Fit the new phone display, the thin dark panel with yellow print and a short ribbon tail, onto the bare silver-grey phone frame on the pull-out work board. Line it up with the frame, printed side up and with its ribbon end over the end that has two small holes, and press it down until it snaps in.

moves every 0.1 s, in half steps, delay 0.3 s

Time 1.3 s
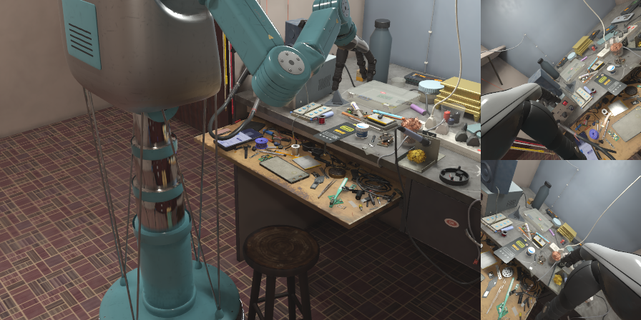C527 R566625600500600500577500564096t515488623i521606624m504606625e517593520 L502620664500600500423500436096t515512623i521394624m504394625e431617671

hold
R494500512494492498500t500506501i500494501m500494500 L498500502
R487502528484482497500t500511501i500489501m500488500 L496500508
R481504539478474497500t500511501i500488501m500488500 L492498514
R479506541476472497500t500512500i500489500m500488500 L489498520
R477506539474472497500t500512500i500489500m500488500 L485496523
R475508539476472495500t500512500i500489500m500488500 L483496527
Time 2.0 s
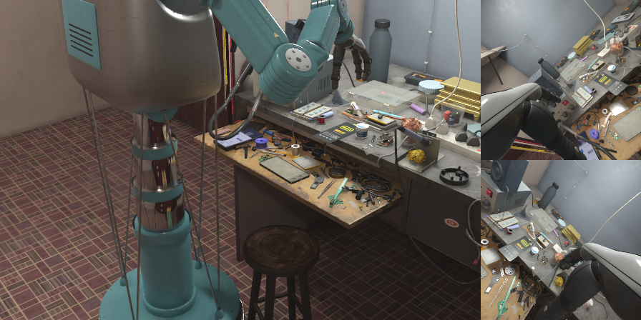C527 R564625603502600493571504570086t515496624i521596626m504598625e520593522 L501620665500600500423500436096t515512623i521394624m504394625e431617672

R475508541476472495500t500512500i500489500m500488500 L481496529
R475510541476472497500t500511500i500489500m500488500 L481496529
R475512539476472497500t500510500i500489500m500489500 L483496531
R475512537476472495500t500508500i500494500m500495500 L483496529
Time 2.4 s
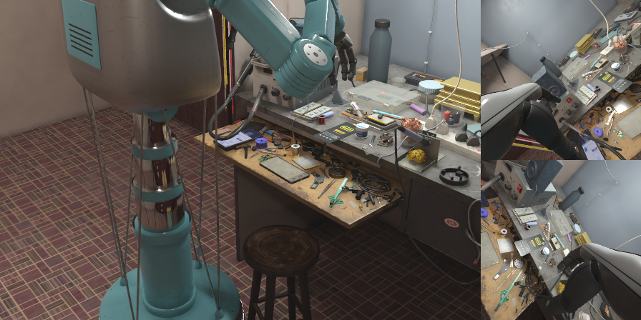C527 R559627611508597476556516582057t515511624i521582626m504583625e529594532 L498619670500600500423500436096t515512623i521394624m504394625e428618674

R475514537476472495500t500503500i500496500m500497500 L483496529
R475514539476472497500t500499500 L481496529
R475516537476472497500t500504499i500495499m500497499 L481498529
R475516537476472495500t500502500i500500499m500499500 L483496529
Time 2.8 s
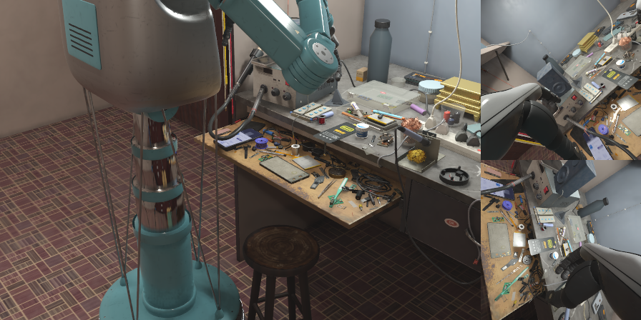C527 R555629618518590461539530587034t515522625i521571626m504571625e533597545 L494618676500600500423500436096t515512623i521394624m504394625e425618678

R475516535476472495500i500501500 L483496529
R477518535476472495500 L483496529
R477520535476472497500 L483496529
R477522535476472497500 L483496529e481496523
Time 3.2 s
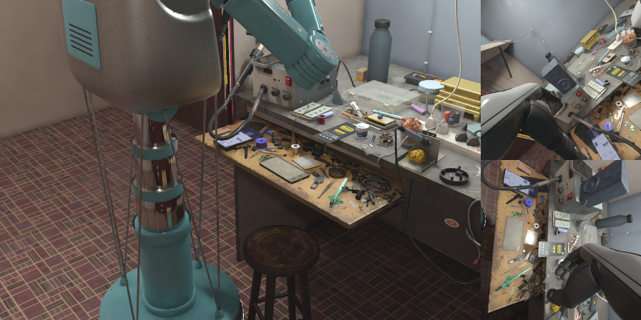C527 R550632626530582450523544587030t515524624i521568625m504569625e535599558 L490617682500600500423500436096t515512623i521394624m504394625e421618681

R477522535476472497500 L481496529e479494529
R477522533476472495500 L481496531
R477524533476472495500 L483496529e479494525
R477526531476472497500 L483496529e477492527
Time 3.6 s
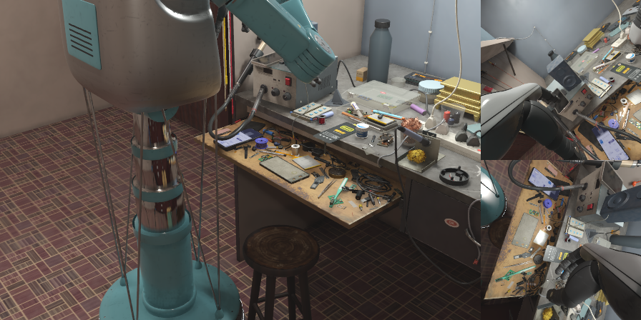C527 R546636633543571444507559580031t515524624i521570625m504570625e535600571 L487617688500600500423500436096t515512623i521394624m504394625e417618685

R479528531476472497500 L483496529e477492523
R481528531476472495500 L481498529e479496517
R483530529476472495500 L483498527e480496513
R483530529476472497500 L485496525
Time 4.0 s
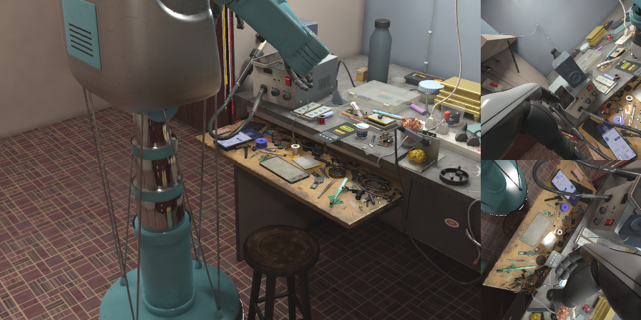C527 R541641639557559442494573568031t515524624i521570625m504570625e533600582 L483616694500600500423500436096t515512623i521394624m504394625e412616690

R485532527476472497500 L487496520
R485534525476472497500 L491498516
R489536522476472497500 L494500510
R491538522476472497500 L498500504
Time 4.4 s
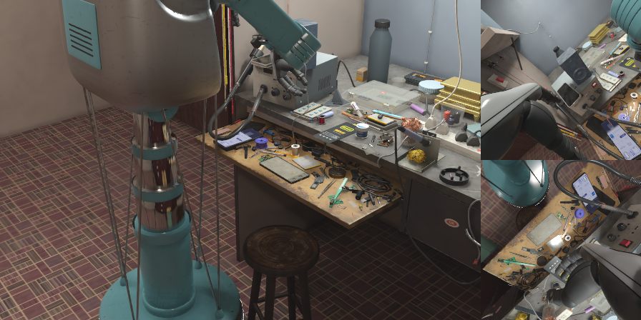C527 R538647645570546446484584551031t515524624i521570625m504570625e530600592 L479615699500600500423500436096t515512623i521394624m504394625e408615693

R493540520478472497500
R495540518478472497500
R500542514476472497500
R502542512476472495500
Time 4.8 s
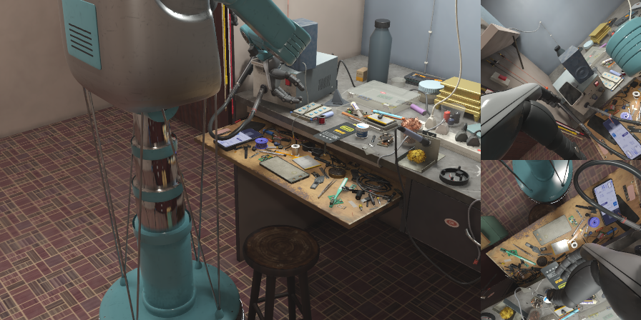C527 R537654651582535454478593531031t515524624i521570625m504570625e525600601 L478615701500600500423500436096t515512623i521394624m504394625e406615694

R506542510484478497500
R510542508
R510530504498498500500
R504514502
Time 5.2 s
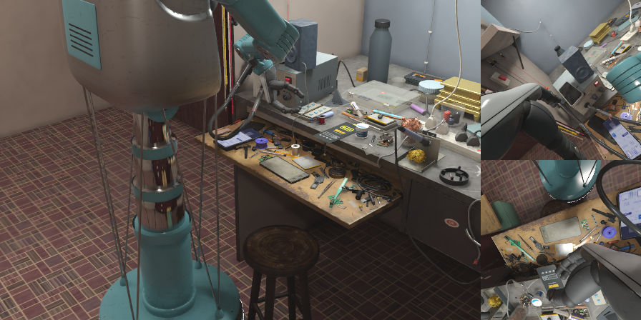C527 R537662654591524465478597510031t515524624i521570625m504570625e518600608 L478615701500600500423500436096t515512623i521394624m504394625e406615694

hold
hold
hold
R500506500e502508496 L500506500e502508496
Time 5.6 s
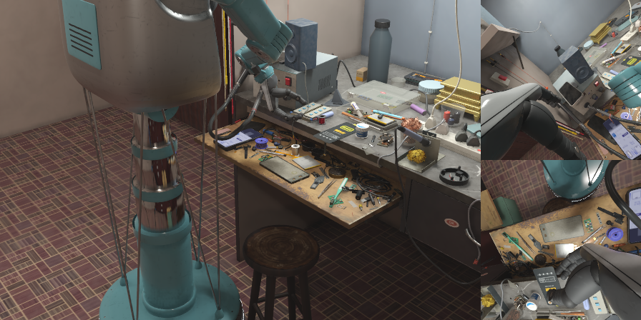C527 R539667655591523467478597508031t515524624i521570625m504570625e514601610 L478615701500600500423500436096t515512623i521394624m504394625e406615694

R500520500e498528494 L500520500e504524492
R500538500500500502500e494550490 L500538500e506542488
R500550500e490562492 L500550500e503552484
R500556500e488562494 L500556500e499556482
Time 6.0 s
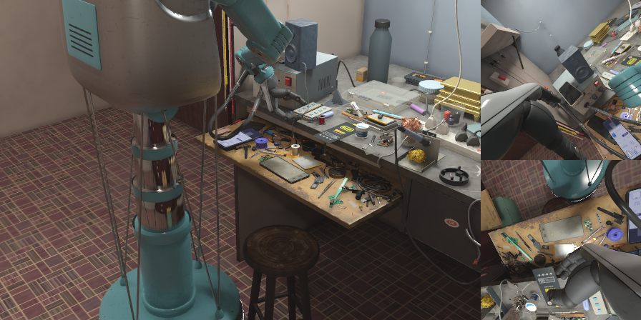C527 R539668655591524467477597508031t515524624i521570625m504570625e514601610 L478616701500600500423500436096t515512623i521394624m504394625e407616694

R498550500e494558496 L500548500500500500500e504552486
R498544500e498556494 L500544500e511552482
R500534500e502556492 L504536502e523556471
R502520500e504550490 L502526502e527546479
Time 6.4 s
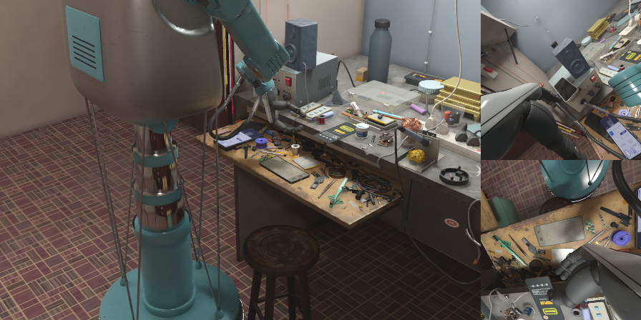C527 R539679655591525467477597508031t515524624i521570625m504570625e512613609 L478627701500600500423500436096t515512623i521394624m504394625e407626690

Re500526492 Le518522493
R500500500500500498500 L500500500
hold
hold
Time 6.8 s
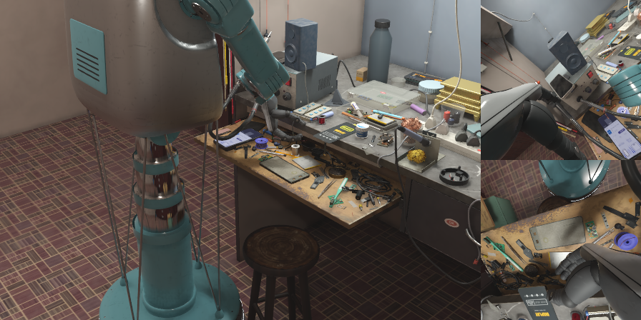C527 R539685655591525467476597508031t515524624i521570625m504570625e512624607 L479633701499600500423499436096t515512623i521394624m504394625e410637686

hold
R524508495498500496500e512490504
R546512489496500490500e518486507
R556514486498500490500
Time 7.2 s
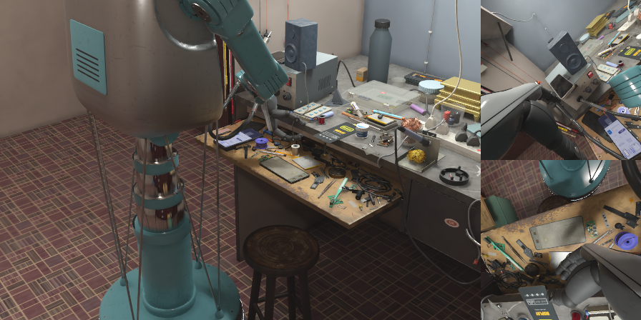C527 R538685655591524467477597508031t515524624i521570625m504570625e512625607 L479633701500600500423500436096t515512623i521394624m504394625e411637686

R550512486498500494500
R542510487
R532506489
R518504495
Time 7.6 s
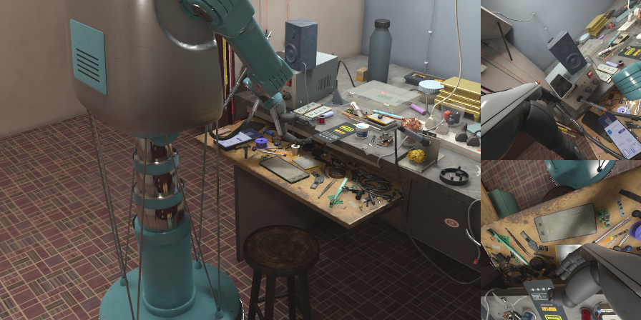C527 R547687653593518467483598506031t515524624i521570625m504570625e515623608 L479633701499600500423500436096t515512623i521394624m504394625e411637686

R506502500
hold
hold
Rt500505500i500495500m500495500
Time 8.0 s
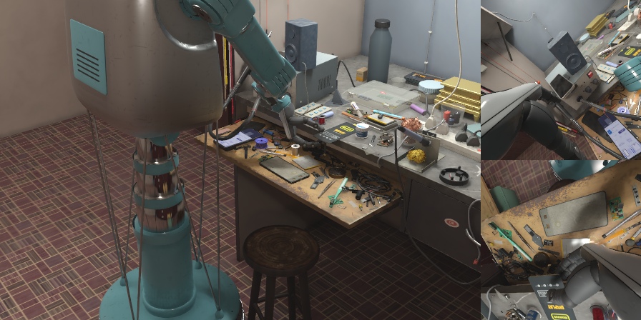C527 R553688651593518467483598505031t515524624i521570625m504570625e517623607 L479633701499600500423500436096t515512623i521394624m504394625e411637686

hold
Rt500505500i500494500m500495500
Rt500505500i500494500m500495500
Rt500504500i500495500m500495500
Rt500505500i500494500m500495500
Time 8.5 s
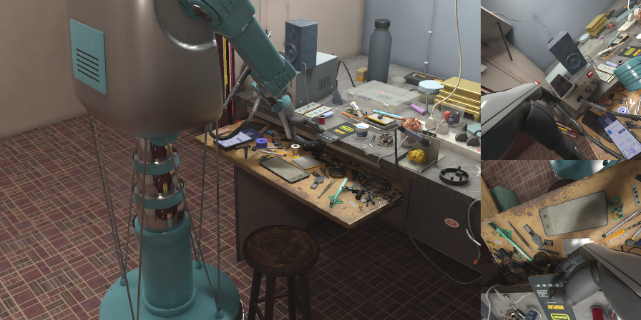C527 R553688651593518467483598506023t515528625i521566625m504565625e517623607 L479633701500600500423500436096t515512623i521394624m504394625e411637686

Rt500505500i500494500m500495500
Rt500505500i500494500m500495500
Rt500505500i500494500m500494500
Rt500505500i500494500m500494500
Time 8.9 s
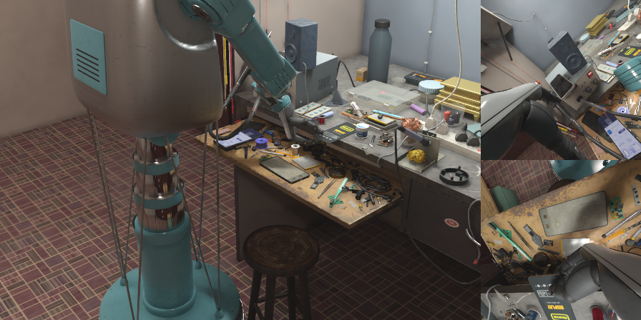C527 R553688651593518467483598506011t515533625i521559626m504559626e517623607 L479633701500600500423500436096t515512623i521394624m504394625e411637686

Rt500503499i500497499m500499499
Rt501516494i499490495m500497497
Rt503528486i498483491m500493495
Rt504534482i498479488m501490495
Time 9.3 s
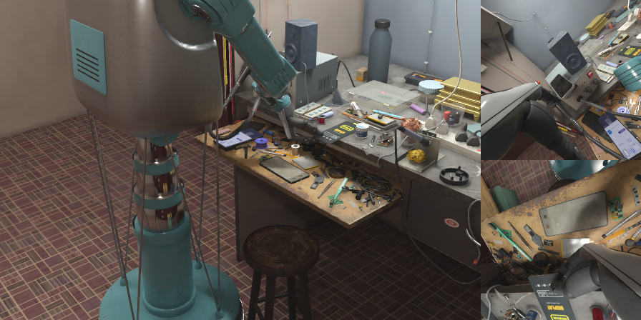C527 R553688651593518467483598506001t515537625i521553626m504553626e517623607 L479633701500600500423500436096t515512623i521394624m504394625e411637686

R496488498t504532483m501491495
R492466492t504532483i496478488m501490495
R490456486500492498500
R485464482502478498500
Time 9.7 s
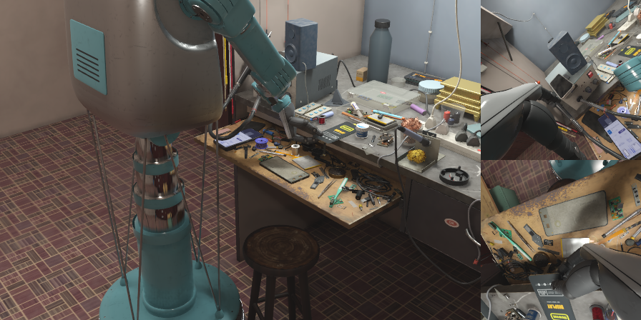C527 R553688651593518467483598506000t516540624i522551625m505552624e517623607 L479633701500600500423500436096t515512623i521394624m504394625e411637686

R479476477502468496500
R479484473500464496500
R477490473500462496500
R477494473500460496500
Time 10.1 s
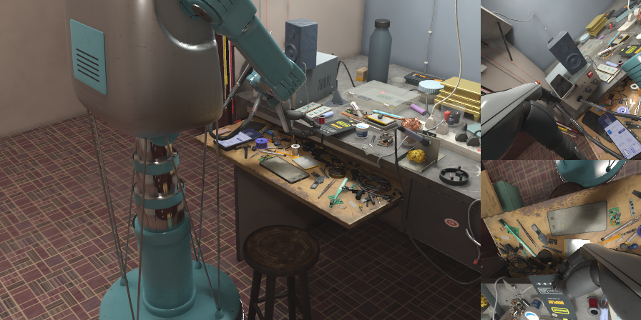C527 R550680649596518477483598505000t516540624i522551625m506553624e522624599 L479633701500600500423500436096t515512623i521394624m504394625e411637686

R477498471500462496500
R479500471500462496500
R479504473502462498500
R481506471500460498500
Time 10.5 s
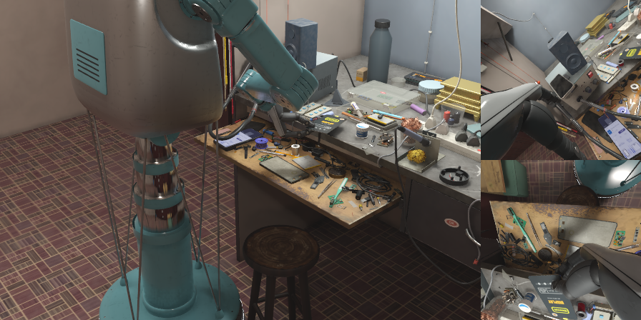C527 R545678644599515505485599501000t516540624i522551625m506553624e529624586 L479633701500600500423500436096t515512623i521394624m504394625e411637686

R481510471500460496500
R483512473502462496500t505532483i497479489m499489494
R483512475502462498500e521478457
R485514474500462498500e521476459
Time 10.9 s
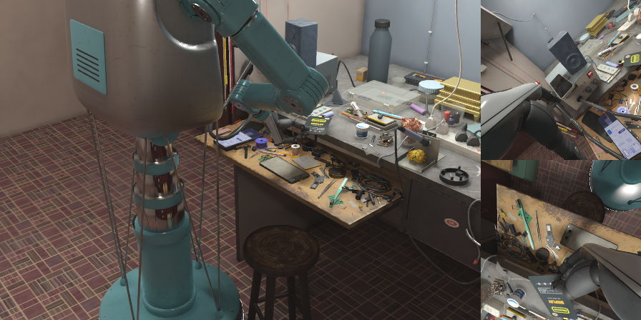C527 R541679639594513533487599497000t515540624i522551625m506553624e533622574 L479633701500600500423500436096t515512623i521394624m504394625e411637686

R487516474500460498500e519478459
R487518474502460496500e517478459
R489520476502460496500
R489522478500462498500
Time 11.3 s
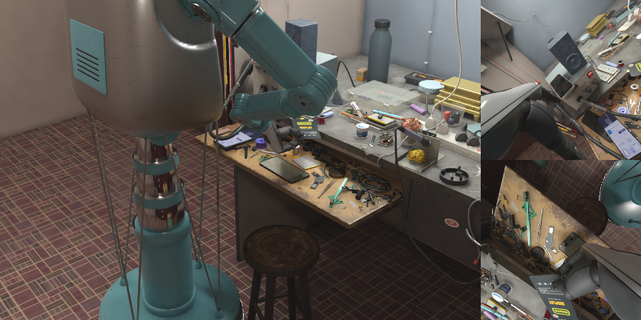C527 R537682634581511557490599495000t515540624i521551625m503552624e537618565 L479633701500600500423500436096t515512623i521394624m504394625e411637686

R491524478500462498500
R493526480502460498500
R495530482502464498500
R493534484500470498500
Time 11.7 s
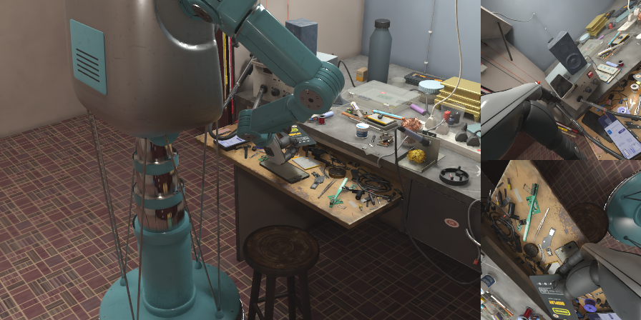C527 R534686631562509578494600493000t515540624i521551625m503552624e540614557 L479633701500600500423500436096t515512623i521394624m504394625e411637686

R494538486500478498500
R494540490
R494532494
hold
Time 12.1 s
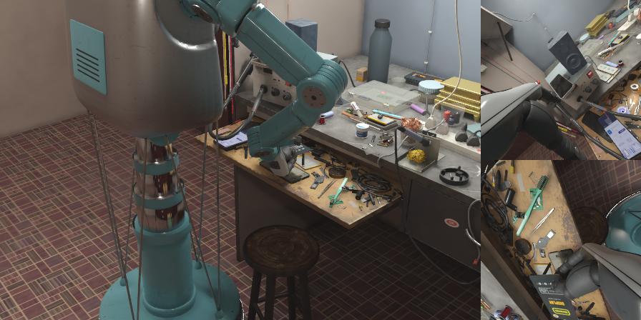C527 R531692627542508591498600493000t515540624i521551625m503552624e541611553 L479633701500600500423500436096t515512623i521394624m504394625e411637686

hold
hold
hold
hold
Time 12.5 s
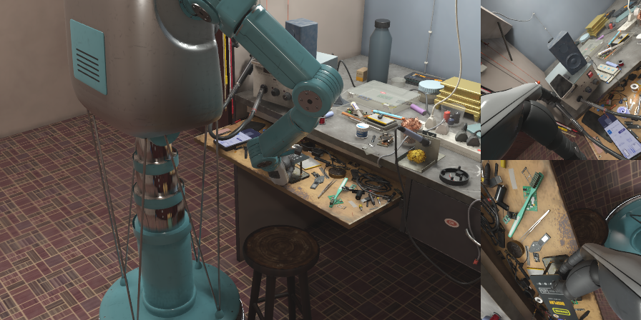C527 R530698626539507592498600493000t515540624i521551625m503552624e539614553 L479633701500600500423500436096t515512623i521394624m504394625e411637686

hold
hold
hold
hold
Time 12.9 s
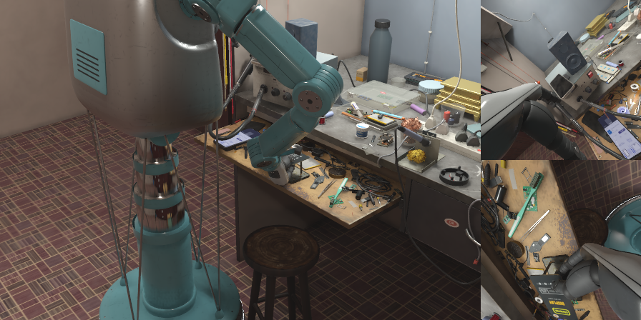C527 R530698626540507592498600493000t515540624i521551625m503552624e539614553 L479633701500600500423500436096t515512623i521394624m504394625e411637686

hold
hold
hold
hold
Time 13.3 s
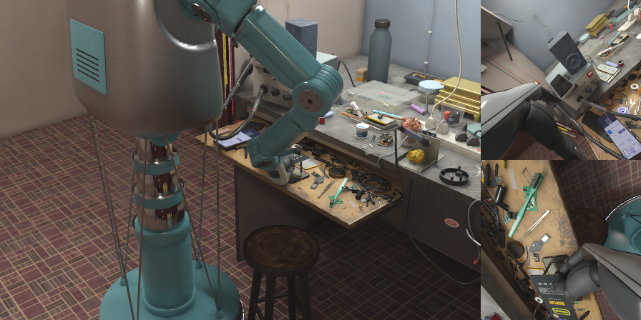C527 R530697626540507592498600493000t515540624i521551625m503552624e539614553 L479633701500600500423500436096t515512623i521394624m504394625e411637686

Rm502488493
hold
hold
hold
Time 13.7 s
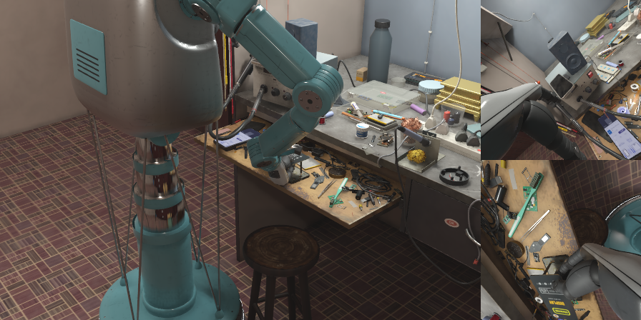C527 R530697626540507592498600493000t515540624i521551625m504552624e539614553 L479633701500600500423500436096t515512623i521394624m504394625e411637686

hold
hold
hold
hold
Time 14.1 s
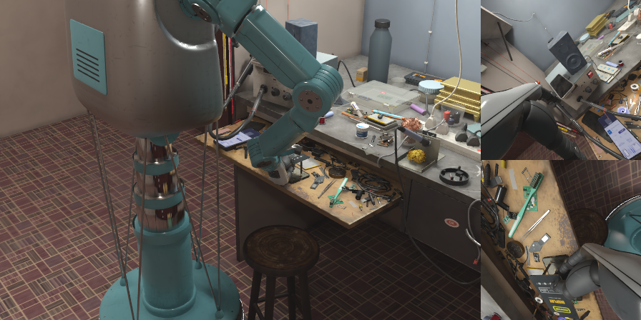C527 R530697626540507592498600493000t516540624i521551625m509552624e539614553 L479633701500600500423500436096t515512623i521394624m504394625e411637686

R500502500
R500506502502498504500
R500510504502496508500
R502510502
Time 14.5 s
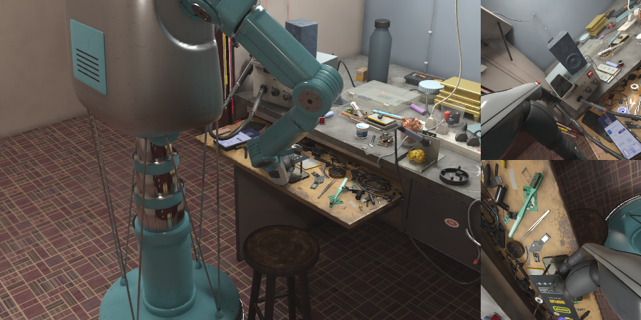C527 R530698626540507592498600493000t516540624i521551625m509552624e539614553 L479633701500600500423500436096t515512623i521394624m504394625e411637686

R502508500t506532483i498480490m497488493
R500508500
R500506498
R500504498
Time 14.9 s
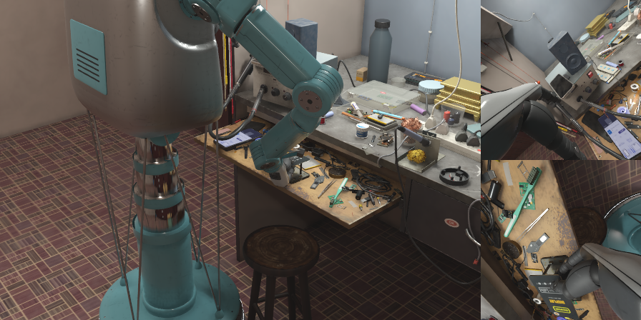C527 R531699627538508592495600494000t516540624i521551625m509552624e539614554 L479633701500600500423500436096t515512623i521394624m504394625e411637686

Rm496487492
hold
hold
hold
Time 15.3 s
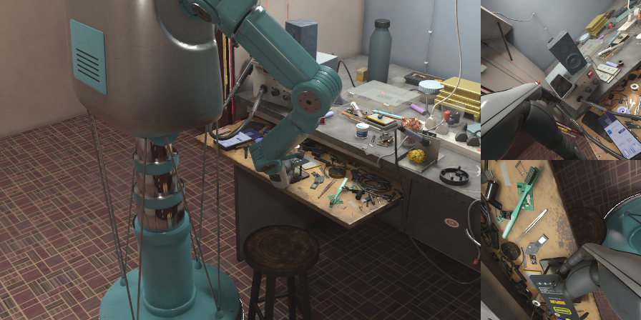C527 R531701627538508592495600494000t516540624i521551625m508552624e539615554 L479633701500600500423500436096t515512623i521394624m504394625e411637686

hold
hold
hold
R502500500502502494500
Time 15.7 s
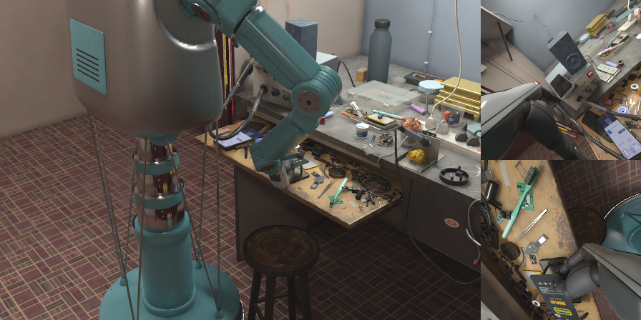C527 R531701627538508592495600494000t516540624i521551625m508552623e539615554 L479633701500600500423500436096t515512623i521394624m504394625e411637686

R502502498500506490500t507533482m497487493
R500502498500506492500
hold
hold
Rm498489493
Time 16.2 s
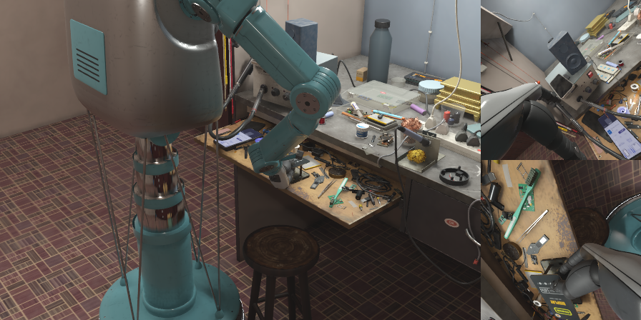C527 R531701627540506592498600494000t516540624i521551625m507551623e538616554 L479633701500600500423500436096t515512623i521394624m504394625e411637686

hold
R500496500
R500494500m497487492
hold
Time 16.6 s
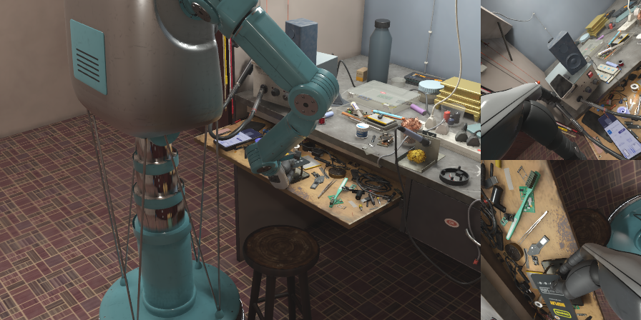C527 R531701626541506591500600494000t517540624i520551625m507551624e537616554 L479633701500600500423500436096t515512623i521394624m504394625e411637686

Rm498488493
Rm499490495
Rm500492496
R500500500i499479489m502495498
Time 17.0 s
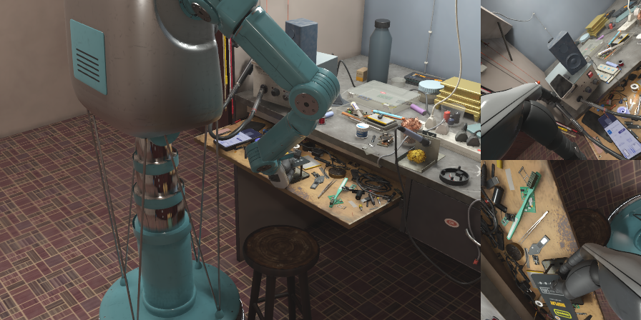C527 R531700626541506591499600494000t516540624i520551625m506551623e538616554 L479633701500600500423500436096t515512623i521394624m504394625e411637686

hold
Rm502493497
Rm501491495
hold
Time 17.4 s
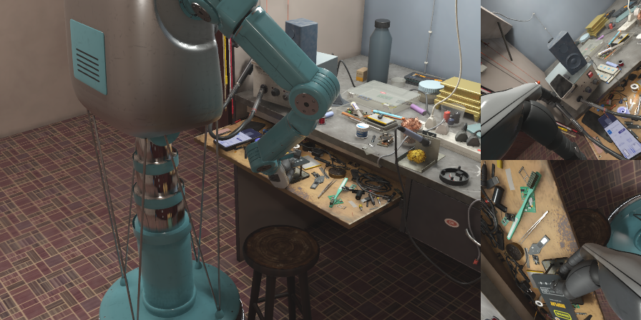C527 R531700626541506591499600494000t516540624i520551625m503551624e538616554 L479633701500600500423500436096t515512623i521394624m504394625e411637686

hold
hold
hold
hold
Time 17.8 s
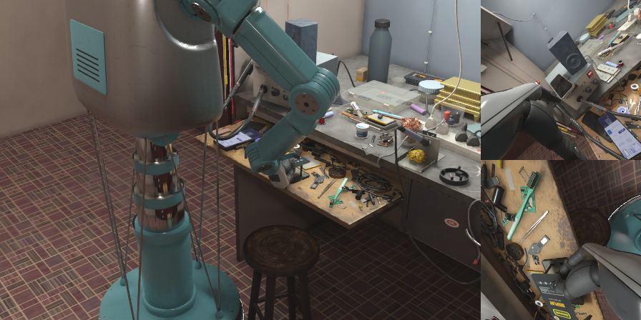C527 R531700626541506591499600494000t516540624i520551625m504551624e538616554 L479633701500600500423500436096t515512623i521394624m504394625e411637686

Rt506532483
R500500498500500498500
R502500496500498496500
R504500496498498494500
R504502494
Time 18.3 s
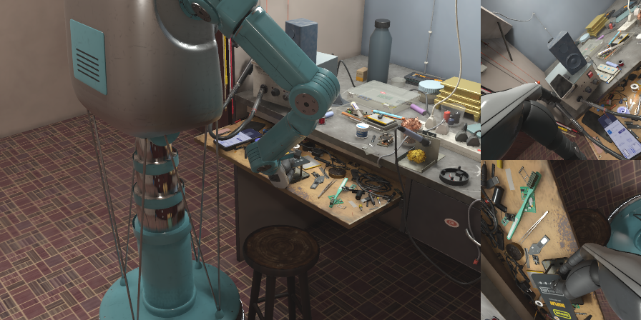C527 R531700626541506591499600494000t516540624i520551625m504551624e538616554 L479633701500600500423500436096t515512623i521394624m504394625e411637686

R502502496496500496500
R502504498496500498500
R500502502496500500500
R500502502496500504500
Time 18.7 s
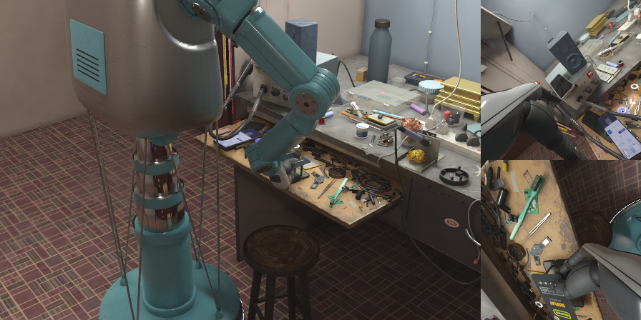C527 R532700626540505591503600493000t516540624i520551625m504551624e537616554 L479633701500600500423500436096t515512623i521394624m504394625e411637686

R498502502496500504500e508494508
hold
hold
hold
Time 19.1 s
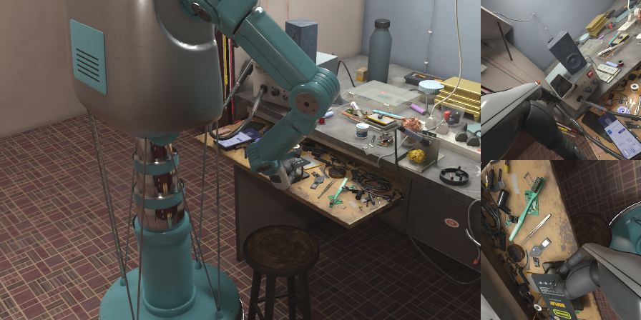C527 R532701625540508591502599490000t516540624i520551625m504551624e538616554 L479633701500600500423500436096t515512623i521394624m504394625e411637686

R500496500
R498494502t505532483
R498494504
R496494506
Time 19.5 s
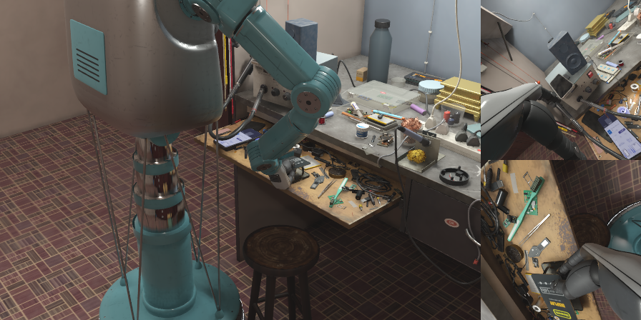C527 R531701626540510591502599489000t516540624i520551625m504551624e539615555 L479633701500600500423500436096t515512623i521394624m504394625e411637686

R494496508
R490500510
R490502512
R490502512
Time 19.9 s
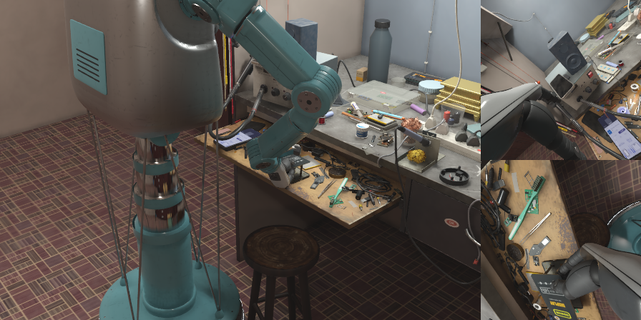C527 R531700626540510591502599489000t516540624i520551625m504551624e539615555 L479633701500600500423500436096t515512623i521394624m504394625e411637686

hold
hold
hold
hold
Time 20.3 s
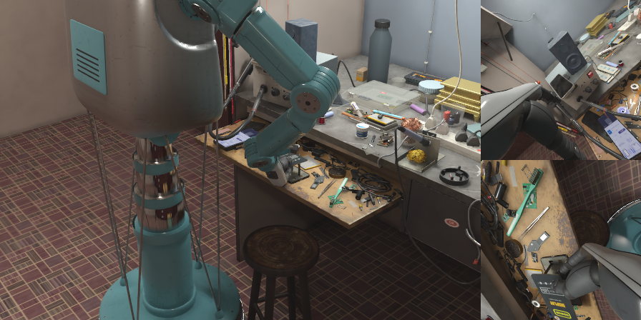C527 R529700629540510591502599489000t516540624i520551625m504551624e538616557 L479633701500600500423500436096t515512623i521394624m504394625e411637686

hold
hold
hold
hold
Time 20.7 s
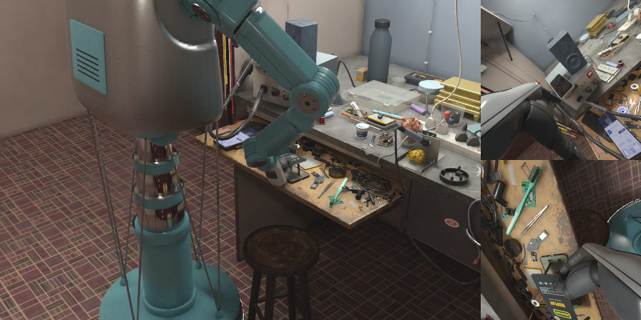C527 R529700629540510591502599489000t516540624i520551625m504551624e538617557 L479633701500600500423500436096t515512623i521394624m504394625e411637686

hold
hold
hold
hold
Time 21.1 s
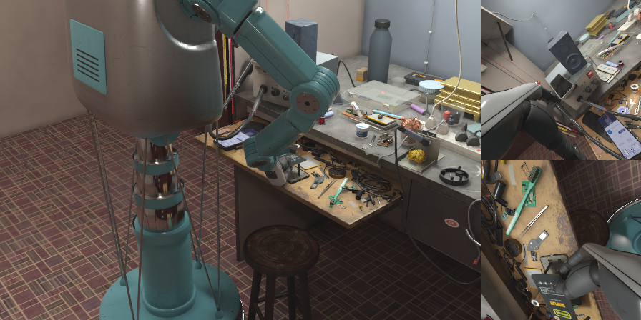C527 R529700629540510591502599489000t516540624i520551625m504551624e538617557 L479633701500600500423500436096t515512623i521394624m504394625e411637686

hold
hold
hold
Rt504532483
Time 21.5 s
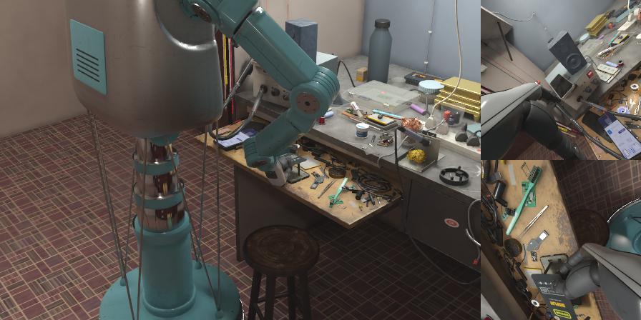C527 R529700629540510591502599489000t516540624i520551625m504551624e538617557 L479633701500600500423500436096t515512623i521394624m504394625e411637686

hold
hold
R500502500
R502504500
R502506498
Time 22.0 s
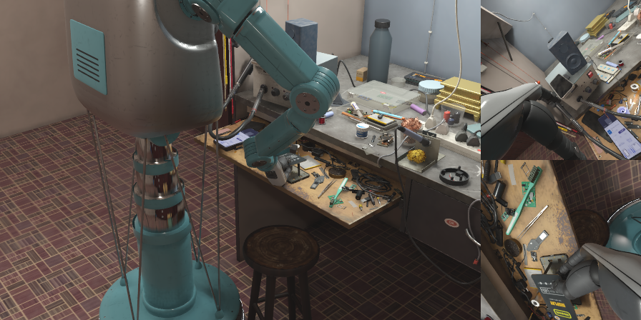C527 R529700629540510591502599489000t515540624i520551625m504551624e538617557 L479633701500600500423500436096t515512623i521394624m504394625e411637686

R504506496
R504504496
hold
hold
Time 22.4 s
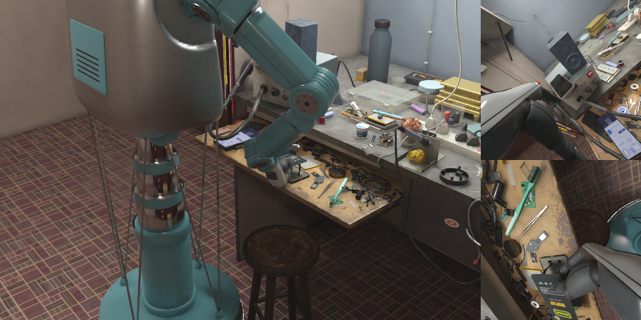C527 R529701629540510591502599489000t515540624i520551625m504551624e538617557 L479633701500600500423500436096t515512623i521394624m504394625e411637686

hold
hold
hold
R500500500
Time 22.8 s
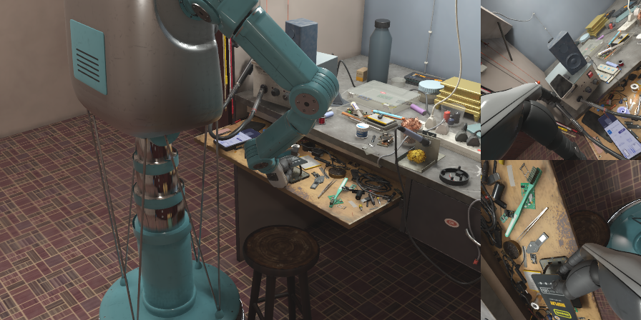C527 R530701628540510591502599489000t515540624i520551625m504551624e538617557 L479633701500600500423500436096t515512623i521394624m504394625e411637686

hold
hold
hold
hold
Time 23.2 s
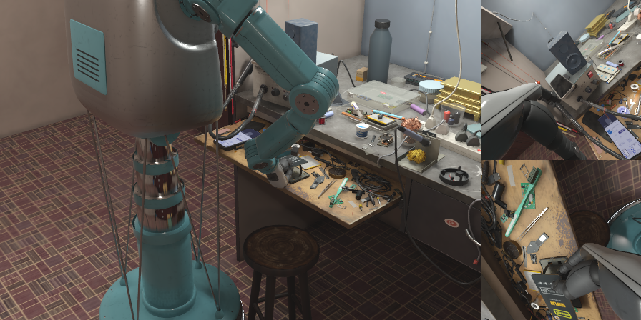C527 R530701628540510591502599489000t515540624i520551625m504551624e538617557 L479633701500600500423500436096t515512623i521394624m504394625e411637686

hold
hold
hold
hold
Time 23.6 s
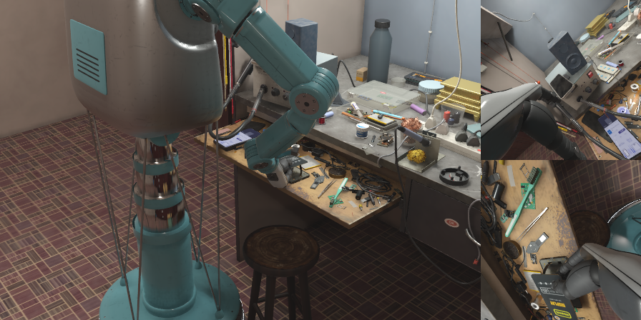C527 R530701628540510591502599489000t515540624i520551625m504551624e538617557 L479633701500600500423500436096t515512623i521394624m504394625e411637686

hold
hold
hold
hold
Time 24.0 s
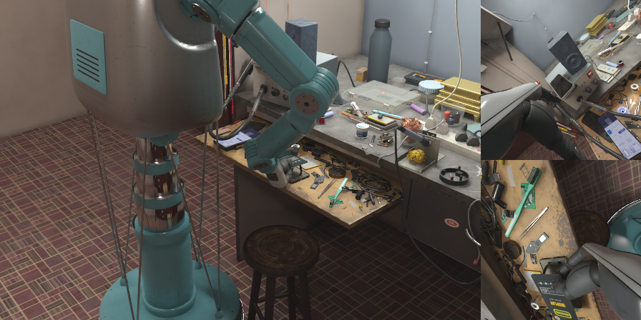C527 R530701628540510591502599489000t515540624i520551625m504551624e538617557 L479633701500600500423500436096t515512623i521394624m504394625e411637686

R502496496502500502500
R504494494504500502500
R506494492506500502500
R508496490508500502500
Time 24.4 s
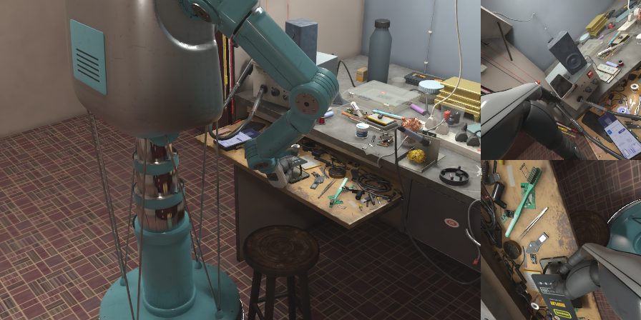C527 R530701628540510591501599489000t515540624i520551625m504551624e538617557 L479633701500600500423500436096t515512623i521394624m504394625e411637686

R510498488508502502500
R508500488508500504500
R508502488506500504500
R508504488504500504500
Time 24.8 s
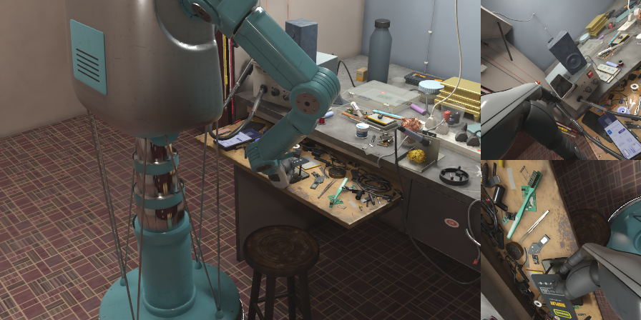C527 R531700626540506591500600494000t515540624i520551625m504551624e538616555 L479633701500600500423500436096t515512623i521394624m504394625e411637686

R506502492
hold
hold
hold
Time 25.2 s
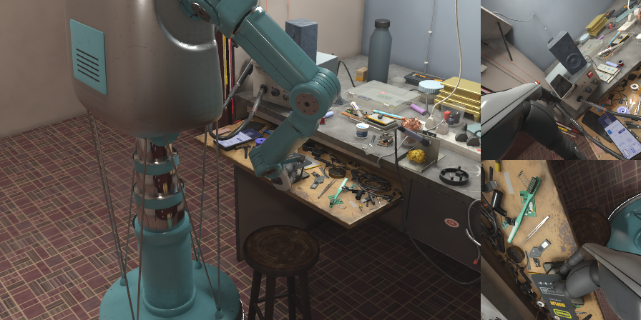C527 R533700624540503592498600498000t515540624i520551625m504551624e538615552 L479633701500600500423500436096t515512623i521394624m504394625e411637686

hold
hold
hold
hold
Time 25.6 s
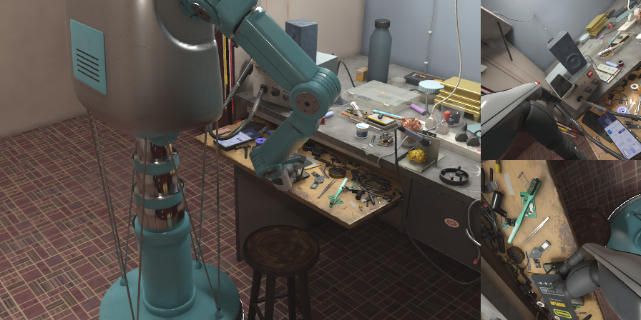C527 R533700624540503592497600497000t515540624i520551625m504551624e538615552 L479633701500600500423500436096t515512623i521394624m504394625e411637686

hold
hold
hold
Rt503531484
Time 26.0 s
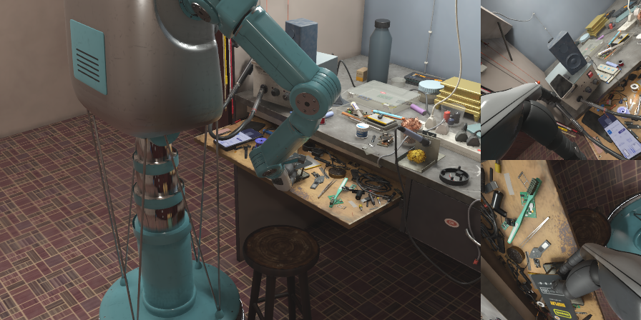C527 R533700624540503592497600497000t515540624i520551625m504551624e538615552 L479633701500600500423500436096t515512623i521394624m504394625e411637686

hold
hold
hold
hold
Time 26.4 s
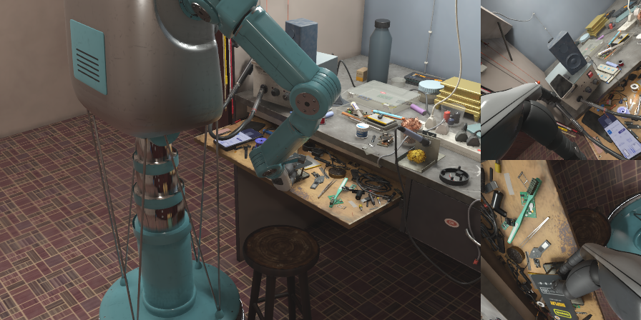C527 R533700624540503592497600497000t515540624i520551625m504551624e538615552 L479633701500600500423500436096t515512623i521394624m504394625e411637686

hold
hold
hold
hold
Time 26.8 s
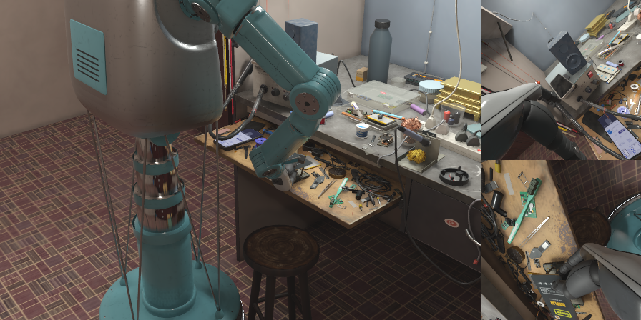C527 R533700624540503592497600497000t515540624i520551625m504551624e538615552 L479633701500600500423500436096t515512623i521394624m504394625e411637686

hold
hold
hold
hold
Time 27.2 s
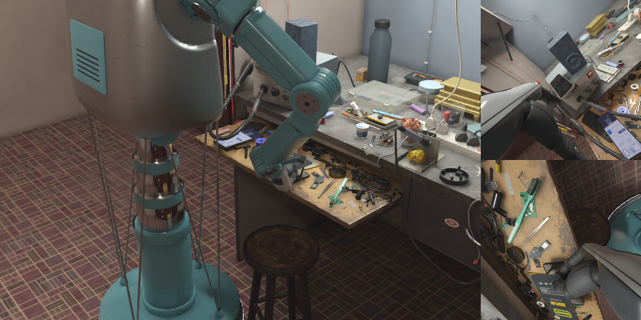C527 R533700624540503592497600497000t515540624i520551625m504551624e538615552 L479633701500600500423500436096t515512623i521394624m504394625e411637686

hold
hold
hold
hold
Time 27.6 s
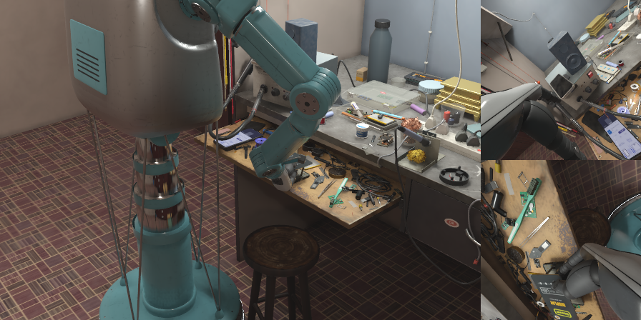C527 R533700624540503592497600497000t515540624i520551625m504551624e538615552 L479633701500600500423500436096t515512623i521394624m504394625e411637686

hold
hold
hold
hold
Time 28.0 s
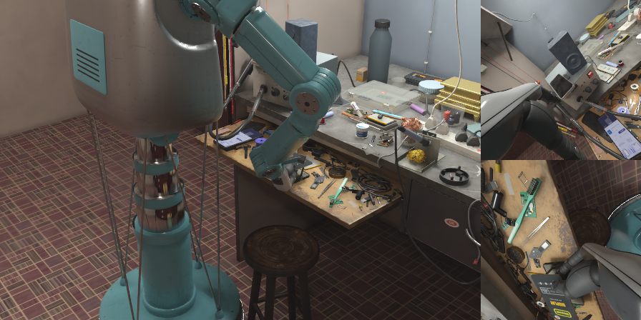C527 R533700624540503592497600497000t515540624i520551625m504551624e538615552 L479633701500600500423500436096t515512623i521394624m504394625e411637686

hold
hold
hold
hold
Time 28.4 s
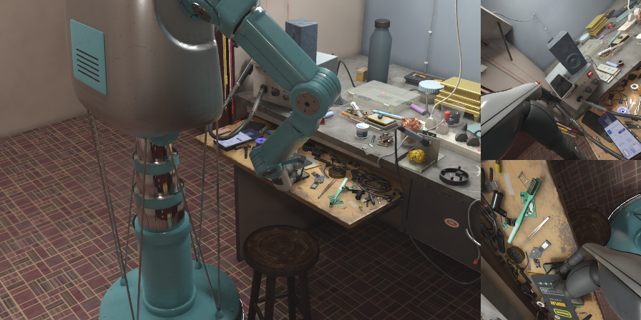C527 R533700624540503592497600497000t515540624i520551625m504551624e538615552 L479633701500600500423500436096t515512623i521394624m504394625e411637686

hold
R500502502502500500500
hold
R500504502
R500504502
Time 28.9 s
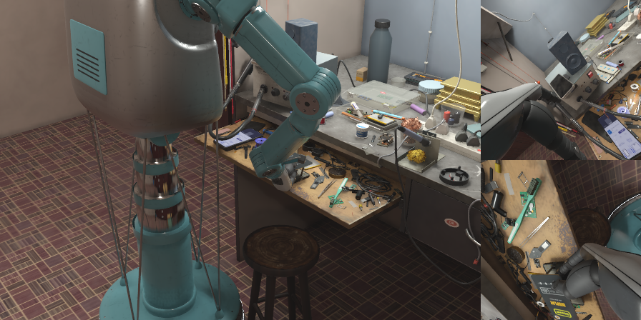C527 R533700624540503592497600497000t515540624i520551625m504551624e538615552 L479633701500600500423500436096t515512623i521394624m504394625e411637686

R498504504
R496502504
R498502502
hold
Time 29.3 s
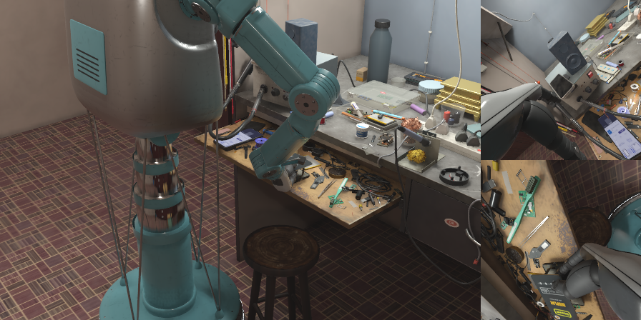C527 R533701624540503592497600498000t515540624i520551625m504551624e537616553 L479633701500600500423500436096t515512623i521394624m504394625e411637686

hold
hold
hold
hold
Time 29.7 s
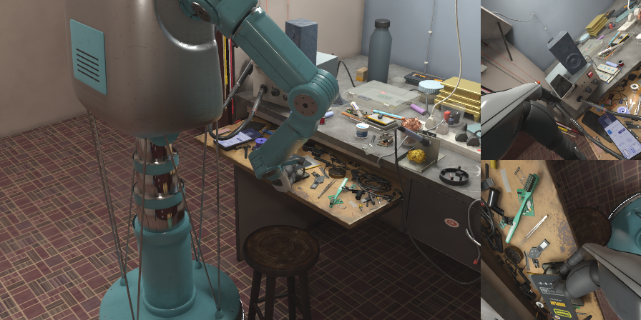C527 R532702625540503592497600498000t515540624i520551625m504551624e537616553 L479633701500600500423500436096t515512623i521394624m504394625e411637686

R496496504
R492492506
R492490510
R492494510
R492496512
R490498512
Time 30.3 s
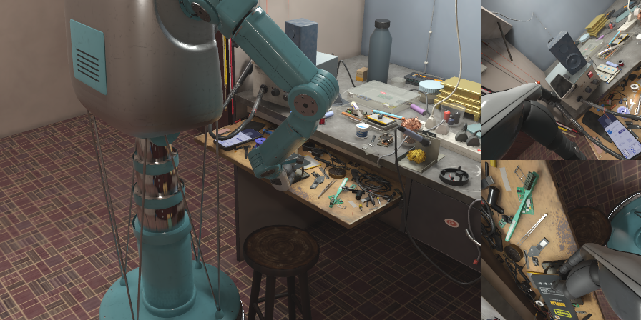C527 R531701625540503592497600498000t515540624i520551625m504551624e537616553 L479633701500600500423500436096t515512623i521394624m504394625e411637686

hold
hold
hold
hold
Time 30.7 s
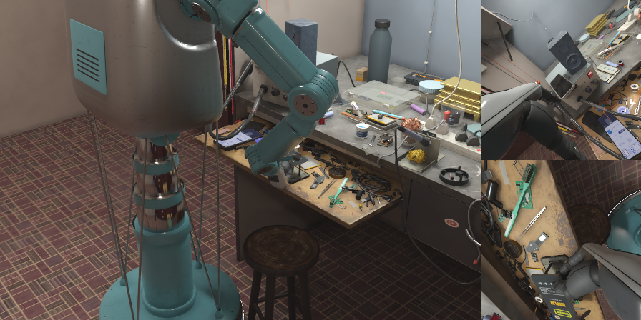C527 R530700628540503592497600498000t515540624i520551625m504551624e537617554 L479633701500600500423500436096t515512623i521394624m504394625e411637686

hold
hold
hold
hold
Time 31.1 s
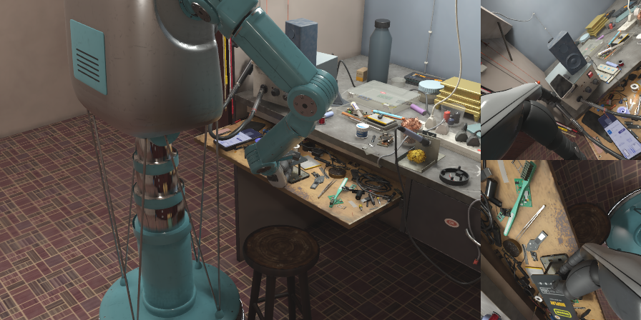C527 R530700628540503592497600498000t515540624i520551625m504551624e537617554 L479633701500600500423500436096t515512623i521394624m504394625e411637686

hold
hold
hold
hold
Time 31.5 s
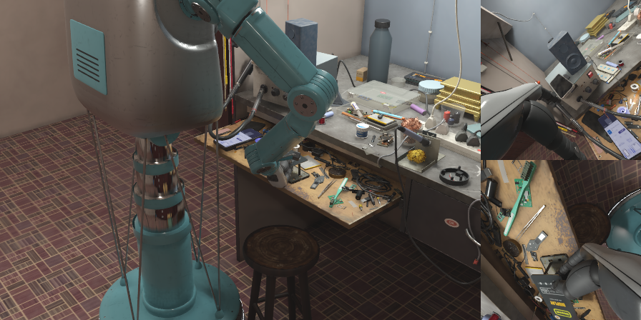C527 R530700628540503592497600498000t515540624i520551625m504551624e537617554 L479633701500600500423500436096t515512623i521394624m504394625e411637686

hold
hold
R502502498
R504502496
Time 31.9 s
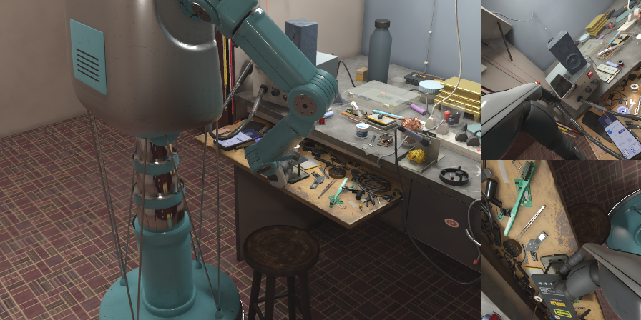C527 R530700628540503592497600498000t515540624i520551625m504551624e537617554 L479633701500600500423500436096t515512623i521394624m504394625e411637686

R508502492
R510504490
R510506488
R510506488
R508504490
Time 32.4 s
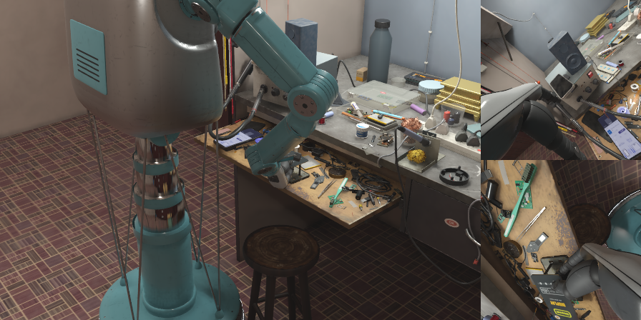C527 R530700627540503592497600498000t515540624i520551625m504551624e537617554 L479633701500600500423500436096t515512623i521394624m504394625e411637686

R504502492
R502502496
hold
hold
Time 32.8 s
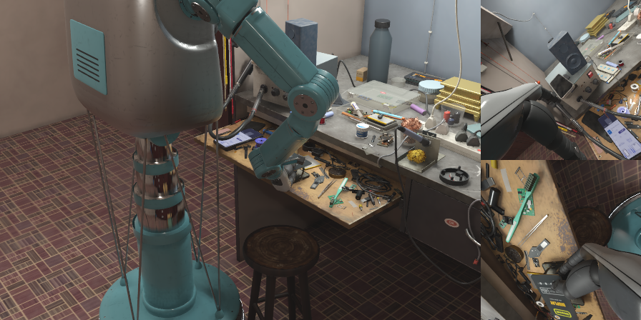C527 R532701625540503592497600498000t515540624i520551625m504552624e537616553 L479633701500600500423500436096t515512623i521394624m504394625e411637686

hold
R496496504e504498508
R492492510
R488490514
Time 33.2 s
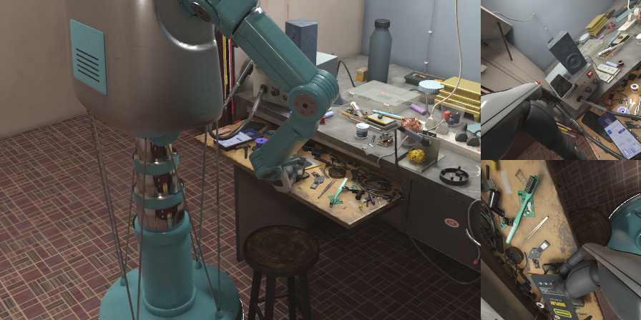C527 R533702624540503592497600498000t515540624i520551625m504552624e537616552 L479633701500600500423500436096t515512623i521394624m504394625e411637686

R488494514
R489498516
R487500516
R488502514
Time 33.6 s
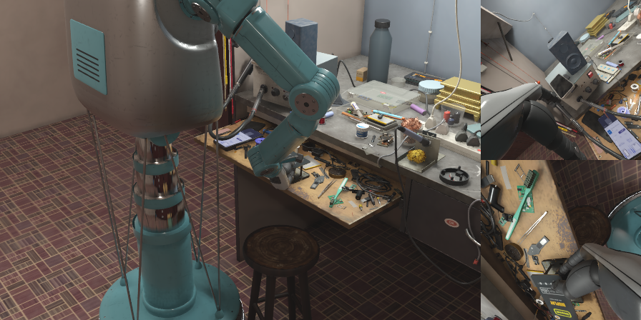C527 R531700626540503592497600498000t515540624i520551625m504552624e537616554 L479633701500600500423500436096t515512623i521394624m504394625e411637686

R488504514
hold
hold
hold
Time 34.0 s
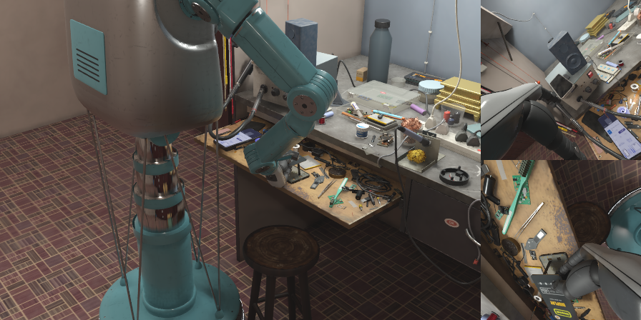C527 R529700629540503592497600498000t515540624i520551625m504552624e537618556 L479633701499600500423500436096t515512623i521394624m504394625e411637686

hold
hold
hold
hold
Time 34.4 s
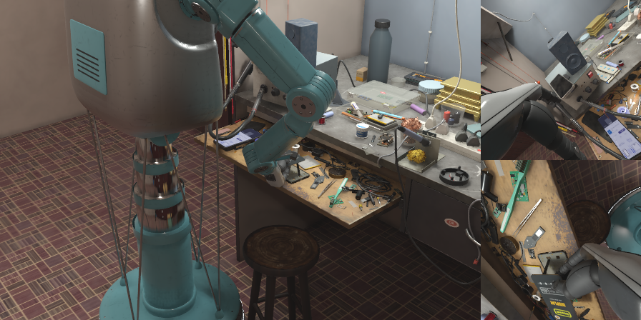C527 R528701630540503592497600498000t515540624i520551625m504552624e536618557 L479633701500600500423500436096t515512623i521394624m504394625e411637686

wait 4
R500502498
hold
hold
R502500500
R502500498
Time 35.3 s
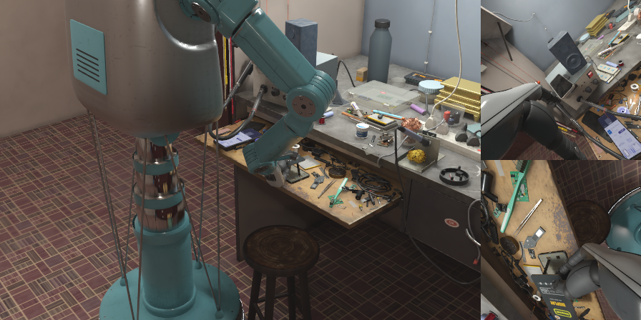C527 R528701630540503592497600498000t515540624i520551625m504552624e536618557 L479633701500600500423500436096t515512623i521394624m504394625e411637686

R504500498
R502502498
R502502496
R502502496
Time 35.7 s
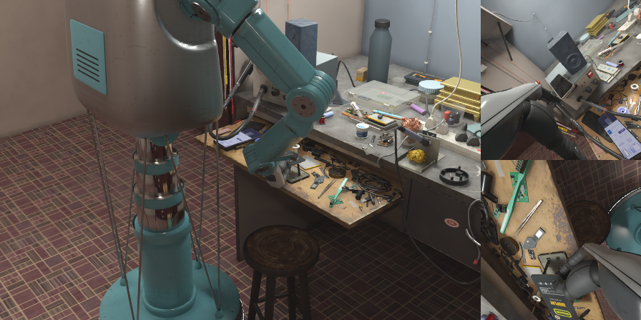C527 R528701630540503592497600498000t515540624i520551625m504552624e536618556 L479633701500600500423500436096t515512623i521394624m504394625e411637686

hold
R502500498
hold
hold
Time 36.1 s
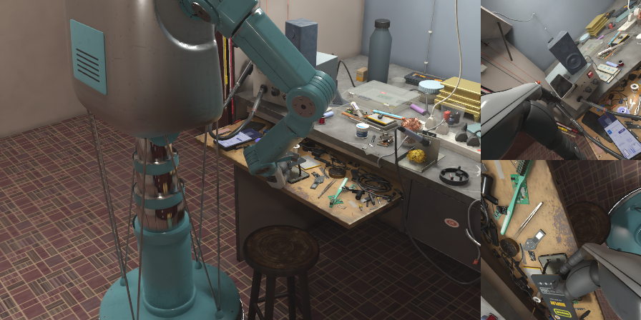C527 R529701629540503592497600498000t515540624i520551625m504552624e536618556 L479633701500600500423500436096t515512623i521394624m504394625e411637686

hold
hold
R504498496
R506494492
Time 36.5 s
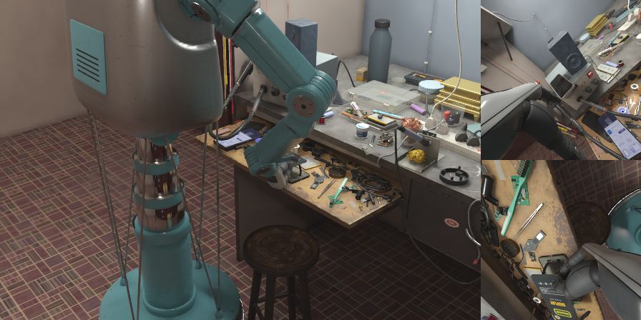C527 R529701629540503592497600498000t515540624i520551625m504552624e536618556 L479633701500600500423500436096t515512623i521394624m504394625e411637686

R508492490t505531484i498479489m501490494
R508494490
R510498490i498480489
R508500490i497482491
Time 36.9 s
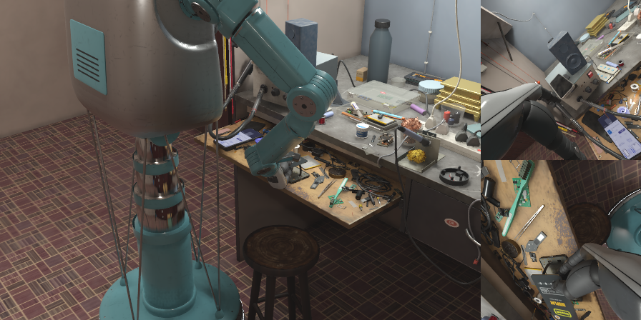C527 R530701628540503592497600498000t515540624i520551625m504552624e537617555 L479633701500600500423500436096t515512623i521394624m504394625e411637686

R506500494
hold
hold
hold
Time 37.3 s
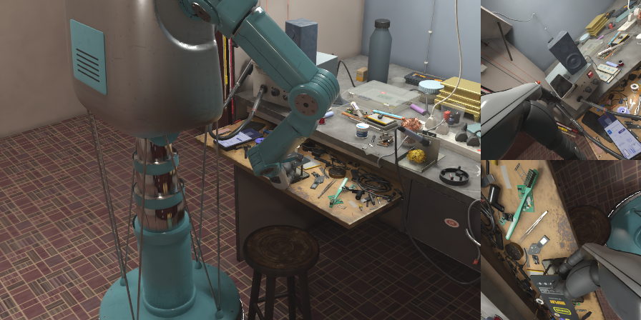C527 R531700626540503592497600498000t515540624i522551625m504552624e537616553 L479633701500600500423500436096t515512623i521394624m504394625e411637686

hold
hold
hold
hold
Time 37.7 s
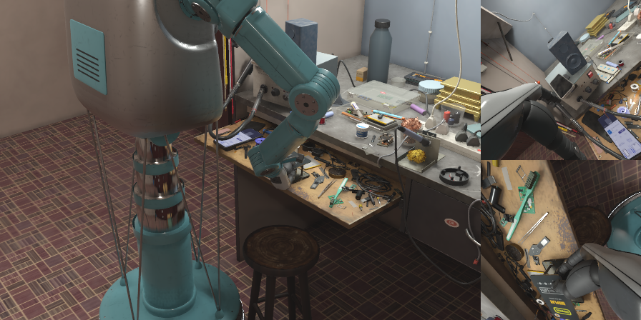C527 R532700626540503592497600498000t515540624i522551625m504552624e537616553 L479633701500600500423500436096t515512623i521394624m504394625e411637686

hold
hold
hold
hold
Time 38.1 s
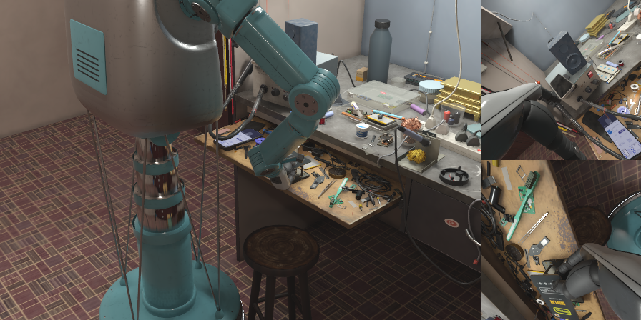C527 R532700626540503592497600498000t515540624i522551625m504552624e537616553 L479633701500600500423500436096t515512623i521394624m504394625e411637686

hold
hold
hold
hold
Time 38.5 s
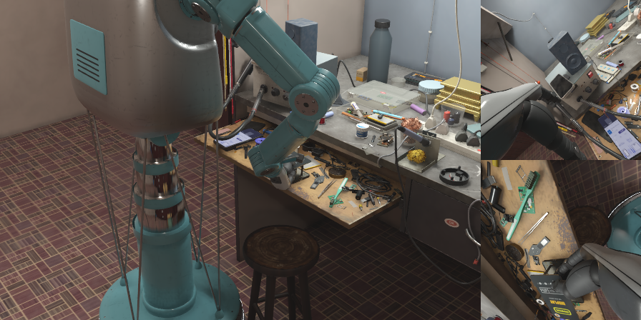C527 R532700626540503592497600498000t515540624i522551625m504552624e537616553 L479633701500600500423500436096t515512623i521394624m504394625e411637686

hold
hold
hold
hold
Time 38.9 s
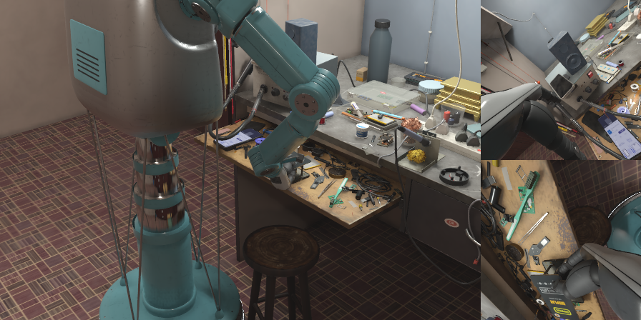C527 R532700626540503592497600498000t515540624i522551625m504552624e537616553 L479633701500600500423500436096t515512623i521394624m504394625e411637686

hold
hold
hold
hold
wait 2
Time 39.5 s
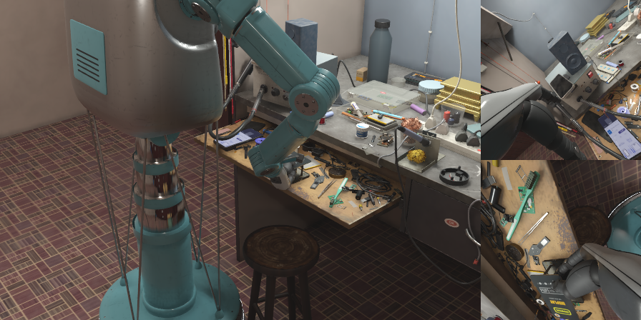C527 R532700626540503592497600498000t515540624i522551625m504552624e537616553 L479633701500600500423500436096t515512623i521394624m504394625e411637686

hold
hold
hold
hold
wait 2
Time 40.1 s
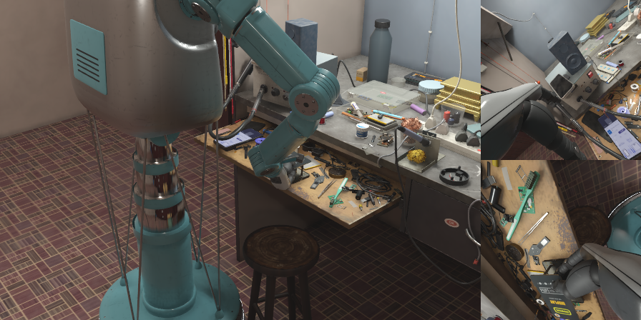C527 R532700626540503592497600498000t515540624i522551625m504552624e537616553 L479633701500600500423500436096t515512623i521394624m504394625e411637686

hold
hold
hold
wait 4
R498500500
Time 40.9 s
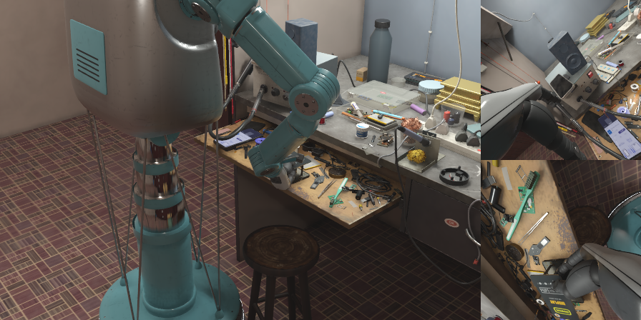C527 R532700626540503592497600498000t515540624i522551625m504552624e537616553 L479633701500600500423500436096t515512623i521394624m504394625e411637686

R494502504
R492502508
R490504512t505530484i497481490m501489493
R490504512
R492504510
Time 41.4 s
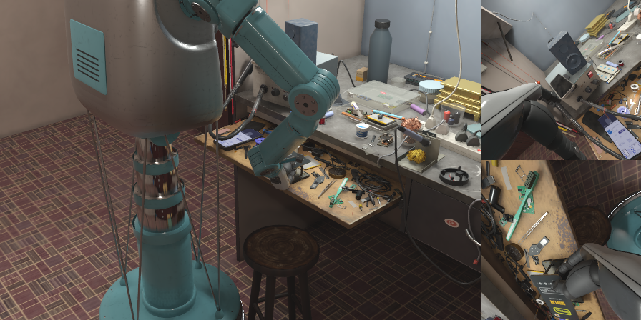C527 R531700626540503592497600498000t515540624i522551625m504552624e537616553 L479633701500600500423500436096t515512623i521394624m504394625e411637686

R494504508
R496504506
hold
hold
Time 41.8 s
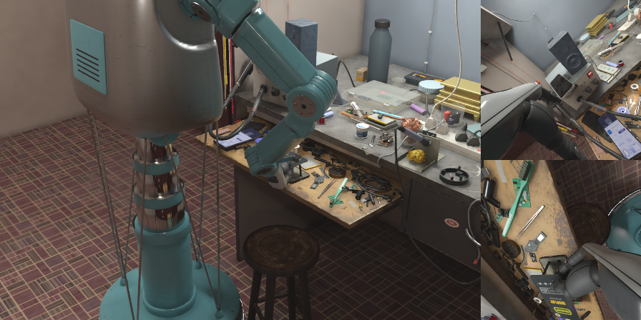C527 R529701628540503592498600498000t516540624i522551625m505552624e536618555 L479633701500600500423500436096t515512623i521394624m504394625e411637686

hold
R496498504500500502500
R492496508
R492496510500500502500
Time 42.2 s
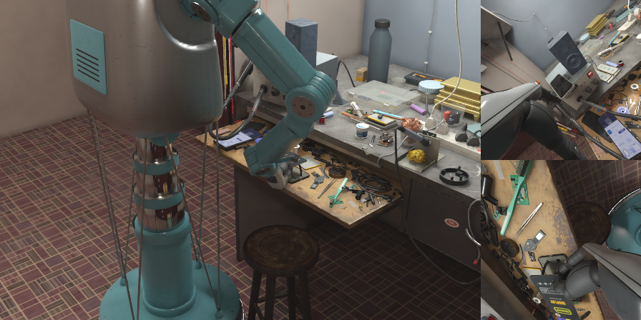C527 R529702629540503592497600498000t516540624i522551625m505552624e536618556 L479633701500600500423500436096t515512623i521394624m504394625e411637686

R494500508498500502500
R494502508
R494504508
R496502504500500502500
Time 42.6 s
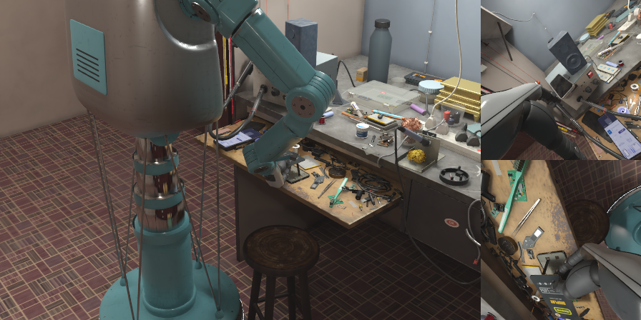C527 R528701630540503592496600498000t516540624i522551625m505552624e536619556 L479633701500600500423500436096t515512623i521394624m504394625e411637686

hold
R500500500
hold
hold
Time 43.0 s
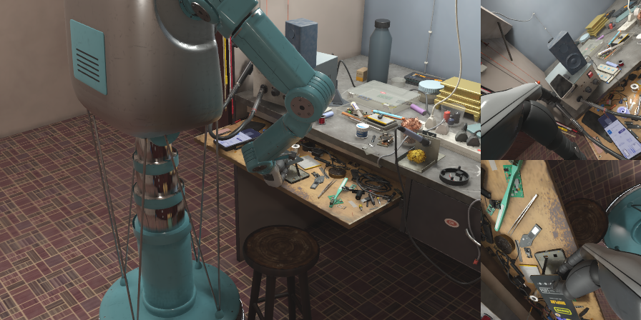C527 R527702632540505591495600497000t516540624i522551625m505552624e535619557 L479633701500600500423500436096t515512623i521394624m504394625e411637686

hold
Rt506531484m500488493
hold
hold
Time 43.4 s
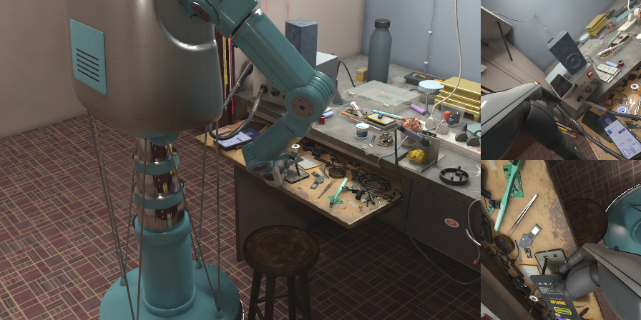C527 R527702632540505591495600497000t516540624i522551625m505552624e536619557 L479633701500600500423500436096t515512623i521394624m504394625e411637686

Rm501489494
hold
hold
hold
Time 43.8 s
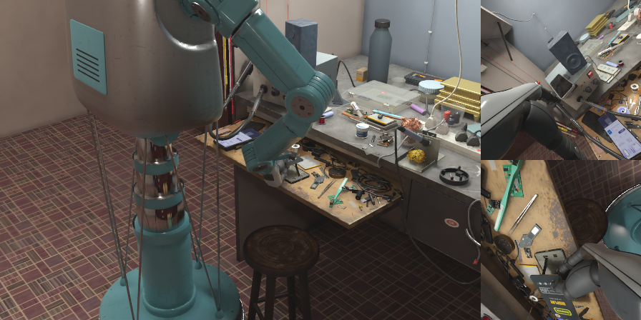C527 R527702632540505591495600497000t516540624i522551625m504552624e536619557 L479633701500600500423500436096t515512623i521394624m504394625e411637686

hold
hold
hold
hold
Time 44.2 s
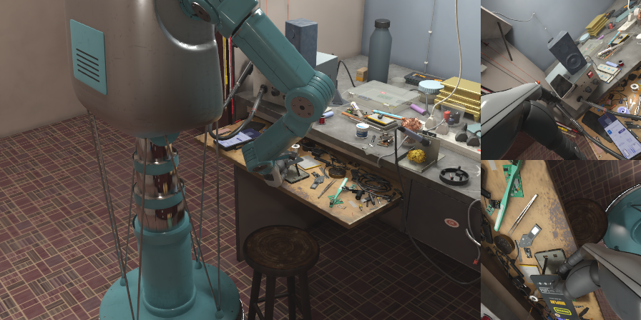C527 R527702632540505591495600497000t516540624i522551625m504552624e536619557 L479633701500600500423500436096t515512623i521394624m504394625e411637686

hold
hold
hold
hold
hold
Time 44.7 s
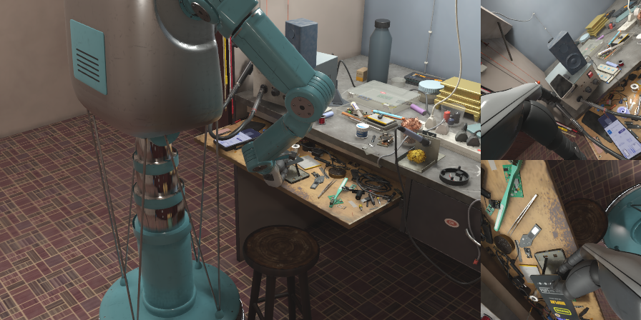C527 R527702632540505591495600497000t516540624i522551625m504552624e536619557 L479633701500600500423500436096t515512623i521394624m504394625e411637686

hold
hold
hold
hold
hold
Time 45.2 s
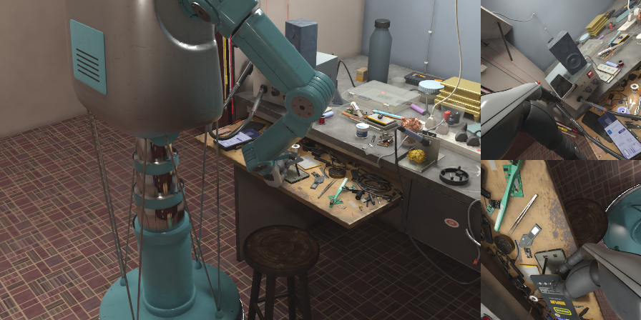C527 R527702632540505591495600497000t516540624i522551625m504552624e536619557 L479633701500600500423500436096t515512623i521394624m504394625e411637686

hold
hold
hold
hold
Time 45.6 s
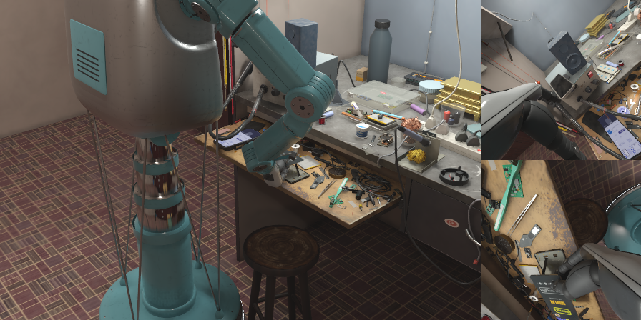C527 R527702632540505591495600497000t516540624i522551625m504552624e536619557 L479633701500600500423500436096t515512623i521394624m504394625e411637686

hold
hold
hold
hold
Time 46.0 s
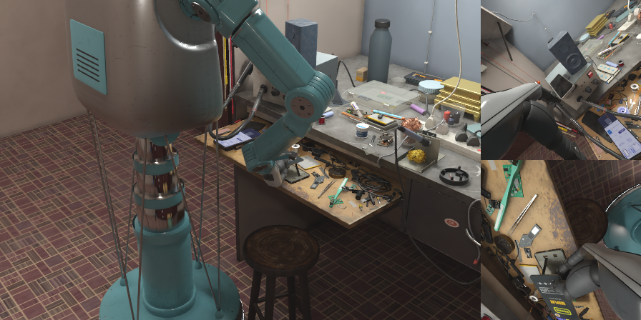C527 R527702632540505591495600497000t516540624i522551625m504552624e536619557 L479633701500600500423500436096t515512623i521394624m504394625e411637686

hold
hold
hold
hold
hold
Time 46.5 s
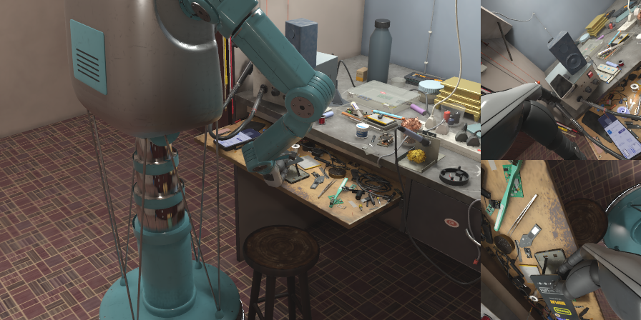C527 R527702632540505591495600497000t516540624i522551625m504552624e536619557 L479633701500600500423500436096t515512623i521394624m504394625e411637686

hold
hold
hold
hold
hold
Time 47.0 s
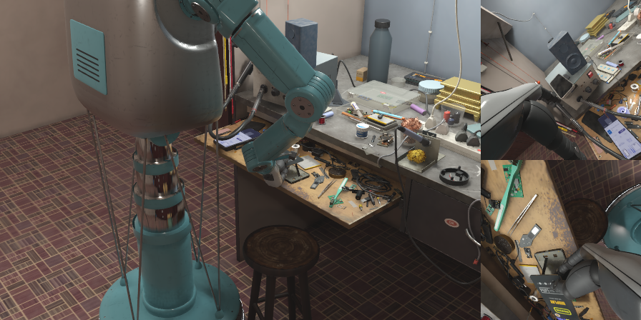C527 R527702632540505591495600497000t516540624i522551625m504552624e536619557 L479633701500600500423500436096t515512623i521394624m504394625e411637686

hold
hold
hold
hold
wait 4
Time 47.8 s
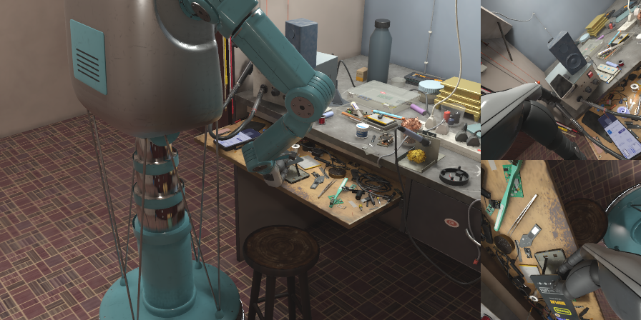C527 R527702632540505591495600497000t516540624i522551625m504552624e536619557 L479633701500600500423500436096t515512623i521394624m504394625e411637686

hold
hold
hold
hold
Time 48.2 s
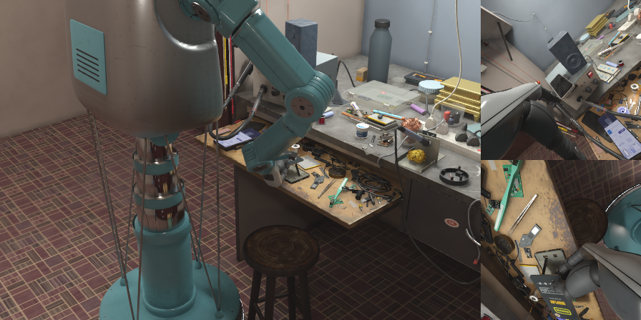C527 R527702632540505591495600497000t516540624i522551625m504552624e536619557 L479633701500600500423500436096t515512623i521394624m504394625e411637686

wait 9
R502500498
hold
R502500498
R502500498
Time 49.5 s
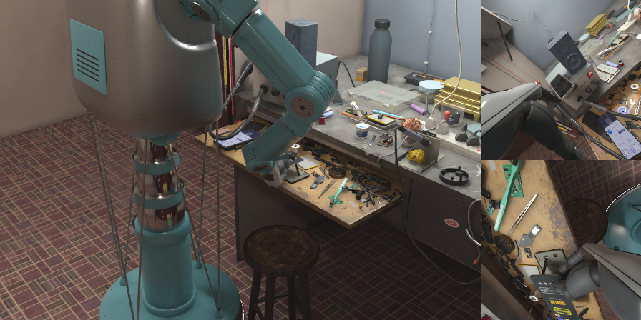C527 R527702632540505591495600497000t516540624i522551625m504552624e536619557 L479633701500600500423500436096t515512623i521394624m504394625e411637686

R504500496
R504500496
R504500496
R504498494e504494502
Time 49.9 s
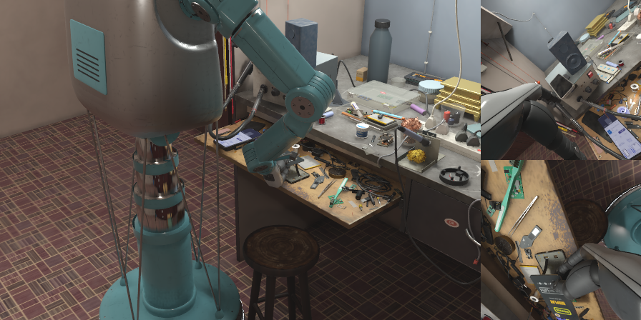C527 R527702631540505591495600497000t516540624i522551625m504552624e536619557 L479633701500600500423500436096t515512623i521394624m504394625e411637686

R504498494
R504498494
R504500496
hold
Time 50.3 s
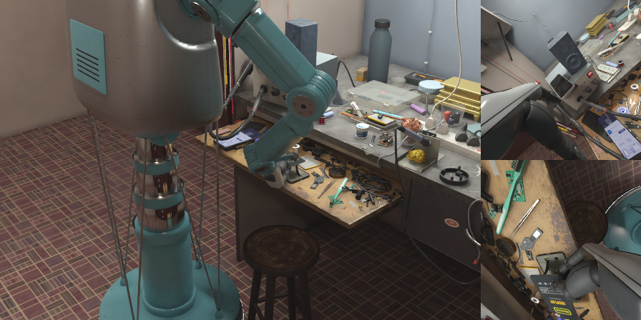C527 R528702630540505592495600497000t516540624i522551625m504552624e536618557 L479633701500600500423500436096t515512623i521394624m504394625e411637686

hold
R500500498496500504500
R502500498492498508500
R502500498492498510500
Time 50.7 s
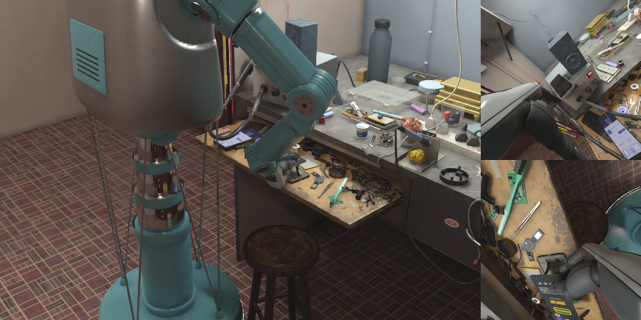C527 R529701629540505591495600497000t516540624i522551625m504552624e537618556 L479633701499600500423500436096t515512623i521394624m504394625e410637686

R500500500490500512500
R502502498487500518500
R504502496483500523500
R506504496483500525500
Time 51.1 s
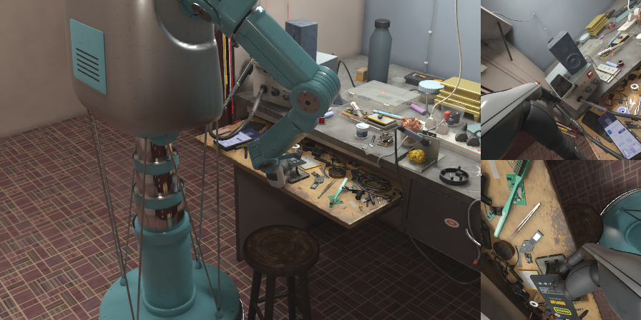C527 R529702629539511591489599492000t516540624i522551625m504552624e538616556 L479633701500600500423500436096t515512623i521394624m504394625e410637686

R506504496483500525500
R506504496485500521500
R506504498487500516500
R506506498490500512500
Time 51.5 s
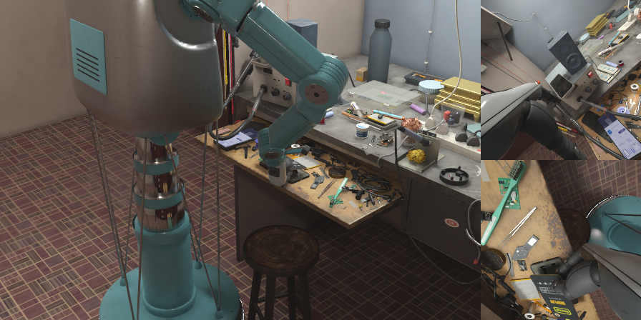C527 R529703628536528589473594481000t516540624i522551625m504552624e543611557 L479633701500600500423500436096t515512623i521394624m504394625e411637686

R506504496494500508500
hold
hold
hold
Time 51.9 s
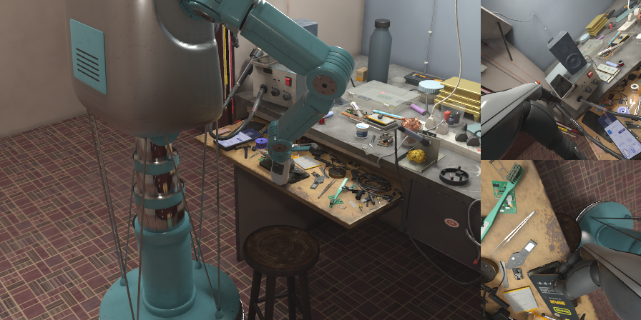C527 R531705627532539586463589473000t516540624i522551625m504552624e547606560 L479633701500600500423500436096t515512623i521394624m504394625e411637686

R500500502500498500500i497480490
R500500502500496502500
R500504500
R500506500
hold
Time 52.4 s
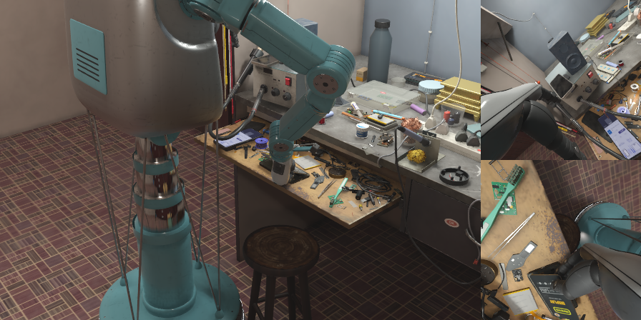C527 R531705627532540586462588472000t516540624i522551625m504552624e547605560 L479633701500600500423500436096t515512623i521394624m504394625e411637686

hold
hold
R500500500498500500500
hold
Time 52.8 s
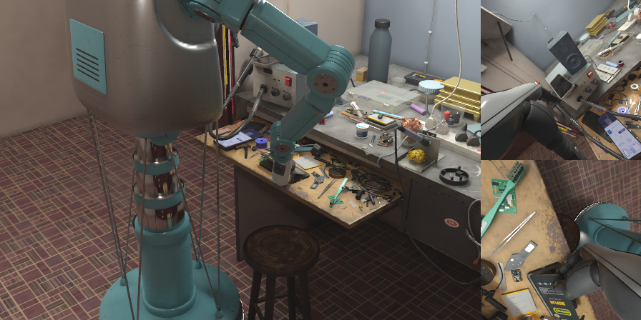C527 R531706627530540586462588472000t516540624i521551625m504552624e547606560 L479633701500600500423500436096t515512623i521394624m504394625e411637686

R500500500
hold
hold
Rt500495499i500499500m500499500
Rt498479502i500499500m500499500
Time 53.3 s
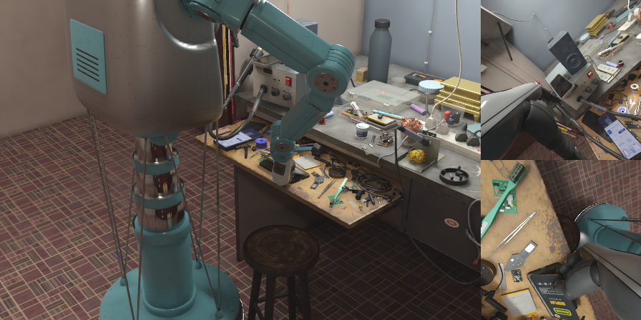C527 R531706627530541586462588471000t516540624i521551625m504552624e547605561 L479633701500600500423500436096t515512623i521394624m504394625e411637686

Rt498474502i500500499m500500499
Rt497471500i500501500m500501500
hold
Rt498493498
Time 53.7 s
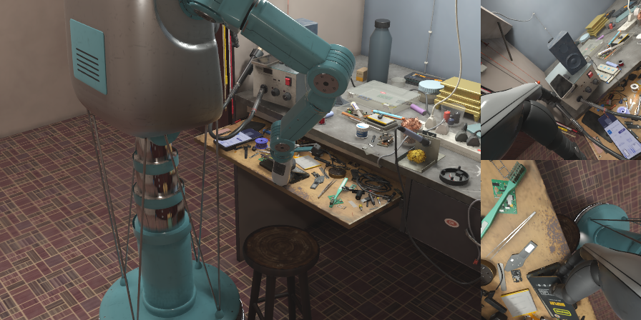C527 R531706627530541586462588471008t515528625i521550625m504551624e547605561 L479633701500600500423500436096t515512623i521394624m504394625e411637686

Rt499501499
hold
hold
hold
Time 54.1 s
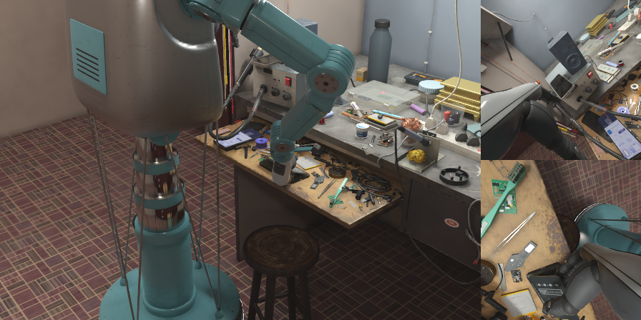C527 R531706627530541586462588471029t512508624i521551625m504552624e547605561 L479633701500600500423500436096t515512623i521394624m504394625e411637686

R500500498484498501500e515484532
R498498498468496503500e526468561
R498496500462494505500e526460575
R498498498460492507500e519460579
R498498498460492507500e511462584
R498498498460492505500e503464586
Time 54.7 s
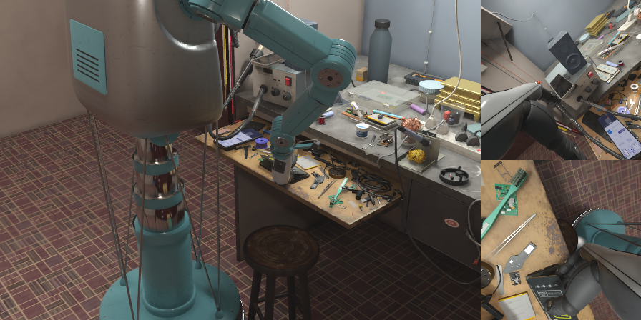C527 R530706627529550582462584462028t512509624i521551625m504552624e550602567 L479633701499600500423500436096t515512623i521394624m504394625e411637686

R498500498460494505500e497470584
R498500500460494505500e490480574
R498500500460494505500e486492556
R498500500460492505500e483508537
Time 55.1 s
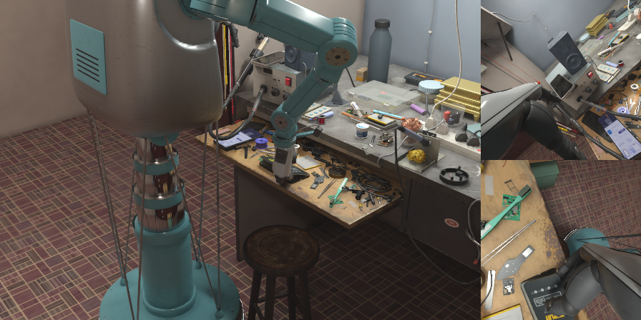C527 R530706625522572566461568438028t512509624i521551625m504552624e552595583 L479633701500600500423500436096t515512623i521394624m504394625e411637686

R496502500460492507500e483522523
R494502498464494507500e480532515
R490502496476498505500
R490500494e494516492
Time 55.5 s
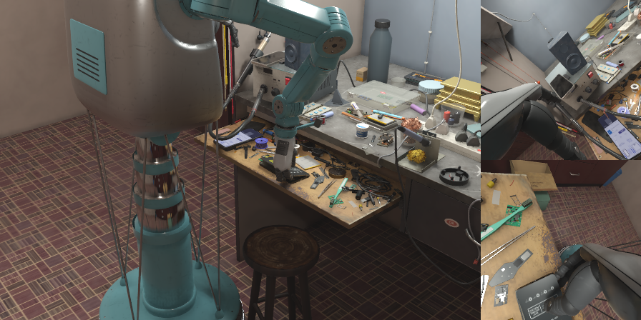C527 R529707624516588544462547420028t512509624i521551625m504552624e550593594 L479633701500600500423500436096t515512623i521394624m504394625e411637686

R490500492e501512484
R492500492e501508484
Rt500499501e502504492
Rt500499500
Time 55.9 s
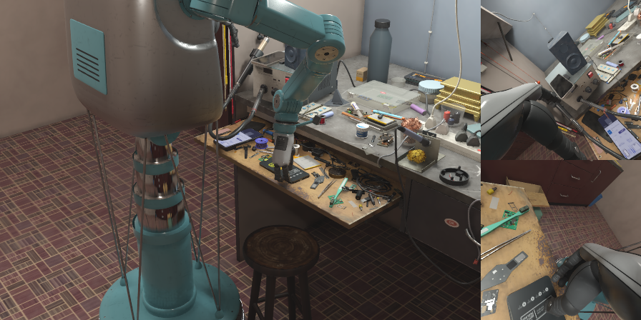C527 R527708623512595528463531412028t512509624i521551625m504552624e547598596 L479633701500600500423500436096t515512623i521394624m504394625e411637686

Rt500499500
hold
hold
R510502488e503504482
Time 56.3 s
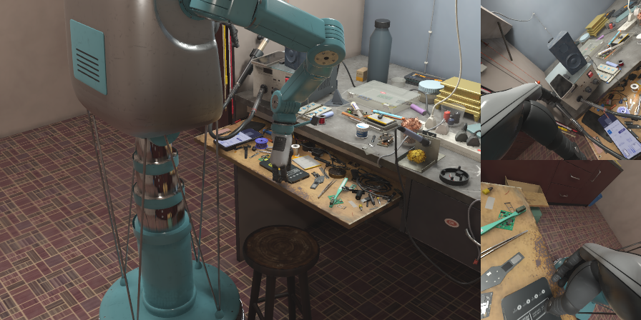C527 R526708622512595528463531412029t512508624i521551625m504552624e547599594 L479633701499600500423500436096t515512623i521394624m504394625e411637686

R519502477e507508462
R529502473e509510454
R533502475e509508456
R540502487e505504472
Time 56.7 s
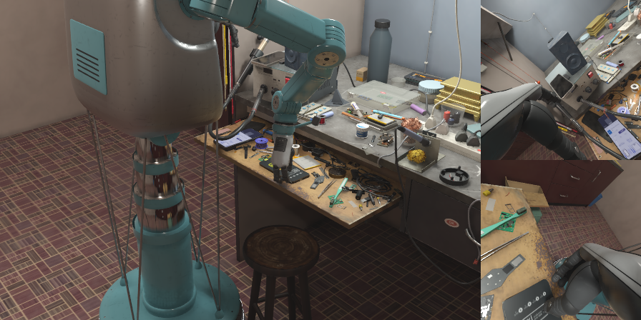C527 R527708621512595528463531412029t512507624i521551625m504552624e548599592 L479633701500600500423500436096t515512623i521394624m504394625e411637686

R540502501
R534502513
R523502517
R511502518
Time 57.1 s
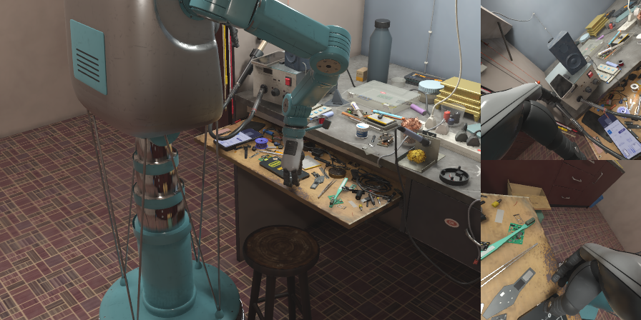C527 R535708617512595528463531412029t512507624i521551625m504552624e549601584 L479633701500600500423500436096t515512623i521394624m504394625e411637686

R500500514
R494500508
R494500506
R494500506
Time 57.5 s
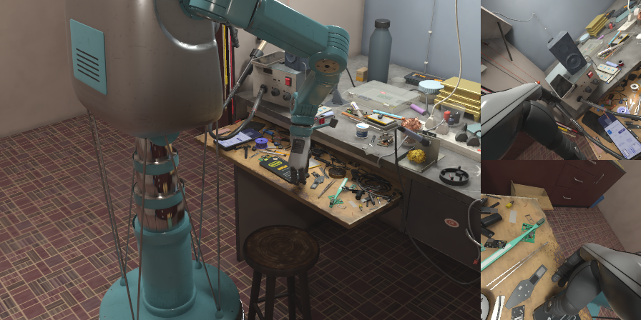C527 R539708620512595528463531412029t512507624i521551625m504552624e549601585 L479633701499600500423500436096t515512623i521394624m504394625e411637686

R496500506
hold
hold
R500500500
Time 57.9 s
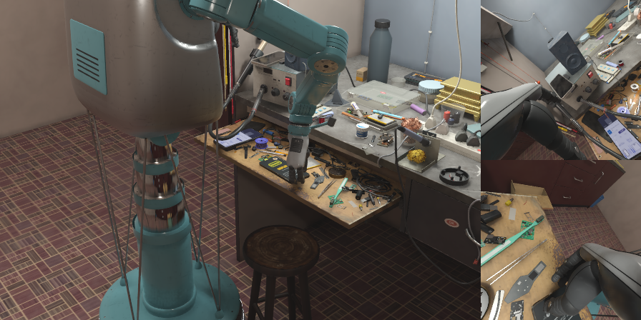C527 R538708622512595528463531412029t512507624i521551625m504552624e548602587 L479633701500600500423500436096t515512623i521394624m504394625e411637686

hold
hold
hold
hold
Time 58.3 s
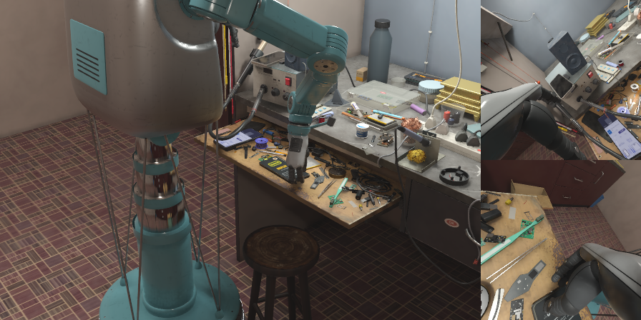C527 R538708622512595528463531412029t512507624i521551625m504552624e548602587 L479633701500600500423500436096t515512623i521394624m504394625e411637686

hold
hold
hold
R496496494
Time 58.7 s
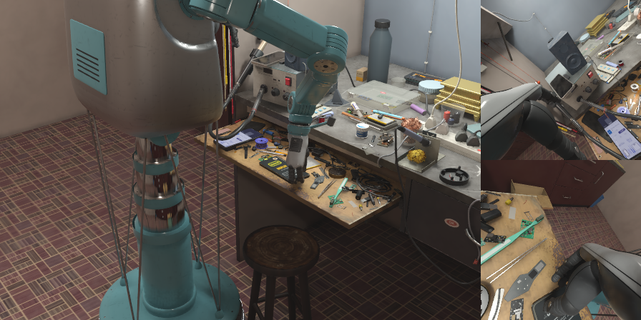C527 R538708622512595528463531412029t512507624i521551625m504552624e548602587 L479633701500600500423500436096t515512623i521394624m504394625e411637686

R490492488
R474488487
R456488493
R438494516
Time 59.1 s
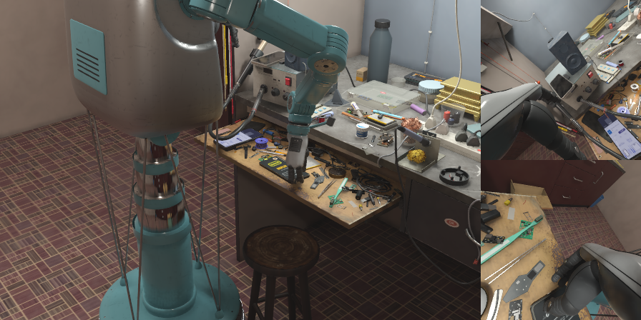C527 R537708621512595528463531412029t512507624i521551625m504552624e548601587 L479633701500600500423500436096t515512623i521394624m504394625e411637686

R427502542
R426506564e466522565
R432508572e458520569
R446506570
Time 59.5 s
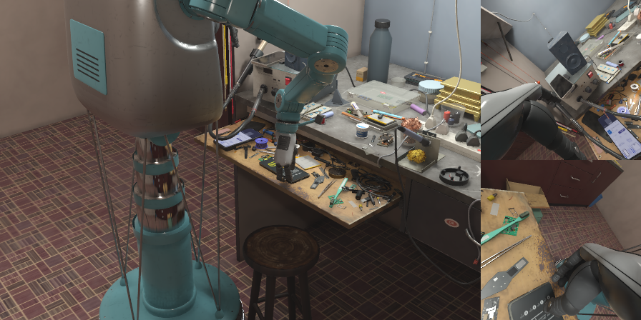C527 R527706622513595528463531412029t512507624i521551625m504552624e548601587 L479633701500600500423500436096t515512623i521394624m504394625e411637686

R458506559
R477504543e473522521
R495502528e482518507
R505502516
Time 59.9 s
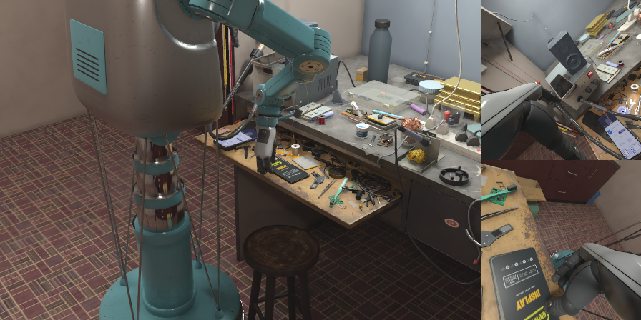C527 R514708636512595528463531412029t512507624i521551625m504552624e540606600 L479633701500600500423500436096t515512623i521394624m504394625e411637686

R504500512
R504500506
R506500506
hold
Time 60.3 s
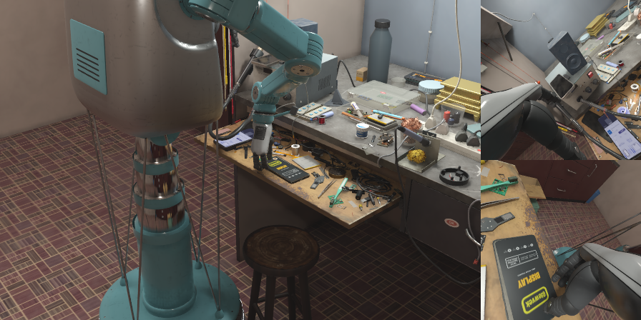C527 R513708642512595528463531412029t512507624i521551625m504552624e536609604 L479633701500600500423500436096t515512623i521394624m504394625e411637686

hold
hold
hold
hold
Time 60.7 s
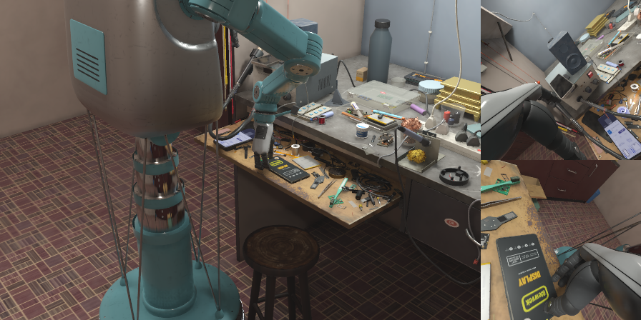C527 R513708643512595528463531412029t512507624i521551625m504552624e535609604 L479633701500600500423500436096t515512623i521394624m504394625e411637686

hold
R502498500
hold
R504498502
hold
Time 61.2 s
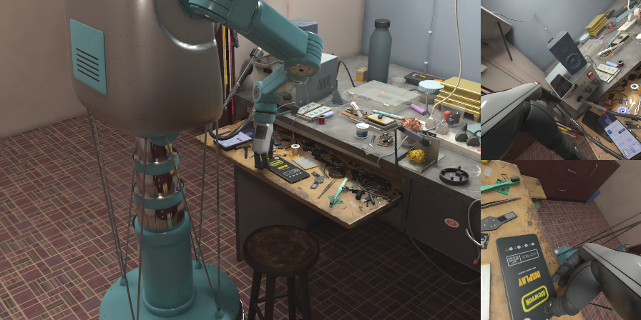C527 R513708643512595528463531412029t512507624i521551625m504552624e535609604 L479633701500600500423500436096t515512623i521394624m504394625e411637686

hold
hold
hold
hold
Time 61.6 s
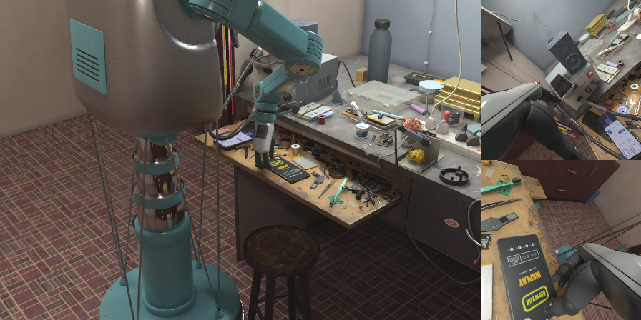C527 R514708643512595528463531412029t512507624i521551625m504552624e535609604 L479633701500600500423500436096t515512623i521394624m504394625e411637686

hold
R500490504494512504500t503510500i500499500m500501501
R502482508490526508500t503513500m500498501
R508482514486532510500t503513500m500498501
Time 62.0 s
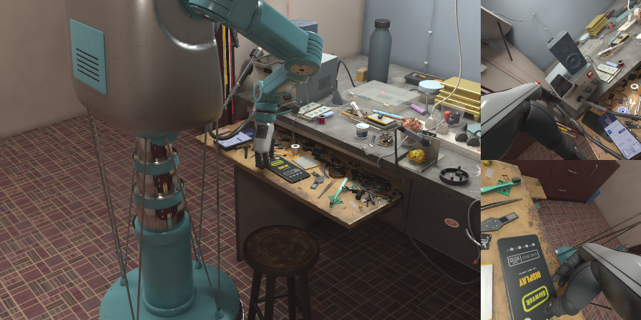C527 R514708643512595528463531412029t512507624i521551625m504552624e535609604 L479633701500600500423500436096t515512623i521394624m504394625e411637686

R515486516486532512500t501510500
R515492520486532512500t501508500
R517496519486532510500t500507500
R515502520486532510500t500507500
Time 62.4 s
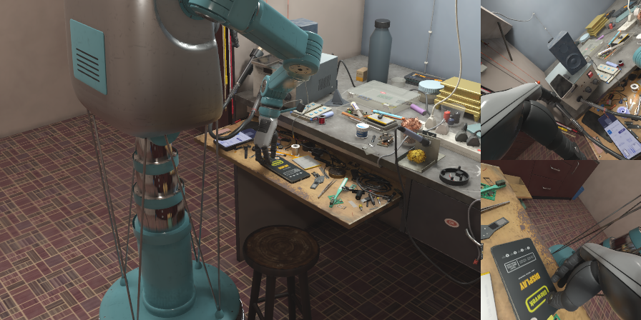C527 R515705645511598519446522418015t515520624i521550625m504551625e535609605 L479633701500600500423500436096t515512623i521394624m504394625e411637686

R517506521488532508500t500507500
R515512518490526506500t500506500
R510516512492518506500t500506500
R504514504496510504500t500506500
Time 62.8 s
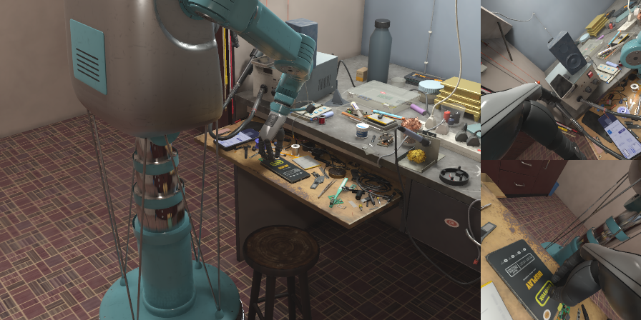C527 R518704648506600507427509432006t515529624i521550625m504551625e530611609 L479633701499600500423500436096t515512623i521394624m504394625e411637686

R500512500t500505500
R502510500t500505500
R502508500500500498500t500505500
R502508500t500505500
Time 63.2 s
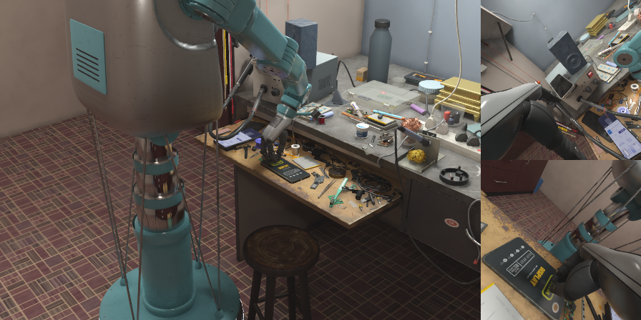C527 R520707650502600502420503441000t515537624i521550625m504551625e520613616 L479633701499600500423500436096t515512623i521394624m504394625e411637686

R500510500t501509497i499494498m500497499
Rt502519492i498487495m500494497
Rt503526488i498482492m501492496
R500506498e518504485
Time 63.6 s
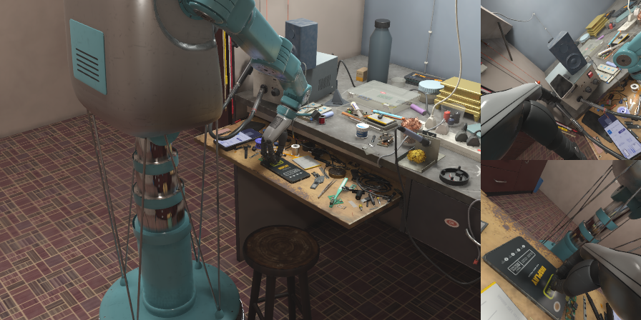C527 R520708650503600502419503441000t515540625i521551626m504550625e516614619 L479633701500600500423500436096t515512623i521394624m504394625e411637686

R500500498i499484492
R500494498
R504488496t504523489
R517484483
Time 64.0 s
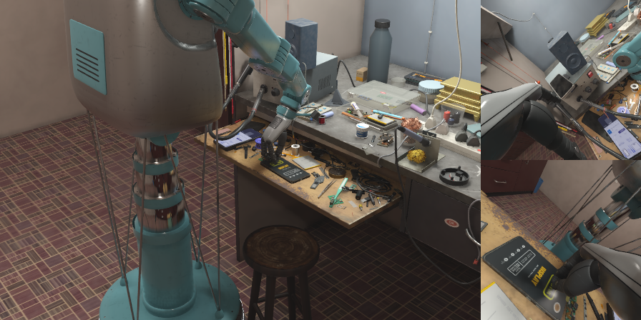C527 R520708650503600502420503441000t514543624i521549625m505548624e515614619 L479633701499600500423500436096t515512623i521394624m504394625e411637686

R533486465e554498448
R548492446
R554496438
R548502444
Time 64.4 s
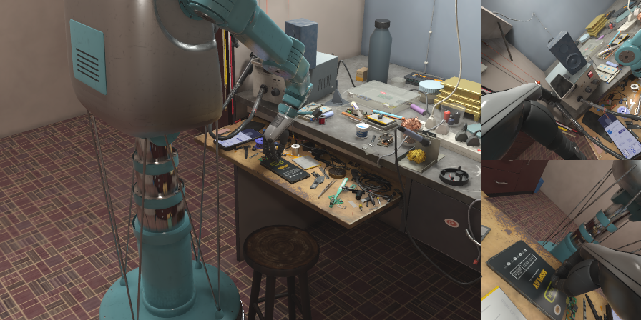C527 R522705648503600502420504441000t515544623i522549625m505548624e524613613 L479633701500600500423500436096t515512623i521394624m504394625e411637686

R537508457t503519491i497486493m499495497
R523512473t502511495i498492497m499498499
R512512488t500503498i498498499m499501500
R504510496t500499500i498500500m500502501
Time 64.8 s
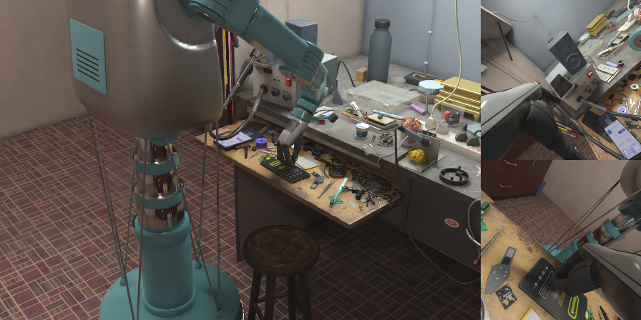C527 R532705636503600502420504441000t515544623i522549625m505548624e534613601 L479633701500600500423500436096t515512623i521394624m504394625e411637686

R500510500
R500508500
R498506500t500501499i500499499
R500508500
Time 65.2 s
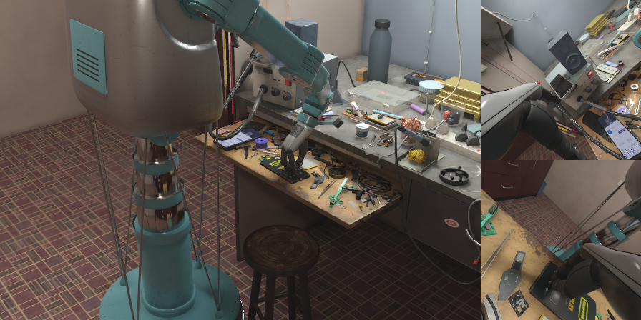C527 R535707634503600502419503441000t514542623i522551626m504549625e534614600 L479633701500600500423500436096t515512623i521394624m504394625e411637686

hold
R500510500
R500512500m500499500
hold
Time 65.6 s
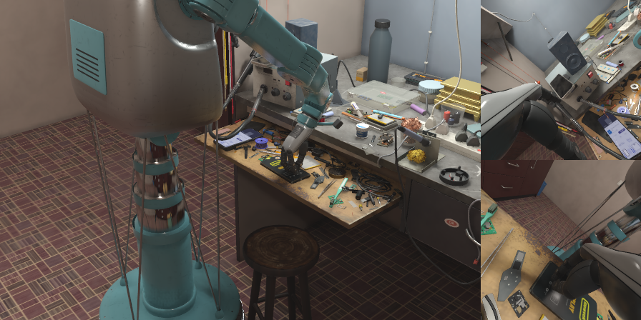C527 R534708634503600502420503441000t514541623i522550625m504549625e533614600 L479633701500600500423500436096t515512623i521394624m504394625e411637686

R502510502
R502506502t501506498i499497499m500499499
R502500500t502516494i499491496m500496498
R500490500t503524489i498484493m501493496
R500484500t503523490
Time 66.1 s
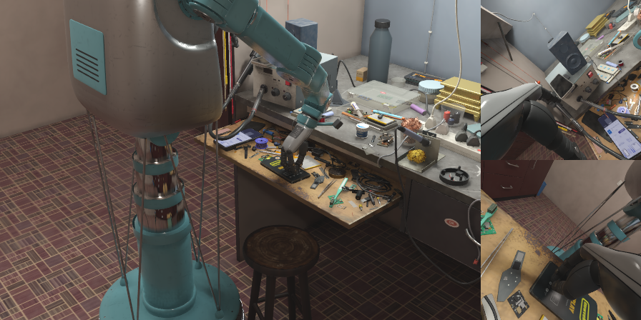C527 R534708634503600502419503441000t514540623i522550625m504549625e533614601 L478633701500600500423500436096t515512623i521394624m504394625e411637686

R500486502
Rt505521491i501483492
Rt505522490
Rt504518492i501485494m500494497
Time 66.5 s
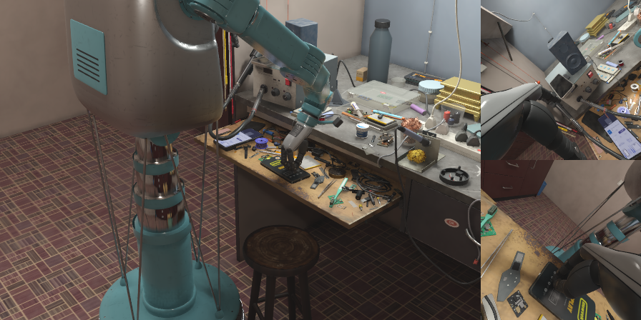C527 R534706634503600502420504441000t513544622i518550625m505549624e535614599 L479633701499600500423500436096t515512623i521394624m504394625e411637686

Rt502509496i500491497m499497499
R500502496t501501499i499498499m499500500
R502506494t500497500i498501500m499501500
R506510492
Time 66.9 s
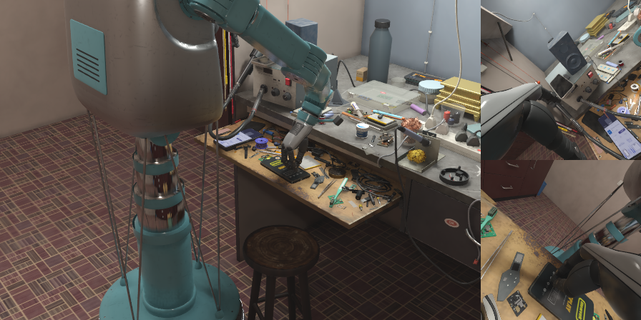C527 R534706634503600502420504441000t514545622i522549625m505549625e535613598 L479633701500600500423500436096t515512623i521394624m504394625e411637686

R506512494
R504510494
R500508498
R500508498
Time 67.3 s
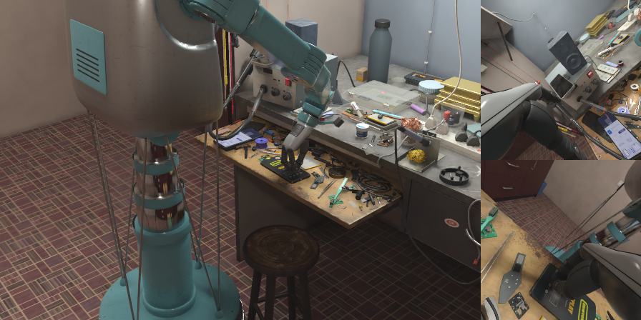C527 R535707633503600502420504441000t514542623i522551625m504550625e535614598 L479633701500600500423500436096t515512623i521394624m504394625e411637686

R502510500
R502510500
R502512500
R502514498m501499500
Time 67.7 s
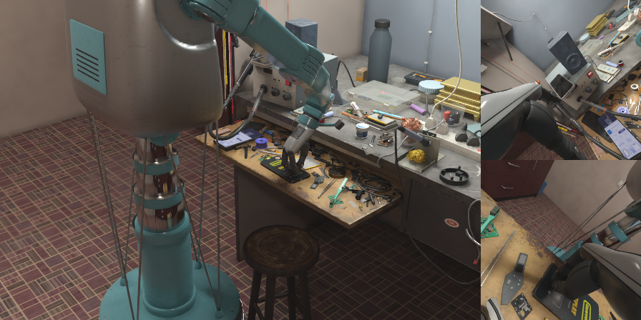C527 R535708632503600502420503441000t514541623i522550625m503550625e534614599 L479633701500600500423500436096t515512623i521394624m504394625e411637686

hold
hold
R502514500
hold
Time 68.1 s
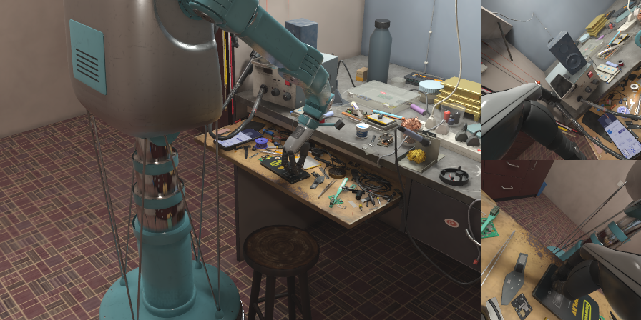C527 R535708632502600502419503441000t514541623i522549625m504549625e533614599 L478633701500600500423500436096t515512623i521394624m504394625e411637686

hold
hold
hold
hold
R502510500
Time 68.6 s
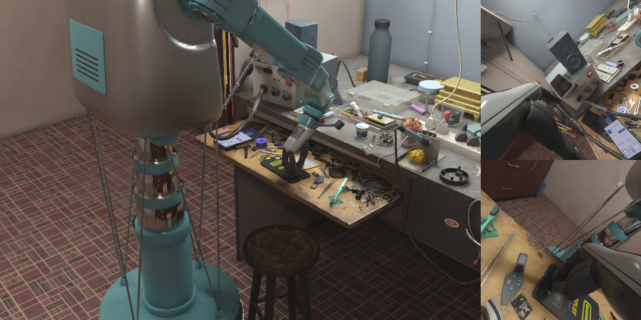C527 R535708632502600501419503441000t514541623i522549625m504549625e533614599 L478633701500600500423500436096t515512623i521394624m504394625e411637686

R502506500
R502504498
hold
R500506496
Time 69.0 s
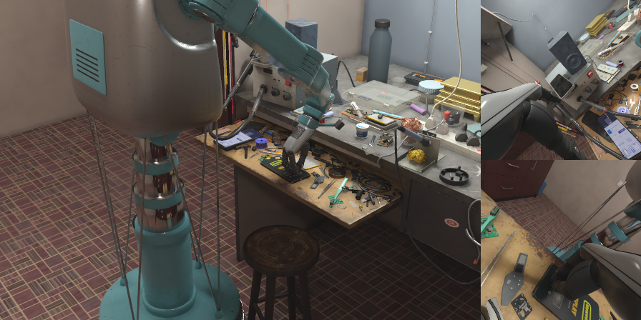C527 R535708632503600502420503441000t514541623i522550625m504549625e534614599 L478633701500600500423500436096t515512623i521394624m504394625e411637686

hold
hold
R500508496
R500510496
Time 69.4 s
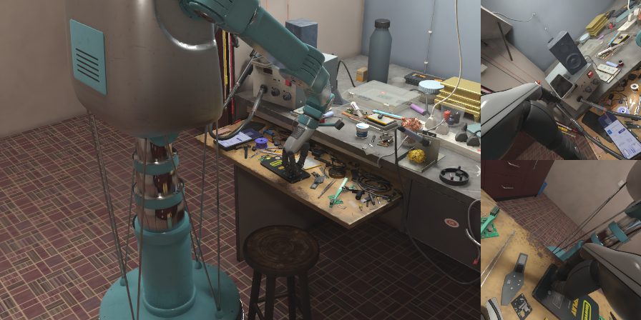C527 R535708632503600502420503441000t514541623i522549625m504549625e534614598 L479633701500600500423500436096t515512623i521394624m504394625e411637686

R500512498
hold
hold
hold
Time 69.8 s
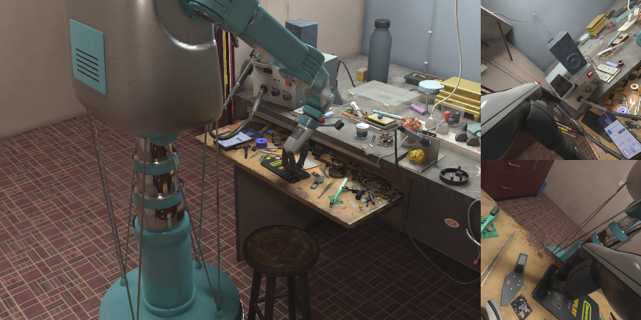C527 R535708632503600502420503441000t513540623i522549625m504549625e534614598 L479633701500600500423500436096t515512623i521394624m504394625e411637686

hold
hold
hold
hold
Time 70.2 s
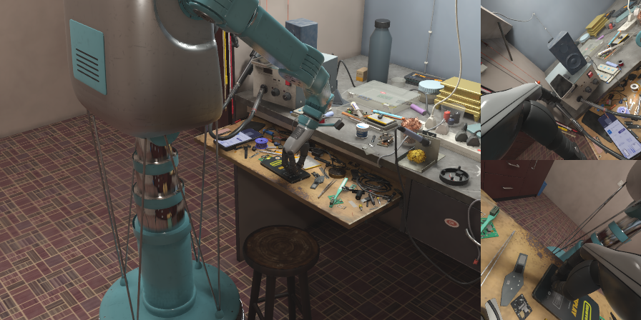C527 R535708632503600502420503441000t513540623i522549625m504549625e534614599 L479633701500600500423500436096t515512623i521394624m504394625e411637686

hold
R502508498
R502504498
R500504496i501502500
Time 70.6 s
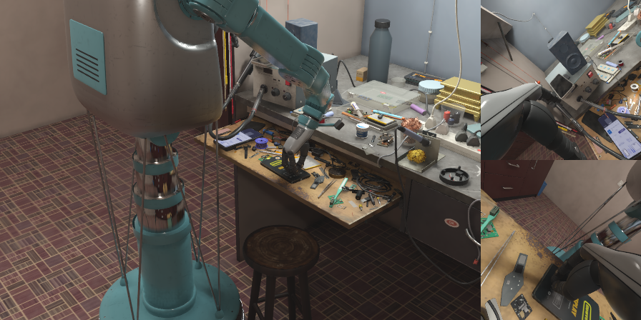C527 R535708632503600502420503441000t513540623i522549625m504549625e534614599 L478633701500600500423500436096t515512623i521394624m504394625e411637686

R500504494
L500500500
R498504494i500501501
hold
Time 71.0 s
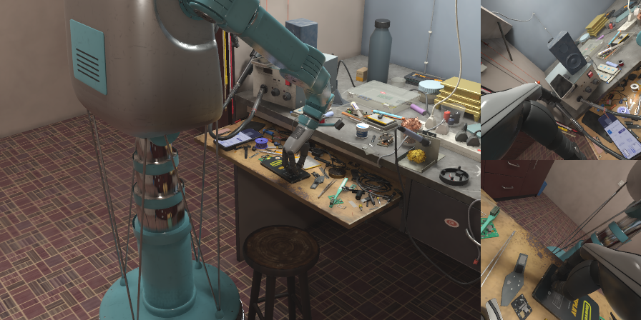C527 R535708632503600502420504441000t514540623i522549625m504549625e534614598 L479633701500600500423500436096t515512623i521394624m504394625e411637686

R500504496
hold
hold
hold
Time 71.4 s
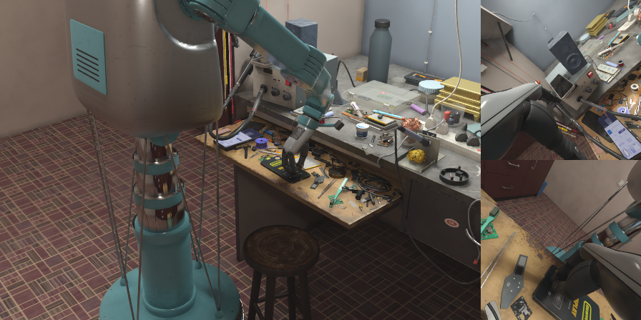C527 R535708631503600502420504441000t514540623i522549625m504549625e535614597 L479633701500600500423500436096t515512623i521394624m504394625e411637686

hold
hold
hold
hold
hold
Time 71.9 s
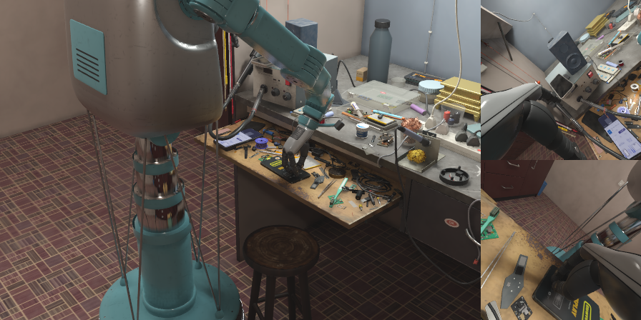C527 R535708631503600502420504441000t514540623i522549625m504549625e535614597 L479633701500600500423500436096t515512623i521394624m504394625e411637686

R500504500
hold
R500504502
Ri500501500
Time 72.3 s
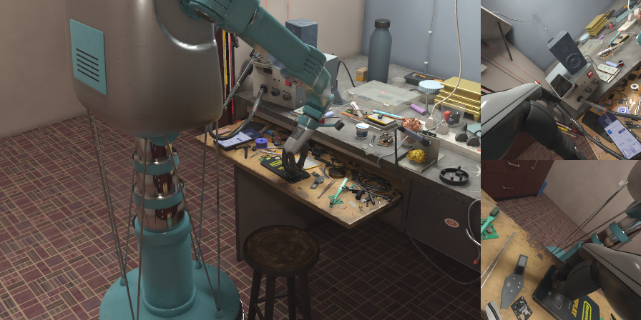C527 R535708631503600502420504441000t514540623i522549625m504549625e535614597 L479633701500600500423500436096t515512623i521394624m504394625e411637686

hold
hold
R498506500
R498510500
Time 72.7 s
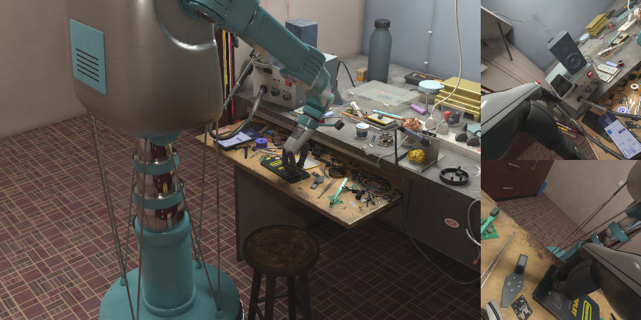C527 R535708631503600502419504441000t514541623i522549625m504549625e534614598 L479633701500600500423500436096t515512623i521394624m504394625e411637686

hold
R498512498
hold
hold
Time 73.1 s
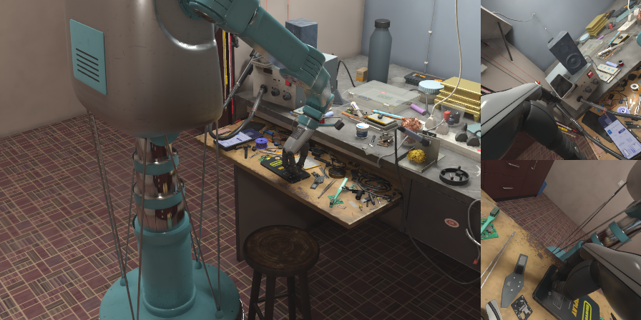C527 R535708631503600502420503441000t514541623i522549625m504549625e534614598 L479633701500600500423500436096t515512623i521394624m504394625e411637686

hold
R500512500
hold
hold
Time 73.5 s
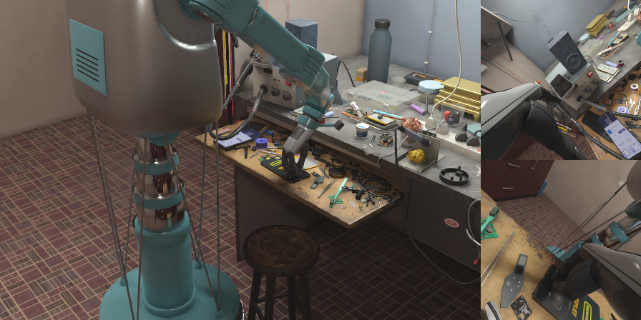C527 R535708631503600502420503441000t514540623i522549625m504549625e534615598 L478633701500600500423500436096t515512623i521394624m504394625e411637686

hold
hold
hold
hold
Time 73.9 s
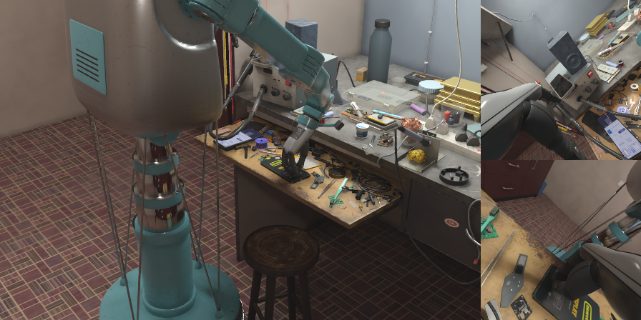C527 R535708632503600502420503441000t514540623i522549625m504549625e534615598 L478633701500600500423500436096t515512623i521394624m504394625e411637686

hold
hold
hold
hold
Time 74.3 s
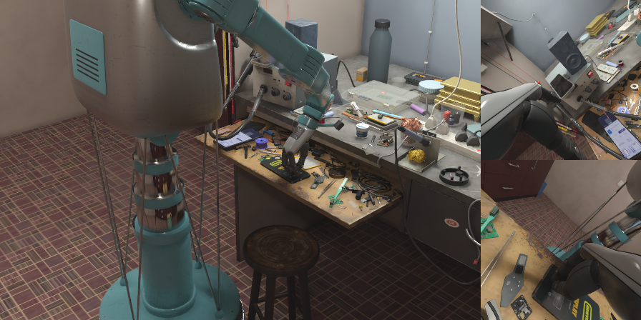C527 R535708632503600502420503441000t514540623i522549625m504549625e534615598 L478633701500600500423500436096t515512623i521394624m504394625e411637686

hold
hold
hold
hold
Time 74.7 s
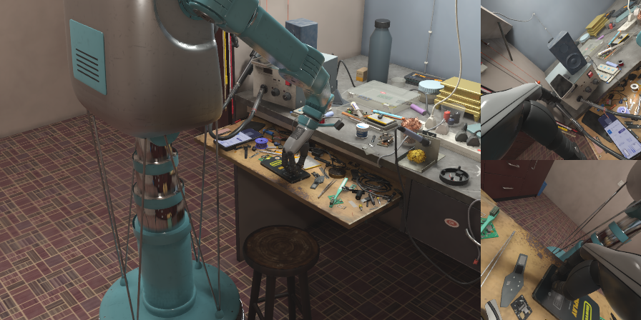C527 R535708632503600502420503441000t514540623i522549625m504549625e534615598 L478633701500600500423500436096t515512623i521394624m504394625e411637686

hold
hold
Rt501507498i500498500m500499500
R500514496t502516494i499492497m500496498
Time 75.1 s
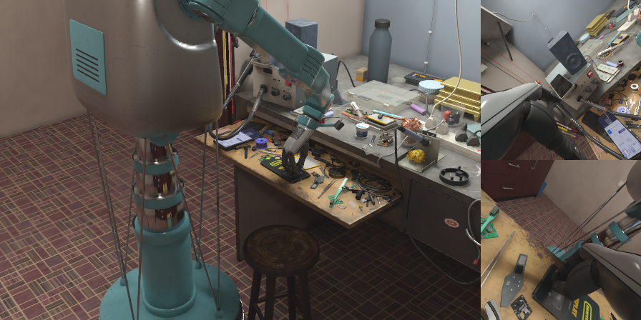C527 R535708632503600502420503441000t514540623i522549625m504549625e534615598 L478633701500600500423500436096t515512623i521394624m504394625e411637686

R500516496t504524489i498487493m500493496
R500518496t504523490i498487493
R500520496
hold
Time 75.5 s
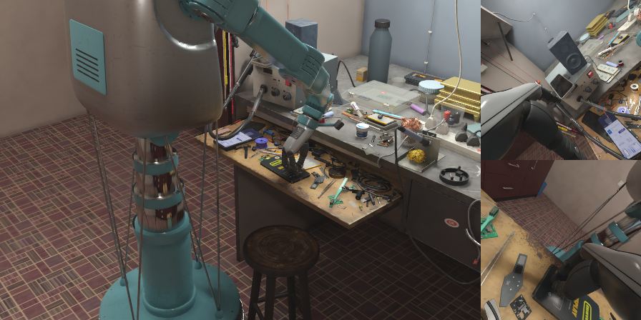C527 R535708632503600502420503441000t513541623i522547625m504548624e534615598 L478633701500600500423500436096t515512623i521394624m504394625e411637686

R498520496t507523490
Ri501487494
hold
hold
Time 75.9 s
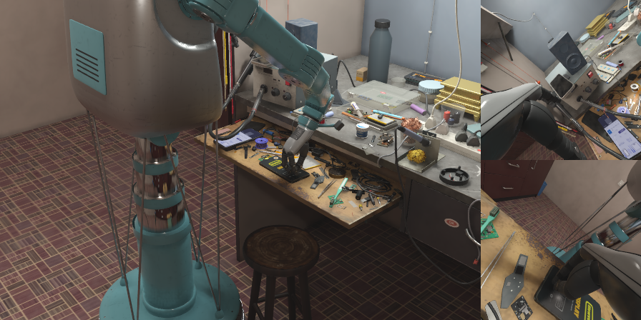C527 R535708631503600502420504441000t511542622i518546623m503548624e534615598 L478633701500600500423500436096t515512623i521394624m504394625e411637686

Rt506522491
hold
hold
hold
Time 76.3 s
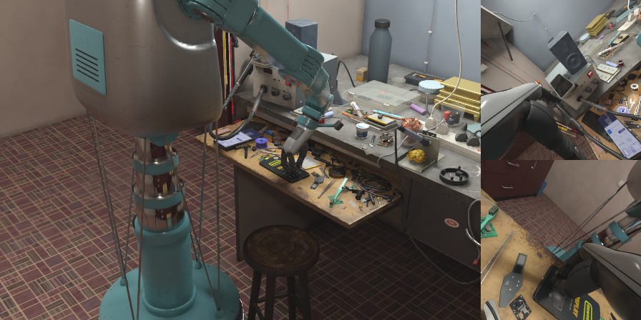C527 R534708632503600502420504441000t512544622i521546624m503548624e534615598 L478633701500600500423500436096t515512623i521394624m504394625e411637686

R500516494
R500510494
R502506496
R500502498
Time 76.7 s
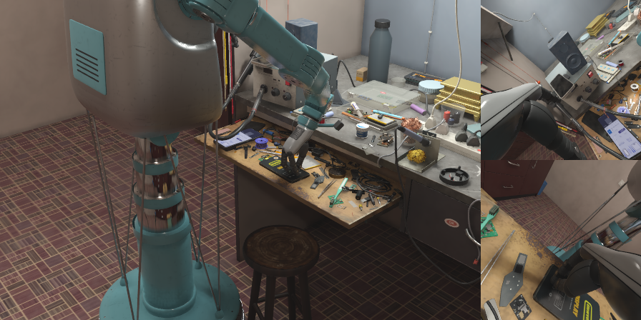C527 R535708632503600503420504441000t512545622i522546624m503548624e534615598 L478633701500600500423500436096t515512623i521394624m504394625e411637686

R500498498
R500494498
Rm502493496
hold
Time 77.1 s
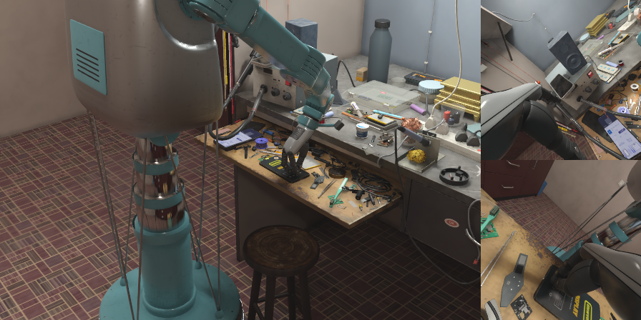C527 R535708632503600502420504441000t512545622i522546624m503549624e534615597 L479633701500600500423500436096t515512623i521394624m504394625e411637686

hold
R496502508500498500500
R494504514500494500500
R496504512t505517492i498489494m500493496
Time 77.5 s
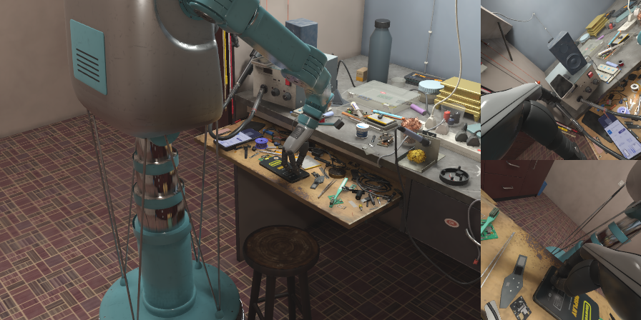C527 R535707631503600502420504441000t513546622i522547624m504550625e535614597 L479633701500600500423500436096t515512623i521394624m504394625e411637686

R498506504t503509496i499494497m500496498
R500508500t502501499i501499500m499499500
R498508500t503498500i503501501m499500501
R498510500t501498500m499501501
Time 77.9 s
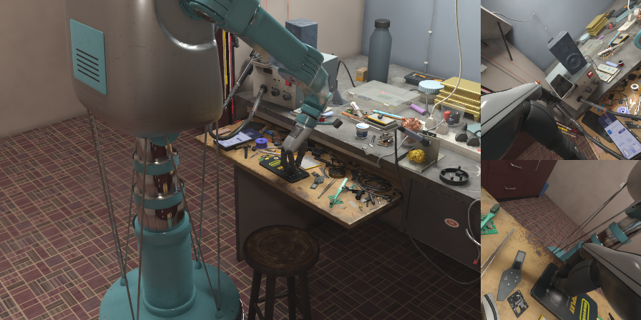C527 R534708633503600502421504439000t512546622i521548624m504550625e533615600 L479633701500600500423500436096t515512623i521394624m504394625e411637686

R498512498
hold
hold
R500512498t501500499
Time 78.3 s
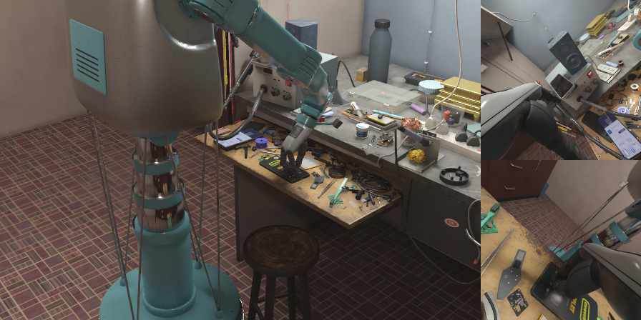C527 R534708634503600502421504439000t513542623i522548625m503549625e533615600 L479633701500600500423500436096t515512623i521394624m504394625e411637686

hold
Ri501503501
Rt501500500
hold
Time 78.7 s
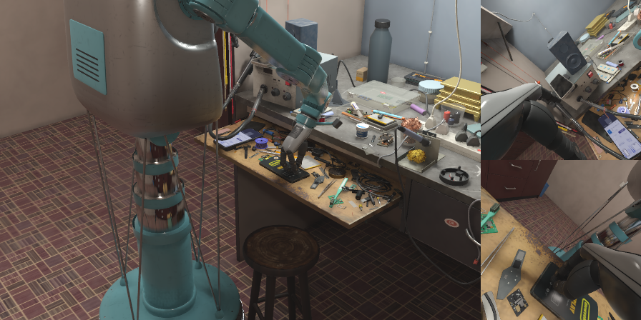C527 R534708634503600502421503439000t512542622i522548625m503549624e532615600 L478633701500600500423500436096t515512623i521394624m504394625e411637686

hold
hold
R500512496
R500512494
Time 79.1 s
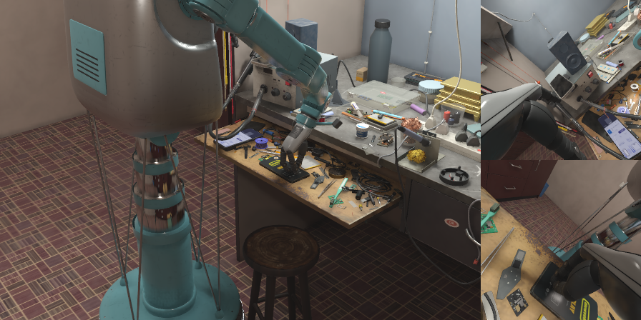C527 R534708634503600502421503439000t512541622i522547625m503549624e532615601 L478633701500600500423500436096t515512623i521394624m504394625e411637686

hold
R500510492
hold
R502510492i501504501
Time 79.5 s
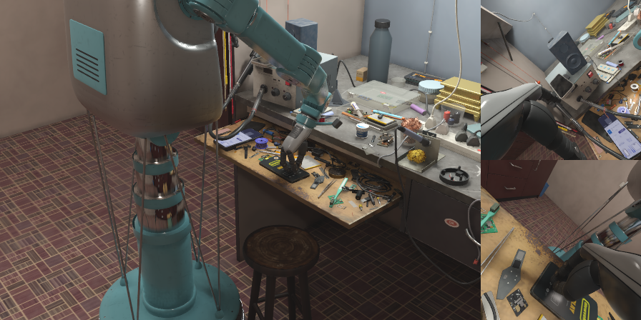C527 R534708634503600502421504439000t512541622i522547625m503549624e533615600 L478633701500600500423500436096t515512623i521394624m504394625e411637686

hold
R502510492
hold
Rt501505499i501502500m500501501
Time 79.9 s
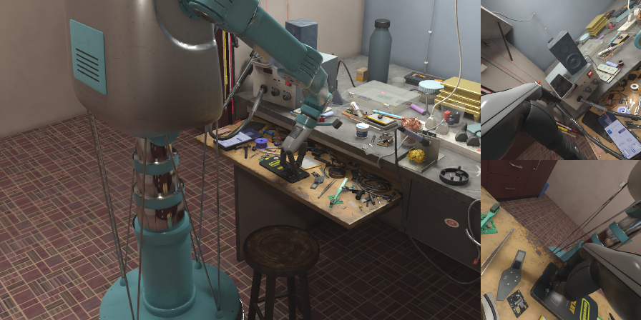C527 R534708633503600502421504439000t512541622i522547625m503549624e533615599 L479633701500600500423500436096t515512623i521394624m504394625e411637686

Rt503514495i500495497m500498499
Rt504523490i498489494m501495498
Ri498490494
Rt505521491i499491495m501495498
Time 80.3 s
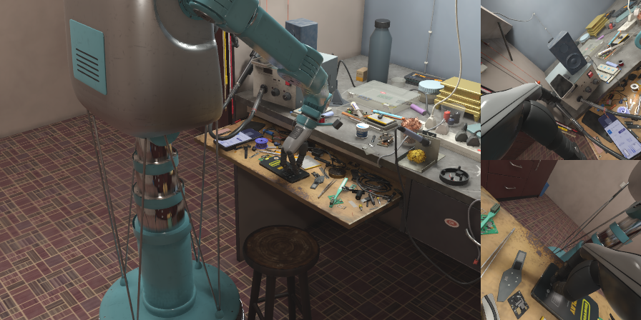C527 R534708633503600503421504439000t512541622i522546624m503548624e533615599 L479633701500600500423500436096t515512623i521394624m504394625e411637686

Ri502492495
R500508496m501494497
R500502498t508522491
R498496498i501490495m502493497e506492502
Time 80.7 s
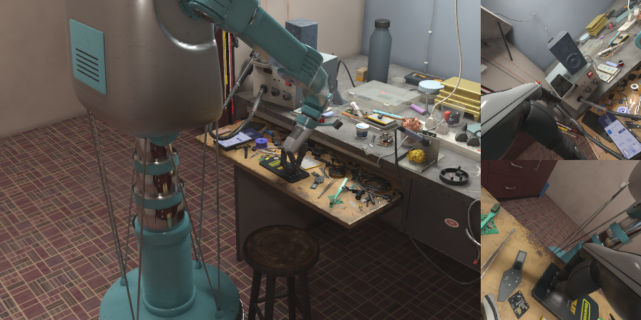C527 R534708633503600503421504439000t510543622i518542622m503549624e533615599 L479633701500600500423500436096t515512623i521394624m504394625e411637686

R498490500e510490498
R492486512e506492504
R481486531t505515493i499492496m501492496
R469494541t503507497i500497499m500495498
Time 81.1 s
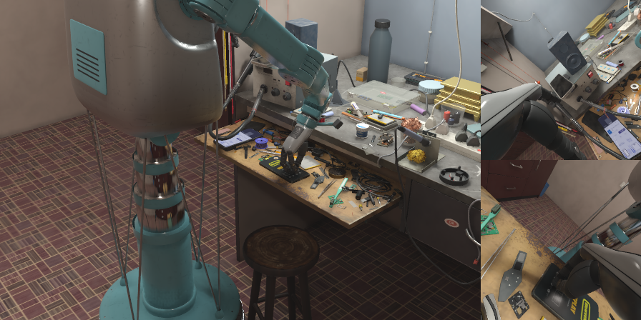C527 R534708633503600502421504439000t510546621i519545623m503551625e534614599 L479633701500600500423500436096t515512623i521394624m504394625e411637686

R465502545t502499500i500502501m500498499
R473506535t501496501i500504502m500499500
R485510521
R494510506m500499500
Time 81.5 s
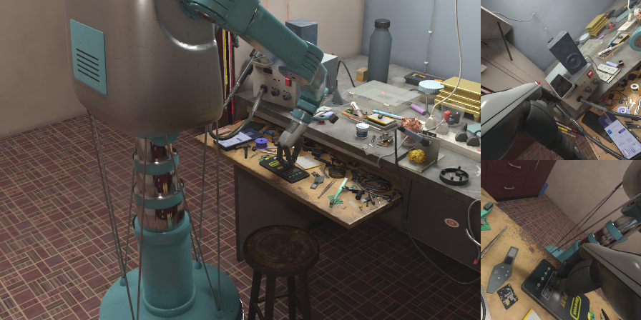C527 R531705638503600502421504439000t513547621i523545624m503551625e533613602 L479633701499600500423500436096t515512623i521394624m504394625e411637686

R498510502t501498500
R500508500
R500508500
R500508500i501503501
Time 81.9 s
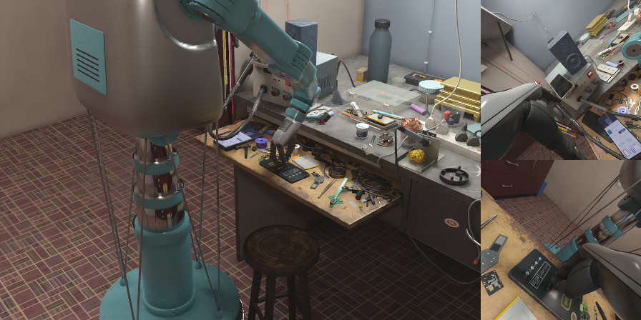C527 R527707643503600502421503439000t512544622i523547625m503551626e527614608 L479633701500600500423500436096t515512623i521394624m504394625e411637686

R500510500m500501501
R500512498
R500514498
Rt501499500
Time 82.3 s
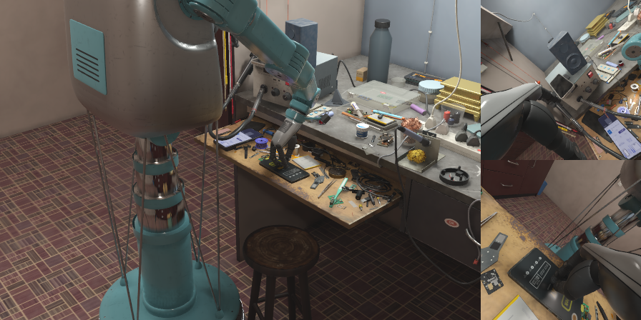C527 R527708643503600502421503439000t512543622i523547625m503549624e525615610 L479633701500600500423500436096t515512623i521394624m504394625e411637686

hold
hold
Rm499502501
Rm499502502
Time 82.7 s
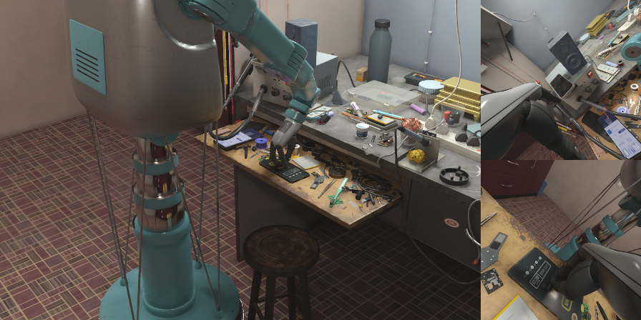C527 R526708643502600502421503439000t512542622i523547624m503549624e524615610 L478633701500600500423500436096t515512623i521394624m504394625e411637686

hold
Rm500503502
R500514498
R500516496
R500518494
R498520494i501504501m499503502
R498522492t501499500
R498522492
R498524492t502504499i501502501m500502502
Rt504514495i500496498m500499500
Rt505523490i498490494m501496498
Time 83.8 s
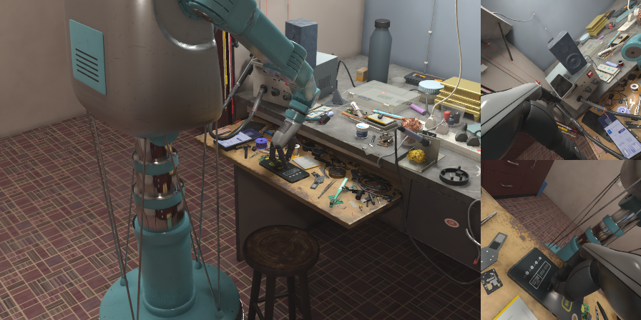C527 R526708643503600502421503439000t512541622i522545624m503548623e524615610 L478633701500600500423500436096t515512623i521394624m504394625e411637686

Rt505521491m501495498
hold
Rt507519492
Rt507520492
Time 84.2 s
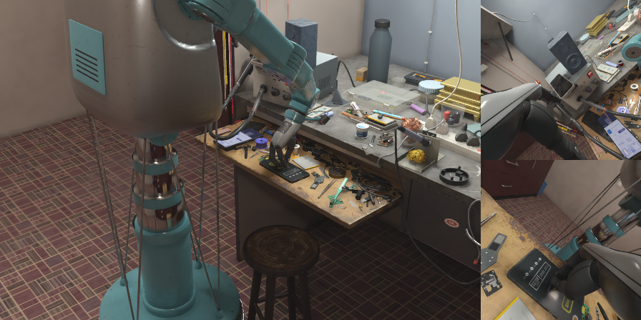C527 R526708643503600502421503439000t511545621i519543622m503549623e524615610 L478633701500600500423500436096t515512623i521394624m504394625e411637686

hold
R500520494t508520492i501491495m502493498
R500514496
R500510498i501490495m501492498
R502504496
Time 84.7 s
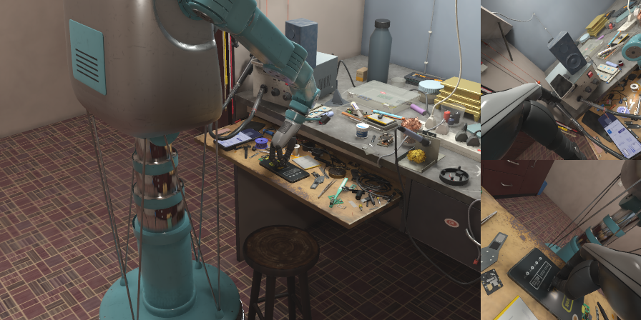C527 R526708643503600502421503439000t510546621i518544622m503550623e525615610 L478633701500600500423500436096t515512623i521394624m504394625e411637686

R504498498
R502492498t506518492
R508490490m501491496
R519488473
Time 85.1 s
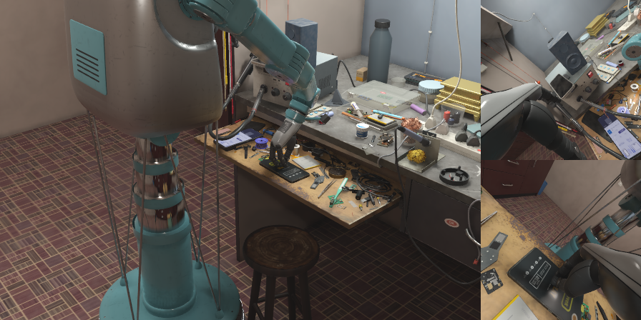C527 R527708643503600503421504439000t512547621i520545623m504551624e526615609 L479633701500600500423500436096t515512623i521394624m504394625e411637686

R529494463
R531502461
R523506469t506514493i500491496m501492496
R513508482t504507497i501496499m501495498
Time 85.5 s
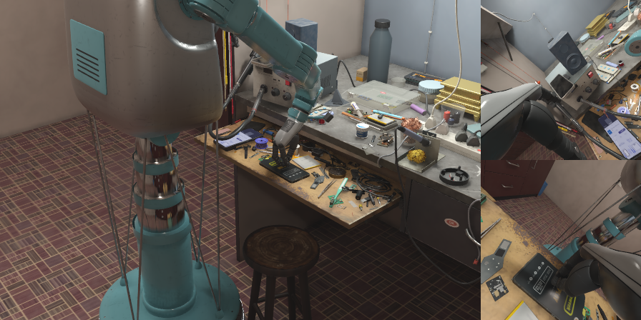C527 R529706640503600502421504439000t511548621i520545623m503551625e530614605 L479633701500600500423500436096t515512623i521394624m504394625e411637686

R506506492t503499500i501502501m501498499
Rt501495501i500504502m501499500
Rm500499500
Ri501503501m500499500
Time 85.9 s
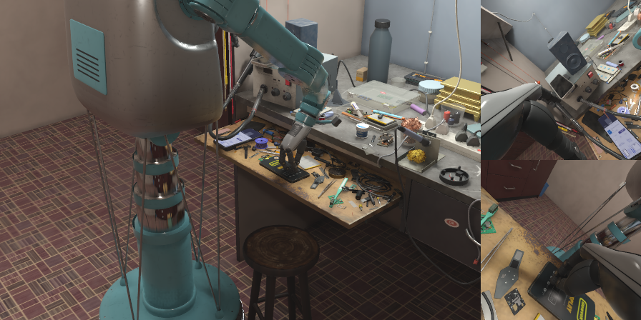C527 R534707634503600502421504439000t512548621i522546624m503551626e534614600 L479633701500600500423500436096t515512623i521394624m504394625e411637686

hold
Rt501497500
R500504500
R500506500i501502501
R500508500
R500508500
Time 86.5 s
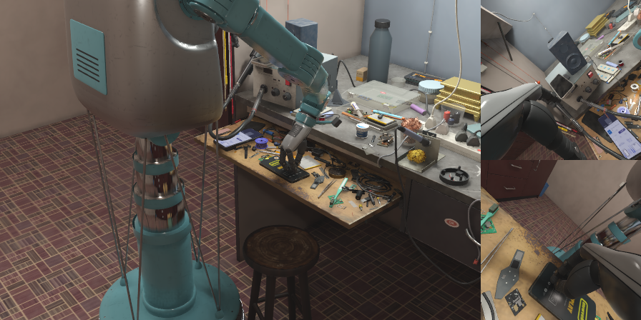C527 R534707634503600502421504439000t512545621i523548625m503552626e533614600 L479633701500600500423500436096t515512623i521394624m504394625e411637686

R500508498
R500510496
hold
R500512496
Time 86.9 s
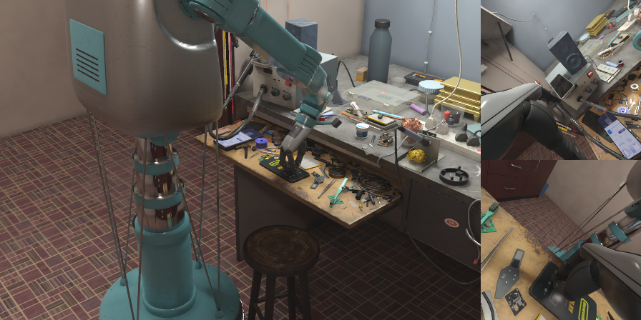C527 R533708634503600502421503439000t513542622i523550626m503550625e532615601 L479633701500600500423500436096t515512623i521394624m504394625e411637686

Ri499500500
R500512496
Rt499501500
hold
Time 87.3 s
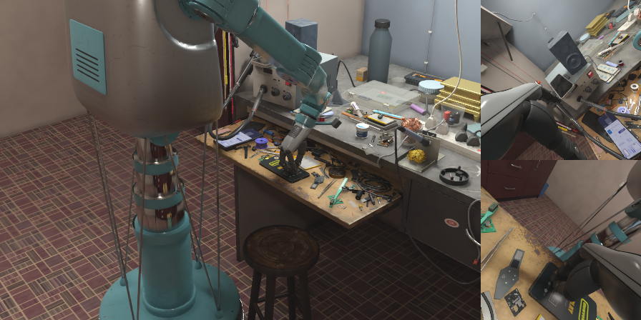C527 R533708634503600502421503439000t513542622i523549625m504549625e532615600 L478633701500600500423500436096t515512623i521394624m504394625e411637686

hold
Rt500501500
R498512496
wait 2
R498512496
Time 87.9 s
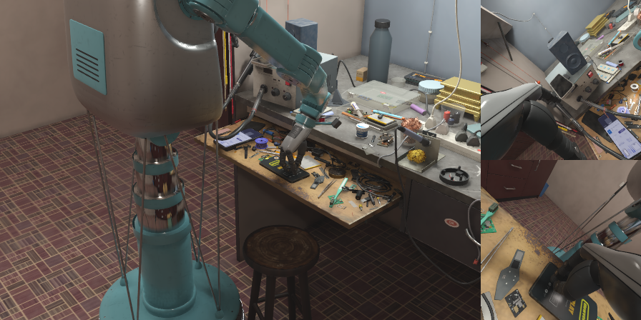C527 R533708634503600502421503439000t513542622i522548625m504549625e533615600 L478633701500600500423500436096t515512623i521394624m504394625e411637686

R498512494
hold
Rt500501500
R498512496
hold
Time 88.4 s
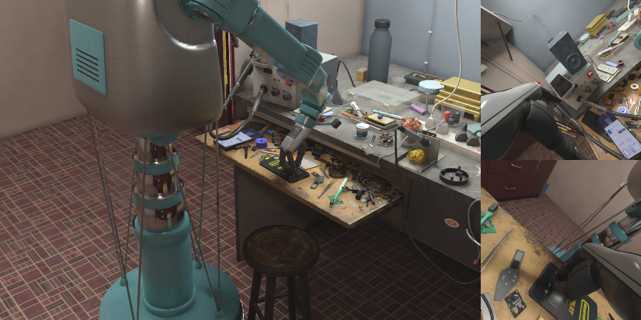C527 R533708633503600502421504439000t513542622i522548625m504549625e533615600 L478633701500600500423500436096t515512623i521394624m504394625e411637686

hold
hold
R496512494
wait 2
Rt500501499
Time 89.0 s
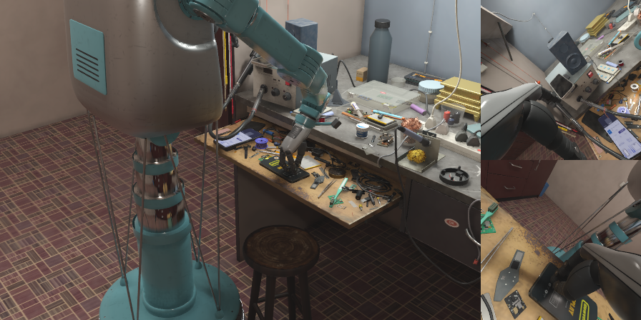C527 R533708633503600502421504439000t513541622i522548625m504549624e533615599 L479633701500600500423500436096t515512623i521394624m504394625e411637686

R496512494m499503501
hold
Ri501502501
Rt501501500i501503501
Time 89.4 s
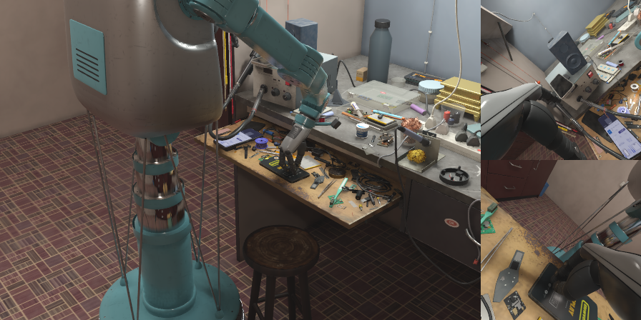C527 R533708633503600502421504439000t512541622i522547625m504548624e533615599 L479633701500600500423500436096t515512623i521394624m504394625e411637686

hold
hold
R498510496t500501499
Rt501504499i501502501m500502502
R498512494t503513496i500496498m500498500
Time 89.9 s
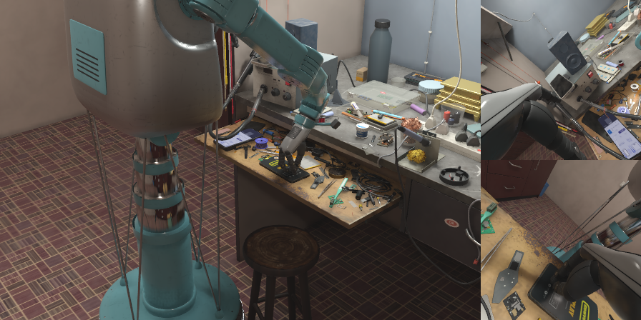C527 R533708633503600502421504439000t512540622i522546624m503548624e533615599 L479633701500600500423500436096t515512623i521394624m504394625e411637686

R498514494t504522491i498490494m501495498
R500516494t504523490i498489494m501495497
R498518494t505521491
R498520494
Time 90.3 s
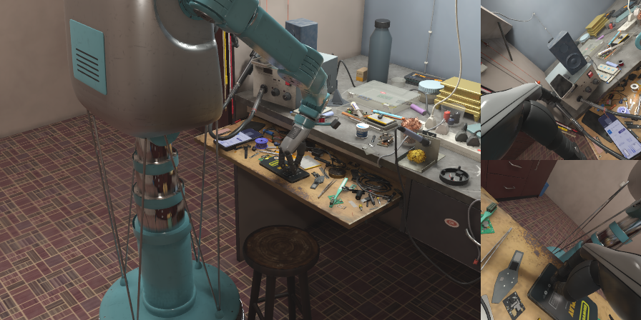C527 R533708633503600502421504439000t512541622i522545624m503548624e533615599 L478633701500600500423500436096t515512623i521394624m504394625e411637686

Rt507522491i502489495
hold
Rt508523491m501494497
R500522492i501489494
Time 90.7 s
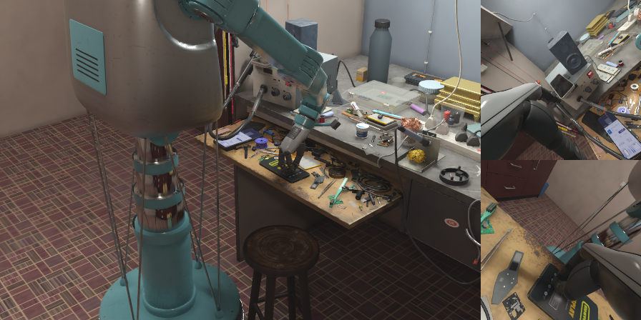C527 R533708633503600502421504439000t510543622i518545623m503548623e533615599 L478633701500600500423500436096t515512623i521394624m504394625e411637686

hold
Rt507521491
hold
hold
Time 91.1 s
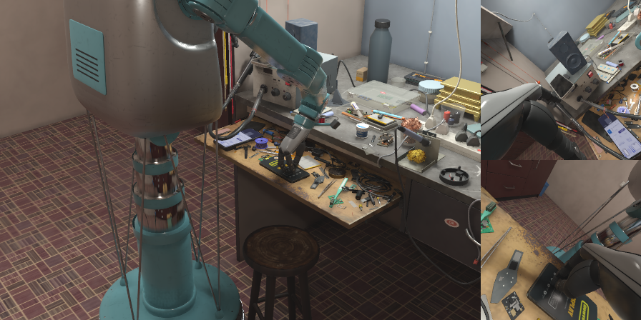C527 R532708633503600503421504439000t511545622i520545623m503549624e533615599 L478633701500600500423500436096t515512623i521394624m504394625e411637686

hold
hold
hold
hold
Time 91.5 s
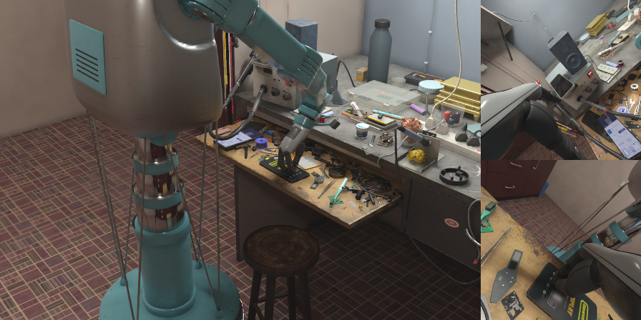C527 R532708633503600503421504439000t511546622i520546623m503549624e533615599 L478633701500600500423500436096t515512623i521394624m504394625e411637686

hold
hold
hold
hold
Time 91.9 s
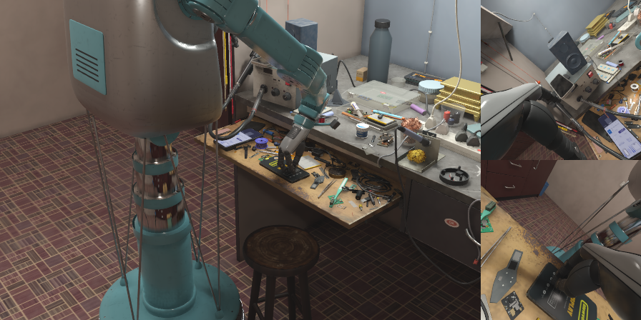C527 R532708633503600503421504439000t511546622i520546623m503549624e533615599 L478633701500600500423500436096t515512623i521394624m504394625e411637686

R502516492e492500510
R502512494e496498508
R504506498
R508500500
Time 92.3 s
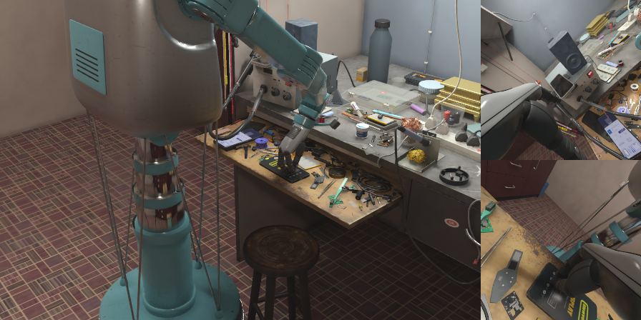C527 R532708633503600503421504439000t511546622i520546623m503549624e533615599 L478633701500600500423500436096t515512623i521394624m504394625e411637686

R510494502m502492497
R514488504
R524490505
R534498503
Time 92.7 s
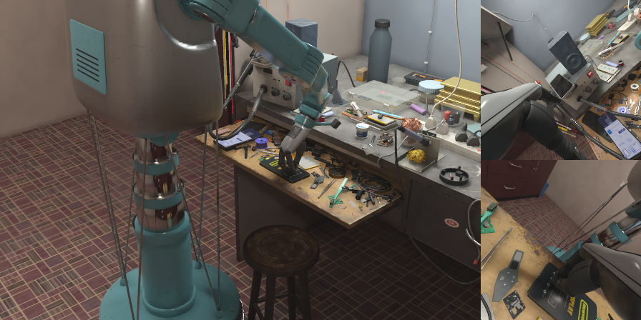C527 R533708633503600502421504439000t511547622i520546624m503551625e534614600 L479633701500600500423500436096t515512623i521394624m504394625e411637686

R530504501
R520506499
R510510500t506516493i499489495m500491495
R502512500t504508496i500495498m500494497
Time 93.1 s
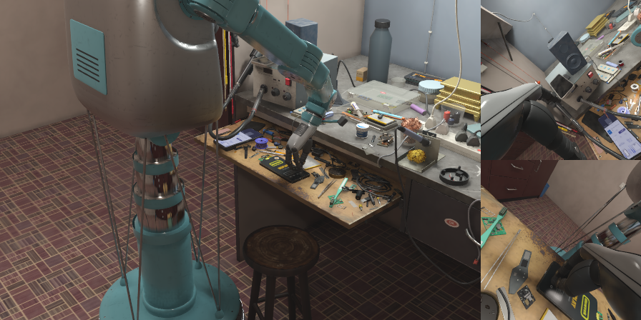C527 R539707634503600502421504439000t512547622i520546624m504552626e533613602 L479633701500600500423500436096t515512623i521394624m504394625e411637686

R498512498t503499500i501500501m500497499
R498512498t502496500i502502501m500499500
Rm499501501
hold
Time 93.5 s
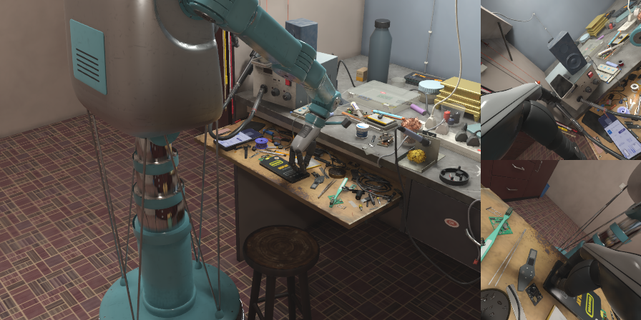C527 R540708634503600502421503439000t512546622i521547624m504551625e530614606 L479633701500600500423500436096t515512623i521394624m504394625e411637686

R502506500t501499500i501503501
R502502500
R502496500
R498492498
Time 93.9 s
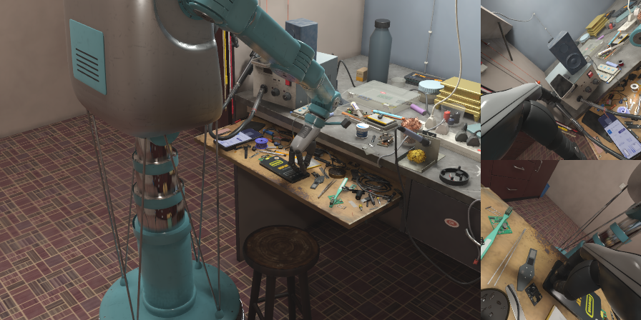C527 R540708634502600502421503439000t512543622i522547625m503550624e529614607 L478633701500600500423500436096t515512623i521394624m504394625e411637686

R484492487
R469494473
R461498467
R461500471i500499500m500499500
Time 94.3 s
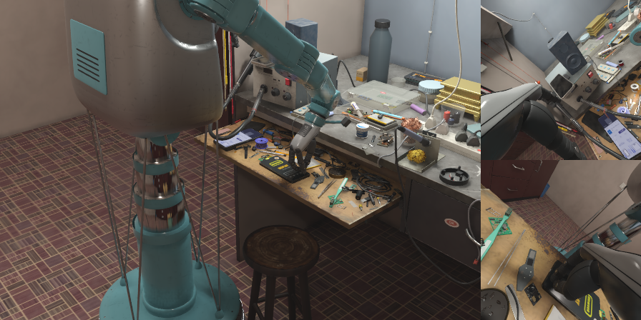C527 R540707634503600502421504439000t513543622i523550626m503551626e531613604 L479633701499600500423500436096t515512623i521394624m504394625e411637686

R473504481
R488506488t501504499i499496499m501498499
R496510494t502514495i498490496m501495497
R498512498t502507498i499495498m501497498
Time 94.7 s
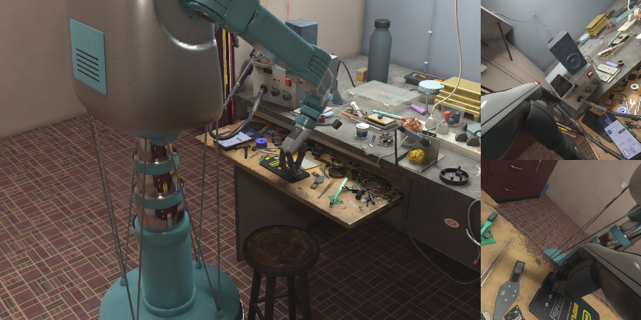C527 R532706628503600502421504439000t513542622i523550626m503551626e538613593 L479633701500600500423500436096t515512623i521394624m504394625e411637686

R498512498t501499501i499501500m501500500
R498512498m500501501
hold
Rt500499500
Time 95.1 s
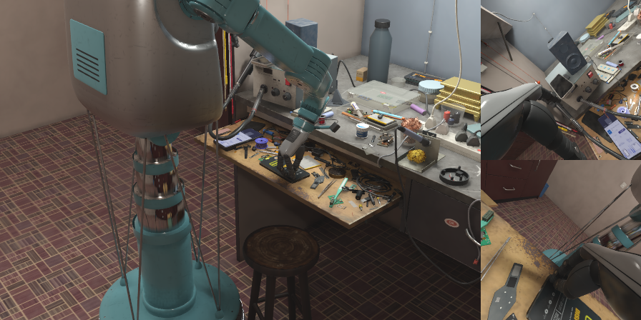C527 R531708627503600502421504439000t513545622i524548625m504550625e537614592 L479633701500600500423500436096t515512623i521394624m504394625e411637686

R500506500
R500502502i501502501
R502496502
R500492502
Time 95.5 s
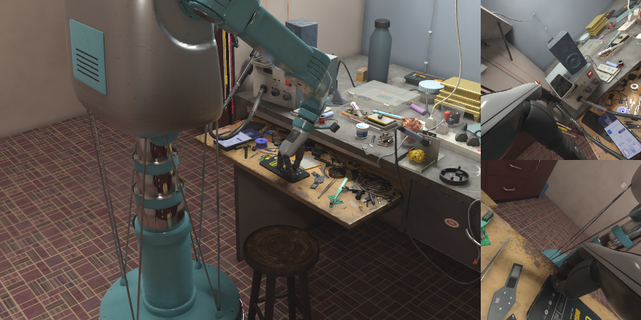C527 R531708627503600502421504439000t513542622i522548625m504549625e537614592 L479633701500600500423500436096t515512623i521394624m504394625e411637686

Re508490502
R500496500
Ri499499500
hold
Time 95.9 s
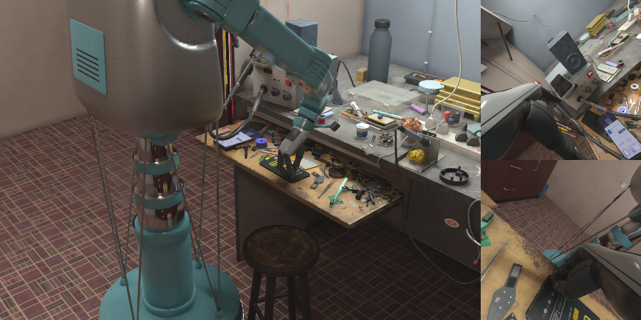C527 R531707627503600502421504439000t513542622i523550626m503551626e538614591 L479633701499600500423500436096t515512623i521394624m504394625e411637686

Rt500501500m500499499
R493498516
R477494541t500501500i500499500
R466492565
R458494577m501499500
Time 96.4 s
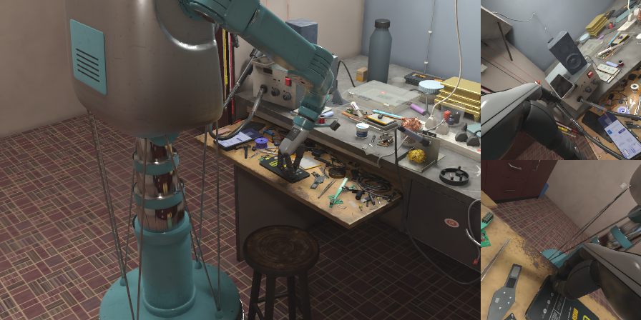C527 R531707627503600502421504439000t513542622i522549625m503551626e539613591 L479633701500600500423500436096t515512623i521394624m504394625e411637686

R457498579
R460504571
R470508557m500498499
R478510547
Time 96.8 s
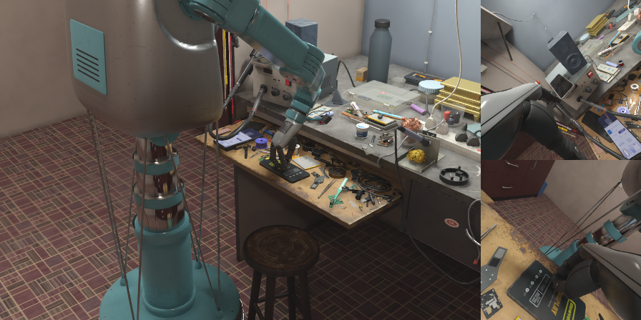C527 R525705639503600502421504439000t513543622i523550626m504551625e533614601 L479633701499600500423500436096t515512623i521394624m504394625e411637686

R483508531e416492567
Re439492544
R500504500e467494521
Ri499498499e486496508
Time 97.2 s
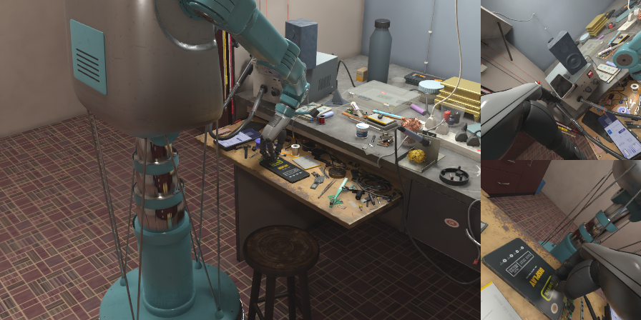C527 R519707651502600502421503439000t513543622i523550626m504550626e517614618 L479633701499600500423500436096t515512623i521394624m504394625e411637686

hold
hold
hold
hold
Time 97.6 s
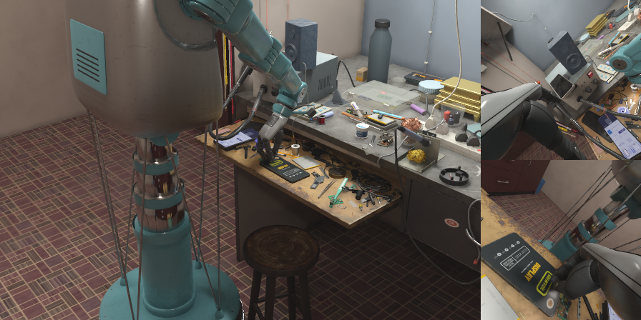C527 R517707653502600502421503439000t513543622i523550625m504550626e508613624 L479633701499600500423500436096t515512623i521394624m504394625e411637686

hold
Re506494502
hold
hold
hold
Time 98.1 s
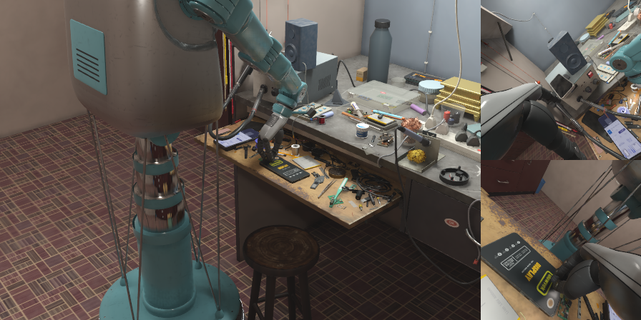C527 R517707653503600502421504439000t513542622i522550625m504550626e509613624 L479633701500600500423500436096t515512623i521394624m504394625e411637686

hold
Re506496500
hold
hold
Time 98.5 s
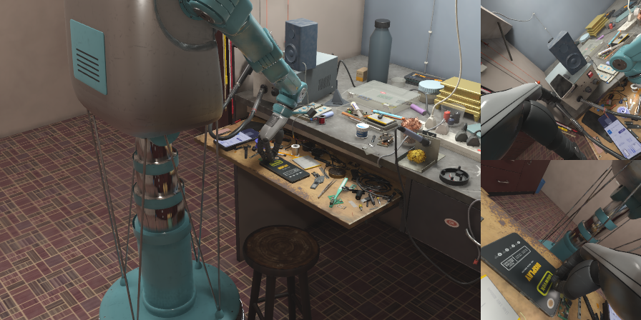C527 R517707653503600502421504439000t513542622i522550625m504550626e509612624 L479633701500600500423500436096t515512623i521394624m504394625e411637686

hold
Re506498498
hold
hold
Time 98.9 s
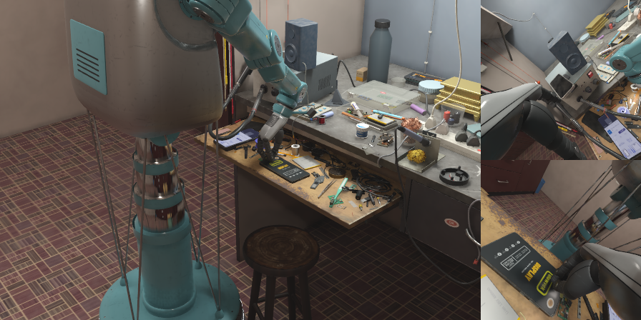C527 R517707653503600502421504439000t513542622i522550625m504550626e510612624 L479633701500600500423500436096t515512623i521394624m504394625e411637686

Re502504494
R498504498e494514490
R498506496e490518488
R500506496t500501500
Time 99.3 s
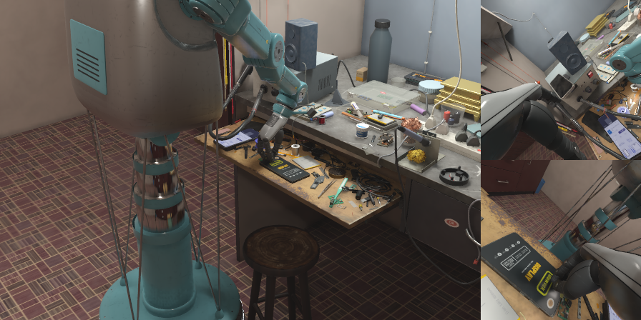C527 R517707653503600502421504439000t513542622i522550625m504550626e511612624 L479633701500600500423500436096t515512623i521394624m504394625e411637686

R498506496
R498508496
hold
hold
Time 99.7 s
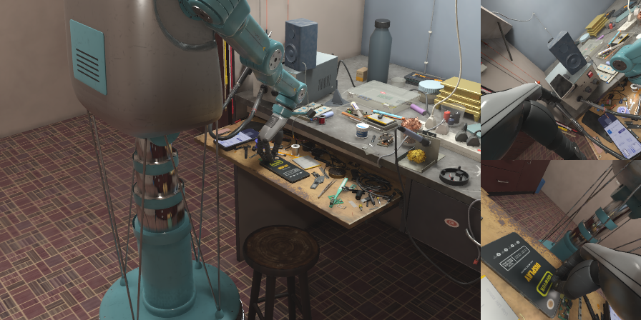C527 R517708652503600502421504439000t513542623i522549625m504550625e510614622 L479633701500600500423500436096t515512623i521394624m504394625e411637686

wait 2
R500502500
R504496502e494510492
R510486498t501501500i500499500e475538471
R512476492m500499500e467554457
R519472479e476548451
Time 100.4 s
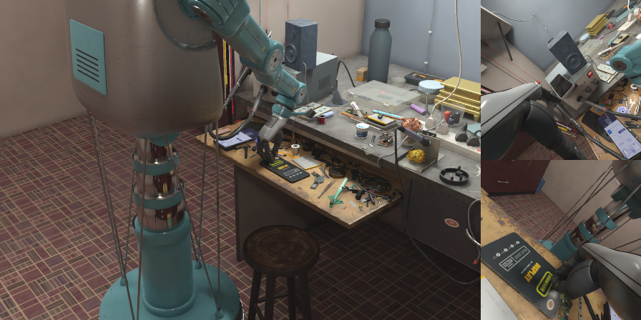C527 R517708652503600502421504439000t513542623i522549625m504549625e510614622 L479633701500600500423500436096t515512623i521394624m504394625e411637686

R535476465e500538448
R550482450e522528443
R556492446e536520445
R554498448e540510453
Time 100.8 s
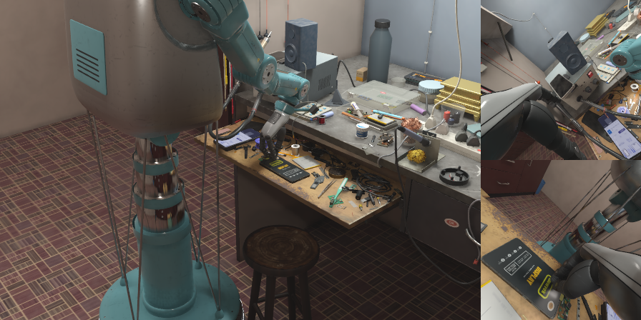C527 R520704651503600502421504439000t513542623i522550626m504550626e505623615 L479633701500600500423500436096t515512623i521394624m504394625e411637686

R549504454t501502499e537504461
R541504463e533500469
R533504469e529498475
R525504477e523496481
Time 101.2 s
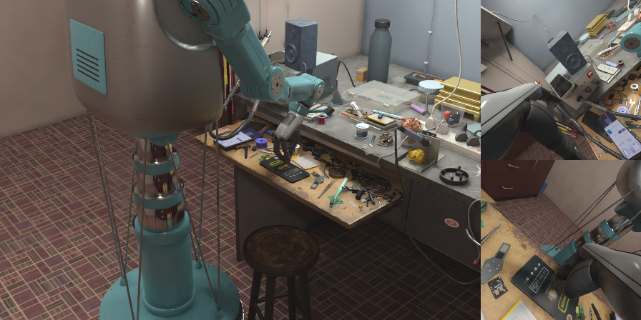C527 R530701640503600502421504439000t513542623i522550625m504550626e511628604 L479633701499600500423500436096t515512623i521394624m504394625e411637686

Ri499498499e514496490
R504500496
hold
R500500500
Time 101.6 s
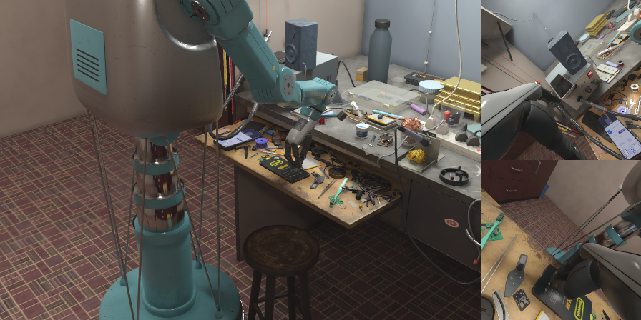C527 R538702633503600502421504439000t513542623i522550625m504550626e517627598 L479633701500600500423500436096t515512623i521394624m504394625e411637686

hold
Rt500498501i501504501
Rt500486503i501519504m501491487
Rt498468504i500538503m502487468
Rt498459501i494545498m501492460
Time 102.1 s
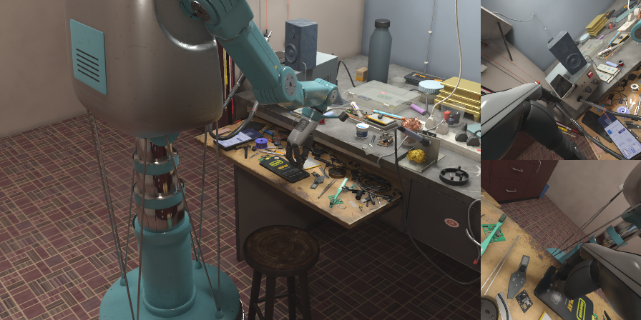C527 R538702633503600502421504439000t513542623i522550625m504550626e517627598 L479633701500600500423500436096t515512623i521394624m504394625e411637686

Rt501464498i496531497m501503465
Rt503478497i495520495m501505483
Rt502487497i497509497
Rt501492498m500501497
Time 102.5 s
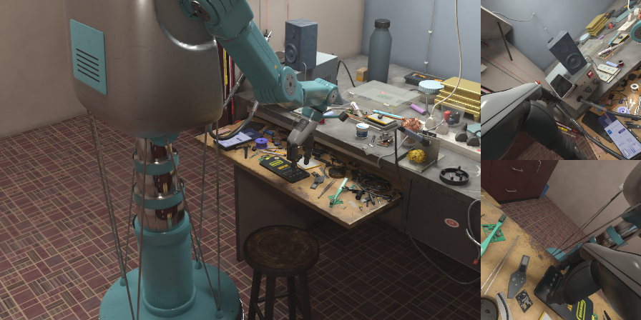C527 R538702633503600502421504439033t512514627i521586629m505537594e517627598 L479633701500600500423500436096t515512623i521394624m504394625e411637686

hold
Rt501498500
hold
hold
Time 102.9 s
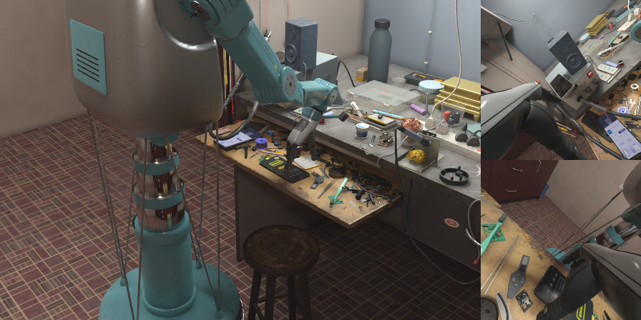C527 R538702633503600502421504439069t514490623i516605624m506543576e517627598 L479633701500600500423500436096t515512623i521394624m504394625e411637686

Re516494491
Re528488485
Re532486485
Re530486489
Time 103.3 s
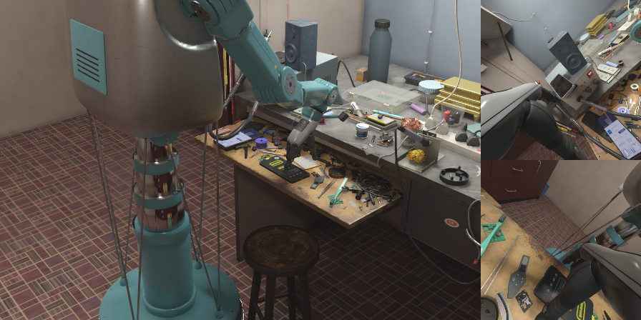C527 R538702633503600502421504439072t515487623i516606624m506543575e517627598 L479633701500600500423500436096t515512623i521394624m504394625e411637686

Re530484491
Re530482493
Re530480495
Re528478499
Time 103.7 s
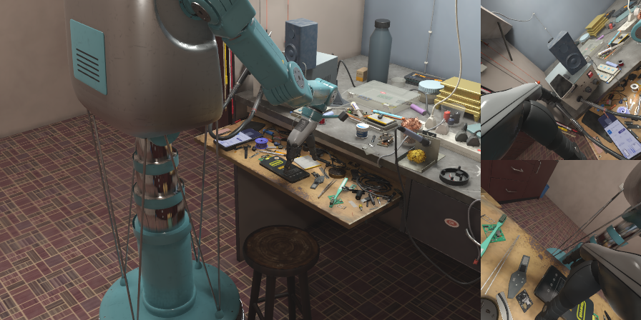C527 R538702633503600502421504439072t515488623i516606624m506543575e523625595 L479633701499600500423500436096t515512623i521394624m504394625e411637686

Re526476501
Re524476503
Re524476505
Re522474507
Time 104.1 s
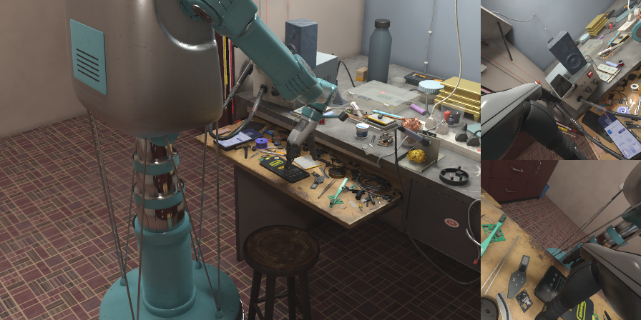C527 R538702633503600502421504439072t515488623i516606624m506543575e529621594 L479633701500600500423500436096t515512623i521394624m504394625e411637686

Re520476507
hold
hold
hold
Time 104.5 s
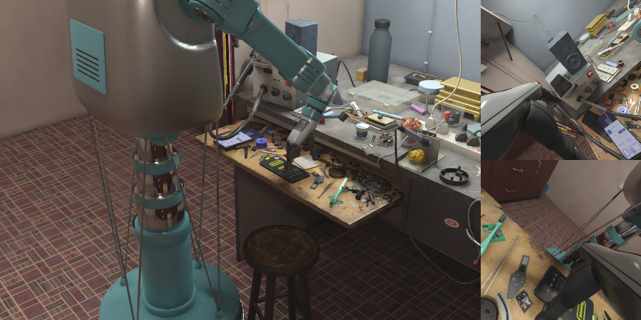C527 R538702633503600502421504439072t515488623i516606624m506543575e534616595 L479633701500600500423500436096t515512623i521394624m504394625e411637686

Rt500507501i499495501
Rt500512502i499490502
Rt500513501i500489501
Rt500510501i500487496
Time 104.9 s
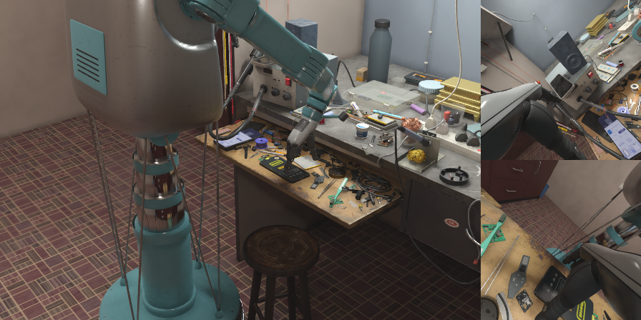C527 R538702633503600502421504439072t515488623i516605624m506543575e536614596 L479633701500600500423500436096t515512623i521394624m504394625e411637686

Rt500506500i500489491
Ri500488484
Rt500500497i501489486
Rt500504494i501491492
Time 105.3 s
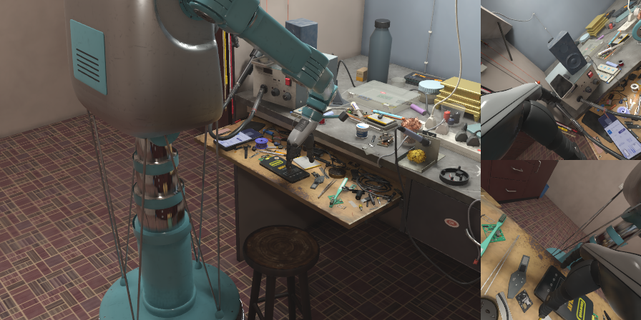C527 R538702633503600502421504439048t515503627i515588623m506543575e536614596 L479633701500600500423500436096t515512623i521394624m504394625e411637686

Rt500510486i500497497
Rt500511484i500498500
Rt500509488
Rt499501500i500498500
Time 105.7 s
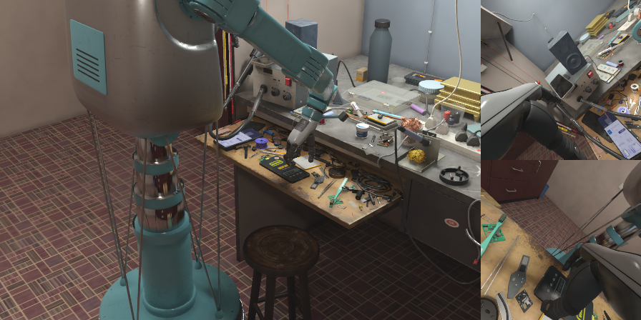C527 R538702633503600502421504439037t516507622i516575608m506543575e536614596 L479633701500600500423500436096t515512623i521394624m504394625e411637686

Rt500499503i501496499m500500498
Rt501502498i500500499m500501500
Rt501502495i500501500
Rt500501496m500500501
Rt500502499
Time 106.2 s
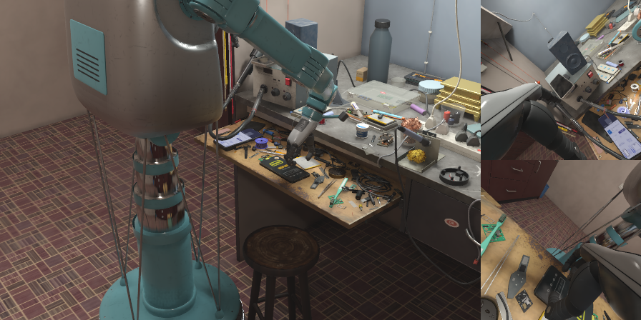C527 R538702633503600502421504439027t516516611i517571607m506543574e536614596 L479633701500600500423500436096t515512623i521394624m504394625e411637686

Rt500502500i500498500m500500499
Rt500504499i500496499m501500497
Rt500501500i500501500m501500500
Rm500500501
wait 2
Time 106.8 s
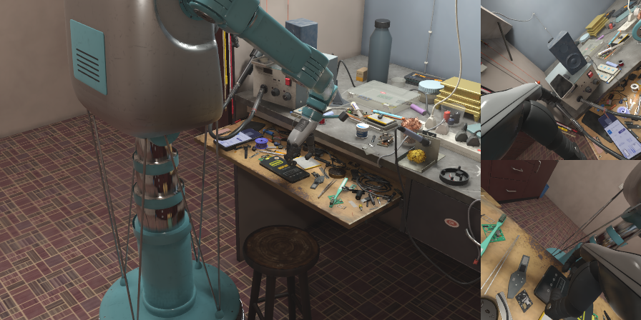C527 R538702633503600502421504439021t516521606i517571607m506544573e536614596 L479633701500600500423500436096t515512623i521394624m504394625e411637686

Rt500506500i501498501m499498500
Ri501498501m500500502
Rt500506500i501498501m500501503
Rt501506500i501498501m500501503
Rt501506500i501504501m499501503
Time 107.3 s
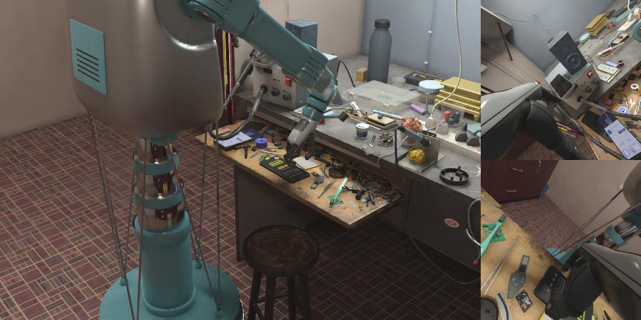C527 R538702633503600502421504439022t516522607i517573608m506543574e536614596 L479633701500600500423500436096t515512623i521394624m504394625e411637686

Rt501506499i501504501m499501503
Rt501506499i501504501m500501503
Rt500505500i501504501m500501503
Rt500504501i501504501m500501503
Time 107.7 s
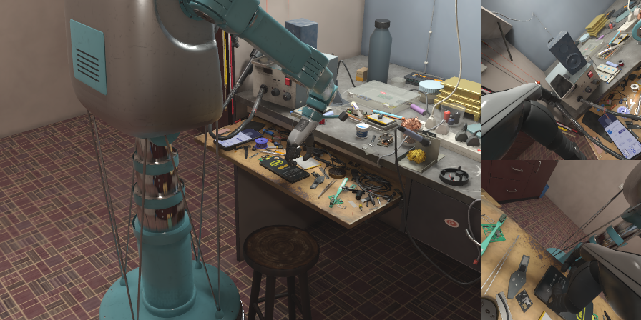C527 R538702633503600502421504439013t517530607i518572609m505544578e536614596 L479633701500600500423500436096t515512623i521394624m504394625e411637686

Rt500504501i501504501m500501503
Rt500504501i501503501m500501503
Rt500504501i501503501m500501503
Rt501504501i502502501m500501503
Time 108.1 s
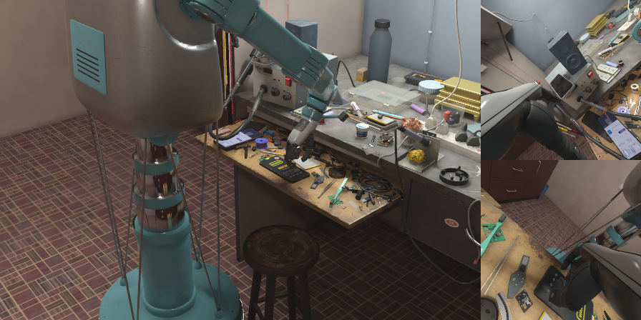C527 R538702633503600502421504439010t517536607i520578610m505545581e536614596 L479633701500600500423500436096t515512623i521394624m504394625e411637686

R502502502t500508500i501502502m500503505
R502502506502500498500t500508499i501502501m500503505
R502502512504500496500t500509499i500502501m500503505
R504502514504500494500t501509498i500502501m500503505
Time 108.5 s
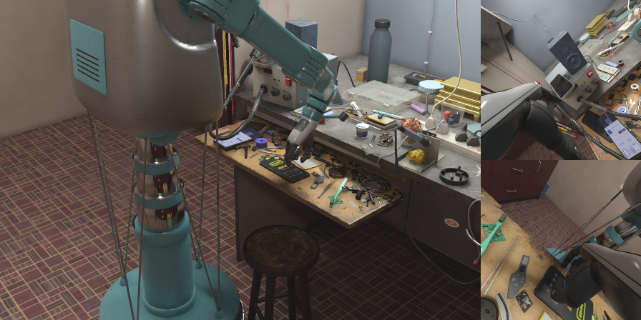C527 R538702633503600502421504439008t518541608i521581612m505546585e536614596 L479633701500600500423500436096t515512623i521394624m504394625e411637686

R504504514504500496500t501509498m500504505
R504504514504500496500t501508498i500502501m500504505
R504504514504500496500t501505499i500502501m500504504
R504502514504500496500t500503501i500502501m500504504
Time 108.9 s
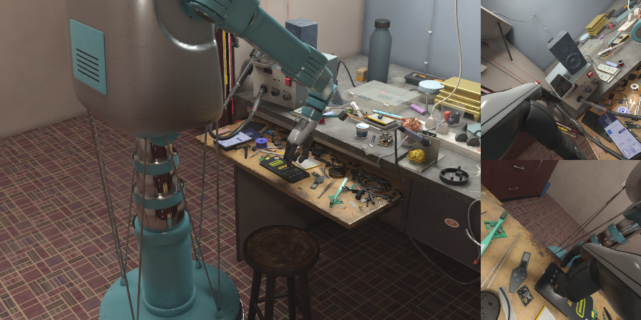C527 R539703635505600504421507439001t518551607i522584613m505550592e535614597 L479633701500600500423500436096t515512623i521394624m504394625e411637686

R504502512504500496500t499501502i500502501m500504504
R504502510502500496500t499500502i500502501m500505504
R502502510502500496500t499500503i500502501m500505504
R502502510502500496500t499500503i500502501m500505504
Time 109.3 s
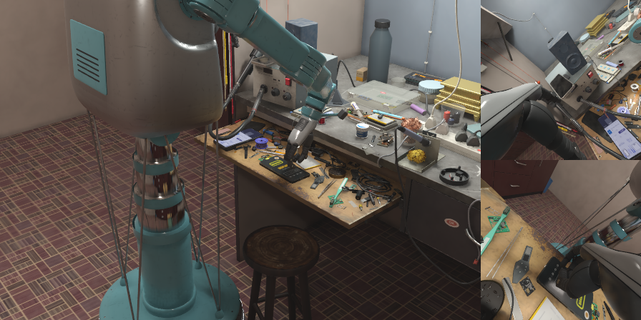C527 R540704638508599507422511439000t519559606i522586615m505555598e535614599 L479633701500600500423500436096t515512623i521394624m504394625e411637686

R502502510504500496500i500502501m500505504
R502502508t498499502i500502501m500505504
R502502506t497499502i500502501m500506503
Rt497498503i500502501m500506503
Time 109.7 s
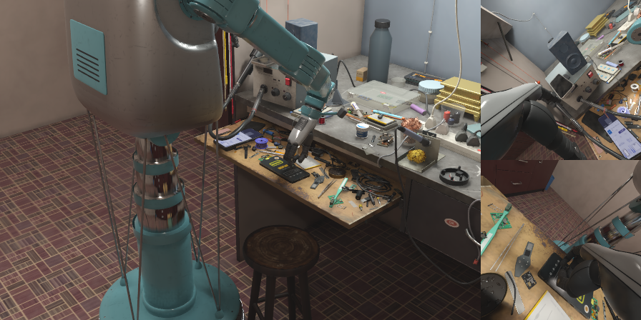C527 R541704640511599508422514439001t518559609i522589616m505561603e534614600 L479633701500600500423500436096t515512623i521394624m504394625e411637686

Rt498497504i500502501m500506503
Rt498497504i500502501m500506503
Rt498497504i500502501m500506503
Rt499498503i500497502m499496502
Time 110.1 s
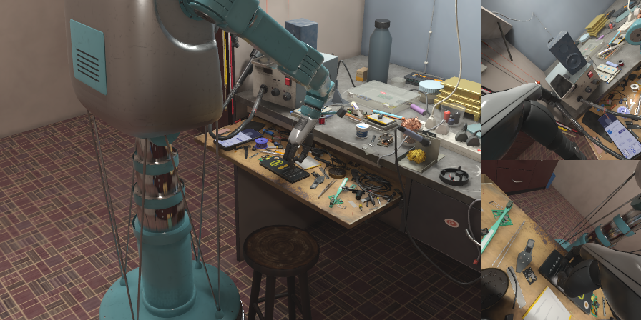C527 R541704642512599510422515439007t516558612i522592617m505568607e533614601 L479633701500600500423500436096t515512623i521394624m504394625e411637686

Rt499497503m499496502
Ri500504500m500505502
Rm500507503
Ri500506499m500507502
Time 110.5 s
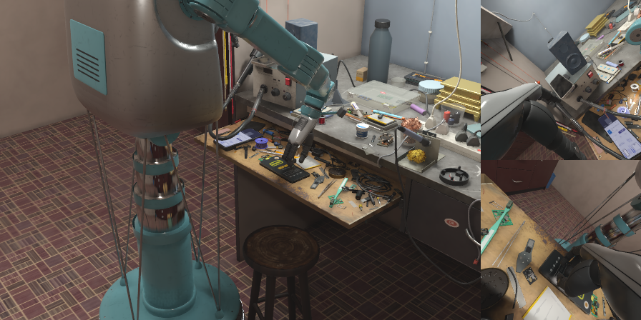C527 R541704642512599510422515439014t513554617i522593619m505573611e533614601 L479633701500600500423500436096t515512623i521394624m504394625e411637686

Ri500504500m500507502
Rm500507502
Rm500507502
Ri500502501m500507501
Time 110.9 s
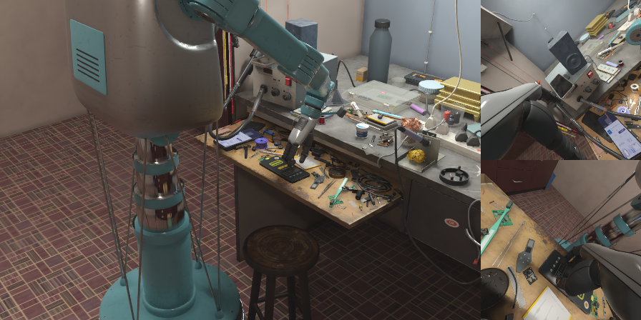C527 R541704642512599510422515439020t513552619i522597619m504577614e533614601 L479633701500600500423500436096t515512623i521394624m504394625e411637686

Rm500508501
Ri500502500m500508501
Ri500503500m500508501
Rm500508500
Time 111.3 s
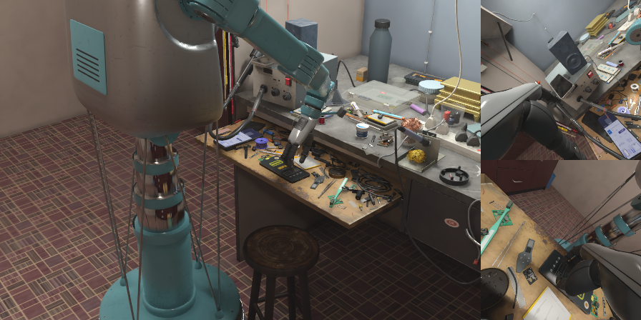C527 R541704642512599510422515439026t513552619i522600620m504586616e533614601 L479633701500600500423500436096t515512623i521394624m504394625e411637686

Ri500503500m500507500
Ri500503500m500506500
Rm500504501
Ri500503500m500503501
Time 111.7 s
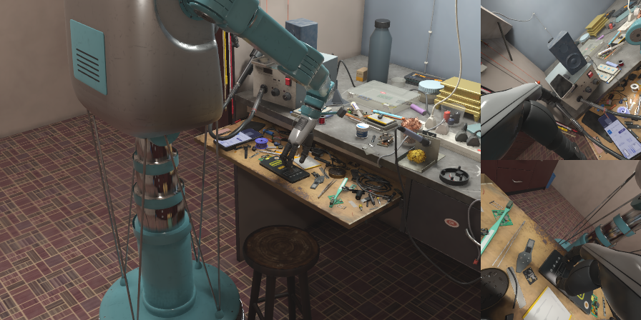C527 R541704642512599510422515439033t513552619i522604620m504596617e533614601 L479633701500600500423500436096t515512623i521394624m504394625e411637686

Ri500503500m500502501
Rm500503501
Ri500503499
Ri500503499m500503501
Rt500501499m500503501
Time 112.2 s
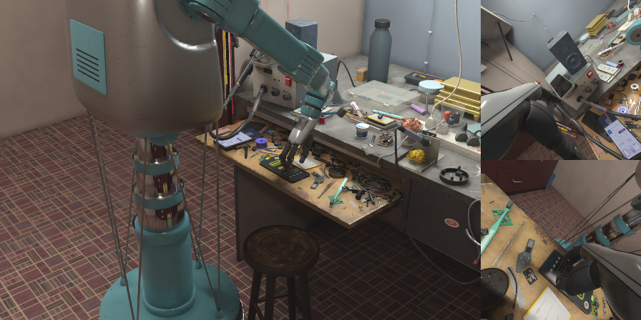C527 R541704642512599510422515439040t513552619i522609620m504605619e533614601 L479633701500600500423500436096t515512623i521394624m504394625e411637686

hold
Ri500502500m500503501
hold
Ri500502500m500503500
Ri500503499m500503500
Rm500503500
Ri500503499m500503500
R508502502i501502499
R522504507i501502499m500502500
R530504513i500502499m500502500
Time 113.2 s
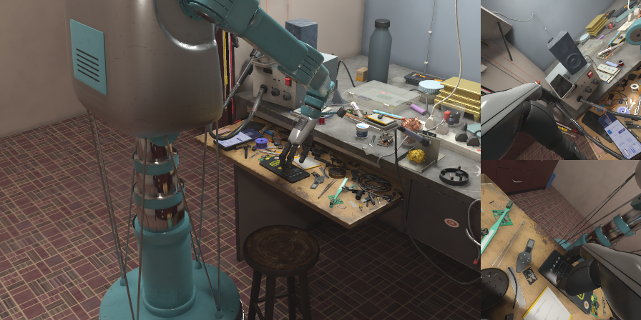C527 R541704642512599510422515439047t513553618i522616618m504613620e533614601 L479633701500600500423500436096t515512623i521394624m504394625e411637686

R527506515i500501500
R516506511i500501500m500502500e458488557
R506504506500500498500i500501500m500502500e462490547
Ri500502499m500502500e471492531
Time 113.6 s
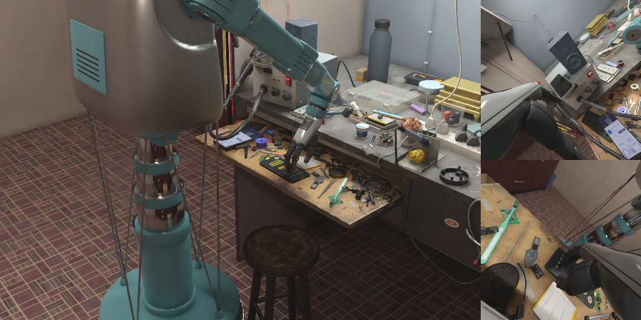C527 R546705643512599510422515439050t513553618i523619617m504616621e530613606 L479633701499600500423500436096t515512623i521394624m504394625e411637686

R500500500i500503499m500502500
Rm500502500
Ri500503498m500502500
Rm500502500
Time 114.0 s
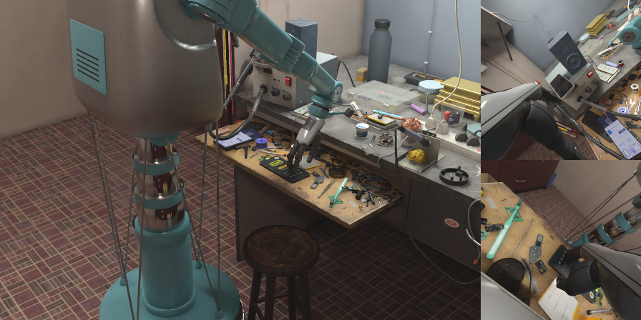C527 R547706644512599510422516440052t513553618i523621616m504618621e523611616 L479633701500600500423500436096t515512623i521394624m504394625e411637686

Ri500503498m500502500
R496500500i501503498m500502500e525506469
R490498496i501503498m500502500e548510440
R488498490m500502500
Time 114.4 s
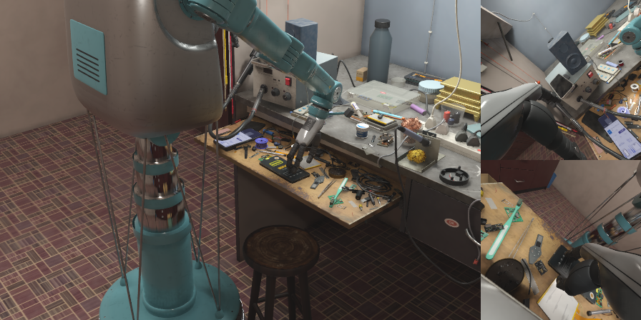C527 R547706644512599510422516439054t513553618i523622616m504621621e522611617 L479633701500600500423500436096t515512623i521394624m504394625e411637686

R486500488m500502500
R490500492m500502500
R496500496m500503500
Rm500503499
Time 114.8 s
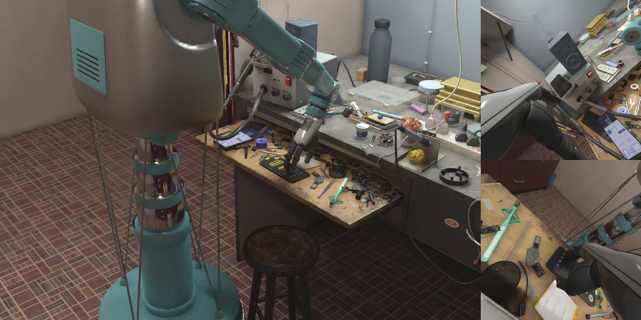C527 R545706643513599510422516439057t513553618i524625614m504624620e529612608 L479633701500600500423500436096t515512623i521394624m504394625e411637686

Rm500503499
Rm500503499
hold
R500504500
R500506500t500499501
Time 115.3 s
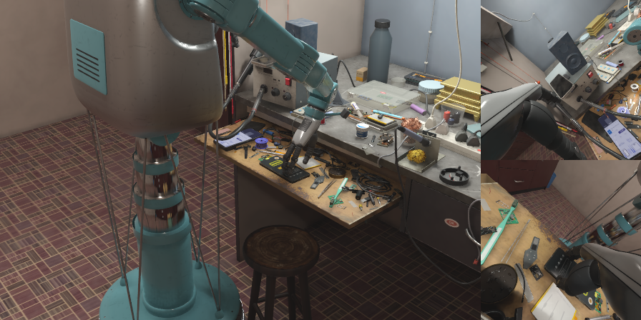C527 R544706642512599510422516439059t513553618i524625614m504628620e531613605 L479633701500600500423500436096t515512623i521394624m504394625e411637686

R500506502
R502506502
R502506502
R502506500
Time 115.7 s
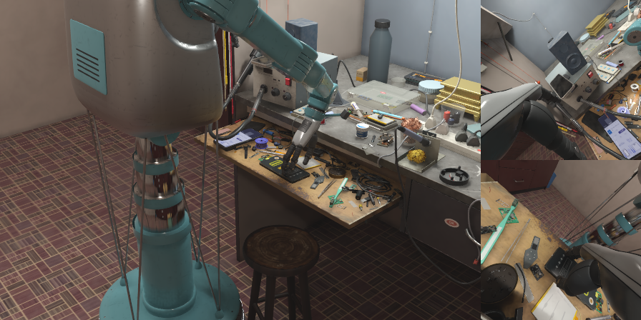C527 R544706642512599510422516439061t513552619i524625614m504630619e530613606 L479633701500600500423500436096t515512623i521394624m504394625e411637686

Rm501498502
Rm501496503
R500504500m501495503
Rm501494503
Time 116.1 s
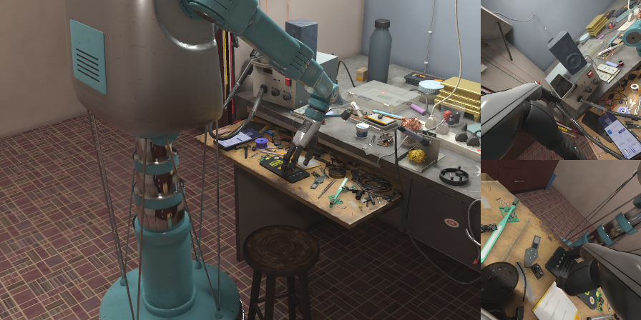C527 R544707643512599509422515439062t513552619i524625614m504631618e528613609 L479633701500600500423500436096t515512623i521394624m504394625e411637686

hold
Rm500495502
hold
Rm499496502
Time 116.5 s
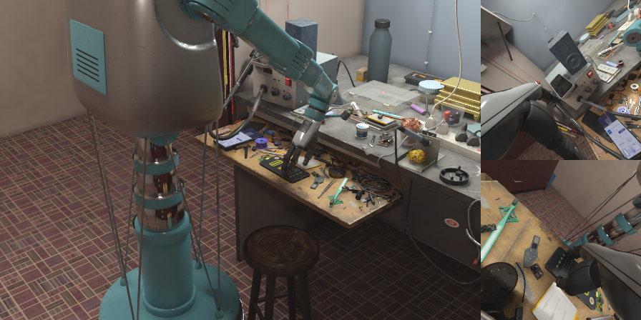C527 R544707643511599509422515439061t513552619i524625614m505630619e528613609 L479633701500600500423500436096t515512623i521394624m504394625e411637686

Rm499496502
hold
hold
Rm499497502
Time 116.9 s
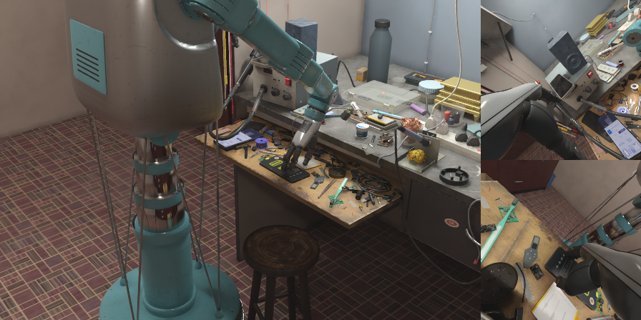C527 R544707643511599509422515439061t513552619i524625614m504630619e528613609 L479633701500600500423500436096t515512623i521394624m504394625e411637686

hold
hold
hold
hold
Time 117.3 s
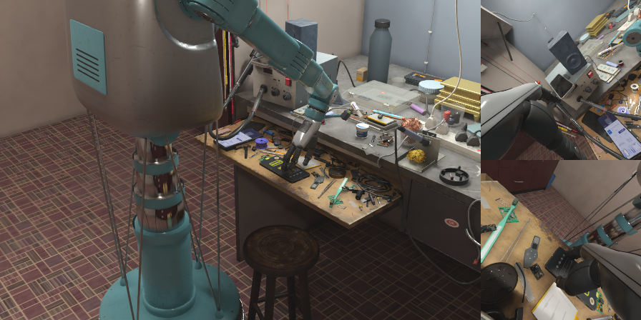C527 R544707643511599509422515439061t513552619i524625614m504630619e528613609 L479633701500600500423500436096t515512623i521394624m504394625e411637686

Rm500496502
hold
Rm501496502
hold
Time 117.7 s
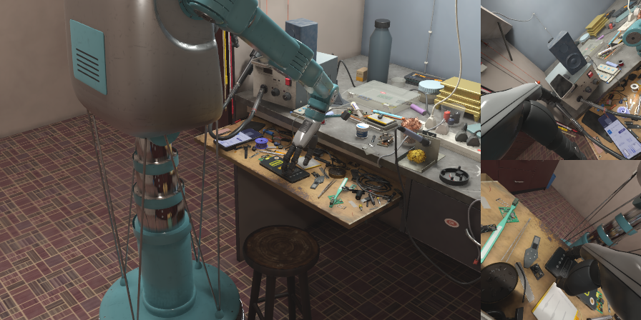C527 R544707643511599509422515439061t513552619i524625614m504630619e528613609 L479633701500600500423500436096t515512623i521394624m504394625e411637686

hold
hold
hold
Rm500496502
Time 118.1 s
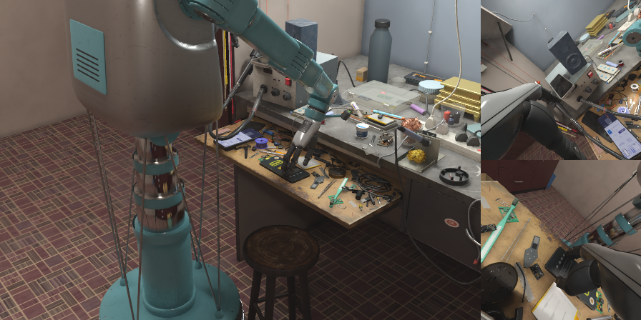C527 R544707643511599509422515439061t513552619i524625614m504630619e528613609 L479633701500600500423500436096t515512623i521394624m504394625e411637686

hold
Rm499496502
hold
hold
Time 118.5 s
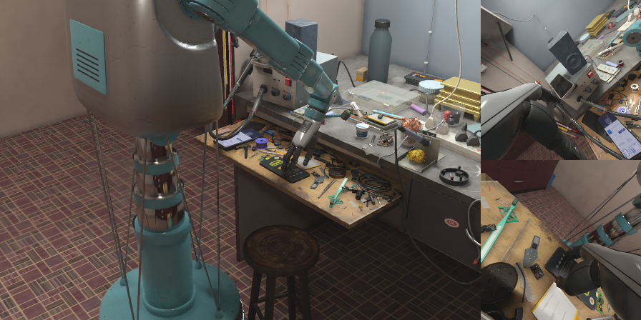C527 R544707643511599509422515439061t513552619i524625614m504630619e528613609 L479633701500600500423500436096t515512623i521394624m504394625e411637686

hold
Rm499497502
hold
R502506502
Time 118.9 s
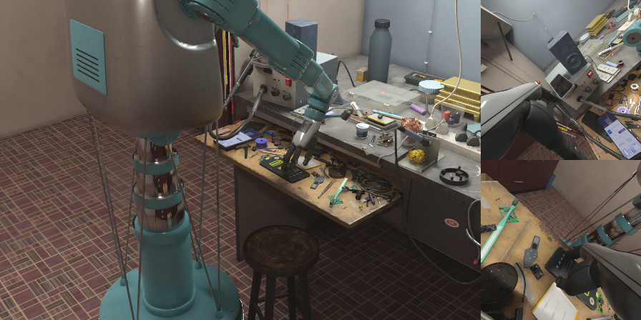C527 R544707643511599509422515439061t513552619i524625614m504630619e528613609 L479633701500600500423500436096t515512623i521394624m504394625e411637686

R502510502
R502512502m500496502
R502514502m500497501
R502514502
R502514502
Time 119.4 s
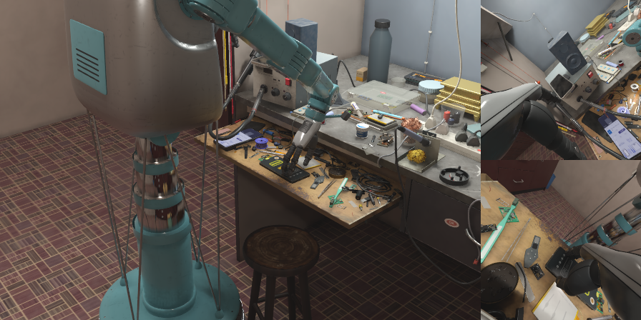C527 R544707643511599509422514439061t513552619i524625614m504631619e527613610 L479633701500600500423500436096t515512623i521394624m504394625e411637686

hold
hold
Rm500498501
hold
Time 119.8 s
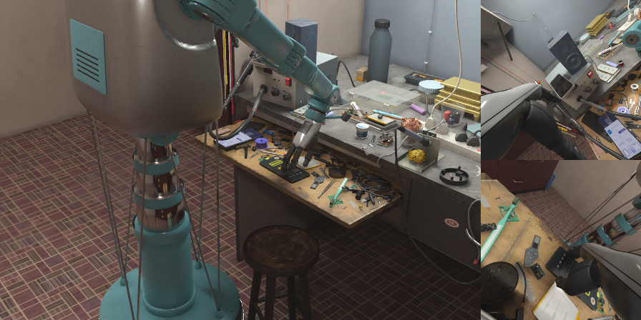C527 R544708642510599509422513439061t513552619i524625614m504631618e523613614 L479633701500600500423500436096t515512623i521394624m504394625e411637686

hold
Rm500498502
hold
Rm500499501
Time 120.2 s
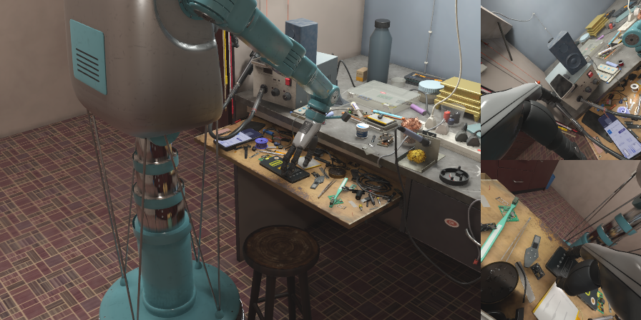C527 R544708643510599509422513439062t513552619i524625614m504631617e523613614 L479633701500600500423500436096t515512623i521394624m504394625e411637686

hold
hold
hold
hold
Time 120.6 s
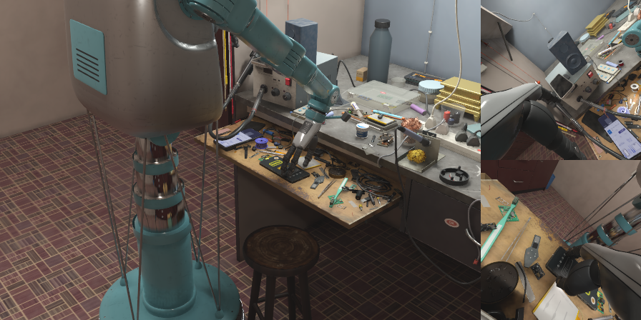C527 R544708643510599509422514439062t513552619i524625614m504632617e523613614 L479633701500600500423500436096t515512623i521394624m504394625e411637686

hold
Rm500499501
hold
hold
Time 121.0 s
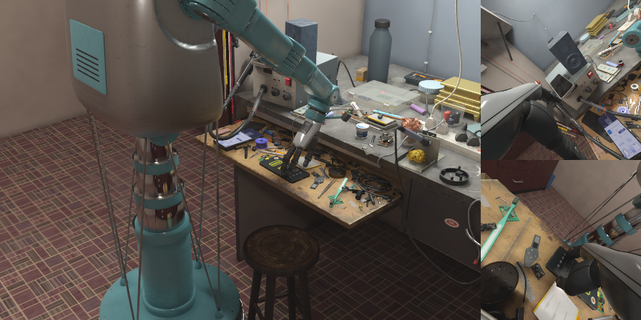C527 R544708643511599509422514439062t513552619i524625614m504632617e523613614 L479633701500600500423500436096t515512623i521394624m504394625e411637686

hold
hold
hold
hold
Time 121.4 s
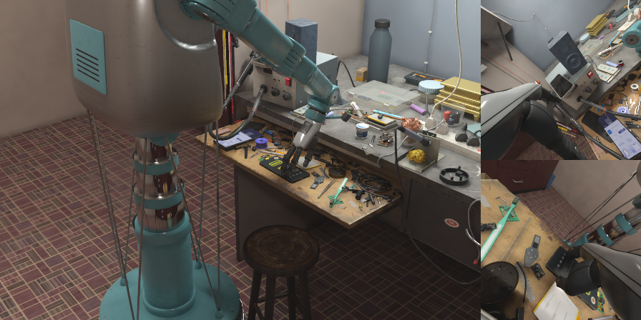C527 R544708643511599509422514439062t513552619i524625614m504632617e523613614 L479633701500600500423500436096t515512623i521394624m504394625e411637686

hold
hold
hold
hold
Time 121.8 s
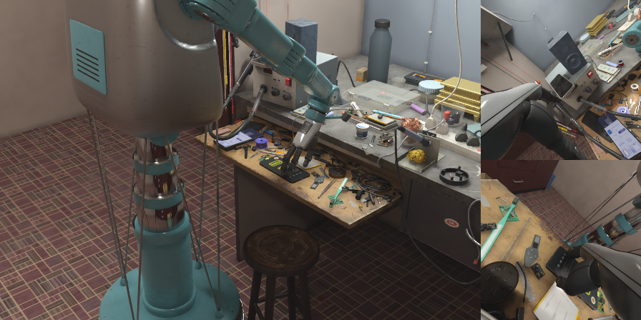C527 R544708643511599509422514439062t513552619i524625614m504632617e523613614 L479633701500600500423500436096t515512623i521394624m504394625e411637686

R502504502
R500498500
R500492498m500499500
R498486496502498498500
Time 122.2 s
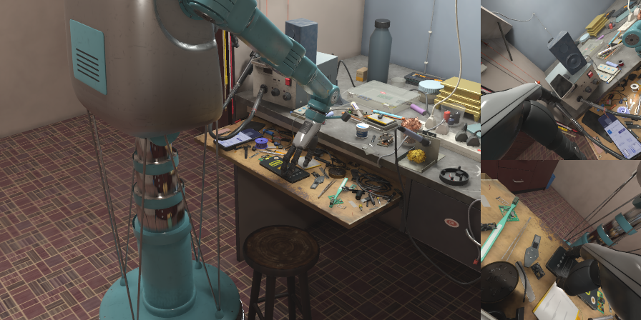C527 R544708643511599509422514439062t513552619i524625614m504632617e523613614 L479633701500600500423500436096t515512623i521394624m504394625e411637686

R496490488498488500500
R495498480496478504500
R493504482496482504500
R492504490
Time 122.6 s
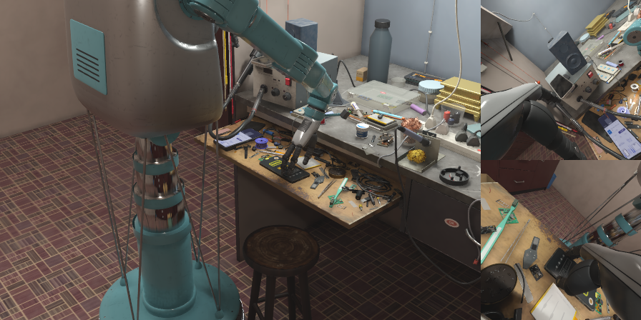C527 R544706642512599509423515438061t513552619i524625614m504631617e530613606 L479633701500600500423500436096t515512623i521394624m504394625e411637686

R494502494
hold
hold
hold
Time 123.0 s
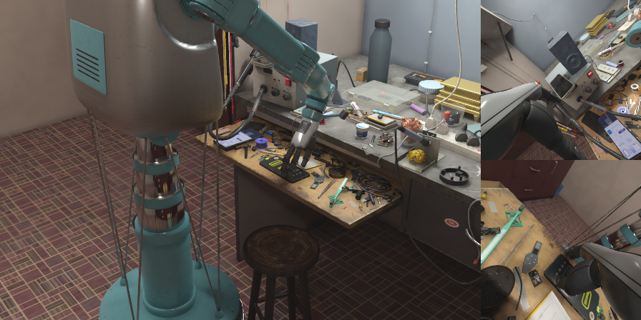C527 R542706639509599508429512431061t513552619i524625614m504631617e531614604 L479633701500600500423500436096t515512623i521394624m504394625e411637686

Ri501503498m500504499
Rm500504498
Ri501503498m500504498
Ri500503498m500504498
Ri500503498
Ri500503498m500503499
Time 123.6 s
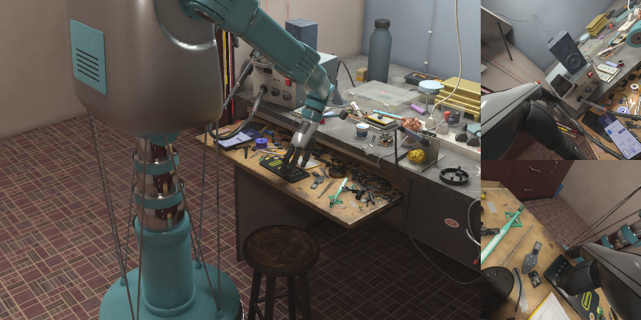C527 R542706639509599508429512431064t513552619i525628612m504634616e531614603 L479633701500600500423500436096t515512623i521394624m504394625e411637686

Ri501503498m500503498
Rt498500500i500503498m500503498
Rt497501499i500503497m500503498
Rt495500499i500503497
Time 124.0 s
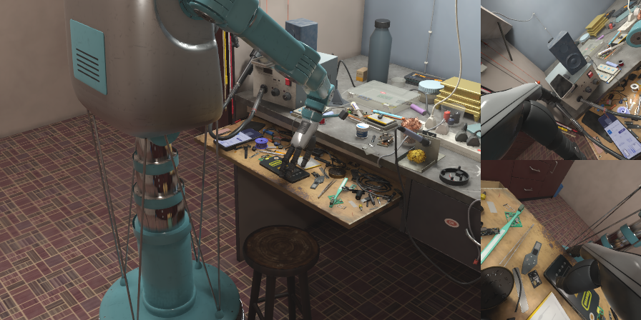C527 R542706639509599508429512431069t513552619i525631610m504639614e531614603 L479633701500600500423500436096t515512623i521394624m504394625e411637686

Rt493499499m500502499
Rt492498499
Rt493498500
Rt501497501m500499501
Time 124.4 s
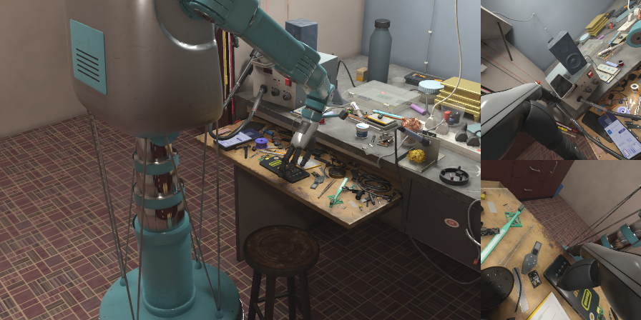C527 R542706639509599508429512431071t509552619i525632609m504643611e531614603 L479633701500600500423500436096t515512623i521394624m504394625e411637686

Rt502497502
Rt501496502
Rt500497501
Rt503497502
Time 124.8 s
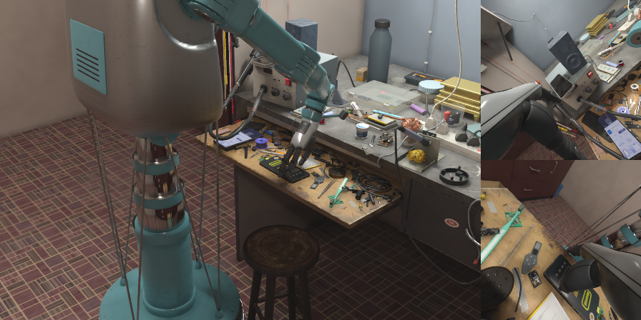C527 R542706639509599508429512431074t503549619i525633608m504643611e531614603 L479633701500600500423500436096t515512623i521394624m504394625e411637686

Rt506498502
Rt507498502
Rt507498501
Rt506498501
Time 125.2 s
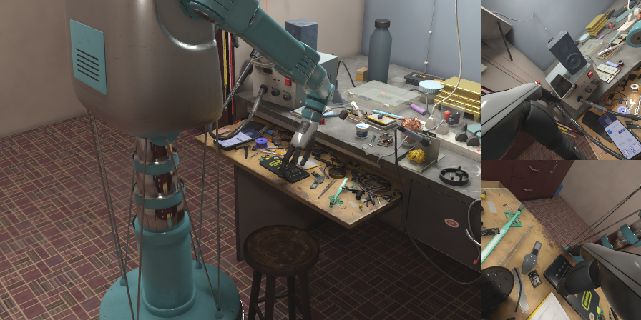C527 R542706639509599508429512431077t506545621i525633608m504643612e531614603 L479633701500600500423500436096t515512623i521394624m504394625e411637686

hold
hold
R500502500t501500500
hold
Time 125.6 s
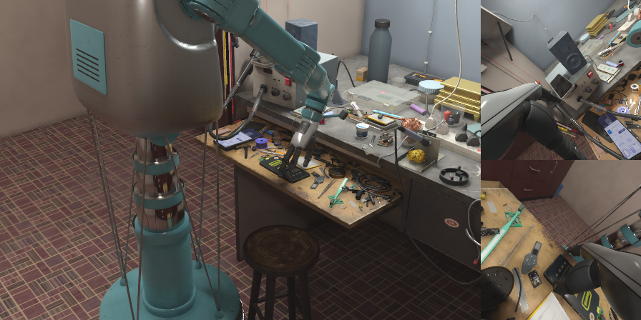C527 R542706639509599508429512431080t514543623i525633608m504643612e531614603 L479633701500600500423500436096t515512623i521394624m504394625e411637686

R498502498
R498502498
hold
hold
hold
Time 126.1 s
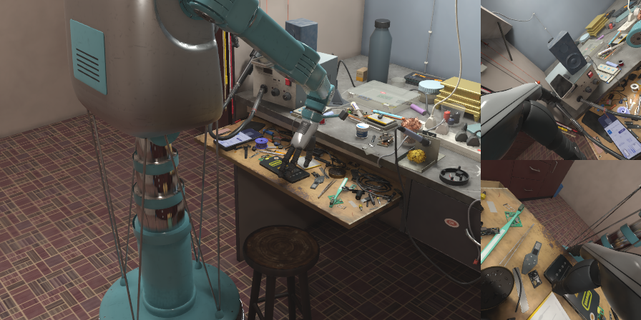C527 R542706639509599508429512431080t516543623i525633608m504643612e531614603 L479633701500600500423500436096t515512623i521394624m504394625e411637686

Rt500499500
hold
hold
Rt500501500
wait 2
R494502496498496502500i500503497
R490504494496496506500t500499500
R490506494
R494506496498498502500
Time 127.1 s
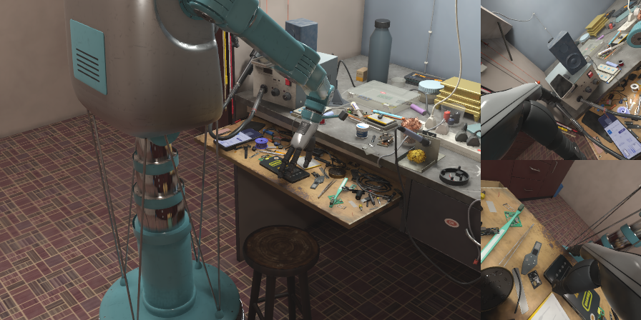C527 R542707638509599508429512430080t516543623i525633608m504643612e531614603 L479633701500600500423500436096t515512623i521394624m504394625e411637686

R498506496
R498504498
R500504500
R500504500t500498500
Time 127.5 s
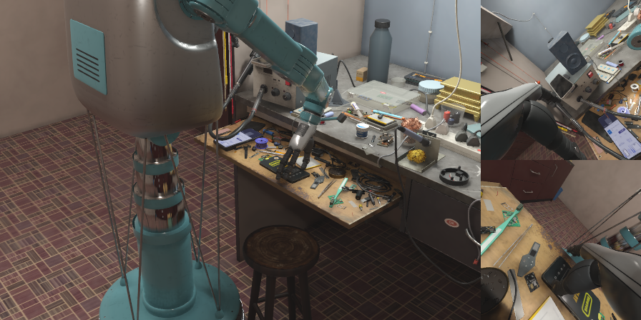C527 R540708637506600506430509429081t515542623i525633608m504643612e530615604 L479633701500600500423500436096t515512623i521394624m504394625e411637686

R500506500t500495501
Rt500494501
hold
hold
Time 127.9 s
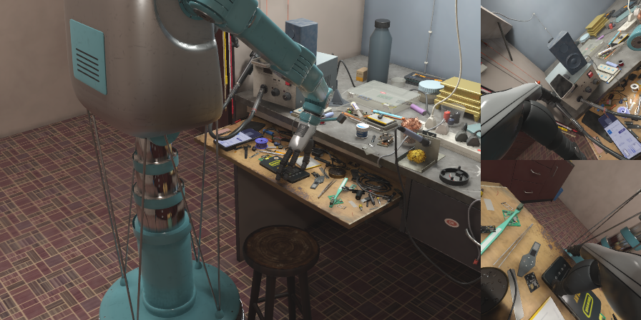C527 R540708637506600506431509429081t515542622i525633608m504643612e529615605 L479633701500600500423500436096t515512623i521394624m504394625e411637686

Rt501498500
Rt501501500
Rt501504499
Rt502508498
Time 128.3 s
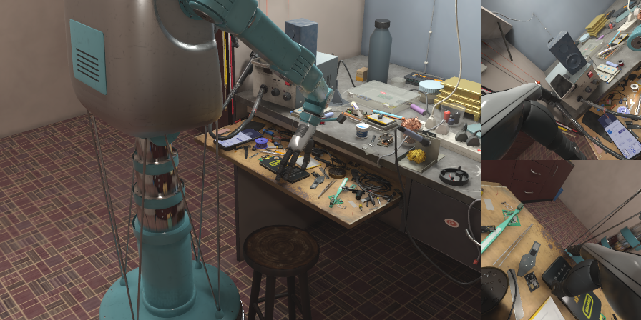C527 R540708637506600506431509429083t516541622i525634608m504643612e529615605 L479633701500600500423500436096t515512623i521394624m504394625e411637686

Rt502511497
Rt502512496
Rt502509497
Rt501503499
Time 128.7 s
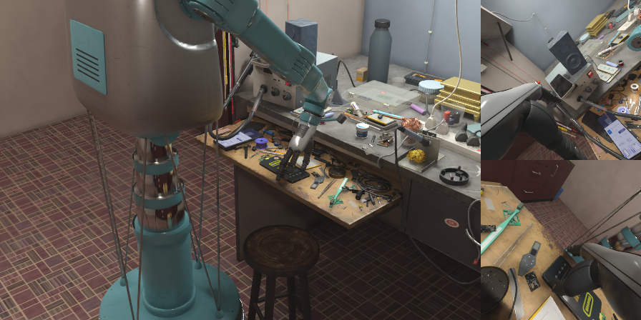C527 R540709637506600507431509429078t517545621i525634608m504643612e529615605 L479633701500600500423500436096t515512623i521394624m504394625e411637686

Rt499494501
Rt500495502
Rt496496502
Rt495496501
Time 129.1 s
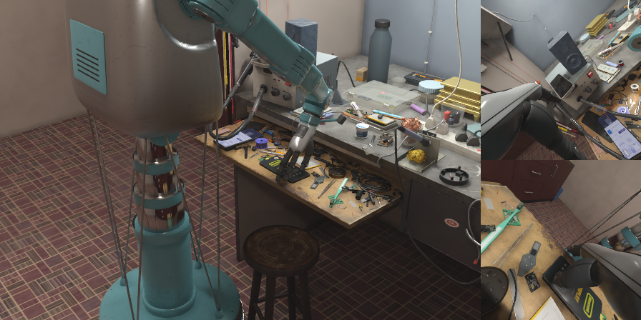C527 R540709637506600506431509429069t519555618i525634607m504643612e528615605 L479633701500600500423500436096t515512623i521394624m504394625e411637686

Rt494496501i501503497
Rt497496502
Rt499495502
Rt498495502
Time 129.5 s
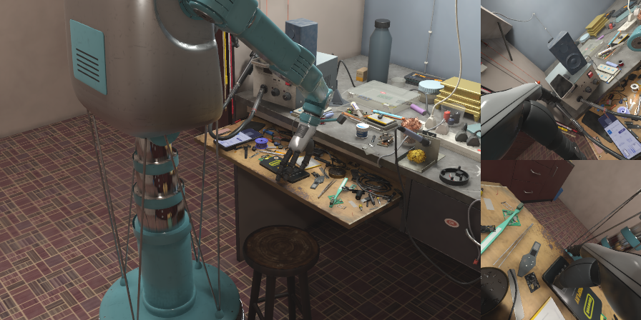C527 R540709637506600506431509429073t515551619i525634607m504643612e528615605 L479633701500600500423500436096t515512623i521394624m504394625e411637686

hold
hold
Rt499495502
Rt500495502i500503497
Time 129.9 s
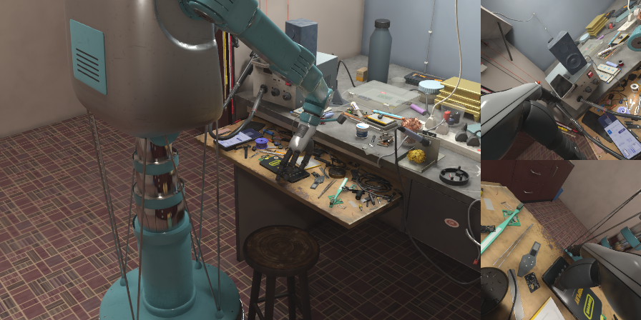C527 R540709637506600506431509429074t513549620i525634607m504643612e528615605 L479633701500600500423500436096t515512623i521394624m504394625e411637686

hold
Rt499495502
Ri500503497
hold
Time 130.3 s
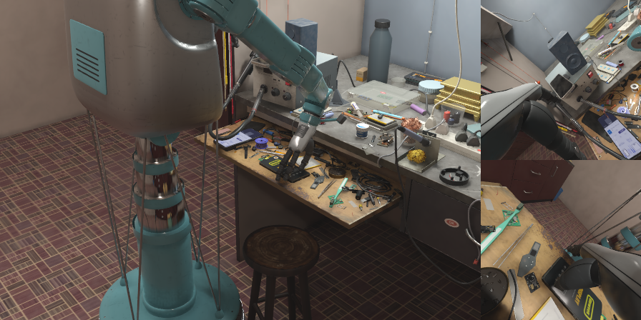C527 R540709637506600506431509429075t512549620i525635607m504643612e529615605 L479633701500600500423500436096t515512623i521394624m504394625e411637686

hold
Ri500503497
Rt500495502
hold
R500500502i501503497
R500492502t499495502
R500486500t499495502i500503497
R500480500t499495502i500502498
R500482500t499495502
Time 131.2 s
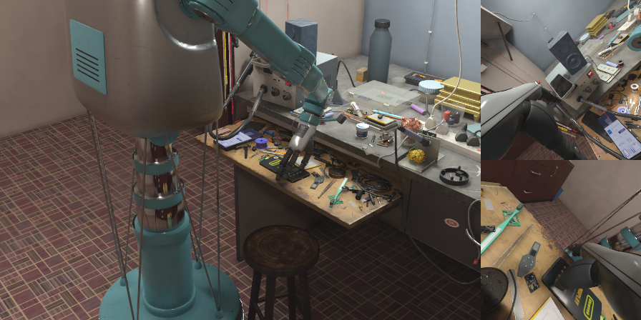C527 R540708637506600506431509429079t512547621i526639603m504643612e529615605 L479633701500600500423500436096t515512623i521394624m504394625e411637686

Rt501496502
Rt507496502
R500500500t512495502
Rt510493502
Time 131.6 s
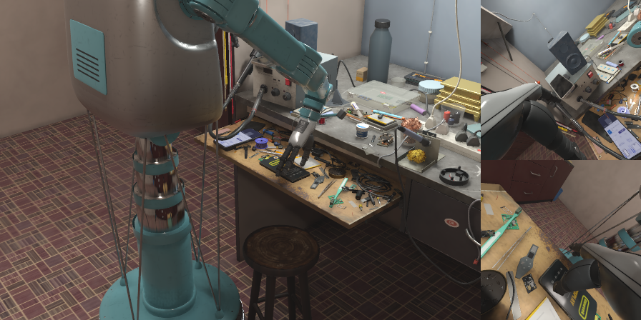C527 R540705637506600506431509429086t511541624i526641600m504643612e532614601 L479633701500600500423500436096t515512623i521394624m504394625e411637686

Rt503494501
Rt501492501i499496504m500498501
Rt499486501i498488511m500491505
Rt498471500i497478518m500482510
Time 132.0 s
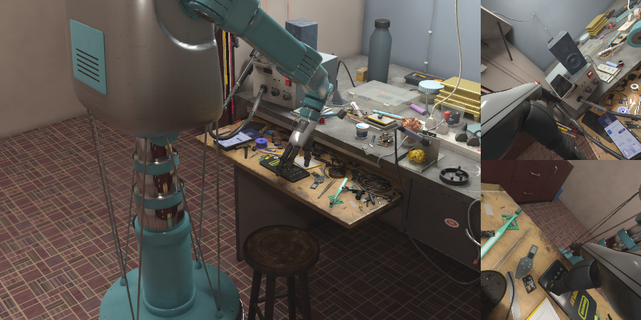C527 R540705637506600506431509429093t522534627i526641600m504643612e532614601 L479633701500600500423500436096t515512623i521394624m504394625e411637686

Rt496469498i496471519m500472511
Rt495472496m500477507
Rt496483496m500484503
Rt497489497i500497501m500492501
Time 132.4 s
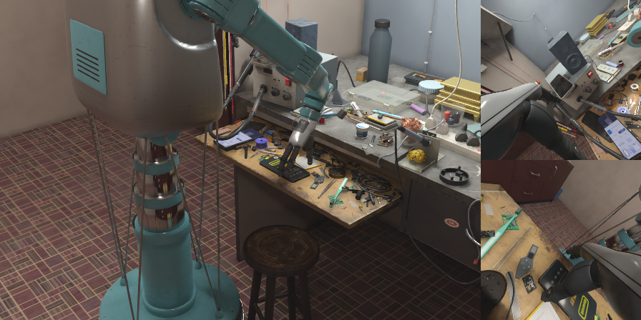C527 R540705637506600506431509429096t520512628i523625615m504629620e532614601 L479633701500600500423500436096t515512623i521394624m504394625e411637686

Rm500496501
Rt499504501i500498501m500496501
R498500498500502500500t500511501i500493500m500492500
R494500496500504500500t500511501i500489500m500488500
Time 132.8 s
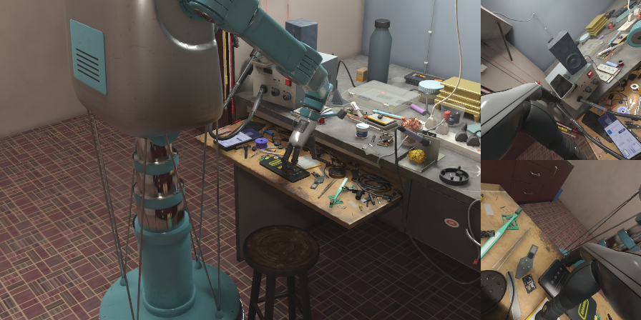C527 R540705637506600506431509429096t516489623i521604625m504607625e532614601 L479633701500600500423500436096t515512623i521394624m504394625e411637686

R492500494500506500500t500510500i500489500m500488500
R492500494500506500500t499503500i500496500m500495500
R492500494500504500500t500503500i500497500m500495500
R492502496500504500500t500503500i500497500m500499500
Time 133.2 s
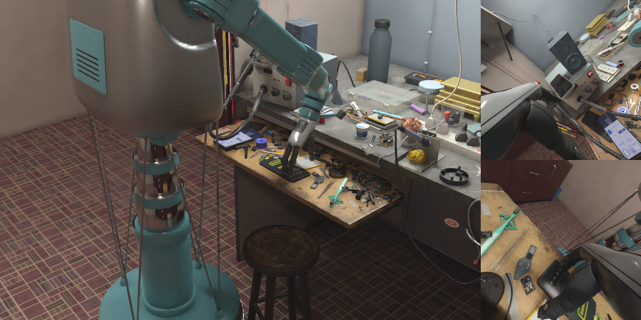C527 R539705637506600506429509430081t516499625i521594625m504596625e533614600 L479633701500600500423500436096t515512623i521394624m504394625e411637686

R494502496500504500500t500500499i500499500m500499500
R494500496500504500500t500502500i500498500m500498500
R494500496500504500500t499500500i500501500
R494500496500504500500t500501500m500499500
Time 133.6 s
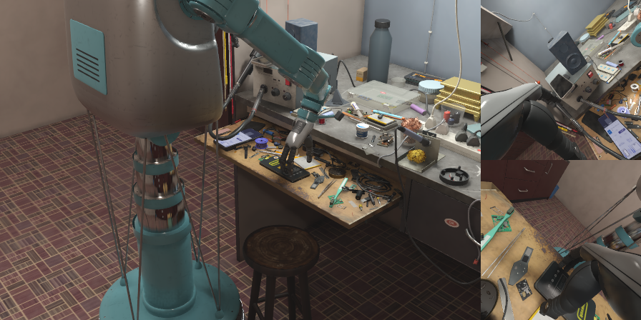C527 R537705636507600506427509432071t515504625i521589625m504591625e534615598 L479633701500600500423500436096t515512623i521394624m504394625e411637686

R494500496500504500500
R494500496500504500500
R494502496500504500500
R494502496500504500500t500499500
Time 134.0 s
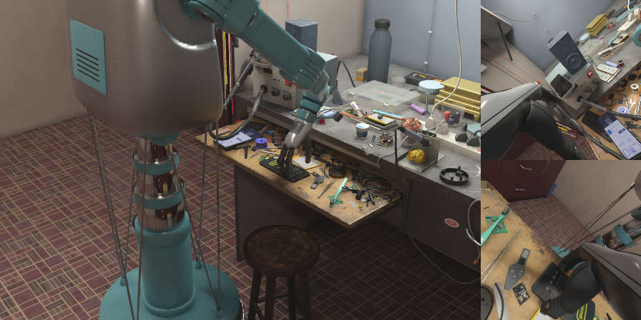C527 R536705635507600506425509434070t515504624i521590626m504590625e534615596 L479633701500600500423500436096t515512623i521394624m504394625e411637686

R494500496
R496500496500502500500
hold
hold
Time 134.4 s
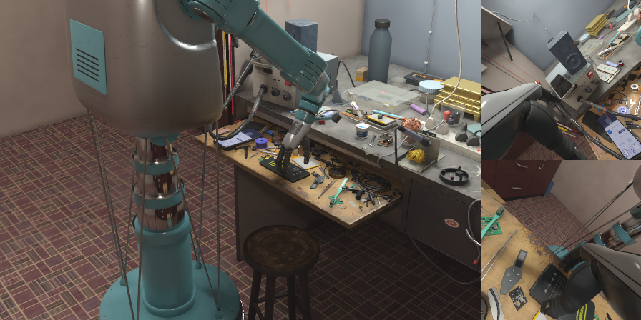C527 R535705634507600506423509437071t515504624i521590626m504590625e535616594 L479633701500600500423500436096t515512623i521394624m504394625e411637686

hold
R504496500496500506500
R510492502490500510500
R512490504488500512500
R510490502490500512500
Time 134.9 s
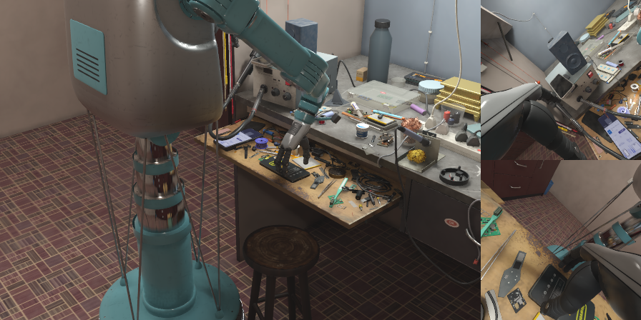C527 R534705634507600506423509437071t515504624i521590626m504590625e535616593 L479633701500600500423500436096t515512623i521394624m504394625e411637686

R506494500494500508500
hold
hold
hold
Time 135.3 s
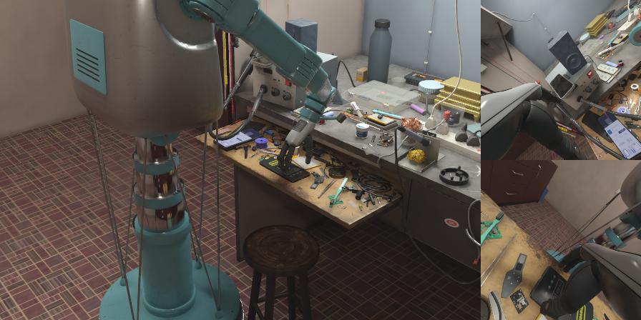C527 R536703634499600499422498437071t515504624i521590626m504590625e532615601 L479633701499600500423500436096t515512623i521394624m504394625e411637686

R500498500 L500502500
Re516502489 L502510500e508512490
Re527510481 L502520502500500502500e515526475
R502500500e533518473 L502532502498500502500e515534479
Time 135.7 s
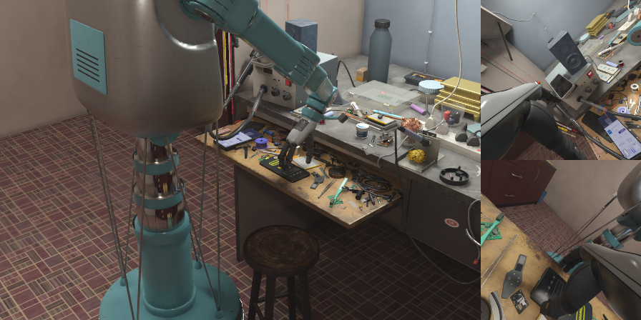C527 R536703634498600498423497437071t515504624i521590626m504590625e531615603 L479633701500600500423500436096t515512623i521394624m504394625e411637686

Re535522471 L502538502498500502500e508538492
Re535526471 L502544502498500502500e504540500
Re531528473 L502546502498500502500e504540502
R500500500e529526479 L502544502498500502500e502538502
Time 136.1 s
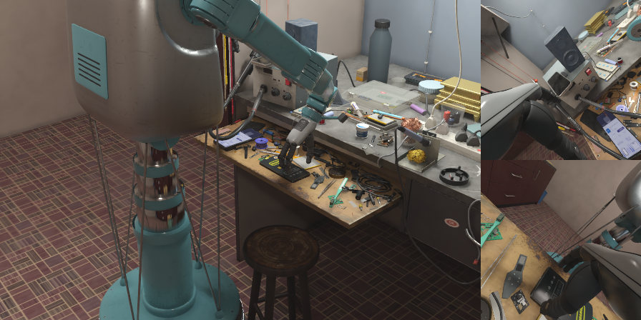C527 R537703634498600498423497437071t515504624i521590626m504590625e536616599 L479638701498600499423498436096t515512623i521394624m504394625e412641683

Re523522483 L502540502498500502500e502534502
R498502500e518518487 L502532500498500502500e502526502
R500502500e510514494 L500522500e502518502
L500510500
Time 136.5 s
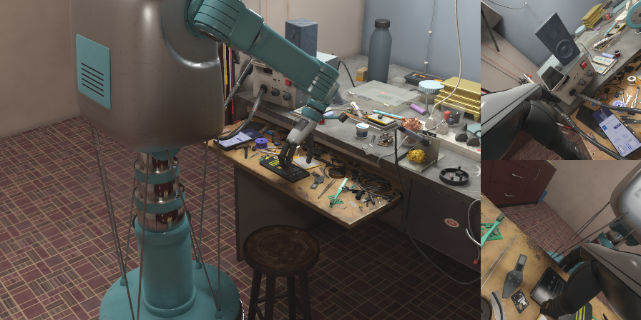C527 R537703634498600498423497437071t515504624i521590626m504590625e542622594 L479648702497600498423496436096t515512623i521394624m504394625e413650683

hold
hold
hold
hold
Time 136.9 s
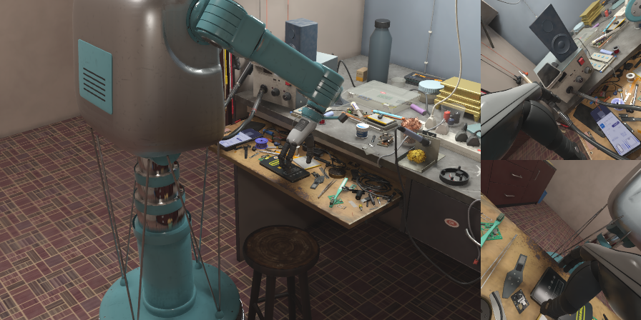C527 R537703634498600498423497437071t515504624i521590626m504590625e545625592 L480651702496600497423495436096t515512623i521394624m504394625e413654683

Rt500499500i499502500m500496499
Rt500494500i498507500m500481492
Rt500489500i496509500m501460473
Rt501490500i496513498m502461459
Rt501491499i497508498m503477460
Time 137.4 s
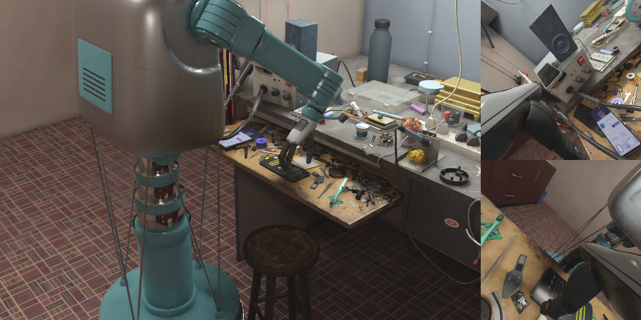C527 R537703634498600498423497437071t515503624i520591626m504587624e545625592 L479651702496600497423495436096t515512623i521394624m504394625e413654683

Rt500494499i498505499
Rm500499491
hold
Rm500500499
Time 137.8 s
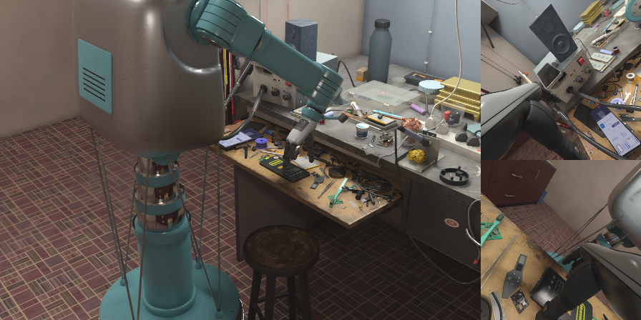C527 R537703634498600498423497437069t516490624i516604624m506544579e545625592 L479651702496600497423495436096t515512623i521394624m504394625e413654683

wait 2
R500502500t500509502i500490502
R500502500500502502500t500514501i500485501
R500504500t500515499i500484497
Rt500511495i500488490
R500502500t500509489i501488483
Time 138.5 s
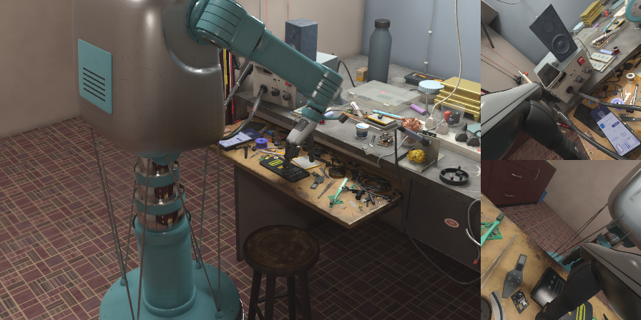C527 R537703634498600498422497437064t515493624i515599625m506544574e545625592 L479651702496600497423495436096t515512623i521394624m504394625e413654683

R500502500498500500500t501511484i501490486
R500504500498500502500t501510487i501492493
Rt500507493i500497499
R500504500i500498500
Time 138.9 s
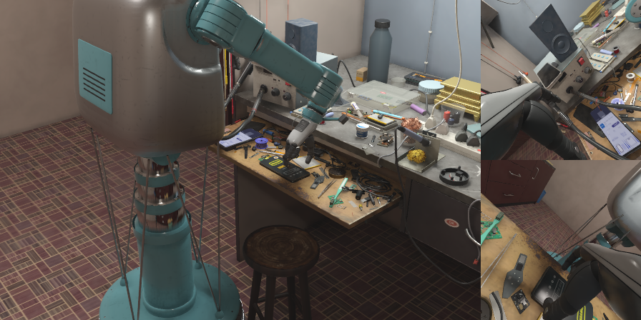C527 R537704634497600498422496438037t516510617i516579611m506544574e545625592 L479651702496600497423495436096t515512623i521394624m504394625e413654683

Rt500501499
R500502502t500503499i500497499m500500499
R500502502498500502500t500502500i500499500m499500500
R500502500t500502500i500498500m500500499
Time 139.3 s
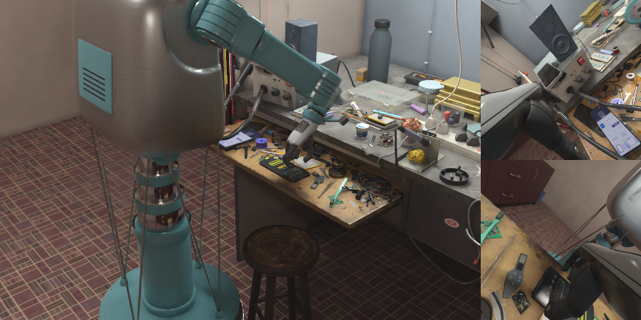C527 R537704634496600497422495438026t516518607i516574608m506544574e544626593 L479651702496600497423495436096t515512623i521394624m504394625e413654683

R500502500i500501500m500500501
R500504500i500501500
hold
hold
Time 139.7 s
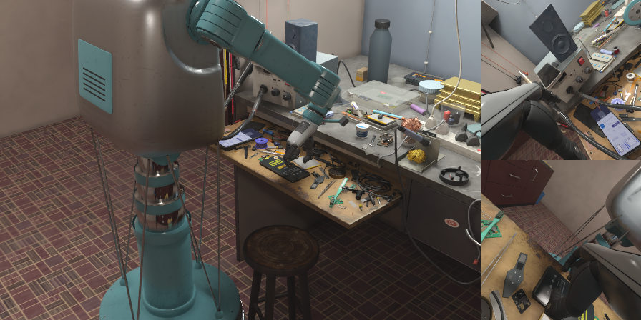C527 R536705634495600496422494438022t516521607i517572607m506544574e544626594 L479651702496600497423495436096t515512623i521394624m504394625e413654683

R502502500
R502502500500500502500
R500502500
hold
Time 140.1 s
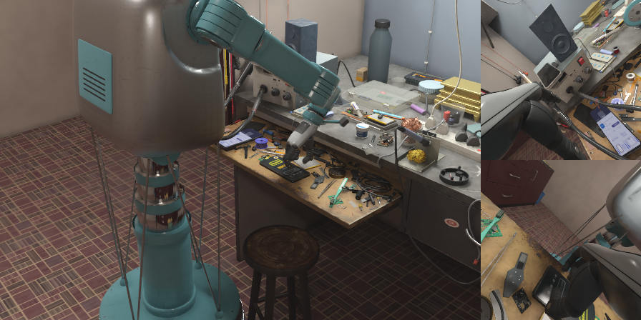C527 R536705634495600496422494438022t516521606i517573607m506544575e543626594 L479651702496600497423495436096t515512623i521394624m504394625e413654683

hold
hold
R500508500
R502516500
R502518500
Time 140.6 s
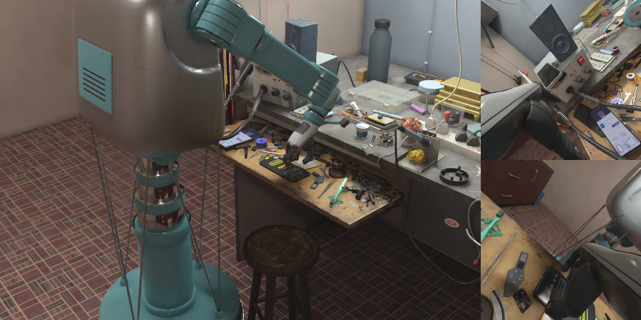C527 R537706634494600496422493438022t516521606i517573607m506544575e543626595 L479651702496600497423495436096t515512623i521394624m504394625e413654683

R500518502
R500516502
R500514500
R502510500
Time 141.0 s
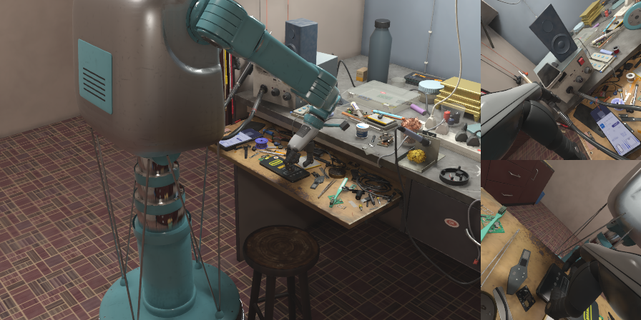C527 R537709634494600496422493438022t516521606i517573607m506544575e542627596 L479651702496600497423495436096t515512623i521394624m504394625e413654683

R502508500
hold
R500502500
hold
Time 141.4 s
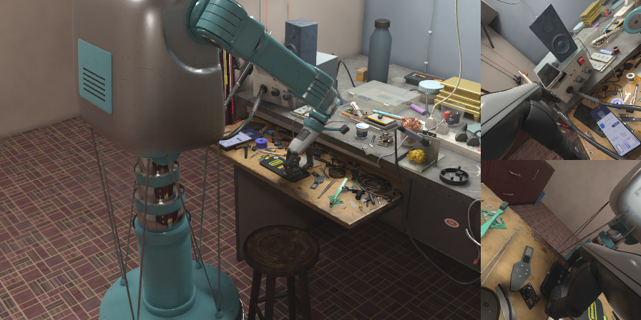C527 R537711634494600496422493438022t516521606i517573607m506544575e540628598 L480651702496600497423495436096t515512623i521394624m504394625e413654683

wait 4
R500502500
hold
R500502500
R500502500
hold
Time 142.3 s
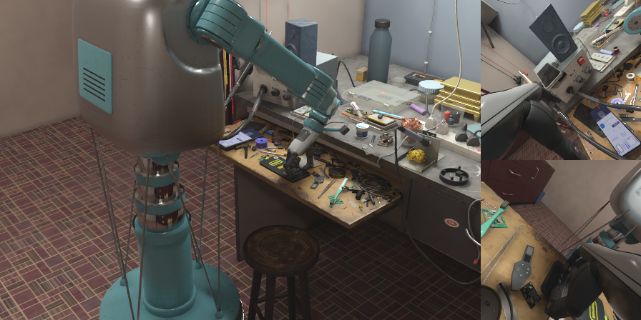C527 R537712634494600496422493438022t516521606i517573607m506544575e539628599 L479651702496600497423495436096t515512623i521394624m504394625e413654683

Rt500499500
hold
hold
hold
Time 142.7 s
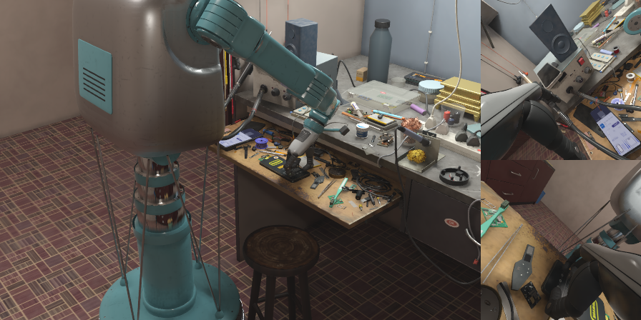C527 R537712634494600496422493438022t516521606i517573607m506544575e539628599 L479651702496600497423495436096t515512623i521394624m504394625e413654683

hold
hold
hold
Rt501499501
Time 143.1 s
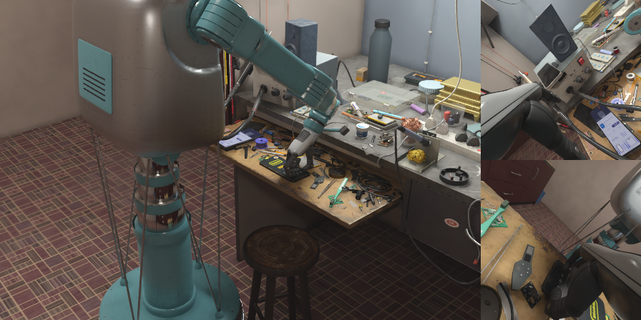C527 R537712634494600496422493438023t516521606i517573607m506544575e539628599 L479651702496600497423495436096t515512623i521394624m504394625e413654683

hold
hold
R500502500
hold
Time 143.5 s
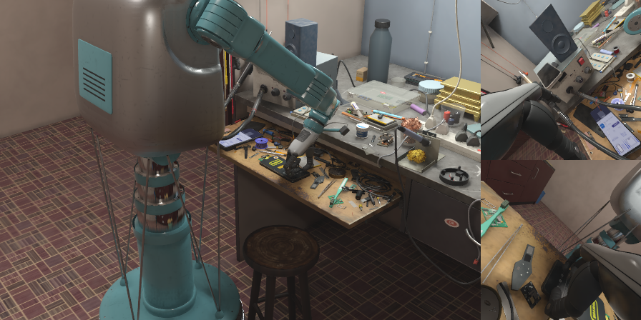C527 R537712634494600496422493438023t516521606i517573607m506544575e539628599 L479651702496600497423495436096t515512623i521394624m504394625e413654683

hold
hold
hold
hold
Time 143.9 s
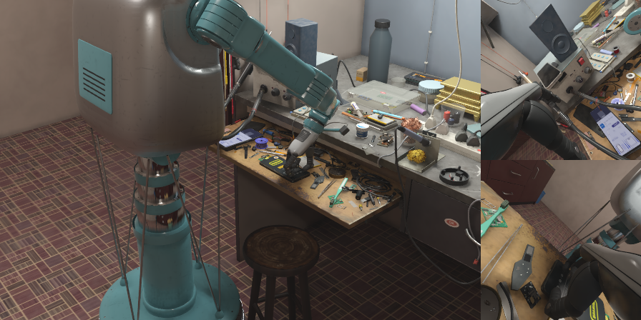C527 R537712634494600496422493438023t517521606i517573607m506544575e539628599 L479651702496600497423495436096t515512623i521394624m504394625e413654683

hold
Rt500499501
hold
hold
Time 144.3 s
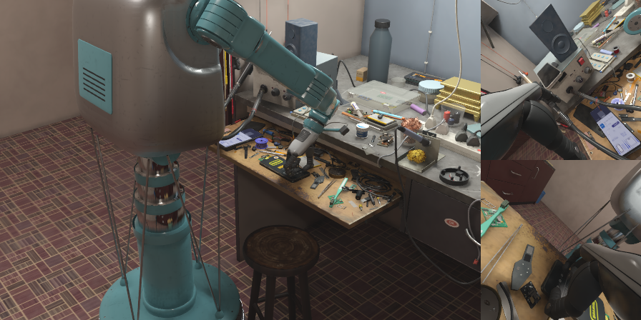C527 R537712634494600496422493438023t517521606i517573607m506544575e539628599 L479651702496600497423495436096t515512623i521394624m504394625e413654683

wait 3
Rt500499500
hold
hold
R500500500
R500498502
R504498502t500499501
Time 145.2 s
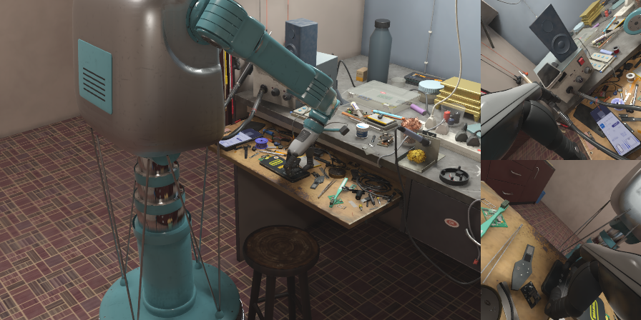C527 R537712634494600496422493438023t517521606i517573607m506544575e539628599 L479651702496600497423495436096t515512623i521394624m504394625e413654683

R504500504
R504502504t500501500
R502504502
hold
hold
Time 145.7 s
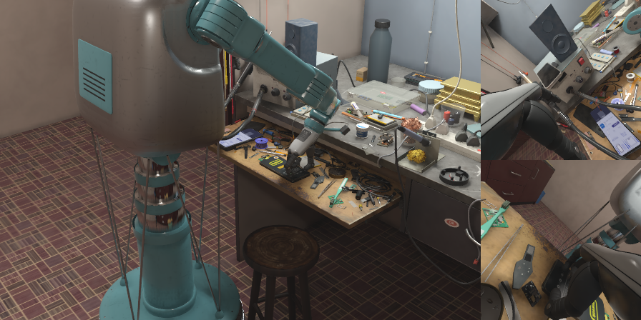C527 R537712635494600496422493438024t517520607i517573607m506544575e539628599 L479651702496600497423495436096t515512623i521394624m504394625e413654683

Rt500499500
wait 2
R500500500
R500498500
R502498502
R504500504
R504502504
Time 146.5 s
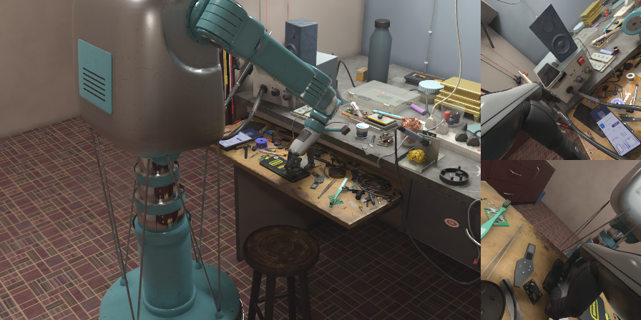C527 R538712635494600496422493438023t516521606i517573607m506544575e539628600 L479651702496600497423495436096t515512623i521394624m504394625e413654683

R502504502
hold
hold
Rt500500501
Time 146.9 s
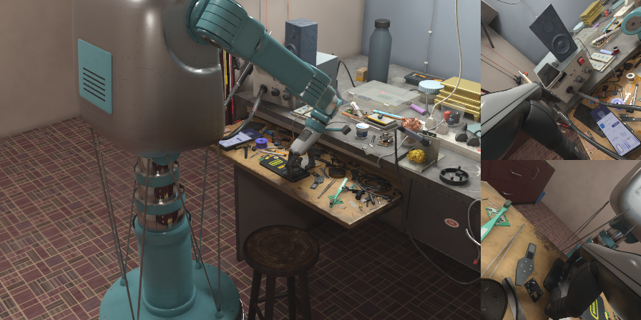C527 R538712635494600496422493438023t516520606i517573607m506544575e538628601 L479651702496600497423495436096t515512623i521394624m504394625e413654683

hold
hold
hold
Rt500499501
hold
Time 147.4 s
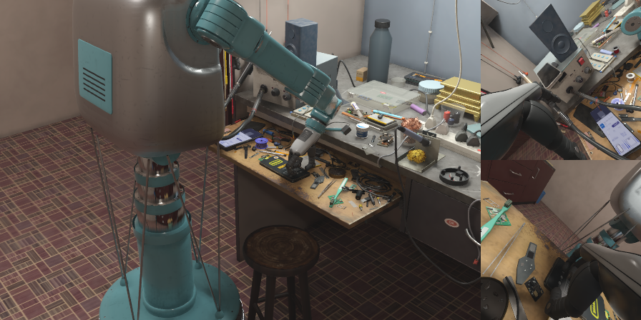C527 R539712636494600496422493438022t516521606i517573607m506544575e538628601 L479651702496600497423495436096t515512623i521394624m504394625e413654683

hold
hold
hold
hold
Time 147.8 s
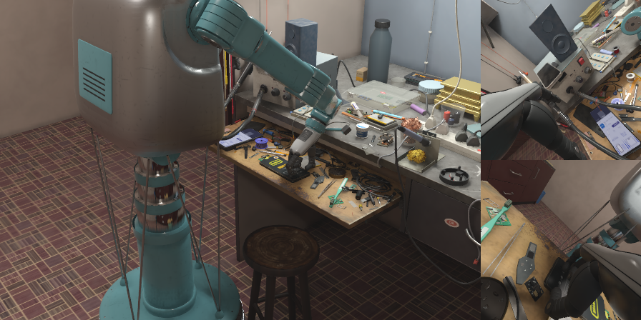C527 R539712636494600496422493438022t516521606i517573607m506544575e538628601 L479651702496600497423495436096t515512623i521394624m504394625e413654683

hold
Rt501498502
hold
hold
hold
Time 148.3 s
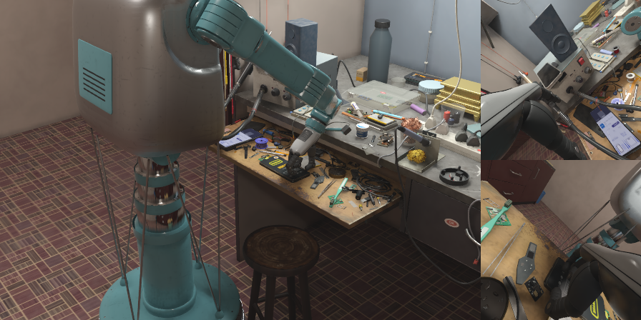C527 R539712636494600496422493438022t516521606i517573607m506544575e538628601 L479651702496600497423495436096t515512623i521394624m504394625e413654683

Rt500498501
R500502498498500500500
hold
Rt500498501
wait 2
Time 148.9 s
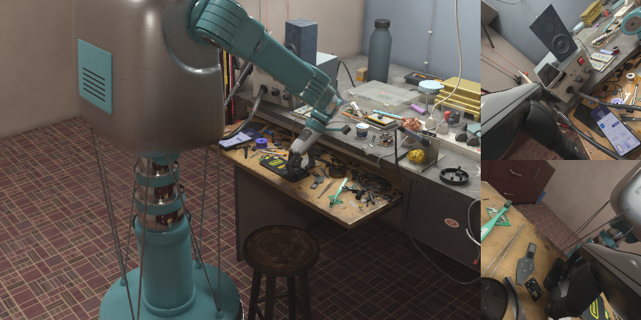C527 R538712635494600496422493438023t516521607i517573607m506544575e538628601 L479651702496600497423495436096t515512623i521394624m504394625e413654683

R498502498
hold
R498502498
R498502498
hold
R498502498
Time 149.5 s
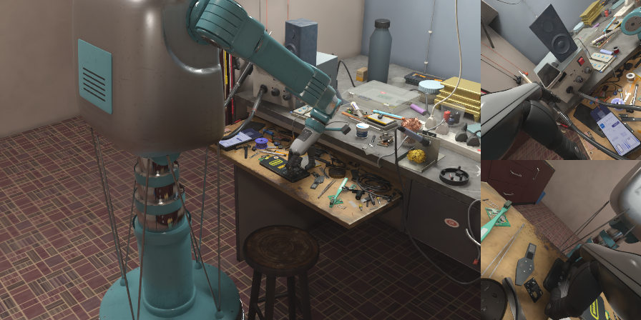C527 R538712635494600496422493438023t516520607i517573607m506544575e538628601 L479651702496600497423495436096t515512623i521394624m504394625e413654683

hold
hold
Rt501500500
hold
hold
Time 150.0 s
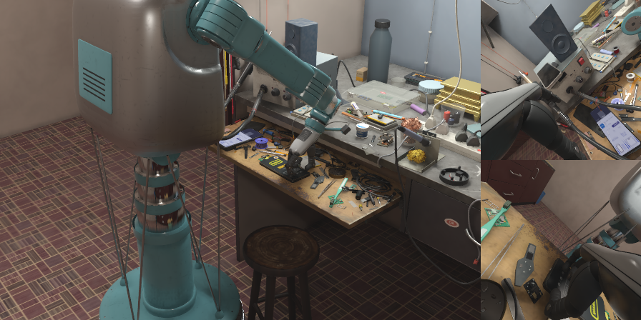C527 R538712635494600496422493438024t516519607i517573607m506544575e539628601 L479651702496600497423495436096t515512623i521394624m504394625e413654683

R500498500t501501500
R502498502
R504498504t500501500
R504500504
R502502502t499500500
hold
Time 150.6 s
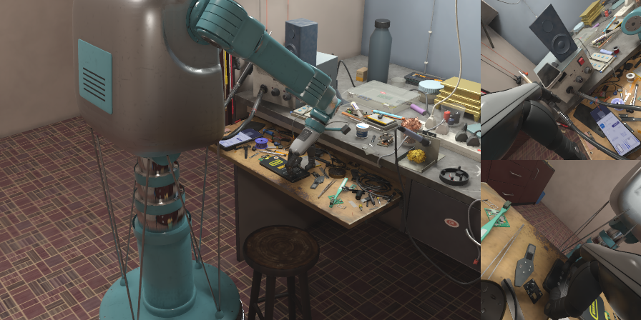C527 R538712635494600496422493438023t517520606i517573607m506544575e539628601 L479651702496600497423495436096t515512623i521394624m504394625e413654683

R500504500
hold
hold
hold
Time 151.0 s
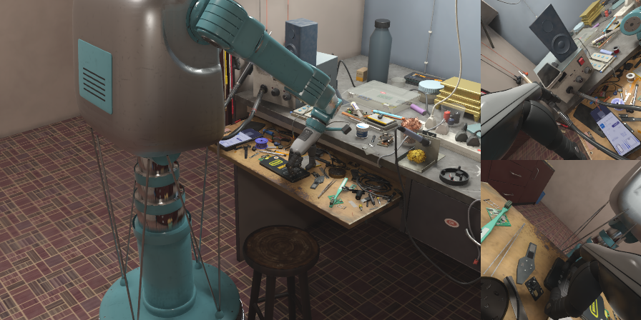C527 R539712636494600496422493438023t517521606i517573607m506544575e538628602 L480651702496600497423495436096t515512623i521394624m504394625e413654683

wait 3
R498500498
hold
R496502496
hold
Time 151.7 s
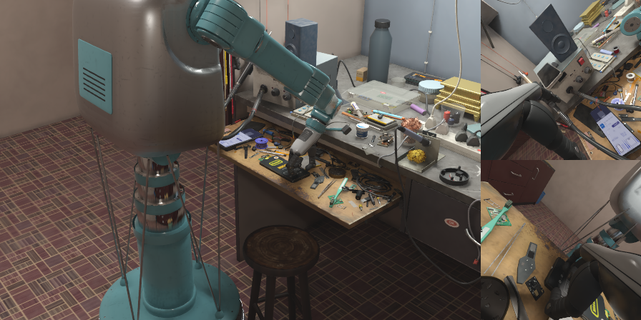C527 R539712636494600496422493438023t516521606i517573607m506544575e538628602 L479651702496600497423495436096t515512623i521394624m504394625e413654683

hold
R498500498
hold
hold
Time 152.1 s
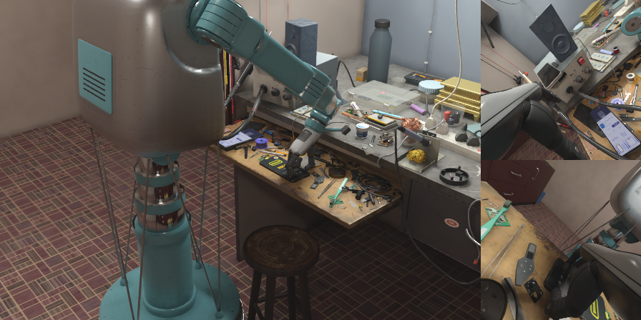C527 R538712635494600496422493438023t516521606i517573607m506544575e538628601 L479651702496600497423495436096t515512623i521394624m504394625e413654683

hold
hold
hold
hold
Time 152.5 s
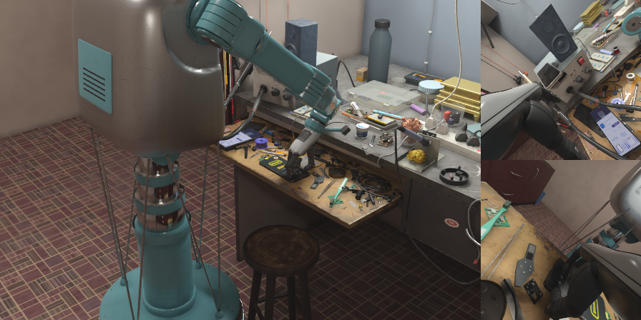C527 R538712635494600496422493438023t516520606i517573607m506544575e538628601 L479651702496600497423495436096t515512623i521394624m504394625e413654683

hold
R498498500
hold
R500498498
R500498498
R500496500
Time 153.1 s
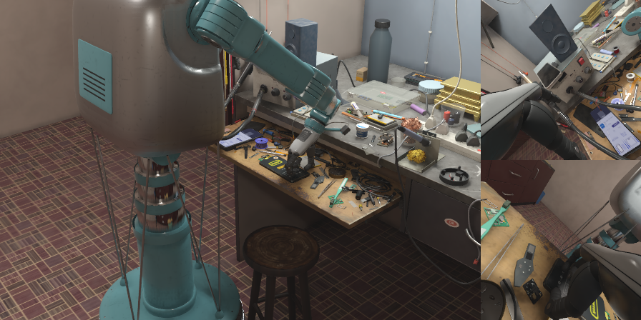C527 R538712635494600496422493438023t516520606i517573607m506544575e538628601 L479651702496600497423495436096t515512623i521394624m504394625e413654683

R500496500
hold
hold
hold
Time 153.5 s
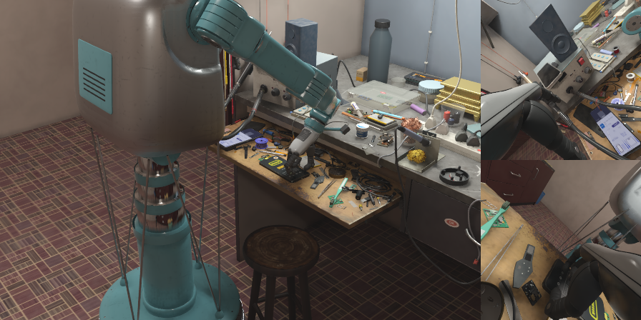C527 R538712635494600496422493438023t516520606i517573607m506544575e539628600 L479651702496600497423495436096t515512623i521394624m504394625e413654683

R498492500t499495501i499506501
R498484498502500498500t499489509i499511509
R496480496504500496500t499487514i499514515
R490482494504502494500t499491512
R486486492504502494500
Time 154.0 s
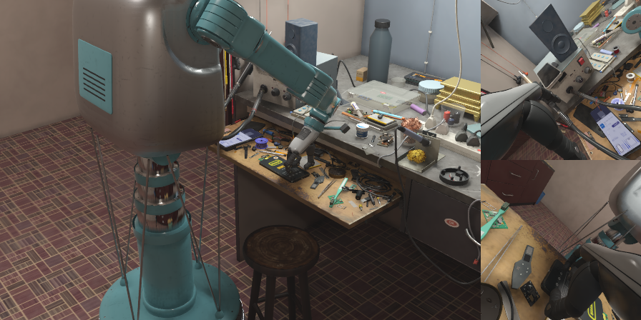C527 R537710635494600496422493438028t516518607i516577609m506544575e539628599 L479651702496600497423495436096t515512623i521394624m504394625e413654683

R486490490506502496500t500499502
R490496494504502498500
Rt500499500e506494496
R500500500500500500500t500498500
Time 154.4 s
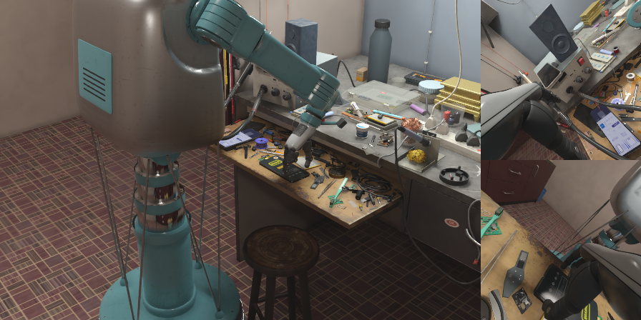C527 R536707634499600499421498438045t515506621i515589623m506544575e543627593 L479651702496600497423495436096t515512623i521394624m504394625e413654683

hold
hold
hold
hold
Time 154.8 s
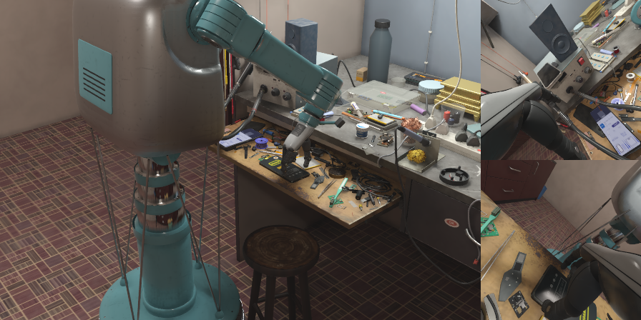C527 R535706633500600500421500439046t515505622i515589623m506544575e545626590 L479651702496600497423495436096t515512623i521394624m504394625e413654683

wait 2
R498502500t500502499i500497496
R498504500t500504496i500497497
R500504500t500505499i500496499m500500498
R500504500t500501498i500499497m500500499
R500504500t500501499i500499499
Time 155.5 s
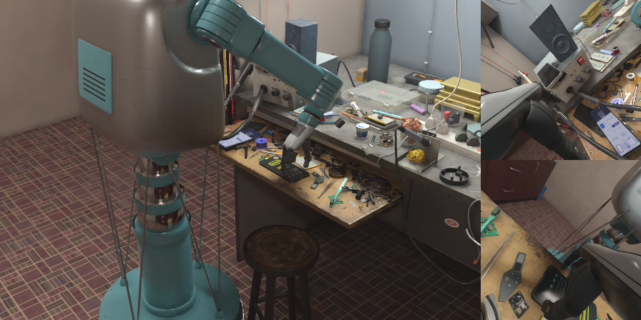C527 R535707633500600500421500439044t515506621i515586621m506544575e545626590 L480651702496600497423495436096t515512623i521394624m504394625e413654683

R500504500t500504499i500497500m500500499
Rt500500499i499500500m500500501
Rt500502500i500497499m500500499
Rt500503500i500496499m500500497
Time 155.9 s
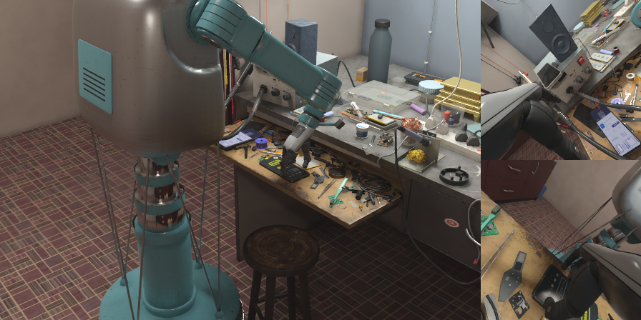C527 R535708633500600500421500439040t515509619i515584619m506544574e544627590 L479651702496600497423495436096t515512623i521394624m504394625e413654683

Rt500504500
Rm500500497
Rt500495498i500505499m500500503
Rt500495498m500500504
hold
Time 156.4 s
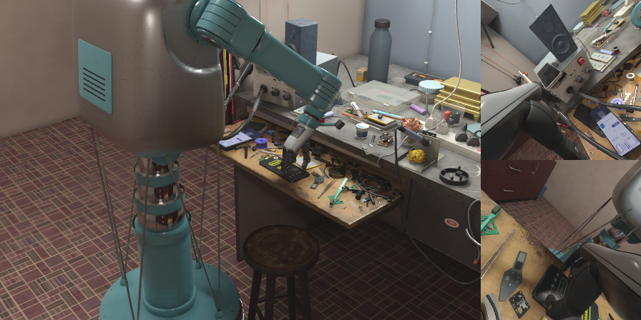C527 R535708633500600500421500439033t515513618i515579618m506544571e544627590 L479651702496600497423495436096t515512623i521394624m504394625e413654683

hold
Rt500498502i500503502
R500502500i500502503
Rt500498502
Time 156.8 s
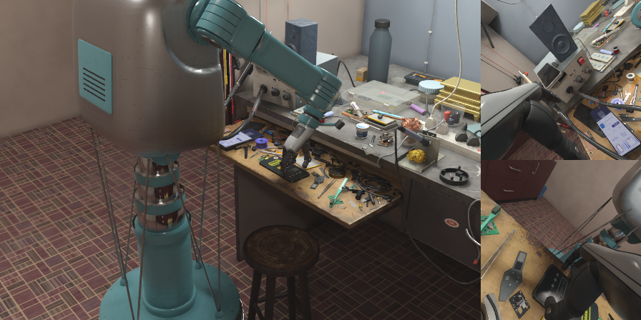C527 R535708633500600500421500439040t515509616i515584617m506544574e544627591 L479651702496600497423495436096t515512623i521394624m504394625e413654683

R500502500
R500502500
R500504500
R500504500
R500504500
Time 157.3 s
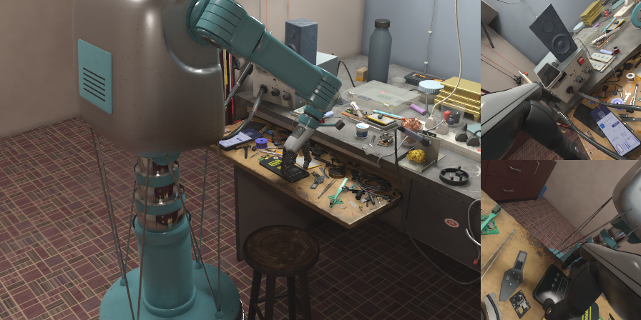C527 R535708633500600500421500439043t515507619i515586620m506544574e544627591 L479651702496600497423495436096t515512623i521394624m504394625e413654683

R500504500
hold
hold
hold
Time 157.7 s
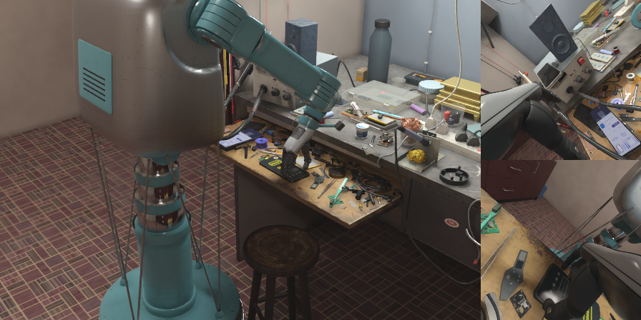C527 R535709633499600500421500439043t515507619i515586620m506544574e544627591 L479651702496600497423495436096t515512623i521394624m504394625e413654683

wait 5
R502498502
R504498502
R504498504
R502502502
R500504502
R500504500
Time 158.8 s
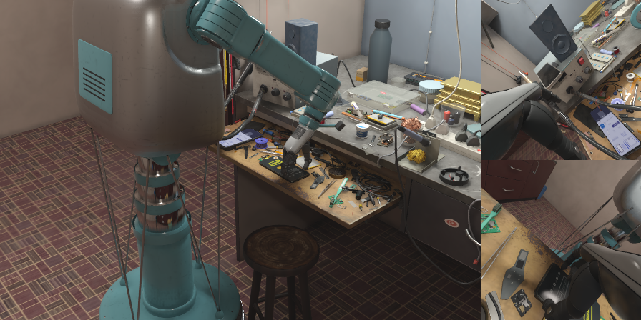C527 R535709633500600500421500439043t515507619i515586620m506544574e543627591 L479651702496600497423495436096t515512623i521394624m504394625e413654683

R500502500
hold
hold
hold
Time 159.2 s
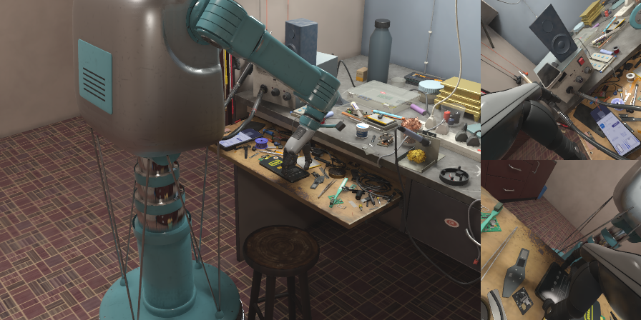C527 R535709634499600500421500439043t515507619i515586620m506544574e543627592 L479651702496600497423495436096t515512623i521394624m504394625e413654683

Ri500500499
hold
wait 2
R500496500t500499502i500502503
R498492500
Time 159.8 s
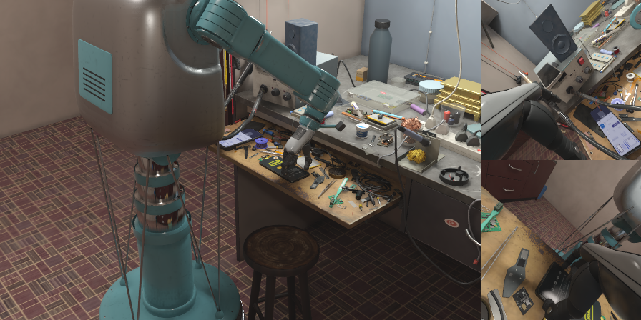C527 R535709634500600500421500439044t515507619i515586619m506544574e543627592 L479651702496600497423495436096t515512623i521394624m504394625e413654683

R498492498
R498494498t500500501
R498496498
hold
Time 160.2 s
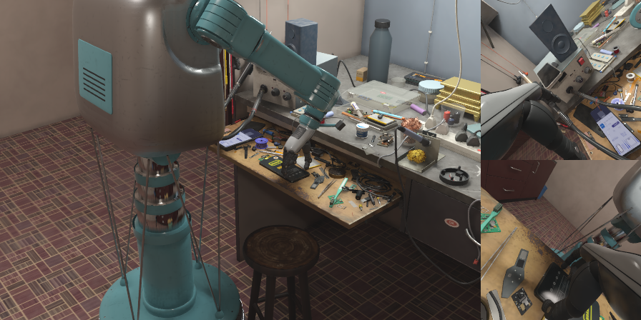C527 R535709634500600500421500439046t515506621i515589622m506544574e543627592 L479651702496600497423495436096t515512623i521394624m504394625e413654683

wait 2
Rt500502497i500498498
Rt500505499i500495500m500500499
R500502500t500501498i500498497m500499500
R500504500t500502500i500498500m500499500
R500504500t500505499i500496500m500500498
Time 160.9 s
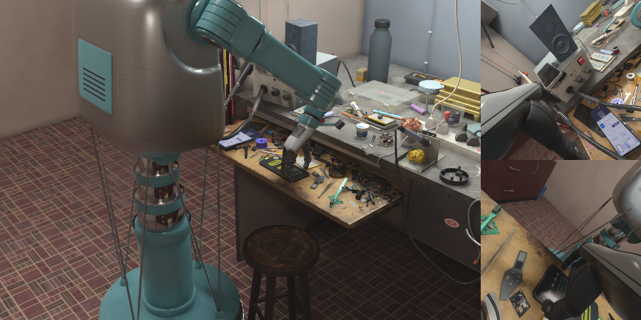C527 R535708633500600500421500439044t515506621i515588622m506544574e544627591 L479651702496600497423495436096t515512623i521394624m504394625e413654683

R500504500t500499499i500501499m500501500
hold
Rt500496499
Rm500500501
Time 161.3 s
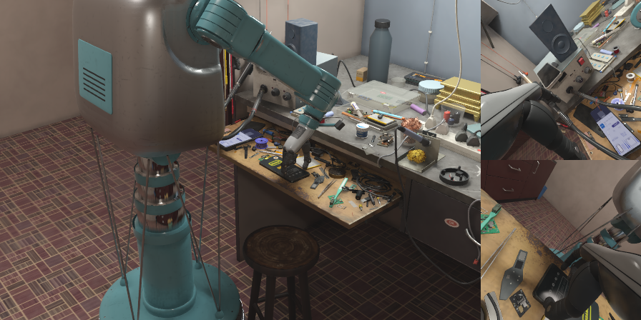C527 R535708633499600500421500439038t515510619i515584621m506543573e544627591 L479651702496600497423495436096t515512623i521394624m504394625e413654683

hold
hold
R500502500
R500504500
R500506500
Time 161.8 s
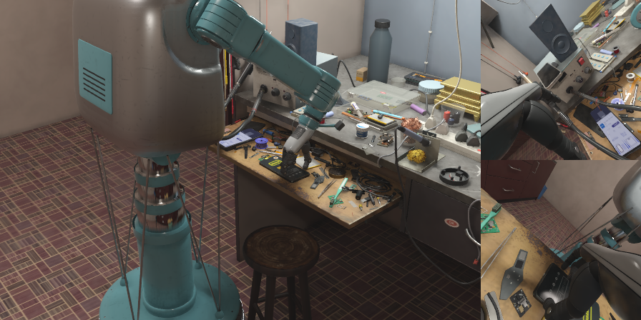C527 R535709633500600500421500439042t515508618i515586619m506544574e543627591 L479651702496600497423495436096t515512623i521394624m504394625e413654683

hold
R500502500
hold
hold
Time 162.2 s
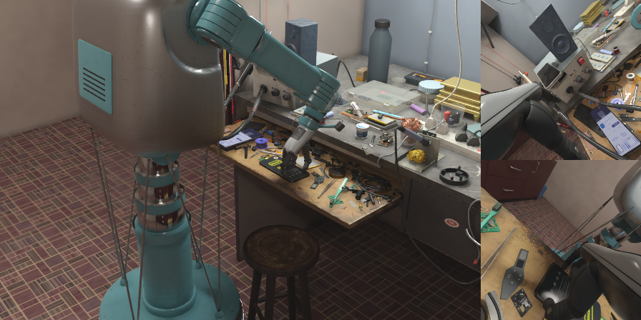C527 R535710633500600500421500439042t515508618i515586619m506544574e543628591 L479651702496600497423495436096t515512623i521394624m504394625e413654683

hold
hold
R500496500
R500492500
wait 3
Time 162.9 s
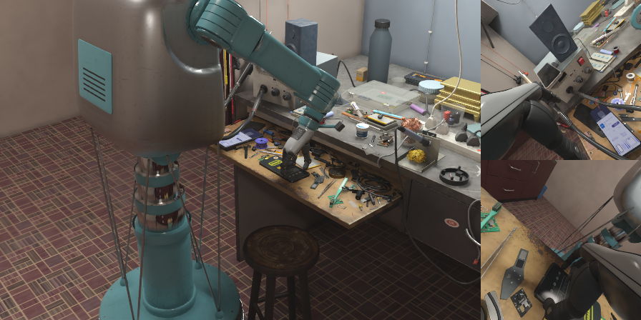C527 R535709633500600500421500439042t515508618i515586619m506544574e543628591 L479651702496600497423495436096t515512623i521394624m504394625e413654683

Rt500502500i500499500
Rt500505500i500495500m500500498
Rt500501500i500499500m500499500
R500504500t500503500i500497500m500500499
Rt500504500i500496500m500500497
R500506500m500500497
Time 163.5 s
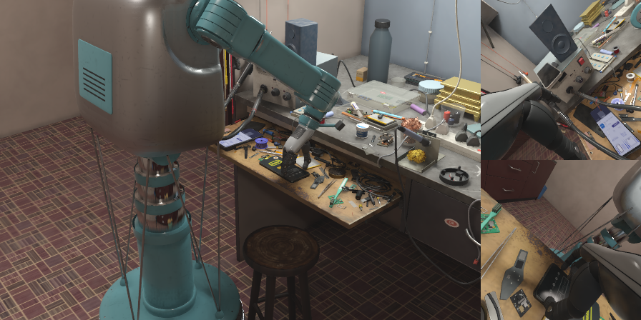C527 R535709633500600500421500439038t515511618i515583619m506544573e543627591 L479651702496600497423495436096t515512623i521394624m504394625e413654683

Rm500500497
R500506500t501502500i501498500m500500497
Rm500500497
Rt500502500m500500497
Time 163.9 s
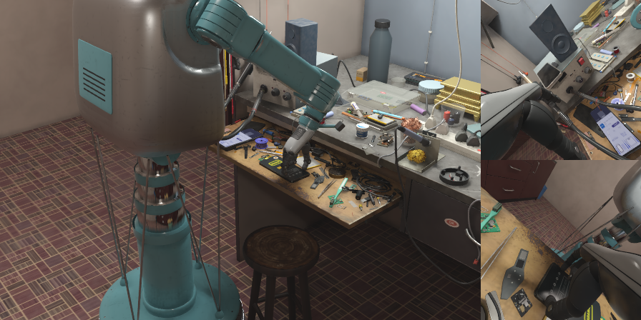C527 R535709633500600500421500439036t515512618i515582619m506544571e543628591 L479651702496600497423495436096t515512623i521394624m504394625e413654683

R500506498m500500497
hold
hold
hold
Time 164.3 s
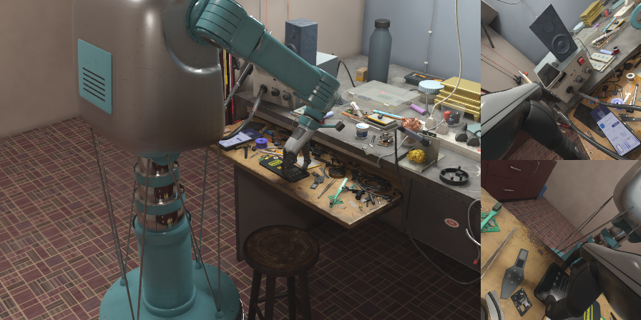C527 R535709633499600500421500439036t515512618i516582619m506544567e543628592 L479651702496600497423495436096t515512623i521394624m504394625e413654683

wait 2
R500504498
R500502498
R500500500
hold
R500498500t500503499m500501500
R500496498i500497499m500501499
R500496500m500501498
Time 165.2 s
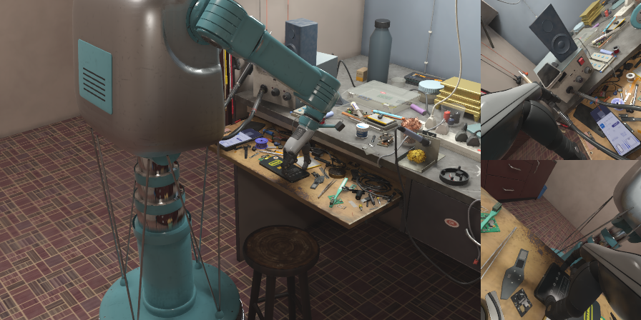C527 R535709633500600500421500439036t515512618i516582619m506544566e543628591 L479651702496600497423495436096t515512623i521394624m504394625e413654683

R500496500t500501500
Rm500500498
hold
hold
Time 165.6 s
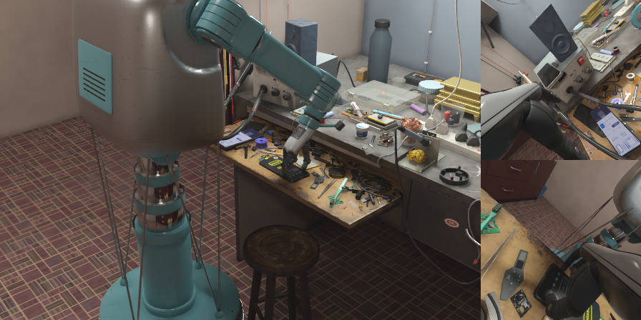C527 R535709633500600500421500439033t515514617i516579618m506545565e543627591 L479651702496600497423495436096t515512623i521394624m504394625e413654683

R500502500
R502506500500498500500
R502508500
R500506500
R500504500
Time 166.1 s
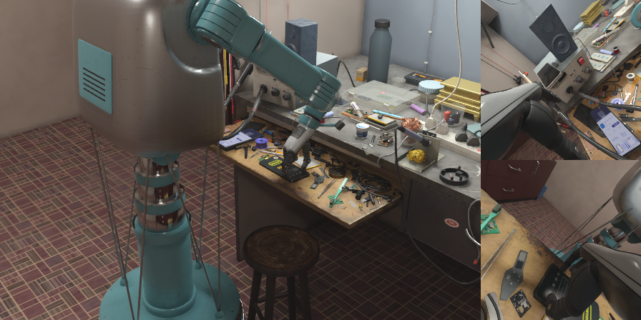C527 R535708633500600500421500439032t515515617i516579618m506545563e544627591 L479651702496600497423495436096t515512623i521394624m504394625e413654683

R500506500
hold
R500508500
hold
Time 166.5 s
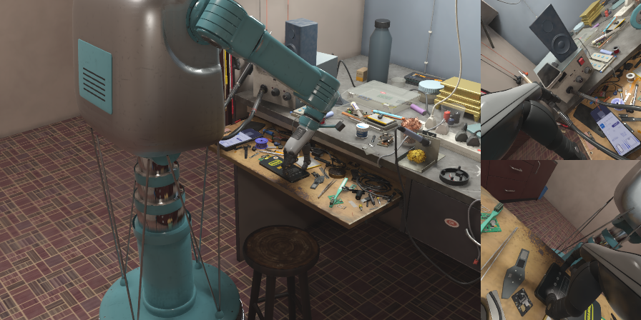C527 R535709633500600500422500438032t515515617i516579618m506545563e543628592 L479651702496600497423495436096t515512623i521394624m504394625e413654683

hold
Ri500499500
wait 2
R500502500
R498496498
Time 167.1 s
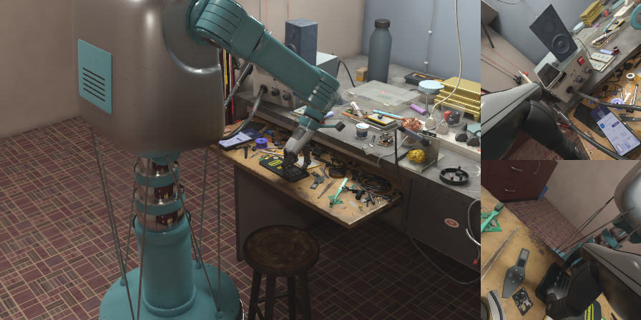C527 R535710633500600500422500438032t515515617i516579618m506545563e543628592 L479651702496600497423495436096t515512623i521394624m504394625e413654683

R498492498t500500499i500500499
R498490500t500494499i500506499m500499512
R500490500t500494499
Rm500500509
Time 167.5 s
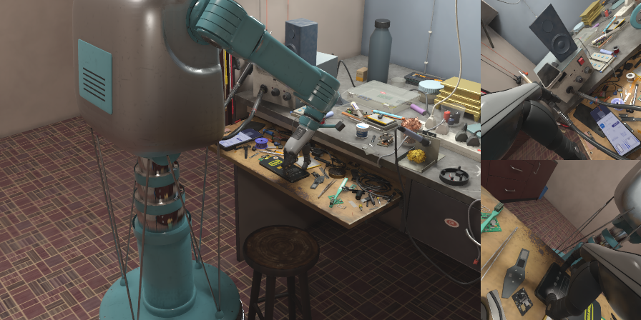C527 R535709633500600500422500438032t515515617i516578618m506545563e543628591 L479651702496600497423495436096t515512623i521394624m504394625e413654683

hold
Ri499501500
Rt500498503i500504505
R498500500t500496505i500504505
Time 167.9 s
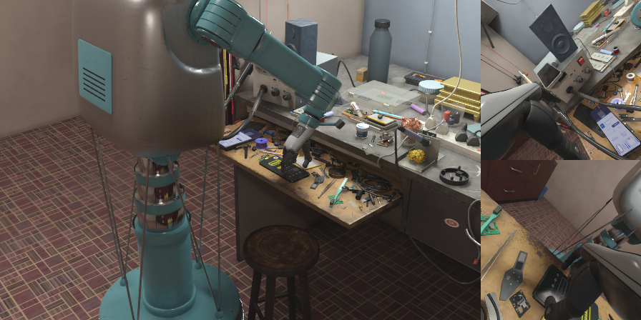C527 R535707633500600500422500438039t515510616i516584617m506543574e544627590 L480651702496600497423495436096t515512623i521394624m504394625e413654683

R498498498
Ri500500501
Rt500500501
hold
hold
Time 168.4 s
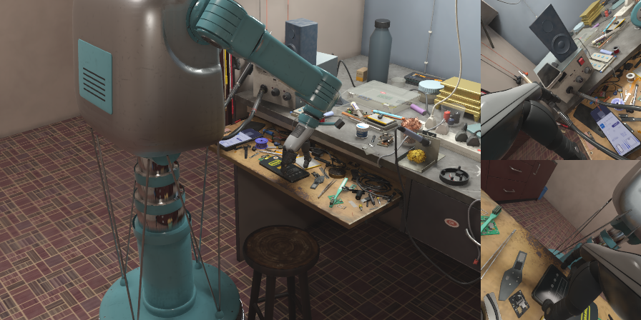C527 R535707633500600500422500438046t515505620i515588622m506544574e544627590 L479651702496600497423495436096t515512623i521394624m504394625e413654683

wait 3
R498502500500500498500t500502497i500497496
R498502498502500496500t500503499i500497500
R498502498504500496500t500506499i500496500m500500497
R498502498504500496500t500501499i500500499m500499500
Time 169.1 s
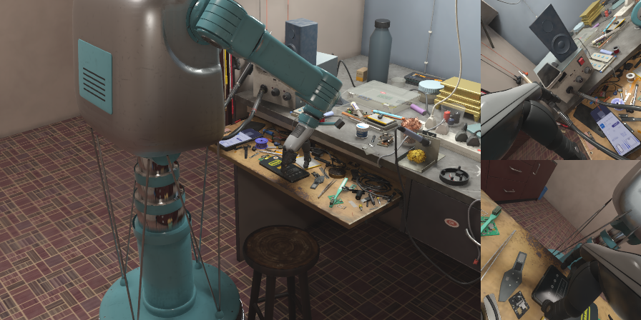C527 R535707633500600500422500438046t515506621i515588622m506544574e544627590 L479651702496600497423495436096t515512623i521394624m504394625e413654683

R500500498502500496500t500503499i500497498m500500499
R500500498502500496500m500500497
R500502500m500500497
Rt500497500i500502500m500500502
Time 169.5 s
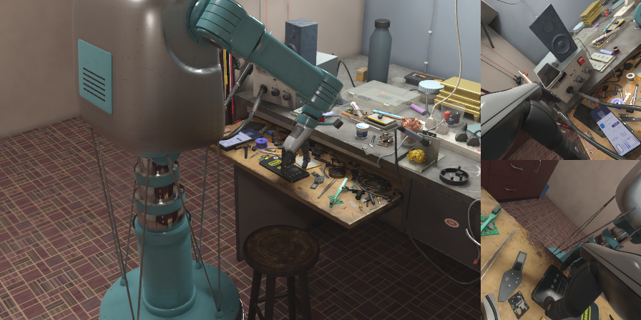C527 R534708633502600502422503438039t515510620i515584621m506543573e544627588 L479651702496600497423495436096t515512623i521394624m504394625e413654683

R500502500t500501500i500499500m500500501
R500502500t500501500m500500498
R500504500
R498506500m500500497
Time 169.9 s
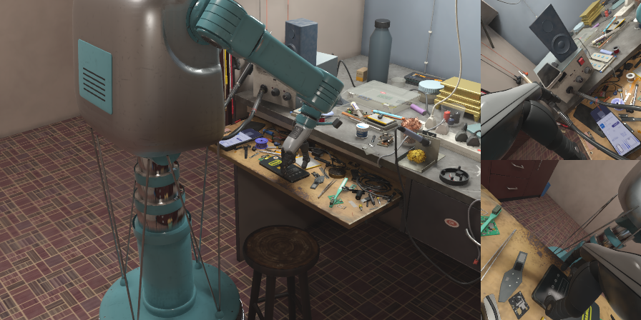C527 R534708633504600503422505438037t515511619i515583619m506543571e545627588 L479651702496600497423495436096t515512623i521394624m504394625e413654683

R498506500m500500497
R500506500
Rm500501498
hold
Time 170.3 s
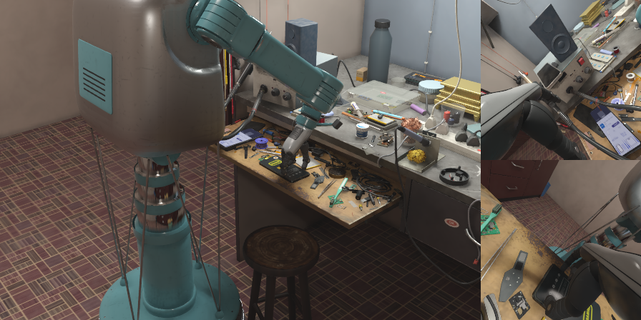C527 R534709633504600503422505438036t515512619i515581619m506543569e544627588 L479651702496600497423495436096t515512623i521394624m504394625e413654683

hold
hold
R500498500
R502496500
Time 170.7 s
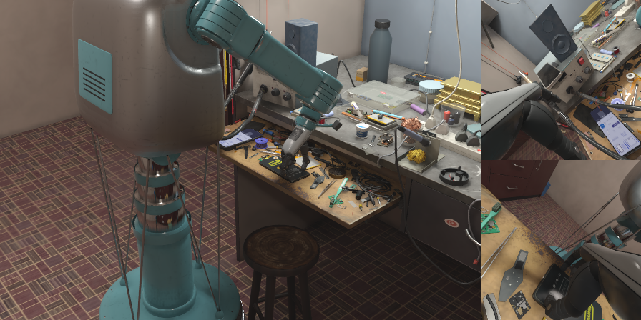C527 R534709633504600503422505438036t515512619i515582619m506544567e544628588 L479651702496600497423495436096t515512623i521394624m504394625e413654683

R502492502498500502500
R502492502496500506500
R502494504496500506500
hold
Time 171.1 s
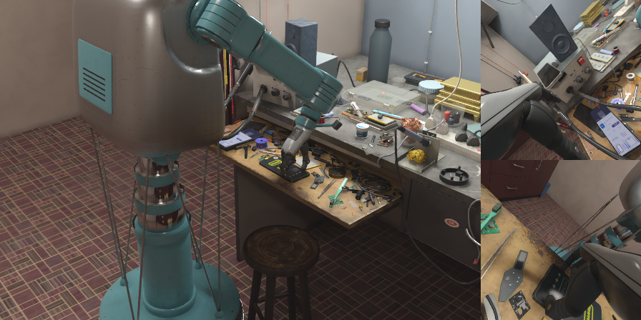C527 R534709633504600503422505438036t515512619i515581619m506544566e544627588 L479651702496600497423495436096t515512623i521394624m504394625e413654683

hold
R502498502
R502498502498500502500t500499500m500500501
R502498502t500497501i500503501m500499504
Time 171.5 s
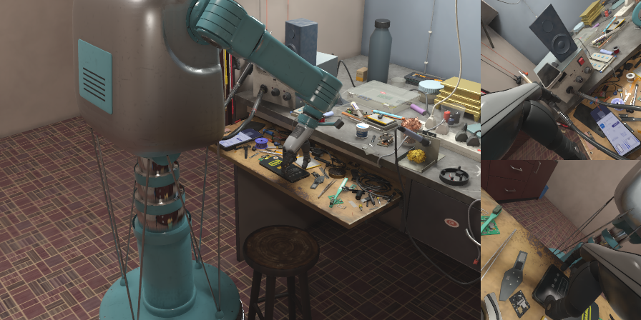C527 R535708633501600501422501438036t515512619i515581619m506544566e544627590 L480651702496600497423495436096t515512623i521394624m504394625e413654683

Rt500495501i500505502m500500506
Ri500505502m500500506
Rt499497500m500500504
Ri500501500
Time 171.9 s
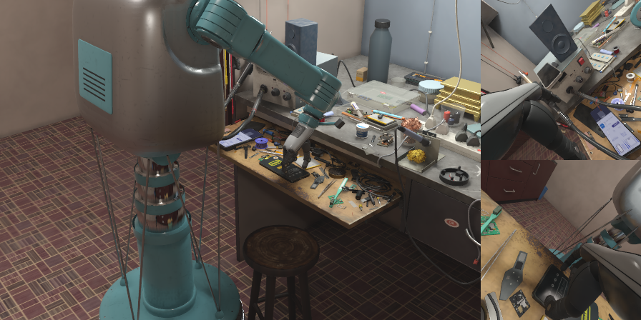C527 R535707633500600500422500438037t515511619i515582619m506544568e544627591 L479651702496600497423495436096t515512623i521394624m504394625e413654683

Rt500499500
hold
hold
Rt501502498i500499499
Rt500505499i500495500m500500499
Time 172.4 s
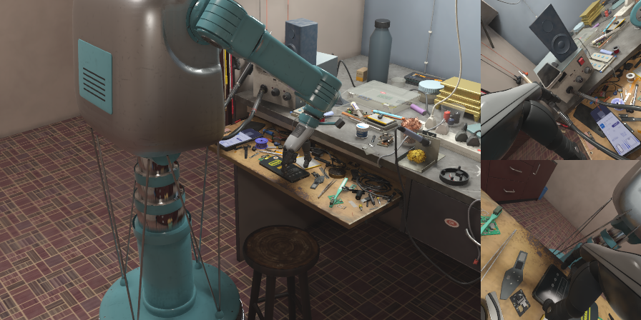C527 R535707633500600500422500438044t515507620i515587621m506544574e544627591 L479651702496600497423495436096t515512623i521394624m504394625e413654683

Rt500501498i500498497m500500501
Rt500503500i500497500m500500499
R500502500t500508499i500493499m500500497
Rt500501500i500500499m500500499
R500502500t500502500i500497499m500500499
R500504500t501505499i501495499m500500497
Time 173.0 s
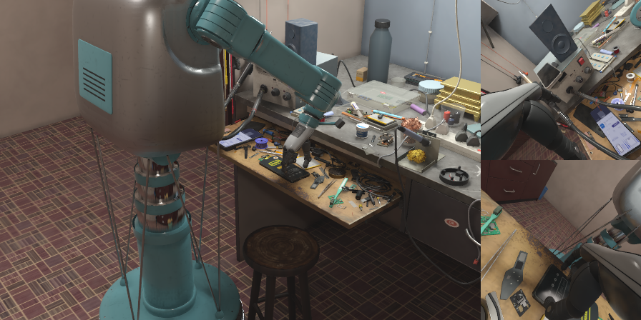C527 R535707633500600500422500438038t515511618i515583620m506544574e544627591 L479651702496600497423495436096t515512623i521394624m504394625e413654683

Rt500495498i500504499m500500502
R500504500
Rt499493499
hold
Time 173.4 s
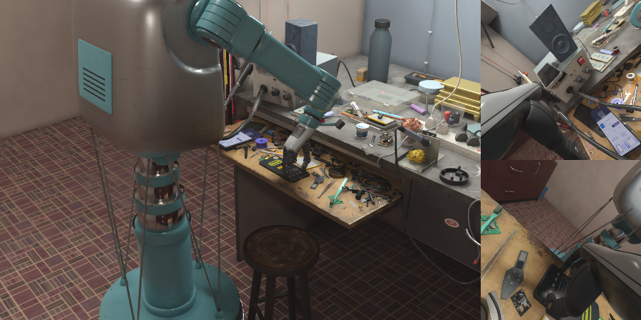C527 R535708633500600500422500438029t516516618i516577618m506544571e544627591 L479651702496600497423495436096t515512623i521394624m504394625e413654683

hold
hold
R500502500
R500506500
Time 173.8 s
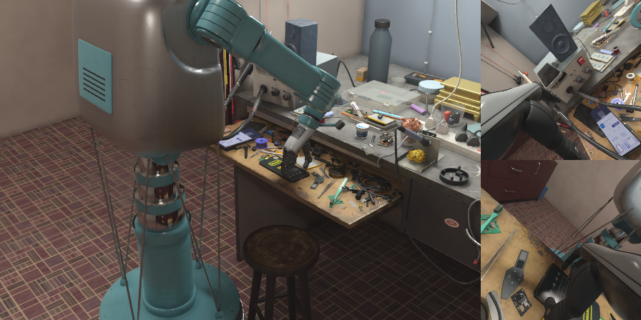C527 R535708633500600500422500438041t515509617i515585618m506544574e543627591 L479651702496600497423495436096t515512623i521394624m504394625e413654683

R498506500
R498504500
R500504500
R500504500
hold
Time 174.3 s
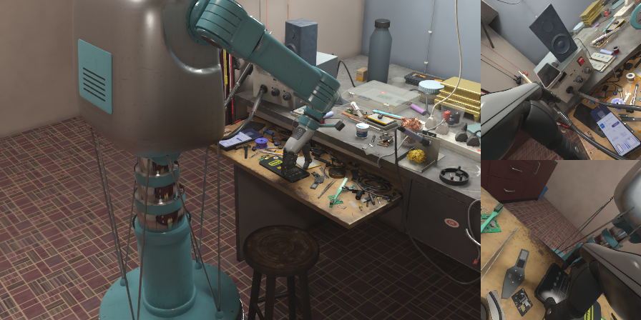C527 R535709633500600500422500438041t515508617i515585618m506544574e543628591 L479651702496600497423495436096t515512623i521394624m504394625e413654683

hold
hold
hold
hold
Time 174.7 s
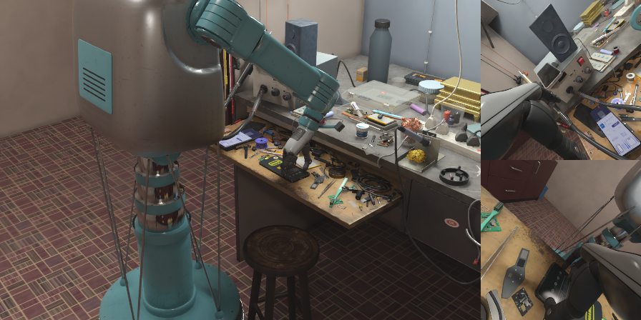C527 R535710633500600500422500438041t515508617i515585618m506544574e543628592 L479651702496600497423495436096t515512623i521394624m504394625e413654683

R500496500
R500492500
R500490500
R500490500
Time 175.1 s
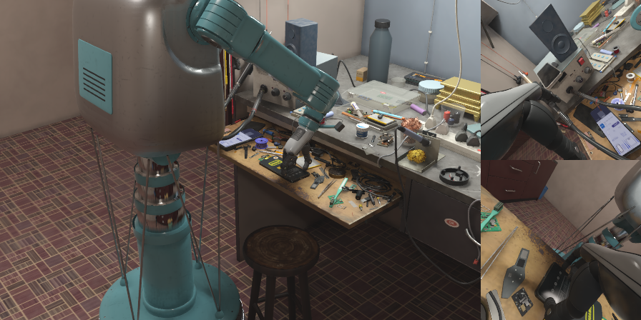C527 R535710633500600500422500438041t515508617i515585618m506544574e543628592 L479651702496600497423495436096t515512623i521394624m504394625e413654683

hold
hold
hold
Rt500499502i500502502
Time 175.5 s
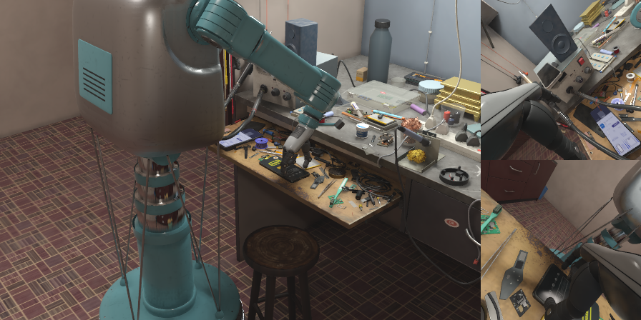C527 R535708633500600500422500438041t515508617i515585618m506544574e543627591 L479651702496600497423495436096t515512623i521394624m504394625e413654683

hold
Rt500499502i500501502
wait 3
Rt500502498i500498499
Rt500506499i500494500m500500499
Rt500502497i500498497m500499500
Rt500504500i500497500m500500499
R500502500t501508499i501492499m500500497
Rt501500500i500500499m500501500
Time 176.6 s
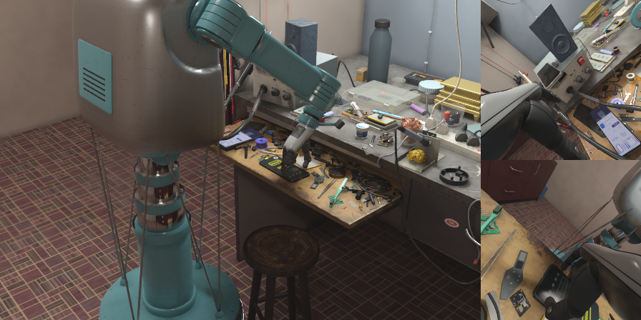C527 R535708633500600500422500438038t515511618i515583620m506544574e543627591 L479651702496600497423495436096t515512623i521394624m504394625e413654683

R500504500t500503499i500497498m500500499
R500504500t500506499i500495499m500500497
R500506500t500495499i500505499m500500502
R500506500t500493499m500500503
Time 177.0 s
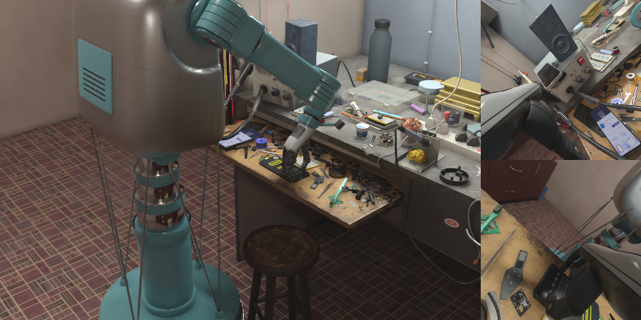C527 R535708633500600500422500438032t516514617i516579618m506544573e543627591 L479651702496600497423495436096t515512623i521394624m504394625e413654683

hold
R500504500
R500504500
R500504500
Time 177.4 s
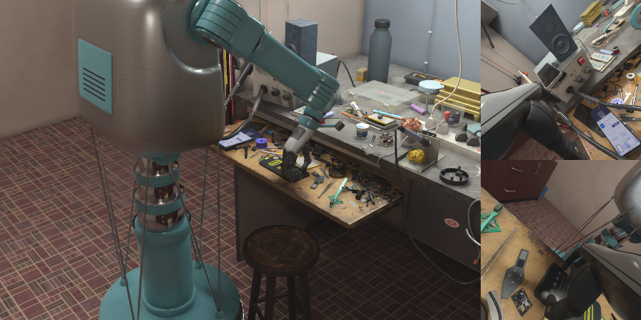C527 R535709633500600500422500438037t515511616i516583617m506544574e543628591 L479651702496600497423495436096t515512623i521394624m504394625e413654683

hold
R500502500
hold
hold
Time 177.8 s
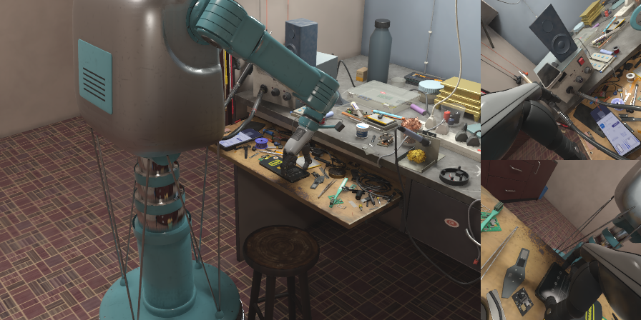C527 R535710633500600500422500438039t515510615i516585617m506544574e543628592 L479651702496600497423495436096t515512623i521394624m504394625e413654683

Ri499499500
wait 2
Rt500502498i500499500
R500502500t500504500i501496500m500500498
Rm500500497
R500502500t500503500i501496499m500500497
Rm500500497
Rm500500497
Rm500500497
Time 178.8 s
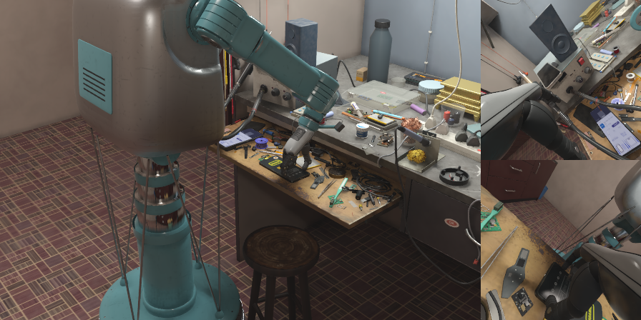C527 R535710633500600500422500438038t515511615i515583616m506544572e542628592 L479651702496600497423495436096t515512623i521394624m504394625e413654683

Rm500500497
hold
hold
hold
hold
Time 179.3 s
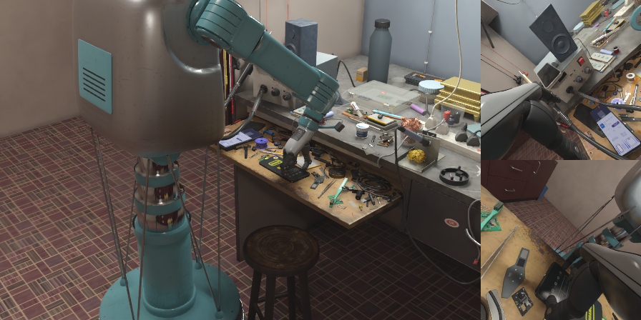C527 R535710633500600500422500438038t515511615i515583616m506544568e542628592 L479651702496600497423495436096t515512623i521394624m504394625e413654683

hold
R500500500
R500498500
hold
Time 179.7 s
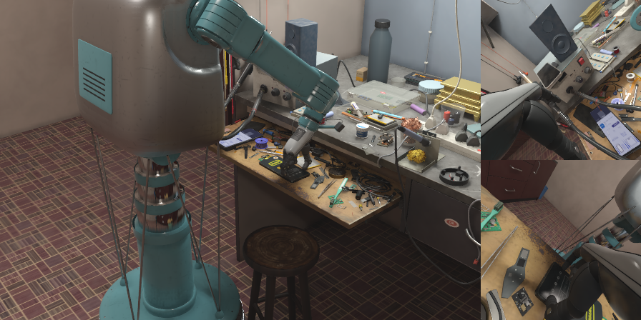C527 R535710633500600500422500438038t515511614i515583616m506544567e542628592 L479651702496600497423495436096t515512623i521394624m504394625e413654683

R500496500
R500496500i500499500m500500499
R500494500
Rt500497500i500502500m500500508
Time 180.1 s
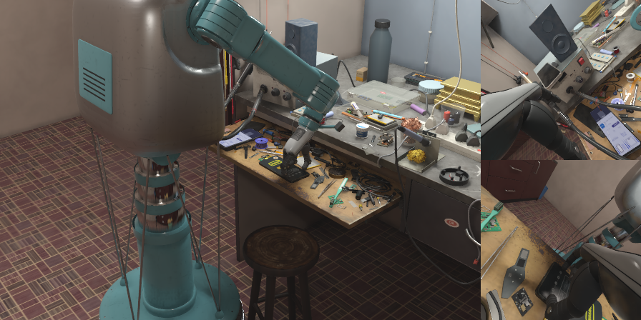C527 R535710633500600500422500438034t515513614i516580615m506544567e543628592 L479651702496600497423495436096t515512623i521394624m504394625e413654683

Rt500500499i500499499m500500506
Rm500500502
R500498500t500502499m500500497
R498496498t500498499i499503500m500500503
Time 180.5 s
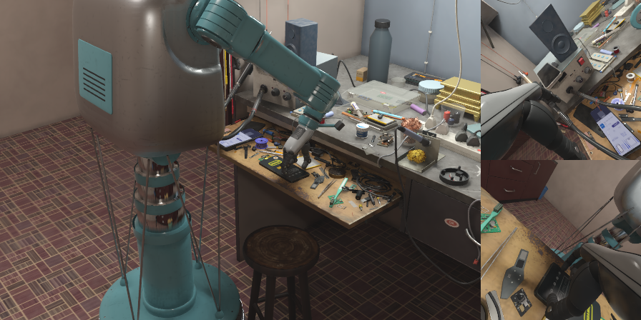C527 R535709633500600500422500438033t515514614i516580615m506543568e543628591 L479651702496600497423495436096t515512623i521394624m504394625e413654683

R498494498t500500499i500500499m500500503
R500496498t500501499m500500499
Ri500498499
R500498500t500498499i500502499m500500502
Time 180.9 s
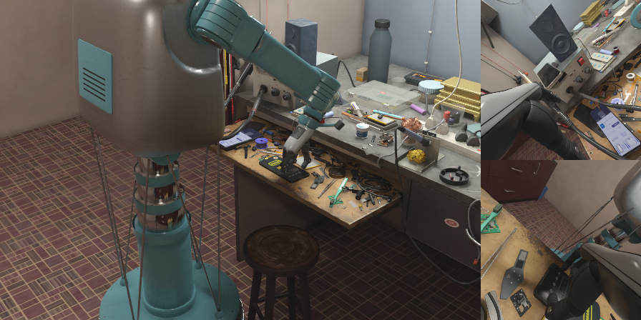C527 R535709633500600500422500438033t515514613i516580615m506543571e543628591 L479651702496600497423495436096t515512623i521394624m504394625e413654683

Rt500498499i500502499
Rt500497501i500504502
Rt500494508i500504507
Rt500495507i500504506
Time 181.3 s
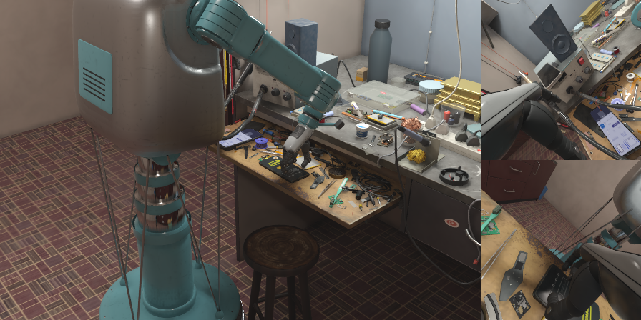C527 R535708633500600500422500438032t515514612i515579613m506543571e544628590 L479651702496600497423495436096t515512623i521394624m504394625e413654683

R498500500i500503504
Rt500500501
Rt500500501
Rt500499501
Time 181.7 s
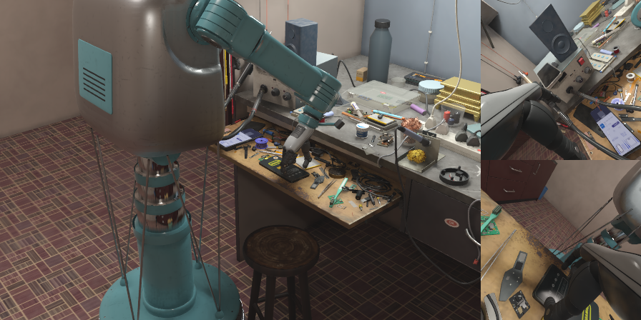C527 R535708633500600500422500438042t515508618i515585619m506543574e544627590 L479651702496600497423495436096t515512623i521394624m504394625e413654683

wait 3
Rt500502496i500497497
Rt500504500i500496500m500500499
Rt500500499i500500499m500501500
Rt500502500i500499500m499500500
R500502498t500507498i500493498m500500498
R500504498t500513498i501487498m500500497
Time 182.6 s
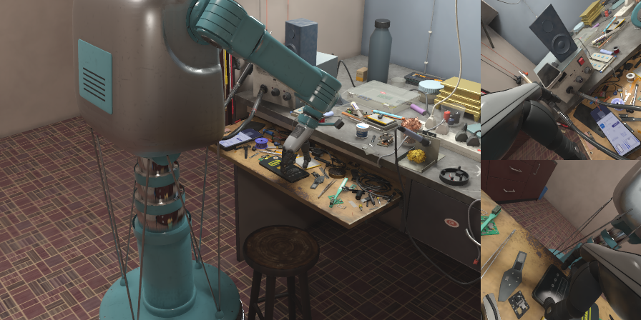C527 R534708633500600500422500438040t515509619i515584619m506544574e544628590 L479651702496600497423495436096t515512623i521394624m504394625e413654683

R500504500t500498499i500502500m500500501
R500504500t500498500i500502500m500500501
R500504500502500498500t499492499i499508499m500500502
R498506500t500496499
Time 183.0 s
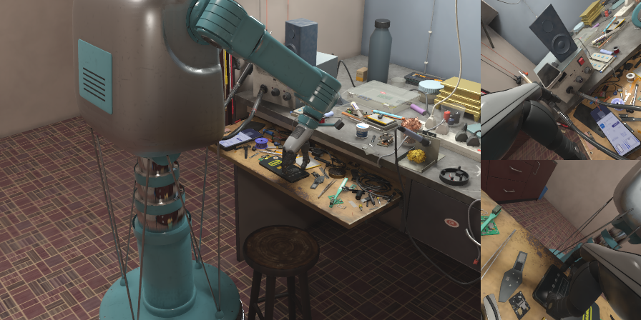C527 R534708633500600500422500438027t515517617i516575617m506544572e543628590 L479651702496600497423495436096t515512623i521394624m504394625e413654683

R498506500t500497499
R500506500
hold
R500504500
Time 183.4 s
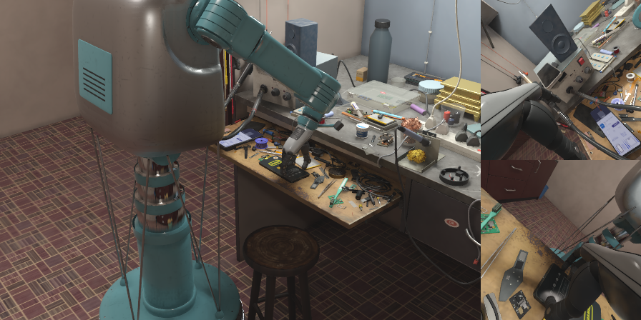C527 R534709633501600501422501438039t515510616i515584617m506544574e543628590 L479651702496600497423495436096t515512623i521394624m504394625e413654683

R500504500
hold
hold
hold
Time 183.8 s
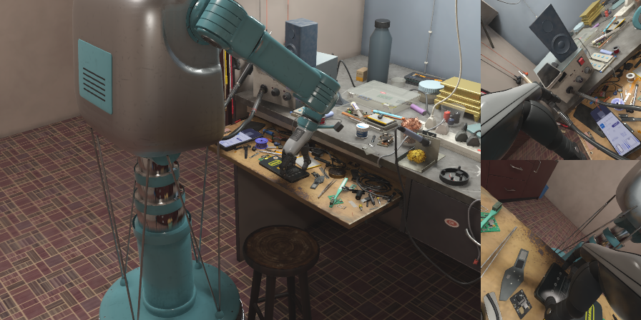C527 R534710633501600501422501438040t515509616i515584617m506544574e543628590 L479651702496600497423495436096t515512623i521394624m504394625e413654683

hold
hold
Rt500499499
hold
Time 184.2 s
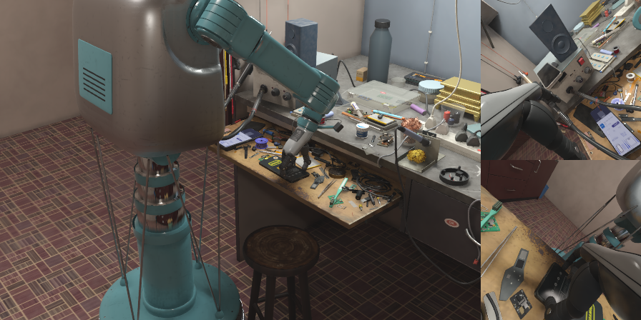C527 R534710633501600501422501438040t515509616i515584617m506544574e543628590 L479651702496600497423495436096t515512623i521394624m504394625e413654683

Rt500501497i501498497
Rt500503500i501498500
R500502500t500505500i500496500m500500497
R500502500502500498500
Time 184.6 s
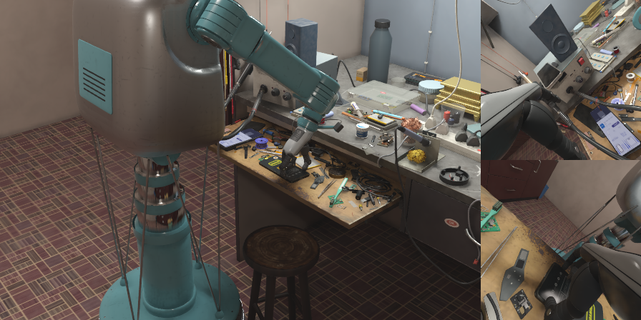C527 R534710633501600501422501438040t515509615i515584616m506544574e543628590 L479651702496600497423495436096t515512623i521394624m504394625e413654683

Rt500505499i500495499m500500497
Rm500500497
Rm500500497
Rm500500497
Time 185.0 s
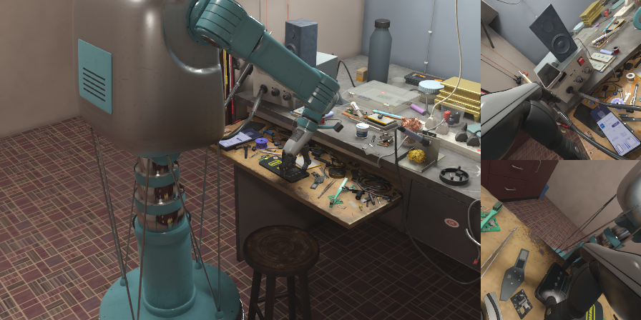C527 R534710633502600501422502438039t515510615i515584616m506544572e543628590 L479651702496600497423495436096t515512623i521394624m504394625e413654683

Rm500500497
hold
hold
hold
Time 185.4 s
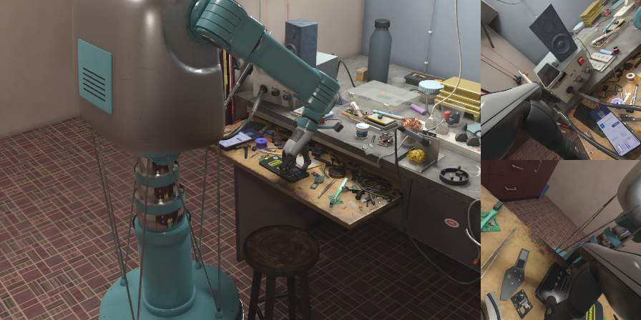C527 R535710633502600501422502438039t515510615i515585615m506544568e543628590 L479651702496600497423495436096t515512623i521394624m504394625e413654683

hold
R498502500502500498500
R498500500504500496500
R498500500504502496500t500504499
R498500500504502496500
R500500500504500494500
R500500500504500494500
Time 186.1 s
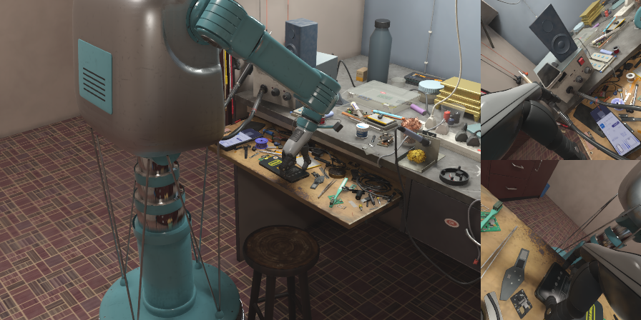C527 R534710633503600503422504438039t515510615i515585615m506544566e543628589 L479651702496600497423495436096t515512623i521394624m504394625e413654683

R500500500504500494500
R500500498506500494500
R500500498506500494500
hold
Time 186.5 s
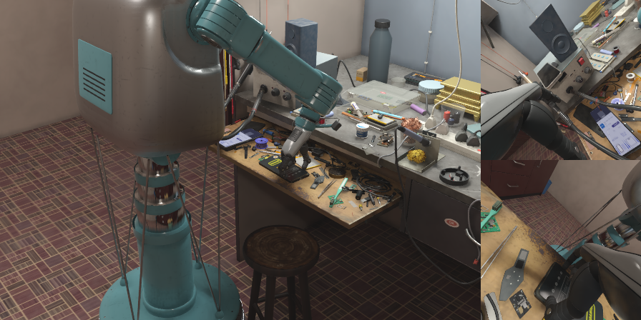C527 R534710633506600505422508438039t515510615i515585615m506544566e544628587 L479651702496600497423495436096t515512623i521394624m504394625e413654683

hold
R500502500
hold
R500500500504500496500
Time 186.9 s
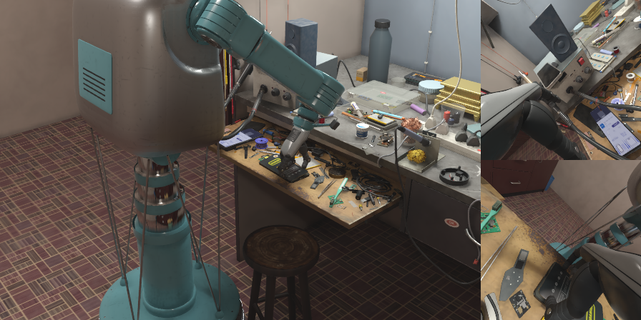C527 R534710633510599508422513439039t515510615i515585615m506544566e545628585 L479651702496600497423495436096t515512623i521394624m504394625e413654683

R498500498506500492500
R498498498508500490500
R498498498510500488500
R498498498510500488500
R498498498510500488500
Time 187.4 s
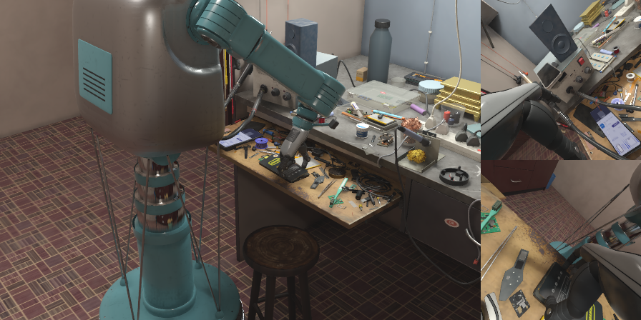C527 R534709633512599510422516439039t516510615i515585615m506544566e545628583 L479651702496600497423495436096t515512623i521394624m504394625e413654683

R498498498508500490500
R498498498508500490500i501494500
R498498498510500490500
R498498498508500490500t499504499
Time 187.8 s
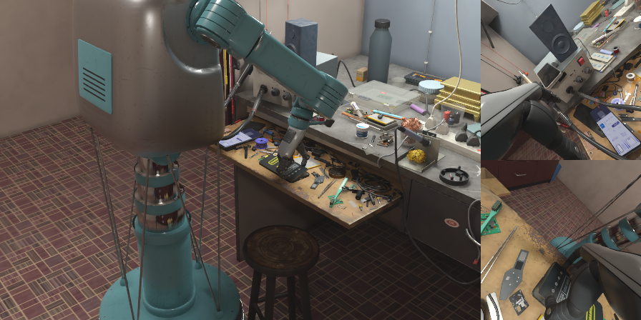C527 R534708632521596516424526440040t516510615i515585615m506544566e546627579 L479651702496600497423495436096t515512623i521394624m504394625e413654683

R498500498504500494500
hold
hold
R500500498504500494500
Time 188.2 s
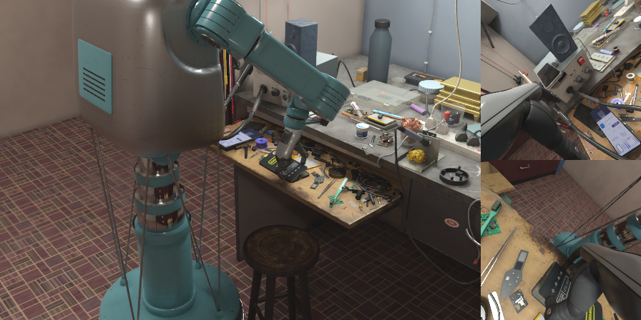C527 R534708632528594522426535442040t516510615i515585615m506544566e547627576 L479651702496600497423495436096t515512623i521394624m504394625e413654683

R498500498508500490500
R498500496510500488500
R496500496510500488500
R496500496512500486500
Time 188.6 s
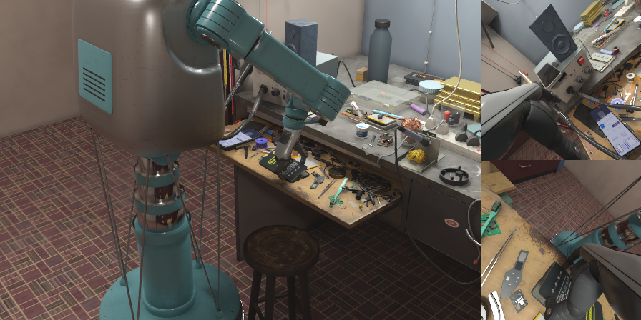C527 R534707632530593523427538443040t516510615i515585615m506544566e547627575 L479651702496600497423495436096t515512623i521394624m504394625e413654683

R496500496512500486500
R496500496510500486500
R496500496510500488500
R496500496510500488500
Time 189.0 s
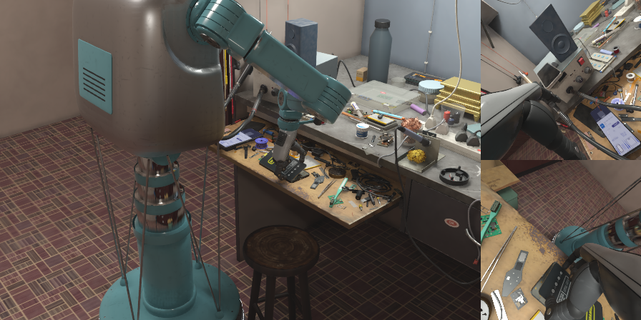C527 R533706632538588530431548446040t515510615i515585615m506544566e547627571 L479651702496600497423495436096t515512623i521394624m504394625e413654683

R496500496510500488500
R498500498508500492500
hold
hold
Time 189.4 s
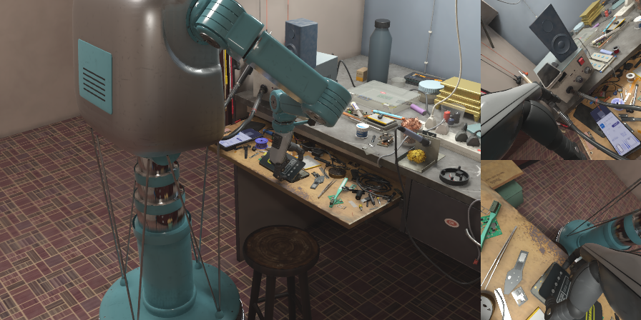C527 R533706631546581536436558450040t515510615i515585615m506544566e546627568 L479651702496600497423495436096t515512623i521394624m504394625e413654683

R502502500502496502500
R502502500506492504500
R502502498508492506500
R502502498508492506500
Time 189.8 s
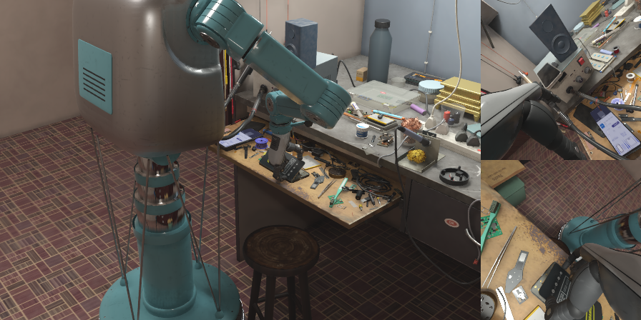C527 R532705631549579538438562452040t515510615i515585615m506544566e546627566 L479651702496600497423495436096t515512623i521394624m504394625e413654683

R502504498508490508500
R502504498508490508500
R502504498506494506500
Rt500505499
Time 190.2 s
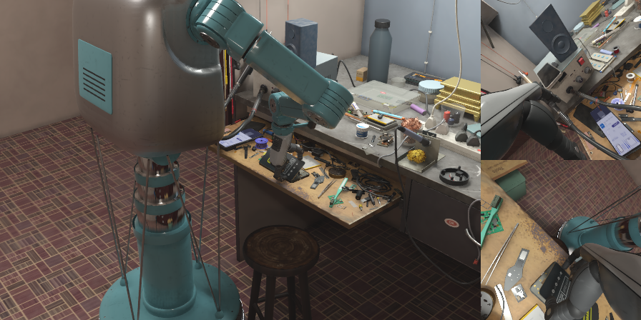C527 R532705631544578544438562452040t515510615i515585615m506544566e547626563 L479651702496600497423495436096t515512623i521394624m504394625e413654683

hold
hold
R500504502496504494500
R498502502492508490500
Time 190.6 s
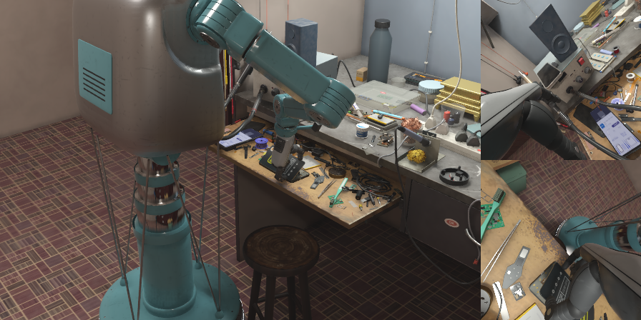C527 R533705631538578550438561452040t515510615i515584615m506544566e547624561 L479651702496600497423495436096t515512623i521394624m504394625e413654683

R498502502490510490500
R498502502490510492500
R500504502490508496500
R502504504488506500500
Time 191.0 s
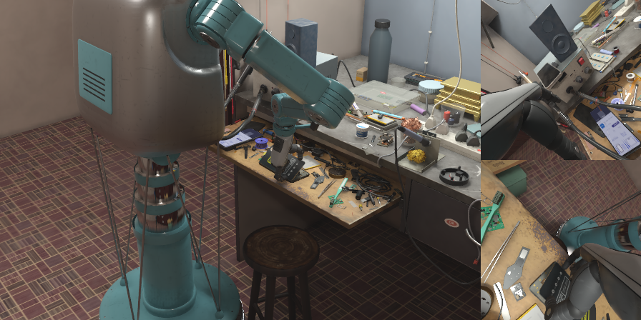C527 R532705631542578546438562451040t515510615i515584615m506544566e547625562 L479651702496600497423495436096t515512623i521394624m504394625e413654683

R504504504486504508500
R506506504484502515500
R508506504485500521500
R508508506483500523500
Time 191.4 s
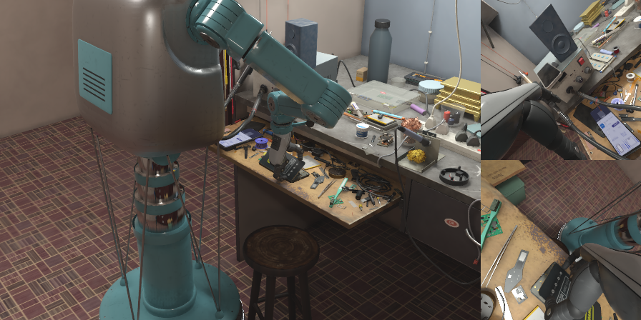C527 R533706631546580538437560450040t515510615i515584615m506544566e546627567 L479651702496600497423495436096t515512623i521394624m504394625e413654683

R508508506483500523500
R506508506483500521500
R506508506483500521500i500495500
R506508506483500521500
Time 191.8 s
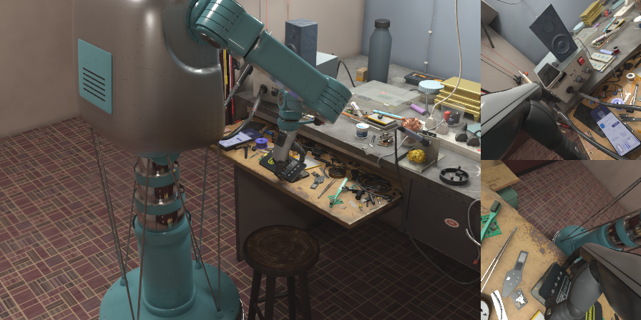C527 R533707632535589528429545445040t515510615i515584615m506544566e547627572 L479651702496600497423495436096t515512623i521394624m504394625e413654683

R504508504485500521500
R504508504487500518500
R504508504488500514500
R502506504490500512500
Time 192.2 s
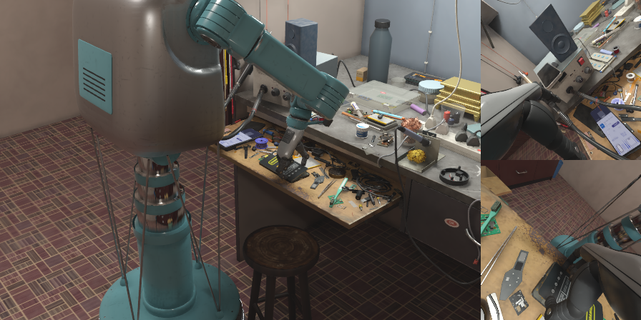C527 R534708632521597516424526440040t515510615i515585616m506544566e546627579 L479651702496600497423495436096t515512623i521394624m504394625e413654683

R502506502492500510500t500504499
R502506502494500508500
R502504502494500506500
R502504502494500506500
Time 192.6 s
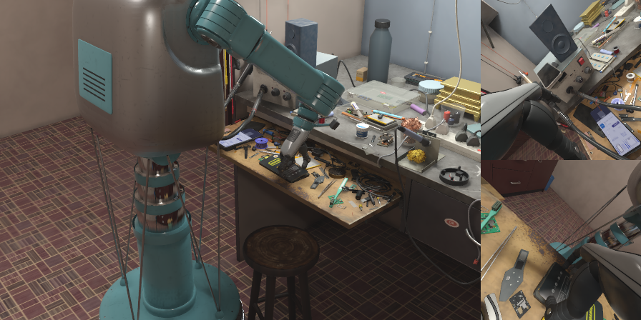C527 R534710633509599507422511439040t515510615i515585616m506544566e545628585 L479651702496600497423495436096t515512623i521394624m504394625e413654683

hold
R500502502498500502500
hold
R500502500
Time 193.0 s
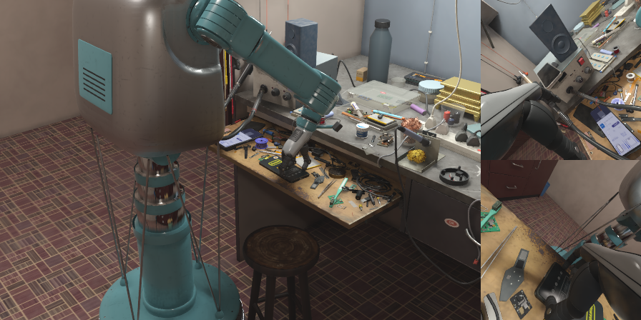C527 R534710633503600502421504438039t516510615i515585616m506544566e543629589 L479651702496600497423495436096t515512623i521394624m504394625e413654683

R500502500
hold
hold
Rt500502500i501497500
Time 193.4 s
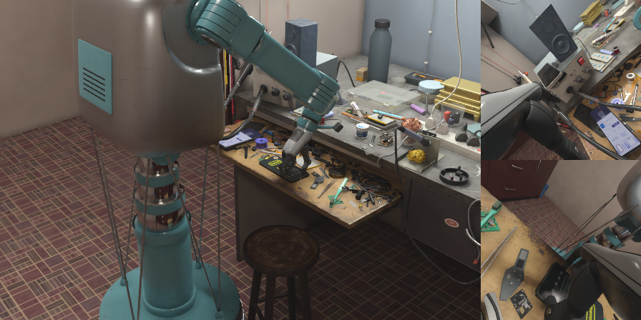C527 R534710633502600501421502438039t516510615i515585616m506544566e543629590 L479651702496600497423495436096t515512623i521394624m504394625e413654683

Rt500499500i500499500
R500500500t500499501i500501501
hold
R500496500
R500494500
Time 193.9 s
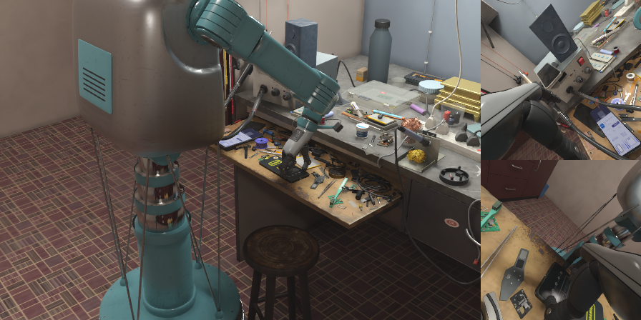C527 R534710633502600501421502438040t516510615i515585616m506544566e543629590 L479651702496600497423495436096t515512623i521394624m504394625e413654683

R500490500m500500501
R500488502498502502500i500499500m500500504
R498490502m500500506
R498494502498502502500m500500505
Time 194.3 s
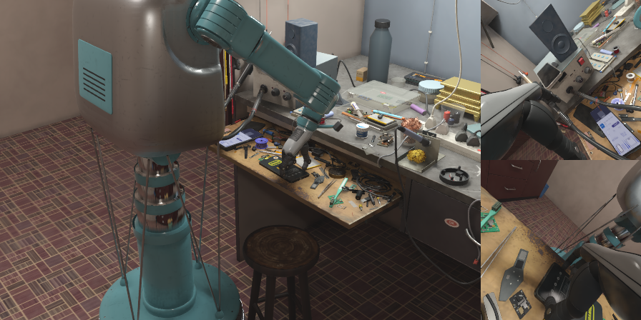C527 R534710633502600501421502438041t516509616i515586617m506544566e543628590 L479651702496600497423495436096t515512623i521394624m504394625e413654683

R500498500m500500504
hold
hold
Rt499502497i500496496
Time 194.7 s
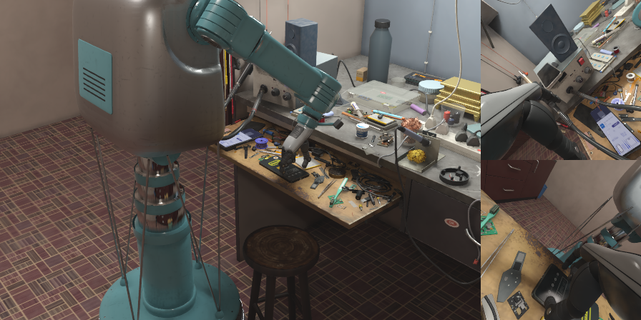C527 R534708633501600500421501439040t516509616i515585617m506544572e543628590 L479651702496600497423495436096t515512623i521394624m504394625e413654683

R500502502500500502500t500505497i501496500
R498504504t500511499i501489499m500500498
R498506504t500503496i500498496m500500501
R498506502t500506499i501493497m500500499
R500506500t501512498i502487496m500500497
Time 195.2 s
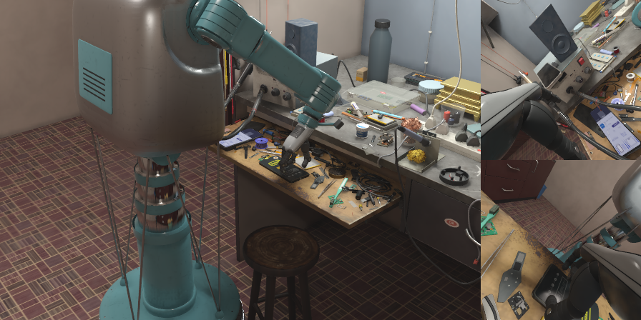C527 R534708633500600500421500439036t515512613i515582615m506544574e543628590 L479651702496600497423495436096t515512623i521394624m504394625e413654683

R500504500t500497500i500502500m500500501
Rt500501499i500500499m500500499
Rt500493496i499508496m500500502
Rt500494498i499506498
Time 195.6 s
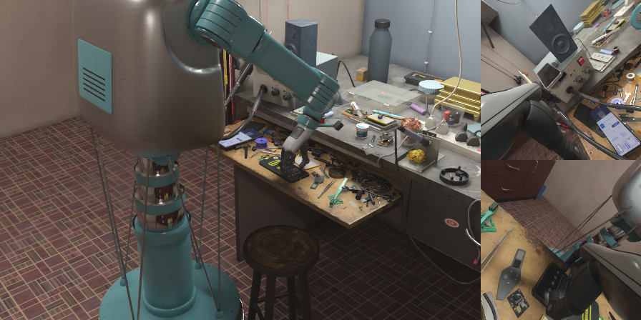C527 R534709634500600500420500439022t516521612i517572612m506544572e543628591 L479651702496600497423495436096t515512623i521394624m504394625e413654683

Rt500494499m500500502
hold
R500502500
R500508500
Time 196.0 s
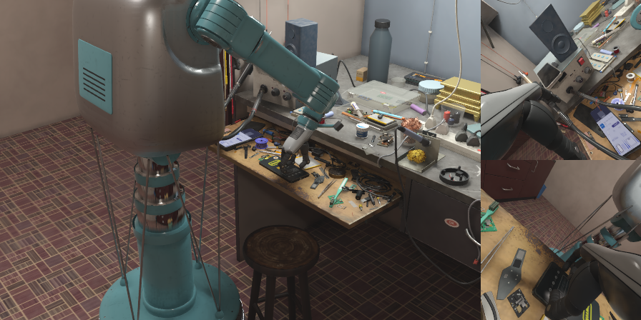C527 R534709634500600500420500439028t516517609i516577609m506544573e542628591 L479651702496600497423495436096t515512623i521394624m504394625e413654683

R500510500
R500510500
R500508500
R500506500
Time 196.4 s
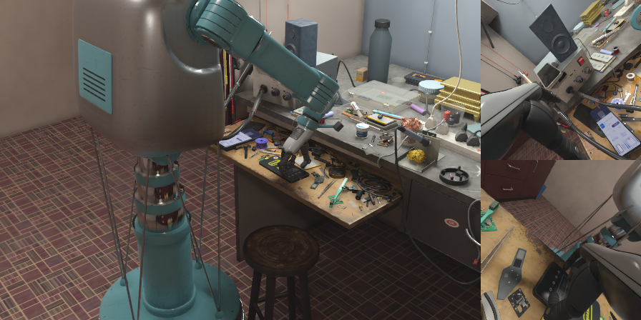C527 R534710634500600500420500439033t516514609i515580610m506544574e542629591 L479651702496600497423495436096t515512623i521394624m504394625e413654683

hold
R502502500
hold
R502504500
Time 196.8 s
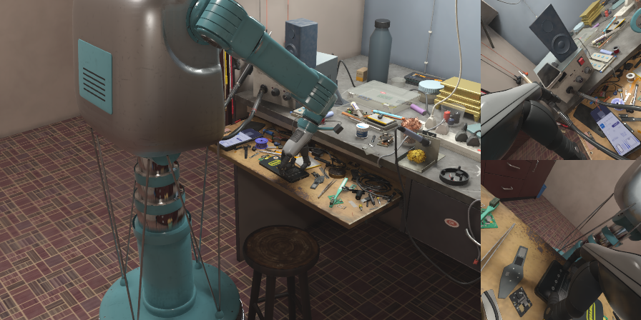C527 R534712634500600500420500439033t516514609i515580610m506544574e541629592 L479651702496600497423495436096t515512623i521394624m504394625e413654683

R502506500
hold
R502508500
hold
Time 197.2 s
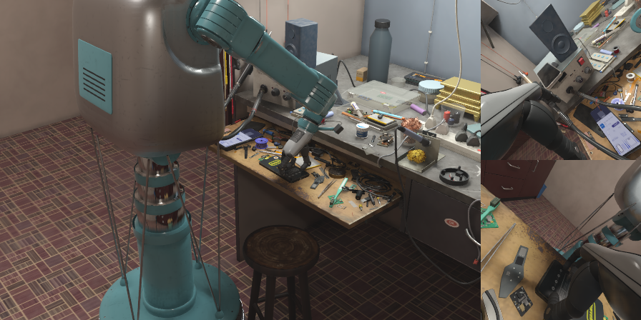C527 R534712634500600500420500439033t516514609i515580610m506544574e541629592 L479651702496600497423495436096t515512623i521394624m504394625e413654683

Rt499499500
hold
R500506500t499498501
Ri500499501
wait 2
R500498500e506492502
R500486500i500499501e512488496
R502462498t500499501i500500501
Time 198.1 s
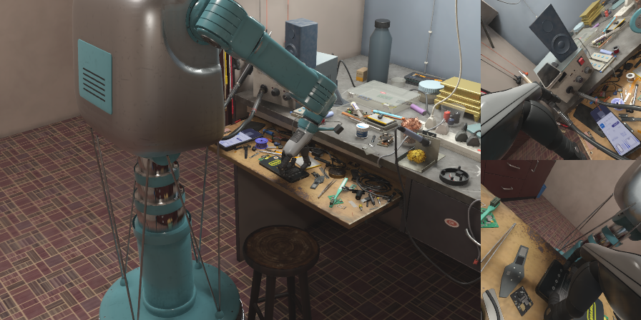C527 R534712634500600500420500439033t515514608i515580609m506544574e541629593 L479651702496600497423495436096t515512623i521394624m504394625e413654683

R500440494t501501500
R504422486i500500499
R505414476i500500499
R509416466
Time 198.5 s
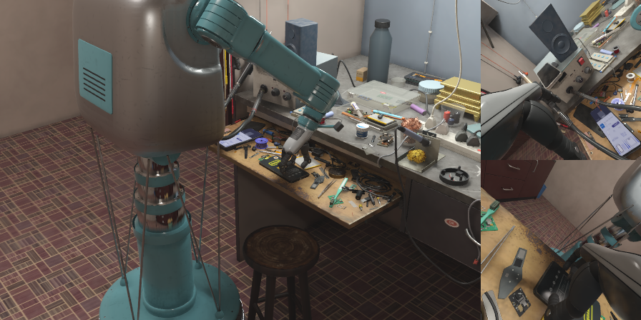C527 R534708634500600500420500439034t515513609i515579610m506544574e544627591 L480651702496600497423495436096t515512623i521394624m504394625e413654683

R509424462
R509438460
R509450464
R507472476
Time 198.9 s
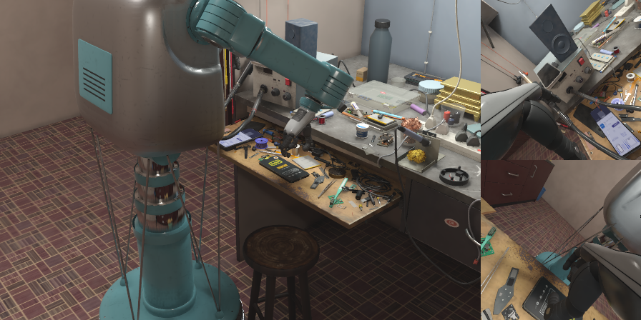C527 R535691629500600501420501439033t516514609i515579610m506544574e550621581 L479651702496600497423495436096t515512623i521394624m504394625e413654683

R502490492
hold
hold
hold
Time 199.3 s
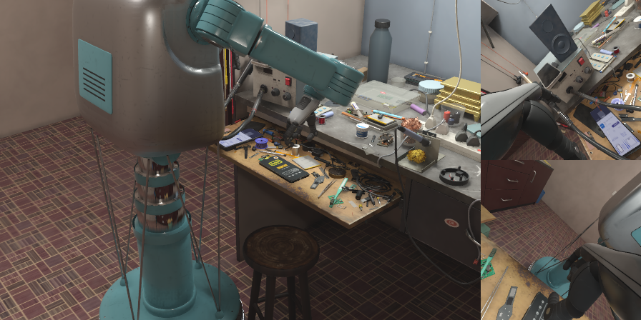C527 R537681622500600501420501439033t516514609i515580610m506544574e554616572 L479651702496600497423495436096t515512623i521394624m504394625e413654683

hold
R500500500
hold
hold
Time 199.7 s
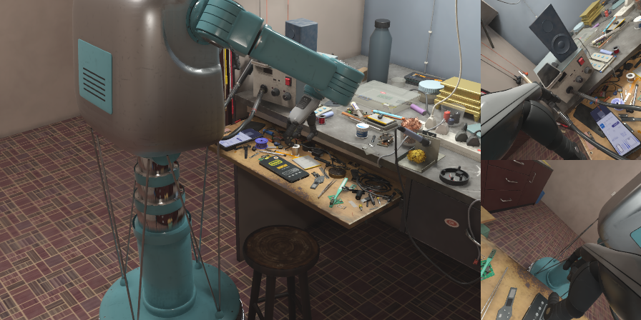C527 R537681622500600500420500439033t516514609i515580610m506544574e554616573 L479651702496600497423495436096t515512623i521394624m504394625e413654683

hold
hold
hold
hold
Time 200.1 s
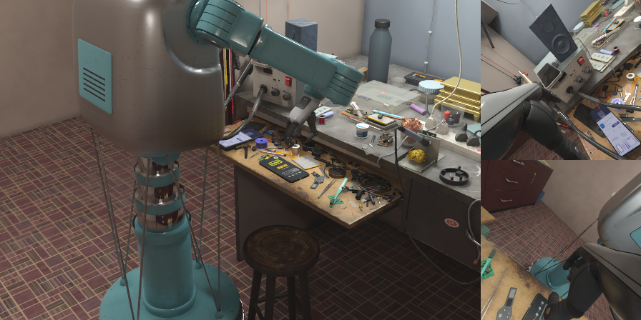C527 R537680622500600500420500439033t516514609i515580610m506544574e554616573 L479651702496600497423495436096t515512623i521394624m504394625e413654683

hold
hold
hold
hold
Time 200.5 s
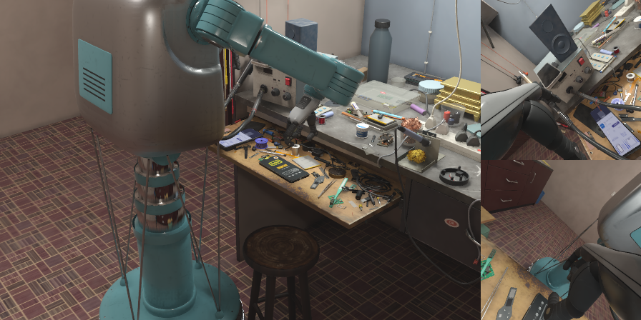C527 R537680622500600500420500439033t516514609i515580610m506544574e554616573 L479651702496600497423495436096t515512623i521394624m504394625e413654683

done
